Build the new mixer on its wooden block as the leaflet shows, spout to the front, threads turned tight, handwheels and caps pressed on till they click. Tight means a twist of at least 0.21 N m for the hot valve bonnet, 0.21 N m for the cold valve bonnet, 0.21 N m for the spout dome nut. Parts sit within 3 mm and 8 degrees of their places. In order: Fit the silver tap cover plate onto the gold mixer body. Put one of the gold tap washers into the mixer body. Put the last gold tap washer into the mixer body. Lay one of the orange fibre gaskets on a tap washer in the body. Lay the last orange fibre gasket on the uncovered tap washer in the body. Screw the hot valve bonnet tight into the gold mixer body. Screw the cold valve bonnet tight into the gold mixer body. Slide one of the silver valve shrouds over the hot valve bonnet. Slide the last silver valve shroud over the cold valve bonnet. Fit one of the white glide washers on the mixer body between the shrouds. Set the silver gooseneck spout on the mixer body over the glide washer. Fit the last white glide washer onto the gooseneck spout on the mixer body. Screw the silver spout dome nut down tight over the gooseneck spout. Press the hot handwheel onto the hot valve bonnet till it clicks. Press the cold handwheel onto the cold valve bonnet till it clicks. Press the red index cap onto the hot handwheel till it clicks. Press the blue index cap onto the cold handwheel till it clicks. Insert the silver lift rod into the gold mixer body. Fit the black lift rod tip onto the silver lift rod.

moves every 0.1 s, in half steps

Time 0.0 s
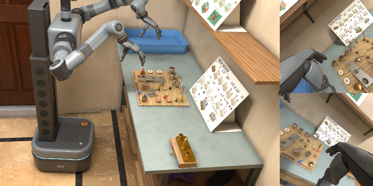C534 R510702626501600500600499502096t517487622i529606624m506607625r482607621e421697575 L538702715500600500400500498096t517513622i529394623m506393625r482393621e472674792

hold
B500500499
B500500495
B501500489
B501500482
B501500476
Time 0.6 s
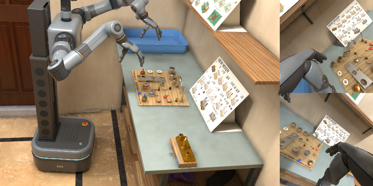C534 R508701623501600500600499499096t517487622i529606624m506607625r482607621e418696574 L539702711500600500400500501096t517513622i529394623m506393625r482393621e475674789

B501500471
R498500498 B501500467
L500500498 B501500462
B502500457
B502500453
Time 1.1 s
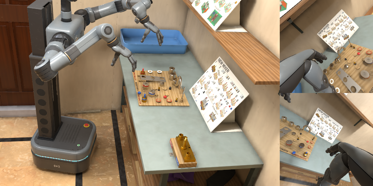C534 R498702610501600500599499488096t517487622i529606624m506607625r482607621e401697572 L539702693500600500401500512096t517513622i529394623m506393625r482393621e487674777

R500500498 L500500498 B502500449
B503500444
B503500440
B503500436
R498500500 B503500433
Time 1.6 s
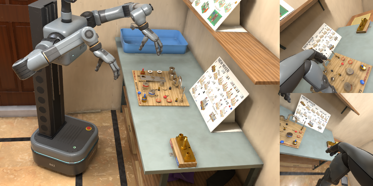C534 R475702587501600500594499465096t517487622i529606624m506607625r482607621e374697573 L534702658500600500406500535096t517513622i529394623m506393625r482393621e502674754

L498498498 B503500429
B503500425
B503500423
B503500421
B503500419
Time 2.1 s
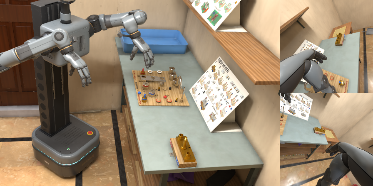C534 R441702568500600499580499440096t517487622i529606623m506607625r482607621e340697582 L518702620500600500420500560096t517513622i529394623m506393625r482393621e514674721

R498498500 B504500416
B504500416
B504500415
B503500414
B503500414
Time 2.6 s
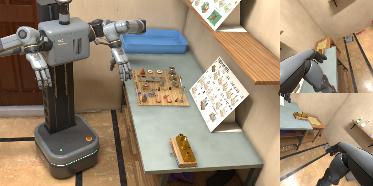C534 R398702559500600499557499418096t517487622i529606623m506607625r482607621e307697604 L487702583500600500443500582096t517513622i529394623m506393625r482393621e515674681

B504500413
B504500413
B504500414
B504500417
R500500502 B504500418
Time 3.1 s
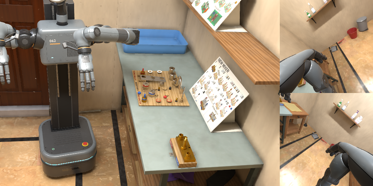C534 R353702564500600499528499404096t517487622i529606623m506607625r482607621e282697636 L446702559500600500472500596096t517513622i529394623m506393625r482393621e504674642

B503500419
B503500422
B503500425
B504500427
B504500431
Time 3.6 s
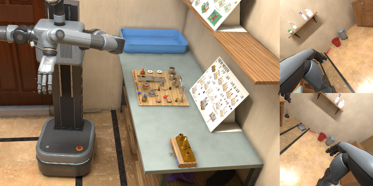C534 R317702581500600499499499400096t517487622i529606623m506607625r482607621e269697670 L404702549500600500501500600096t517513622i529394623m506393625r482393621e483674611

B503500434
L502500500 B502500438
R502498502 B503500442
B503500446
R502500498 L502500500 B502500451
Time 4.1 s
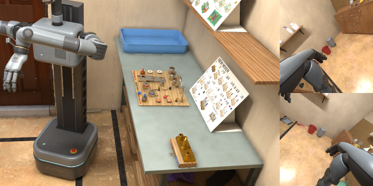C534 R294701599500600499478499403096t517487622i529606623m506607625r482607621e267697699 L372702549500600500522500597096t517513622i529394623m506393625r482393621e461674592

B502500456
B502500461
B502500465
L502500500 B501500470
R502500498 B501500475
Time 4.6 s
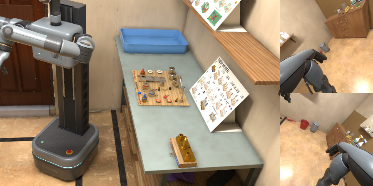C534 R279702616500600499462499408096t517487622i529606623m506607625r482607621e268697717 L349702554500600500538500592096t517513622i529394623m506393625r482393621e446674583

B501500481
L502500500 B501500487
L502500498 B500500493
hold
L502500500 B504500505
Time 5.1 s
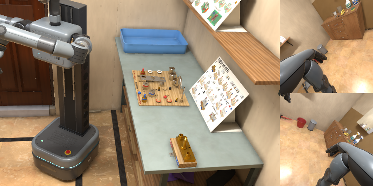C534 R276702621500600499458499409096t517487622i529606623m506607625r482607621e269697723 L342702556500600500542500591096t517513622i529394623m506393625r482393621e441674581

B510500514
B516500523
R501502492 L501504492 B521501532
B527501540
R504500496 B532501545
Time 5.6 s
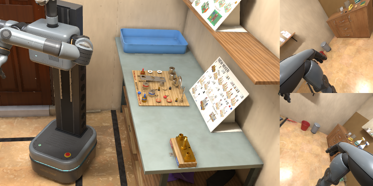C534 R279702604500600499465499406096t517487622i529606623m506607625r482607621e263697701 L351702545500600500535500594096t517513622i529394623m506393625r482393621e448674577

B537502551
B542502559
L502502496 B546503565
B549503569
R504498498 B552504575
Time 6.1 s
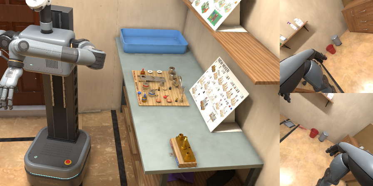C534 R297702554500600499490499401096t517487622i529606623m506607625r482607621e258696647 L382702514500600500510500599096t517513622i529394623m506393625r482393621e467674570

L504500500 B554504576
B556504578
R502500500 B557504580
B556504580
B555504580
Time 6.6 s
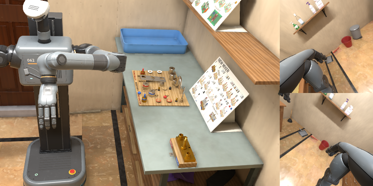C534 R336702500500600499520499402096t517487622i529606623m506607625r482607621e270696578 L428702488500600500480500598096t517513622i529394623m506393625r482393621e492674567

B554504578
B553504575
B551504571
B547504567
B543503560
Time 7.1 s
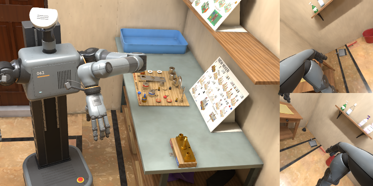C534 R385702463500600500547500412096t517487622i529606623m506607625r482607621e300696519 L477702478500600500453500588096t517513622i529394623m506393625r482393621e516674572

R496496506 B540503554
B534502547
B529502541
L496498502 B524502533
B518502524
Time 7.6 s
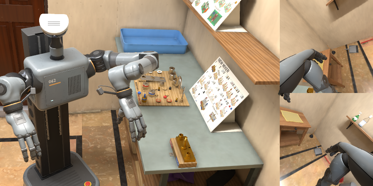C534 R421702448500600499562500422096t517487622i529606623m506607625r482607621e327696488 L509702479500600500438500578096t517513622i529394623m506393625r482393621e530674578

R496498502 L496498500 B512501515
R492498503 B506501507
hold
hold
hold
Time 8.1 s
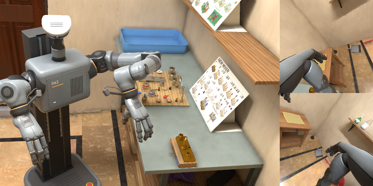C534 R426701446500600499564499423096t517487622i529606623m506607625r482607621e331697483 L512702479500600500436500577096t517513622i529394623m506393625r482393621e532674578

hold
hold
hold
hold
hold
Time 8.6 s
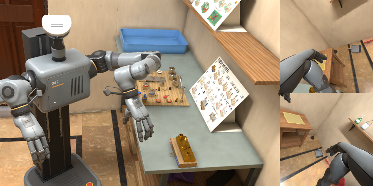C534 R426701446500600499564499424096t517487622i529606623m506607625r482607621e331697483 L513702479500600500436500576096t517513622i529394623m506393625r482393621e532674579

hold
B500500500
R500496500 L500496500
R500482500e500482500 L500482500e500482500
R500466500e500466500 L500466500e500464500
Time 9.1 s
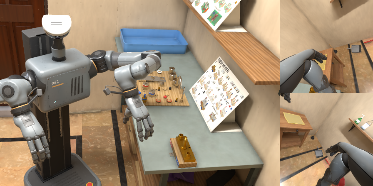C534 R427700446500600499565499424096t517487622i529606623m506607625r482607621e332695483 L513700479500600500435500576096t517513622i529394623m506393625r482393621e532673579

R500452502e500454500 L500452502e500456500
R500448502e502450500 L498446502e498456498
R500452500e500456500 L500454500e498458498
R500462500e500464500 L500462500e500462500
R500464500e500466500 L500466500e500462500
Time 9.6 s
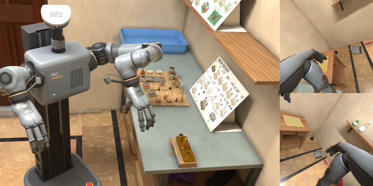C534 R426688446500600499564499424096t517487622i529606623m506607625r482607621e332683483 L513688480500600500436500576096t517513622i529394623m506393625r482393621e532661579

R500464500e500464500 L500464500e500464500
R500464500e500464500 L500464500e500464500
R500474500e498470500 L500474502e502468502
R500488500e498484502 L500488500e502480502
hold
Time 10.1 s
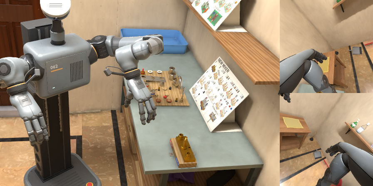C534 R426680446500600499564499424096t517487622i529606623m506607625r482607621e332675483 L513680480500600500435500576096t517513622i529394623m506393625r482393621e532652579

hold
L500498500
hold
hold
L496500500500500502500
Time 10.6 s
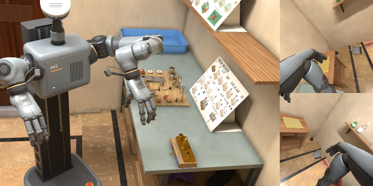C534 R426680446500600499564499424096t517487622i529606623m506607625r482607621e332675483 L513680480500600500436500576096t517513622i529394623m506393625r482393621e532653579

L490504497498502506500
L479510494497504512500
L469514492495508518500
L457516493496510524500
L447514492494510531500
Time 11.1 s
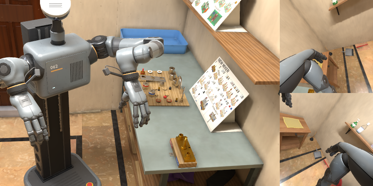C534 R426680446500600499564499424096t517487622i529606623m506607625r482607621e332675483 L506683478486599498440494580096t517513622i529394623m506393625r482393621e533656579

L437514491491510539500e508526501
L429508490490510547500e508530503
L423500492490510553500e508540501
L421490494489508559500e508552501
L423476494487506567500e509552507
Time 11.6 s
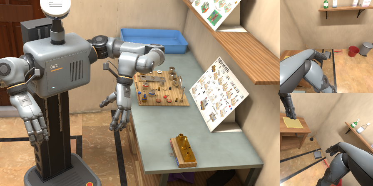C534 R426680446500600499564499424096t517487622i529606623m506607625r482607621e331675483 L484683476444582492455477586096t517513622i529394623m506393625r482393621e535666579

L430460498488502575500e507558507
L442440499489498583500e505566510
L464426497489494589500e503570514
L492416497490490595500e502572520
L524410494494484601500e498578522
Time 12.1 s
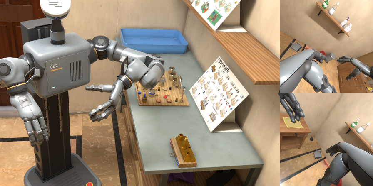C534 R426680446500600499564499424096t517487622i529606623m506607625r482607621e331675483 L470664474403517484478459589096t517513622i529394623m506393625r482393621e536683582

L564408493499480606500e494578527
L604418492501476612500e491580533
L642438491508470620500e485582537
L666466493516470627500e479582538
L662492495525476636500e477574532
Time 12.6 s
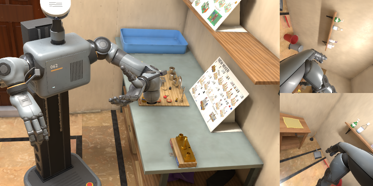C534 R426680446500600499564499424096t517487622i529606623m506607625r482607621e331675483 L497642471434434464506448585096t517513622i529394623m506393625r482393621e533704590

L622510494533490638500
L568518493533504630500
L528522494530510624500
L504528496528514618500e485524493
L494536500525514614500e488518495
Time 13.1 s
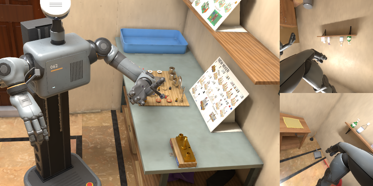C534 R426680446500600499564499424096t517487622i529606623m506607625r482607621e332675483 L523647469537434435568472567096t517513622i529394623m506393625r482393621e529714593

L497546512525512614500e490518503
L515562533526506618500e492520523
L554586566530492622500e496520554
L597606610533474616500e498516595
L612614643536464601500e496508621
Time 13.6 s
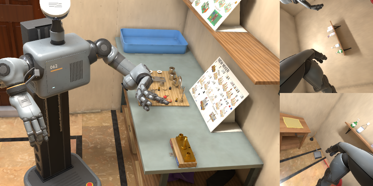C534 R426680446500600499564499424096t517487622i529606623m506607625r482607621e331675483 L535670483570520431561535571096t517513622i529394623m506393625r482393621e527719605

L597608655537462583500e488500621
L576600648534464569500
L565592635529468558500
L559582628526474550500
L552572622522478544500
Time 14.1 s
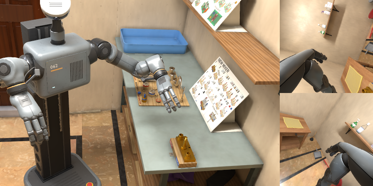C534 R426680446500600499564499424096t517487622i529606623m506607625r482607621e332675483 L554697519556574462514536592096t517513622i529394623m506393625r482393621e520720635

L542564621519478539500
L528554618517480535500e459492568
L515542611515484533500e461484565
L506532604514486529500e465480559
L502524596514488527500e468476553
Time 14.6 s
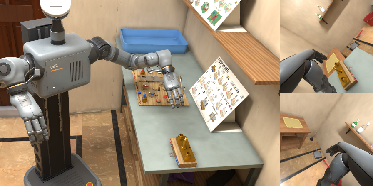C534 R426680446500600499564499424096t517487622i529606623m506607625r482607621e332675483 L561714555528595485486520597096t517513622i529394623m506393625r482393621e508718653

L497518587512490525500e468474549
L492512579510492521500e469474543
L488506571509494517500e471476538
L487500559507494515500e477476532
L486498549507496513500e480476528
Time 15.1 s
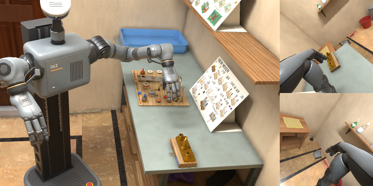C534 R426680446500600499564499424096t517487622i529606623m506607625r482607621e331675483 L557717576510599495476508597096t517513622i529394623m506393625r482393621e500711664

L485498543507496511500e482478524
L489498535505498510500e486482519
L490498529505498508500e489484515
L492498521504498506500e491488511
L495498512502500504500e495492506
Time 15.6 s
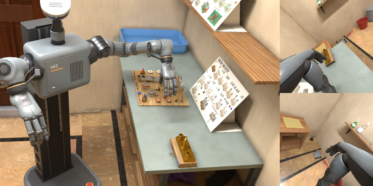C534 R426680446500600499564499424096t517487622i529606623m506607625r482607621e332675483 L554717585501600499473501596096t517513622i529394623m506393625r482393621e496707669

L496498506
L500498502500500502500
L500500500
hold
hold
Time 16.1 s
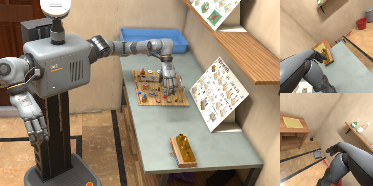C534 R426680446500600499564499424096t517487622i529606623m506607625r482607621e331675483 L553717586500600500473500596096t517513622i529394623m506393625r482393621e495706670

hold
Lr500505501
Lr502527499
Lr505559478
Lr504558453
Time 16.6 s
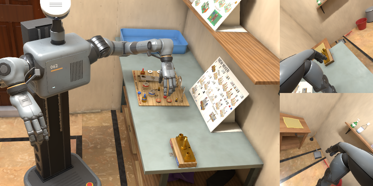C534 R426680446500600499564499424096t517487622i529606623m506607625r482607621e331675483 L553717586500600500473500596096t517513622i529394623m506393625r485426618e495706670

Lr502534453
Lr500509471
hold
Lr500500494
L500498506
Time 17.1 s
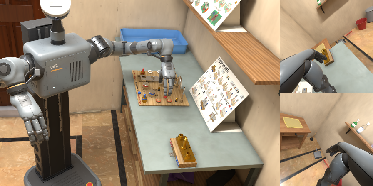C534 R426680446500600499564499424096t517487622i529606623m506607625r482607621e331675483 L553717586500600500473500596096t517513622i529394623m506393625r487460570e495706670

L504492520
L509492541t500496501i500504501m500504500
L513502567500502500500t500490502i499509501m500510500
L515512591500504502500t500490501i499511501m500512500
L517520613500504502500t500489501i499512500m500512500
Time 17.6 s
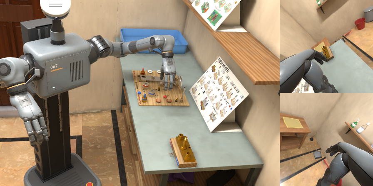C534 R426680446500600499564499424096t517487622i529606623m506607625r482607621e331675483 L556717600500600499475500597085t517504624i528403625m506402625r487460567e489709671

L514524625500504502500t500497500i500501500m500501500
L509528630500506504500t500482501i499508501m500508500r500500498
L503530630502508504500t500497500i500504500m500504500r500500499
L498530629502508504500t500498500i500503500m500505500r500500501
L494532629502508504500t500501500i500498500m500502500r500500501e475490512
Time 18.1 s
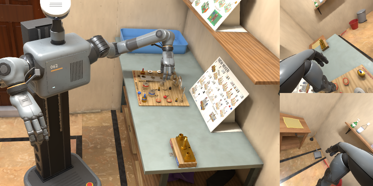C534 R426680446500600499564499424096t517487622i529606623m506607625r482607621e332675483 L558724635497600499481500598066t517494624i527412625m506411625r487460566e479712673

L493534631500506504500t501481499i500507500m500510499r500500499e474468522
L493534631500506504500t500500499i500501499m500501500r500499500e482458524
L495536631502506504500t500490499i500506500m500505500r500500499e497468514
L498538625502506502500t499510500i500497500m500495501r500500501e513478507
L501538614502506502500m500496500
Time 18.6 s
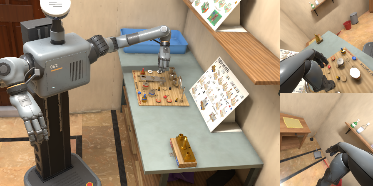C534 R426680446500600499564499424096t517487622i529606623m506607625r482607621e331675483 L556734671494600498486501599053t517486624i527415625m506416625r487460566e476705678

L502536600t500509500
L502538580502504502500
L503536558
L503534536
L503526516
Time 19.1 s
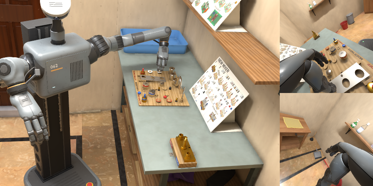C534 R426680446500600499564499424096t517487622i529606623m506607625r482607621e331675483 L557743690493600498489501599065t517494624i527413625m506412625r487460567e484702677

L502514506
hold
L500500500502500500500
hold
L498508500
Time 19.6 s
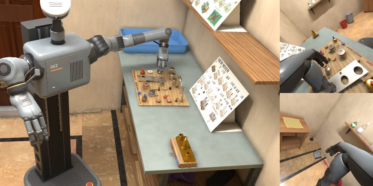C534 R426680446500600499564499424096t517487622i529606623m506607625r482607621e331675483 L557746692493600500490499599065t517494624i527413625m506412625r487460567e484702676

L494528502
L492548505
L490564505
L490566505498498502500
L492554503
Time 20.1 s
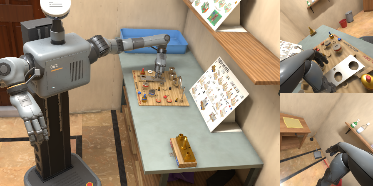C534 R426680446500600499564499424096t517487622i529606623m506607625r482607621e331675483 L555759693492600499489500599065t517495624i527413625m506412625r487460567e484706675

L498534500
L500514500
L500502500
hold
hold
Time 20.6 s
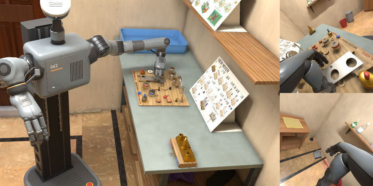C534 R426680446500600499564499424096t517487622i529606623m506607625r482607621e331675483 L554764693492600499489500599065t517495624i527413625m506412625r487460567e485708674

L500502500
L498504500
L498508500
L500508500
L500508500
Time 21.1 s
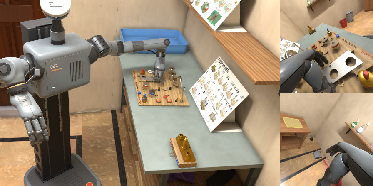C534 R426680446500600499564499424096t517487622i529606623m506607625r482607621e331675483 L554765693492600499488500599065t517495624i527413625m506412625r487460567e485708673

L500508500
L498510500
L498510500
L498508500
L500508500
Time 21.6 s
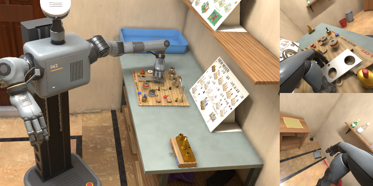C534 R426680446500600499564499424096t517487622i529606623m506607625r482607621e331675483 L554768693492600499489500599065t517495624i527413625m506412624r487460567e485709673

L500510500
L500500500
hold
hold
hold
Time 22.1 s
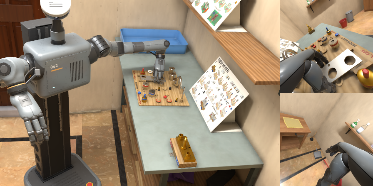C534 R427680446500600499564499424096t517487622i529606623m506607625r482607621e331675483 L554768693492600499489500599066t517495624i527413625m506412624r487460567e485709673

hold
hold
L500494500
L500488502t500499500i500501500m500503501
Lt500496500i500503500m500505500
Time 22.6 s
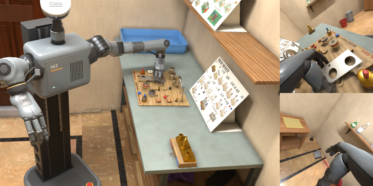C534 R427680446500600499564499424096t517487622i529606623m506607625r482607621e331675483 L554767693492600499488500599065t517494624i527413625m506412625r487460567e485709673

L502496500i500504500m500505500
Lt500496500i500504500m500505500
Lt500497500i500504500m500505500
Lt500497500i500504500m500505500
Lt500497500i500504500m500501500
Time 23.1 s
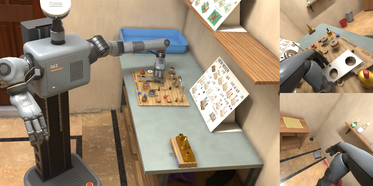C534 R427680446500600499564499424096t517487622i529606623m506607625r482607621e331675483 L554766693492600499488500599054t517490624i527419625m506420625r487460567e485708673

Lt500501500i500505500
Lt500500499i500501500m500501500
Lt500494499i500502499m500504499r500500499
Lt500492499r500500497
Lt500492500i500504499m500504499
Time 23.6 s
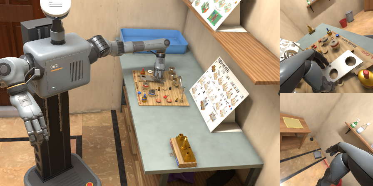C534 R426680446500600499564499424096t517487622i529606623m506607625r482607621e331675483 L554766693492600499489500599050t517489623i526421624m506422624r487460566e485708673

Li500504500m500504500r500500497
Lt500494500m500504500
Lt500494500i500503500m500504500r500499498
Lt501493500m500504499r500499498
Lt501494500i500503500m500504499r500499498
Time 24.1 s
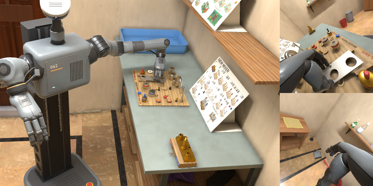C534 R426680446500600499564499424096t517487622i529606623m506607625r482607621e331675483 L554765693492600499489500599042t517483623i526425624m506424624r487459562e485708673

Lt501494499r500500498
Lt501493499i500503500m500505499r500500498
L498504500t501492499r500499498
L498494500t501491499i500503500m500506499r500499498
L500480498
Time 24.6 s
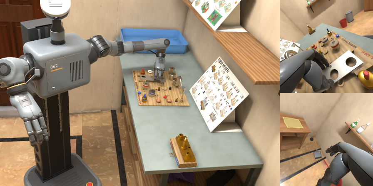C534 R426680446500600499564499424096t517487622i529606623m506607625r482607621e331675483 L554765693492600499489500599041t517483623i526426624m506424625r487458559e485708674

L503460488500498500500t501490498i500503499r500500498
L504448474500496500500e475484514
L509452441500490498500r500499499e459486517
L515462409500482498500t501490499m500507498e451504510
L519470386500476500500e458526497
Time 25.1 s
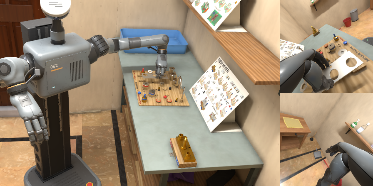C534 R426680446500600499564499424096t517487622i529606623m506607625r482607621e332675483 L556754680492600499481499598041t517482623i526426624m506424625r486457557e476706677

L522472374500470500500e465538489
L523472368498466498500
L521476368498464496500t500490498i499507500m500508499
L521478368500462496500
L517482394500466498500t499502502i500500501m500500502r500503510
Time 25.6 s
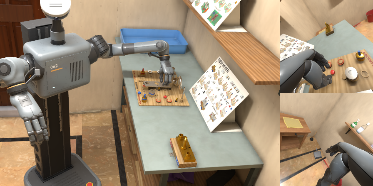C534 R426680446500600499564499424096t517487622i529606623m506607625r482607621e332675483 L562747645495600498451499587018t517469621i525434624m506435623r486457557e469715674

L510490449t499503502i500502501m500501502
Lt500502502i500502501m500502502
Lt500497500i500504500m500505500
L500500502500500500500t500496500i499505500m500505500
Lt500495500i499505500m500506500
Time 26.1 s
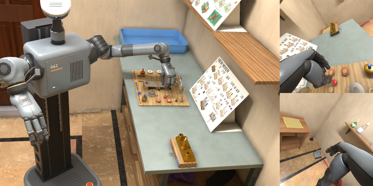C534 R426680446500600499564499424096t517487622i529606623m506607625r482607621e331675483 L563745638495600497444500583017t517470623i525436625m506437625r487460567e469716673

Li500505500m500505500
Lt500496500i499506500m500506500
Lt500496500i499506500m500506500
Lt500496500i499506500m500506500
Lt500501500i500498500m500496500
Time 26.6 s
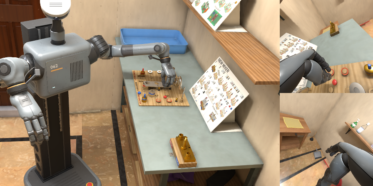C534 R426680446500600499564499424096t517487622i529606623m506607625r482607621e332675483 L563745638495600497444499583000t517463624i524446625m506447625r487460567e469716673

L497494512500504500500t500508500i501489499m500488499
L496488528500508500500t500514500i502483500m500483500
L494482551498516502500t500517500i502481500m500482500
L493478567498524502500t500518500i502482500m500482500
L492474577498530504500t500518500i502483500m500482500
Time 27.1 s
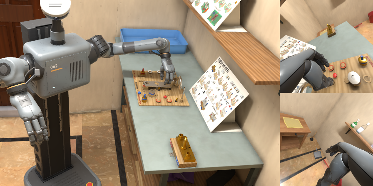C534 R426680446500600499564499424096t517487622i529606623m506607625r482607621e332675483 L562742648494600497454500589040t517481624i526424625m506425625r487460567e471713675

L490472579498532504500t500514500i501488500m500487500
L492478573498528504500t500508500
L493490563498520502500
L494504545500512502500
L496516526
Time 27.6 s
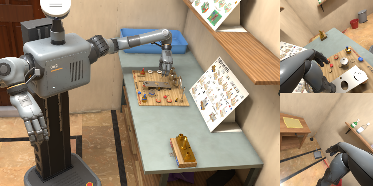C534 R426680446500600499564499424096t517487622i529606623m506607625r482607621e332675483 L560738666491600497475501597065t517495624i527413625m506412625r487460567e477707676

L499514512
hold
hold
hold
L490514499500502496500
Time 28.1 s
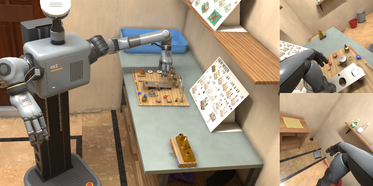C534 R426680446500600499564499424096t517487622i529606623m506607625r482607621e332675483 L560740668490600498476500597066t517495624i527413625m506412625r487460567e477707676

L478532498501502492500
L466548497503500486500
L459560495504500478500
L466566497504502478500
L478562498503502482500
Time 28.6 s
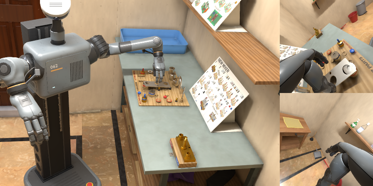C534 R426680446500600499564499424096t517487622i529606623m506607625r482607621e332675483 L552753667506600500477501597066t517495624i527413625m506412625r487460567e462716673

L492550499501502488500
L500534500501500492500
L500518500
hold
hold
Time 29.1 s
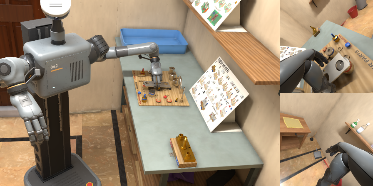C534 R427680446500600499564499424096t517487622i529606623m506607625r482607621e332675483 L551761667513599501477502597066t517495624i527413625m506412625r487460567e458720671

L500500500
hold
L500504500
L500506500
L502508500
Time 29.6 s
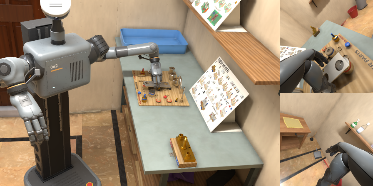C534 R426680446500600499564499424096t517487622i529606623m506607625r482607621e332675483 L551762667512599501477502597066t517495624i527413625m506412625r487460567e458720671

L502508500
L500506500
hold
hold
hold
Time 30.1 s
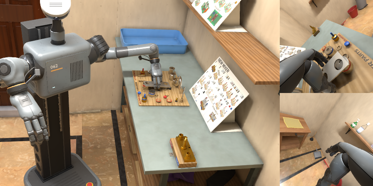C534 R426680446500600499564499424096t517487622i529606623m506607625r482607621e332675483 L551763667512599501477502597066t517495624i527413625m506412625r487460567e458720670

hold
Lt500497500i500502500m500503500
Lt500495500i500504500m500505500
Li500504500m500505500
Lt500496500i500504500m500505500
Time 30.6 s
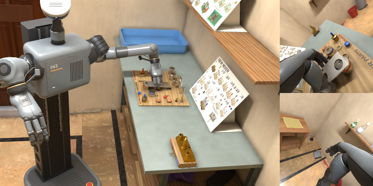C534 R426680446500600499564499424096t517487622i529606623m506607625r482607621e332675483 L551763667512599501477502597058t517491624i527416625m506416625r487460567e458720670

Lt500496500i500505500m500505500
Lt500501500m500500499
Lt500500499i500500499m500501500
Lt500494500i500501500m500503500r500500499
Lt501487499i500504500m500506499r500500497
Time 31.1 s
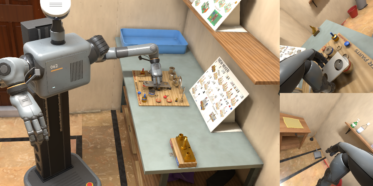C534 R426680446500600499564499424096t517487622i529606623m506607625r482607621e332675483 L551763667512599501477502597056t517491623i527418624m506418625r487460567e458720670

Lt501484499i500507500m500507499
Lt501486499r500500497
Lt500485498i499508499m500510498r500500497
Lr500500497
Lr500500497
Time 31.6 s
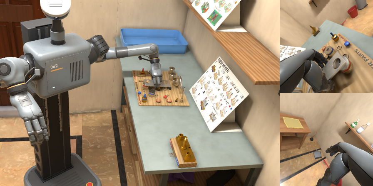C534 R426680446500600499564499424096t517487622i529606623m506607625r482607621e332675483 L551763667512599501477502597040t517481623i526424624m506423624r487460562e458720670

Lt501490499i499507499m500509498r500500497
Lt501492500i499507500m500506500
Lt500494499m500505500r500499498
Lt500495499i500505499r500499498
Li500505499
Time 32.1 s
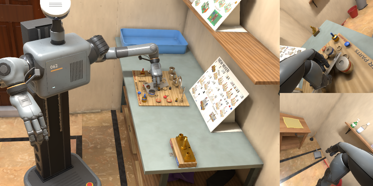C534 R426680446500600499564499424096t517487622i529606623m506607625r482607621e332675483 L551763666513599501477502597021t518469621i526430624m506433623r487459558e458720670

L500502502r500499499
hold
Lr500499499
hold
L500502498498500500500t500499500i500503499r500500501
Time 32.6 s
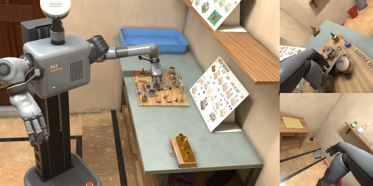C534 R426680446500600499564499424096t517487622i529606623m506607625r482607621e331675483 L551763667512599501477502597020t518469621i526430624m506434623r486458556e458720670

L500500496496498498500t500503501i500501500m500498501r500501505
L500500494490494497500t499512502i501494501m500491502r500502508
L502498494486490495500t499509502i500496501m500494502r500500507
L502496498481488493500t499510501i501494500m500493501r500501505
L502496500479486494500t500504500i500498500m500497500r500501503
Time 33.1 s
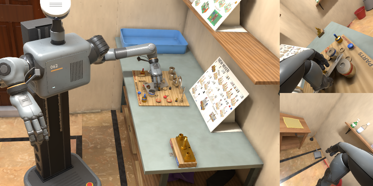C534 R426680446500600499564499424096t517487622i529606623m506607625r482607621e332675483 L551763665516598491471514595036t517479623i526427624m506427625r487459565e456723668

L500494498477486494500t500506500i500495500m500495500r500501502
L496494496475484494500t500506500i500495500m500495500
L490494499473484492500
L486494499473484492500
L488496499475484494500
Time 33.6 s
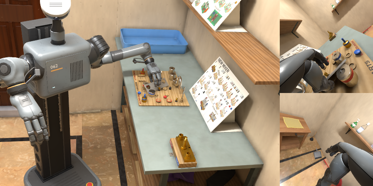C534 R426680446500600499564499424096t517487622i529606623m506607625r482607621e332675483 L550761664525592471459537583049t516486623i527421624m506420625r487460567e452728663

L490496499479486494500
L492498499484490495500
L494498500488494497500
L498500500492496499500
L498500500e494496502
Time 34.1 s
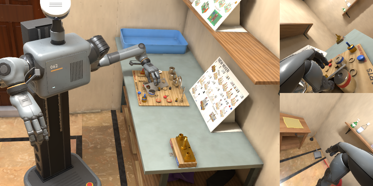C534 R426680446500600499564499424096t517487622i529606623m506607625r482607621e332675483 L548760664531587461454550574050t516487623i527420624m506420625r487460567e449731659

hold
hold
L502500500
L504502498500498500500
L505504494500496502500
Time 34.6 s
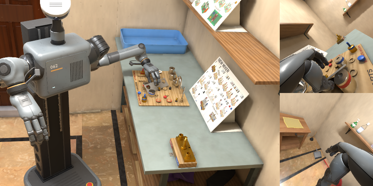C534 R426680446500600499564499424096t517487622i529606623m506607625r482607621e331675483 L549760663532586461453550573050t516487623i527420624m506420625r487460567e448730660

L505504492498494502500
L504504494498494502500t500497500i500503500m500503500
L502502498t501494500i500502500m500502500
L500498500t500497500m500502500
L500496500t500499500
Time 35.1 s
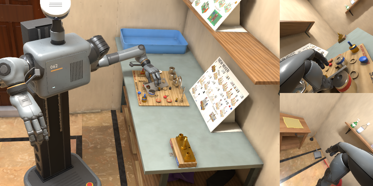C534 R426680446500600499564499424096t517487622i529606623m506607625r482607621e331675483 L550761662532587461450550571044t517483623i526422624m506422625r487460567e447731659

L498496500t500494499i500503500m500504499r500500499
L498494502t501488498i499507499m500507498r500500497
Lt501487498i499507499
L500496500t501485497i499509499m500508499r500500497
L500496500r500500497
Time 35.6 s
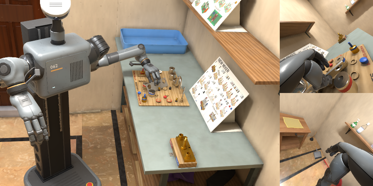C534 R426680446500600499564499424096t517487622i529606623m506607625r482607621e332675483 L549760662532587461450550571022t518469621i526430623m506430623r487460564e447731659

L500496500t501490498i499507499m500507499r500500497
L500496500t500495499m500505499r500500497
L498496500t500494499i500505499m500505499r500500497
L498496500t500497500i500504500m500504500
L500496500t499511504i500496502m500497503r500500507
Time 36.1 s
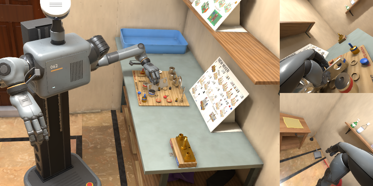C534 R426680446500600499564499424096t517487622i529606623m506607625r482607621e332675483 L549759662532587461450550571003t518459619i525439622m506439622r487460559e447730659

L500494500t499508504i500498502m500500503
Lt499504503i500500501m500501502
L498496500i500503500m500504500
Lt500496500i500504500m500505500
Lt500495500i500504500m500505500
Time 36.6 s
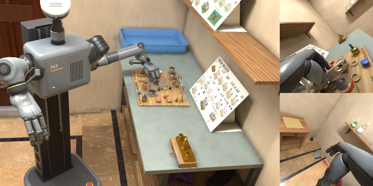C534 R426680446500600499564499424096t517487622i529606623m506607625r482607621e332675483 L549757662532587462450550571009t517465624i525439624m506441624r487460567e447730659

Li500504500m500505500
Lt500496500i500504500m500505500
Li500504500m500505500
Lt500501500i500504500m500500499
Li500505500m500499499
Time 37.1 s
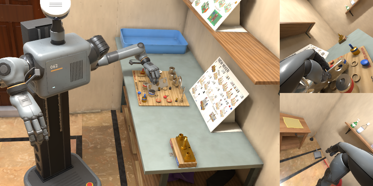C534 R426680446500600499564499424096t517487622i529606623m506607625r482607621e332675483 L549757662532587461450550571001t517463624i524444625m506446625r487460567e447730659

Lt500493498i500501499m500504498
Lt501484495i500504498m500508498r500500498
Lt503475490i499508496m500512495r500500497
Lt504473488i499512495m500513493
L500498502m500513493r500500497
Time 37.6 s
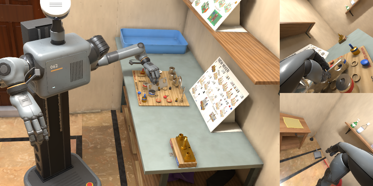C534 R426680446500600499564499424096t517487622i529606623m506607625r482607621e332675483 L549757662532587461450550571000t517460623i524445624m506447625r487460564e447730659

L498494502r500500497
L496490504r500500497
L495486506r500500497
L495480508
L493472511r500499497
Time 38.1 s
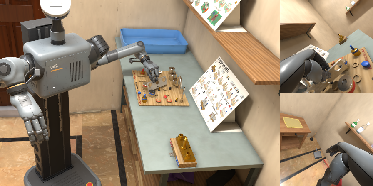C534 R426680446500600499564499424096t517487622i529606623m506607625r482607621e332675483 L548754664532587461450550571000t517460623i524445624m506447625r487460560e446729660

L493466509
L493464507
L494462504m500513493r500499499
L496462504
L498468502
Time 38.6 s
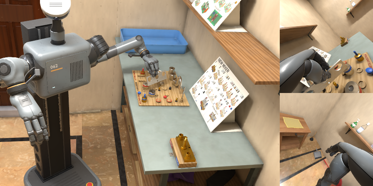C534 R426680446500600499564499424096t517487622i529606623m506607625r482607621e332675483 L546745666532587462450550571000t517460623i524445624m506447625r487458557e445726663

L500478502
L500490500
hold
hold
L500484500
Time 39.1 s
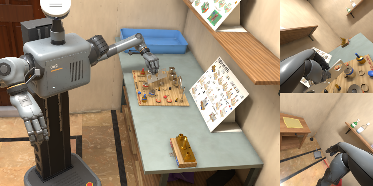C534 R426680446500600499564499424096t517487622i529606623m506607625r482607621e332675483 L546742666532587462450550571000t517460623i524445624m506447625r487458557e445725663

L502470496
L505468482
L511474465
L518484444498498498500
L524492426498496498500t504475489r500499499
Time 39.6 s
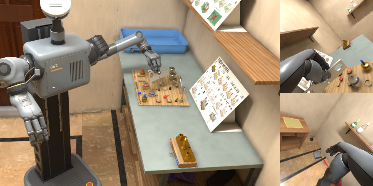C534 R426680446500600499564499424096t517487622i529606623m506607625r482607621e332675483 L548735658532586461450550570000t517460623i524445624m506447625r487458557e444725663

L529498409500494498500
L532502397500492498500
L535506387500492498500e500520480
L538510379500490498500
L540512374500490496500e511518483
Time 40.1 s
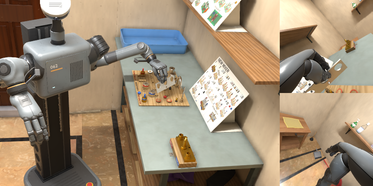C534 R426680446500600499564499424096t517487622i529606623m506607625r482607621e332675483 L558736630536586464445551566000t517460623i524445624m506447624r486457556e445731658

L538514377500490496500e518508497
L538516377500490496500
L538516379500490496500
L537516385500492496500
L533520391500492498500
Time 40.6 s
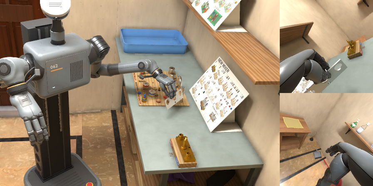C534 R426680446500600499564499424096t517487622i529606623m506607625r482607621e332675483 L568740597541585466441553561000t517460623i524445624m506447624r486457556e454739651

L530524401500494498500e540532451
L525528418500494498500t503476489m500514492e533524459
L519540438e519518466
L513548459e511508487
L506552479
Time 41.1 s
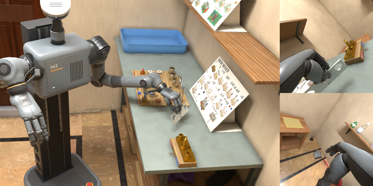C534 R426680446500600499564499424096t517487622i529606623m506607625r482607621e331675483 L575749576543584468439553558000t517460623i524445624m506447624r486457556e462745641

L502552494
L500544500
L500532502
L500516500
L500506500
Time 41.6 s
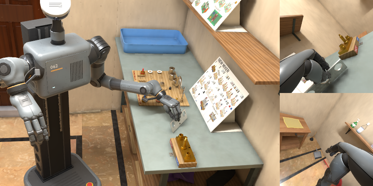C534 R426680446500600499564499424096t517487622i529606623m506607625r482607621e332675483 L575759575543584468439553558000t517460623i524445624m506447624r486457556e460745640

hold
hold
hold
L498500500
L500504500
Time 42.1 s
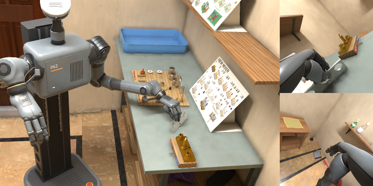C534 R426680446500600499564499424096t517487622i529606623m506607625r482607621e332675483 L575760575543584468439553558000t517460623i524445624m506447624r486457556e460745640

L500506500
L500506500
L500506502
L500506502
L500500500
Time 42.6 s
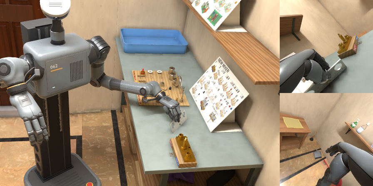C534 R426680446500600499564499424096t517487622i529606623m506607625r482607621e332675483 L575761575543584468439554558000t517460623i524445624m506447624r486457556e460745641

hold
hold
hold
hold
hold
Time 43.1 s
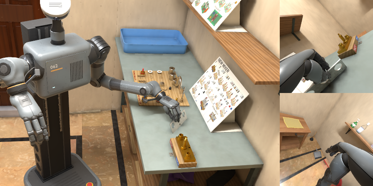C534 R426680446500600499564499424096t517487622i529606623m506607625r482607621e332675483 L575761575543584468439553558000t517460623i524445624m506447624r486457556e460745641

Lt503478491i499511495m500513493
Lt501490497i500505498m500506497
Lt500501500i500499500m500499500
Li500499500
Lt500501500i500498500m500498500
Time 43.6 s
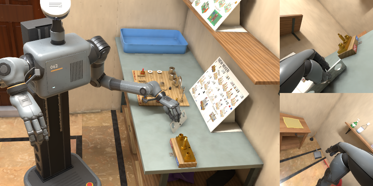C534 R426680446500600499564499424096t517487622i529606623m506607625r482607621e332675483 L575761575543584468439553558001t517462624i524444624m506446625r486457556e460745641

Lt500501500i500498500m500498500
hold
Lt500501499
Li500501500
L500504500502500500500t500503500i500498500m500495500r500501503
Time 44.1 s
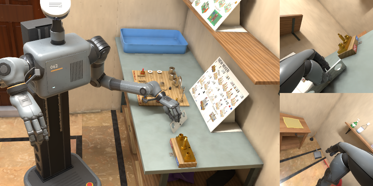C534 R426680446500600499564499424096t517487622i529606623m506607625r482607621e332675483 L575761575543584468439553558004t517464623i525442625m506444625r486457556e460745640

L500508502502498502500t500501500i500499500m500497500r500502506e502498506
L496510502502498506500t500506500i501494500m500493500r500503506e503496508
L492510505505498508500t500501500i500499500m500498500r500501506
L492510505507498509500t500506500i501494500m500494500r500500504
L492510503507498511500t500501500i500499500m500499500r500500503
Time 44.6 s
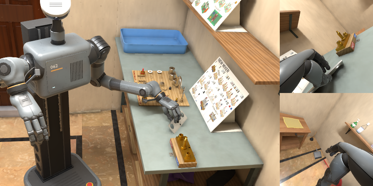C534 R426680446500600499564499424096t517487622i529606623m506607625r482607621e332675483 L574763576539588472435548559014t517469623i525438625m506438625r487459564e460745641

L496510502509498513500t500507500i501494500m500494500r500500502
L496508502509496515500t500501500i500499500m500499500
L498506502509496515500t500506500i501494500m500494500
L498506502511496517500t500501500i500499500m500499500
L498504502511496517500t500506500i501494500m500494500
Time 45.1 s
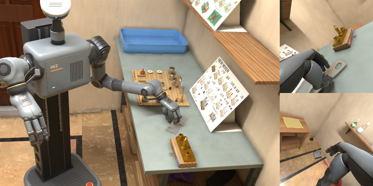C534 R426680446500600499564499424096t517487622i529606623m506607625r482607621e332675483 L572766577527595481428533561027t517475623i525431625m506432625r487459566e464746639

L498502502511496517500t500501500i500499500m500499500
L498500502511496517500t500506500i501494500m500494500
L498500502511496517500t500501500i500499500m500498500
L508490505511496517500t500506500i501494500m500494500
L521478512509496517500t500501500i500499500m500498500
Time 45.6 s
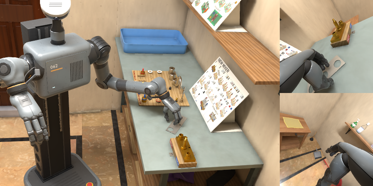C534 R426680446500600499564499424096t517487622i529606623m506607625r482607621e332675483 L572766579511599493421514560036t517480623i526426625m506426625r487459566e473745638

L529470516509498513500t500506500i501494500m500495500
L532468518509498511500t500501500i500499500m500499500
L532472520507498509500t500506500i501495500m500495500
L532480520505498508500t500510500i501491500m500490500
L521488512t500511500i501490500m500490500
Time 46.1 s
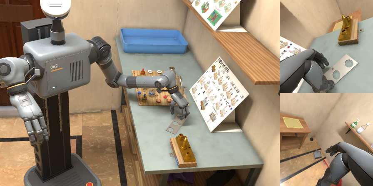C534 R426680446500600499564499424096t517487622i529606623m506607625r482607621e332675483 L580759584501600500419501559051t517487624i527419625m506419625r487459566e487742638

L508494505500500502500
hold
hold
L504512496500496500500
L505526494500492500500
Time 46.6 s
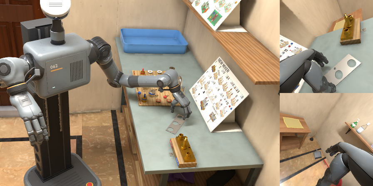C534 R426680446500600499564499424096t517487622i529606623m506607625r482607621e332675483 L581759584500600500419500558065t516494623i527413625m506412625r487459566e488742637

L505534494500490500500
L504536496500488498500
L502532498500490498500
L500524500500494500500
L500512502500496500500
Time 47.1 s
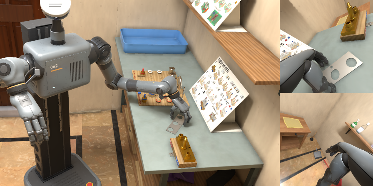C534 R426680446500600499564499424096t517487622i529606623m506607625r482607621e332675483 L582767583500600500414500551065t516494623i527412625m506412625r487459566e486744635

L500504500
hold
hold
hold
L500504500
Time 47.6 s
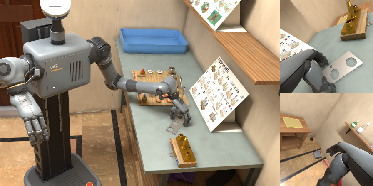C534 R426680446500600499564499424096t517487622i529606623m506607625r482607621e332675483 L582768583500600500413500550065t516494623i527412625m506412625r487459566e485744635

L500508502
L500510502
L500508500
L500506498
L498506500
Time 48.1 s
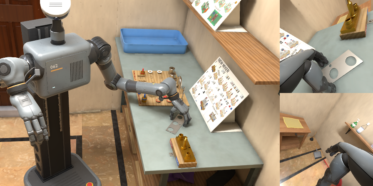C534 R426680446500600499564499424096t517487622i529606623m506607625r482607621e332675483 L582770583500600500413501550065t516494623i527412625m506413624r487459566e485744635

L500500500m500499500
hold
hold
hold
hold
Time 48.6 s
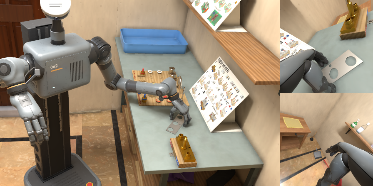C534 R426680446500600499564499424096t517487622i529606623m506607625r482607621e332675483 L582770583500600500413500550066t516495623i527412625m506412624r487459566e485744635

hold
L500500500
Lt500496500i500503500m500503500
Lt500494500i499505500m500505500
Li500505500
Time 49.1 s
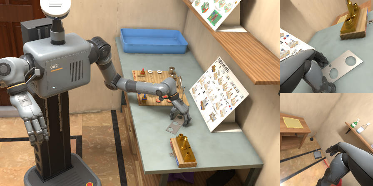C534 R426680446500600499564499424096t517487622i529606623m506607625r482607621e332675483 L582770583500600500413500550062t517493623i527414625m506413624r487459566e485744635

Lt500495500i500505500m500505500
Lt500496500i500505500m500505500
Lt500496500i500505500m500505500
Lt500501500i500499500m500505500
Lt501497500i500501500m500501500
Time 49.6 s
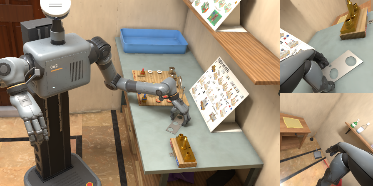C534 R426680446500600499564499424096t517487622i529606623m506607625r482607621e332675483 L582769583500600500413500550051t516488623i527420625m506421625r487459566e485744635

Lt501493500i500503500m500501500r500500498
Lr500500497
L500500500t500493500i500504500m500503500
Lt500494499m500504499r500500498
Lt500494499i500504499m500505499r500500498
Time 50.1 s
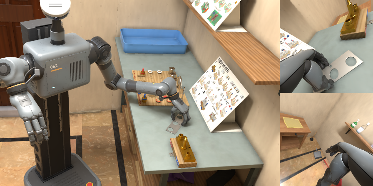C534 R426680446500600499564499424096t517487622i529606623m506607625r482607621e332675483 L582769583500600500413500550042t517482623i526423625m506423624r487459563e485744635

Lt501493499i500505499m500505499r500499498
Lt501492499r500499498
Lt501491499i500504500m500506499r500499498
Lt501490499r500500498
Lt501489499i500505500r500500498
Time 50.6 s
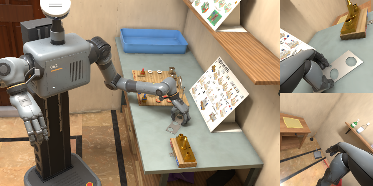C534 R426680446500600499564499424096t517487622i529606623m506607625r482607621e332675483 L582769583500600500413500550041t517482623i526426624m506423624r487458560e485744635

L500500500t501488498m500507498r500499498
L500496500t501487498i500506499r500499498
L500486500
L500480500
L500484500
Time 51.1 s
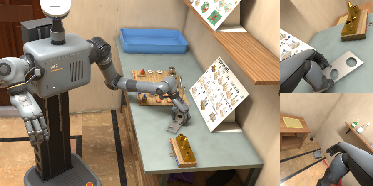C534 R427680446500600499564499424096t517487622i529606623m506607625r482607621e332675483 L582767583500600500413500550040t516482624i526426625m506423624r486458558e485744635

hold
hold
hold
L500488500
L500476498
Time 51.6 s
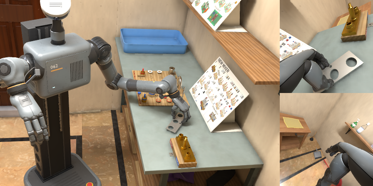C534 R427680446500600499564499424096t517487622i529606623m506607625r482607621e332675483 L582765583500600500413500550040t516482624i526426625m506423624r486458558e486744635

L500462494
L499450486500498500500
L499440468500490500500
L500434450500482500500
L500432432500474500500
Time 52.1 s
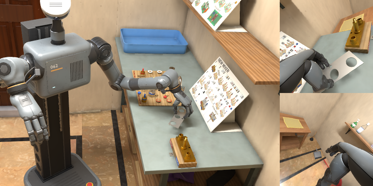C534 R427680446500600499564499424096t517487622i529606623m506607625r482607621e332675483 L582751576500600499410501544040t516482624i526426625m506423624r486458558e493743631

L502438420500468500500
L501442410500464500500
L500448406500462500500
L500452404500460500500
L498456406500462500500
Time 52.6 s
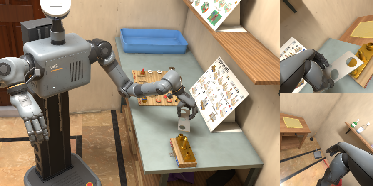C534 R426680446500600499564499424096t517487622i529606623m506607625r482607621e331675483 L582736552500600500401500510040t516482624i526426625m506423624r486458558e507739608

L499462412500468500500
L499468416500472500500
L500482426500480500500
L499498436500486500500
L500518454500492500500
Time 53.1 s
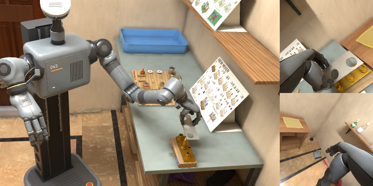C534 R426680446500600499564499424096t517487622i529606623m506607625r482607621e331675483 L582729532500600500401500487040t516482624i526426625m506423624r486458558e513731587

L500530470
L499534486
L500530496
L500518500
hold
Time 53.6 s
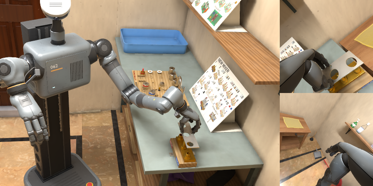C534 R427680446500600499564499424096t517487622i529606623m506607625r482607621e332675483 L582737526500600500401500485040t516482624i526426625m506423624r486458558e511732586

hold
L500498500500498500500
hold
hold
L502500500498500496500
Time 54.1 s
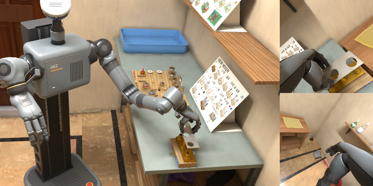C534 R427680446500600499564499424096t517487622i529606623m506607625r482607621e332675483 L582737526500600500401500484040t516482624i526426625m506423624r486458558e511732586

L504502498
L502510500498500498500
L502520500
L500526500
L500528500
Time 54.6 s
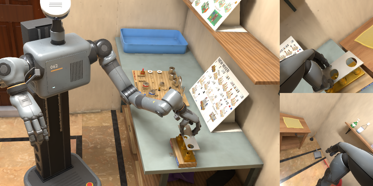C534 R426680446500600499564499424096t517487622i529606623m506607625r482607621e332675483 L583741526502600499401502484040t516482624i526426625m506423624r486458558e509734587

L500526500
L500526500
L498528502
L500526500e497506512
L500526500
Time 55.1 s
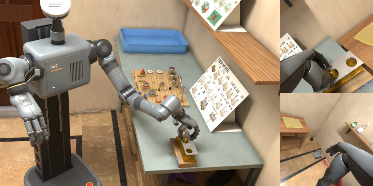C534 R426680446500600499564499424096t517487622i529606623m506607625r482607621e332675483 L583748525502600499401502484040t516482624i526426625m506423624r486458558e508736589

L500524502
L500518500
L500512500
L500506500
L500504500
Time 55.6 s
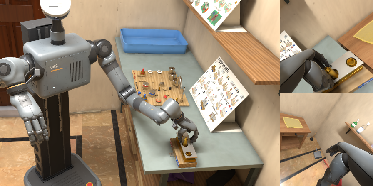C534 R426680446500600499564499424096t517487622i529606623m506607625r482607621e332675483 L583753526502600499401502484040t516482624i526426625m506423624r486458558e507737591

hold
hold
hold
hold
hold
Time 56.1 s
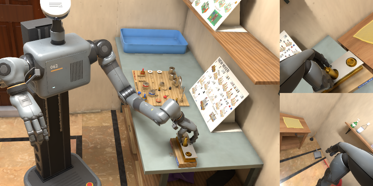C534 R426680446500600499564499424096t517487622i529606623m506607625r482607621e332675483 L583753525502600499401502484040t516482624i526426625m506423624r486458558e507737591

L500502502
L500506502
L500510500
L500512500
L500512500
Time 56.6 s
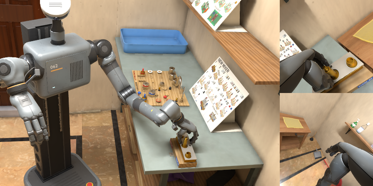C534 R426680446500600499564499424096t517487622i529606623m506607625r482607621e332675483 L583755525502600498401502484038t516482624i526430624m506423624r486458558e506737591

L500512502i500501500r500500499
L500510502
L502508502
L502506500
L502506500
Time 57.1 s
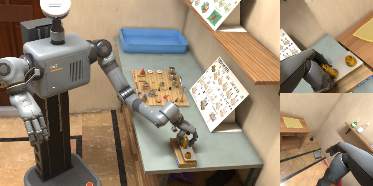C534 R426680446500600499564499424096t517487622i529606623m506607625r482607621e331675483 L583757526502600498401502484038t517481624i526431624m506423624r486458557e506738591

L502506500
L502500500
hold
hold
hold
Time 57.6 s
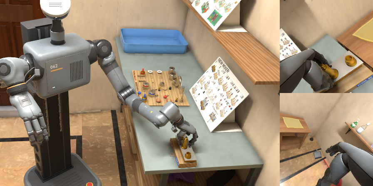C534 R426680446500600499564499424096t517487622i529606623m506607625r482607621e332675483 L583757526502600498401502484038t517481624i526431624m506423624r486458557e506738591

hold
hold
L500500502
L500502500t502483497i500502500m500510498
Lt501490498i500498500m500506499r500501502
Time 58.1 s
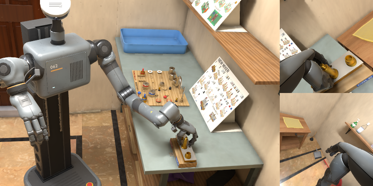C534 R426680446500600499564499424096t517487622i529606623m506607625r482607621e332675483 L583757526502600498401502484037t517481624i526431624m506423624r486458557e505738591

Lt501502500i501489501m500497500r500501505
Lt500512500i502482501m500491500r500503507
Lt500514500i502483501m500490500r500502507
Lt500514500i501490500m500493500r500500505
Lt500507500i500497500
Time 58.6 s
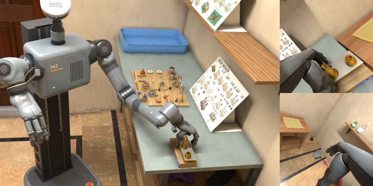C534 R427680446500600499564499424096t517487622i529606623m506607625r482607621e332675483 L583758526502600499401502484064t517494624i527413625m506413625r487460565e505738591

Lt500501500
Lt500498500i500501500r500500501
L500492500
L500484500
L500478500t500499500
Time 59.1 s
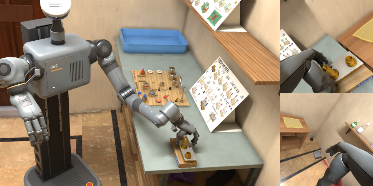C534 R427680446500600499564499424096t517487622i529606623m506607625r482607621e332675483 L583756525502600499401502484065t517494624i527413625m506413625r487460567e506738591

L500474500
L500482502
hold
L500500500
hold
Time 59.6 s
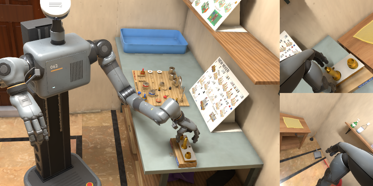C534 R426680446500600499564499424096t517487622i529606623m506607625r482607621e332675483 L583752526502600499401502484064t517494624i527413625m506413625r487460567e506737590

hold
Le522490520
Le541480539
L502500502e546472544
Le546466542
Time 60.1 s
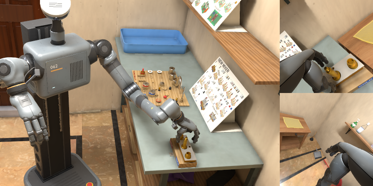C534 R426680446500600499564499424096t517487622i529606623m506607625r482607621e332675483 L583753525502600499401502484064t517494624i527413625m506413625r487460567e513733597

L500498500e545462540
Le545458536
Le541456533
Le528468522
hold
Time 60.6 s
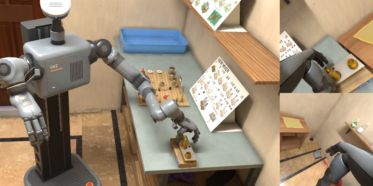C534 R426680446500600499564499424096t517487622i529606623m506607625r482607621e332675483 L583752526502600499401502484064t517494624i527413625m506413625r487460567e524723606

hold
hold
L497492514500498500500
L493486535500496500500t500497500i500502500m500503500
L487486559500492500500t500492500i499508500m500508500
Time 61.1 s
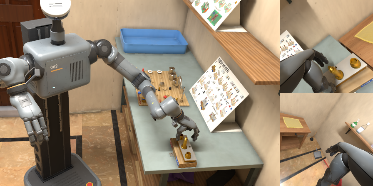C534 R426680446500600499564499424096t517487622i529606623m506607625r482607621e332675483 L582751529502600499402502483063t517493624i527413625m506413625r487460567e524723609

L483492582500488500500t500488500i499511500m500512500
L479496606500484502500t500489500i499511500m500512500
L476496622500482502500t500490500i499512500m500512500e470504597
L474498630502480502500t500491500i499512500m500512500e462498603
L477500632502480500500t500491500i499506500m500505500
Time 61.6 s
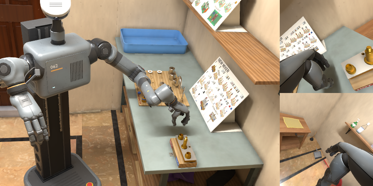C534 R427680446500600499564499424096t517487622i529606623m506607625r482607621e332675483 L576750558502600499405501468030t517478624i526431625m506431625r487460567e517725632

L477500634502478500500t500498500
L479502634502478502500t501489497i499508498m500507498r500500499
L481504634502480502500t500499500i500503500m500503500r500500499
L483506634502482502500t500494499i500504499m500503499e424488580
L485510636502482502500t502481494i499509497m500508497r500500498e420484573
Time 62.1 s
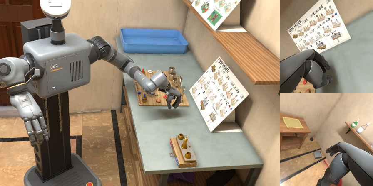C534 R426680446500600499564499424096t517487622i529606623m506607625r482607621e332675483 L571750594501600499413501451016t517470623i525438624m506437624r487460566e498723656

L487510636500482502500t499500500i500499500m500500501r500500501e415484563
L483508634500482500500t499506502i500496501m500497501r500500501e412486551
L479508632502480500500m500494502e413486541
L474508630502478500500i500497501e414486533
L470508629502476502500e416486525
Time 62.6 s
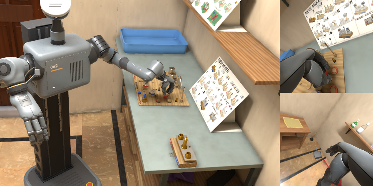C534 R426680446500600499564499424096t517487622i529606623m506607625r482607621e332675483 L565753631501600499423500436017t517470624i525436624m506436624r487460567e474719670

L468508619502478502500e425486516
L471508607502480500500e433486511
L477512588502486500500e446490506
L482518570502490500500e457506493
L490524545e470524482
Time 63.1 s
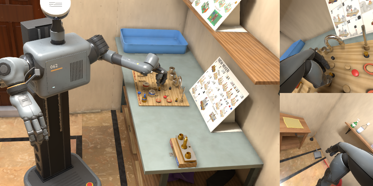C534 R426680446500600499564499424096t517487622i529606623m506607625r482607621e331675483 L559755657500600500434500425018t516470624i525436625m506436625r487460567e457717672

L494526525500498500500e483522483
L499518510
L500506502
hold
hold
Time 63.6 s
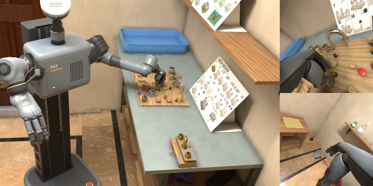C534 R426680446500600499564499424096t517487622i529606623m506607625r482607621e332675483 L557760662500600500435500424018t516470624i525436625m506436625r487460567e454720670

hold
L505506492
L509514487
L507524491
L502528498
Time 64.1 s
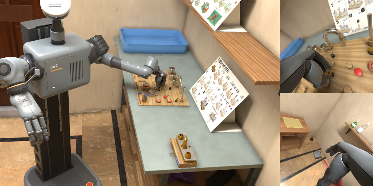C534 R426680446500600499564499424096t517487622i529606623m506607625r482607621e331675483 L559763660500600500435500424018t516470624i525436625m506436625r487460567e456722669

L500520500
hold
hold
Lt500496500i500503500m500503500
Lt500494500i499506500m500505500
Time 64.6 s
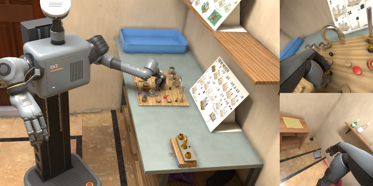C534 R426680446500600499564499424096t517487622i529606623m506607625r482607621e332675483 L559765660500600500435500424017t516470624i525436625m506436625r487460567e455722668

Lt500494500m500505500
Lt500495500i499506500m500505500
Lt500495500i499506500m500505500
Lt501500500i500501500m500505500
Li500500499m500505500
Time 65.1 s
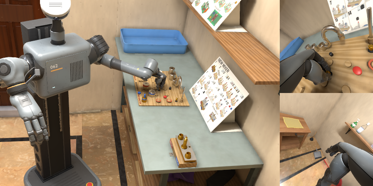C534 R426680446500600499564499424096t517487622i529606623m506607625r482607621e332675483 L559765660500600500435500424005t516465624i524442626m506444625r487460567e455722669

Lt501494498i500505498m500501499
Lt500489497i499508498m500501498r500500498
Lt500489497r500500497
Lm500502498
Lm500503499r500500497
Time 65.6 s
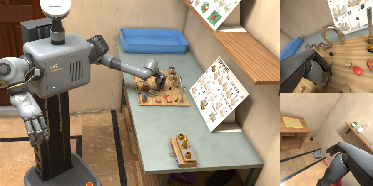C534 R426680446500600499564499424096t517487622i529606623m506607625r482607621e332675483 L559765660500600500435500424003t515463624i524443625m506444624r487460564e455722669

Lt502491498r500500497
hold
Lr500500497
L500498500
L500484498
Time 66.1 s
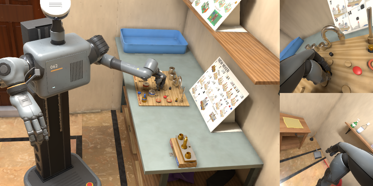C534 R426680446500600499564499424096t517487622i529606623m506607625r482607621e332675483 L559765660500600500435500424002t515463624i524443626m506445624r487460560e455722669

L500468494t503491497r500499498
L504458472500504500500
L510458445500510500500e531496506
L515464414500516500500r500499499e543498505
L519472392500522500500e554504498
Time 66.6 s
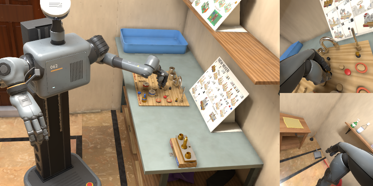C534 R426680446500600499564499424096t517487622i529606623m506607625r482607621e332675483 L560755649500600500430500429002t516463624i524443626m506445624r487458558e461722670

L521478382500528500500e563508491
L520480376500534502500t502490497i499508497e569506488
L520478374500538500500t502488496i499509497m500504498r500499499e573504484
L520480374498538500500e575502480
L522482372498540500500
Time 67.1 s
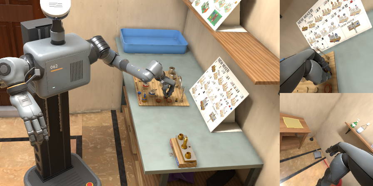C534 R426680446500600499564499424096t517487622i529606623m506607625r482607621e332675483 L566749615500600500411500454002t516463624i524443626m506445624r486457556e481723666

L522484374500542500500
L520486376498542500500
L522484374498542500500e579492457
L522486374498542500500e580488451
L520488374498540500500
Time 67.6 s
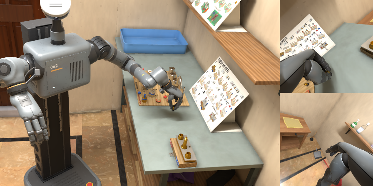C534 R426680446500600499564499424096t517487622i529606623m506607625r482607621e332675483 L572745580500600501400500493002t516463624i524443626m506445624r486457556e503721654

L520488374498536500500
L522490374498534500500
L521494384498528500500
L518496396498522500500
L513504413496518500500
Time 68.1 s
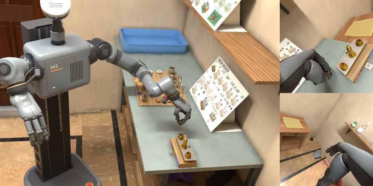C534 R427680446500600499564499424096t517487622i529606623m506607625r482607621e332675483 L576743550500600501402500520002t516463624i524443626m506445624r486457556e520720634

L511514433496512500500
L507524459498506500500
L502528480
L499518492t502490497m500503499
L500506498t502492497i499508497m500502499
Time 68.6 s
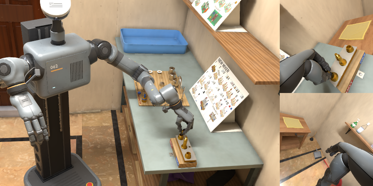C534 R427680446500600499564499424096t517487622i529606623m506607625r482607621e332675483 L578748537500600500404500527002t516463624i524443626m506445624r486457556e522722626

hold
hold
L498500500500500498500t503491498i499507498r500500501
L494500500501500484500
L488502501504500470500
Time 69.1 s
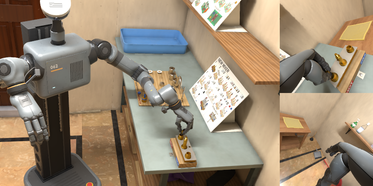C534 R427680446500600499564499424096t517487622i529606623m506607625r482607621e332675483 L578748537505600501404505527002t516463624i524443626m506445624r486457557e521722627

L486504499505500463500e491500519
L488506499503500466500
L492506499502502476500
L496506500501502488500t502490497i499508497r500500499
L498504500502500496500
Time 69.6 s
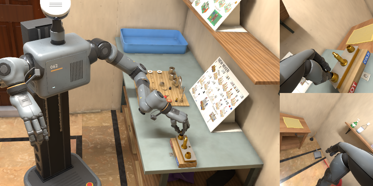C534 R426680446500600499564499424096t517487622i529606623m506607625r482607621e332675483 L576749537530595503408528528002t517463624i524443626m506445624r486457557e519723631

L498502500
L496500498
L496502500
L498502500498500502500
L502502500499500508500
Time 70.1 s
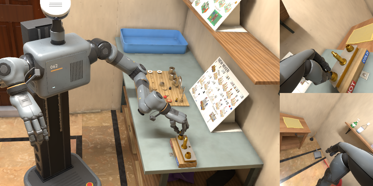C534 R426680446500600499564499424096t517487622i529606623m506607625r482607621e331675483 L576750537530595503408528528002t516463624i524443626m506445624r486457556e519723631

L506502502499500516500
L510504501498500524500
L512504501496500528500
L510504501496500528500
L508504501496500524500
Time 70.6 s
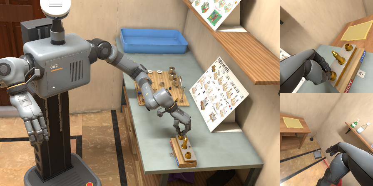C534 R426680446500600499564499424096t517487622i529606623m506607625r482607621e331675483 L577751537508600501404508528002t516463624i524443626m506445624r486457556e520723628

L506504502497500518500
L504504502
L502504500
L500504500
hold
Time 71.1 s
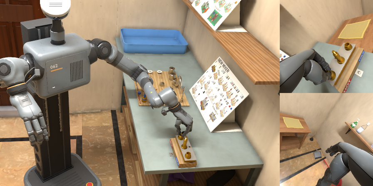C534 R426680446500600499564499424096t517487622i529606623m506607625r482607621e331675483 L578752537500600500404500528002t516463624i524443625m506445624r486457556e521722627

hold
Lt501495499i500504499m500501500
Lt500501500i500501500m500500501
Li500499500m500499500
Lt500501500i500498500m500498500
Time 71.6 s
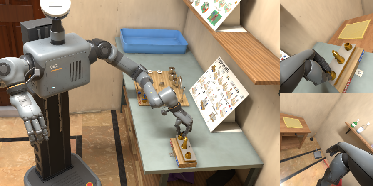C534 R426680446500600499564499424096t517487622i529606623m506607625r482607621e332675483 L578752537500600500404500528004t516465624i524443626m506445624r486457556e521722627

Lt500501500i500497500m500497500
Lt500502500i500497500m500496500
Lt501508499i501491499m500489500r500502504
Lt501510499i501491499m500487501r500503506
Lt501506500i501494500m500487501r500503507
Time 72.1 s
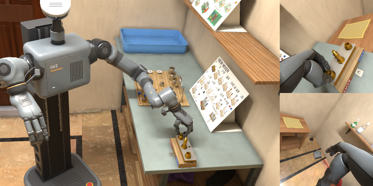C534 R426680446500600499564499424096t517487622i529606623m506607625r482607621e332675483 L578752537500600500404500528016t517470624i525436625m506438624r487458558e521723627

Lt500501500i500499500m500497501r500501506
L500496500m500502500r500500504
L500490500m500504500
L500482500r500500501
L500478500r500500501
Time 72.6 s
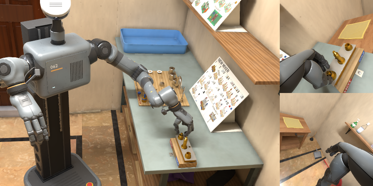C534 R426680446500600499564499424096t517487622i529606623m506607625r482607621e332675483 L578750537500600500404500528023t517473624i525433625m506433625r487460566e521722627

L500480500
hold
hold
hold
L501492514500496500500t500498500i500502500m500501500
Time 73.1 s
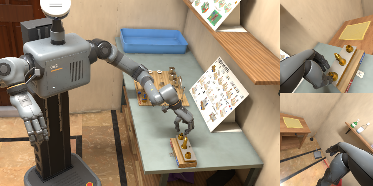C534 R426680446500600499564499424096t517487622i529606623m506607625r482607621e332675483 L578748537500600500404500528023t517473624i525433625m506434625r487460567e522721627

L503484532500492500500t501487497i499507498m500506498r500500498
L502472552500488500500t500497499i500502499m500502499r500499500e497486534
L504464570500482500500t501488496i499507498m500506498r500500498
L505454588500474502500t499505501i500498501m500498501r500500501
L506446602500468502500
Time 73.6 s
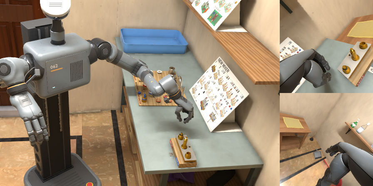C534 R426680446500600499564499424096t517487622i529606623m506607625r482607621e332675483 L579739553500600500401500513007t517463621i525440623m506439623r487460565e519719637

L507444610500462500500
L507444612502456500500t500503501
L507444616502452500500
L507446616502450502500
L508450618502448502500e493472535
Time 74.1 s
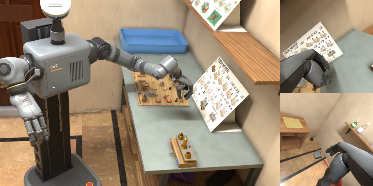C534 R426680446500600499564499424096t517487622i529606623m506607625r482607621e332675483 L581724584500600499404500472018t517470623i525436625m506436624r487460566e514717647

L510450618502448500500e495438559
L507450616502450500500e491424563
L507452612502452502500e485420561
L506458600500458500500e482424552
L505470586500466500500e479436542
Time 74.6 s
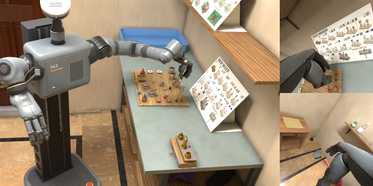C534 R426680446500600499564499424096t517487622i529606623m506607625r482607621e332675483 L583712615500600499426500433018t517470623i525436625m506436624r487460566e510699662

L506496572502472500500e477452534
L505524560502476500500e474462530
L504560548502476500500e476462526
L503590538502474500500e483470517
L500612526500478500500e485494511
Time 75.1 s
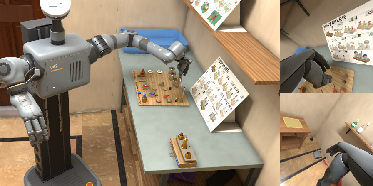C534 R426680446500600499564499424096t517487622i529606623m506607625r482607621e332675483 L584722630500600500445500416018t517470623i525436625m506436624r487460566e504688670

L501620518500484500500e494508502
L501616512500490500500
L500602506
L498584502
L498568500e504508496
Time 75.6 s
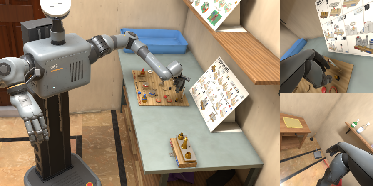C534 R427680446500600499564499424096t517487622i529606623m506607625r482607621e332675483 L584749633500600500453500412018t517470623i525436625m506436624r487460566e503692670

L500550502
L500534500
L500518500
hold
hold
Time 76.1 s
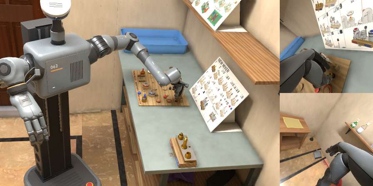C534 R427680446500600499564499424096t517487622i529606623m506607625r482607621e332675483 L584760633500600500452500412018t517470623i525436625m506436624r487460566e504693669

hold
L498510500
L498522498
L498524498
L498520500
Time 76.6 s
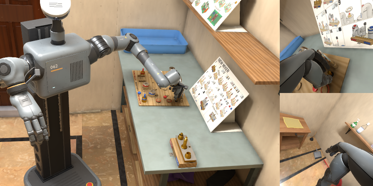C534 R426680446500600499564499424096t517487622i529606623m506607625r482607621e332675483 L584763633500600500452500412018t517470623i525436625m506436624r487460566e504694669

L500512502
hold
L500500500
Lt500498500i500502500m500502500
Lt500495500i500505500m500504500
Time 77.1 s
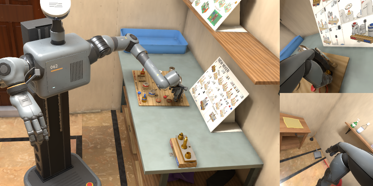C534 R426680446500600499564499424096t517487622i529606623m506607625r482607621e332675483 L584765633500600500452500412017t517470623i525436625m506436624r487460566e504695668

Lm500504500
Lt500496500i500505500m500505500
Lt500496500i500505500m500505500
Li500501500m500505500
Lt500501500m500505500
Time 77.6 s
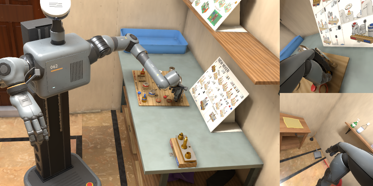C534 R426680446500600499564499424096t517487622i529606623m506607625r482607621e332675483 L584765633500600500452500412006t516465624i525441625m506443624r487460566e504695669

Lm500505500
Lt501497499i500503499m500500499
Lt501492498i500505499m500500499r500500499
Lt501490498m500500499r500500497
Lt501492498m500502499
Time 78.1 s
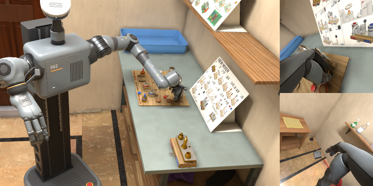C534 R426680446500600499564499424096t517487622i529606623m506607625r482607621e332675483 L584765633500600500452500412004t517464623i525442625m506446624r487460566e504695669

Li500506498r500500497
Lr500500497
Li499507498r500500497
Lt501493498r500500497
Lr500500497e494512500
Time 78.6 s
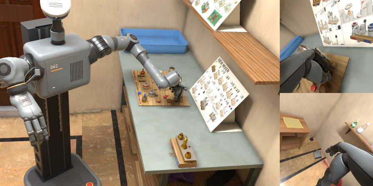C534 R426680446500600499564499424096t517487622i529606623m506607625r482607621e332675483 L584765633500600500452500412002t516463623i524442625m506446624r487460560e504695669

Lm500502499e490532497
Lr500499498e488540495
L500488500t501492497
L500470500r500499499
L500448498r500499499
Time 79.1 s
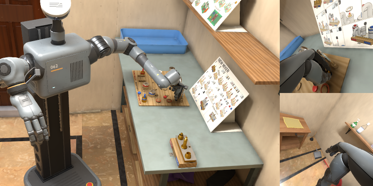C534 R427680446500600499564499424096t517487622i529606623m506607625r482607621e332675483 L584762633500600500452500412002t516463623i524442625m506446624r487459558e502700668

L500428498t502492498i499507497r500499499
L500404494500502500500t502493498r500499499
L499386486t502494499i500506498
L500378476500508500500t502492498e516468499
L501378464500518500500t502491498i499507498e520444500
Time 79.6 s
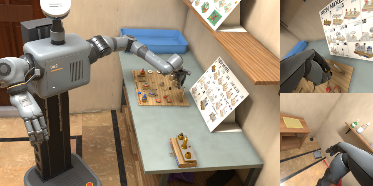C534 R426680446500600499564499424096t517487622i529606623m506607625r482607621e332675483 L584735630501600499450500414002t516463623i524442625m506446624r486457556e503695669

L500400446502524502500t502490497e525458492
L498430428502524502500i499508497m500502499
L501462408500526500500t501491497
L501492392500532500500
L500506382500536500500e547452462
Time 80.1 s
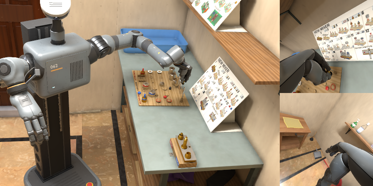C534 R427680446500600499564499424096t517487622i529606623m506607625r482607621e331675483 L584719609500600501429501429002t516463623i524442625m506446624r486457556e513685664

L500512372498540500500e546434454
L499510394498534500500
L500506430498522500500
L500508450496516500500
L500508456496516500500
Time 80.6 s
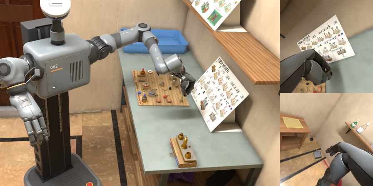C534 R426680446500600499564499424096t517487622i529606623m506607625r482607621e332675483 L584721584500600501413500450002t516463623i524442625m506446624r486457556e521670654

L500506456498516500500
L500506454500516500500e512470477
L500506446500518500500e524536480
L500508432498522500500e532574475
L502512426498526500500
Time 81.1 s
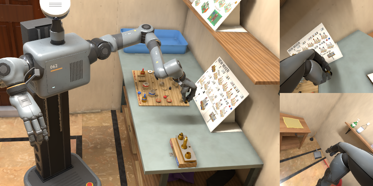C534 R426680446500600499564499424096t517487622i529606623m506607625r482607621e332675483 L583723569500600500406500466002t516463623i524442625m506446624r486457556e527671647

L501514416500530500500
L499516392500536500500
L498518372498540500500
L497520370498540498500
L500522372498538498500
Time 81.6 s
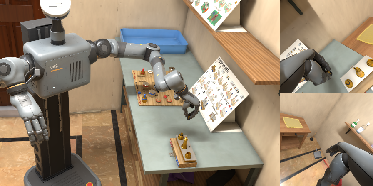C534 R426680446500600499564499424096t517487622i529606623m506607625r482607621e332675483 L583728539500600501400500500002t516463623i524442625m506446624r486457556e535691627

L500524374498534500500
L500532382498530500500
L500542398498524498500t503491497m500502500
L500552420498518498500
L502558450498510500500
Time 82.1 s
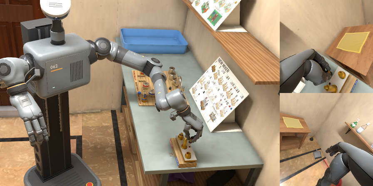C534 R426680446500600499564499423096t517487622i529606623m506607625r482607621e331675483 L583738509500600501403500526002t517463623i524442625m506446624r486457556e536699604

L502556474498504500500
L503546492
L502530500
L500514502
hold
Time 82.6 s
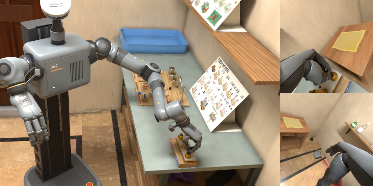C534 R427680446500600499564499424096t517487622i529606623m506607625r482607621e332675483 L583748505500600500404500528002t517463623i524442625m506446624r486457556e535704600

hold
hold
L500500502500500498500
L496500500501500486500
L492502501504500472500
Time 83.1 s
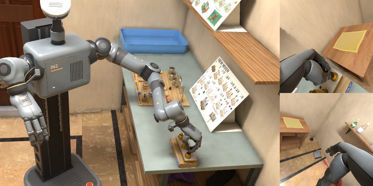C534 R427680446500600499564499424096t517487622i529606623m506607625r482607621e332675483 L583748505502600500404502527002t517463623i524442625m506446624r486457556e535704601

L488504501505502463500
L490506499503500464500
L492506499502500474500
L496506498501500486500
L496504500
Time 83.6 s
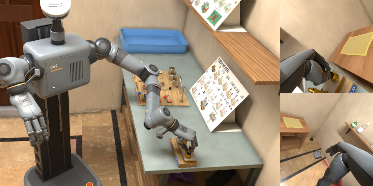C534 R426680446500600499564499424096t517487622i529606623m506607625r482607621e332675483 L582748505530595503408528528002t517463623i524442625m506446624r486457556e533707602

L496504500
L496502500
L496502500
L498502500500500504500
L500502500501500508500
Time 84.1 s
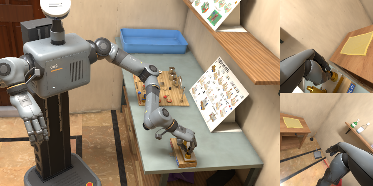C534 R426680446500600499564499424096t517487622i529606623m506607625r482607621e332675483 L581750505530595503408528528002t517463623i524442625m506446624r486457556e533707602

L506502500499500516500
L510502501498500524500e504488504
L512502503496500526500e506486502
L512504503496500526500
L510504501496500524500
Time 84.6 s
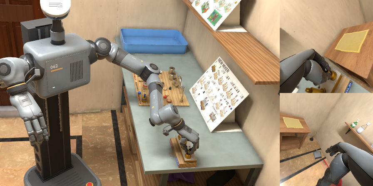C534 R426680446500600499564499424096t517487622i529606623m506607625r482607621e332675483 L582751505509600501404509528002t517463623i524442625m506447624r486457556e534705601

L508504501497500518500t501491497i499509497m500501499
L504504500499500510500
L502504500
hold
hold
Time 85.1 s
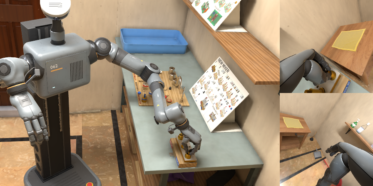C534 R426680446500600499564499424096t517487622i529606623m506607625r482607621e332675483 L583752505500600500404500528002t516463623i524442625m506446624r486457556e534705601

L500502500t501493498i500506498
Lt501497499i500502499m500501500
Lt500501500i500499500m500499500
Lt500501500i500499500
Lt500502500i500498500m500497500
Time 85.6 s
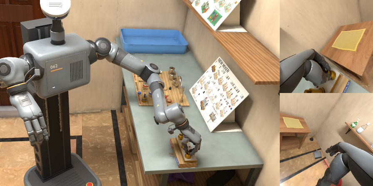C534 R426680446500600499564499424096t517487622i529606623m506607625r482607621e332675483 L583752505500600500404500528004t516464623i525441625m506446624r486457556e534705601

Lt500502500i500498500m500497500
Lt500505500i500495500m500493500r500500501
Lt501507500i501494500m500489501r500501505
Lm500491501
Lr500501505
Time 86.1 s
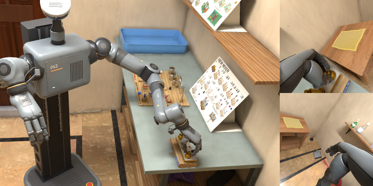C534 R426680446500600499564499424096t517487622i529606623m506607625r482607621e332675483 L583752505500600500404500528020t516471623i525434625m506435624r487458560e534705601

Lm500499500r500501505
Lr500501505
hold
L500494500
L500488500
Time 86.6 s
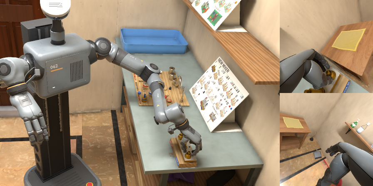C534 R426680446500600499564499424096t517487622i529606623m506607625r482607621e332675483 L583752505500600500404500528022t517472623i525434625m506434625r487459566e534705601

L500482500
L500478500
L500484500
hold
hold
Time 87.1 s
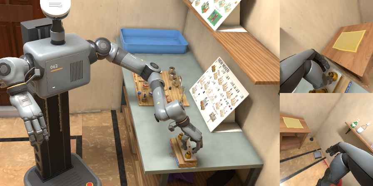C534 R426680446500600499564499424096t517487622i529606623m506607625r482607621e332675483 L583748505500600500404500528022t517473623i525434625m506434625r487459566e535704601

L500482504
L499464510t500503500i500497499m500497500
L496454530t500509500i501492500m500492500
L494454555t500508500
L493470587500502500500m500495500e503472590
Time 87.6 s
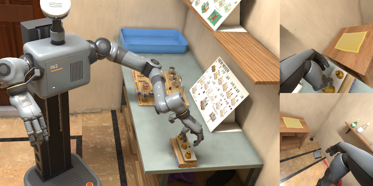C534 R426680446500600499564499424096t517487622i529606623m506607625r482607621e332675483 L582740510500600500404500528032t517478623i526429625m506429625r487459566e536700608

L491490613500504502500e495464617
L492506627500504502500e482458628
L491514631e470440629
L489518631500504500500
L488520625
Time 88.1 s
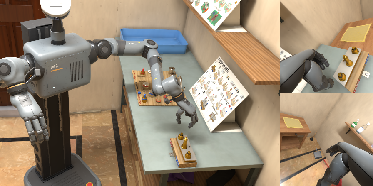C534 R427680446500600499565499424096t517487622i529606623m506607625r482607621e332675483 L580740546501600499405501531038t517481623i526426625m506426625r487459566e530685642

L491516607502504500500
L493514589502504500500
L492516577502504502500e460332477
L489518589502506502500e455350460
L491518617
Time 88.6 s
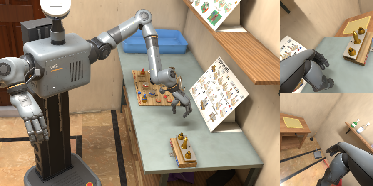C534 R426680446500600499564499424096t517487622i529606623m506607625r482607621e332675483 L577745571501600500406501535038t517481623i526426625m506426625r487459566e518645645

L493518631500502500500
L492522627500504502500
L492526619500504502500
L491526607
L490524597500502502500
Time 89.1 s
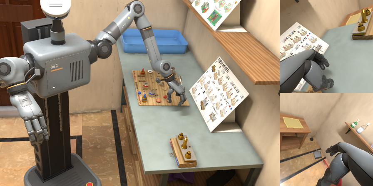C534 R427680446500600499564499424096t517487622i529606623m506607625r482607621e332675483 L576751604501600500407501538038t517481623i526426625m506426625r487459566e506639654

L490524595
L490526593502502502500
L491528585
L492532571500502500500
L494534549500502500500
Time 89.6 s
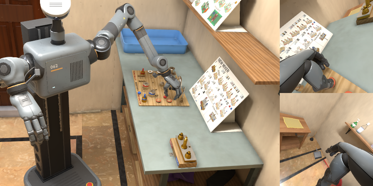C534 R426680446500600499564499424096t517487622i529606623m506607625r482607621e332675483 L574757625500600500408500539038t517481623i526426625m506426625r487459566e493650667

L496534526
L499522512
L500510504
hold
hold
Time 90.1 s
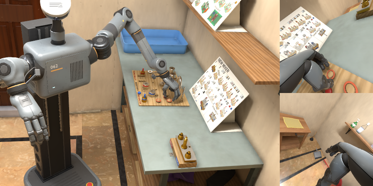C534 R427680446500600499564499424096t517487622i529606623m506607625r482607621e332675483 L573763631500600500408500540038t517481623i526426625m506426625r487459566e492656670

hold
L500502500
L500506500
L500510500
L498512500
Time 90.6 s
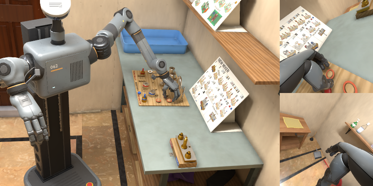C534 R426680446500600499564499424096t517487622i529606623m506607625r482607621e332675483 L573764631500600500408500540038t517481623i526426625m506426625r487459566e493657670

L498510500
L498510500
L500508498
L500510500
L500510502500500502500e502516502
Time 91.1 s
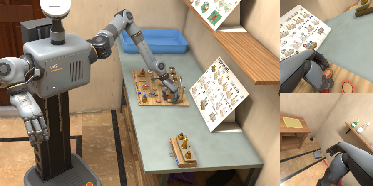C534 R426680446500600499564499424096t517487622i529606623m506607625r482607621e332675483 L573767631500600500408500540038t517481623i526426625m506426625r487459566e493659670

hold
hold
hold
hold
Lt500497500i500504500m500503500
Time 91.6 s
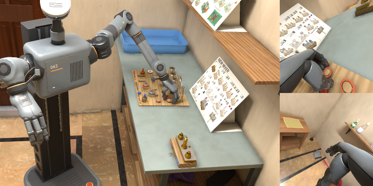C534 R426680446500600499564499424096t517487622i529606623m506607625r482607621e332675483 L572768631500600500408499540038t517481623i526426625m506426625r487459566e493660671

Lt500495500i499506500m500505500
Li499506500m500505500
Lt500496500i499506500m500505500
Lt500497500i500502499m500505500
Lt500500501m500501500
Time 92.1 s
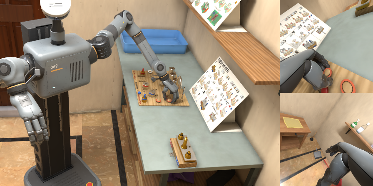C534 R427680446500600499564499424096t517487622i529606623m506607625r482607621e332675483 L573768631500600500408500540028t517476623i525432625m506431625r487459566e493660671

Lt500497500i500504499m500501499
Lr500500498
Lt501496499i500505500m500503499r500500497
hold
Lr500500497
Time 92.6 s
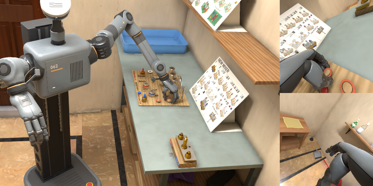C534 R426680446500600499564499424096t517487622i529606623m506607625r482607621e332675483 L573768631500600500408499540027t517476624i525432625m506432624r487459564e493660671

Lt500497499
hold
L498498500
L498488500
L500474496
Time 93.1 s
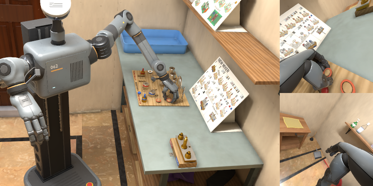C534 R427680446500600499564499424096t517487622i529606623m506607625r482607621e332675483 L573767631499600500408499540027t517476623i525432625m506432625r487459562e493659670

L502462478
L504456455500500498500
L505464441500498498500
L505476433
L504482431500498502500
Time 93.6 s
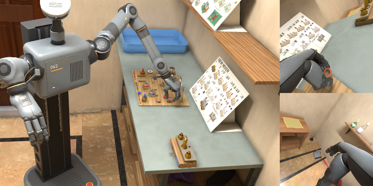C534 R427680446500600499564499424096t517487622i529606623m506607625r482607621e332675483 L573757619501600500408501539027t517476623i525433625m506432624r487459562e500646662

L504482427e540460449
L503482419500498500500e534472455
L505480419500496498500e529482462
L506480405500496498500e529494468
L509478385500494498500e538510469
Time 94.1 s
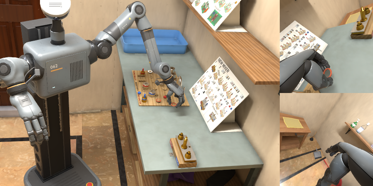C534 R426680446500600499564499424096t517487622i529606623m506607625r482607621e332675483 L575752596500600500407500536027t517476623i525433625m506432624r487459562e510639650

L508478375500494500500e542530478
L508478371500494500500e550568496
L510478371498494498500
L510478373498494498500
L509482383500494498500
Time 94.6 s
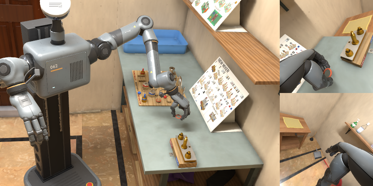C534 R426680446500600499564499424096t517487622i529606623m506607625r482607621e332675483 L577747562500600500405500531027t517476623i525433625m506432624r487459562e524663649

L509488393500494500500
L506498405
L502508422500498498500
L500518446
L500524472
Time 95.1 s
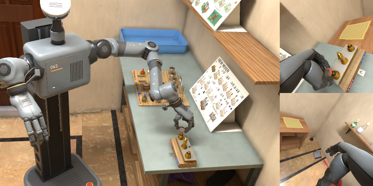C534 R426680446500600499564499424096t517487622i529606623m506607625r482607621e332675483 L578747538500600500404500528027t517476623i525433625m506432624r487459562e533690635

L501520490
hold
hold
L500500500
hold
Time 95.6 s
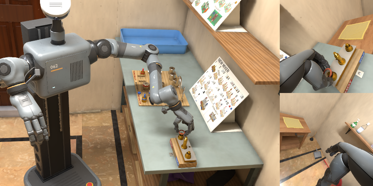C534 R426680446500600499564499424096t517487622i529606623m506607625r482607621e332675483 L578750537500600500404500528027t517476623i525433625m506432624r487459562e533692633

L498504500502500496500
L496506498501500486500
L494510498503500482500
L492514501502500480500
L496514498501500484500
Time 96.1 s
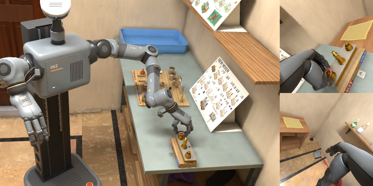C534 R426680446500600499564499424096t517487622i529606623m506607625r482607621e332675483 L577752537512599501405512528027t517476623i525433625m506432624r487459562e532695633

L498514500
L500508500
L500504500
L502502502
L506502502
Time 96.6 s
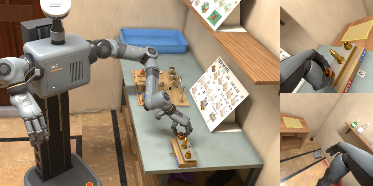C534 R426680446500600499564499424096t517487622i529606623m506607625r482607621e332675483 L578754537515599501405514528027t517476623i525433625m506432624r487459562e532697633

hold
L502502500
L502502500500500502500
L500504500500500506500
L500506500499500510500
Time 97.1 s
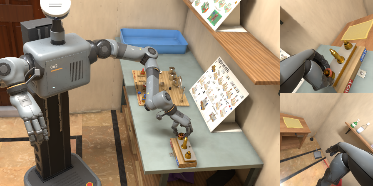C534 R426680446500600499564499424096t517487622i529606623m506607625r482607621e332675483 L578754537514599502405513528027t516477623i525434625m506433624r487459562e532697633

L502508502499500512500
L502508502499500514500
L502506500497500516500
L502506500497500512500
L502504500m500501500
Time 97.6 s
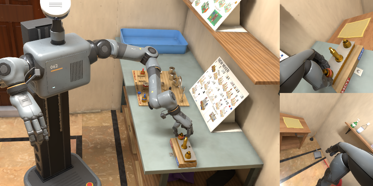C534 R426680446500600499564499424096t517487622i529606623m506607625r482607621e332675483 L578757537501600500404501528027t516477623i525434625m506433624r487459562e532696632

L500502500500500502500
hold
hold
Lt501497500i500502500m500501500
Lt500499500i500501500m500501500
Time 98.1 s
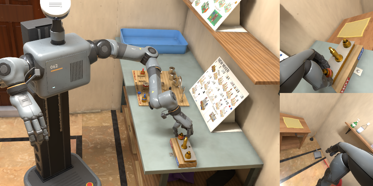C534 R426680446500600499564499424096t517487622i529606623m506607625r482607621e332675483 L578757537500600500404500528027t516477623i525434625m506432625r487459562e532696632

Lt500501500i500499500m500499500
Lt500501500i500499500m500498500
Lt500502500i500498500m500497500
Lt500503500i500497500m500497500
Lt500503500i500496500m500496500
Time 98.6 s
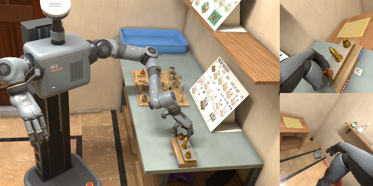C534 R426680446500600499564499424096t517487622i529606623m506607625r482607621e332675483 L578757537500600500404500528032t516479624i525431625m506430625r487459562e532696632

Lt500501500i501495500r500500502
Lt500499500i500497499r500500504
hold
Lr500500503
L500494500
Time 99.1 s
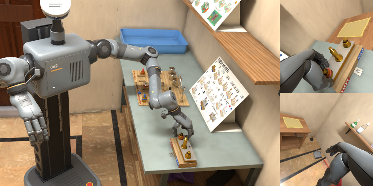C534 R426680446500600499564499424096t517487622i529606623m506607625r482607621e332675483 L578757537500600500404500528036t516480624i526427624m506427625r487459566e532696632

L500488500
L500482502
L500480502
L500486500
L500496500
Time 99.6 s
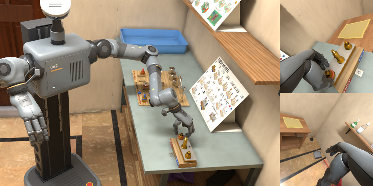C534 R426680446500600499564499424096t517487622i529606623m506607625r482607621e332675483 L578753537500600500404500528036t516479624i526427624m506427625r487460566e532694633

hold
hold
L498484504
L497470514t500502500i500499500m500499500
L491466539
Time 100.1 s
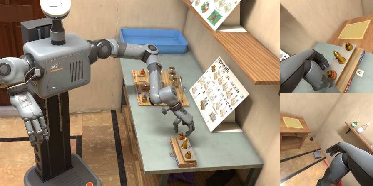C534 R427680446500600499564499424096t517487622i529606623m506607625r482607621e332675483 L578750538500600500404500528036t516480624i526427624m506426625r487460566e532692634

L485472563i500499500e484430553
L479484590500498500500
L475496606
L471504613500498500500
L469508611e439316493
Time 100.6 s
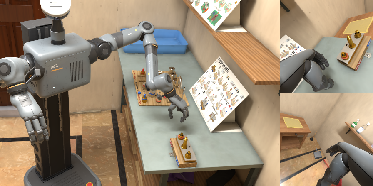C534 R427680446500600499565499424096t517487622i529606623m506607625r482607621e332675483 L572747563501600499404501526039t516481624i526426624m506426625r487460566e523661649

L469512615
L472512619502498500500
L472514621502496502500
L474516623500496502500
L474518623
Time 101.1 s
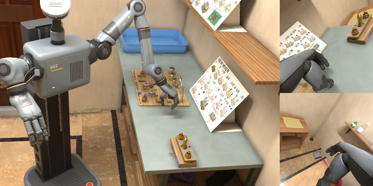C534 R426680446500600499564499423096t517487622i529606623m506607625r482607621e331675483 L564751595501600500403501524039t516481624i526426625m506426625r487460566e507633647

L472520619500496500500
L473524611
L474526598
L479528582
L483530564502498504500e471530536
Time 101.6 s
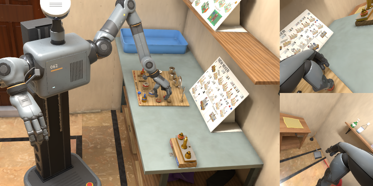C534 R426680446500600499564499424096t517487622i529606623m506607625r482607621e332675483 L557757623501600499403501523039t516481624i526426625m506426625r487460566e494636659

L489532541e486528525
L494528521e501522514
L497518510e506512505
Le504502500
hold
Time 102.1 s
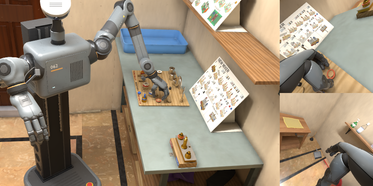C534 R427680446500600499564499424096t517487622i529606623m506607625r482607621e332675483 L556763629500600500402500522039t516481624i526426624m506426625r487460566e492641663

hold
L500500500
L500504500
L500510500
L500512498
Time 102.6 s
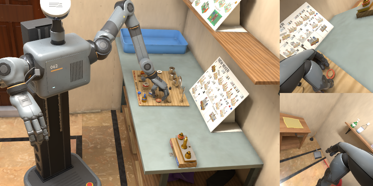C534 R426680446500600499564499424096t517487622i529606623m506607625r482607621e332675483 L556764629500600500402500522039t516481624i526426625m506426625r487460566e493642663

L500510498
L500510498
L500510498
L498512500
L500512500
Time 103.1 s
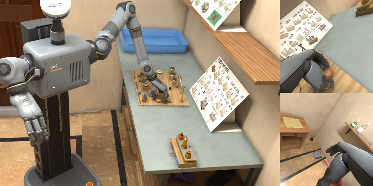C534 R426680446500600499564499424096t517487622i529606623m506607625r482607621e332675483 L555767629500600500402500522039t516481624i526426625m506426625r487460566e496644663

L500510500
L500510500
L500510500
L498500500m500499500
Lt501499500
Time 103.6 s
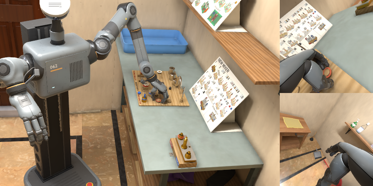C534 R426680446500600499564499424096t517487622i529606623m506607625r482607621e332675483 L555768628500600500402500522039t516481623i526426624m506426625r487460566e497645663

L502500500
hold
hold
Li500499500
hold
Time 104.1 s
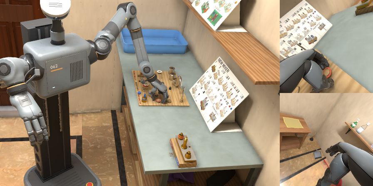C534 R426680446500600499564499424096t517487622i529606623m506607625r482607621e332675483 L555768628500600500402500522038t517481623i526426624m506425625r487460566e497645663

hold
Lt500496500i500503500m500504500
Lt500495500i500504500m500505500
Lm500505500
Lt500496500i500504500m500505500
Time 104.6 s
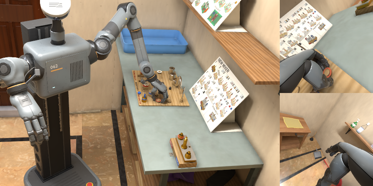C534 R426680446500600499564499424096t517487622i529606623m506607625r482607621e332675483 L555768628500600500402500522030t517477623i526429624m506430625r487460566e497644663

Lt500496500i500504500m500505500
Li500504500m500502500
Lt500501500i500501500m500500499
Lt500496499m500503499r500500499
Lr500500497
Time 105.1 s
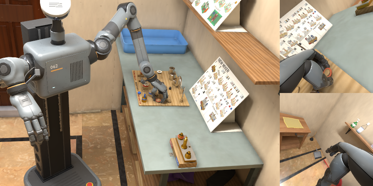C534 R426680446500600499564499424096t517487622i529606623m506607625r482607621e332675483 L556768628500600500402500522027t517476624i525432625m506432625r487460566e497644663

hold
Lr500500497
Li500502499
Lr500499498
L500496500i500501500
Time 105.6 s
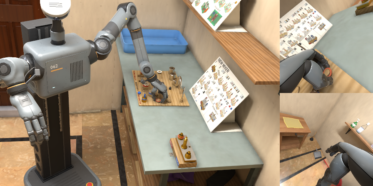C534 R426680446500600499564499424096t517487622i529606623m506607625r482607621e332675483 L556768628500600500402500522026t517475623i525432624m506432625r487459563e497644663

L500486500
L502474494
L506462473
L512456449
L518460420500502498500
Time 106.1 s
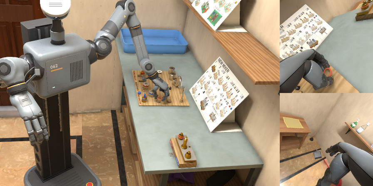C534 R426680446500600499564499424096t517487622i529606623m506607625r482607621e332675483 L557760623500600500402500522026t517475623i525431625m506432625r487458562e495639660

L524464398
L527468385498502500500
L526468381
L528468375500502500500
L526468377500502498500
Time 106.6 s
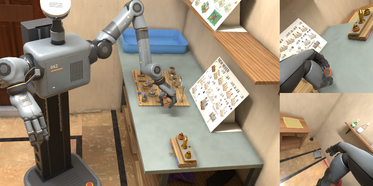C534 R426680446500600499564499424096t517487622i529606623m506607625r482607621e332675483 L564751592499600500403499524026t517475623i525431625m506432625r487458562e507638651

L526468375
L528470377498502498500
L528472379
L528472377500502500500
L528474377500502500500
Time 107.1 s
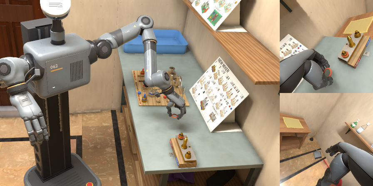C534 R426680446500600499564499424096t517487622i529606623m506607625r482607621e332675483 L571743559500600500403500525026t517475623i525431625m506432625r487458561e524661647

L528474375
L526476377500502498500e551598412
L526478377e542576396
L526482377e531558389
L525492384500502498500
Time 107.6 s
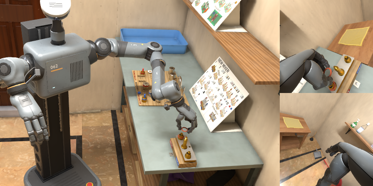C534 R427680446500600499564499424096t517487622i529606623m506607625r482607621e332675483 L579737525499600501404499527026t517475623i525431625m506432625r487458561e537686622

L522512398
L517534418
L512550447498500498500
L508554473
L505548492
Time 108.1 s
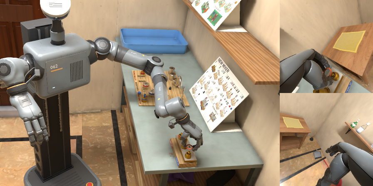C534 R426680446500600499564499423096t517487622i529606623m506607625r482607621e331675483 L582746505500600501404499528026t517475623i525431625m506432625r487458561e537695602

L502534500
hold
L500504500
hold
hold
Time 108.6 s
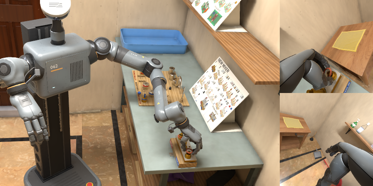C534 R426680446500600499564499424096t517487622i529606623m506607625r482607621e332675483 L583750505500600500404500528026t517475623i525431625m506432625r487458561e537697601

L498504500501500492500
L496508500503500484500
L494512500502500480500
L494514500500500480500
L496512500501500488500
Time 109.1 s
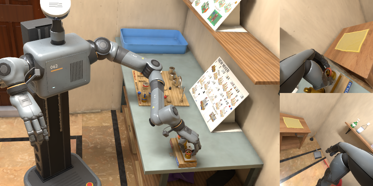C534 R426680446500600499564499424096t517487622i529606623m506607625r482607621e332675483 L582752505514599501405513528026t517475623i525431625m506432625r487458561e536700602

L500510500
L502506500
L502504500
L504502500
L504500502
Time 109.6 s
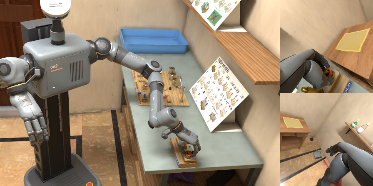C534 R426680446500600499564499424096t517487622i529606623m506607625r482607621e332675483 L583754505516599502405514528026t517475623i525431625m506432625r487458561e536700601

L504500502
L502502502
L502504502498500504500e502494500
L502506500499500508500
L502506500499500510500
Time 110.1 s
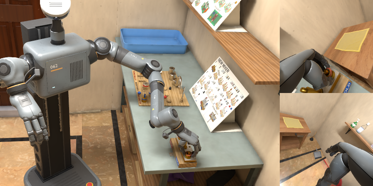C534 R426680446500600499564499424096t517487622i529606623m506607625r482607621e331675483 L583755505513599501405513528026t517476623i525432625m506433625r487458561e536700601

L502508500499500514500
L502508500497500516500
L502506500497500516500
L500506502
L500502500
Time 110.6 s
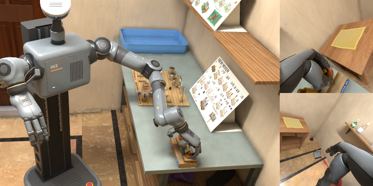C534 R427680446500600499564499424096t517487622i529606623m506607625r482607621e332675483 L583757505500600500404500528026t517476623i525432625m506433625r487458561e536700601

hold
hold
Lt500498500m500501500
Lt501500500i500501500m500501500
Lt500501500i500499500m500499500
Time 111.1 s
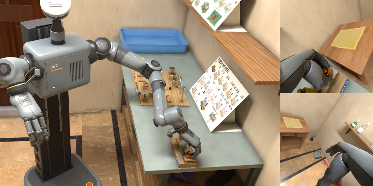C534 R426680446500600499564499424096t517487622i529606623m506607625r482607621e332675483 L583757505500600500404500528027t517476624i525432625m506433625r487458561e536700601

Lt500502500i500498500m500498500
Lt500502500i500497500m500497500
Lt500503500i500496500m500497500
Lt500502500m500496500r500501502
Lr500501504
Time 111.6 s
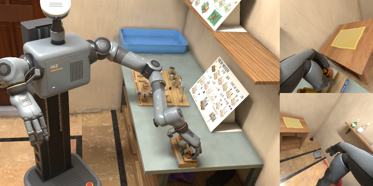C534 R426680446500600499564499424096t517487622i529606623m506607625r482607621e332675483 L583757505500600500404500528034t517479624i526428625m506429625r487459562e536700601

Lr500501504
L500500500
L500498500
L500492500r500500501
L500484500
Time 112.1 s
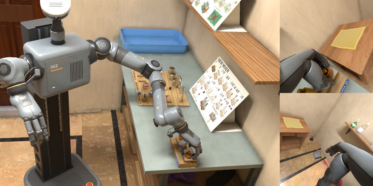C534 R426680446500600499564499424096t517487622i529606623m506607625r482607621e332675483 L583756505500600500404500528036t517480624i526427625m506427625r487460566e536699601

L500478502
L500482502
hold
L500498500
hold
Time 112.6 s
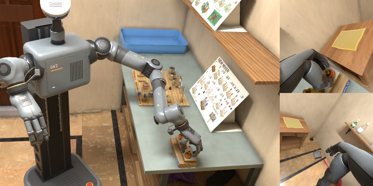C534 R426680446500600499564499424096t517487622i529606623m506607625r482607621e332675483 L583753505500600500404500528036t517480624i526427625m506427625r487460566e537698601

hold
L500484502
L498466504
L497446516500502500500
L494440527
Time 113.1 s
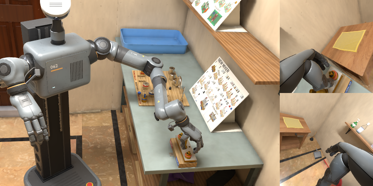C534 R426680446500600499564499424096t517487622i529606623m506607625r482607621e331675483 L583746507500600500404500528036t517480624i526427625m506427625r487460566e537696604

L496458520500502500500e501500518
Le490538503
Le481562489
Le477564484
Le474562480
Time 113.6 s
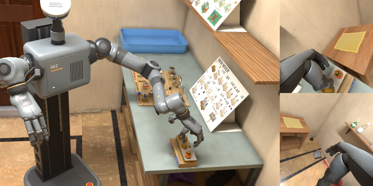C534 R427680446500600499564499424096t517487622i529606623m506607625r482607621e332675483 L582741509500600500404500529036t517480624i526427625m506427625r487460566e534705605

L498500500500500500500e470562476
Le466560471
Le463558467
Le461552465
L500502500e459548461
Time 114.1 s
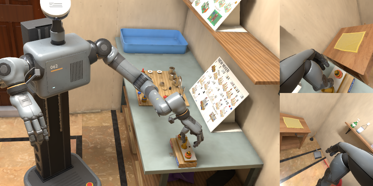C534 R426680446500600499564499424096t517487622i529606623m506607625r482607621e332675483 L582741509500600499404500529036t517480624i526427625m506427625r487460566e525721597

L497494514502502500500e462540475
L488474555502506500500e478530524
L482458596500508500500
L475468618500508500500
L472486627500508500500
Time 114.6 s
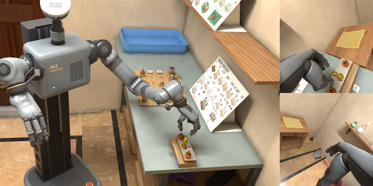C534 R426680446500600499564499424096t517487622i529606623m506607625r482607621e332675483 L579735527500600500406500534036t517480624i526427625m506427625r487460566e518730606

L472498629500508500500
L472502627502506502500
L472504629502506502500
L472506629500506500500
L474508627500506500500
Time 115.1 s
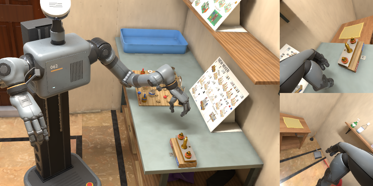C534 R427680446500600499564499424096t517487622i529606623m506607625r482607621e332675483 L572735562501600499408501539036t517480624i526427625m506427625r487460566e503736634

L476508628502506502500
L478508626502504502500
L478510628
L478508628
L476508628500496500500
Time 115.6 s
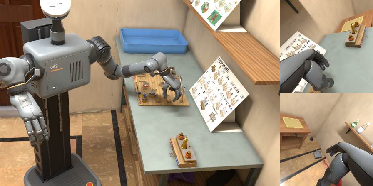C534 R426680446500600499564499424096t517487622i529606623m506607625r482607621e332675483 L566738598500600500409500542036t517480624i526427625m506427625r487460566e480736652

L474508628500490500500
L474508627502486502500
L470508625502480502500
L466508625500474500500
L464508623500468500500
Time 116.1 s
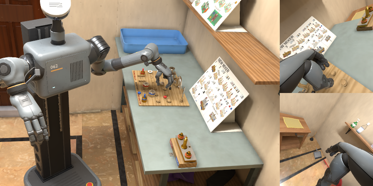C534 R427680446500600499564499424096t517487622i529606623m506607625r482607621e332675483 L558740633500600499404501527036t517480624i526427625m506427625r487460566e458735657

L460508624502464502500
L458510620502466502500
L456510620502468500500
L454512622500472500500
L454512622500474500500
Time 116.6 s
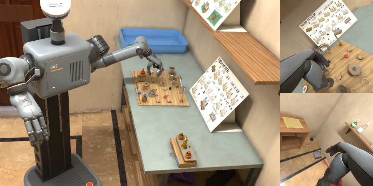C534 R426680446500600499564499424096t517487622i529606623m506607625r482607621e332675483 L546743667500600499400500497036t517480624i526427625m506427625r487460566e442732655

L454512620502478500500
L455512616502484500500e480490502
L460514606500490500500e494496500
L465514593500492500500e496494506
L472518577e497490508
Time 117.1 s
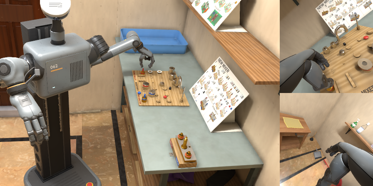C534 R426680446500600499564499424096t517487622i529606623m506607625r482607621e332675483 L536746695500600499401500483036t517480624i526427625m506427625r487460566e437729656

L480522556
L489524533
L495524514
L498514504
hold
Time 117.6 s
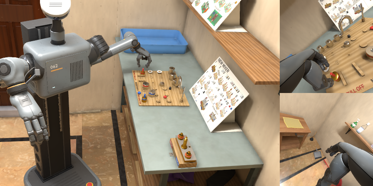C534 R426680446500600499564499424096t517487622i529606623m506607625r482607621e332675483 L532752706500600500402500482036t517480624i526427625m506427625r487460566e436729656

L500500500
hold
L500504500500504500500
L502516498500516500500
L502532498500526500500
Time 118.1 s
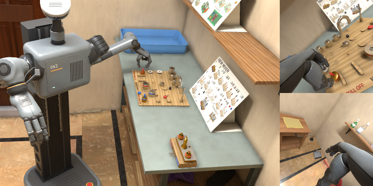C534 R426680446500600499564499424096t517487622i529606623m506607625r482607621e332675483 L532753705500600500401500487036t517480624i526427625m506427625r487460566e437728657

L502548498500524500500
L500556500500516500500
L500548500
L500536500
L500518500
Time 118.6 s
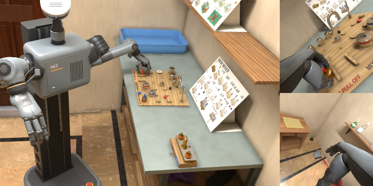C534 R426680446500600499564499424096t517487622i529606623m506607625r482607621e332675483 L532766705500600500400500500036t517480624i526427625m506427625r487460566e437730656

hold
hold
Lt500496500i500504500m500505500
Lt500495500i500505500m500506500
Lt500495500i500505500m500506500
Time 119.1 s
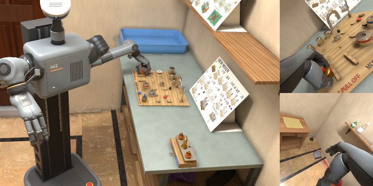C534 R426680446500600499564499424096t517487622i529606623m506607625r482607621e332675483 L532766705500600500400500500030t517477624i526430625m506431625r487460566e437730655

Lt500496500i500505500m500506500
Lt500496500i500505500m500506500
Lt500498500i500501500m500502499
Lt500492498i500503499m500503498r500500499
Lt501486496i500505498m500505497r500500497
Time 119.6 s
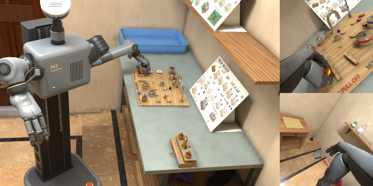C534 R426680446500600499564499424096t517487622i529606623m506607625r482607621e332675483 L532766705500600500400500500024t517475624i525433625m506434625r487460566e437730655

Lt501484496i499507498m500507497
Lt501484496i499509498m500509497r500500497
Lt501485496r500500497
Lr500500497
Lr500500497
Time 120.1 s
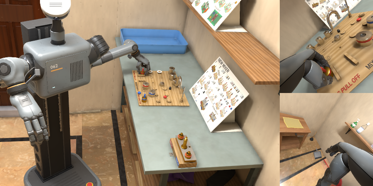C534 R426680446500600499564499424096t517487622i529606623m506607625r482607621e332675483 L532766705500600500400500500022t517473623i525433625m506435625r487460561e437730655

L500494498
L500478498r500499497
L501464492500498500500
L512458471500494500500t501488497i499507498m500507497r500499498
L524462444500488500500t501490498i500506499m500506498r500499499
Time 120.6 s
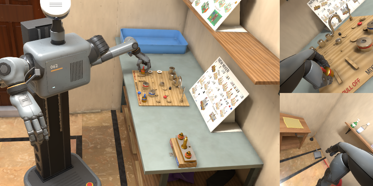C534 R426680446500600499564499424096t517487622i529606623m506607625r482607621e332675483 L533760703500600500400500498022t517473623i525433625m506435625r487459558e437729656

L537472415500484500500r500499499
L546480394500484500500t502487497m500507498r500499499e515534465
L551484382500486500500t502485496i499507498m500508497
L552488377500488502500t502484496i499508498
L554490375500492500500
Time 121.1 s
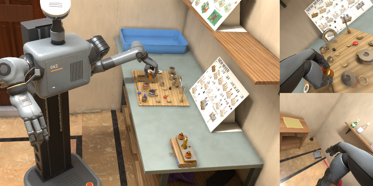C534 R426680446500600499564499424096t517487622i529606623m506607625r482607621e332675483 L545754674500600500401500484022t517473624i525434625m506435625r486457556e441738647

L554492375500496500500
L554494377
L554494375
L552494375498502500500e561520481
L548492374498504500500e563514483
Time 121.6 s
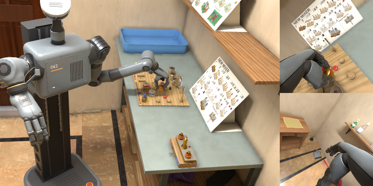C534 R427680446500600499564499424096t517487622i529606623m506607625r482607621e332675483 L560752639500600500402500482022t517473624i525434625m506435625r486457556e456745640

L540490372500504500500e564514473
L532488371e563516463
L521484368
L515480366
L513478366
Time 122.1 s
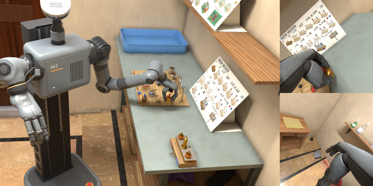C534 R427680446500600499564499424096t517487622i529606623m506607625r482607621e332675483 L567748603500600500401500483022t517473624i525434625m506435625r486457556e474748629

L513478366
L515482368
L517484368
L521484368498504500500
L522486372498506500500
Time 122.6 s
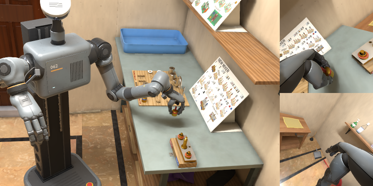C534 R426680446500600499564499424096t517487622i529606623m506607625r482607621e332675483 L572743567500600500401500484022t517473624i525434625m506435625r486457556e491747609

L522488380498508500500e549476436
L521492394500510498500
L519502414500510498500
L513514437498510500500
L509522463
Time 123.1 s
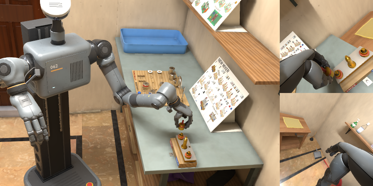C534 R426680446500600499564499424096t517487622i529606623m506607625r482607621e332675483 L577743540500600500400500493022t517473624i525434625m506435625r486457556e501741595

L505524486
L502514496t501487497i500506498m500506498
L500504500t501489497m500505498
hold
hold
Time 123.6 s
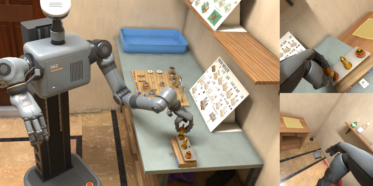C534 R426680446500600499564499424096t517487622i529606623m506607625r482607621e332675483 L578746538500600500400500493022t517474623i525434625m506435625r486457556e500742594

hold
L500500500
hold
L502504500
L502508500
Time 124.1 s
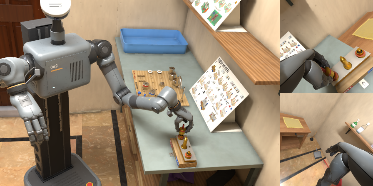C534 R426680446500600499564499424096t517487622i529606623m506607625r482607621e332675483 L578747537500600500400500493022t517474623i525434625m506435625r486457556e500742594

L500510500
L498512500
L500510500
L500510500
L500510500
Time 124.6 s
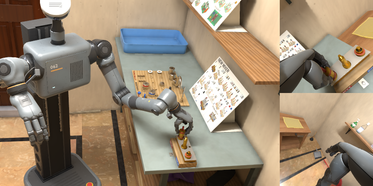C534 R426680446500600499564499424096t517487622i529606623m506607625r482607621e332675483 L578750537500600500400500493022t517474623i525434625m506435625r486457556e499742595

L500510500
L500506500
L500504500
L500506500
L500508500
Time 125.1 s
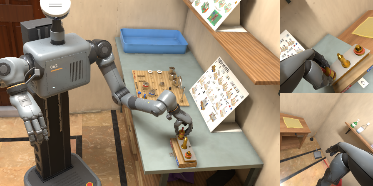C534 R426680446500600499564499424096t517487622i529606623m506607625r482607621e332675483 L578751537500600500400500493022t517474623i525434624m506435625r486457556e498743595

Lt502486497
L502500500500500500500t502485496i500507498m500506498
L500500500t502484496m500507498
hold
hold
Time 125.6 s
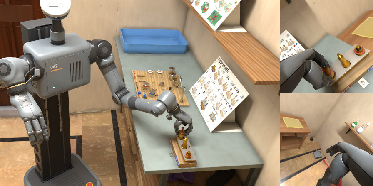C534 R426680446500600499564499424096t517487622i529606623m506607625r482607621e332675483 L578751537500600500400500493022t517473623i525434624m506435625r486457556e498743595

hold
hold
L500504500t502486497m500506498
L500506500500508500500t501489498i500505499m500505499
L500506502500546502500t501488497m500505498
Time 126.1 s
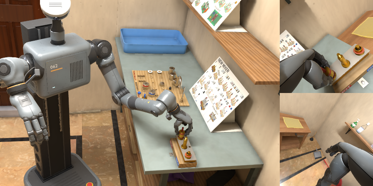C534 R426680446500600499564499424096t517487622i529606623m506607625r482607621e332675483 L578751537501600499400501496022t517473624i525434624m506435625r486457556e498743596

L500506502502588502500t501486497i500507499m500506498
L500506502500606500500t502485496i499508498m500507497
L502506502500604500500t501484496
L502502500500566500500
L500498500m500507498
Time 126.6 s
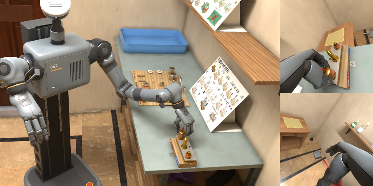C534 R426680446500600499564499424096t517487622i529606623m506607625r482607621e332675483 L578751537501600500427500568022t518473624i525434625m506435624r486457556e503742610

L500496500
L500494500t501487496i500507498m500506498
L500494500t501489497i500506498m500505498
L500494500t501488497
Lt501486497i500507498m500506498
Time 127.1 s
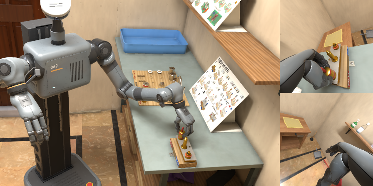C534 R427680446500600499564499424096t517487622i529606623m506607625r482607621e332675483 L578751537500600500428500569022t518474623i525434624m506435625r486457556e503741610

L500494500t501485496i499508498m500507498
Lt501484496
Lm500507497
Lt501479494i499510497m500509496r500500501
L500496500t503465485i499518494m500516492
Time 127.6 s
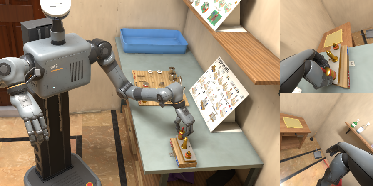C534 R427680446500600499564499424096t517487622i529606623m506607625r482607621e332675483 L578751537500600500428500569022t518473624i525434624m506435625r486457556e503741610

L500500500t503467487i499516495m500515493
Lt501489497i500505498m500505498
Lt500501500i500499500m500499500r500500499
Lt500502500i500498500m500498500
Lt500502500i500498500m500498500
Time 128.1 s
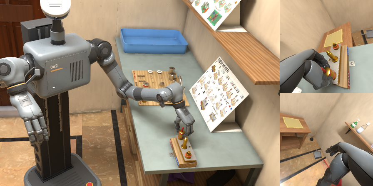C534 R426680446500600499564499424096t517487622i529606623m506607625r482607621e332675483 L578751537500600500428500569024t518475624i525433624m506435625r486457557e503741610

Lt500502500i500497500m500497500
Lt500502500
Li500499500
L500502500500498502500t499500500m500497500r500501504
L505500494500486500500m500498500r500501505
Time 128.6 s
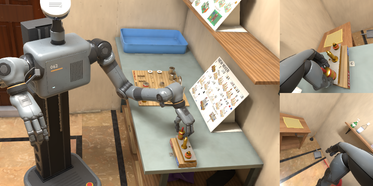C534 R426680446500600499564499424096t517487622i529606623m506607625r482607621e332675483 L578751537500600500428500569030t517477624i526430624m506431625r487458557e503741610

L513500491500472500500r500500506
L525500506500464500500r500501505
L528500524500464500500t501496499r500501504
L503502532500474500500t500493499
L470502527500486500500t500492499
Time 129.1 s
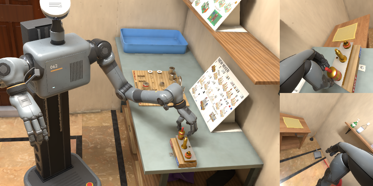C534 R426680446500600499564499424096t517487622i529606623m506607625r482607621e332675483 L582751541500600500411500546032t517478623i526430624m506430625r487459565e502742607

L462500499t500497500
L471498470t500500501r500500501
L474500454500500500500
L478502454t500501500i499508499
L503502460m500504499
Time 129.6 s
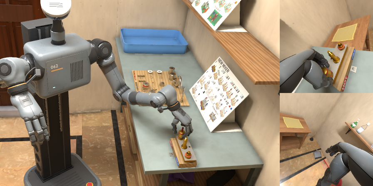C534 R427680446500600499564499424096t517487622i529606623m506607625r482607621e332675483 L575751535500600500410500543032t517476624i526430624m506425626r487459566e499744604

L532500475i500501500m500507498
L530500502i500499500m500503499r500500501
L521502530m500501500
L522502544m500499500
L528502548
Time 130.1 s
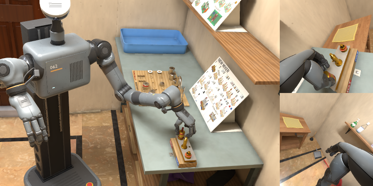C534 R426680446500600500564499423096t517487622i529606623m506607625r482607621e331675483 L580751536500600500410500544035t521482624i526430624m506431624r487460566e502742604

L508502546t494493499
R508498501 L474504530t496491498
L466502497t499497499
L471498466t501500500
R494502498 L472498450
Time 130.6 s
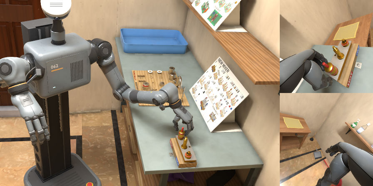C534 R427679446500600499565499424096t517487622i529606623m506607625r482607621e332674482 L577751540500600500410500543032t516476623i526424625m506430624r487460566e498744607

L476500450i499507499
R496500500 L503500458i499506500
L532500473i500501500m500507499
L530500500m500503500r500500501e522488500
L521502530m500501500
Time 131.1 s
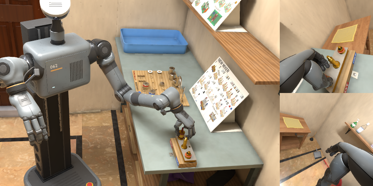C534 R426680446500600499564499423096t517487622i529606623m506607625r482607621e331675483 L579751532500600500410500544029t517477623i526431624m506431624r487460566e502742602

R504500500 L524502546i500499500m500499500
R502498504 L528500550
L506502546t494493499
R508498503 L474504530t496491499
L466502497t499497500
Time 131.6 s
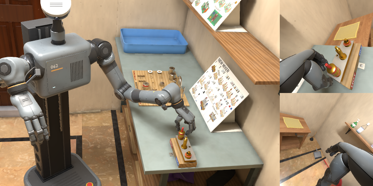C534 R427680447500600499564499424096t517487622i529606623m506607625r482607621e332674483 L580752543500600500410500544030t516476623i526430624m506430624r487460566e500743609

L471496466t501500500
R494502496 L472498450
L476500452i499508499
R496500500 L503500458i499506499m500504499
L532500471i500501500m500507499
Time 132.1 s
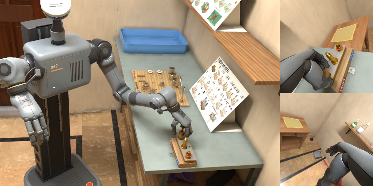C534 R427680446500600499565499424096t517487622i529606623m506607625r482607621e332675483 L576751533500600500410500543030t517476623i526431624m506428625r487460566e500743604

L532500499
L521504530m500501500r500500501
L522502546m500499500
L528500550
R506496505 L508502546t494494499
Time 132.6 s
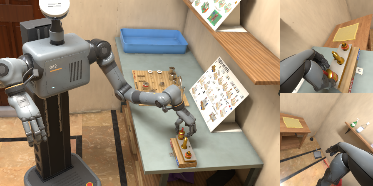C534 R425680446501600499564499423096t517487622i529606623m506607625r482607621e331675483 L581751538500600500410500544036t519483624i526431625m506430625r487460567e502742606

R510498503 L476504530t496491499
L466502499t499496500
L471496466t501499500
R494502496 L472498450t501501500
R494502496 L476500450i499507499
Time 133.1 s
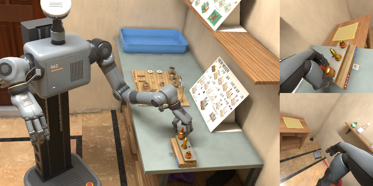C534 R427680446500600499565499424096t517487622i529606623m506607625r482607621e332675483 L576751538500600500410500543032t516476623i526426625m506426625r487460567e499744606

L503500458i499506499m500504499
L532500473i500501500m500506499
L530500500r500499501
L521502530
R502500502 L524502546i500499500
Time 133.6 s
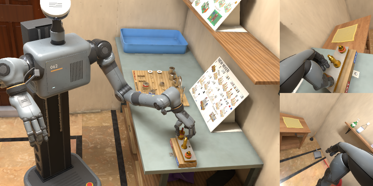C534 R426680446500600499564499423096t517487622i529606623m506607625r482607621e331675483 L579751533500600500410500544030t519477623i526431625m506430625r487460567e502742603

L528500550m500499500
R506496505 L506502546t494493499
L476504530t496491499
L466502499t499497500
L471496466t501500500
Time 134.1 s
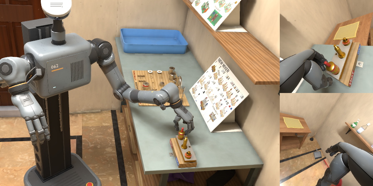C534 R427679447500600499565499424096t517487622i529606623m506607625r482607621e332674483 L578752542500600500410500543031t515476623i526426625m506430625r487460567e498744609

R494500496 L472498450
L476500452i499508499
R496500500 L503500458m500504499
L532500471i500501500m500507499
L530500500
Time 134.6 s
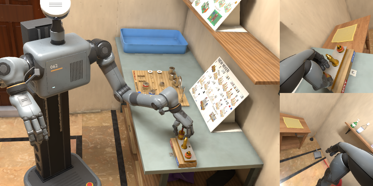C534 R426679446500600499564499424096t517487622i529606623m506607625r482607621e332675483 L578751532500600500410500544029t517476623i526431624m506430625r487460566e501742602

L521502532i500499500m500501500
R504500502 L524502546i500499500m500499500
R502498504 L528502548e510496529
R506498504 L506502546t494493499e497502532
L476502530t496491499
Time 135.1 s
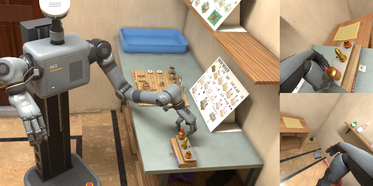C534 R426680446500600499564499423096t517487622i529606623m506607625r482607621e331675483 L581752541500600500410500544032t517479624i526430625m506430625r487459567e501742608

L466502497t499497500
L471498466t501500500
R494500498 L472498450
R494500498 L476500452i499508499
R496500500 L503500458i499506499m500504499
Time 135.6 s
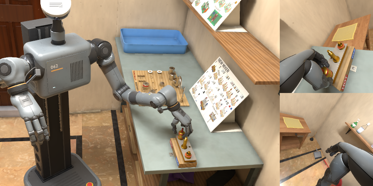C534 R427680446500600499565499424096t517487622i529606623m506607625r482607621e332675483 L575752535500600500410500544033t516477623i526429625m506424626r487459567e499744605

L532500471i500501500m500507498
L532500499m500503499
L521502532
R502500502 L522502546i500499500m500499500
L532500548
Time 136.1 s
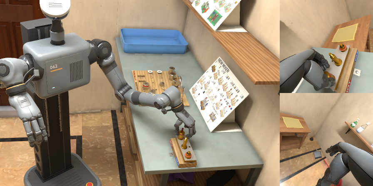C534 R426680446500600500564499423096t517487622i529606623m506607625r482607621e331675483 L580752534500600500410500544033t521480624i526431625m506431624r487459567e502742605

R506498504 L531502534t494493499
R510500501 L517502515t496490499
hold
R496500496 L498498496t501499500
R492498499 L494496498
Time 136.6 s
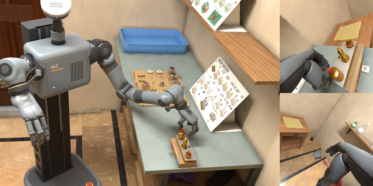C534 R427680446500600499565499424096t517487622i529606623m506607625r482607621e332674483 L584752540500600500410500544028t515475623i526430625m506430624r487459567e503742607

L477498510t502502500
L459502517
L461502495
L473500468
L474500452i500505499
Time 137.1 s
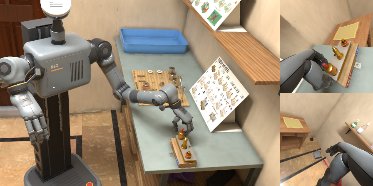C534 R427679446500600499565499424096t517487622i529606623m506607625r482607621e332675483 L577752540500600499410501544033t517477623i526424625m506430624r487459567e499744608

L476500454i499508499
L501500458m500504500
R496500500 L532500473i500501500m500507499
L532502499m500503500r500500501
R504502500 L523504532i500499500
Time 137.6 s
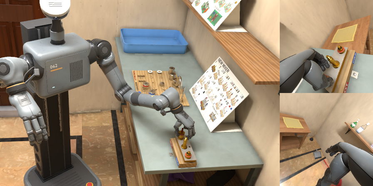C534 R426680446500600499564499423096t517487622i529606623m506607625r482607621e331675483 L579752532500600500410500544029t518477623i526431624m506431624r487460567e502742602

L522502546i500499500m500499500
R500498504 L528498548t495499500
R504496506 L506500552t493498500
R510496505 L482502548t490494500
R508498505 L470504506t494494499
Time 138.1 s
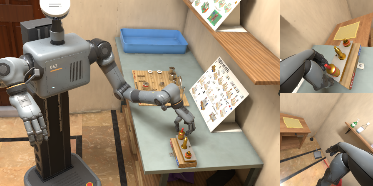C534 R427679446500600499564499424096t517487622i529606623m506607625r482607621e332674483 L579752543500600500410500544031t518478624i526430624m506430625r487460567e499744609

L473500466t498498500
R491504493 L471498444
R489502493 L471500440t501501500i499506499
R490500499 L500500452i499507500
L530500471i500502500m500507499
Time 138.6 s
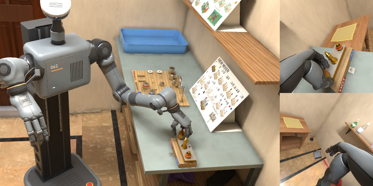C534 R426680446500600499565499424096t517487622i529606623m506607625r482607621e332676483 L576752533500600500410500543030t516476624i526430624m506428625r487460566e499743603

R502500502 L530500500m500503499
L523504530i500499500m500501500
R506500498 L524502546m500499500
L528498548t497498500
L506500550t493496499
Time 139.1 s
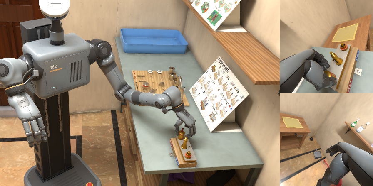C534 R425680445501600500564499423096t517487622i529606623m506607625r482607621e331675483 L581752536500600500410500545036t525484624i526430625m506430624r487460567e502742605

R509498507 L481502544500496500500t492491499
L470502504500484500500t496494499
L475498468502474500500t499499500
R491502493 L489498459502478500500t500501500
R492502495 L499500468500488500500
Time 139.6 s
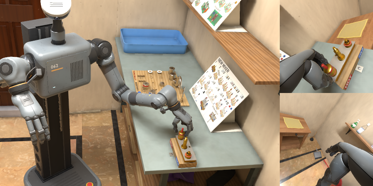C534 R427680446500600499565499424096t517487622i529606623m506607625r482607621e332675482 L577752539500600500404500530031t516476623i526426625m506430625r487460567e498744604

R494500500 L503500488i500506499
Li500502499
R502498504 Lm500501500
R504500500 L500500502i500499500
hold
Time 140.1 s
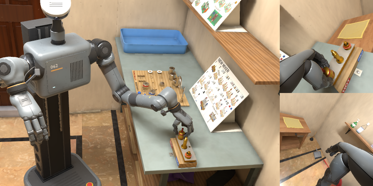C534 R426680446500600499564499424096t517487622i529606623m506607625r482607621e332675483 L578752537500600500404500528029t516476623i526431624m506430625r487460567e498744602

hold
Lt501498500i500501500
Lt501496500i500504500
Lt500496500
L500500500t500496500i500499500
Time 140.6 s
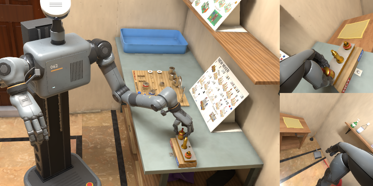C534 R426680446500600499564499424096t517487622i529606623m506607625r482607621e332675483 L578752537500600500404500528026t517474623i525432625m506430625r487460567e498744602

Lt500501500i500499500
Lt501487497i499507499m500507498r500500498
Lt503474491i499514496m500513495r500500497
Lm500513495
Lt503475491i499514496m500513496r500500497
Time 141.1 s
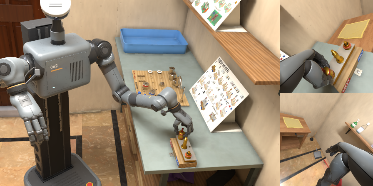C534 R426680446500600499564499424096t517487622i529606623m506607625r482607621e332675483 L578752537500600500404500528021t517471623i525433624m506432624r487460564e498744602

Lr500500497
L500500500500502500500r500500497e507498507
L500500500500518500500r500500497
L500500500500536500500
L500500500500546500500t502471488i499515495m500514494r500499497
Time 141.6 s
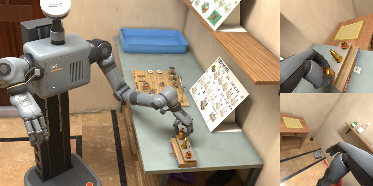C534 R426680446500600499564499424096t517487622i529606623m506607625r482607621e332675483 L578752537500600500407500537021t518471623i525433624m506433624r487460560e500743606

L500500500500548500500t501468486i499518494m500515493
L500500500500546500500t500465484i498519493m500516492r500499498
L502498500500544500500m500516493r500499499
L502498500498534502500r500499499
L502498500498522500500t498466485i499518494r500499499
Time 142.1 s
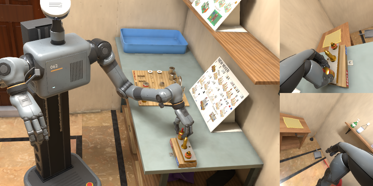C534 R426680446500600499564499424096t517487622i529606623m506607625r482607621e332675483 L577752537500600500430500571019t522470623i525434624m506433624r487458557e504741612

L502498500500518500500
L502498500500518500500
L502498498500516500500
L500500500500496500500t495466484
hold
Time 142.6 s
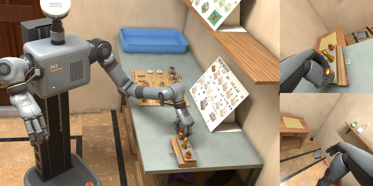C534 R426680446500600499564499424096t517487622i529606623m506607625r482607621e332675483 L577752537500600500438500578019t522470623i525435624m506433624r486457556e505740613

hold
hold
Lt495467484i499517494
Lt497477492i499511497m500511496
Lt499495498i500503499m500503499
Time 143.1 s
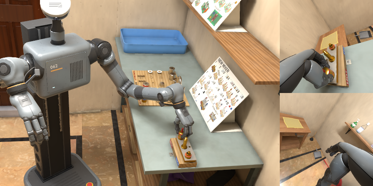C534 R426680446500600499564499424096t517487622i529606623m506607625r482607621e332675483 L577752537500600500436500577019t521470623i525435624m506433624r486457556e504741613

Lt500501500i500499500m500499500
Lt500501500i500499500m500499500
Lt499501500i500498500m500498500
Lt499502500i500498500m500498500
Lt497506500i500495500m500495500r500501502
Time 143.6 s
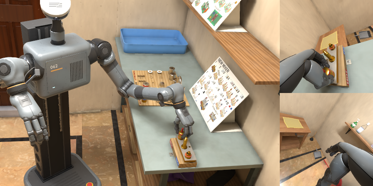C534 R426680446500600499564499424096t517487622i529606623m506607625r482607621e332675483 L577752537500600500437500578025t522473623i525432624m506430624r486457556e504741613

Lt495507500m500495500r500501505
Lt496505500i500498500m500498500r500500506
Lt497502500m500501500r500501506
L500498500t499500500r500501505
L500490500r500501504
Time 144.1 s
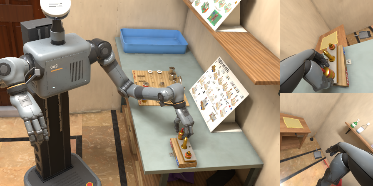C534 R427680446500600499564499424096t517487622i529606623m506607625r482607621e332675483 L578752537500600500437500578035t517479623i526428624m506427624r487459564e504740613

L498480500
L498470498i500499500
L498468498
L498482500
hold
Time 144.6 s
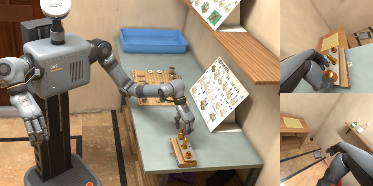C534 R426680446500600499564499424096t517487622i529606623m506607625r482607621e332675483 L577746537500600500437500578034t517479623i526428624m506428624r487459567e506739612

hold
L500482502
L498464504t499501500i500499500m500499500
L493448515
L484442531
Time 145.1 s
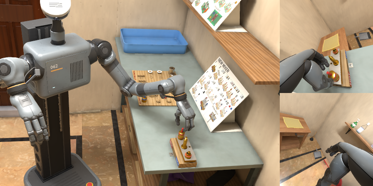C534 R427680446500600499564499424096t517487622i529606623m506607625r482607621e332675483 L576739539500600500437500578036t517479623i526427624m506427624r487459567e508738611

L472454556500502500500
L462474579500504500500
L458494600500506502500
L457508614500506502500
L464516621500506502500
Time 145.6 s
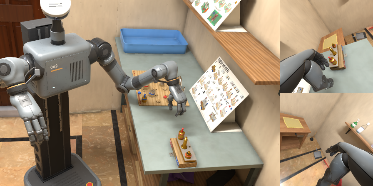C534 R426680446500600499564499424096t517487622i529606623m506607625r482607621e332675483 L567733561500600500440501580036t516480623i526427624m506427624r487459567e500741625

L470520623500508502500e432514558
L474522623502508500500e432510550
L474524621502506500500
L466524619500506502500
L453524616500506502500
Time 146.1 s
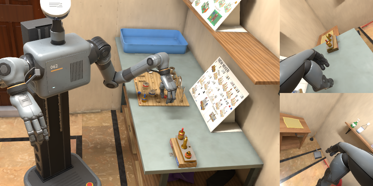C534 R427680446500600499564499424096t517487622i529606623m506607625r482607621e332675483 L558739594500600500445501584036t516480623i526427624m506427624r487459567e480744639

L440524607502506500500e408488554
L430524598502506502500e400480552
L427522586500506502500e401478536
L434522572e403466538
L444526557500502502500e410448549
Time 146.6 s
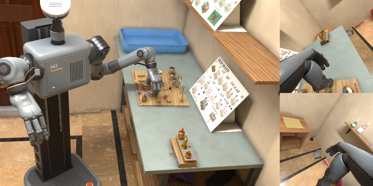C534 R426680446500600499564499424096t517487622i529606623m506607625r482607621e332675483 L540746620501600500450501586036t516480623i526427624m506427624r487459567e453738651

L457528544e424442548
L472528528500502500500e448462526
L485526515
L495516506
hold
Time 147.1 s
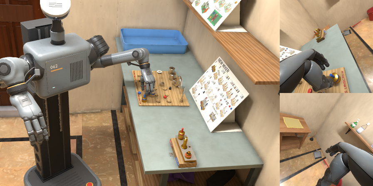C534 R426680446500600499564499424096t517487622i529606623m506607625r482607621e332675483 L533752627500600500451500587036t516480623i526427624m506427624r487459567e440730657

hold
L500500500
L500504500
L502518500
L502534500
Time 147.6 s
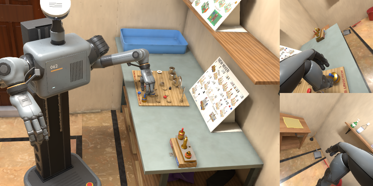C534 R426680446500600499564499424096t517487622i529606623m506607625r482607621e332675483 L534754627500600500451500587036t516480623i526427624m506427624r487459567e440730657

L500546500
L500554500
L500546500
L500534500
L500516500
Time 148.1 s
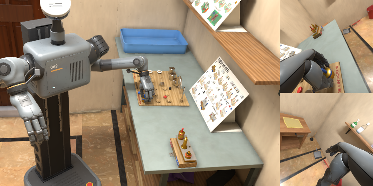C534 R426680446500600499564499424096t517487622i529606623m506607625r482607621e332675483 L534766627500600500451500587036t516480623i526427624m506427624r487459567e437732653

hold
hold
Lt500498500i500502500m500502500
Lt500496500i500504500m500504500
Lt500496500m500504500
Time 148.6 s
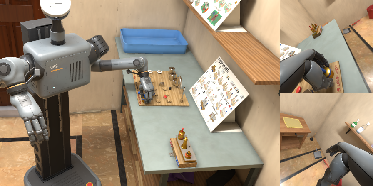C534 R426680446500600499564499424096t517487622i529606623m506607625r482607621e332675483 L534766627500600500451500587033t516478623i526428624m506429624r487459567e437732653

Lt500496500i500504500m500504500
Lt500497500i500504500m500504500
Lt500497500i500504500m500504500
Lt500502500i500501500m500502500
Lt501495499i500501499
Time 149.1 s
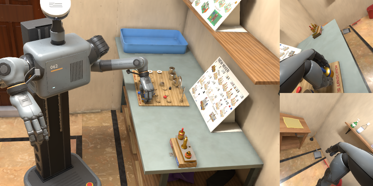C534 R426680446500600499564499424096t517487622i529606623m506607625r482607621e332675483 L534766627500600500451500587026t516476623i525433625m506433625r487459567e437732653

Lt501489498i500504499m500503499r500500497
Lt502484496i500506498m500506497
Lr500500497
Lt501486496i499508498m500507497r500500497
Lm500507498r500500497
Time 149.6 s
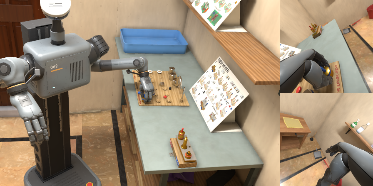C534 R426680446500600499564499424096t517487622i529606623m506607625r482607621e332675483 L534766627500600500451500587023t517473623i525433624m506434624r487459563e437732653

Lt501487497r500500497
Lr500500497
L500498500
L500482500r500499497
L502466496
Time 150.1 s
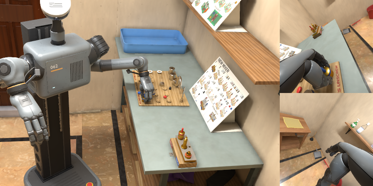C534 R427680446500600499564499424096t517487622i529606623m506607625r482607621e332675483 L534765627500600500451500587023t516473623i525434624m506434624r487459558e438732654

L514456481
L531452459500498500500r500499499e546502520
L549458432500494502500e570508516
L561466411500490502500e589520503
L566468396500484500500e597528486
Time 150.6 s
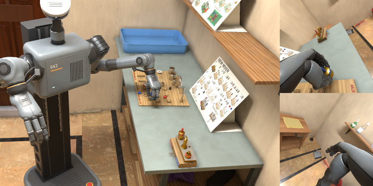C534 R426679446500600499564499424096t517487622i529606623m506607625r482607621e332675483 L542754616499600500448500585023t516473623i525434624m506434624r486458556e453734657

L565468390500478498500
L559466385500468498500
L553466381500462498500
L546466376500456498500
L538466377500454498500
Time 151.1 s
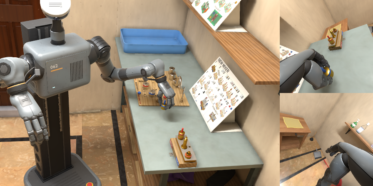C534 R426680446500600499564499424096t517487622i529606623m506607625r482607621e332675483 L559745581499600500424499564023t516473623i525434624m506434624r486458556e481740646

L532466375500452498500e595514404
L530468373500452500500
L528468373500456500500
L530468373500458498500
L534470373498460498500
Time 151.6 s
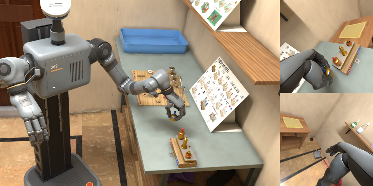C534 R427680446500600499564499424096t517487622i529606623m506607625r482607621e332675483 L568736547499600501403499526023t516473623i525434624m506434624r486458556e505740616

L538474375498464498500
L542478376500468498500
L544484380500472500500
L542506394498480500500
L537532413498486498500
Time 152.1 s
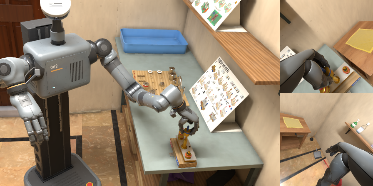C534 R426680446500600499564499424096t517487622i529606623m506607625r482607621e332675483 L578731517499600501400499499023t516473623i525434624m506434624r486458556e516726583

L526552444498492498500
L514560469
L505554488
L500544498
L500524500
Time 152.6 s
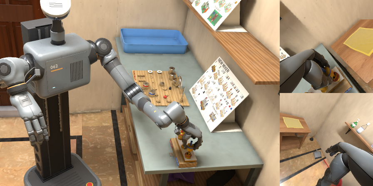C534 R427680446500600499564499424096t517487622i529606623m506607625r482607621e332675483 L583745505500600501400500493023t516473623i525434624m506434624r486458556e514725578

hold
hold
hold
hold
L500498500498500496500
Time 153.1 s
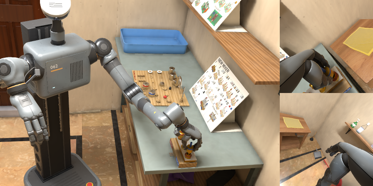C534 R427680446500600499564499424096t517487622i529606623m506607625r482607621e332675483 L583746505500600500400500494023t516473623i525434624m506434624r486458556e514726578

L500502500
L500508500500500498500
L500510500
L500510500t503486497i500506499
L500510500
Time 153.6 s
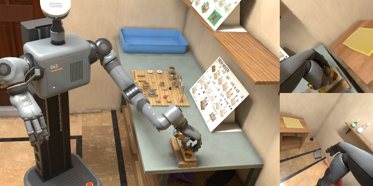C534 R427680446500600499564499424096t517487622i529606623m506607625r482607621e332675483 L583747505502600499400502494023t516473623i525434624m506434624r486458556e513727579

L500510500
L498510500
L498510500
L500508500e504500506
L500506500e504498506
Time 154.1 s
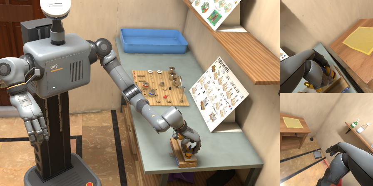C534 R426680446500600499564499424096t517487622i529606623m506607625r482607621e332675483 L583751505502600499400502493023t518473623i525433625m506434624r486458556e513728580

L500504500t500486496i499508498
L500504500
L500506500
hold
hold
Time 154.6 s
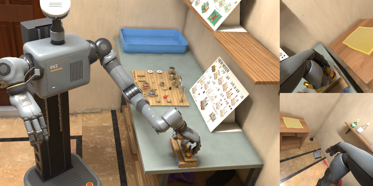C534 R426680446500600499564499424096t517487622i529606623m506607625r482607621e332675483 L583751505503600499400502493022t516473623i525433624m506434624r486458556e513727580

L502506500502546500500
L502506500502592500500
L500504502502608500500
L500504502502604500500
L502500500500566500500
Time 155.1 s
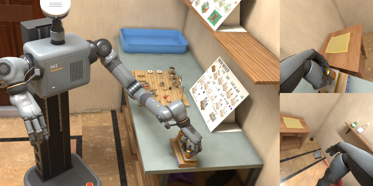C534 R426680446500600499564499424096t517487622i529606623m506607625r482607621e332675483 L583751505503600500421502562022t516473623i525434624m506434624r486458556e517729594

L502496500500524500500
L502494500
L500492500
L500492500
hold
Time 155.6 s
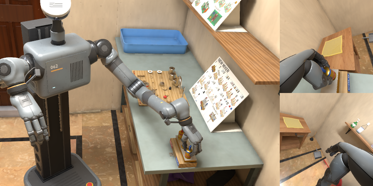C534 R427680446500600499564499424096t517487622i529606623m506607625r482607621e332675483 L583751505502600500428502570023t516473623i525434624m506434624r486458556e518728596

hold
L500496500t503481494i499509497m500509496
L500500500t503480494r500500501
Lt501493498i500503499m500503499
Lt500501500i500499500m500499500r500500499
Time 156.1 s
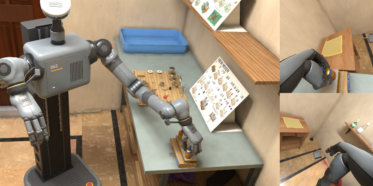C534 R427680446500600499564499424096t517487622i529606623m506607625r482607621e332675483 L583751505502600499428502569022t517473623i525434624m506434624r486458557e518728596

Lt500502500i500498500m500498500r500500499
Lt500502500i500498500m500498500
L500500500i500498500m500498500
L502500500500498500500
L507502493500486504500
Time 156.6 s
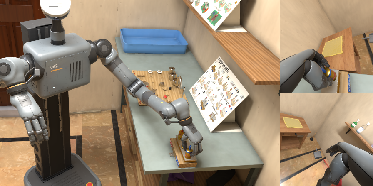C534 R426680446500600499564499424096t517487622i529606623m506607625r482607621e332675483 L583751505503600499428502569028t516477623i526431624m506432624r486458556e518728595

L515502491500470506500
L527500506500464504500
L528500524500466500500t500495499
L501502532500474498500t500492499e495510518
L470502527500486500500t500491499
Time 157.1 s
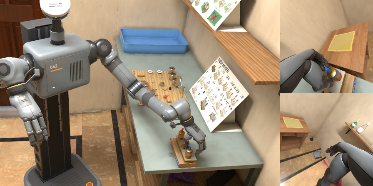C534 R426680446500600499564499424096t517487622i529606623m506607625r482607621e332675483 L587751508500600499411500547030t516478623i526431624m506431624r486458556e518728593

L464502499502494500500t500496500m500499500r500501502
L473500470t500500501r500501505
L472500454r500501505
L476502454t500502500i499507499
L503500460
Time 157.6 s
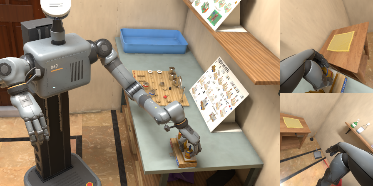C534 R427680446500600499565499424096t517487622i529606623m506607625r482607621e332675483 L580751502500600500410500544031t516476624i526430624m506426625r487459561e516729589

L530500473i500501500m500506499
L530500504
L521502534i500499500m500501500r500501502
L522502546i500499500m500499500r500501503
R502498504 L530502550
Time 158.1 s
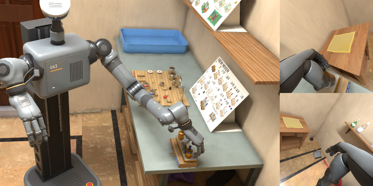C534 R426680446500600499564499423096t517487622i529606623m506607625r482607621e331675483 L585751503500600500410500545034t521482624i526431624m506431624r487460563e518727589

L508502546t495493499r500500501
L474502530t497491499
L466502497500500500500t500497500r500500501
L471498464r500500502
R494500498 L470500448t501501500i500502500
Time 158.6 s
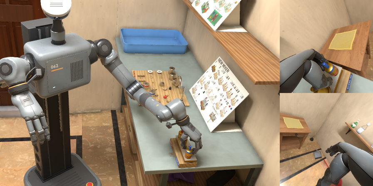C534 R427680446500600499565499424096t517487622i529606623m506607625r482607621e332674482 L582751508500600500410500543031t516476623i526425625m506430624r487460565e516730593

R494500498 L474500450i499506499
L501500458
L530500471i500501500m500506499
L530500500
L521504530m500501500
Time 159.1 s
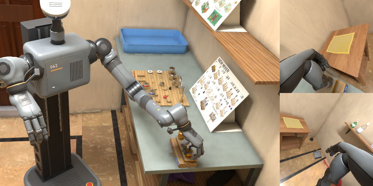C534 R426679447500600499564499424096t517487622i529606623m506607625r482607621e331675483 L583751499500600500410500544029t517476623i526431624m506430624r487460566e517726586

R502500500 L524502546m500499500
L530502550m500499500
R506498505 L508502548t494495500e503510540
L479502534t495491499
L468504501t498495500
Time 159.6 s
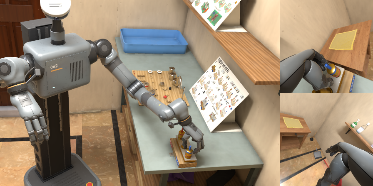C534 R427680447500600499564499424096t517487622i529606623m506607625r482607621e332675483 L585751509500600500410500544031t517478624i526430624m506430624r487460566e517730595

L471498466t500499500
R492500497 L470498448t501501500
L472500448
R496500498 L501500458i500505499
L530502471t501500500i500501500m500506499
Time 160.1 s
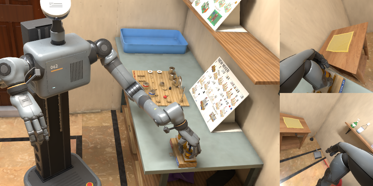C534 R426680446500600499565499424096t517487622i529606623m506607625r482607621e332675482 L581751501500600500410500543031t516477623i526431624m506428625r487460565e516728588

L530500500
L521502530i500499500m500501500r500500502
R502500502 L524500544r500500501
L530500548t496499500m500499500
R506498505 L508502548t494495499
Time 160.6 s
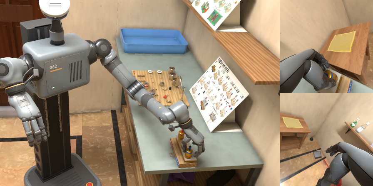C534 R425680446501600499564499423096t517487622i529606623m506607625r482607621e331675483 L586751505500600500410500544037t520484624i526430624m506431624r487460567e518727590

L479504534t495490499
L468504501t499495499
L471498466t501499500
R494500496 L470498448t501501500
R494500496 L474500448i499506499
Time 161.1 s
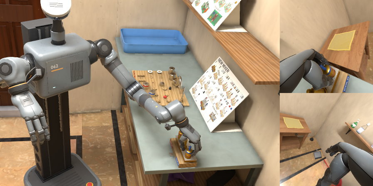C534 R427680446500600499565499424096t517487622i529606623m506607625r482607621e332675482 L581752505500600500410500543032t516475623i526427625m506427625r487460567e516730591

L500500456
R496500500 L530500471i500501500m500506499
L530500500
R502502498 L521504530m500501500
R504500502 L524500546m500499500
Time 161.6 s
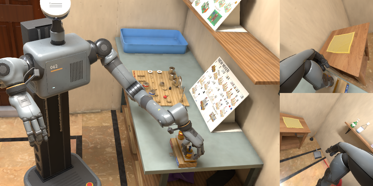C534 R426680446500600499564499423096t517487622i529606623m506607625r482607621e331675483 L584751501500600500410500544030t520477624i526430624m506431624r487460567e517727587

L530500550m500499500e511500533
R506498505 L508502548t494495499e503508540
L479502534t496491499
L468504499
L471498466t501499500
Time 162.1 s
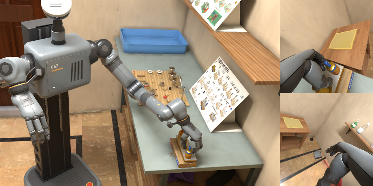C534 R427680447500600499565499424096t517487622i529606623m506607625r482607621e332675482 L584752511500600500410500544030t516476623i526430624m506430624r487460567e517730595

R494500496 L470498448i500502500
R494500496 L474500448
L501500458i500504499
L530500471i500501500m500506499
L530500500m500503500
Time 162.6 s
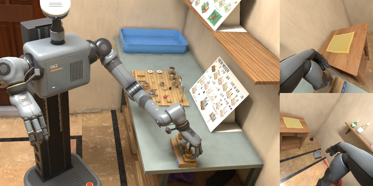C534 R426679446500600499564499424096t517487622i529606623m506607625r482607621e332675483 L583751499500600500410500544029t517476623i526431624m506430625r487460566e517726586

L521504530m500501500
R502500502 L524502546m500499500
L528500550t496500500
R506498505 L508502550t493495499
L479504534t495491499
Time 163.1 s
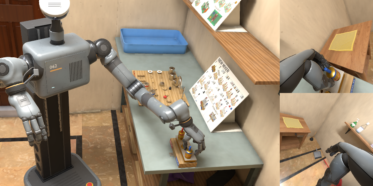C534 R426680446500600499564499423096t517487622i529606623m506607625r482607621e331675483 L586751508500600500410500544032t517479624i526430625m506430625r487460567e518728593

L470504498t499496500
L473498464t501499500
R492500497 L470498448t501501500
L472498448t501501500
R496500500 L501500458i500504499
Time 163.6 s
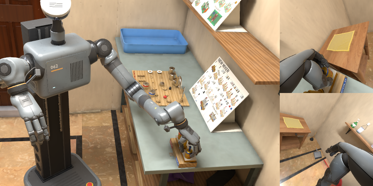C534 R427680446500600499565499424096t517487622i529606623m506607625r482607621e332675482 L580752502500600500410500543032t516476623i526430625m506425625r487460567e516729589

L530500471i500501500m500506499
L530500500
L521504530i500499500m500501500
R502500500 L524502546m500499500
L532500548m500499500
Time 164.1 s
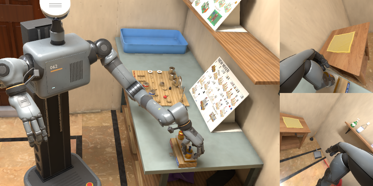C534 R426680446500600500564499423096t517487622i529606623m506607625r482607621e331675483 L584752502500600500410500545031t521478624i526430625m506431625r487460567e517727589

R506498505 L531502538t493496499e512496523
L524502522t492490499
R508500501 Lt496490499
L500500496t500497500
R492500497 L490496495t502501500
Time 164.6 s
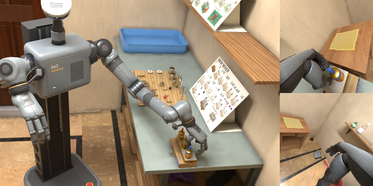C534 R428680446500600499565499424096t517487622i529606623m506607625r482607621e332674482 L590752508500600500410500544028t514474623i526430625m506430625r487460567e519727592

L473498508
L457500516
R500500502 L463502495t501501500
L475500470
R500502498 L474502454i500505500
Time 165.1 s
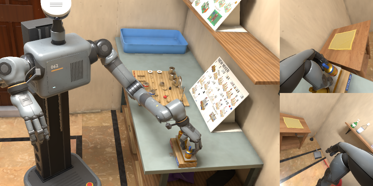C534 R427679447500600499565499424096t517487622i529606623m506607625r482607621e332675482 L582752507500600500410500544032t517477624i526425625m506430625r487460567e516730593

R496502496 L476500452i499507499
L501498460
L530500475i500500499m500506499
L530502500i500499500
R506502498 L523504530m500501500
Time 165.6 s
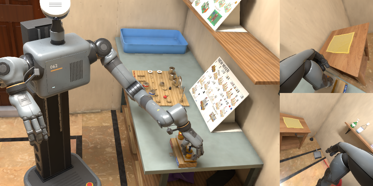C534 R426680446500600499564499423096t517487622i529606623m506607625r482607621e331676483 L584752500500600500410500544029t517477624i526431624m506431625r487460567e517726586

L524500544m500499500
L530500550t496499500
R504496506 L508502552
R509496507 L484502549
R511496507 L475502514500500500500t491494499
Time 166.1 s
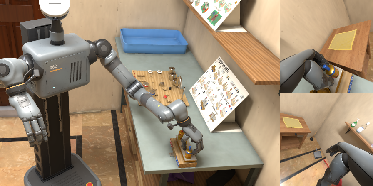C534 R427680446500600499564499423096t517487622i529606623m506607625r482607621e332675483 L584752510500600500410500544031t518478624i526429625m506430625r487460567e517730595

R502500502 L476500472t498498499
R489502493 L469500444t501500500
L469500438
R490500497 L498498452500504500500i499506499
L528500470i500501500m500506499
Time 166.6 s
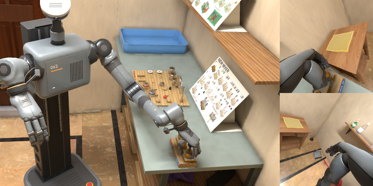C534 R426680446500600499565499424096t517487622i529606623m506607625r482607621e332676482 L581752501500600501410500543030t517477624i526430624m506428625r487460566e516728588

R502500502 L530500500e514484497
L521504530m500501500e510500527
R504502500 L524502544m500499500
L530500550500498500500
R506496505 L508500552t493498499
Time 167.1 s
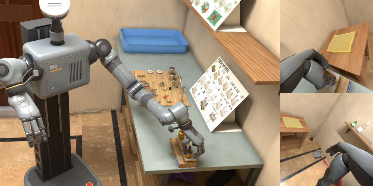C534 R425680445500600500564499423096t517487622i529606623m506607625r482607621e331675483 L585752503500600499411500545033t525480624i526430624m506430625r487460567e518727590

R510496505 L484502547502496500500
R510498505 L475504510500484500500t493494499
R500500500 L477502470500472500500t499498500
R489502493 L486498457502478500500
R489504493 L496498470502490500500t502501500
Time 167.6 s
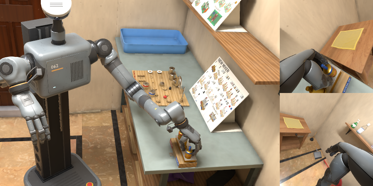C534 R427680446500600499565499424096t517487622i529606623m506607625r482607621e332675482 L582752506500600500405500530030t516476623i526427625m506430625r487460567e515729590

R494500500 L501498488500496500500i500504500
Li500501500m500501500
L502500504
R504500500 L502500504
R502502498
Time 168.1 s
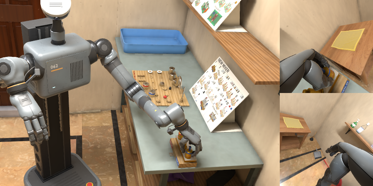C534 R426680446500600499564499424096t517487622i529606623m506607625r482607621e332675483 L583752505500600500404500528030t517477623i526430625m506430625r487460567e516729588

hold
Lt500498500i500503500m500503500
Lt500496500i500505500m500505500
Li500505500m500501500
Lt500496500i500500499
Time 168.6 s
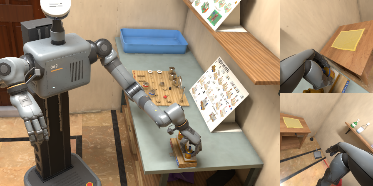C534 R427680446500600499564499424096t517487622i529606623m506607625r482607621e332675483 L583752505500600500404500528025t517474623i525433625m506431625r487460567e516729588

Lt500494499i500504499m500505498
Lt502481495i499511497m500512496r500500497
Lt503475491i499515496m500516494
Lr500500497
L500500500500502500500t502475491i499514496r500500497
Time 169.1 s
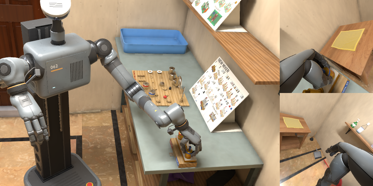C534 R427680446500600499564499424096t517487622i529606623m506607625r482607621e332675483 L583752505500600500404500528021t517472623i525434624m506433625r487460564e516729588

L500498500500518500500r500500497
L500498500500536500500r500500497
L500500502500544500500r500500497
L500500502500546500500t502471489i499515495m500515494
L500498500500546500500t500468487i499517494m500516493r500499497
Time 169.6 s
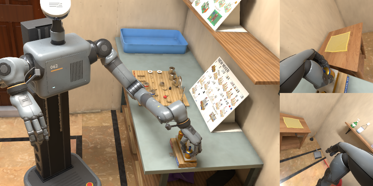C534 R427680446500600499564499424096t517487622i529606623m506607625r482607621e332675482 L583752505500600500417500556020t521471623i525435625m506434624r487460559e518728593

L500498500500546500500t499465485i498519493m500518492
L500498500498548500500
L500498500498546500500t497466484r500499499
L500498498500534500500t495466484
L500498500500524500500
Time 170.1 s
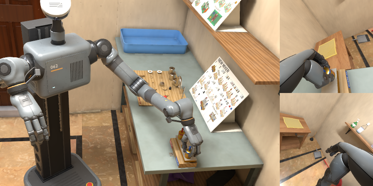C534 R427680446500600499564499424096t517487622i529606623m506607625r482607621e332675482 L583752505500600500444500583018t525470623i525435624m506435624r487458557e521726597

L500500500500500500500
Lt492467485m500517493r500499500
hold
hold
hold
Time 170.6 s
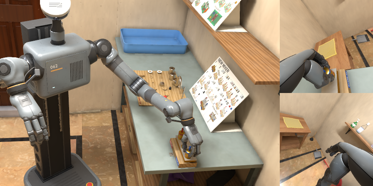C534 R426680446500600499564499424096t517487622i529606623m506607625r482607621e332675483 L583752505500600500444500583019t523471623i525436624m506435624r486457557e521726597

Lt495469486i499517494m500516493
Lt495486496i500508498m500507498
Lt500501500i500499500m500500501
Lm500499500
Lt499501500i500498500m500498500
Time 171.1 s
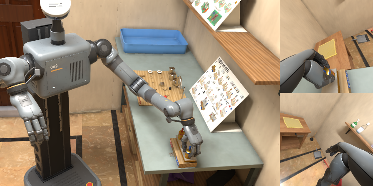C534 R426680446500600499564499424096t517487622i529606623m506607625r482607621e332675483 L583752505500600500444500583022t525473623i525434625m506433625r486457557e521726597

Lt499501500i500498500m500498499
Lt499503500i500496500m500497500
Lt496506500i500495500m500494499r500502504
Lt493506500m500496500r500501505
Lt494503500m500498500r500501505
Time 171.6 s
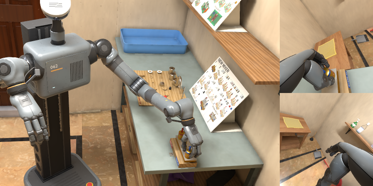C534 R426680446500600499564499424096t517487622i529606623m506607625r482607621e332675483 L583752505500600500444500583032t522477623i526429625m506428624r487458559e521726597

Lr500501505
L498492500m500501500r500501505
L498484500
L500474500
L500468500
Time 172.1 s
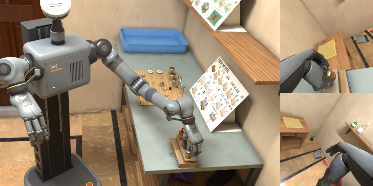C534 R427680446500600499564499424096t517487622i529606623m506607625r482607621e332675483 L582750505500600500444500583034t517479623i526428625m506428625r487459566e522725597

L500474500
hold
hold
hold
L500500500
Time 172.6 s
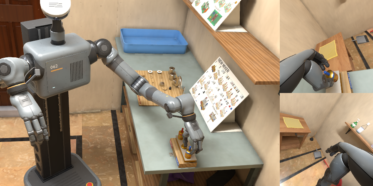C534 R427680446500600499564499424096t517487622i529606623m506607625r482607621e332675483 L583746505500600500444500583034t517479623i526428625m506428625r487459566e522724597

hold
L500488502
L500472504t500501500i500498500m500498500
L499452518500498500500t500506500i501493500m500493500
L501436536500494500500
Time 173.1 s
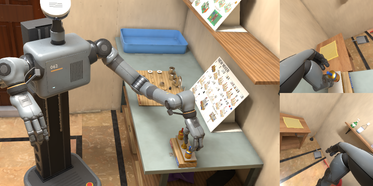C534 R427680446500600499564499424096t517487622i529606623m506607625r482607621e332675483 L583740506500600500444500583038t517481623i526426625m506426625r487459566e523723597

L502436568500490500500m500496500
L500446598500486500500
L500462618500482502500
L501478630500480502500
L501488634502476502500
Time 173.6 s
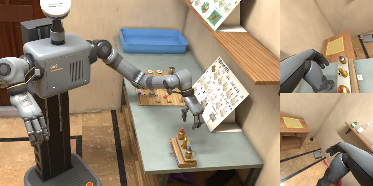C534 R427680446500600499564499424096t517487622i529606623m506607625r482607621e332675483 L583728533501600499433501574047t517485623i526421625m506422625r487459566e522725615

L501492636502474500500
L501496636500472500500
L501498636502472502500
L501502636502470502500
L501506634502468500500
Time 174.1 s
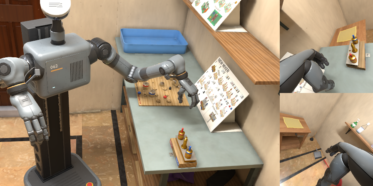C534 R427680446500600499564499424096t517487622i529606623m506607625r482607621e332675483 L583726570501600500416501554047t517485623i526421625m506422625r487459566e510730636

L501508634502468502500
L501510634500466502500
L501512634500466500500
L501514636502466500500
L501514636502466502500
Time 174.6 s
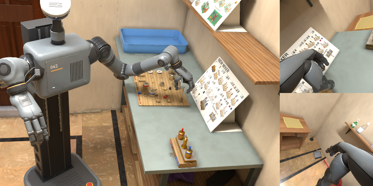C534 R426680446500600499564499424096t517487622i529606623m506607625r482607621e332675483 L583729607501600500403501525047t517485623i526421625m506422625r487459566e495733648

L503514634502466502500
L503514634502464500500
L501516634500466500500
L499516635500466500500
L501518634502468500500
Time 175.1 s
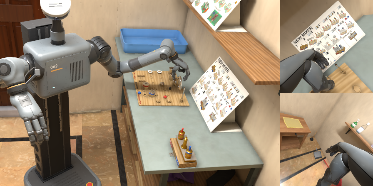C534 R426680446500600499564499424096t517487622i529606623m506607625r482607621e332675483 L584733644500600499400500493047t517485623i526421625m506422625r487459566e485734653

L501522632502468500500
L501524630502470500500
L501526632502472500500
L503528630502472500500
L502530628502474500500
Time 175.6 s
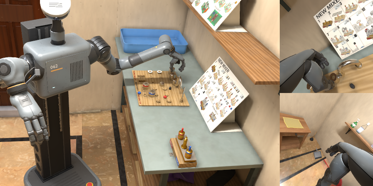C534 R426680446500600499564499424096t517487622i529606623m506607625r482607621e332675483 L584739677500600500405500468047t517485623i526421625m506422625r487459566e483731657

L500532628502476500500
L500532620502480498500
L501530608502484498500
L501532590502486500500
L502532570502490500500
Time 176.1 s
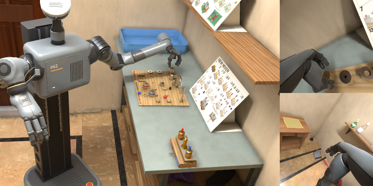C534 R426680446500600499564499424096t517487622i529606623m506607625r482607621e332675483 L584748711500600499414499449047t517485623i526421625m506422625r487459566e486725662

L502532546502494500500
L502530524
L501520508
L500508502
hold
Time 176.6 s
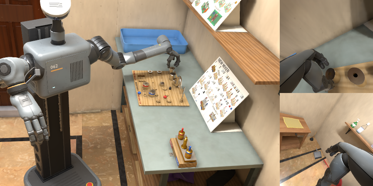C534 R427680446500600499564499424096t517487622i529606623m506607625r482607621e332675483 L584754719500600500415500447047t517485623i526421625m506422625r487459566e488724662

hold
L502514500
L502530502
L500534502
L500528502
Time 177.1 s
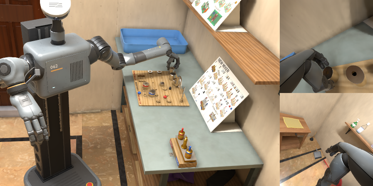C534 R427680446500600499564499424096t517487622i529606623m506607625r482607621e332675483 L585759719500600500415500447047t517485623i526421625m506422625r487459566e488725661

L500516500
L500504500
hold
Lt500496500i500503500m500503500
Lt500494500i500505500m500505500
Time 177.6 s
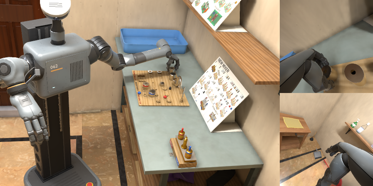C534 R426680446500600499564499424096t517487622i529606623m506607625r482607621e332675483 L585762719500600500415500447045t517484623i526422625m506422625r487459566e488725661

Lm500505500
Lt500496500i500505500m500505500
Lt499500500i500505500m500505500
Li500501500m500501500
Lt501490498i500504499m500503498r500500499
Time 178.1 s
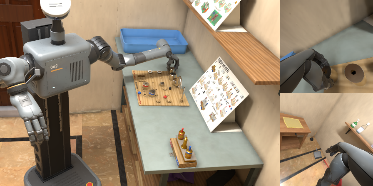C534 R427680446500600499564499424096t517487622i529606623m506607625r482607621e332675483 L585762719500600500415500447036t516481624i526428625m506428625r487459566e488725661

Lt502479495i499507498m500507497r500500497
Lt503473493i499511497m500511496
Lt502476494r500500497
Lt502476493i499513497m500513496r500500497
hold
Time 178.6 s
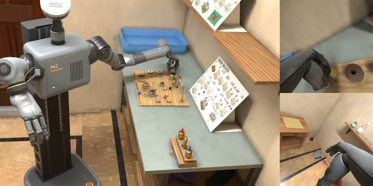C534 R427680446500600499564499424096t517487622i529606623m506607625r482607621e332675483 L585762719500600500415500447033t517477623i526428624m506428624r487459562e488725661

Lr500500497
L500496500
L500482500r500499497
L500464496
L498446480
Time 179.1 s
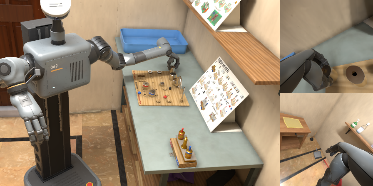C534 R427680446500600499564499424096t517487622i529606623m506607625r482607621e332675483 L585758719500600500415500447032t517477623i526427624m506428624r487458558e488725661

L499432460498504500500r500499498
L498428428498508500500
L498428400500510500500
L497432386500512500500e485514493
L496436378498516500500
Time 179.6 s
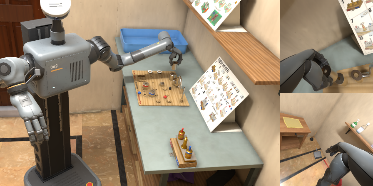C534 R427680446500600499564499424096t517487622i529606623m506607625r482607621e332675483 L584739698501600501412501453032t517477623i526428624m506428624r486458556e485727660

L494442378498518502500
L496444376498518502500
L498448374498518502500
L497452370498520500500
L497458366498520500500
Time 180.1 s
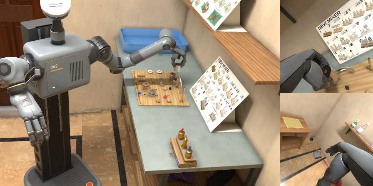C534 R427680446500600499564499424096t517487622i529606623m506607625r482607621e332675483 L583724664500600500405501468032t517477623i526428624m506428624r486458556e487730657

L497462366498522502500
L495468366500522502500
L495472366500522500500e539494481
L497472364498522500500e543490480
L497474364498522500500e549482482
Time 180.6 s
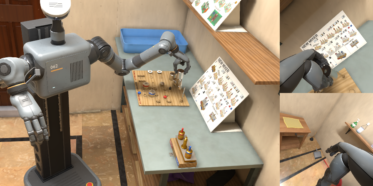C534 R427680446500600499564499424096t517487622i529606623m506607625r482607621e332675483 L581715627500600501401500488032t517477623i526427624m506428624r486458556e497729652

L497476366498522500500e546460504
L495478366498522500500e547444516
L495484366498520502500e554442504
L495490362498520500500e559442491
L497496364498520500500e560452475
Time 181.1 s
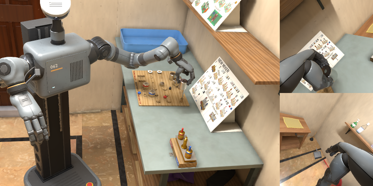C534 R426680446500600499564499424096t517487622i529606623m506607625r482607621e332675483 L580710590500600501400500507032t517477623i526427624m506428624r486458556e512715652

L497502364498518500500
L497508364498516500500
L497518364498516500500
L497532370498516500500
L496548378496514500500
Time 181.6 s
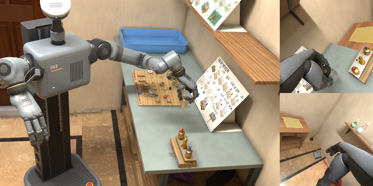C534 R426680446500600499564499424096t517487622i529606623m506607625r482607621e332675483 L578714554500600502403499523032t517477623i526427624m506428624r486458556e527707636

L498568400496510498500
L498582430498506498500
L499582462498504500500
L499574486e480538496
L500558498
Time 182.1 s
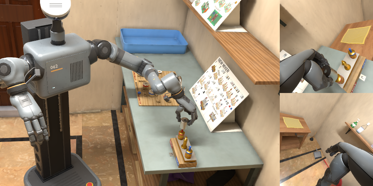C534 R427680446500600499564499424096t517487622i529606623m506607625r482607621e332675483 L578734538500600501404499528032t517477623i526427624m506428624r486458556e527714627

L500538500
L500518500
L500506500
hold
hold
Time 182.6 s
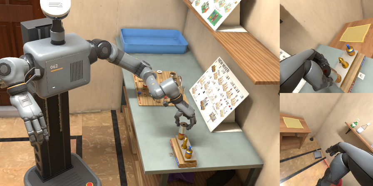C534 R427680446500600499564499424096t517487622i529606623m506607625r482607621e332675483 L578739537500600500404500528032t517477623i526427624m506428624r486458556e525716628

hold
hold
L500500500500500498500
L498500498502500496500
L498502498502500496500
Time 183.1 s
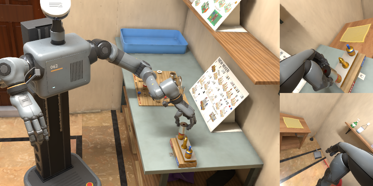C534 R427680446500600499564499424096t517487622i529606623m506607625r482607621e332675483 L578739537501600500404501528032t517477623i526427624m506428624r486458556e525716628

L498506500
L500508500
L500510500
L500510500
L500512500
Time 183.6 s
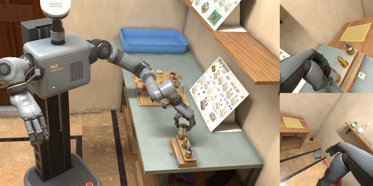C534 R427680446500600499564499424096t517487622i529606623m506607625r482607621e332675483 L578742537502600501404502528032t517477623i526427624m506428624r486458556e525717628

L500510500
L498510500
L498510500
L500510500
L500510500
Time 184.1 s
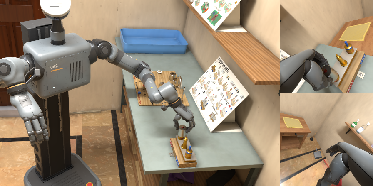C534 R427680446500600499564499424096t517487622i529606623m506607625r482607621e332675483 L578745537502600501404502528032t517477623i526427624m506428624r486458556e524718628

L500510500
L500510500
L500512500
L500512500
L500510500
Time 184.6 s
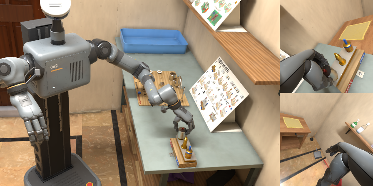C534 R427680446500600499564499424096t517487622i529606623m506607625r482607621e332675483 L578748537502600500404502528032t517477623i526428624m506428624r486458556e523719629

L500510500
L500510500
L500508500
L500506500
L500506500
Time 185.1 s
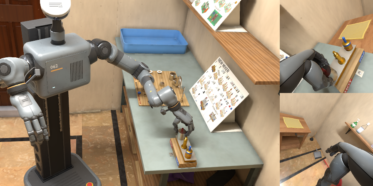C534 R427680446500600499564499424096t517487622i529606623m506607625r482607621e332675483 L578750537502600501404502528032t517477623i526427624m506428624r486458556e522720629

L498506500
hold
hold
hold
Lt502482496i499510498m500509498
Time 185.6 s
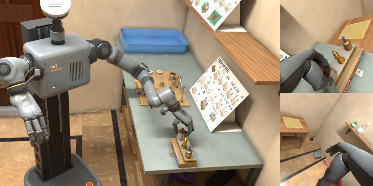C534 R426680446500600499564499424096t517487622i529606623m506607625r482607621e332675483 L578751537502600500404502528032t517477623i526427624m506428624r486458556e522720629

L500502500t501494499i500503499m500503499
Lt500501500i500499500m500499500
Lt500501500i500499500
Lt500502500i500499500m500499500
Lt500502500i500498500m500498500
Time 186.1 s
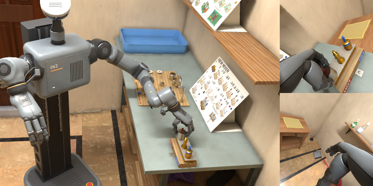C534 R426680446500600499564499424096t517487622i529606623m506607625r482607621e332675483 L578751537502600501404502528037t517479623i526425624m506426624r486458556e522720629

Lt500503500i500497500m500497500
hold
Lt500503500i500499500r500501504
L500490500r500501505
L500480500r500501505
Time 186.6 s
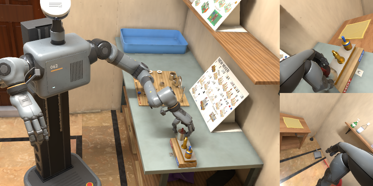C534 R427680446500600499564499424096t517487622i529606623m506607625r482607621e332675483 L578751537502600501404502528043t517483623i526423624m506423625r487458559e522720629

L500470500r500501506
L500466500r500501505
L500476500r500501504
hold
Lr500500501
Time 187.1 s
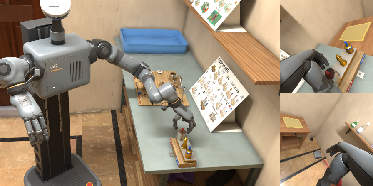C534 R426680446500600499564499424096t517487622i529606623m506607625r482607621e332675483 L577745537502600500404502528044t517483623i526423624m506423625r487460566e524718628

L500500500
L500498502
L499488512
L500478528500498500500t500502500i500499500m500498500
L502472554500494500500e494482545
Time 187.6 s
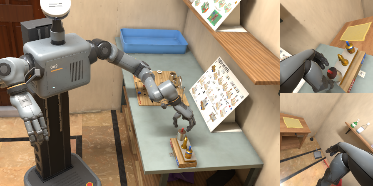C534 R427680446500600499564499424096t517487622i529606623m506607625r482607621e332675483 L578742540502600501404502527044t517484623i526423624m506423625r487460566e523717630

L502470578500492500500
L504468604500490500500
L504468620500488500500
L504470628500486502500
L505474632502482502500
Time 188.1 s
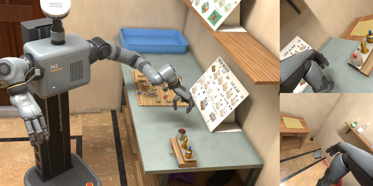C534 R427680446500600499564499424096t517487622i529606623m506607625r482607621e332675482 L579734569502600500402502517047t517485623i526422624m506421625r487460566e514713651

L505480632502480500500
L505484636500480500500
L507490636500480502500
L507494638502478502500
L505498638502476502500
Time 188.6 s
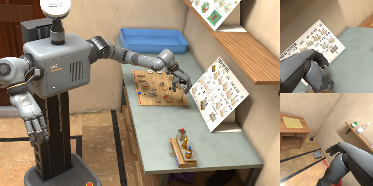C534 R426680446500600499564499424096t517487622i529606623m506607625r482607621e332675483 L580730606502600500400502499047t517485623i526422624m506421625r487460566e495716665

L505502636500478502500
L505506638500478500500e442504523
L505508636502478500500e449498520
L505512636502478502500e457500514
L505516636500478502500e463500509
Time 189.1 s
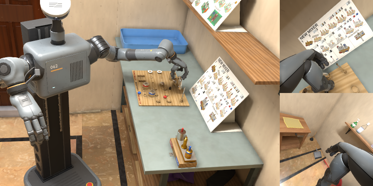C534 R426680446500600499564499424096t517487622i529606623m506607625r482607621e332675483 L582731639501600500402501480047t517485623i526422624m506421625r487460566e480717670

L505522634500480500500e469500509
L505526634502480500500e474500506
L505532630502482500500e482498505
L504538628500484500500e488496505
L505542616500486500500
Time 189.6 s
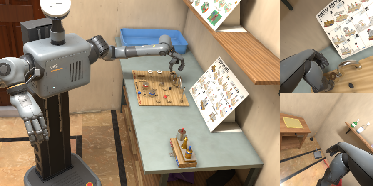C534 R426680446500600499564499424096t517487622i529606623m506607625r482607621e332675483 L583739679499600500408499461047t517485623i526422624m506421625r487460566e474717672

L504544600502488498500
L504548578502492498500
L502550554502494500500
L502544528
L501534510
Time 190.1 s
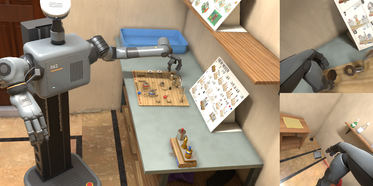C534 R427680446500600499564499424096t517487622i529606623m506607625r482607621e332675482 L584752699500600500411500455047t517485623i526422624m506421625r487460566e475718671

L500520502
hold
hold
hold
L498516500
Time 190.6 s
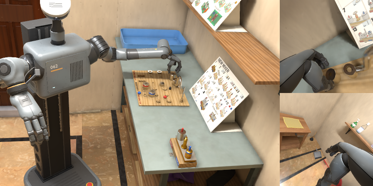C534 R426680446500600499564499424096t517487622i529606623m506607625r482607621e332675483 L584754699500600500411500455047t517485623i526422624m506421625r487460566e474719671

L498532502
L500536502
L500528500
L500516498
hold
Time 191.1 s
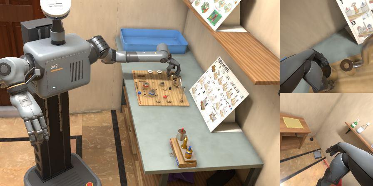C534 R427680446500600499564499424096t517487622i529606623m506607625r482607621e332675483 L584762699500600500411500455047t517485623i526422624m506421625r487460566e474721669

hold
Lt500497500i500502500m500503500
Lt500495500i500504500m500505500
Li500504500m500505500
Lt500496500i500504500m500505500
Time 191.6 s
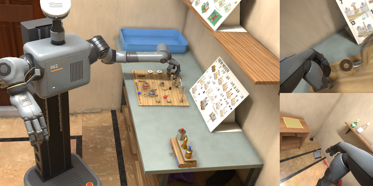C534 R427680446500600499564499424096t517487622i529606623m506607625r482607621e332675483 L584762699500600500411500455039t517481623i526425624m506426625r487460566e474721669

Lt500497500i500504500m500505500
Lt500497500i500504500m500505500
Li500501500m500502499
Lt501487498i500505499m500505498r500500498
Lt502477494i499509498m500509496r500500497
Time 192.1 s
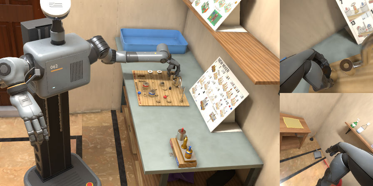C534 R427680446500600499564499424096t517487622i529606623m506607625r482607621e332675483 L584762699500600500411500455035t517480623i526428625m506429625r487460566e474721669

Lt502475493i499511497m500511496
Lt502475493i499513497m500513496r500500497
Lr500500497
Lr500500497
Lr500500497
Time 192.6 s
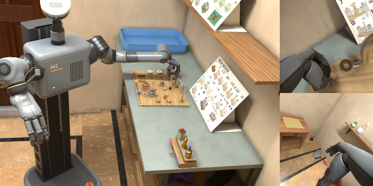C534 R427680446500600499564499424096t517487622i529606623m506607625r482607621e332675483 L584762699500600500411500455032t516478623i526428624m506429624r487460561e474721669

hold
L500496500t503475493r500499497
L500482500
L500464500
L500440494r500499499
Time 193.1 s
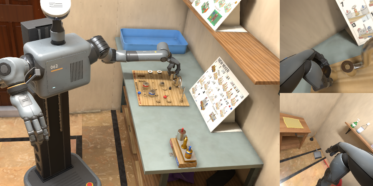C534 R427680446500600499564499424096t517487622i529606623m506607625r482607621e332675483 L584758699500600500411500455032t516478623i526428624m506429624r487459557e474720670

L500418480
L500406454500504500500e501472518
L500402428498508500500
L500414404498510500500
L501432384500510500500
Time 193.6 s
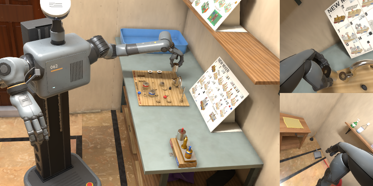C534 R426680446500600499564499424096t517487622i529606623m506607625r482607621e332675482 L583734684500600500409500459032t516478623i526428624m506429624r487458557e475714673

L502446373500512502500
L501458369498514502500
L501464365498516500500e534492495
L501468363500516500500e540488495
L499470364500516502500e549486490
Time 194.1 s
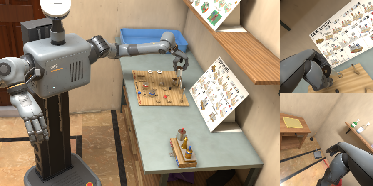C534 R427680446500600499564499424096t517487622i529606623m506607625r482607621e332675483 L584722648500600501404501471032t516478623i526429624m506429624r487458557e483713672

L499472366498518500500e555486486
L501476363498518500500
L501480363498518500500
L501480363498518500500
L499482366498518500500e572464468
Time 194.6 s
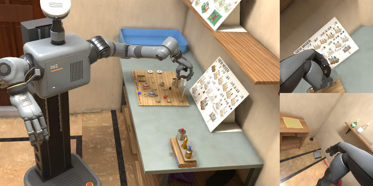C534 R427680446500600499564499424096t517487622i529606623m506607625r482607621e332675483 L583716614500600500401500486032t516478623i526429624m506429624r487458557e501708666

L499482364500520500500
L499484364500520500500
L501484361498518500500
L501486363496518500500
L499490370498516500500
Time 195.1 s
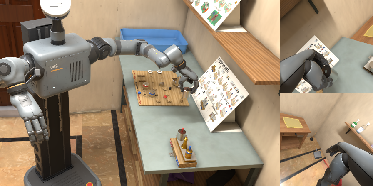C534 R427680446500600499564499424096t517487622i529606623m506607625r482607621e332675483 L583712573500600501400500505032t516478623i526429624m506429624r487458557e521693653

L500492378498516500500t504475493r500499500
L502496379496514500500
L502498373496514500500
L501504365498516500500
L499508360498516498500
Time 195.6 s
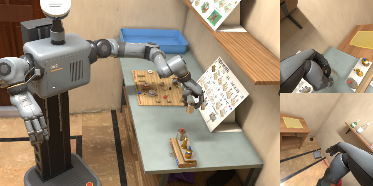C534 R427680446500600499564499424096t517487622i529606623m506607625r482607621e332675483 L583711540499600501402499518032t517478623i526428624m506430624r486457557e535689628

L497522360498514498500
L497538364498512500500
L497560386498510500500
L497582418498508498500
L498588452
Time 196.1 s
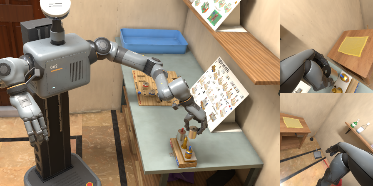C534 R426680446500600499564499423096t517487622i529606623m506607625r482607621e332675483 L583724508500600501404499527032t517478623i526428624m506430624r486457557e537697601

L498580480
L500566494
L498548498
L498526500
L500512500
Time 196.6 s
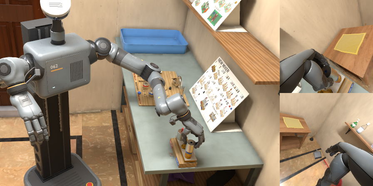C534 R427680446500600499564499424096t517487622i529606623m506607625r482607621e332675483 L583739505500600500404500528032t517478623i526428624m506430624r486457557e535704600

hold
hold
hold
L498498500
L498498498502500496500
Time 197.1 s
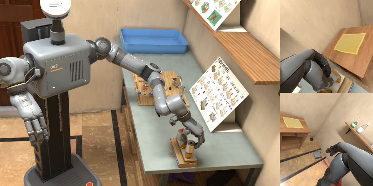C534 R427680446500600499564499424096t517487622i529606623m506607625r482607621e332675483 L583739505500600500404500528032t517478623i526428624m506430624r486457557e535704600

L500502500
L500506500
L500510500
L500512500
L500510500e502496502
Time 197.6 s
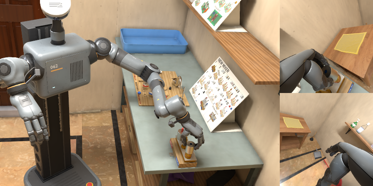C534 R427680446500600499564499424096t517487622i529606623m506607625r482607621e332675483 L583741505502600501404502528032t517478623i526428624m506430624r486457557e534705600

L500510500
L500508500
L498510500
L498510500
L500510500
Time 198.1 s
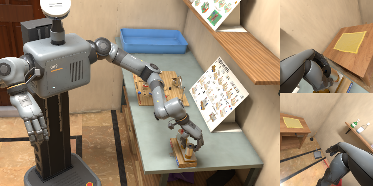C534 R427680446500600499564499424096t517487622i529606623m506607625r482607621e332675483 L583744505502600501404502528032t517478623i526428624m506430624r486457557e534705600

L500510502
L500510502
L498512500
L498514498
L500510498
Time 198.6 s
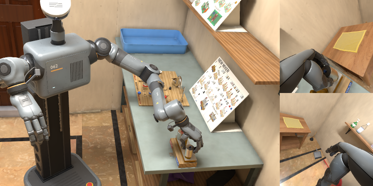C534 R427680446500600499564499424096t517487622i529606623m506607625r482607621e332675482 L583747505502600501404502528032t517478623i526428624m506430624r486457557e534706600

L500510500t502475493
L498510500
L500512500
L500510500
L500506500
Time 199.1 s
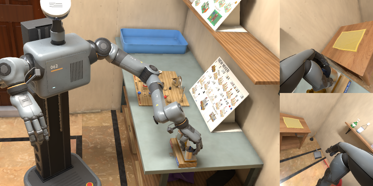C534 R427680446500600499564499424096t517487622i529606623m506607625r482607621e332675482 L583750505502600501404501528032t516478623i526428624m506429624r486457557e533707600

L500504500
L500504500
L500504500
hold
L498502500
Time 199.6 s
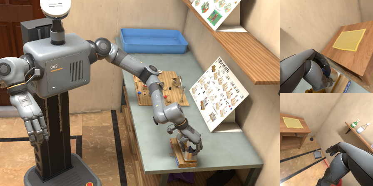C534 R426680446500600499564499424096t517487622i529606623m506607625r482607621e332675483 L583751505502600501404502528032t516478623i526428624m506429624r486457557e533708600

hold
Lt503476493i499512497m500512496
Lt501488498i500506499m500506499
Lt500501500i500499500m500501500
Lm500499500
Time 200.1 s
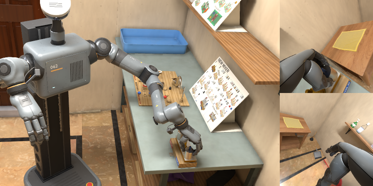C534 R426680446500600499564499424096t517487622i529606623m506607625r482607621e332675483 L583751505502600501404502528034t516479623i526427624m506429625r486457557e533708600

Lt500502500i500499500m500499500
Lt500502500i500498500m500498500
Lt500503500i500497500m500497500
Lt500503500i500497500m500496499
Lt500503500i500499500
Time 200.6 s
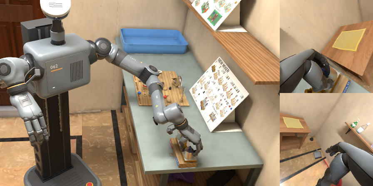C534 R426680446500600499564499424096t517487622i529606623m506607625r482607621e332675483 L582751505502600501404502528041t516482623i526424624m506424625r486457557e533708600

Lr500502504
Lt501501500r500503506
L500494500r500502507
L500486500i500499500r500501506
L500474500
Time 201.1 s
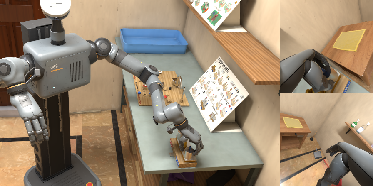C534 R427680446500600499564499424096t517487622i529606623m506607625r482607621e332675483 L582750505502600501404502528044t517484623i526424624m506423624r487460564e533707600

L502466500r500500502
L502472500
L500486500
hold
hold
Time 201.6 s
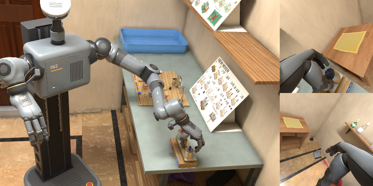C534 R426680446500600499564499424096t517487622i529606623m506607625r482607621e332675483 L583745505502600501404502528044t517484623i526423624m506423624r487460566e534706600

L500498502
L498486506
L497474516t500498500i500502500m500502500
L493470541t500492500i500504500m500503500
L490474569500498500500t500498500i500502500m500501500e506484570
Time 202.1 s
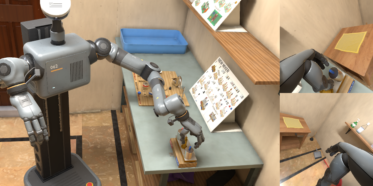C534 R426680446500600499564499424096t517487622i529606623m506607625r482607621e332675483 L582740509502600501404502528040t517481623i526425624m506424624r487460566e535704604

L486486597t501491499i500504500m500504500r500500499e500482596
L483498616500496502500t500502500i500499500m500500501r500500501e491476615
L482504626500496502500
L482506628500494500500r500500501
L482508622502494500500
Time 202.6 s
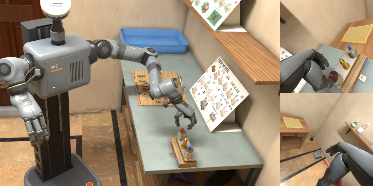C534 R427680446500600499564499424096t517487622i529606623m506607625r482607621e332675482 L578739541502600500403502524038t517480623i526425624m506425625r487460567e531696636

L483508614502494502500
L484508600500494502500e462398579
L486506577500494502500
L487506561e465460543
L489510561502496502500e458528550
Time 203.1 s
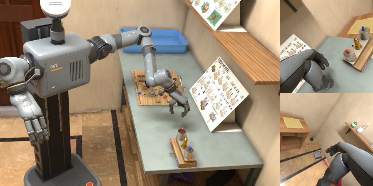C534 R426680446500600499564499424096t517487622i529606623m506607625r482607621e332675483 L573741565502600500402502520039t517481623i526425624m506425625r487460567e521676656

L491512585500494502500e437566563
L487512613500490500500
L483512632502488500500
R498500502 L481514636502488500500
L483514632502486500500e374568548
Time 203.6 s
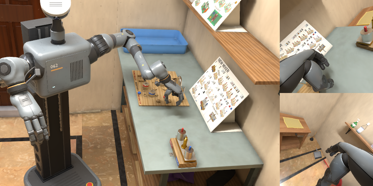C534 R426680447500600499564499424096t517487622i529606623m506607625r482607621e332675483 L570744595501600500401501511039t517481623i526425624m506425625r487460567e496691675

L480514630502486500500e367594523
L478516626500484500500e370596501
L476516626500484502500e382580483
L476516626500484502500e395572470
L476514624502482500500e409562461
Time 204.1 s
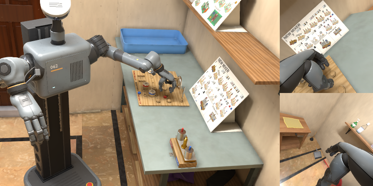C534 R427680446500600499564499424096t517487622i529606623m506607625r482607621e332675482 L564748630501600500400501496039t517481623i526425624m506425625r487460567e461714674

L474514625502482500500e424552458
L474514625500482502500e439536463
L474516625500482502500e453524470
L474514627500482500500e464518475
L472516627500484500500e471504488
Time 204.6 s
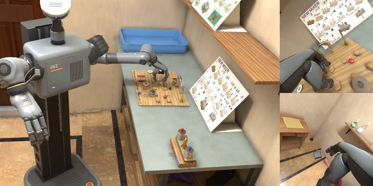C534 R427680446500600499564499424096t517487622i529606623m506607625r482607621e332675483 L557751665500600500402500479039t517481623i526425624m506425625r487460567e445724665

L472514627502484500500e483508487
L474514625502484500500e495510488
L474516623500486500500e498498500
R500500500 L475514614500488500500
L476512604502490500500
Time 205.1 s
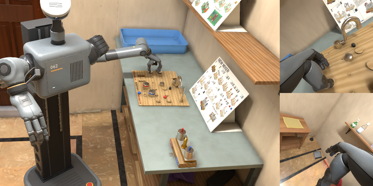C534 R427680446500600499564499424096t517487622i529606623m506607625r482607621e332675482 L549756699500600499406500467039t517481623i526425624m506425625r487460567e442723665

L479516586502492500500
L481522568500492500500
L490524545
L496524524502498500500
L497518510
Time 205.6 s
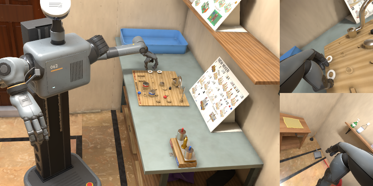C534 R426680446500600499564499424096t517487622i529606623m506607625r482607621e332675482 L546762716500600499408500462039t517481623i526425624m506425625r487460567e444722666

hold
L500500500
hold
hold
L502508498
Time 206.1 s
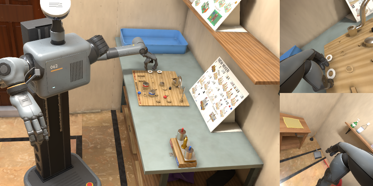C534 R426680446500600499564499424096t517487622i529606623m506607625r482607621e332675483 L545763716500600500408500461039t517481623i526425624m506425625r487460567e444722666

L504518496
L504522498
L502520500
L500514498
hold
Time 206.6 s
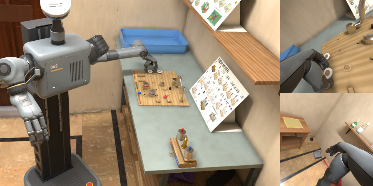C534 R427680446500600499564499424096t517487622i529606623m506607625r482607621e332675483 L546767715500600500408500461039t517481623i526425624m506425625r487460567e444724665

L500500500
Lt500499500i500501500m500502499
Lt500495500i500504500m500506499
hold
Lt500496500i500504500m500505500
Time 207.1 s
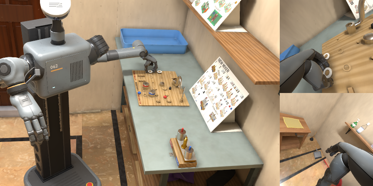C534 R426680446500600499564499424096t517487622i529606623m506607625r482607621e332675482 L546767715500600500408500461032t517477623i526428624m506430624r487460567e444724665

Lt500497500i500504500m500504500
L500500500t500497500i500504500m500504500
Lt500502500i500504500m500499500
Lt500502500i500504500
Lt500496500i500501500m500502500r500500499
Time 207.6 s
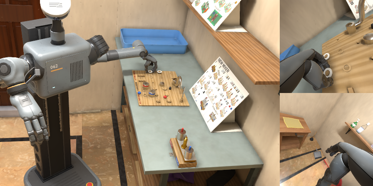C534 R427680446500600499564499424096t517487622i529606623m506607625r482607621e332675483 L546767715500600500408500461029t517478624i525432625m506431625r487460567e444724665

Lt500495499m500503499r500500497
hold
Lt500496499i500502499m500503499r500500497
Lr500500497
Lr500499498
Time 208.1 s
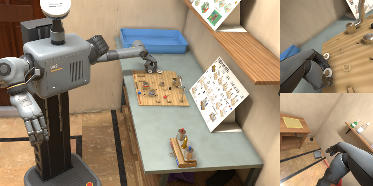C534 R426680446500600499564499424096t517487622i529606623m506607625r482607621e332675483 L546767715500600500408500461027t517476623i525432624m506432624r487460563e444724665

hold
hold
hold
L500490500
L500478496
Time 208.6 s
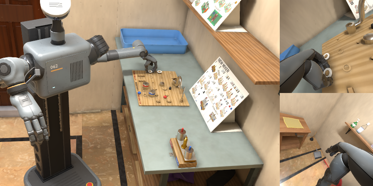C534 R427680446500600499564499424096t517487622i529606623m506607625r482607621e332675483 L546767715500600500408500461027t517476623i525432624m506432624r487459562e444723665

L504466480
L509460457500502500500
L514462429500506500500
L520470404500510500500
L523472386500512500500
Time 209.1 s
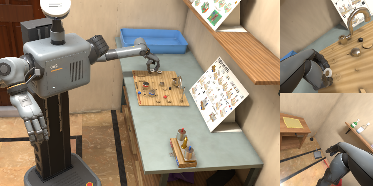C534 R426680446500600499564499424096t517487622i529606623m506607625r482607621e332675482 L549757700500600501406501465027t517476623i525433624m506432624r487459562e442724664

L526474377498514500500
L526474377498516500500
L526474375498516502500
L526476375498518502500
L528476373500520500500
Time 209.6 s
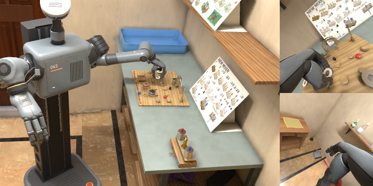C534 R426680446500600499564499424096t517487622i529606623m506607625r482607621e332675483 L556750666500600500402500479027t517476623i525433624m506432624r487459562e446728662

L530476375500522500500
L528478375498524500500
L528480375498524500500
L528480377500522500500
L528478375500522500500
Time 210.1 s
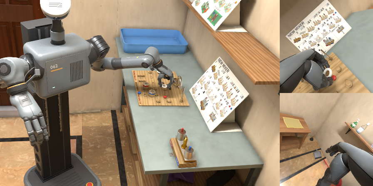C534 R426680446500600499564499424096t517487622i529606623m506607625r482607621e332675483 L563744632500600501400500501027t517476623i525433624m506432624r487459562e461731662

L526478375498522500500
L524478374498522500500
L522480376500518500500e591498479
L522478374500516500500e596494470
L522478374498514500500e595494458
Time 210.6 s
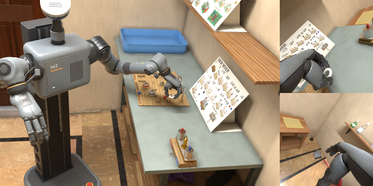C534 R426680446500600499564499424096t517487622i529606623m506607625r482607621e332675483 L570738597500600501402500519027t517476623i525433624m506432624r487459562e486731656

L520478374498512500500
L518480374498512500500
L518480374498510500500
L518480372498508500500
L518480372
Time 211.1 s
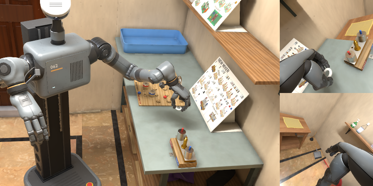C534 R427680446500600499564499424096t517487622i529606623m506607625r482607621e332675483 L575732562499600501404499529027t517476623i525433624m506432624r487459562e511728637

L518482372498504498500
L518488372
L514500376
L511520391498498500500
L509538411498496500500
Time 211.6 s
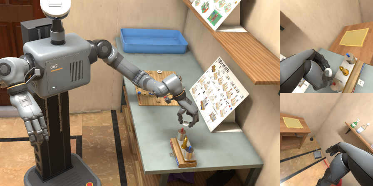C534 R426680446500600499564499424096t517487622i529606623m506607625r482607621e332675483 L579730532500600501405500530027t517476623i525433624m506432624r487459562e524723611

L505554443498496500500
L502560472
L499552490
L500536500
L500520502
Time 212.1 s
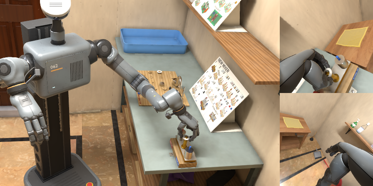C534 R427680446500600499564499424096t517487622i529606623m506607625r482607621e332675483 L580744521500600500404500528027t517476623i525433624m506432624r487459562e522726606

hold
hold
hold
L498502500501500488500
L496504500502500476500
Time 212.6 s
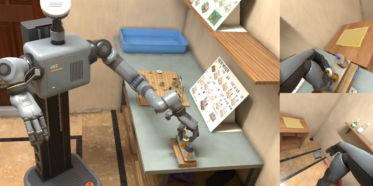C534 R427680446500600499564499424096t517487622i529606623m506607625r482607621e332675482 L580745521503600500404503528027t517476623i525433624m506432624r487459562e521726607

L496506500502500478500e497502518
L496504500503500486500
L498504500501500492500
L500504500
L504502502
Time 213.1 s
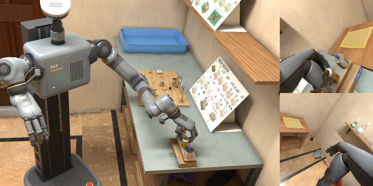C534 R427680446500600499564499424096t517487622i529606623m506607625r482607621e332675483 L580746521516599502405515528027t517476623i525433624m506432624r487459562e520727610

L506502502
hold
L502502500500500502500
L502504500500500504500
L502506500498500506500
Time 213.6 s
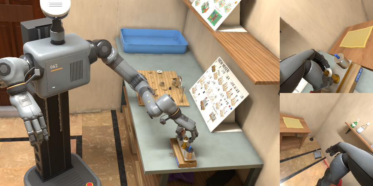C534 R426680446500600499564499424096t517487622i529606623m506607625r482607621e332675483 L581747521514599502405513528027t517476623i525433624m506433624r487459562e521727609

L502506500499500512500
L502508502499500516500
L502510500497500516500
L502512500497500514500
L500514500499500508500
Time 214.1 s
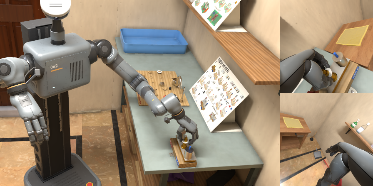C534 R427680446500600499564499424096t517487622i529606623m506607625r482607621e332675483 L581749521501600500404501528027t517476623i525433624m506433624r487459562e521727608

L500518500
L500522500
L500522500
L500520500
L500518502
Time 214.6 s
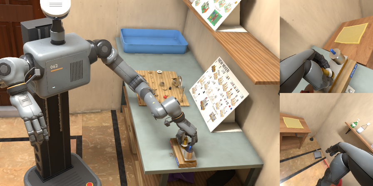C534 R427680446500600499564499424096t517487622i529606623m506607625r482607621e332675483 L581755521500600500404500528027t517476623i525433624m506433624r487459562e519728608

L500514502
L500510500
L500506500
hold
L500502500
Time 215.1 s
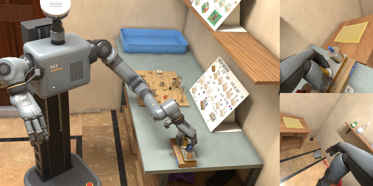C534 R426680446500600499564499424096t517487622i529606623m506607625r482607621e332675483 L581757521500600500404500528027t517476623i525433624m506433624r487459562e519729608

hold
hold
Lt500497500i500500501m500501500
Lt500501500i500501500m500501500
Li500499500m500499500
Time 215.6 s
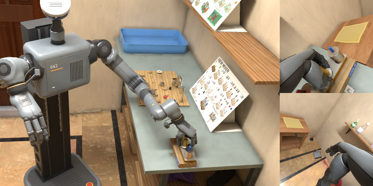C534 R426680446500600499564499424096t517487622i529606623m506607625r482607621e332675483 L581757521501600500404501528027t517477624i525433624m506432625r487459562e519729608

Lt500502500i500498500m500498500
Lt500502500i500497500m500497500
Lt500502500i500496500m500496500
Li500495500
Lm500497500
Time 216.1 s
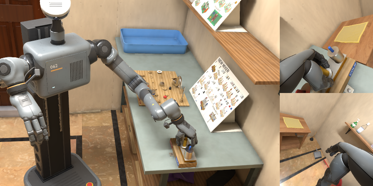C534 R426680446500600499564499424096t517487622i529606623m506607625r482607621e332675483 L581757521500600500404500528033t517480623i526430624m506429624r487459562e519729608

Li500497500
Li500497500
L500498500
L500494500
L500486500i500500501m500499501r500500501
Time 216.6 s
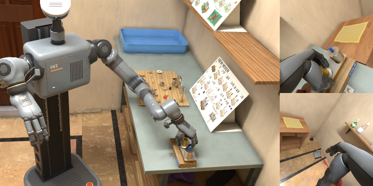C534 R426680446500600499564499424096t517487622i529606623m506607625r482607621e332675483 L581757521500600500404500528036t517480623i526427624m506427624r487459562e519729608

L500480500r500501503
L500482500m500499500r500501503
Lr500500503
L500498500r500500502
Li500499500
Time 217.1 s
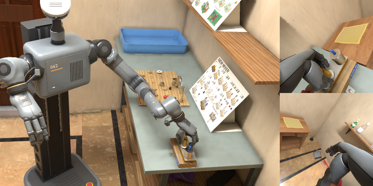C534 R426680446500600499564499424096t517487622i529606623m506607625r482607621e332675483 L581754521500600500404500528037t517480623i526427625m506426624r487460566e520728608

hold
L500490500
L500474502
L501452510t500502500i500498500m500498500
L500432524e517482513
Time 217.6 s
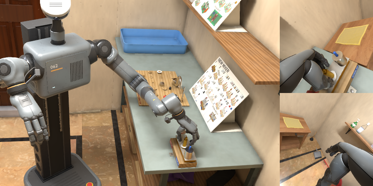C534 R427680446500600499564499424096t517487622i529606623m506607625r482607621e332675483 L581748522500600500404500528038t517480623i526426625m506426624r487460566e521727608

L502422550500498502500
L505422582500496502500
L505434608500496500500
L504452624500494500500
L505464632500494502500
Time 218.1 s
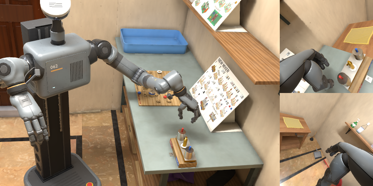C534 R426680446500600499564499424096t517487622i529606623m506607625r482607621e332675482 L582730545500600499403501524041t516482623i526424625m506424624r487460566e521724623

L505474636502494502500
L505482636502492500500
L505488638502492500500
L505494636502492500500
L505498636502490502500
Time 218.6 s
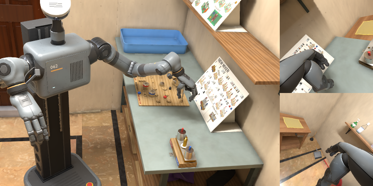C534 R427680446500600499564499424096t517487622i529606623m506607625r482607621e332675482 L583725578500600500402501519041t516482623i526424625m506424624r487460566e508726644

L505502636500490502500
L505504638500492500500
L505506638502490500500
L505510636502490500500
L505514634502492500500e452498532
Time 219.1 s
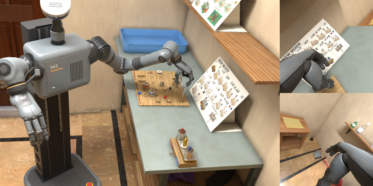C534 R426680446500600499564499424096t517487622i529606623m506607625r482607621e332675482 L585726620500600499400500509041t516482623i526424625m506424624r487460566e493728655

L507518634502492500500e458494529
L505522632500492500500
L505528632500492500500
L505534630502492500500
L504542628502492500500
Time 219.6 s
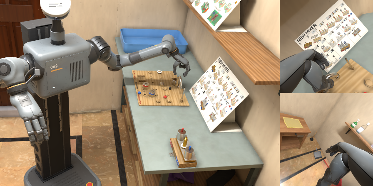C534 R426680446500600499564499424096t517487622i529606623m506607625r482607621e332675482 L586733656500600499400500502041t516482623i526424625m506424624r487460566e483727661

L504552618502494500500
L502560600502496500500
L502564578500496500500
L502564550
L502556528
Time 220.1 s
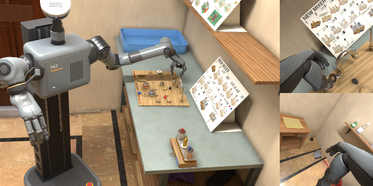C534 R427680446500600499564499424096t517487622i529606623m506607625r482607621e332675482 L587749681499600499400499499041t516482623i526424625m506424624r487460566e480727662

L501544512
L500528502
L500510500
hold
hold
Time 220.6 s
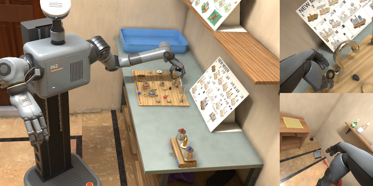C534 R426680446500600499564499424096t517487622i529606623m506607625r482607621e332675482 L587756683500600500400500498041t516482623i526424625m506424624r487460566e480728661

hold
L498514500
L498530502
L498534502
L500526500
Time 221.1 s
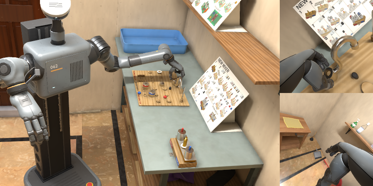C534 R426680446500600499564499424096t517487622i529606623m506607625r482607621e332675483 L587760683500600500400500498041t516482623i526424625m506424624r487460566e479729660

L500516500
hold
hold
Lt500497500i500503500m500503500
Lt500495500i500505500m500505500
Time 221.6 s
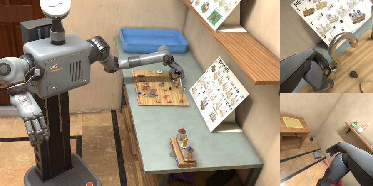C534 R426680446500600499564499424096t517487622i529606623m506607625r482607621e332675482 L587762683500600500400500498041t516482623i526424625m506424624r487460566e479730660

Lt500495500i500505500
Lt500496500i499505500m500505500
Lt500496500i499505500m500505500
Lt500501500i500501500m500505500
Lt500499500i500502500m500501500
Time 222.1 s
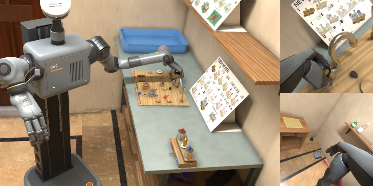C534 R426680446500600499564499424096t517487622i529606623m506607625r482607621e332675482 L587762683500600500400500498029t516477624i526431625m506432625r487460566e479730660

Lt502484497i499508498m500506498r500500499
Lt504469490i499516496m500513495r500500497
Lt505460483i498521493m500518492
Lr500500497
Lt505461483i498524492m500520491r500500497
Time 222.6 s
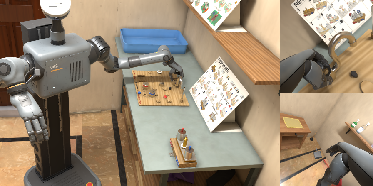C534 R426680446500600499564499424096t517487622i529606623m506607625r482607621e332675482 L587763683500600500400500498024t516473623i525431625m506433624r487460563e479730660

Lr500500497
Lt506462483r500500497
hold
Li498523492r500499497
hold
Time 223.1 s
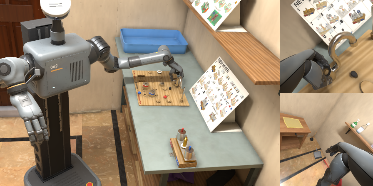C534 R427680446500600499564499424096t517487622i529606623m506607625r482607621e332675482 L587762683500600500400500498024t515474623i525432625m506433624r487460559e479730660

hold
L500482500t507461483r500499499
L500462498
L500438496
L499426486
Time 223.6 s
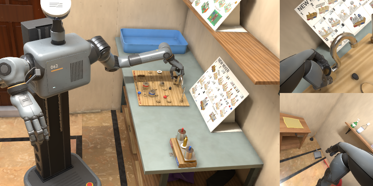C534 R427680446500600499564499424096t517487622i529606623m506607625r482607621e332675483 L587755683500600500400500498024t516474623i525432625m506434624r487458557e479728661

L499430460500506500500
L498444428500514500500
L498452398498520500500
L498456380496524500500
L498460372496528500500
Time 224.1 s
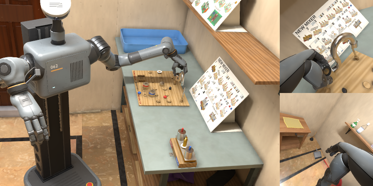C534 R427680446500600499564499424096t517487622i529606623m506607625r482607621e332675482 L586740661500600499401500512024t516474623i525432625m506434624r487458557e481728662

L495462370496532500500
L495464370494536502500
L497468370494538502500
L499472368494538500500
L499476366494540500500
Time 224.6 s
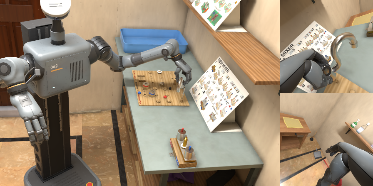C534 R427680446500600499564499424096t517487622i529606623m506607625r482607621e332675483 L585731625499600497410500544024t516474623i525432625m506434624r487458557e490727658

L497478366496542502500
L497480366496542502500
L497482366494540502500
L497484368494540502500
L499486366496542502500
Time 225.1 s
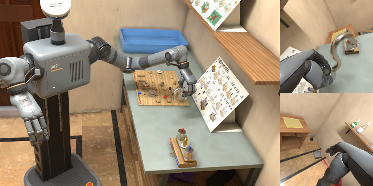C534 R427680446500600499564499424096t517487622i529606623m506607625r482607621e332675483 L584726588495600495434500575024t516474623i525432625m506434624r487458557e506723650

L499490366496540502500
L497492364494538502500
L497496364494536504500
L499502364496532504500
L499506366496530502500
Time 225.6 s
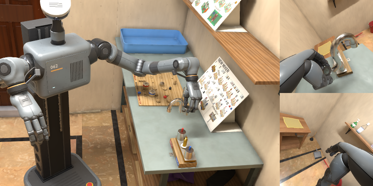C534 R427680446500600499564499424096t517487622i529606623m506607625r482607621e332675482 L583725552490599496464500593024t516474623i525432625m506434624r487458557e523716632

L498510374496526500500
L497512386498520500500
L499518408498516500500
L498522430496512500500
L498528456
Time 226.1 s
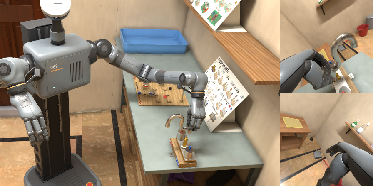C534 R426680446500600499564499424096t517487622i529606623m506607625r482607621e332675483 L582729524488599498483500599024t516474623i525432625m506434624r487458557e530713611

L500528480
L502516494
hold
hold
L498498500500500502500
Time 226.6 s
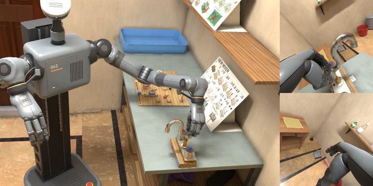C534 R427680446500600499564499424096t517487622i529606623m506607625r482607621e332675482 L583733521488599497483501599024t517474623i525432625m506434624r487458557e530714609

hold
hold
hold
L498498502500502498500
L494498502
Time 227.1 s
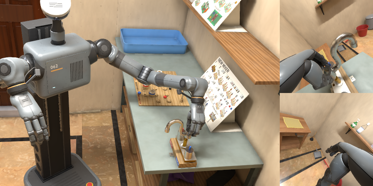C534 R427680446500600499564499424096t517487622i529606623m506607625r482607621e332675482 L582733521488599497484501599024t517474623i525432625m506434624r487458557e530714609

L492498503502502498500
L494498500502502498500
L496500500
hold
L500502500500500500500
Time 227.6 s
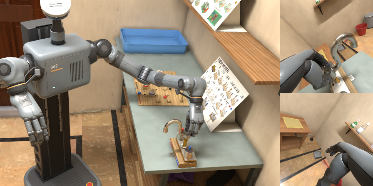C534 R427680446500600499564499424096t517487622i529606623m506607625r482607621e332675482 L581734521490599498485500599024t517474623i525432625m506434624r487458557e529715610

L500506500
L500510500
L500510502
L500510502
L500508500
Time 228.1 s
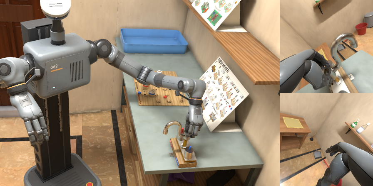C534 R427680446500600499564499424096t517487622i529606623m506607625r482607621e332675482 L581736522490600498485500599024t517474623i525432625m506434624r487458557e529716610

L498508500
L498508500
L500510500
L500510500
L500510500
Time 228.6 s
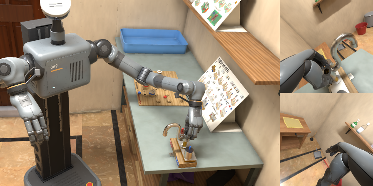C534 R427680446500600499564499424096t517487622i529606623m506607625r482607621e332675482 L581739521490600498485500599024t517474623i525432625m506434624r487458557e528717611

L500510502
L500510500t505461483m500518492r500499499
L500510500
L500510500
L500510500
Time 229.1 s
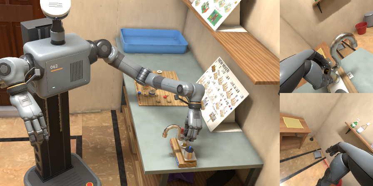C534 R426680446500600499564499424096t517487622i529606623m506607625r482607621e332675482 L581742521490600498485500599024t516474623i525432625m506434624r486457556e528718611

L500510500
L500510500
L500508500
L500508500
L502510500
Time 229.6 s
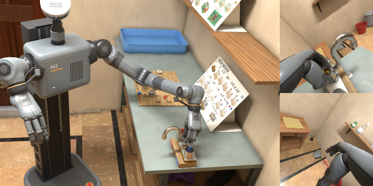C534 R426680446500600499564499424096t517487622i529606623m506607625r482607621e332675482 L581745521490600498485500599024t516474623i525432625m506434624r486457556e527719611

L502510500
L500510500
L502510500
L502510500
L500510500
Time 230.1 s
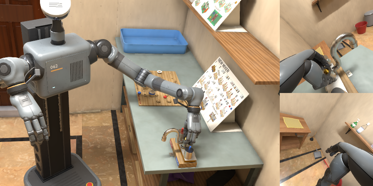C534 R426680446500600499564499424096t517487622i529606623m506607625r482607621e332675482 L581748522490600498485500599024t516474623i525432625m506434624r486457556e526719611

L502510500
L502506500
L500504500
L502504500
hold
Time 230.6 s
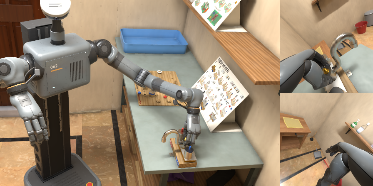C534 R426680446500600499564499424096t517487622i529606623m506607625r482607621e332675482 L581749522490600498485500599024t516474623i525432625m506434624r486457556e526720611

hold
hold
L500500500t507456478i498527489m500521490
Lt505464485i498521493m500517493
Lt501487497i499507498m500506498
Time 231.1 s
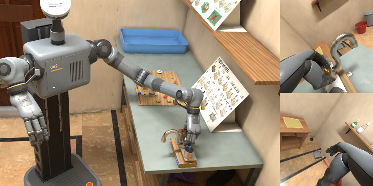C534 R427680446500600499564499424096t517487622i529606623m506607625r482607621e332675482 L581749521490600498485500599024t516474623i525432625m506434624r486457556e526720611

Lt500501500i500499500m500499500
Lt500501500i500499500
L500500500t500501500i500498500m500498500
Lt500501500i500498500m500498500
Lt500505500i500495500m500494500r500501502
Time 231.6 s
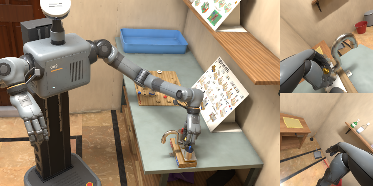C534 R427680446500600499564499424096t517487622i529606623m506607625r482607621e332675482 L581749521490599498485500599030t516477624i526429625m506431624r486457556e526720611

Lt501506500m500494500r500501505
Lt501504500i500498500m500496500r500501505
Lt500501500m500499500r500501505
L500498500t500499500r500501505
L500492500r500501505
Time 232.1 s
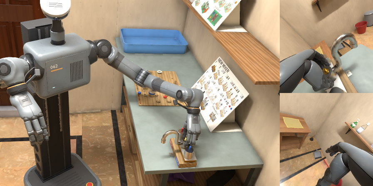C534 R426680446500600499564499424096t517487622i529606623m506607625r482607621e332675482 L581749521490599498485500599039t517481624i526425625m506426624r487459563e526720611

L500484500
L500474500
L500470500
L498480500
hold
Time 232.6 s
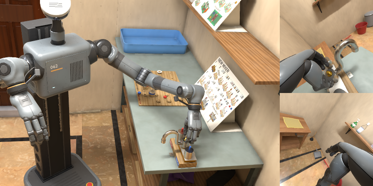C534 R426680446500600499564499424096t517487622i529606623m506607625r482607621e332675482 L581744521490600498485500599038t517481624i526425625m506426624r487459566e527718611

hold
hold
L500482504
L499464512t500501500m500499500
L497454534500492500500
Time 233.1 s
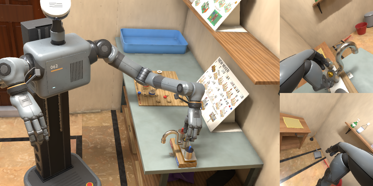C534 R427680446500600499564499424096t517487622i529606623m506607625r482607621e332675482 L581740522490600498485500599038t517481624i526425625m506426624r487459566e528717612

L493454565500482500500
L490470599500472498500
L488488623500462498500
L487502634502454500500e436528605
L487510636502448500500e425530594
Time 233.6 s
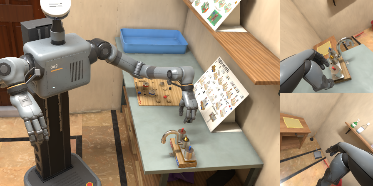C534 R427680446500600499564499424096t517487622i529606623m506607625r482607621e332675482 L578733550493600495456501590040t517482624i526425625m506425624r487459566e518721636

L487516634502444500500e415528585
L487516636502440500500e410526576
L487516634502438500500e409524562
L487518632504436500500
L488516625504436502500
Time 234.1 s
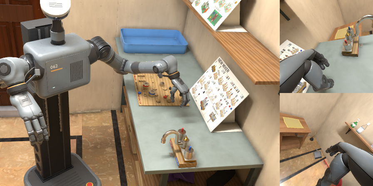C534 R426680446500600499564499424096t517487622i529606623m506607625r482607621e332675482 L575737586497600493415501552040t517482624i526425625m506425624r487459566e494728655

L488518619504436502500
L488518619504434500500
L487518617504434500500
L487518617504436502500
L489520617502436502500
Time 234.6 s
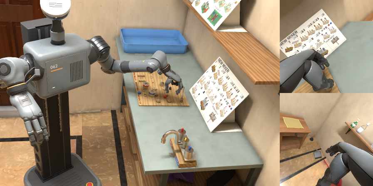C534 R426680446500600499564499424096t517487622i529606623m506607625r482607621e332675482 L572741615501600494400501499040t517482624i526425625m506425624r487459566e475732659

L489520615502434502500
L489520617504434502500
L489520617504436502500
L488520619502436502500e488504497
L488522623502434502500e496500498
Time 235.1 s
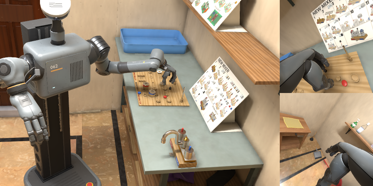C534 R426680446500600499564499424096t517487622i529606623m506607625r482607621e332675482 L569746650503600497422500438040t517482624i526425625m506425624r487459566e468734657

L488524627502434504500e506502498
L486526630502436504500e514500497
L487526634502438504500e518498501
L487526636502442502500e525492506
L487526632502446502500e529490508
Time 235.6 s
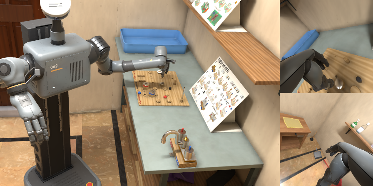C534 R427680446500600499564499424096t517487622i529606623m506607625r482607621e332675483 L566752686501600499470499405040t517482624i526425625m506425624r487459566e472733658

L488526623502454502500e531486510
L489526609502464502500e529482512
L489528591502472502500e525484510
L492530571500478500500e521488506
L496532545500488500500
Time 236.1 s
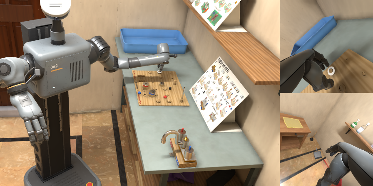C534 R427680446500600499564499424096t517487622i529606623m506607625r482607621e332675482 L563758714500600499502499400040t517482624i526425625m506425624r487459566e479729661

L498530524502494500500
L499520508
hold
hold
hold
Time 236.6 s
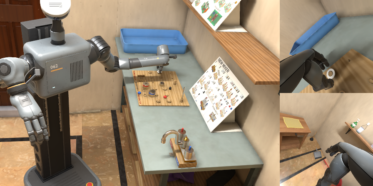C534 R426680446500600499564499424096t517487622i529606623m506607625r482607621e332675482 L563763717500600500505500400040t517482624i526425625m506425624r487459566e480729660

L498512502
L498522504
L500522504
L500518502
L500510500
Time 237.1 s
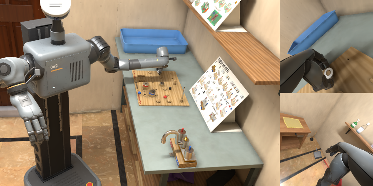C534 R427680446500600499564499424096t517487622i529606623m506607625r482607621e332675483 L563767718500600500505500400040t517482624i526425625m506425624r487459566e479730659

hold
L500500500
Lt500494500i499507499m500505500
hold
Li499506500m500505500
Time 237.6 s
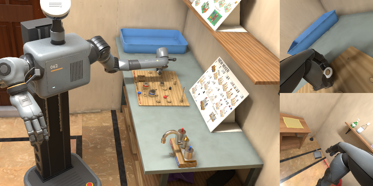C534 R426680446500600499564499424096t517487622i529606623m506607625r482607621e332675483 L563768718500600500505500400031t517478624i526431625m506429624r487459566e479730659

Lt500496500i500505500m500505500
Lt500501500i500499500m500505500
Lm500505500
Lm500505500
Lm500505500
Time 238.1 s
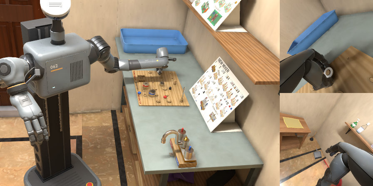C534 R426680446500600499564499424096t517487622i529606623m506607625r482607621e332675482 L563768718500600500505500400028t517478624i526430625m506435625r487459566e479730659

Lt500498500i500501500m500501500
Lt500494499i500503500m500501499r500500499
Lr500500497
Li500503499m500502499
Lr500500497
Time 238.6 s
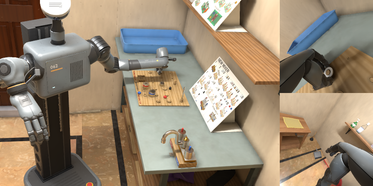C534 R427680446500600499564499424096t517487622i529606623m506607625r482607621e332675482 L563768718500600500505500400025t516476623i525432625m506436624r487459564e479730659

Lm500503499
Lt501496500r500499498
hold
hold
L500488498
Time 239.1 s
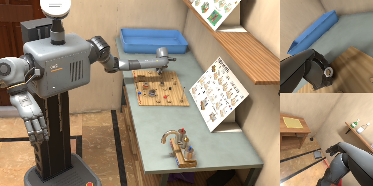C534 R426680446500600499564499424096t517487622i529606623m506607625r482607621e332675482 L563768718500600500505500400025t516476624i525432624m506437624r487458561e479730659

L500478496
L502468478500506500500
L504462454500512500500
L508464423500522502500
L510470399498530502500e473514492
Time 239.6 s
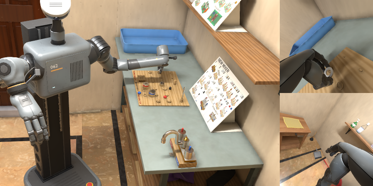C534 R426680446500600499564499424096t517487622i529606623m506607625r482607621e332675483 L564759708500600501495501400025t517476624i525432624m506437624r487458561e477732659

L513474383498538500500e471514492
L514476372500544500500e473514490
L514476370500550500500e477510492
L514476370498554502500e482506495
L512480371498558502500e488502497
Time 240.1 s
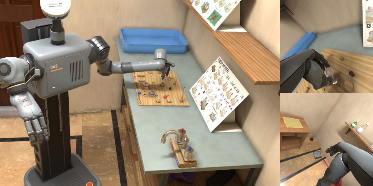C534 R426680446500600499564499423096t517487622i529606623m506607625r482607621e332675483 L567752674500600501454501411025t517476624i525432624m506437624r487458561e470735657

L514480370498562500500e492500501
L514480372498564500500e500498504
L512480377498562502500e508496505
L512482381498562500500e516494505
L515484382498562500500e522492504
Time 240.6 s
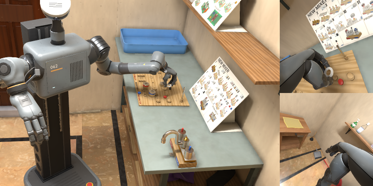C534 R426680446500600499564499424096t517487622i529606623m506607625r482607621e332675482 L570746639500600501413500451025t517476624i525432624m506437624r487458561e470734658

L515484382498562500500t501495499i500502500m500501500e530490504
L513482383498564500500
L513484385498564500500
L513484383498564500500
L514482380498562500500
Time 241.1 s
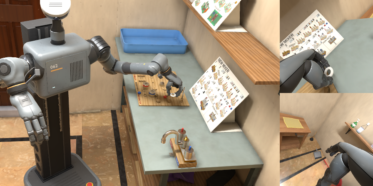C534 R426680446500600499564499424096t517487622i529606623m506607625r482607621e332675482 L573742611500600500400500502024t517475624i525431625m506436625r487458561e482731657

L515482382498562500500
L514484380498562500500
L514484374498562500500
L514484372498562500500
L516484370498560500500
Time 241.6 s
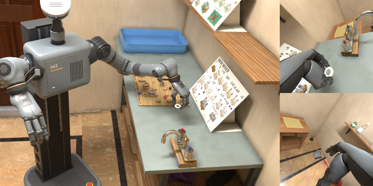C534 R426680446500600499564499424096t517487622i529606623m506607625r482607621e332675483 L576737574500600500422499562024t517475624i526431625m506436625r487458561e502727650

L515484368498558500500
L515484366498554500500
L515486368498550498500
L516488370498546498500t499496499
L515498382498536500500
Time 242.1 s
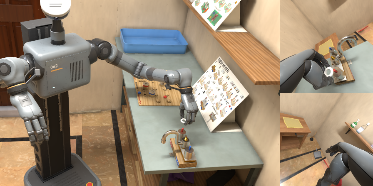C534 R427680446500600499564499424096t517487622i529606623m506607625r482607621e332675483 L580734539500600501461499592024t517475624i526431625m506436625r487458561e523719628

L514510397498528500500
L508530425498518500500
L506544453498510498500
L504546480
L502534496
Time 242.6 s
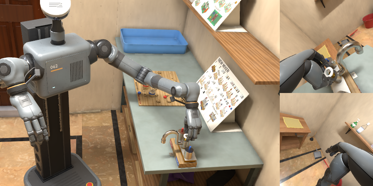C534 R426680446500600499564499424096t517487622i529606623m506607625r482607621e332675483 L582742521500600500476500597025t516475624i525431625m506436625r487458561e527718613

L500518500
L500504500
hold
hold
hold
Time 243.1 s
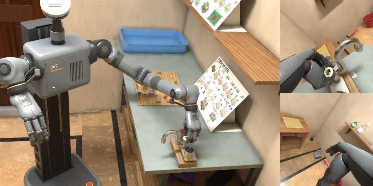C534 R426680446500600499564499424096t517487622i529606623m506607625r482607621e332675482 L582744521500600500476500597025t516475624i525431625m506436625r487458561e527719614

Lt502496499
hold
L502500502
hold
hold
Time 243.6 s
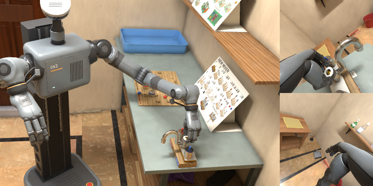C534 R426680446500600499564499424096t517487622i529606623m506607625r482607621e332675482 L582744521500600500476500597025t517475623i525431625m506436625r487458561e527719614

hold
L498500502
L496500504
L496500504
hold
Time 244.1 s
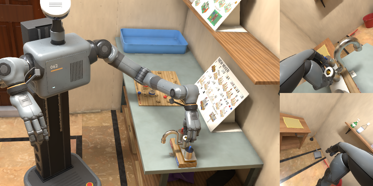C534 R426680446500600499564499424096t517487622i529606623m506607625r482607621e332675483 L581744521500600500476500597025t517475623i525431625m506436625r487458561e526719615

hold
L500504500t499496499
L500508500
L498510500
L498508500
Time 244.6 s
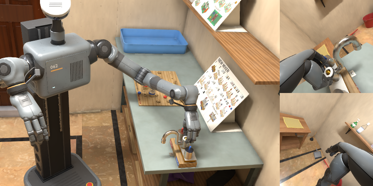C534 R426680446500600499564499424096t517487622i529606623m506607625r482607621e332675483 L581746521500600500476500597024t516475623i525431625m506436625r487458561e526719615

L500506500
L500500500
hold
hold
L500500502
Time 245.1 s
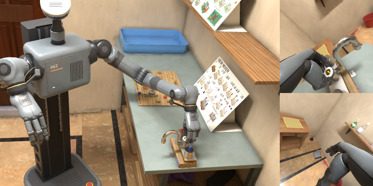C534 R427680446500600499564499424096t517487622i529606623m506607625r482607621e332675483 L581746521500600500476500597024t516475623i525431625m506436625r487458561e526720615

hold
hold
Lt501497500
Lt501499500i500501500m500501500
Lt500501500i500499500m500499500
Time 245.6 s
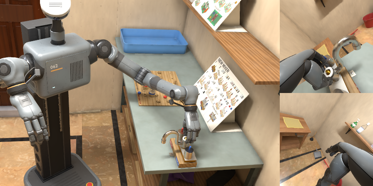C534 R426680446500600499564499424096t517487622i529606623m506607625r482607621e332675483 L581746521500600500476500597025t516475623i525431625m506436625r487458561e526720615

hold
Lt500502500i500498500m500498500
Lt500502500i500497500m500497500
Lt500505500i500495500m500494500
Lt500503500i500497500m500491500r500501503
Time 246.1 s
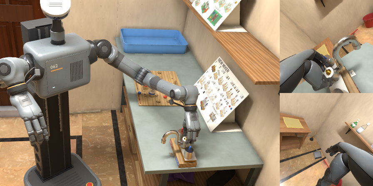C534 R427680446500600499564499424096t517487622i529606623m506607625r482607621e332675483 L581746522500600500476500597032t516479623i526427625m506432625r487458561e526720615

Li500499500m500494500r500501504
Lr500501504
Lt501500500
L500496500
L500490500r500500501
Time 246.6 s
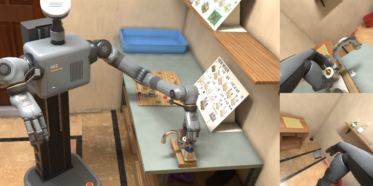C534 R427680446500600499564499424096t517487622i529606623m506607625r482607621e332675482 L581746522500600500476500597037t517480623i526426625m506426625r487460566e526719615

L500486502
L500484502
L500488500
hold
hold
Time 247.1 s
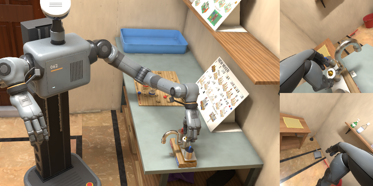C534 R426680446500600499564499424096t517487622i529606623m506607625r482607621e332675483 L581742522500600500476500597037t517480623i526426625m506426625r487460567e527718615

L500500500
hold
hold
hold
hold
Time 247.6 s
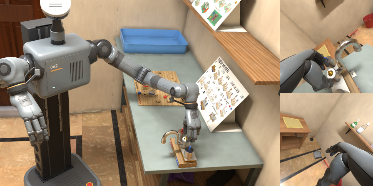C534 R426680446500600499564499424096t517487622i529606623m506607625r482607621e332675483 L581742522500600500476500597037t517480623i526426625m506426625r487460567e527718615

L498484504
L497468514i500501500m500501500
L495464539500496500500t500499500
L492470569500488500500
L488484597500480500500
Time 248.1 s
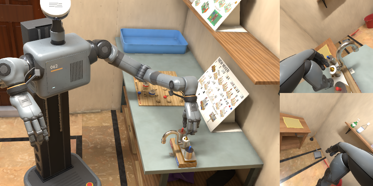C534 R426680446500600499564499424096t517487622i529606623m506607625r482607621e332675483 L580736530501600500472500596036t517480623i526427625m506427625r487460567e526718622

L487498617500476502500
L486508626500472502500
L486512628500468502500
L484514628502464502500e424522578
L484514630502460500500
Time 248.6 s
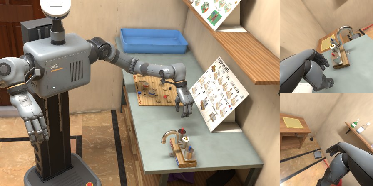C534 R427680446500600499564499424096t517487622i529606623m506607625r482607621e332675482 L577737564500600499446500584035t517479623i526427625m506427625r487460567e509722647

L486516630502460500500
L486518630502458502500
L486518630500456502500
L485520632500454500500
L485520632502454500500
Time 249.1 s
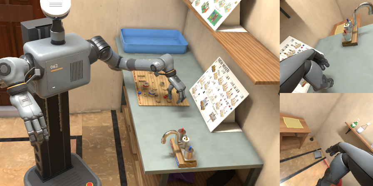C534 R427680446500600499564499424096t517487622i529606623m506607625r482607621e332675482 L573742599500600499417501556035t517479623i526427625m506427625r487460567e484727661

L486520630502456502500
L486520630502456502500
L486522630502458500500
L484524630500460500500
L484524630500460502500
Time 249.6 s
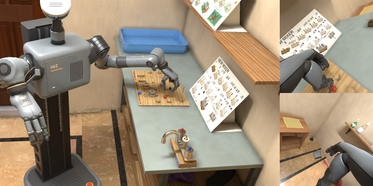C534 R426680446500600499564499424096t517487622i529606623m506607625r482607621e332675483 L569747634500600499402500519035t517479623i526427625m506427625r487460567e464728664

L486524630502464500500
L486524626502466500500
L485524616502472500500
L486524603500478500500
L491524581500484500500
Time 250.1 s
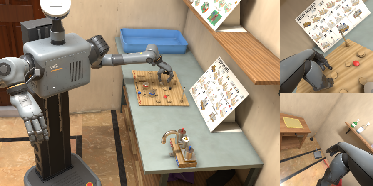C534 R426680446500600499564499424096t517487622i529606623m506607625r482607621e332675482 L565753667500600499400500490035t517479623i526427625m506427625r487460567e454727664

L493528565502488500500
L497528540502492500500
L498526520
L498516506
hold
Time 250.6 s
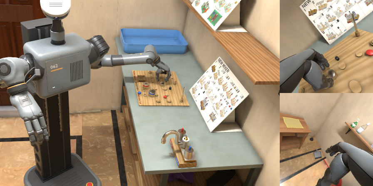C534 R427680446500600499564499424096t517487622i529606623m506607625r482607621e332675482 L564760677500600500401500484035t517479623i526427625m506427625r487460567e452728663

L500500500
hold
hold
L500504500500504500500
L500510500500506500500
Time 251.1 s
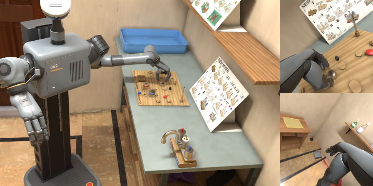C534 R426680446500600499564499424096t517487622i529606623m506607625r482607621e332675483 L564760677500600500401500485035t517479623i526427625m506427625r487460567e452728663

L500512500500506500500
L500512500500508500500
L502512500500508500500
L502510500500508500500
L500510498
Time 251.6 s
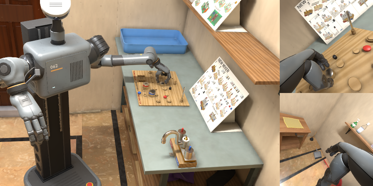C534 R426680446500600499564499424096t517487622i529606623m506607625r482607621e332675483 L564764677500600500400500492035t517479623i526427625m506427625r487460567e452727664

L500510500
L500512500
L500512500
L500510500
L500506500
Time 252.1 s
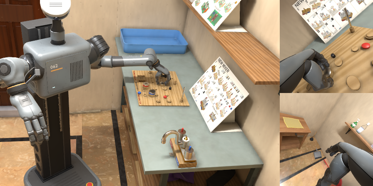C534 R426680446500600499564499424096t517487622i529606623m506607625r482607621e332675483 L564767677500600500400500492035t517479623i526427625m506427625r487460567e452728663

hold
hold
Lt500496500i499506500m500506500
hold
Lt500496501i499506500m500506500
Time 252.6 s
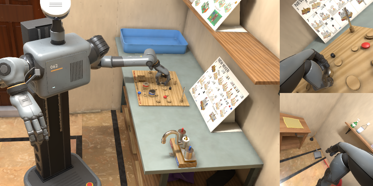C534 R426680446500600499564499424096t517487622i529606623m506607625r482607621e332675483 L564767677500600500400500492029t517477623i525431625m506431625r487460567e452728663

Lt500496501i499506500m500506500
Lt500496500i500501500m500506500
Lt500498499i500503499m500501499
Lt500492498i500505499m500502499r500500499
Lt501486496i499508498m500505497r500500497
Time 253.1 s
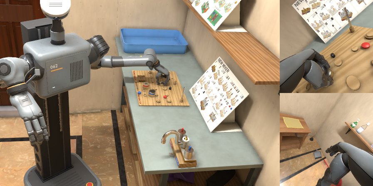C534 R426680446500600499564499424096t517487622i529606623m506607625r482607621e332675483 L564767677500600500400500492024t517476624i525434625m506435625r487460566e452728663

Lt502482495i499510497m500507497
Lm500507497r500500497
Lm500507497r500500497
Lt502484496r500500497
Lr500500497
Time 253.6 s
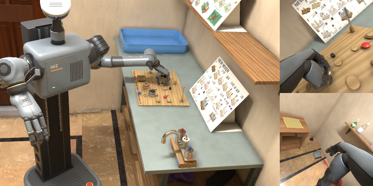C534 R427680446500600499564499424096t517487622i529606623m506607625r482607621e332675483 L564767677500600500400500492022t517474623i525434625m506436624r487460561e452728663

hold
Lm500507498r500499497
L500492500
L500476498
L501462486500502500500r500499499
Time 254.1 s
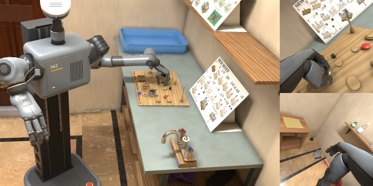C534 R427680446500600499564499424096t517487622i529606623m506607625r482607621e332675483 L564765677500600500400500492022t517474623i525434625m506436625r487459558e452728663

L505454461500504500500
L508454429500508500500
L512460401500512500500
L513466383500516502500
L514470374500520502500
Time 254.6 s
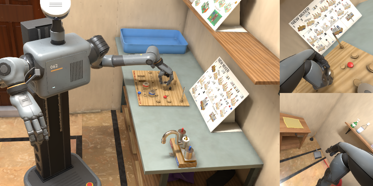C534 R426680446500600499564499424096t517487622i529606623m506607625r482607621e332675483 L566754656500600500400500502022t517474623i525434625m506436625r487458557e456728664

L514472372498522500500
L514472370498524500500
L516470370500524500500
L516472370500526500500
L514474370498528500500
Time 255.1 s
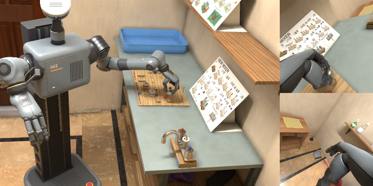C534 R426680446500600499564499424096t517487622i529606623m506607625r482607621e332675483 L570746620500600501403500524022t517474623i525434625m506436625r487458557e471730662

L514474370498528500500
L514474370498528500500
L514474370498528500500
L514476370500528500500
L514476370500526500500
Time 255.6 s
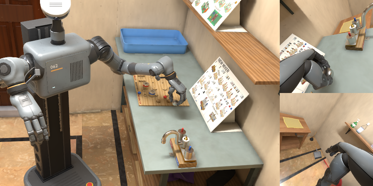C534 R427680446500600499564499424096t517487622i529606623m506607625r482607621e332675483 L574739585500600501413499549022t517474623i525434625m506436625r487458557e494729653

L514476370498526500500
L514476370498526500500
L516478370498524498500
L516480370498522498500
L514482374498520500500
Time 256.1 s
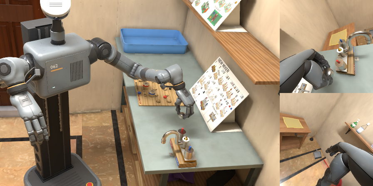C534 R427680446500600499564499424096t517487622i529606623m506607625r482607621e332675483 L578733549500600501426499568022t517474623i525434625m506436625r487458557e517723634

L513484383498516500500
L510492397498512500500
L507502415496510500500
L505512439496506498500
L503522466
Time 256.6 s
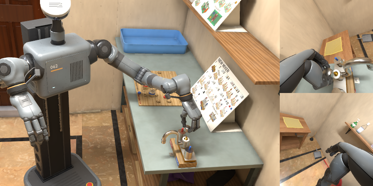C534 R426680446500600499564499424096t517487622i529606623m506607625r482607621e332675483 L580732523500600501434500575022t517474623i525434625m506436625r487458557e526720615

L501524486498502500500
hold
Lt503484496i499510497r500499499
hold
hold
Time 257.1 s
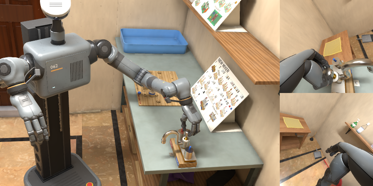C534 R427680446500600499564499424096t517487622i529606623m506607625r482607621e332675482 L581735522500600500435500576022t517474623i525434625m506436624r486457556e525721614

hold
L502500500
L502502498
L500506498
L500508500
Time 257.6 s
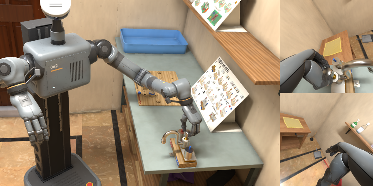C534 R427680446500600499564499424096t517487622i529606623m506607625r482607621e332675482 L581735521500600500435500576022t517474623i525434625m506437624r486457556e525721614

L500510502
L500510500
L500512500
L500510500
L500510502
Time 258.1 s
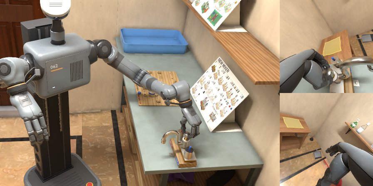C534 R427680446500600499564499424096t517487622i529606623m506607625r482607621e332675483 L581739521500600500435500576022t517474623i525434625m506437624r486457556e524722614

L500510502
L500510500
L498510500
L498508500
L500506500
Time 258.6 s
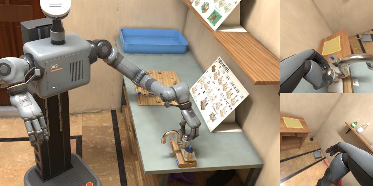C534 R427680446500600499564499424096t517487622i529606623m506607625r482607621e332675483 L581741521500600500435500576022t517474623i525434625m506436625r486457556e524723615

L500504500
hold
L500506500
hold
hold
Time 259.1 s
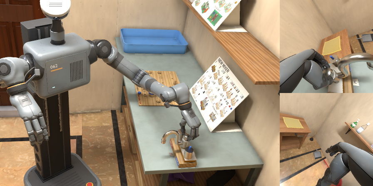C534 R426680446500600499564499424096t517487622i529606623m506607625r482607621e332675483 L581742521500600499435501576022t517474623i525434625m506437624r486457556e524723615

L500506500502546500500
L500506500502592500500
L500506502500608502500
L500504502500602502500
L500500500500566500500
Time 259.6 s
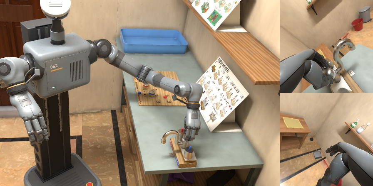C534 R426680446500600499564499424096t517487622i529606623m506607625r482607621e332675483 L581742521500600500502500600022t518474623i525434625m506437624r486457556e530714612

L498496500t500484496
L498494502
L500490502
hold
hold
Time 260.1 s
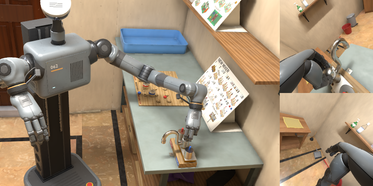C534 R427680446500600499564499424096t517487622i529606623m506607625r482607621e332675483 L581741521500600500512500599022t517474624i525434625m506436625r486457556e531713611

hold
L500496500t503472490i499516495m500512494r500501501
L500498500t503473491i499515495
Lt501491498i500505499m500504499r500500501
L500498500t500501500i500499500m500499500r500499499
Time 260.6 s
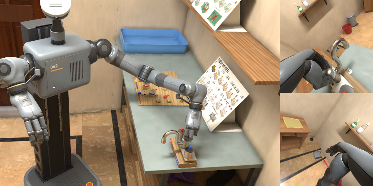C534 R427680446500600499564499424096t517487622i529606623m506607625r482607621e332675483 L581742521500600500512500599022t517474624i525434625m506437624r487458557e530713611

Lt500502500i500498500m500498500
Lt500502500i500498500m500498500
Lt500502500i500498500m500497500
Lt500502500i500498500m500497500
Lr500500501
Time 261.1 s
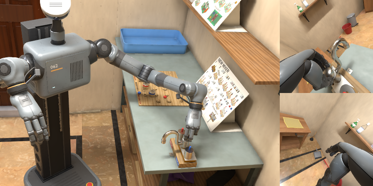C534 R427680446500600499564499424096t517487622i529606623m506607625r482607621e332675482 L581741521500600500512500599029t517477624i526431625m506433625r486457556e531713611

L498502500500498500500t500499500m500497500r500501505
L497500492500486500500t500499500m500498500r500503506
L503500486498472500500r500502507
L521500484498464500500r500501505
L535500491500466500500t500496500
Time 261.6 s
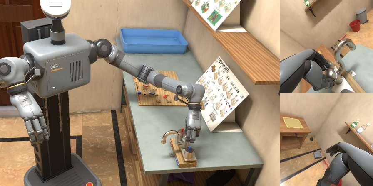C534 R427680447500600499565499424096t517487622i529606623m506607625r482607621e332675482 L583741519500600500494500600034t517481624i526430625m506430625r487459564e530714611

L525500516500478500500t500494499
L501502540t500494499
L477500532t500498500
L458498507r500500501
L452500496t500501500i500505499
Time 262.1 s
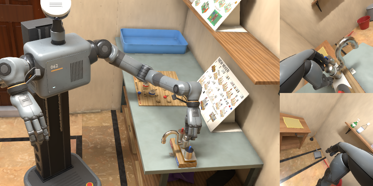C534 R427680446500600499564499423096t517487622i529606623m506607625r482607621e332675483 L581741524500600499484501599032t517476624i526424626m506430625r487459565e528716617

L453500492i499508499
L470502474t500501500m500505499
L497500460i500501500m500506498
L522500476i500499500m500503499
L540502503m500501500
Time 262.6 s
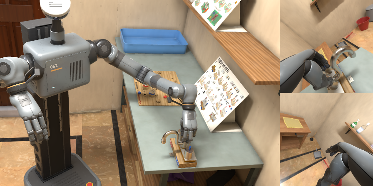C534 R426680446500600499564499424096t517487622i529606623m506607625r482607621e332675483 L577741518500600500485500599030t519478624i526431625m506431624r487459566e528717613

L549500508i500499500m500499501
L552500504t495496499m500499500
L532500520t495492499
L503500538t498492499
L474500530t500498500
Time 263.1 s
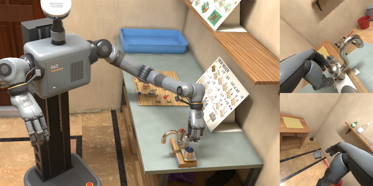C534 R427680446500600499564500424096t517487622i529606623m506607625r482607621e332675482 L586742523500600500485500599029t515476623i526430625m506430624r487459566e529715614

L456498508
L450500496t501502500
L453500492i499507499
L472500474i500505499m500505499
L497500460i500501500m500506499
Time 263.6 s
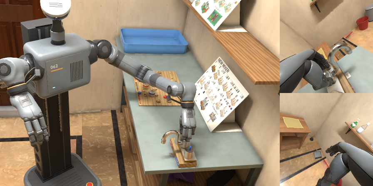C534 R426680446500600499564499424096t517487622i529606623m506607625r482607621e332675483 L576742521500600500485500599030t516477623i526431624m506428625r487459566e527717617

L522500476
L538502503i500499500
L551500508m500499500
L553500506t495495499m500499500
L532500520t495491499
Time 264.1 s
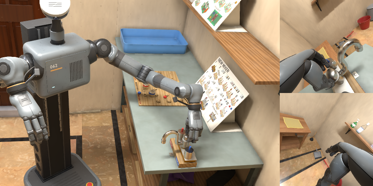C534 R426679447500600499564499424096t517487622i529606623m506607625r482607621e332675482 L585742519500600500484500599034t517481624i526430624m506430624r487459566e530714611

L501500538t498492499
L474498528t500498500
L458498505t501501500
L450500496
L453500494i499507499
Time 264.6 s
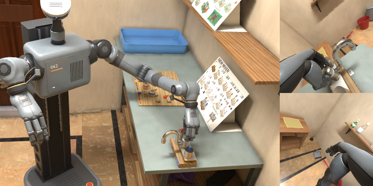C534 R427680446500600499564499423096t517487622i529606623m506607625r482607621e332675483 L579742523501600499484501599032t516476623i526428625m506426625r487459566e527717618

L472500474t501501500m500505499
L497500460i500501500m500506499
L522500476i500499500
L540502503m500501500
L549500508t498499500m500499500
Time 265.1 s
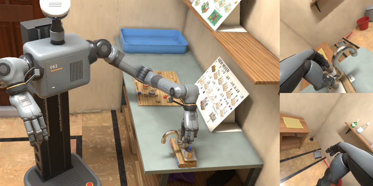C534 R426680446500600499564499424096t517487622i529606623m506607625r482607621e332675483 L579742518500600500485500599033t522480624i526430624m506431624r487459566e528716613

L553500506t494496500m500499500
L532500520t494491499
L503500538t497492499
L474500530t500498500
L456498508t502501500
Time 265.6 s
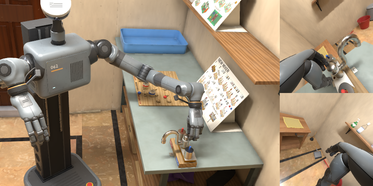C534 R427680446500600500564500424096t517487622i529606623m506607625r482607621e332675482 L585742524500600500484500599029t515475623i526428625m506430624r487459566e529715616

L450500496
L453500492i499507499
L472500474i500505500m500505499
L497500460i500501500m500507498
L522500476m500503499
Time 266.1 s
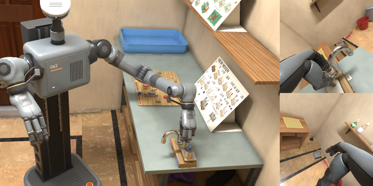C534 R426680446500600499564499424096t517487622i529606623m506607625r482607621e332675483 L576742518500600500485500599029t517476623i526431625m506430624r487459566e528717615

L538502503i500499500m500500501
L549500508m500499501
L553500506t494496499
L534500519t494492499
L503500538t497492499
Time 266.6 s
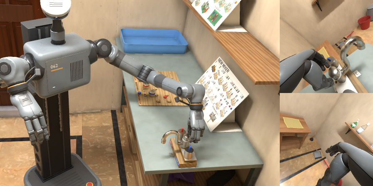C534 R427680446500600499564499424096t517487622i529606623m506607625r482607621e332675483 L586742521500600500485500599031t516478623i526430624m506430625r487459566e530714612

L474500528t500498500
L456498506t502501500
L450500496
L453500494i499507499
L472502474
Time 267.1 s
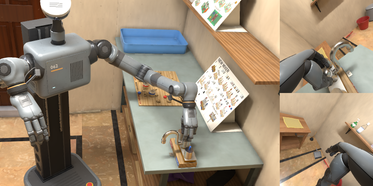C534 R427680446500600499564499423096t517487622i529606623m506607625r482607621e332675483 L577742522500600500485501599032t517476623i526430625m506425626r487459566e527717619

L497500460i500501500m500506498
L522500476i500499500
L538502503m500500499
L549500508m500499500
L553500506t494496500
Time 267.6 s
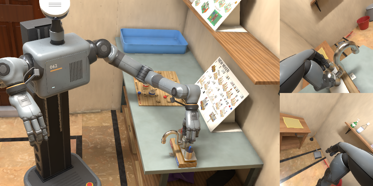C534 R426680446501600499564499424096t517487622i529606623m506607625r482607621e332675483 L582742519500600500484500599036t521483624i526430624m506430624r487459566e529715612

L532500520t494491499
L501500538t497492499
L474498528t500498500
L458496505t502501500
L450500496
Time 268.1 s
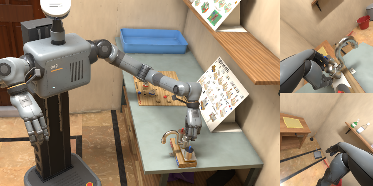C534 R427680446500600499564499424096t517487622i529606623m506607625r482607621e332675482 L581742523500600499484501599031t516475623i526424625m506430624r487459566e528716617

L453502494i499507499
L472500474i500505499m500505499
L497500460i500501500m500507499
L522500476
L538502503m500501500
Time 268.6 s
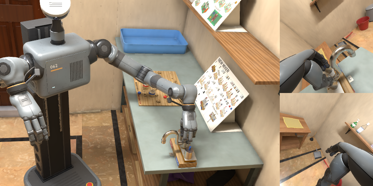C534 R426680446500600499564499424096t517487622i529606623m506607625r482607621e332675483 L577742518500600500485500599030t519477624i526431624m506431624r487459566e528716614

L549500508t498499500m500499500
L554500502t494496499
L536500493t494492499
L511500493t497492499
Lt500498500
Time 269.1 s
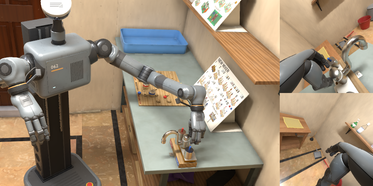C534 R427680446500600499564499424096t517487622i529606623m506607625r482607621e332675482 L586743518500600500485500599029t515477623i526430624m506430624r487459566e530714610

Lt502501500
hold
hold
L502502500t502501500
hold
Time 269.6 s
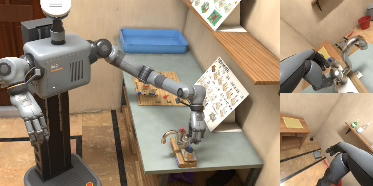C534 R427680446500600499564499424096t517487622i529606623m506607625r482607621e332675483 L587743518500600500485500599030t516477623i526430624m506430624r487459566e530714610

Lt502500501
Lt501500501
hold
hold
L494500525t501499500
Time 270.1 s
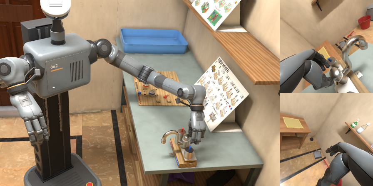C534 R427680446500600499564499424096t517487622i529606623m506607625r482607621e332675483 L587742518500600500485500599030t517477624i526430624m506430624r487459566e530714610

L488500547
L475500534t500499499
L460500505t499500499
L449502494
L451500492t499500500i499508499
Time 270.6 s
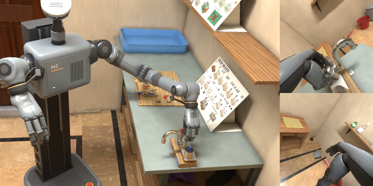C534 R427680446500600499564499423096t517487622i529606623m506607625r482607621e332675483 L579742523501600499484501599033t517477623i526427625m506426625r487459566e527716618

L470500474i499506499
L497500460i500501500m500506499
L524500476i500499500
L538504503m500501500
L549500508
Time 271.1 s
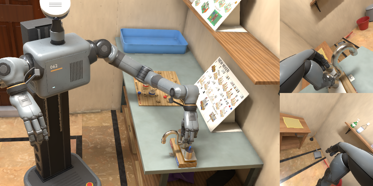C534 R426680446500600499564499424096t517487622i529606623m506607625r482607621e332675483 L578743518500600500485500599032t521479624i526431624m506431625r487459566e528716614

L552500504t495495499m500499500
L532500518t496492499
L501502538
L474498530t500499500
L458496507t501501500
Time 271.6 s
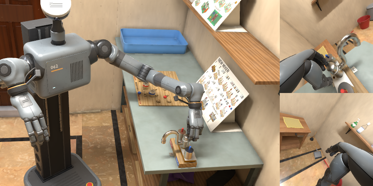C534 R427680446500600499564499424096t517487622i529606623m506607625r482607621e332675482 L584743524500600500484500599031t516475623i526425625m506430625r487459566e529715617

L449500494
L453500492i499508499
L470502474m500504499
L497502460i500501500m500506499
L522500476i500499500
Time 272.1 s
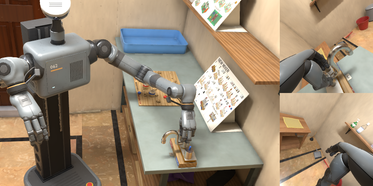C534 R426680446500600499564499424096t517487622i529606623m506607625r482607621e332675483 L576743520500600500485500599029t517476623i525431624m506429625r487459566e528717615

L538500503m500501500
L551500508
L555500506t495496499m500499500
L532500520t495492499
L501500538
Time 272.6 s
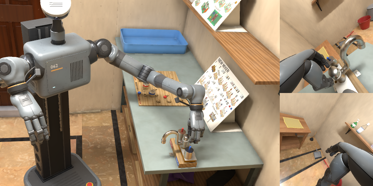C534 R427679447500600499564499424096t517487622i529606623m506607625r482607621e332675483 L586743520500600500485500599031t517479623i526430624m506430625r487459566e530714612

L474498528t500499500
L458496505
L449500494
L451502494t501501500i499507499
L470502474i499506499m500504499
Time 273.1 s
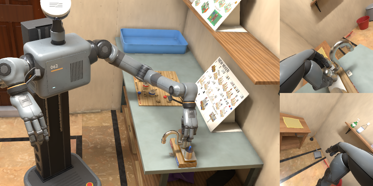C534 R427680446500600499564499423096t517487622i529606623m506607625r482607621e332675483 L577743522501600499484501599032t516476623i526429624m506425626r487459566e527717619

L495500460i500501500m500506498
L522498476m500503499
L538502501
L551500508
L555498506t495495500m500499501
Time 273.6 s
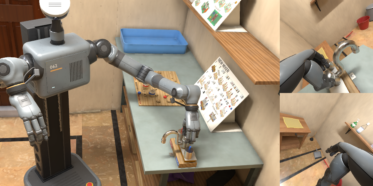C534 R426680446500600499564499424096t517487622i529606623m506607625r482607621e332675483 L582743519500600500484500599036t520483624i526431624m506431624r487459566e529715613

L532500520t495491499i500499500
L501502538
L474500530t500499500
L458496507
L447500494t501501500
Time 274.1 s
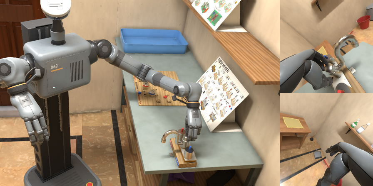C534 R427680446500600499564499424096t517487622i529606623m506607625r482607621e332675482 L582743524500600499484501599032t516476624i526423625m506429625r487459566e528716618

L451500492i499508499
L470502474i499507500m500505499
L497502460i500502500m500507498
L522498476i500499500
L538500501m500500499
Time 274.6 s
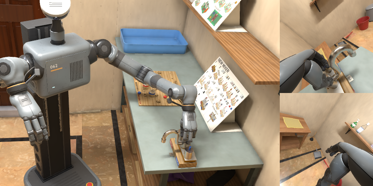C534 R426680446500600499564499424096t517487622i529606623m506607625r482607621e332675483 L576743518500600500485500599029t517477623i525432625m506431624r487459566e528716614

L551500508m500499500
L555500506
L532500520t495492499
L501500538
L474498528t500499500
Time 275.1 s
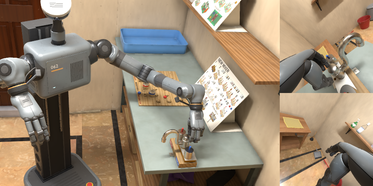C534 R427680446500600500564500424096t517487622i529606623m506607625r482607621e332675482 L586744523500600500485500599029t516476623i526430625m506430624r487459566e529714615

L458496505
L447500494
L451502492i499508499
L470502474i499507499
L497500460i500501500m500507499
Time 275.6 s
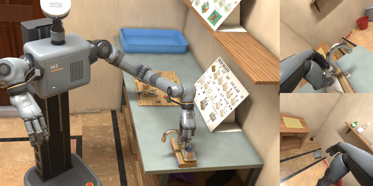C534 R427680446500600499564499423096t517487622i529606623m506607625r482607621e332675482 L576743522500600500485500599031t516476623i526430625m506427625r487459566e527717618

L522498476m500503500
L538502503m500501500
L551502508i500499500m500499500
L557502507500498498500t493498500
L540502527500484498500t489494499
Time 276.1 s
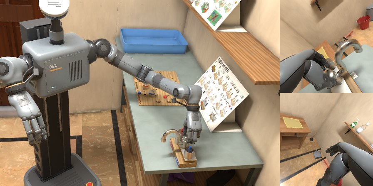C534 R425679447501600499564499424096t517487622i529606623m506607625r482607621e332675483 L584743519500600500484500599037t520484624i526430625m506430625r487459566e530714612

L505502542500472500500t493490498
L472500528500466500500t499497499
L458496499500466500500t502500500
L468498482500472500500
L486500481500480500500i499508499
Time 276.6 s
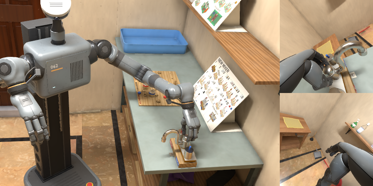C534 R427680446500600499564499424096t517487622i529606623m506607625r482607621e332675482 L581743523500600500458500591032t516476623i526425625m506430625r487459566e526718619

L501500490500490500500i499506499
Li500502500
Li500499500
hold
L498500500
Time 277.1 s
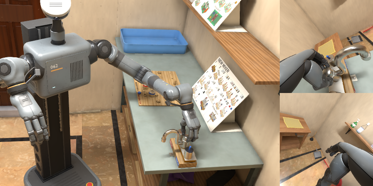C534 R427680446500600499564499424096t517487622i529606623m506607625r482607621e332675483 L581743522500600500452500588030t517476623i526430624m506430625r487459566e526719618

hold
Lt500496500i500504500m500505500
hold
Lt500496500i500504500m500505500
Lt500494499m500503499
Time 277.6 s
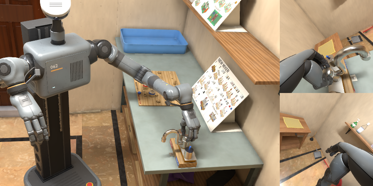C534 R427680446500600499564499424096t517487622i529606623m506607625r482607621e332675483 L580743522500600500452500588025t517475624i525432625m506433625r487459566e526719618

Lt502480494i499510497m500509496r500500498
Lt504467487i499516495m500515493r500500497
Lt505464484i499518493m500517492
Lt505464484i498519493m500518492r500500497
L500498500500510500500r500500497
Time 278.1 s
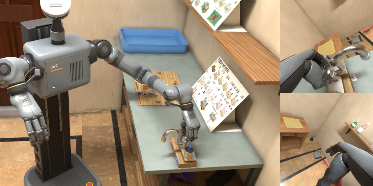C534 R427680446500600499564499424096t517487622i529606623m506607625r482607621e332675482 L580743522500600500452500588021t516472623i525433624m506434624r487459563e526719618

L500498500500528500500t506465485
L500498500500540500500t505468487i499518494m500517493r500500497
L500498500500546500500t503475491i499515496m500512495
L498498500500546500500t502472489i499517495m500513495r500499497
L496498500500546500500t501468487i498519494m500513494
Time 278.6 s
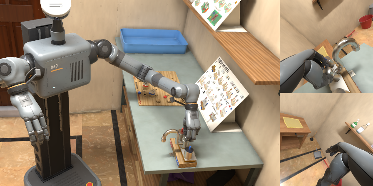C534 R427680446500600499564499424096t517487622i529606623m506607625r482607621e332675482 L581743522500600500485500599021t519471623i525432625m506436624r487459558e529715616

L496498500500548500500t501465485i498521493m500515493
L494498500500548500500r500499499
L494498498500540500500
L494498498502528502500
L492498501502520502500
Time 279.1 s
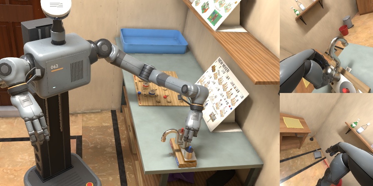C534 R427680446500600499564499424096t517487622i529606623m506607625r482607621e332675482 L581743522500600499521500598020t520471623i525432625m506437624r486457557e531711610

L492498501500518500500
L496498500500500500500
Lt498465485m500513494
hold
hold
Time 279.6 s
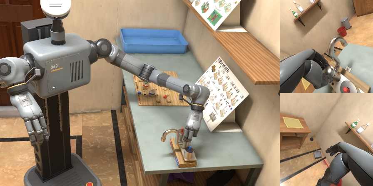C534 R427680446500600499564499424096t517487622i529606623m506607625r482607621e332675483 L581743521500600499523501597020t519471623i525432625m506438624r486457557e532711609

hold
hold
L498500500t502458479i498526491m500517492
L500500500500500500500t501466485i498520493m500513493
Lt500488496i500507498m500505498
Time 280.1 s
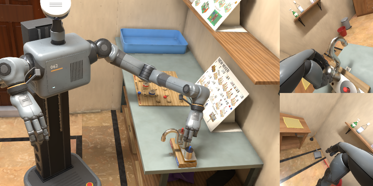C534 R427680446500600499564499424096t517487622i529606623m506607625r482607621e332675483 L582743522500600499523501597019t518471623i525432625m506437624r486457557e532711609

Lt500501500i500499500m500499500
Lt500501500i500499500
L500500500t500501500i500498500m500498500
Lt500501500i500498500m500497500
Lt500505500i500495500m500493500r500501502
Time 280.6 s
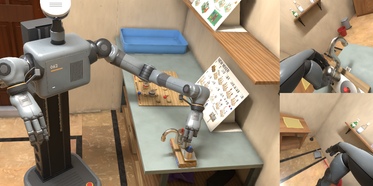C534 R426680446500600499564499424096t517487622i529606623m506607625r482607621e332675483 L582743521500600499523501597025t519474623i526429625m506435624r486457557e532711609

Lt499505500i500497500r500501505
Li500499500r500501505
Lt499501500i500502500r500501506
Lr500501505
L500492500r500501504
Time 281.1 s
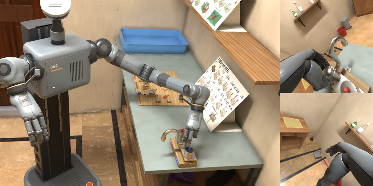C534 R426680446500600499564499424096t517487622i529606623m506607625r482607621e332675483 L582744521500600499523501597034t517479623i526428625m506429624r487459564e532711609

L500482500
L500470500
L500466500
L500478500
L500492500
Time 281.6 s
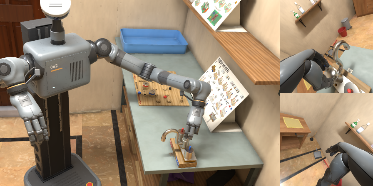C534 R426680446500600499564499424096t517487622i529606623m506607625r482607621e332675483 L582737521500600499523501597033t517479623i526428625m506429624r487460566e533709609

hold
hold
L492486499500496500500
L480472496500492500500t499498500i500502500m500501500
L465458491500480500500t500493499i500504499m500502499
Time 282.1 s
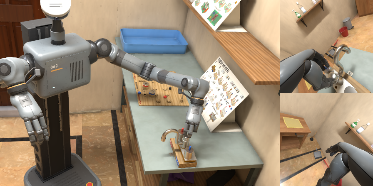C534 R427680446500600499564499424096t517487622i529606623m506607625r482607621e332675482 L579733521500600499518501598031t517477623i526429625m506429624r487460566e533708610

L453452488500468500500t500499500i500502500m500501500
L443452487500462500500t501493499i500504500m500503500
L441456487502462502500t501485496i499508498m500507498r500500497
L447470486502470502500t500502501i500499500m500499501r500500501
L455488488500480500500r500500501
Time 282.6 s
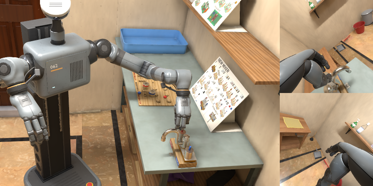C534 R426680446500600499564499424096t517487622i529606623m506607625r482607621e332675482 L564722517500600500487500599019t518470622i525434624m506433624r487460566e531710617

L469512492t499510502
L484530497500498502500
L494536498
L500532500
L500518500
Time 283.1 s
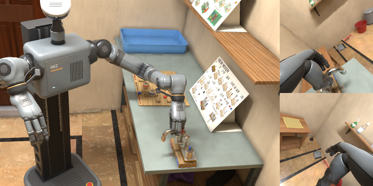C534 R427680446500600499564499424096t517487622i529606623m506607625r482607621e332675483 L561729516500600500485500599029t517476623i526430625m506430625r487460567e529713618

L500506500
hold
hold
Lt500497500i500502500m500503500
Lt500495500i500505500m500505500
Lm500505500
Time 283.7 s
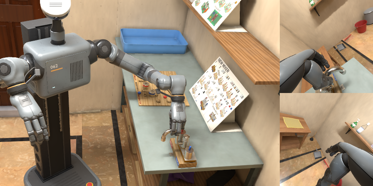C534 R427680446500600499564499424096t517487622i529606623m506607625r482607621e332675483 L561730516500600500485500599027t517475623i525431625m506431625r487460567e529714618

Lt500496500i500505500m500506500
Lt500497500i500505500m500506500
Lt500497500i500505500m500506500
Lt500501500i500505500m500506500
Lt500499500i500501500m500501500
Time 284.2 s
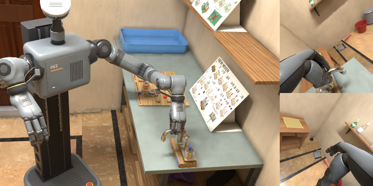C534 R426680446500600499564499424096t517487622i529606623m506607625r482607621e332675483 L561730516500600500485500599015t517471624i525439625m506440625r487460567e529714618

L500500500t500494499i500502499m500502499r500500499
Lt501489497i500504498m500503497r500500497
Lt501487496i500505498m500505497
L500500502i500506498r500500497
L498498504m500506498r500500497
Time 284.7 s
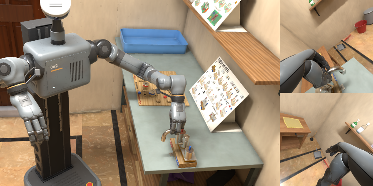C534 R427680446500600499564499424096t517487622i529606623m506607625r482607621e332675483 L561730517500600500485500599013t517469623i525439624m506440624r487460563e529714619

L498498506t501489497i499507498r500500497
L499500508r500500497
hold
Lm500507497r500499497
hold
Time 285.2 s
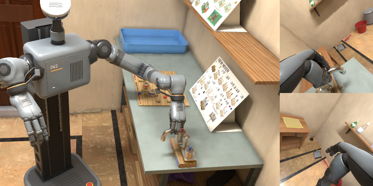C534 R426680446500600499564499423096t517487622i529606623m506607625r482607621e332675483 L561730517500600500485500599013t517468623i525438625m506440625r487459558e529714619

hold
L500498502500500500500r500499499
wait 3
Lt501494499i500505499m500504499
Lt500499500i500501500m500501500
Lt500501500i500499500m500499500
Lt500501500i500499500m500499500
Lt500502499i500498499m500498499
Lt500503500i500498500m500498500
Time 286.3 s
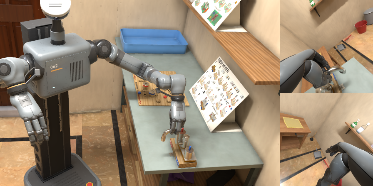C534 R427680446500600499564499424096t517487622i529606623m506607625r482607621e332675482 L561729517500600499485501599017t517470623i525435625m506437625r487458557e529714619

L498500500t500504500i500496499m500494499r500501503
Li500496500m500494500r500501505
R498500500 Li500498500m500496500r500501505
Lm500499500r500501506
L500500498
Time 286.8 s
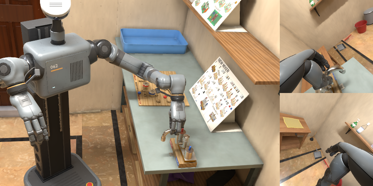C534 R426680446500600499564499424096t517487622i529606623m506607625r482607621e332675482 L561729517500600500485500599026t516474623i525431625m506431625r487460563e529714619

Lr500500503
hold
Lr500500501
hold
L500492502
L500474504
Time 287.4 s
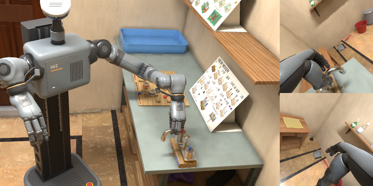C534 R426680446500600499564499424096t517487622i529606623m506607625r482607621e332675483 L561728517500600500485500599026t516474623i525432625m506431625r487460566e529713619

R502500500 L500458504
L500454502
L500470498t500503501i500498500m500499500
L502508498
L502538498502500500500m500499500
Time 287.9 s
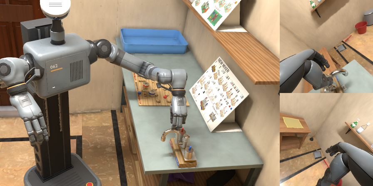C534 R426680446500600499564499424096t517487622i529606623m506607625r482607621e332675483 L561723517500600500485500599029t516476624i526430625m506431625r487460566e531711618

L500546498
L500536500
L500518502
L500504500
hold
hold
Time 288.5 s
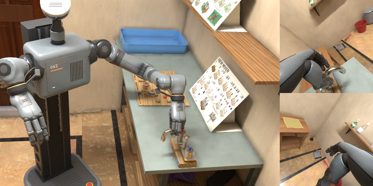C534 R427680446500600499564499424096t517487622i529606623m506607625r482607621e332675483 L561730517500600500485500599030t516477624i526430625m506430625r487460566e529713619

hold
hold
L498498500
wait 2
Lt501496500i500502500m500502500
Lt501493500i499506500m500505500
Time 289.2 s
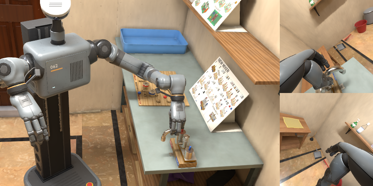C534 R427680446500600499564499424096t517487622i529606623m506607625r482607621e332675482 L561729517500600500485500599027t517475624i526431625m506431625r487460566e529713619

Lm500505500
Lt500494500i499506500m500506500
Lt500495500i499506500m500506500
Lt500495500i500504500m500506500
L500500500t500499499i500501499m500503499
Lt500494498i500504499
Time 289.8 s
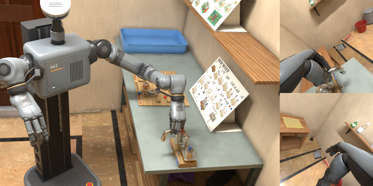C534 R427680446500600499564499424096t517487622i529606623m506607625r482607621e332675483 L561729517500600500485500599014t517469624i525437625m506439625r487460566e529713619

Lt501490497i499506498m500503498r500500497
Lt501486496i499508498m500505498
Lr500500497
L500500502r500500497
L500500504m500505498r500500497
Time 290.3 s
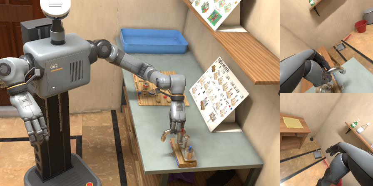C534 R427680446500600499564499424096t517487622i529606623m506607625r482607621e332675483 L561729517500600500485500599012t517467624i525437625m506439625r487460562e529713619

L498500504r500500497
R500498502 L498500506
Li499508497r500499497
hold
hold
L500498502500500500500t502489497i499509498m500507498r500499499
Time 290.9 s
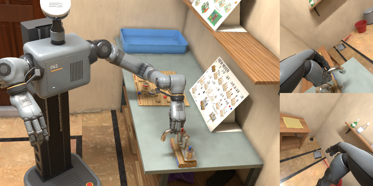C534 R427680446500600499564499423096t517487622i529606623m506607625r482607621e332675483 L561729517500600500485500599012t517467623i525437625m506438625r487459558e529714620

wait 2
Lm500506497r500499499
Lt501492498i499506498m500504498
Lt500498499i500502499m500501499
Lt500501500i500499500m500499500r500501501
Lt500501500i500499500m500499500
Lt500502500i500499500m500499500
Lt500503500i500498500m500498500
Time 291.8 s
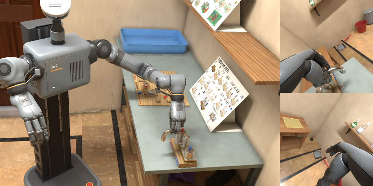C534 R427680446500600499564499424096t517487622i529606623m506607625r482607621e332675482 L561729518500600500485500599017t517469624i525434626m506436625r487458558e529713620

Lt500506500i500495499m500494499r500500502
Lr500501505
Li500498499m500497499r500501505
R498500500 L498500498i500501500r500501505
Lm500501500r500500504
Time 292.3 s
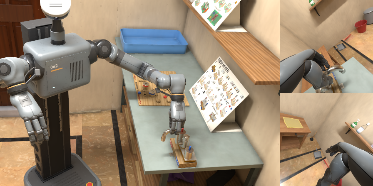C534 R426680446500600499564499424096t517487622i529606623m506607625r482607621e332675482 L560729518500600500485500599026t517474624i526431625m506431624r487460564e529713620

Lr500500503
Lr500500502
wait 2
L500500502t500497500i500504500m500503500
Lt500495500i499505500m500504500
Li499506500m500504500
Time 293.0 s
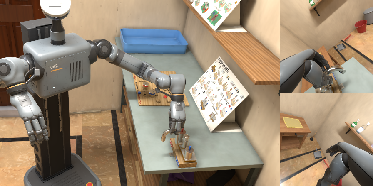C534 R426680446500600499564499424096t517487622i529606623m506607625r482607621e332675483 L560729518500600500485500599020t517471624i525434625m506435624r487460566e529714620

Lt500496500i500501500m500504500
Lt500496500i500500499m500504500
Lt500496500m500505500
Lt500496500m500499500
Lt500498499i500502500m500502499
Lt501492497i500505499m500505497r500500498
Lt501487495i499508498m500509496r500500497
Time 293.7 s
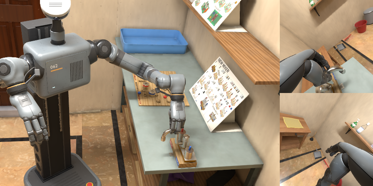C534 R426680446500600499564499424096t517487622i529606623m506607625r482607621e332675483 L560729518500600500485500599013t517466623i525435624m506437624r487460565e529713620

Lt501486496
L500500504m500508497r500500497
L500500506t502487496r500500497
L498500506i499508498
L499502508r500500497
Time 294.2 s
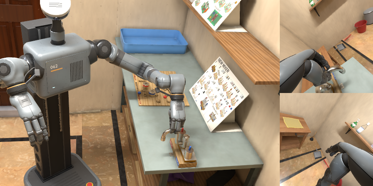C534 R426680446500600499564499424096t517487622i529606623m506607625r482607621e332675483 L560729518500600500485500599011t517464623i525435624m506437624r487460561e529714620

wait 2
Lt502488496m500509497r500499498
hold
Lt501492497i500505499m500506498
Lt500497499i500501499m500502499r500501501
Lt500501500i500499500m500499500
Li500498500m500499500
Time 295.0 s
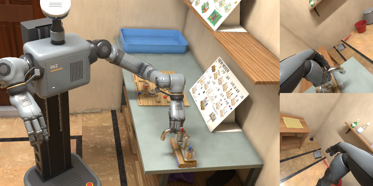C534 R426680446500600499564499424096t517487622i529606623m506607625r482607621e332675483 L560729519500600500485500599014t516466623i525434624m506435625r487460559e529714621

Lt500502500i500498500m500498500
Lt500502500i500498500m500498500
R502500500 Lt500509500i501494500m500494500r500500502
Lm500494499r500500505
Lt501507500i500497500m500496500r500500506
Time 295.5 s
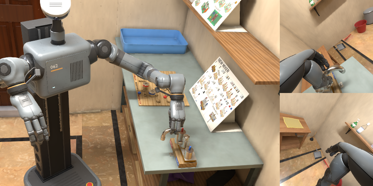C534 R427680446500600499564499424096t517487622i529606623m506607625r482607621e332675482 L560730519500600500485500599029t516474623i526428625m506429624r487460562e528714621

L500498500i500501500m500500501r500500505
R498500500 L500498498i500502500m500501500r500500503
Li500502500
Lr500500501
L500500502
hold
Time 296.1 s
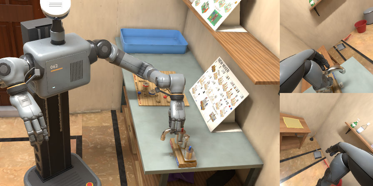C534 R426680446500600499564499424096t517487622i529606623m506607625r482607621e332675482 L560729519500600500485500599029t517476623i526430625m506430624r487460566e529714621

L500496500
L500480500
L500462504
L497448516500498500500
L491446535500494500500t500505500i500496500m500496500
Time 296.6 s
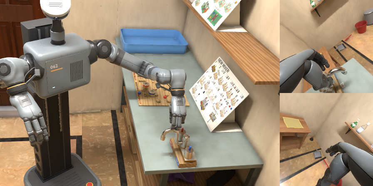C534 R426680446500600499564499424096t517487622i529606623m506607625r482607621e332675483 L560722520500600500484500599029t517476623i526430625m506430624r487460566e530711621

L485464567500486500500t500509500i501491500m500492500
R500498502 L482488598500480500500
L481510618500476500500
L482522630500472502500e426532602
L487528634502470502500e411538591
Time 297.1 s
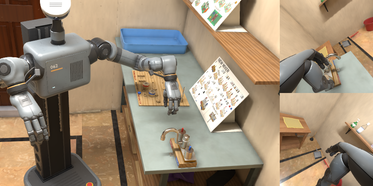C534 R426680446500600499564499424096t517487622i529606623m506607625r482607621e332675482 L556720547500600499465501594046t517484623i526421625m506422624r487460567e518714644

L493530633502470500500
L499532633502472500500
L503534634502472502500
L509534636502470502500
L511534634502470502500
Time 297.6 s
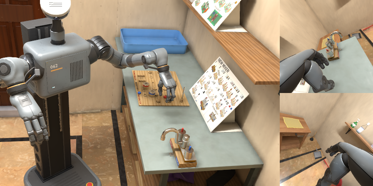C534 R426680446500600499564499424096t517487622i529606623m506607625r482607621e332675482 L556728583500600499441501581047t517485623i526421625m506422624r487460567e490723662

L511536634502468502500
L509536632502464500500
L501536634502460500500
L491536635502458500500
L480536630502458500500
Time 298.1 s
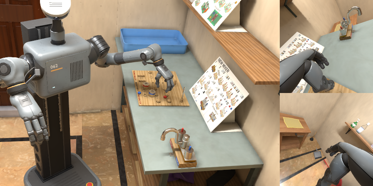C534 R426680446500600499564499424096t517487622i529606623m506607625r482607621e332675482 L557737619500600499417501555047t517485623i526421625m506422624r487460567e462726666

L470538627502458500500
L458538620502458500500
L447538615502460502500
L442536605502464502500
L445534591502468500500
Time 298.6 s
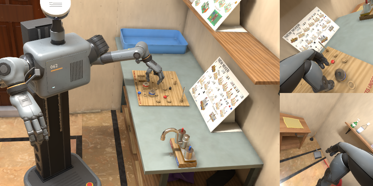C534 R426680446500600499564499424096t517487622i529606623m506607625r482607621e332675482 L545748652500600500402500520047t517485623i526421625m506422624r487460567e436726659

L456534572500474500500
L466536553500480500500
L479534534500488500500
L489528517502494502500
L496516506
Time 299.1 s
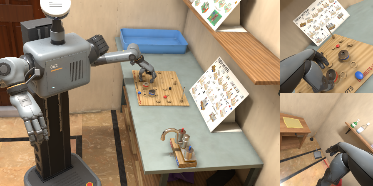C534 R426680446500600499564499424096t517487622i529606623m506607625r482607621e332675482 L537756665500600500400500504047t517485623i526421625m506422624r487460567e426726652

L500506500500500500500
hold
hold
L502518500
L502536502
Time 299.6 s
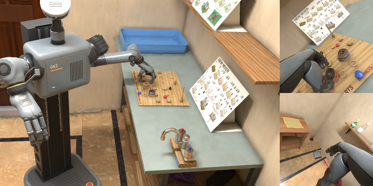C534 R426680446500600499564499424096t517487622i529606623m506607625r482607621e332675483 L537758665500600500400500504047t517485623i526421625m506422624r487460567e426726652

L500540502
L500534500
L500518500e498498502
L500506500
hold
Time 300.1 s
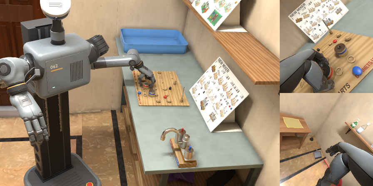C534 R426680446500600499564499424096t517487622i529606623m506607625r482607621e332675482 L537766665500600500400500504047t517485623i526421625m506422624r487460567e426727651

Lt500497500i500503500m500502500
Lt500495500i500505500m500504500
Lm500504500
Lt500496500i500505500m500504500
Lt500497500i500505500m500504500
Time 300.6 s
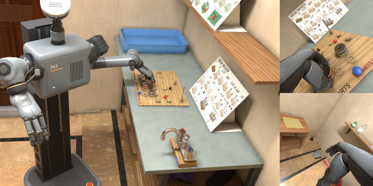C534 R426680446500600499564499424096t517487622i529606623m506607625r482607621e332675482 L537766665500600500400500504037t517480623i526426625m506427624r487460567e426727650

Lt500501500i500502500m500504500
Lt500502500i500499500m500504500
Lt500495500i500503500m500501500
Lt501482497i499508498m500505498r500500498
Lt502478495i499511497m500507497r500500497
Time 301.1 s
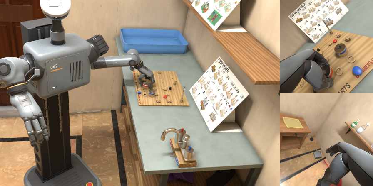C534 R426680446500600499564499424096t517487622i529606623m506607625r482607621e332675482 L537766665500600500400500504033t517478623i526429624m506429624r487460565e426727650

Li499510498m500508497
Lt502480495i499511498m500510497r500500497
Li499512498r500500497
Lt502480495m500511497r500500497
Lt502479495r500500497
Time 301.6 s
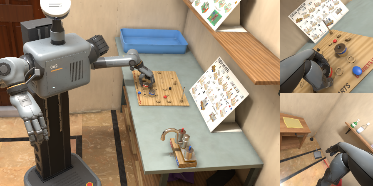C534 R426680446500600499564499424096t517487622i529606623m506607625r482607621e332675482 L537766665500600500400500504032t517478623i526429625m506429624r487460561e426727650

L500496500i499513497
L500482500t502477494m500511496r500499497
L504466496
L514456481t502476493m500512496
L527452460500504500500r500499499
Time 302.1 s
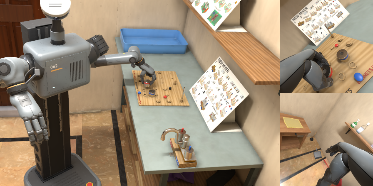C534 R426680446500600499564499424096t517487622i529606623m506607625r482607621e332675482 L538759663500600500400500504032t517478623i526429625m506429624r487459557e427726653

L545458434500510500500t503473492i499515496m500513496
L561464413500518500500r500499499
L566468400500524500500m500514495
L564468395500526500500
L557470387500526500500
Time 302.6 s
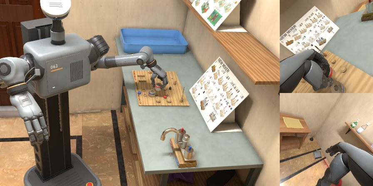C534 R427680446500600499564499424096t517487622i529606623m506607625r482607621e332675482 L555748637500600500403500524031t517478623i526429625m506429624r486458556e446730660

L551470384498524500500
L542470380498520500500
L534470381500516500500
L526470377500512500500
L520470376
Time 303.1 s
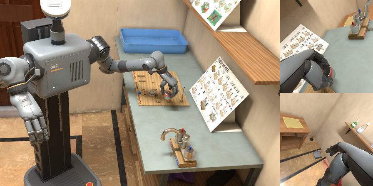C534 R427680446500600499564499424096t517487622i529606623m506607625r482607621e332675482 L565740603499600501408499538031t517478623i526429625m506429624r486458556e474732659

L516470374498500498500
L516472374498498498500
L518472374500496500500
L520474376500494500500
L524474376498494500500
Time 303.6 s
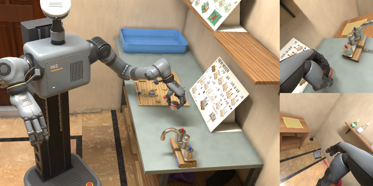C534 R427680446500600499564499424096t517487622i529606623m506607625r482607621e332675482 L570733569500600501406499535031t517478623i526429625m506429624r486458556e501731644

L526476377498494500500
L527478387498494498500
L526482400498494498500
L521492416498494500500
L517504434500494500500
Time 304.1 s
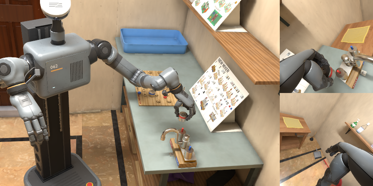C534 R426680446500600499564499424096t517487622i529606623m506607625r482607621e332675483 L576729541499600501404499529031t517477623i526429625m506429624r486458556e519726621

L511518459
L506524479
L502516494
hold
hold
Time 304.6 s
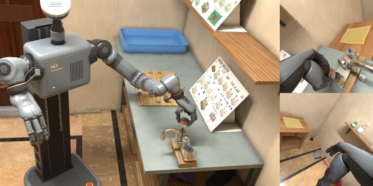C534 R426680446500600499564499424096t517487622i529606623m506607625r482607621e332675482 L578733537500600501404500528031t517478623i526429625m506429624r486458556e520727617

hold
hold
L500500500500500496500
L500500502500500494500
L500504502
L500508500
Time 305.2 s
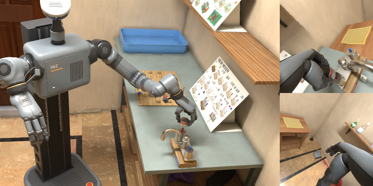C534 R426680446500600499564499424096t517487622i529606623m506607625r482607621e332675482 L578733537503600500404502528031t517478623i526429625m506429624r486458556e520727618

L500510500
L500512500
L500512500
L500510500
L500510500
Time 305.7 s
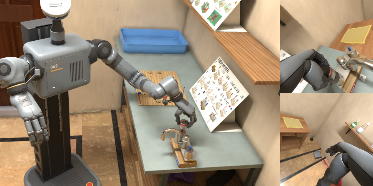C534 R426680446500600499564499424096t517487622i529606623m506607625r482607621e332675482 L578736537502600500404502528031t517478623i526429625m506429624r486458556e519728618

L498510502
L498510502
L500510500
L500512500
L500512500
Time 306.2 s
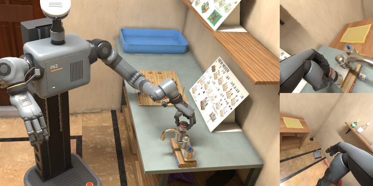C534 R426680446500600499564499424096t517487622i529606623m506607625r482607621e332675482 L578739537502600500404502528031t517477623i526429625m506429624r486458556e518729619

L500512500
L500510500
L500510500
L500510500
L500508500
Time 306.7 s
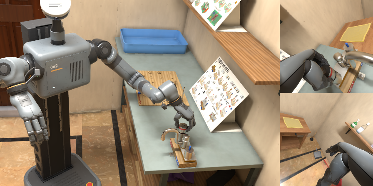C534 R426680446500600499564499424096t517487622i529606623m506607625r482607621e332675482 L578742537502600500404502528031t517477623i526429625m506429624r486458556e517730620

L500506500
L500506500
L498506500
hold
L500506500500500500500
hold
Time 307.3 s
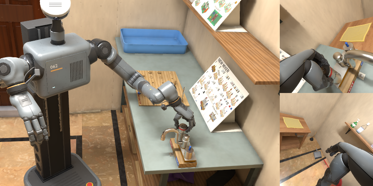C534 R426680446500600499564499424096t517487622i529606623m506607625r482607621e332675482 L578743537503600500404503528031t517477623i526429625m506429624r486458556e516730620

hold
L500508500t505461484i498521493m500520492
L500514500t506455480i498524492m500523491
L500520500t506454478i498526491m500524489
L502526502
L502530502m500525489
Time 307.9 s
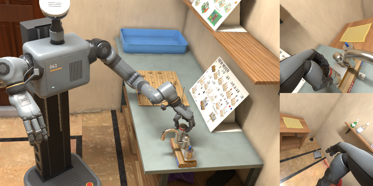C534 R426679446501600499564499424096t517487622i529606623m506607625r482607621e332675482 L578743537504600499404504528030t516476623i526430624m506429624r486458556e516730620

L502536502t506455479m500524490
L502540502t506456480i498525492m500523491
L502542502t506458481i498524492m500522491
Lt506459482
L504544502t506459483i498523493m500522492
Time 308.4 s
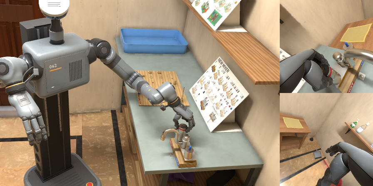C534 R425679447501600499564499424096t517487622i529606623m506607625r482607621e332675483 L578744537505600499404505528030t516476623i526430624m506429624r486458556e515731621

hold
L502546502
Lt505460484m500521492
Li498522493
L502548502
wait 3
L504548502
Lt506459483i498523493
L502548502
hold
R512502497
hold
hold
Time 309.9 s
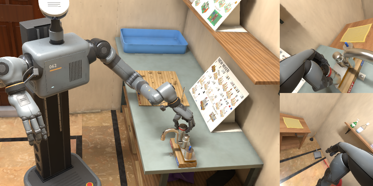C534 R425679447501600499564499424096t517487622i529606623m506607625r482607621e332675482 L578744537505600499404506528030t516476623i526430624m506429624r486458556e515731621

L500526502502500504500
L500506502500500500500t504468489i499517496m500517495
L500502500t501489498i499507499m500507499
Lt500501500i500500499m500500499
Lt500501500i500499500m500499500
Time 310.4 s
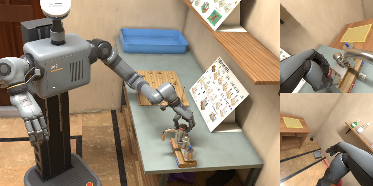C534 R426680446500600499564499424096t517487622i529606623m506607625r482607621e332675482 L578744537506600499404506528034t516479623i526428624m506428624r486458556e515731621

Lt500501500i500499500m500499500
Lt500502500i500498500m500499500
Lt500506500i500495500m500495500r500501502
Lt500506500i501493500m500493500r500501505
Lt501504500i500496500m500495500r500501505
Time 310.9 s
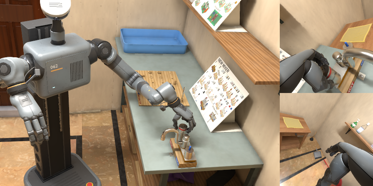C534 R426680446500600499564499424096t517487622i529606623m506607625r482607621e332675482 L578744537505600499404506528046t516484623i526422625m506421624r487459560e515731621

Lt501501500i500499500m500499500r500501506
L500498500t500499500i500501500m500502500r500501505
L500488500r500501504
L500476500i500501500
L500464500r500500501
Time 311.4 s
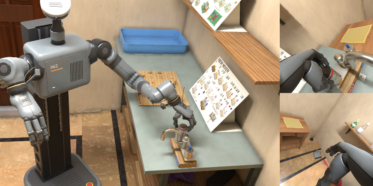C534 R427680446500600499564499424096t517487622i529606623m506607625r482607621e332675482 L578741537505600499404505528045t516484623i526422625m506423624r487460566e516730620

L500458500r500500501
L500472500
hold
hold
hold
hold
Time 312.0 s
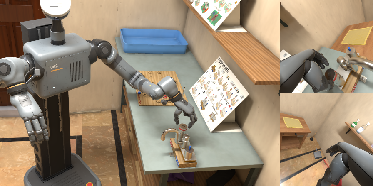C534 R427680446500600499564499424096t517487622i529606623m506607625r482607621e332675482 L578736537505600499404506528045t516484623i526423625m506423624r487460567e517729619

L497488508
L494476523500502500500t500501500i500499500m500499500
L486480547500504500500
L480492572500508500500
L472504595500512502500
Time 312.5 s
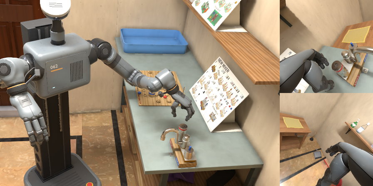C534 R426680446500600499564499424096t517487622i529606623m506607625r482607621e332675483 L574732549505600498406506532046t516485623i526422625m506422624r487460567e514730627

L469510611500516502500
L469516617500518502500
L472520621502520502500
L472522621502522504500
L474522623502524504500
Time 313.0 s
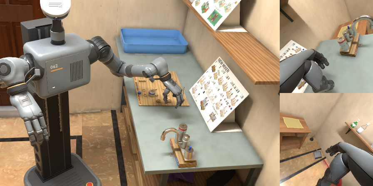C534 R427680446500600499564499424096t517487622i529606623m506607625r482607621e332675482 L567737579503600498412504548046t516485623i526422625m506422624r487460567e492732652

L476524622502524502500
L474526625502524502500
L472526621502524502500
L470526619502524502500
L463528617502522504500
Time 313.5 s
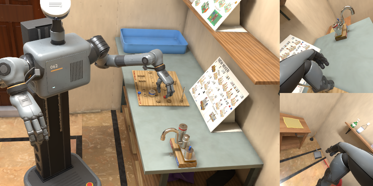C534 R426680446500600499564499424096t517487622i529606623m506607625r482607621e332675482 L559744612502600498426502567046t516485623i526422625m506422624r487460567e465727665

L459530614502520504500
L460530604502518502500
L463528587502514500500
L468530571502510502500
L474532556502508502500
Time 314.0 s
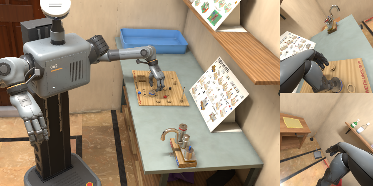C534 R426680446500600499564499424096t517487622i529606623m506607625r482607621e332675482 L548752640500600500437500578046t516485623i526422625m506422624r487460567e449722668

L485530533
L491528517
L496518506
hold
hold
hold
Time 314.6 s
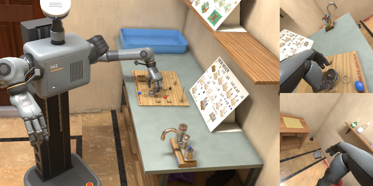C534 R426680446500600499564499424096t517487622i529606623m506607625r482607621e332675482 L546757644500600500438500578046t516485623i526422625m506422624r487460567e446722667

L500518500
L498536502
L500540502
L500534500
L500520498
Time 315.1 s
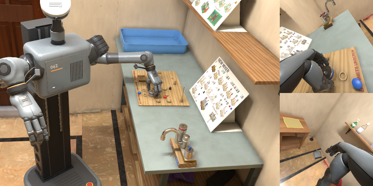C534 R426680446500600499564499424096t517487622i529606623m506607625r482607621e332675482 L546764644500600500438500578046t516485623i526422625m506422624r487460567e445724665

hold
hold
Lt500497500i500503500m500502500
Lt500495500i500505500m500505500
hold
Lt500496500i500505500m500505500
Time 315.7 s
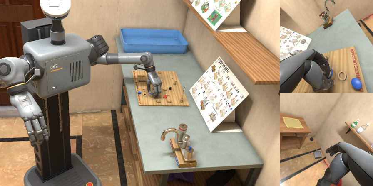C534 R426680446500600499564499424096t517487622i529606623m506607625r482607621e332675482 L546766644500600500438500578038t516481623i526426625m506426624r487460567e445724665

Lt500497500i500505500m500505500
Lt500502500i500502500m500505500
Lt501495499i500502499m500501499
Lt502483497i499507498m500505498r500500498
Lt503472493i499511497m500509496r500500497
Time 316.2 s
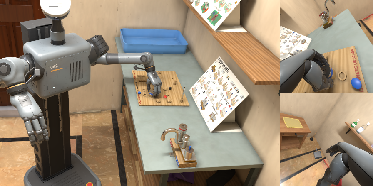C534 R426680446500600499564499424096t517487622i529606623m506607625r482607621e332675482 L546766644500600500438500578034t517479623i526429624m506429624r487460566e445724665

Lt502473492i499513497m500512496
Lt502473493i499515497m500514496r500500497
Lr500500497
Lt503474492r500500497
Lr500500497
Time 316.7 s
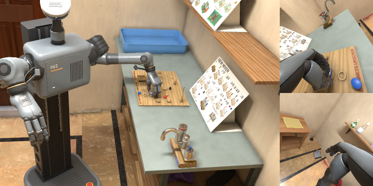C534 R426680446500600499564499424096t517487622i529606623m506607625r482607621e332675482 L546766644500600500438500578032t516478623i526429625m506429624r487460562e445724665

hold
L500498500r500499497
L500482500
L502464496
L508452473500498500500r500499499
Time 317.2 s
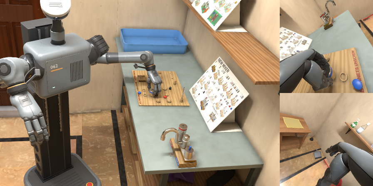C534 R427680446500600499564499424096t517487622i529606623m506607625r482607621e332675482 L546762644500600500438500578031t516477623i526429625m506429625r487459558e446723666

L518448446500496500500
L529452415500494500500
L539458390500490500500
L542462380500486500500
L540464374498484500500
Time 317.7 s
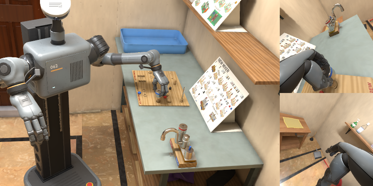C534 R427680446500600499564499424096t517487622i529606623m506607625r482607621e332675482 L554750620500600501432499573031t516477623i526429625m506429625r487458557e459726666

L536464371498482500500e590526473
L534464371500482500500
L534464371500480498500
L532466373500480498500
L530466369498480500500
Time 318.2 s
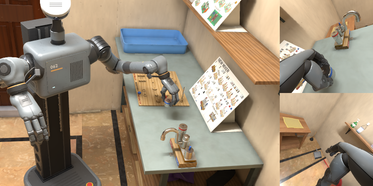C534 R426680446500600499564499424096t517487622i529606623m506607625r482607621e332675483 L564740584500600501420499560031t516477623i526429625m506429625r487458557e487730656

L528468371498478500500
L528468371498478498500
L528468371500480498500
L530468369500482500500
L532470369498482500500
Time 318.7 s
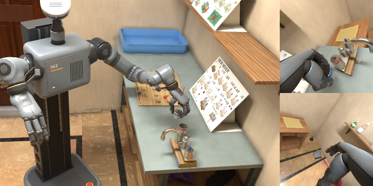C534 R427680446500600499564499424096t517487622i529606623m506607625r482607621e332675483 L572731549499600501410499543031t516477623i526429625m506429625r487458557e516727631

L531472367498484498500
L530474369498486498500
L528480379498488500500
L527490389498490500500
L521508408498494498500
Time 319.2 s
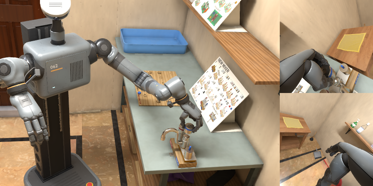C534 R426680446500600499564499424096t517487622i529606623m506607625r482607621e332675483 L580725515500600501404499530031t516477623i526429625m506429625r487458557e527717598

L515526433498496498500
L509536461
L503534484
L500524498
hold
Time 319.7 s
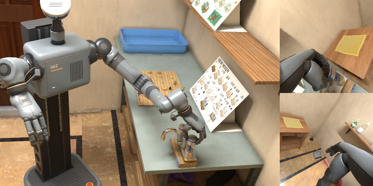C534 R427680446500600499564499424096t517487622i529606623m506607625r482607621e332675483 L583732505500600501404500528031t516477623i526429625m506429625r487458557e526717590

L498500500498500500500
hold
hold
L500500500500500498500
L500500500502500496500
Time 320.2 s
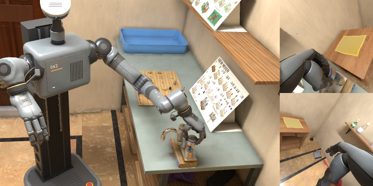C534 R427680446500600499564499424096t517487622i529606623m506607625r482607621e332675482 L583733505501600500404501528031t516477623i526429625m506429625r487458557e526717590

L500504500
L500508500
L500512500
L500512500
L500512500
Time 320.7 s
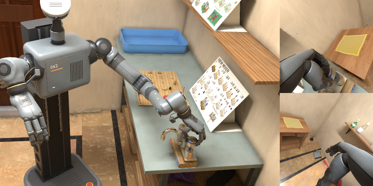C534 R427680446500600499564499424096t517487622i529606623m506607625r482607621e332675482 L583735505502600501404502528031t516477623i526429625m506429625r487458557e525718591

L498510500
L498510500
L500510500
L500512502
L500512500
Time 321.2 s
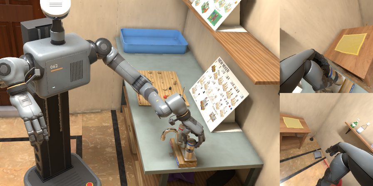C534 R426680446500600499564499424096t517487622i529606623m506607625r482607621e332675482 L583738505502600501404502528031t516477623i526429625m506429625r487458557e525719591

L500510500
L500510500
L500510500
L500510500
L500512500
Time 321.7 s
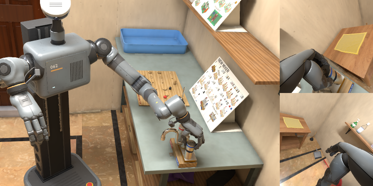C534 R426680446500600499564499424096t517487622i529606623m506607625r482607621e332675482 L583741505502600501404502528031t516477623i526429625m506429625r487458557e524720592

L500512500
L500508500
L500506500
L500506500
L500506500
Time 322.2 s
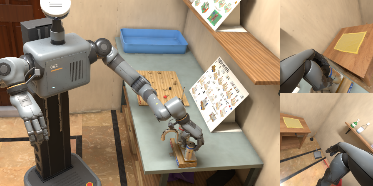C534 R426680446500600499564499424096t517487622i529606623m506607625r482607621e332675482 L583743505502600501404502528031t516477623i526429625m506429625r487458557e524721592

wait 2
L500508500t505462485i498521493m500520491r500499500
L500514500t506456481i498524492m500523490
L500520500t506454479i498526491m500525489
L500526500
L502530500i498526491r500500499
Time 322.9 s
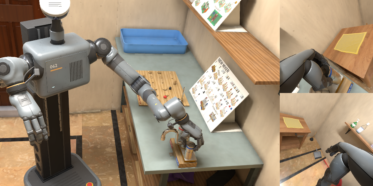C534 R426679447501600499564499424096t517487622i529606623m506607625r482607621e332675482 L583743505503600500404503528030t515476623i526430624m506429624r486457557e523721592

L502536500
L502540500t507456480i498524492m500523491
L502542502t507458481
L502544502t507459483i498523493m500522492
L502546500
L502548500t507460484i498522493m500521492
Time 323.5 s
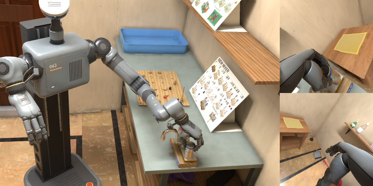C534 R425679447501600499564499424096t517487622i529606623m506607625r482607621e332675482 L583744505504600499404504528030t515476623i526430624m506429624r486457556e523722592

Lt506461484
L502550502
Lt506461485
L502550502
Lt507459483
L502552502
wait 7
L502528500502500504500
L500506500500500500500t505468489i499517495m500517495
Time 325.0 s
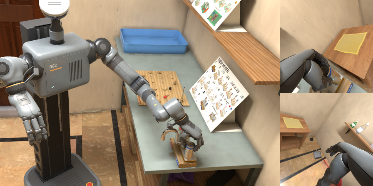C534 R426680447501600499564499424096t517487622i529606623m506607625r482607621e332675483 L583744505504600499404504528030t515477623i526430624m506429624r486457556e523722592

L500502500t501489498i500506499m500506499
L500502500t500501500i500499500m500500499
Lm500499500
Lt500501500i500498500m500499500
Lt500501500i500498500m500499500
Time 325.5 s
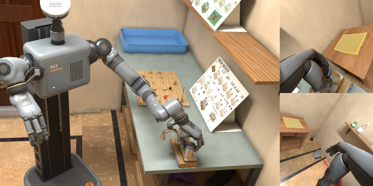C534 R426680446500600499564499423096t517487622i529606623m506607625r482607621e332675482 L583744505505600499404505528035t515480623i526428625m506427624r486457556e523722593

Lt500506500i501495500m500495500r500501502
Lt501507500i501494500m500493500r500501505
Lt502504500i500497500m500495500r500503506
Lm500499500r500502506
L500498500t501499500m500502500r500501505
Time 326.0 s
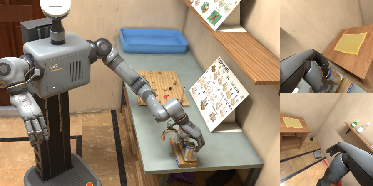C534 R426680446500600499564499424096t517487622i529606623m506607625r482607621e332675483 L583744505505600499404505528046t516485623i526423625m506421624r487460563e523722593

L500490500r500500504
L500478500
L500464500
L500458500
L500472500
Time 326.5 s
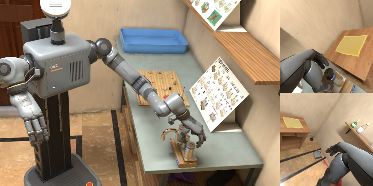C534 R426680446500600499564499424096t517487622i529606623m506607625r482607621e332675482 L583736505505600499404505528045t517484623i526423625m506423624r487460566e524720592

hold
hold
L500500500
L500496500
L498484504
L499470510t500498500i500503500m500502500
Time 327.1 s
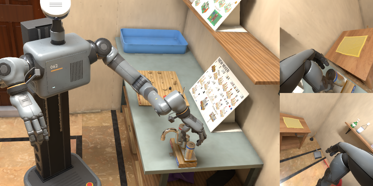C534 R427680446500600499564499424096t517487622i529606623m506607625r482607621e332675482 L583734505505600499404505528045t517484623i526423625m506423624r487460566e525719591

L497460532t500496500i500505500m500504500
L493462559m500504500
L489482589500498502500t500496500i500505500m500504500
L487500611i500504500m500504500e492522595
L488514623500496502500t500497500m500504500
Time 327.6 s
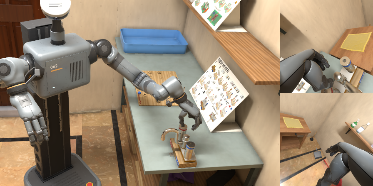C534 R426680446500600499564499424096t517487622i529606623m506607625r482607621e332675483 L580728527504600499404505526033t517479623i526430625m506429624r487460566e525722606

L486524626t500497500m500503500
L484528628502496502500t500497500i500501500
L484528626502496502500t500501500m500500501
L486530626502496502500t501492499i500505499m500504499r500499499
L486530626502494502500t500499500i500500501m500501500r500500501
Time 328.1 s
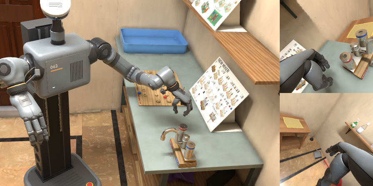C534 R426680446500600499564499424096t517487622i529606623m506607625r482607621e332675482 L576736562503600499403504523024t517474623i525434624m506433624r487460566e511729635

L486530626t500495500i500502500m500503499r500499500
L486532626500496504500t500502501i500498500m500498501r500500501
L486534626502494504500t500501501
L486532624502494502500
L486532624
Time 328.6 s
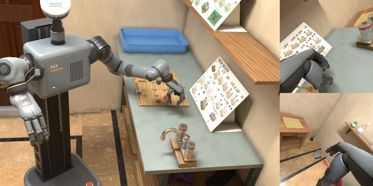C534 R426680446500600499564499424096t517487622i529606623m506607625r482607621e332675482 L572744596502600499402502518026t517475624i525432624m506431625r487460567e488731655

L484536624500496502500e410488547
L486536622500494502500e415484539
L486536622
L487534611502496502500
L488534599
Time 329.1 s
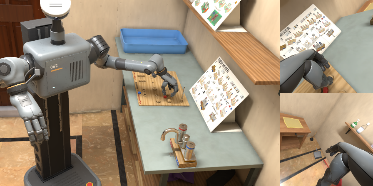C534 R426680446500600499564499424096t517487622i529606623m506607625r482607621e332675482 L569754628500600500401500515026t517475624i525432624m506431625r487460567e465727665

L492534579
L495534559500498500500
L495532537
L497528518
L498516506
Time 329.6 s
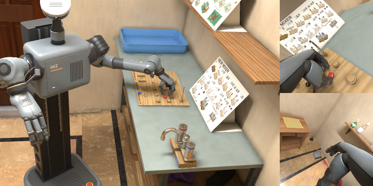C534 R426680446500600499564499424096t517487622i529606623m506607625r482607621e332675482 L567762640500600500401500514026t517475624i525432624m506431625r487460567e457726666

L500506502
hold
hold
L500500498500502500500
L500502500500510500500
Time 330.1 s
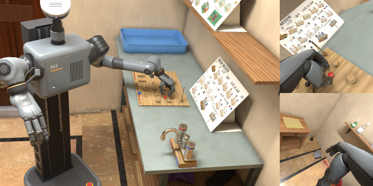C534 R426680446500600499564499424096t517487622i529606623m506607625r482607621e332675482 L567763640500600500401500516026t517475624i525432624m506431625r487460567e457726666

L500508502500516500500
L500510504500516500500
L500510504500514500500
L500510502500510500500
L500510500500508500500
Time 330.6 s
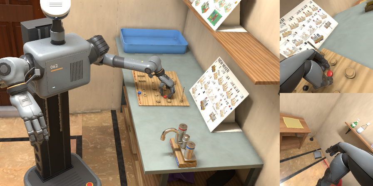C534 R426680446500600499564499424096t517487622i529606623m506607625r482607621e332675482 L567765641500600500404500528026t517475624i525432624m506431625r487460567e457723668

L500512498500506500500
L500512500
L500512500500502500500
L500512500
L500508498
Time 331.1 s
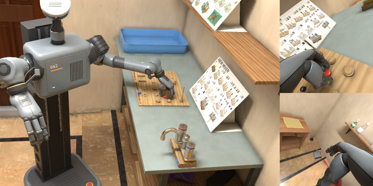C534 R426680446500600499564499424096t517487622i529606623m506607625r482607621e332675482 L567768641500600500405500531027t517475624i525432624m506431625r487460567e458723668

L500500500
hold
hold
hold
hold
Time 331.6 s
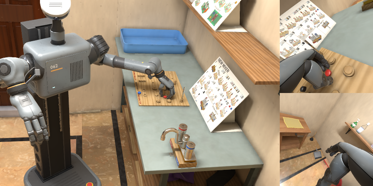C534 R426680446500600499564499424096t517487622i529606623m506607625r482607621e332675482 L567768641500600500405500531026t517475624i525432624m506431625r487460567e458723668

hold
L500500498
Lt500496500i500502501m500504500
Lt500494500i500504501m500506500
Lt500494500i500505500m500506500
Lt500494499i499508499m500506499
Lt500495500i499508500m500506500
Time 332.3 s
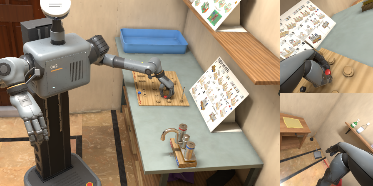C534 R426680446500600499564499424096t517487622i529606623m506607625r482607621e332675482 L567768640500600500405500531016t517470624i525437625m506438625r487460567e458723668

Lt500498499i500501499m500501499
Lt500494498i500502499m500501499r500500499
Lt501489497i500503498m500503498r500500497
Lt501488497i500505498m500505498
Lt501490497r500500497
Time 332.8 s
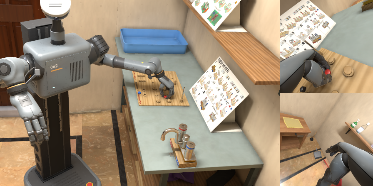C534 R426680446500600499564499424096t517487622i529606623m506607625r482607621e332675482 L567768640500600500405500531013t517468623i525437625m506438625r487460564e458723668

Lt501490497i499506498m500506498r500500497
Lr500500497
Lr500500497
L500498500
L500484500m500505498r500499497
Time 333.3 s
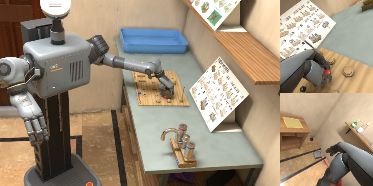C534 R426680446500600499564499424096t517487622i529606623m506607625r482607621e332675482 L567768640500600500405500531013t517468623i525438624m506439625r487460560e458723668

L502468494
L504456472
L506450447r500499498
L508450421
L510452399
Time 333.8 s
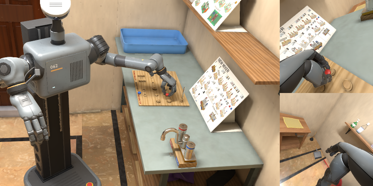C534 R426680446500600499564499424096t517487622i529606623m506607625r482607621e332675482 L568756630500600500405500531013t517468623i525438624m506439625r487458557e463723668

L513454387500498500500
L513456383
L513458383
L513458383
L512460381
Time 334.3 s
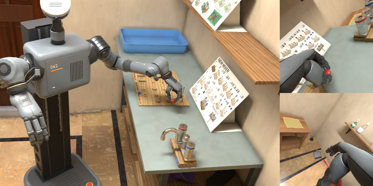C534 R426680446500600499564499424096t517487622i529606623m506607625r482607621e332675483 L572744598500600500404500530013t517468623i525438624m506439625r487458556e485726661

L510462381
L512462379498498500500
L512464381
L512466381
L511468383500500500500
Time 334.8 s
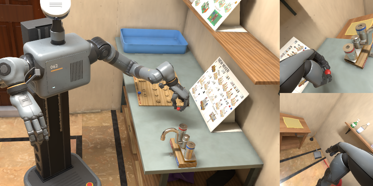C534 R427680446500600499564499424096t517487622i529606623m506607625r482607621e332675482 L575734565500600500404500529013t517468623i525438624m506439625r487458556e510724643

L509472393
L510476405
L507488419498500498500
L505502435
L505514459
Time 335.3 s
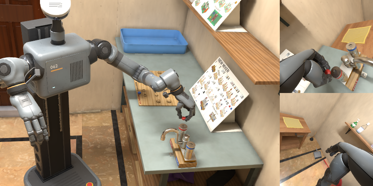C534 R426680446500600499564499424096t517487622i529606623m506607625r482607621e332675483 L577730540500600501404500528013t517468623i525438624m506439625r487458556e523721623

L502522480
L500516494e500500502
L500506500
hold
hold
hold
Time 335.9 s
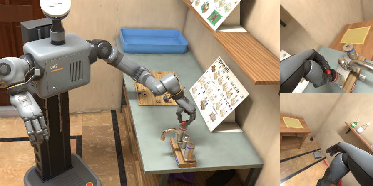C534 R426680446500600499564499424096t517487622i529606623m506607625r482607621e332675482 L578733537500600500404500528013t517468623i525438624m506439625r487458556e523721622

hold
L500500502
L500504502
L500508502
L500510500
L500510500
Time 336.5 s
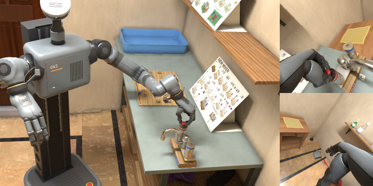C534 R426680446500600499564499424096t517487622i529606623m506607625r482607621e332675482 L578734537500600500404500528013t517468623i525438624m506439625r487458556e523722623

L500510500
L500510500
L500508500
L498506500
L498506500
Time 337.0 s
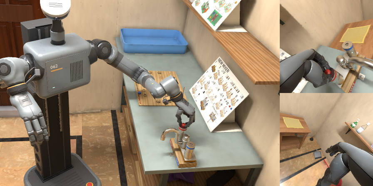C534 R426680446500600499564499424096t517487622i529606623m506607625r482607621e332675482 L578737537500600500404500528013t517468623i525438624m506439625r487458556e522723623

L500504500
hold
hold
hold
Lt501495499i500503500m500503499
Lt500499500i500499500m500500501
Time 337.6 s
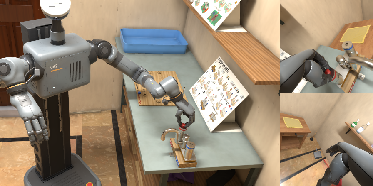C534 R426680446500600499564499424096t517487622i529606623m506607625r482607621e332675482 L577737537501600500404501528013t517468624i525438625m506439625r487458556e522723623

Lt500501500m500499500
Lt500501500i500498500m500498500
Lt500502500i500498500m500497500
Lt500502500i500497500m500496500
Lt500503500i500495500m500496500
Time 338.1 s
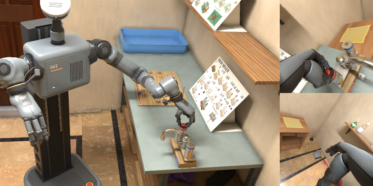C534 R426680446500600499564499424096t517487622i529606623m506607625r482607621e332675482 L577737537500600500404500528019t517471624i525436624m506436624r487458556e522723623

Lm500496500
Li500495500
hold
L500500500m500498501
L500496500i500499501
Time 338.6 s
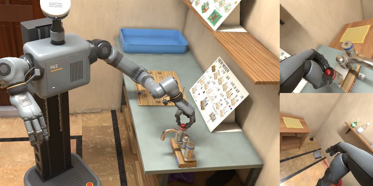C534 R426680446500600499564499424096t517487622i529606623m506607625r482607621e332675482 L577737537500600500404500528024t517473624i526431624m506433624r487458556e522723623

L500492500i500501501
L500486500i500503500r500501502
L502482500m500501500r500501505
L506478502r500500506
L508476503t500495500i500504500m500506499r500501508
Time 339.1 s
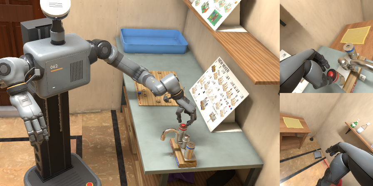C534 R426680446500600499564499424096t517487622i529606623m506607625r482607621e332675482 L578732538500600500404500528023t516473624i525433624m506433625r487459562e523722622

L510476503
L508482503t500495500i500504500m500506500
Lt500495500i500504500m500505500
Li500504500
Lt500499500i500501500m500501500
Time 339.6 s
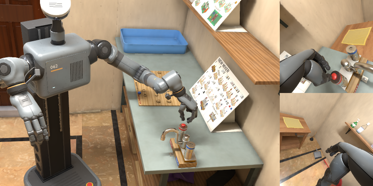C534 R426680446500600499564499424096t517487622i529606623m506607625r482607621e332675482 L580730538500600500404500528009t517466624i525439625m506441624r487460566e524720622

Lt501491497i500504499m500505498r500500499
L496506498t500497499i500501500m500501500r500500501
L490516495t501489497i500505499m500504498r500500499
L488522495t502485494i499508497m500507497r500500497
L494522498t500505502i500500501m500498501r500500501
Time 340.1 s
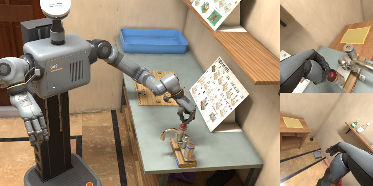C534 R426680446500600499564499424096t517487622i529606623m506607625r482607621e332675482 L578733537500600500404500528000t518455620i524444623m506447622r487460564e523722622

L498518500i500498501r500500502
L500514500r500500502
L500512500
L500516500
L500522500
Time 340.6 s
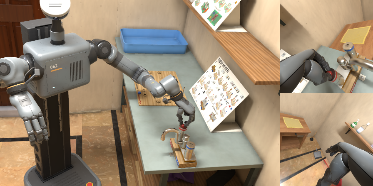C534 R426680446500600499564499424096t517487622i529606623m506607625r482607621e332675482 L578735537501600499404501528005t517464624i524442624m506444623r487460567e522723623

L500526500m500497502
L498528500m500496503
L498532500t500500499m500495504
L498534500m500495505
L498532500502500506500m500494505
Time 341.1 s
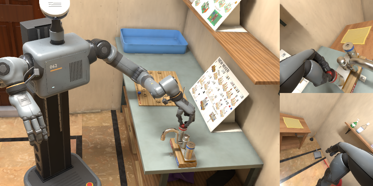C534 R426680447501600499564499424096t517487622i529606623m506607625r482607621e332675482 L578736537503600499404503528005t517466623i524442624m506445622r487460567e522723623

Lt500498499m500493504
Lt500493498i500503499m500497502r500500499
Lr500500497
hold
Lm500498503
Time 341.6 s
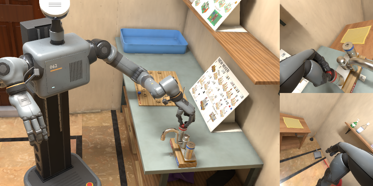C534 R426680446501600499564499424096t517487622i529606623m506607625r482607621e332675482 L578736537502600499404502528004t517464623i524443624m506444621r487460564e522723623

R506496498 L498526502e495498506
R506484498e500484500 L498514502e495486506
R506470500e500468500 L498498500e494472504
R504456500e500456500 L500476500e498462502
R500446500e502450500 L500452502m500499501r500499499e502456500
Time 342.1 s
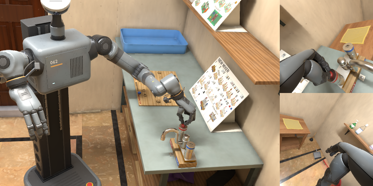C534 R427673446500600499564499424096t517487622i529606623m506607625r482607621e332669482 L578734537500600500404500528000t517459622i524444624m506442623r487460564e522717623

R498450500e502454500 L498446502t500498500e502456498
R498502500e498500500 L498502500t501497500i500501500m500501500e498496502
Re500522500 Lt501497499m500502499r500500499e500522500
Lt501496499i500503499m500503499
Lt500495498m500503499r500500498
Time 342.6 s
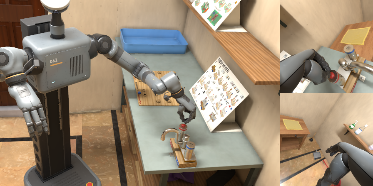C534 R427670446500600499564499424096t517487622i529606623m506607625r482607621e332666482 L578731537500600500404500528000t518457621i524445624m506445623r487459562e522715623

Lt500495498
Lt501494498i500504499m500502500
L495496510t501497499i500502499m500499500
L490492521500502500500t500503501i500499500m500498501r500501503
L481496542500504500500t500513503i501492501m500491502r500501505
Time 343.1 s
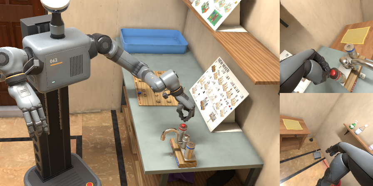C534 R427670446500600499564499424096t517487622i529606623m506607625r482607621e332666482 L576729540500600500404500529000t517457621i524444624m506444623r487460563e521715625

L473504564500506500500t500519502i501487501m500487502r500501505
L465512585500508500500r500500503
L460520602500508500500
L463524613500510500500
L468528619502510502500
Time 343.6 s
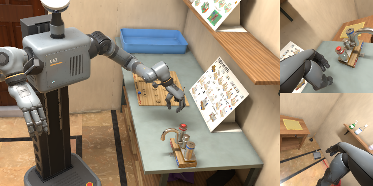C534 R427670446500600499564499424096t517487622i529606623m506607625r482607621e332666482 L567734567501600499407501537026t517475623i525432625m506432625r487460567e505717649

L474530621502510502500
L478532622500510502500
L484532622500508500500
L486534622502506500500
L480534622502504500500
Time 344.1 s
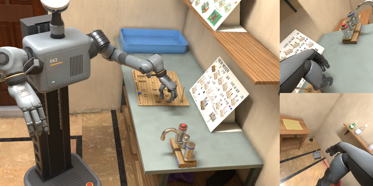C534 R427670446500600499564499424096t517487622i529606623m506607625r482607621e332666482 L561743600500600500410500544027t517475623i525431625m506432625r487460567e476714668

L470534619
L455534614500504500500
L443532609502506502500e385486497
L430532600502508502500e380520460
L421534591500510500500e382536433
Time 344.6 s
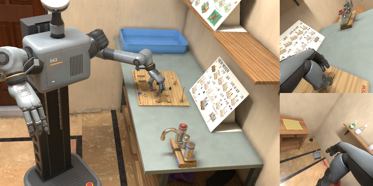C534 R426670446500600499564499424096t517487622i529606623m506607625r482607621e332666482 L546752630500600500413500549027t517475623i525431625m506432625r487460567e444711669

L420532577500508500500e397514440
L421528565502502502500e413484461
L430526554502492502500
L443526541500482502500
L460526523500482502500e455486470
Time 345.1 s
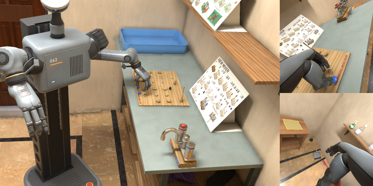C534 R426670446500600499564499424096t517487622i529606623m506607625r482607621e332666482 L528759645500600500410500543027t517475623i525431625m506432625r487460567e420709656

L477526512500488502500e475490484
L490520505500494500500e489496493
L498510502
hold
hold
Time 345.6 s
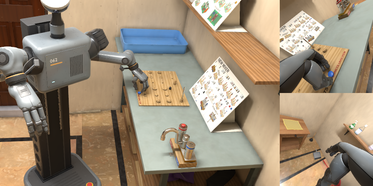C534 R427670446500600499564499424096t517487622i529606623m506607625r482607621e332666482 L526763647500600500408500540027t517475623i525431625m506432625r487460567e416708653

L502486498
L504478498500502500500
L504496500
L502518500
L502516500
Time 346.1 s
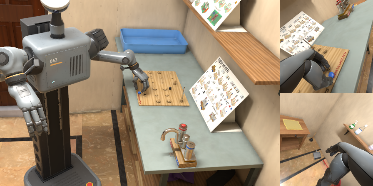C534 R426670446500600499564499424096t517487622i529606623m506607625r482607621e332666482 L526762646500600500409500540027t517475623i525431625m506432625r487460567e417708654

hold
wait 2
L500502500i500501500m500501500
L500508500t500492499i500504499m500504499r500500499
L498512502500498500500t500499501i500502500m500501500r500500501
L498512502t500494499i500504499m500503499r500500499
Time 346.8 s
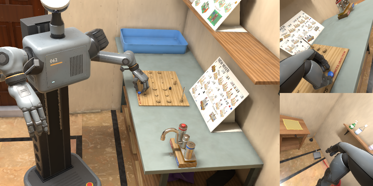C534 R427670446500600499564499424096t517487622i529606623m506607625r482607621e332666482 L527764646500600500408500540020t517471623i525434624m506434624r487460566e417708653

L498512500500498500500t500502500i500499500m500499500r500500501
L498510500500496500500t500501500e500496502
L500510500i500498501e500494506
L500510500
L500512500
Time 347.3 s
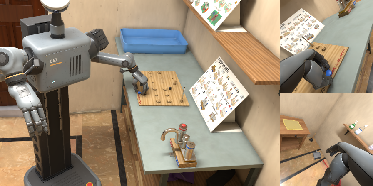C534 R427670446500600499564499424096t517487622i529606623m506607625r482607621e332666482 L526767646500600500407500538023t517473623i525433625m506433624r487460567e417708653

L500512500
L500510500
L498500500
hold
hold
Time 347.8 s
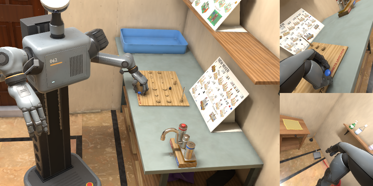C534 R426670446500600499564499424096t517487622i529606623m506607625r482607621e332666482 L526768646501600500407501538023t517473623i525433625m506433624r487460567e416708653

hold
L500500502
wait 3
Lt500496501i500505500m500504501
Li499506500
Lt500495500i499506500m500505500
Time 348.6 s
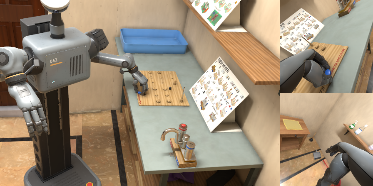C534 R426670446500600499564499424096t517487622i529606623m506607625r482607621e332666482 L526768646500600500407500538017t517470624i525436625m506437625r487460567e417708653

Lt500494499i499507499m500506499
Lt500499499i500502499m500506499
Lt500497499i500504499m500501500r500500499
Lt501492498i500505499m500501499r500500498
Lt501489498m500501499r500500497
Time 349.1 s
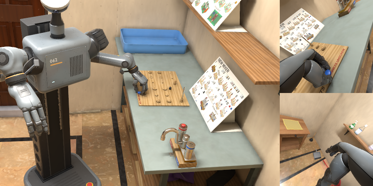C534 R426670446500600499564499424096t517487622i529606623m506607625r482607621e332666482 L526768647500600500407500538014t516469624i525438625m506439625r487460566e417708653

Li500506498m500503498r500500497
Lt501490497m500504498r500500497
Li499507498r500500497
Lt502490497r500500497
Lr500500497
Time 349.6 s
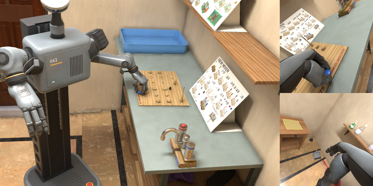C534 R426670446500600499564499424096t517487622i529606623m506607625r482607621e332666482 L526768647500600500407500538013t516468624i525438625m506439624r487460561e417708653

L500494500t502489497r500500497
L502478498
L511466489500506500500r500499498
L532462471500518500500m500504498
L554464451500526500500
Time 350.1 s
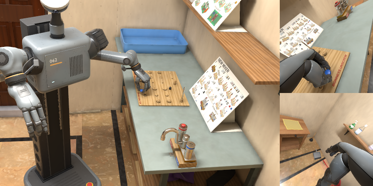C534 R426670446500600499564499424096t517487622i529606623m506607625r482607621e332666482 L531760642500600500411500546013t517468624i525438625m506439624r487459558e420707658

L573468430500524502500r500499499
L581472413500518500500e601562512
L580470403e607576487
L576466394e611562485
L565464388500496500500
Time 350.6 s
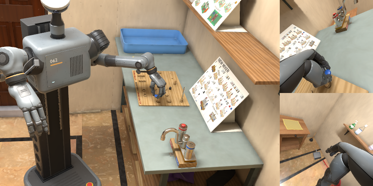C534 R427670446500600499564499424096t517487622i529606623m506607625r482607621e332666482 L552752616500600500416500555013t517468624i525438625m506439624r487458557e448721661

L557462385500492500500
L546462380498488500500
L538462375498484498500
L526462373500484498500
L520462372500484500500
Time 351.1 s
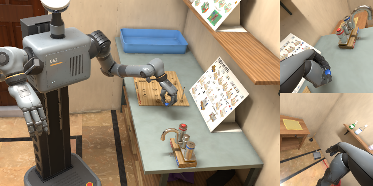C534 R427670446500600499564499424096t517487622i529606623m506607625r482607621e332666482 L562741583500600500410500543013t517468624i525438625m506439624r487458557e477731650

L516464372500484500500
L514464370500486498500e600500420
L518466372498488498500e595492414
L524468374498488500500e586488399
L528468371500490500500e577480389
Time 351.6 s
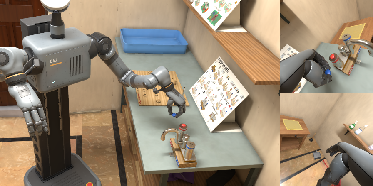C534 R427670446500600499564499424096t517487622i529606623m506607625r482607621e332666482 L568732548500600500405500531013t517468624i525438625m506439624r487458557e504731626

L532468371500494500500
L538472375498496500500
L542476378
L545482388498498498500
L540496404
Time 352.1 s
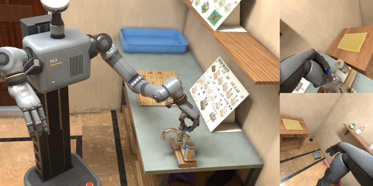C534 R427670446500600499564499424096t517487622i529606623m506607625r482607621e332666482 L579726515500600501404500527013t517468624i525438625m506439624r487458557e518720596

L532514425
L522530448
L512536475
L503532492
hold
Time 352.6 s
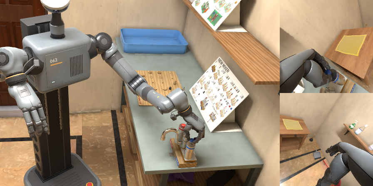C534 R427670446500600499564499424096t517487622i529606623m506607625r482607621e332666482 L583733505500600500404500528013t517468624i525438625m506439624r487458557e519717587

hold
L500500500
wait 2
Li499508497m500503499r500499499
L500502500
L500506500
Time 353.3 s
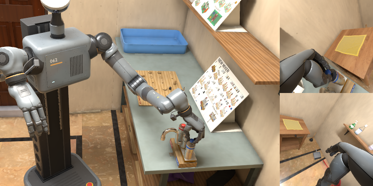C534 R427670446500600499564499424096t517487622i529606623m506607625r482607621e332666482 L583733505500600500404500528013t517468624i525439625m506439624r486457556e519717587

L500510500
L500510500
L500510500
L500510500
L500508500
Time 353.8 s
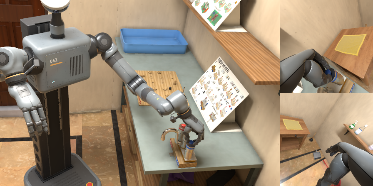C534 R427670446500600499564499424096t517487622i529606623m506607625r482607621e332666482 L583735505500600500404500528013t517468624i525439625m506439624r486457556e518718587

L500506500
L500506502
L500506502
hold
L500500500
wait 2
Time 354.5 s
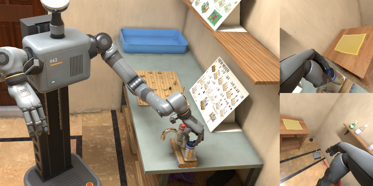C534 R426670446500600499564499424096t517487622i529606623m506607625r482607621e332666482 L583737505500600500404500528013t517468624i525439625m506439624r486457556e518718587

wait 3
Lt501491498i500505499
Lt500497500i500502500m500501500
Lt500501500i500499500m500499500
Lt500501500i500499500m500498500
Lt500501500i500498500m500498500
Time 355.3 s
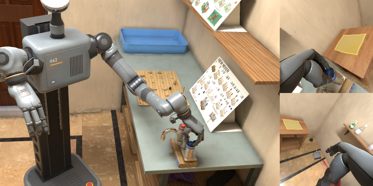C534 R426670446500600499564499424096t517487622i529606623m506607625r482607621e332666482 L583736505500600500404500528016t516471624i525438625m506438624r486457556e518718587

Lt500502500i500497500m500497500
Lt501504500i500495500m500496500
Li500495500
Lt500501500i500496500
Li500497500
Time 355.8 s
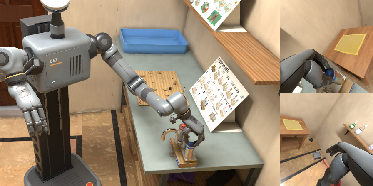C534 R427670446500600499564499424096t517487622i529606623m506607625r482607621e332666482 L583737505500600500404500528024t517474624i525432625m506434624r486457556e518718587

Lr500501502
L500496500i500501500r500501505
L500494498r500501505
L500490498r500501505
L500486500r500501505
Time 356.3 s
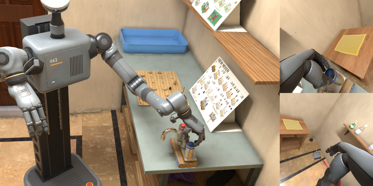C534 R427670446500600499564499424096t517487622i529606623m506607625r482607621e332666482 L583735505500600500404500528024t516474624i525432625m506434624r487459562e518718587

L502480502r500501505
L506478504t500495499i500504499m500502500
L508478503t500493499i499506499m500505500
L508480503i500505500
L504486504t500496500i500503500m500505500
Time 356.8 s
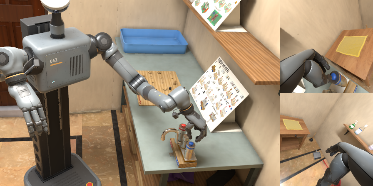C534 R427670446500600499564499424096t517487622i529606623m506607625r482607621e332666482 L585730506500600500404500528013t516467623i525438624m506438624r487459566e520716586

Lt500497500i500504500m500504500
Lt501498499i500502499m500502499
Lt502483494i499509497m500508496r500500498
L498504498t500499500i500500501m500501500r500500501
L492512497t501487496i500506499m500507498r500500499
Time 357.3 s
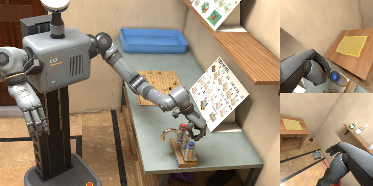C534 R427670446500600499564499424096t517487622i529606623m506607625r482607621e332666482 L584730506500600500404500528000t517459621i524443624m506444623r487460566e520716586

L486522495t503477488i499512495m500512494r500500497
L490524497t500502501i500501500m500499501r500500501
L498518500t500511504i500497501m500494503
L500514502
L500514500
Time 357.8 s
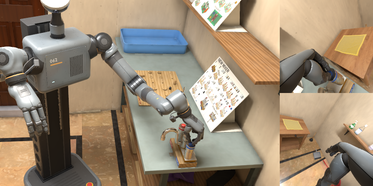C534 R426670446500600499564499424096t517487622i529606623m506607625r482607621e332666482 L583735505501600500404501528004t517463623i524442624m506444623r487460567e518718587

L498516500
L498520500
L498524500m500497502
L498528500m500497503
L498532500m500496503
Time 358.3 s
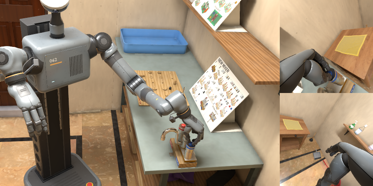C534 R426670446500600499564499424096t517487622i529606623m506607625r482607621e332666482 L583735505502600499404502528005t517465624i524442624m506444622r487460567e518718587

L498534500m500495504
L498534500t499499500m500494505
L498534500t500498499m500494504
Lt500493498i500502499m500497502r500500498
Lm500498502r500500497
hold
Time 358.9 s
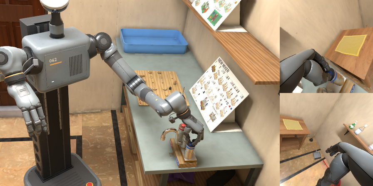C534 R426670447501600499564499424096t517487622i529606623m506607625r482607621e332666482 L583736505502600499404503528004t517464623i524443624m506444621r487459565e518719587

Lr500500498
L498528500
L498514500t500497499i500499500m500497503
L500492502t500502500i500497501m500495504r500500502
L501464512t500506500i500495500m500494503r500500503
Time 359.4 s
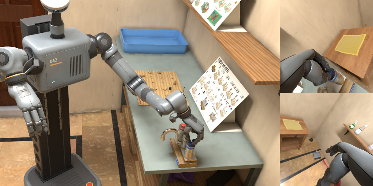C534 R427670446500600499564499424096t517487622i529606623m506607625r482607621e332666482 L583734505500600500404500528006t517463623i525440624m506440624r487460565e518718587

L502438528t500507501i500496501m500495502
L503442564500498500500t500506500i500496500m500497500
L506460600500496500500t500503500m500498500
L508482624500494500500i500499500e497522587
L511498634500492498500e488524597
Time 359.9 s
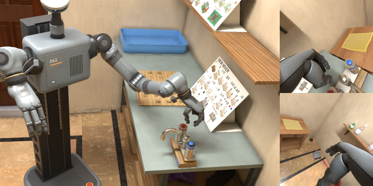C534 R426670446500600499564499424096t517487622i529606623m506607625r482607621e332666482 L584723529501600499403501524018t517470623i525436625m506436624r487459566e519720599

L511506638500490498500
L509506638500490498500
L507506638500490498500
L507508638502488498500
L509512638502488498500
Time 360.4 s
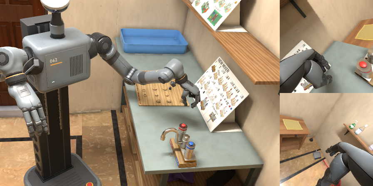C534 R426670446500600499564499424096t517487622i529606623m506607625r482607621e332666482 L587725563504600499401504515018t517470623i525436625m506436624r487459566e510726625

L511512638500488498500
L509512638500488498500
L509512636502490498500
L509514636502490498500
L509516634502490498500
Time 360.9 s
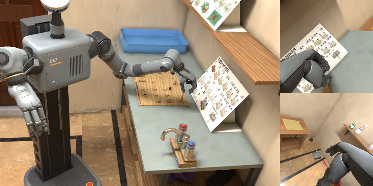C534 R426670446500600499564499424096t517487622i529606623m506607625r482607621e332666482 L590729605506600499400506505018t517470623i525436625m506436624r487459566e496728642

L508518626502492498500
L507520614500494498500e459494537
L506522594500494498500
L504524574
L504528546
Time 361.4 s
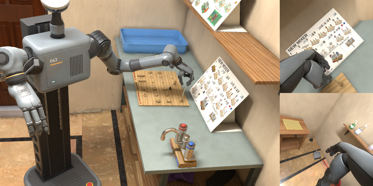C534 R426670446500600499564499424096t517487622i529606623m506607625r482607621e332666482 L591735631507600500400507500018t517470623i525436625m506436624r487459566e486727651

L502528524
L501518510
hold
hold
hold
L500514500
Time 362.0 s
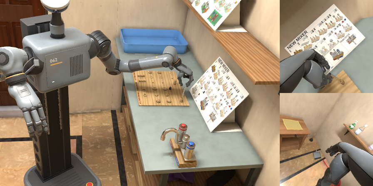C534 R426670446500600499564499424096t517487622i529606623m506607625r482607621e332666482 L592738633508600500400508500018t517470623i525436625m506436624r487459566e484728651

L498528500
L498532500
L500526500
L500514500
hold
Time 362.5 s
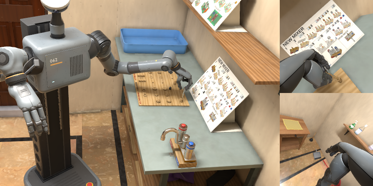C534 R427670446500600499564499424096t517487622i529606623m506607625r482607621e332666482 L591745633507600500400507500018t517470623i525436625m506436624r487459566e481729650

hold
Lt500498500i500503500m500503500
Lt500496500i500505500m500505500
Li500505500m500505500
Lt500497500i499505500m500505500
Lt500497500i499505500m500505500
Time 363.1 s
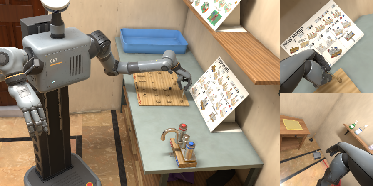C534 R427670446500600499564499424096t517487622i529606623m506607625r482607621e332666482 L591745633507600500400507500008t517466623i525441625m506441625r487459566e481729650

Li499506500m500505500
Lt500497501i499506500m500505500
Lt500497501m500504500
Lt500496500i500502499
Lt500497499i500503499
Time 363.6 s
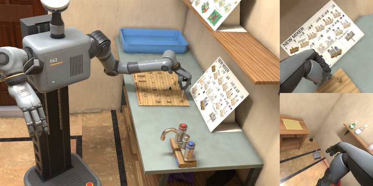C534 R427670446500600499564499424096t517487622i529606623m506607625r482607621e332666482 L592745633508600500400508500000t517464624i524447625m506447625r487459566e481729650

Lt500494497i500505498m500503498r500500498
Lt501492497i499506498m500504497r500500497
hold
L500498500t501492498r500500497
L500490500r500500497
L500480500
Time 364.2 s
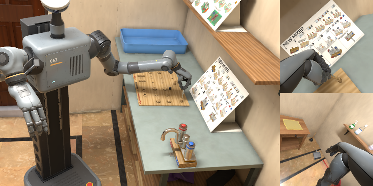C534 R427670446500600499564499424096t517487622i529606623m506607625r482607621e332666482 L592744633507600500400507500000t517462623i524449624m506447624r487459562e481729650

L500468500r500500497
L500458498
L499458492
L499464482500504500500r500499498
L499470466500510500500
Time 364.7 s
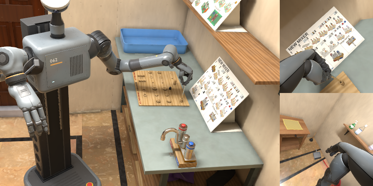C534 R427670446500600499564499424096t517487622i529606623m506607625r482607621e332666482 L591734631508600500400508501000t517462623i524449624m506447624r487459559e485727651

L500476450500516500500
L498482432500524500500r500499499
L497484418500530500500
L497488410500538500500
L498488402500546500500
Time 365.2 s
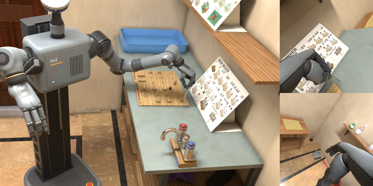C534 R427670446500600499564499424096t517487622i529606623m506607625r482607621e332666482 L591729612507600498404508526000t517462623i524449624m506447624r486458557e491726649

L498490400500550500500
L498492402498552500500
L498494406498552500500
L499492410498552500500
L497492410498552500500
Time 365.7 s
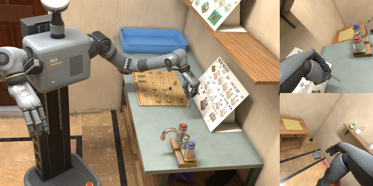C534 R427670446500600499564499424096t517487622i529606623m506607625r482607621e332666482 L590727587506600495424507565000t517462623i524449624m506447624r486458557e503722645

L497494412498550500500
L499496410500552500500
L499496410500552500500
L498496406498552500500
L498496404498550500500
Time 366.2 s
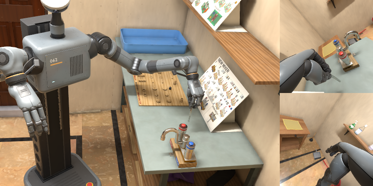C534 R427670446500600499564499424096t517487622i529606623m506607625r482607621e332666482 L589726559502600493469507595000t517462623i524449624m506447624r486458557e517715634

L498498404498548500500
L498498406498544500500
L497500414498536500500
L498502420500532498500
L498506432500526498500
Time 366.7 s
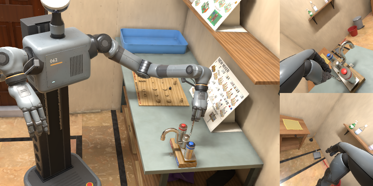C534 R427670446500600499564499424096t517487622i529606623m506607625r482607621e332666482 L589726535499600493508507599000t517462623i524449624m506447624r486458557e528708614

L497510442500518500500
L498516456498512500500
L499518468498508500500
L499520482
L500518494
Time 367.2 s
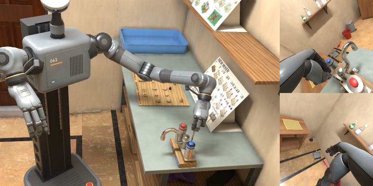C534 R427670446500600499564499424096t517487622i529606623m506607625r482607621e332666482 L588730523498600492519508598000t517462623i524449624m506447624r486458557e530705604

L500512500500500498500
hold
hold
hold
L498498498
L496498498
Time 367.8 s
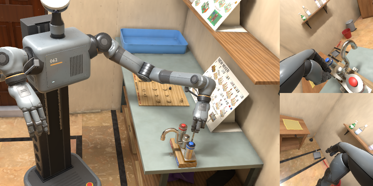C534 R427670446500600499564499424096t517487622i529606623m506607625r482607621e332666482 L588732523499600492519508598000t517462623i524449624m506447624r486458557e530706604

hold
L498500500
L500502500
L500504500
L500504500
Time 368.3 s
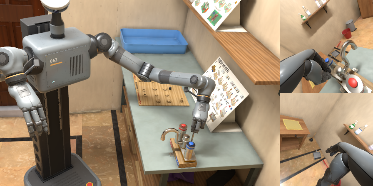C534 R427670446500600499564499424096t517487622i529606623m506607625r482607621e332666482 L588732523499600492519508598000t517462623i524449624m506447624r486458557e530706604

L500504500
L500506500
hold
L498504502
L498504502
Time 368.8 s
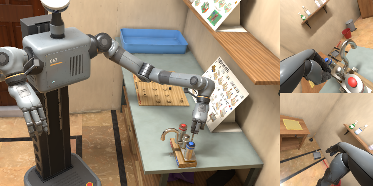C534 R427670446500600499564499424096t517487622i529606623m506607625r482607621e332666482 L588734523499600492519508598000t517462623i524449624m506447624r486458557e529707604

L500504500
L500504500
L500508498
L500500500
hold
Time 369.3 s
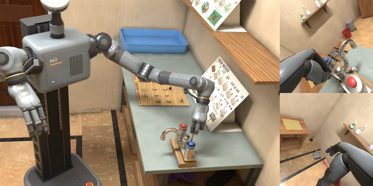C534 R426670446500600499564499424096t517487622i529606623m506607625r482607621e332666482 L587734523499600492519508598000t517462623i524450624m506447624r486458557e529707604

hold
hold
hold
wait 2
L500496500
L500494500
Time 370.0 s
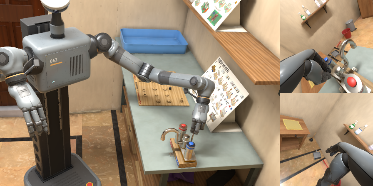C534 R427670446500600499564499424096t517487622i529606623m506607625r482607621e332666482 L588734523499600492519508598000t517462623i524450624m506447624r486458557e529707605

L500494502
L498496504
L498500504
hold
hold
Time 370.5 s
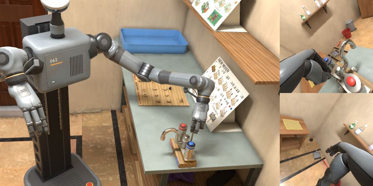C534 R427670446500600499564499424096t517487622i529606623m506607625r482607621e332666482 L588734524499600492519508598000t517462623i524450624m506447624r486458557e529707605

L500502500
L500504500
L498506500
L498506500
L500504500
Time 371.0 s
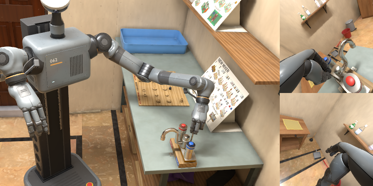C534 R427670446500600499564499424096t517487622i529606623m506607625r482607621e332666482 L587735524499600492519508598000t517462623i524450624m506447624r486458557e529708605

L500506498
L500508496
L502510496
L502510496
L500510498
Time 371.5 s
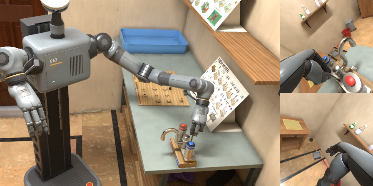C534 R427670446500600499564499424096t517487622i529606623m506607625r482607621e332666482 L588737523499600492519508598000t517462623i524450624m506447624r486458557e529708604

L500508498
L500506500
L500504500
L500506500
hold
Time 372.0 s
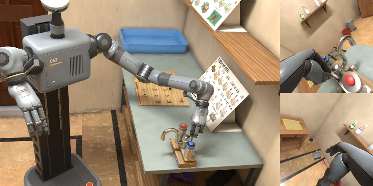C534 R427670446500600499564499424096t517487622i529606623m506607625r482607621e332666482 L588739523499600492519508598000t517462623i524450624m506447624r486458557e529708604

L498502500
hold
L500502500
hold
L500500500
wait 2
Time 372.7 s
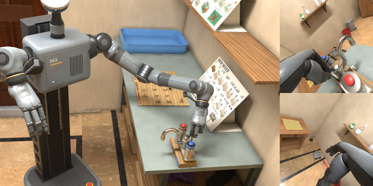C534 R427670446500600499564499424096t517487622i529606623m506607625r482607621e332666482 L588739523499600492519508598000t517462623i524450624m506447624r486458557e528709604

hold
hold
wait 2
Li500504499m500504499
Lt501495498i500502499m500503499
Lt500500499i500496500m500497500r500501504
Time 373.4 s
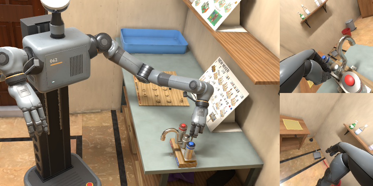C534 R426670446500600499564499424096t517487622i529606623m506607625r482607621e332666482 L588739523499600492519508598000t517462623i524450625m506447624r486458557e529709604

Lt500505500i501490500m500492500r500501505
Lt500507500i501486501m500491500r500503507
Li501489500m500492500r500501507
Li501491500m500496500
Li500498500m500499500
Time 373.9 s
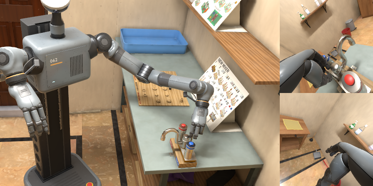C534 R427670446500600499564499424096t517487622i529606623m506607625r482607621e332666482 L588739523499600492519508598015t517469623i525436624m506437624r487460566e528709604

Li500501500
L500494500
L500488500
L500478500
L500470500
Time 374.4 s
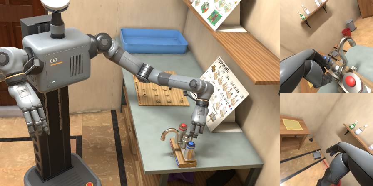C534 R427670446500600499564499424096t517487622i529606623m506607625r482607621e332666482 L587737523499600492519508598015t517469623i525437624m506437624r487460567e529708604

L502474500
hold
L500498500
hold
hold
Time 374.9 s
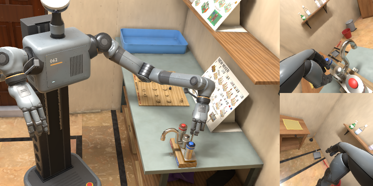C534 R427670446500600499564499424096t517487622i529606623m506607625r482607621e332666482 L588733522499600492519508598015t517469623i525437624m506437624r487460567e530707604

hold
hold
hold
hold
hold
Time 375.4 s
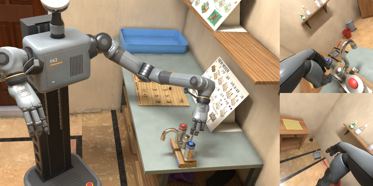C534 R427670446500600499564499424096t517487622i529606623m506607625r482607621e332666482 L588733522499600492519508598015t517469623i525437624m506437624r487460567e530707604

hold
hold
L499488510500498500500
L498478524500494500500t500503500i500497500m500497500
L496482550500484500500
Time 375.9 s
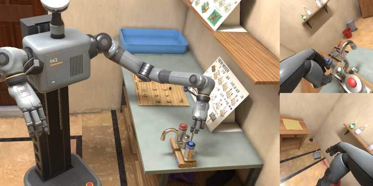C534 R427670446500600499564499424096t517487622i529606623m506607625r482607621e332666482 L587731525499600492517508598016t517470623i525436624m506437624r487460567e529707606

L494492575500474500500
L492504599502460500500
L491512611502448502500
L491516611502444502500
L490516605502442500500
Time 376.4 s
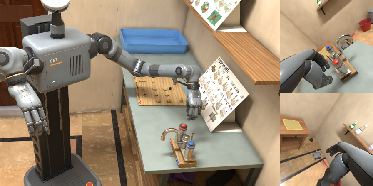C534 R427670446500600499564499424096t517487622i529606623m506607625r482607621e332666482 L586732551502600493477507597021t517472623i525434624m506434624r487460567e518716632

L492516599502440502500e429534566
L493516593502440502500
L493518589502440502500
L493518587502440502500
L493518585502440502500
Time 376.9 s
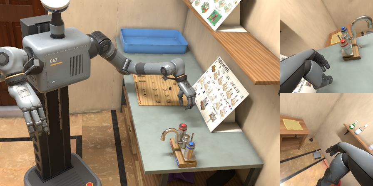C534 R427670446500600499564499424096t517487622i529606623m506607625r482607621e332666482 L584737577504600496428506569021t517472623i525434624m506434624r487460567e499724646

L493516583502440502500
L495516581502440502500
L495520581502440502500
L495520581502440504500
L495520581502440504500
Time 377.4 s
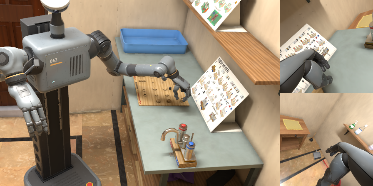C534 R426670446500600499564499424096t517487622i529606623m506607625r482607621e332666482 L582741600504600499402504518021t517472623i525434624m506434624r487460567e485729649

L495520581502440502500
L493520583502438502500
L493522585500440504500
L495524587500440504500
L495524589500440504500
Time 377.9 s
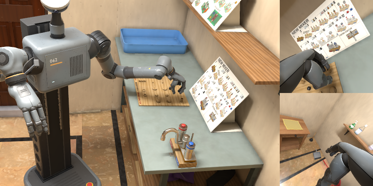C534 R426670446500600499564499424096t517487622i529606623m506607625r482607621e332666482 L580746624502600500408502461021t517472623i525434624m506434624r487460567e479733646

L493524593500440502500
L494528597500440502500
L492530603500440502500e505502494
L492530603500446504500e508498499
L494530595500454502500e510498501
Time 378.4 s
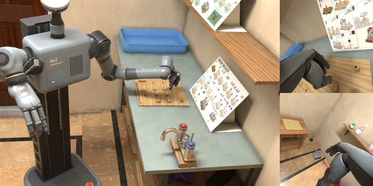C534 R426670446500600499564499424096t517487622i529606623m506607625r482607621e332666482 L578752652501600500442501418021t517472623i525434624m506434624r487460567e479734644

L494532579500464502500
L495534561500476502500
L497530538500486500500
L499528518
L500516506
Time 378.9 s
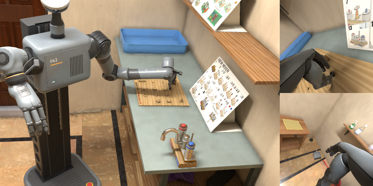C534 R427670446500600499564499424096t517487622i529606623m506607625r482607621e332666482 L577761666500600500461500408021t517472623i525434624m506434624r487460567e479734644

hold
L500500500500500500500
hold
L500502498500498500500
L500504498500496500500
L500510500500492500500
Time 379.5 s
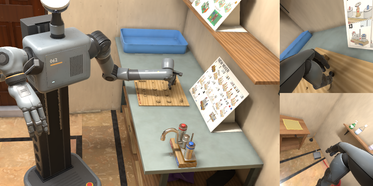C534 R427670446500600499564499424096t517487622i529606623m506607625r482607621e332666482 L577762666500600500463500407021t517472623i525434624m506434624r487460567e479734643

L500512500500490500500
L500512500500490500500
L502510500500492500500
L502510500
L500512500
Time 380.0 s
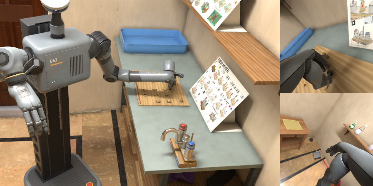C534 R427670446500600499564499424096t517487622i529606623m506607625r482607621e332666482 L578765666500600500469500405021t517472623i525434624m506434624r487460567e481735641

L498512500
L500510502
L500508502
L500504500
hold
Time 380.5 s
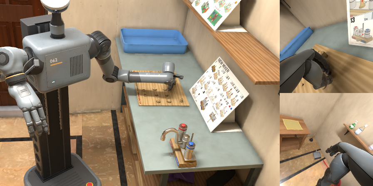C534 R427670446500600499564499424096t517487622i529606623m506607625r482607621e332666482 L577768667500600500469500405021t517472623i525434624m506434624r487460567e480735641

Lt500499500i500502500m500502500
Lt500497500i500504500m500504500
Lm500504500
Lt500497500i500504500m500505500
Lt500497500i500504500m500505500
Li500504500m500505500
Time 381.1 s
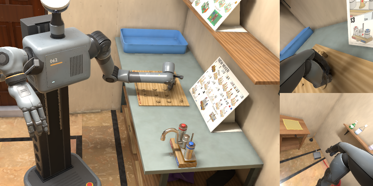C534 R427670446500600499564499424096t517487622i529606623m506607625r482607621e332666482 L577768667500600500469500405011t517468623i525439625m506441624r487460567e480735641

Lt500497500i500502500m500505500
Lt500502500i500499500m500505500
Lm500505500
Lt500497499i500502499m500500499r500500499
Lt501491498i500505499m500500499r500500497
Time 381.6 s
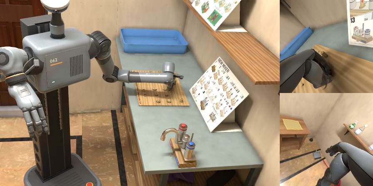C534 R427670446500600499564499424096t517487622i529606623m506607625r482607621e332666482 L577767667500600500469500405009t517469623i525440624m506445624r487460567e480735641

Lt500494499i500503500
Li500503499m500502499r500500497
Lt501496499i500504499r500500497
Lt501494499m500503499r500500497
Lr500500497
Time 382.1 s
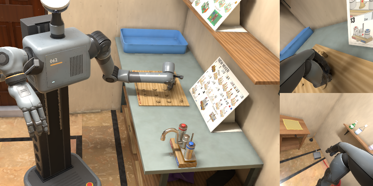C534 R427670446500600499564499424096t517487622i529606623m506607625r482607621e332666482 L577767667500600500469500405007t517467623i525440625m506446624r487459562e480735641

Li500505499r500500497
L500498500
L502484498r500499498
L501468492
L502458470500510500500
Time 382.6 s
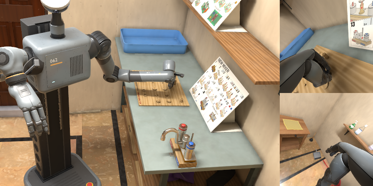C534 R427670446500600499564499424096t517487622i529606623m506607625r482607621e332666482 L578763665500600500468500405007t517467623i525441625m506446624r487459558e481735641

L503456444500522500500t501493498r500499499e498498504
L507458413500536500500e496498502
L509462393500548500500r500499499e496500498
L509466387500556502500e496500500
L507470391500558502500t501493498e500498504
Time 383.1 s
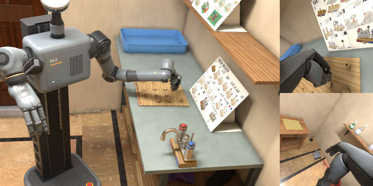C534 R426670446500600499564499424096t517487622i529606623m506607625r482607621e332666482 L579753642500600500437500423007t517467623i525441625m506446624r486457557e480735641

L508472397498560500500t501492498i500506498m500503499e503496508
L508474401498562500500t501491497i499507497m500503498r500500499
L508476405498562500500
L509478409498560500500
L509478411498560500500m500502499
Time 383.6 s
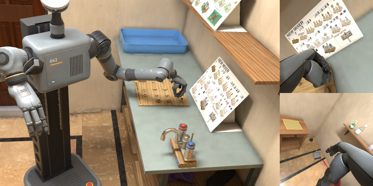C534 R426670446500600499564499424096t517487622i529606623m506607625r482607621e332666482 L581745613500600500403500475006t516467623i525441624m506446624r486457556e483733643

L507478413500562500500
L507478413500562500500
L507478415498560500500e537482505
L509480415498560500500e542480503
L509480415498560500500
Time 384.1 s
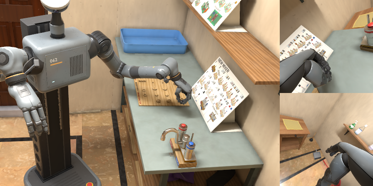C534 R426670446500600499564499424096t517487622i529606623m506607625r482607621e332666482 L583740589500600501405500532006t516467623i525441624m506446624r486457556e492729644

L509480413498562500500
L507480413498560500500
L509478411498560500500
L509480409498560500500
L510480405498560500500
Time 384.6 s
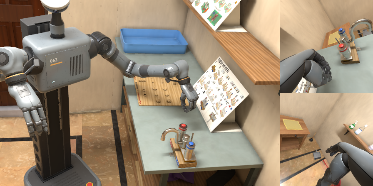C534 R427670446500600499564499424096t517487622i529606623m506607625r482607621e332666482 L585734564500600501438499578006t516467623i525441624m506446624r486457556e507723638

L510478399498560500500t502490498
L511478393498560500500
L511480389498558500500
L509480391498552500500
L508482399498544500500
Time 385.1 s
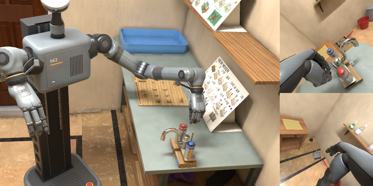C534 R427670446500600499564499424096t517487622i529606623m506607625r482607621e332666482 L587729535500600501487499599006t517466623i525441624m506446624r486457556e525712619

L507494415498532500500
L507504433500522500500
L503516460500512500500
L501522482
L502516494t502492498m500501500
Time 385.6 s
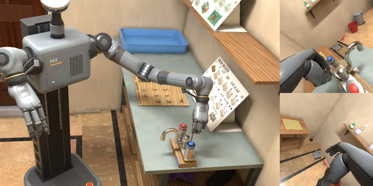C534 R427670446500600499564499424096t517487622i529606623m506607625r482607621e332666482 L588732522500600501502499600006t517466623i525441624m506446624r486457556e529707604

Lt502494498i500505498
hold
Lm500501500
L500500500502500500500r500500501
L500502498514500505500
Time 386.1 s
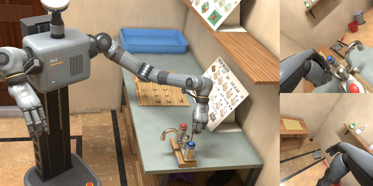C534 R427670446500600499564499424096t517487622i529606623m506607625r482607621e332666482 L588733522499600503502497600007t517467623i525440624m506446625r486457557e529707604

L500504494529500512500
L503504490533500513500
L503506490533500513500
L501504492527500510500t501492498i499507498
L502502496519500507500t501491498m500502499r500500499
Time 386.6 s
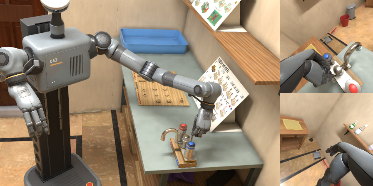C534 R427670446500600499564499423096t517487622i529606623m506607625r482607621e332666482 L588734520488595530504470595007t517467623i525440624m506446625r486457557e533696589

L500502500t501494498i500506498m500501499
L500502502
L500504502
L500504502i500505499r500500501
hold
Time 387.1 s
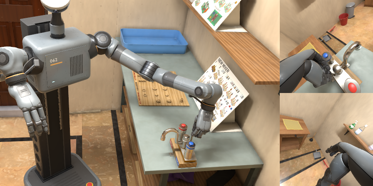C534 R427670446500600499564499424096t517487622i529606623m506607625r482607621e332666482 L588735521488594532504469595007t517467623i525440625m506446624r486457557e533694586

L498502502
L498500506492500497500
L499500508481500493500
L497502508475500490500t501493499i499506498
L497502508473500488500t501492498i499507498r500500499
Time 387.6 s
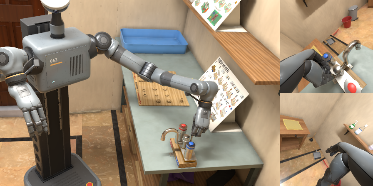C534 R427670446500600499564499424096t517487622i529606623m506607625r482607621e332666482 L588735522493598518502482598007t517467623i525441625m506446624r486457557e532700595

L498502506471500490500t501491498m500502500
L498504504473500492500t501490497
L498506502481500493500i499508497m500503499
L500506502490500495500
hold
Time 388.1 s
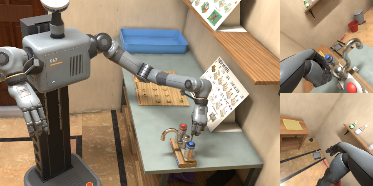C534 R426670446500600499564499424096t517487622i529606623m506607625r482607621e332666482 L588735522500600500502500600006t516466623i525441625m506446624r486457556e529708605

hold
hold
hold
L500506500t503487496i499509497m500503498
L500510500t503480493i499513496m500507497r500500501
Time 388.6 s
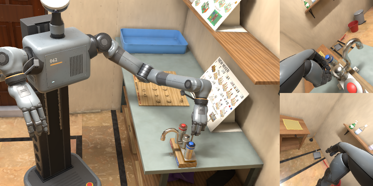C534 R426670446500600499564499424096t517487622i529606623m506607625r482607621e332666482 L588735522500600500502500600005t517466623i525441625m506447624r486457556e529708605

L500512500t504476490i499515494m500509495
L500514500t504476491i499516494m500508497
L500516500i499517493
L500516500m500506497r500500499
hold
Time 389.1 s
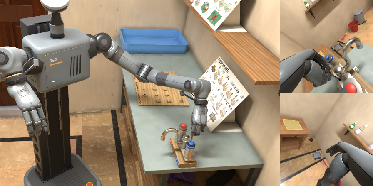C534 R426670446500600499564499424096t517487622i529606623m506607625r482607621e332666482 L588736522501600500502500600003t516465623i525441625m506449623r486457557e528709605

hold
hold
L502518502
L502522502
L500526502
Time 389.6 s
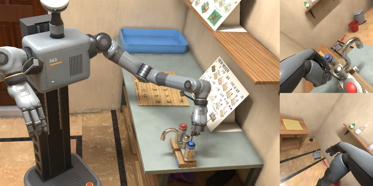C534 R426670446500600499564499424096t517487622i529606623m506607625r482607621e332666482 L588736522501600499502501600003t516465623i525441625m506449623r486457556e528709605

L500528502
L502528502
Lm500504498
Lt503476490i499514495m500508495
hold
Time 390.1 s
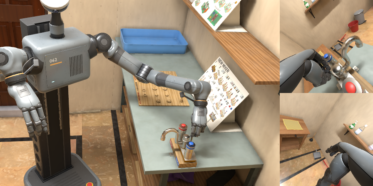C534 R426670446500600499564499424096t517487622i529606623m506607625r482607621e332666482 L588738522501600500502500600002t516464622i525441625m506450622r486457556e528709605

hold
hold
L500508500500500500500t507467483i498522490m500512493r500500501
L500502498t506469485i498520492
L502502500t502490497i499508498m500502499r500499500
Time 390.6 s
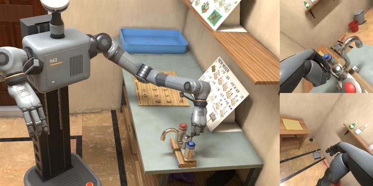C534 R426670446500600499564499424096t517487622i529606623m506607625r482607621e332666482 L588738522501600499502501600000t515461622i525439625m506455620r486457557e528710605

L502502500t500502501i500501500m500495502r500500499
Lt500503500i500500499m500494502
Lt500503500i500500499m500494501
Lt500504500i500500499m500494501
Lt500506500i500498499m500489502r500501502
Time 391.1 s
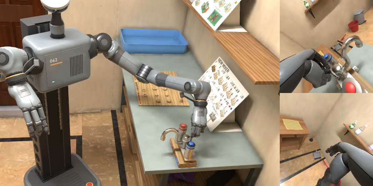C534 R427670446500600499564499424096t517487622i529606623m506607625r482607621e332666482 L588738522500600500502500600007t516466622i525437625m506447621r486457556e528710605

Lt501505501m500486503r500501505
Li500499500m500490503r500500506
Lr500501505
L500498500r500501505
L500490500r500501504
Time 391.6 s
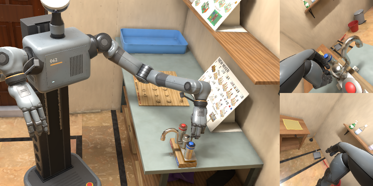C534 R427670446500600499564499424096t517487622i529606623m506607625r482607621e332666482 L588738522500600500502500600018t516471623i525435625m506436624r487459564e528710605

L500480500r500501503
L500470500
L500466500
L500478500
L500492500
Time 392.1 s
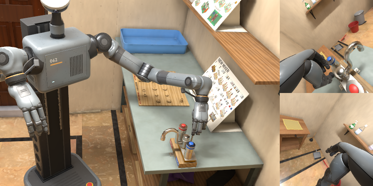C534 R426670446500600499564499424096t517487622i529606623m506607625r482607621e332666482 L588731522501600500502500600018t516471623i525435625m506436624r487460566e529707605

hold
hold
L490488499t500504500i500497500m500496500
L478472496t500509500i501491500m500491500
L465454495t500514500i501486500m500486500
L455440494t500517500i502484500m500484500
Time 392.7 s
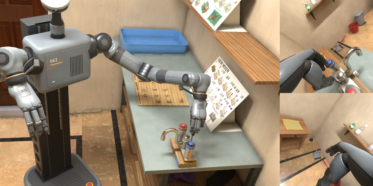C534 R427670446500600499564499424096t517487622i529606623m506607625r482607621e332666482 L584726521501600499502500600035t516479623i526427625m506427625r487460566e529707606

L443424491i501488500m500488500
L435414489
L435414489
L439420489
L445430490
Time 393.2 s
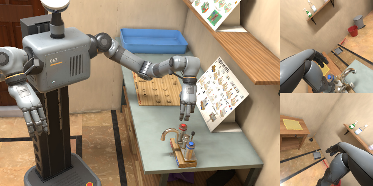C534 R426670446500600499564499424096t517487622i529606623m506607625r482607621e332666482 L567703519501600499502500600059t516491623i527415625m506415625r487460566e531705606

L451446492
L457466493
L463488495
L476510496
L490522497
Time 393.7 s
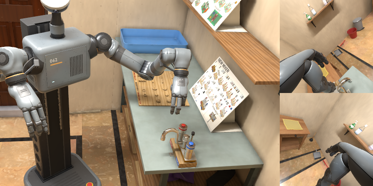C534 R426670446500600499564499424096t517487622i529606623m506607625r482607621e332666482 L556697517501600500502500600059t516491623i527415625m506415625r487460566e531704605

L498518500
hold
L500500500
hold
hold
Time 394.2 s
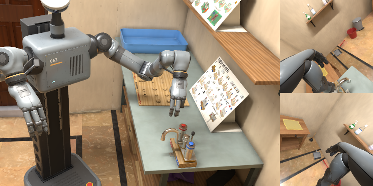C534 R427670446500600499564499424096t517487622i529606623m506607625r482607621e332666482 L556699517501600500502500600059t516491623i527415625m506415625r487460566e530705605

hold
hold
hold
hold
hold
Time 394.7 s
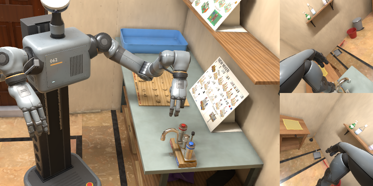C534 R427670446500600499564499424096t517487622i529606623m506607625r482607621e332666482 L556699517501600500502500600059t516491623i527415625m506415625r487460566e530705605

done
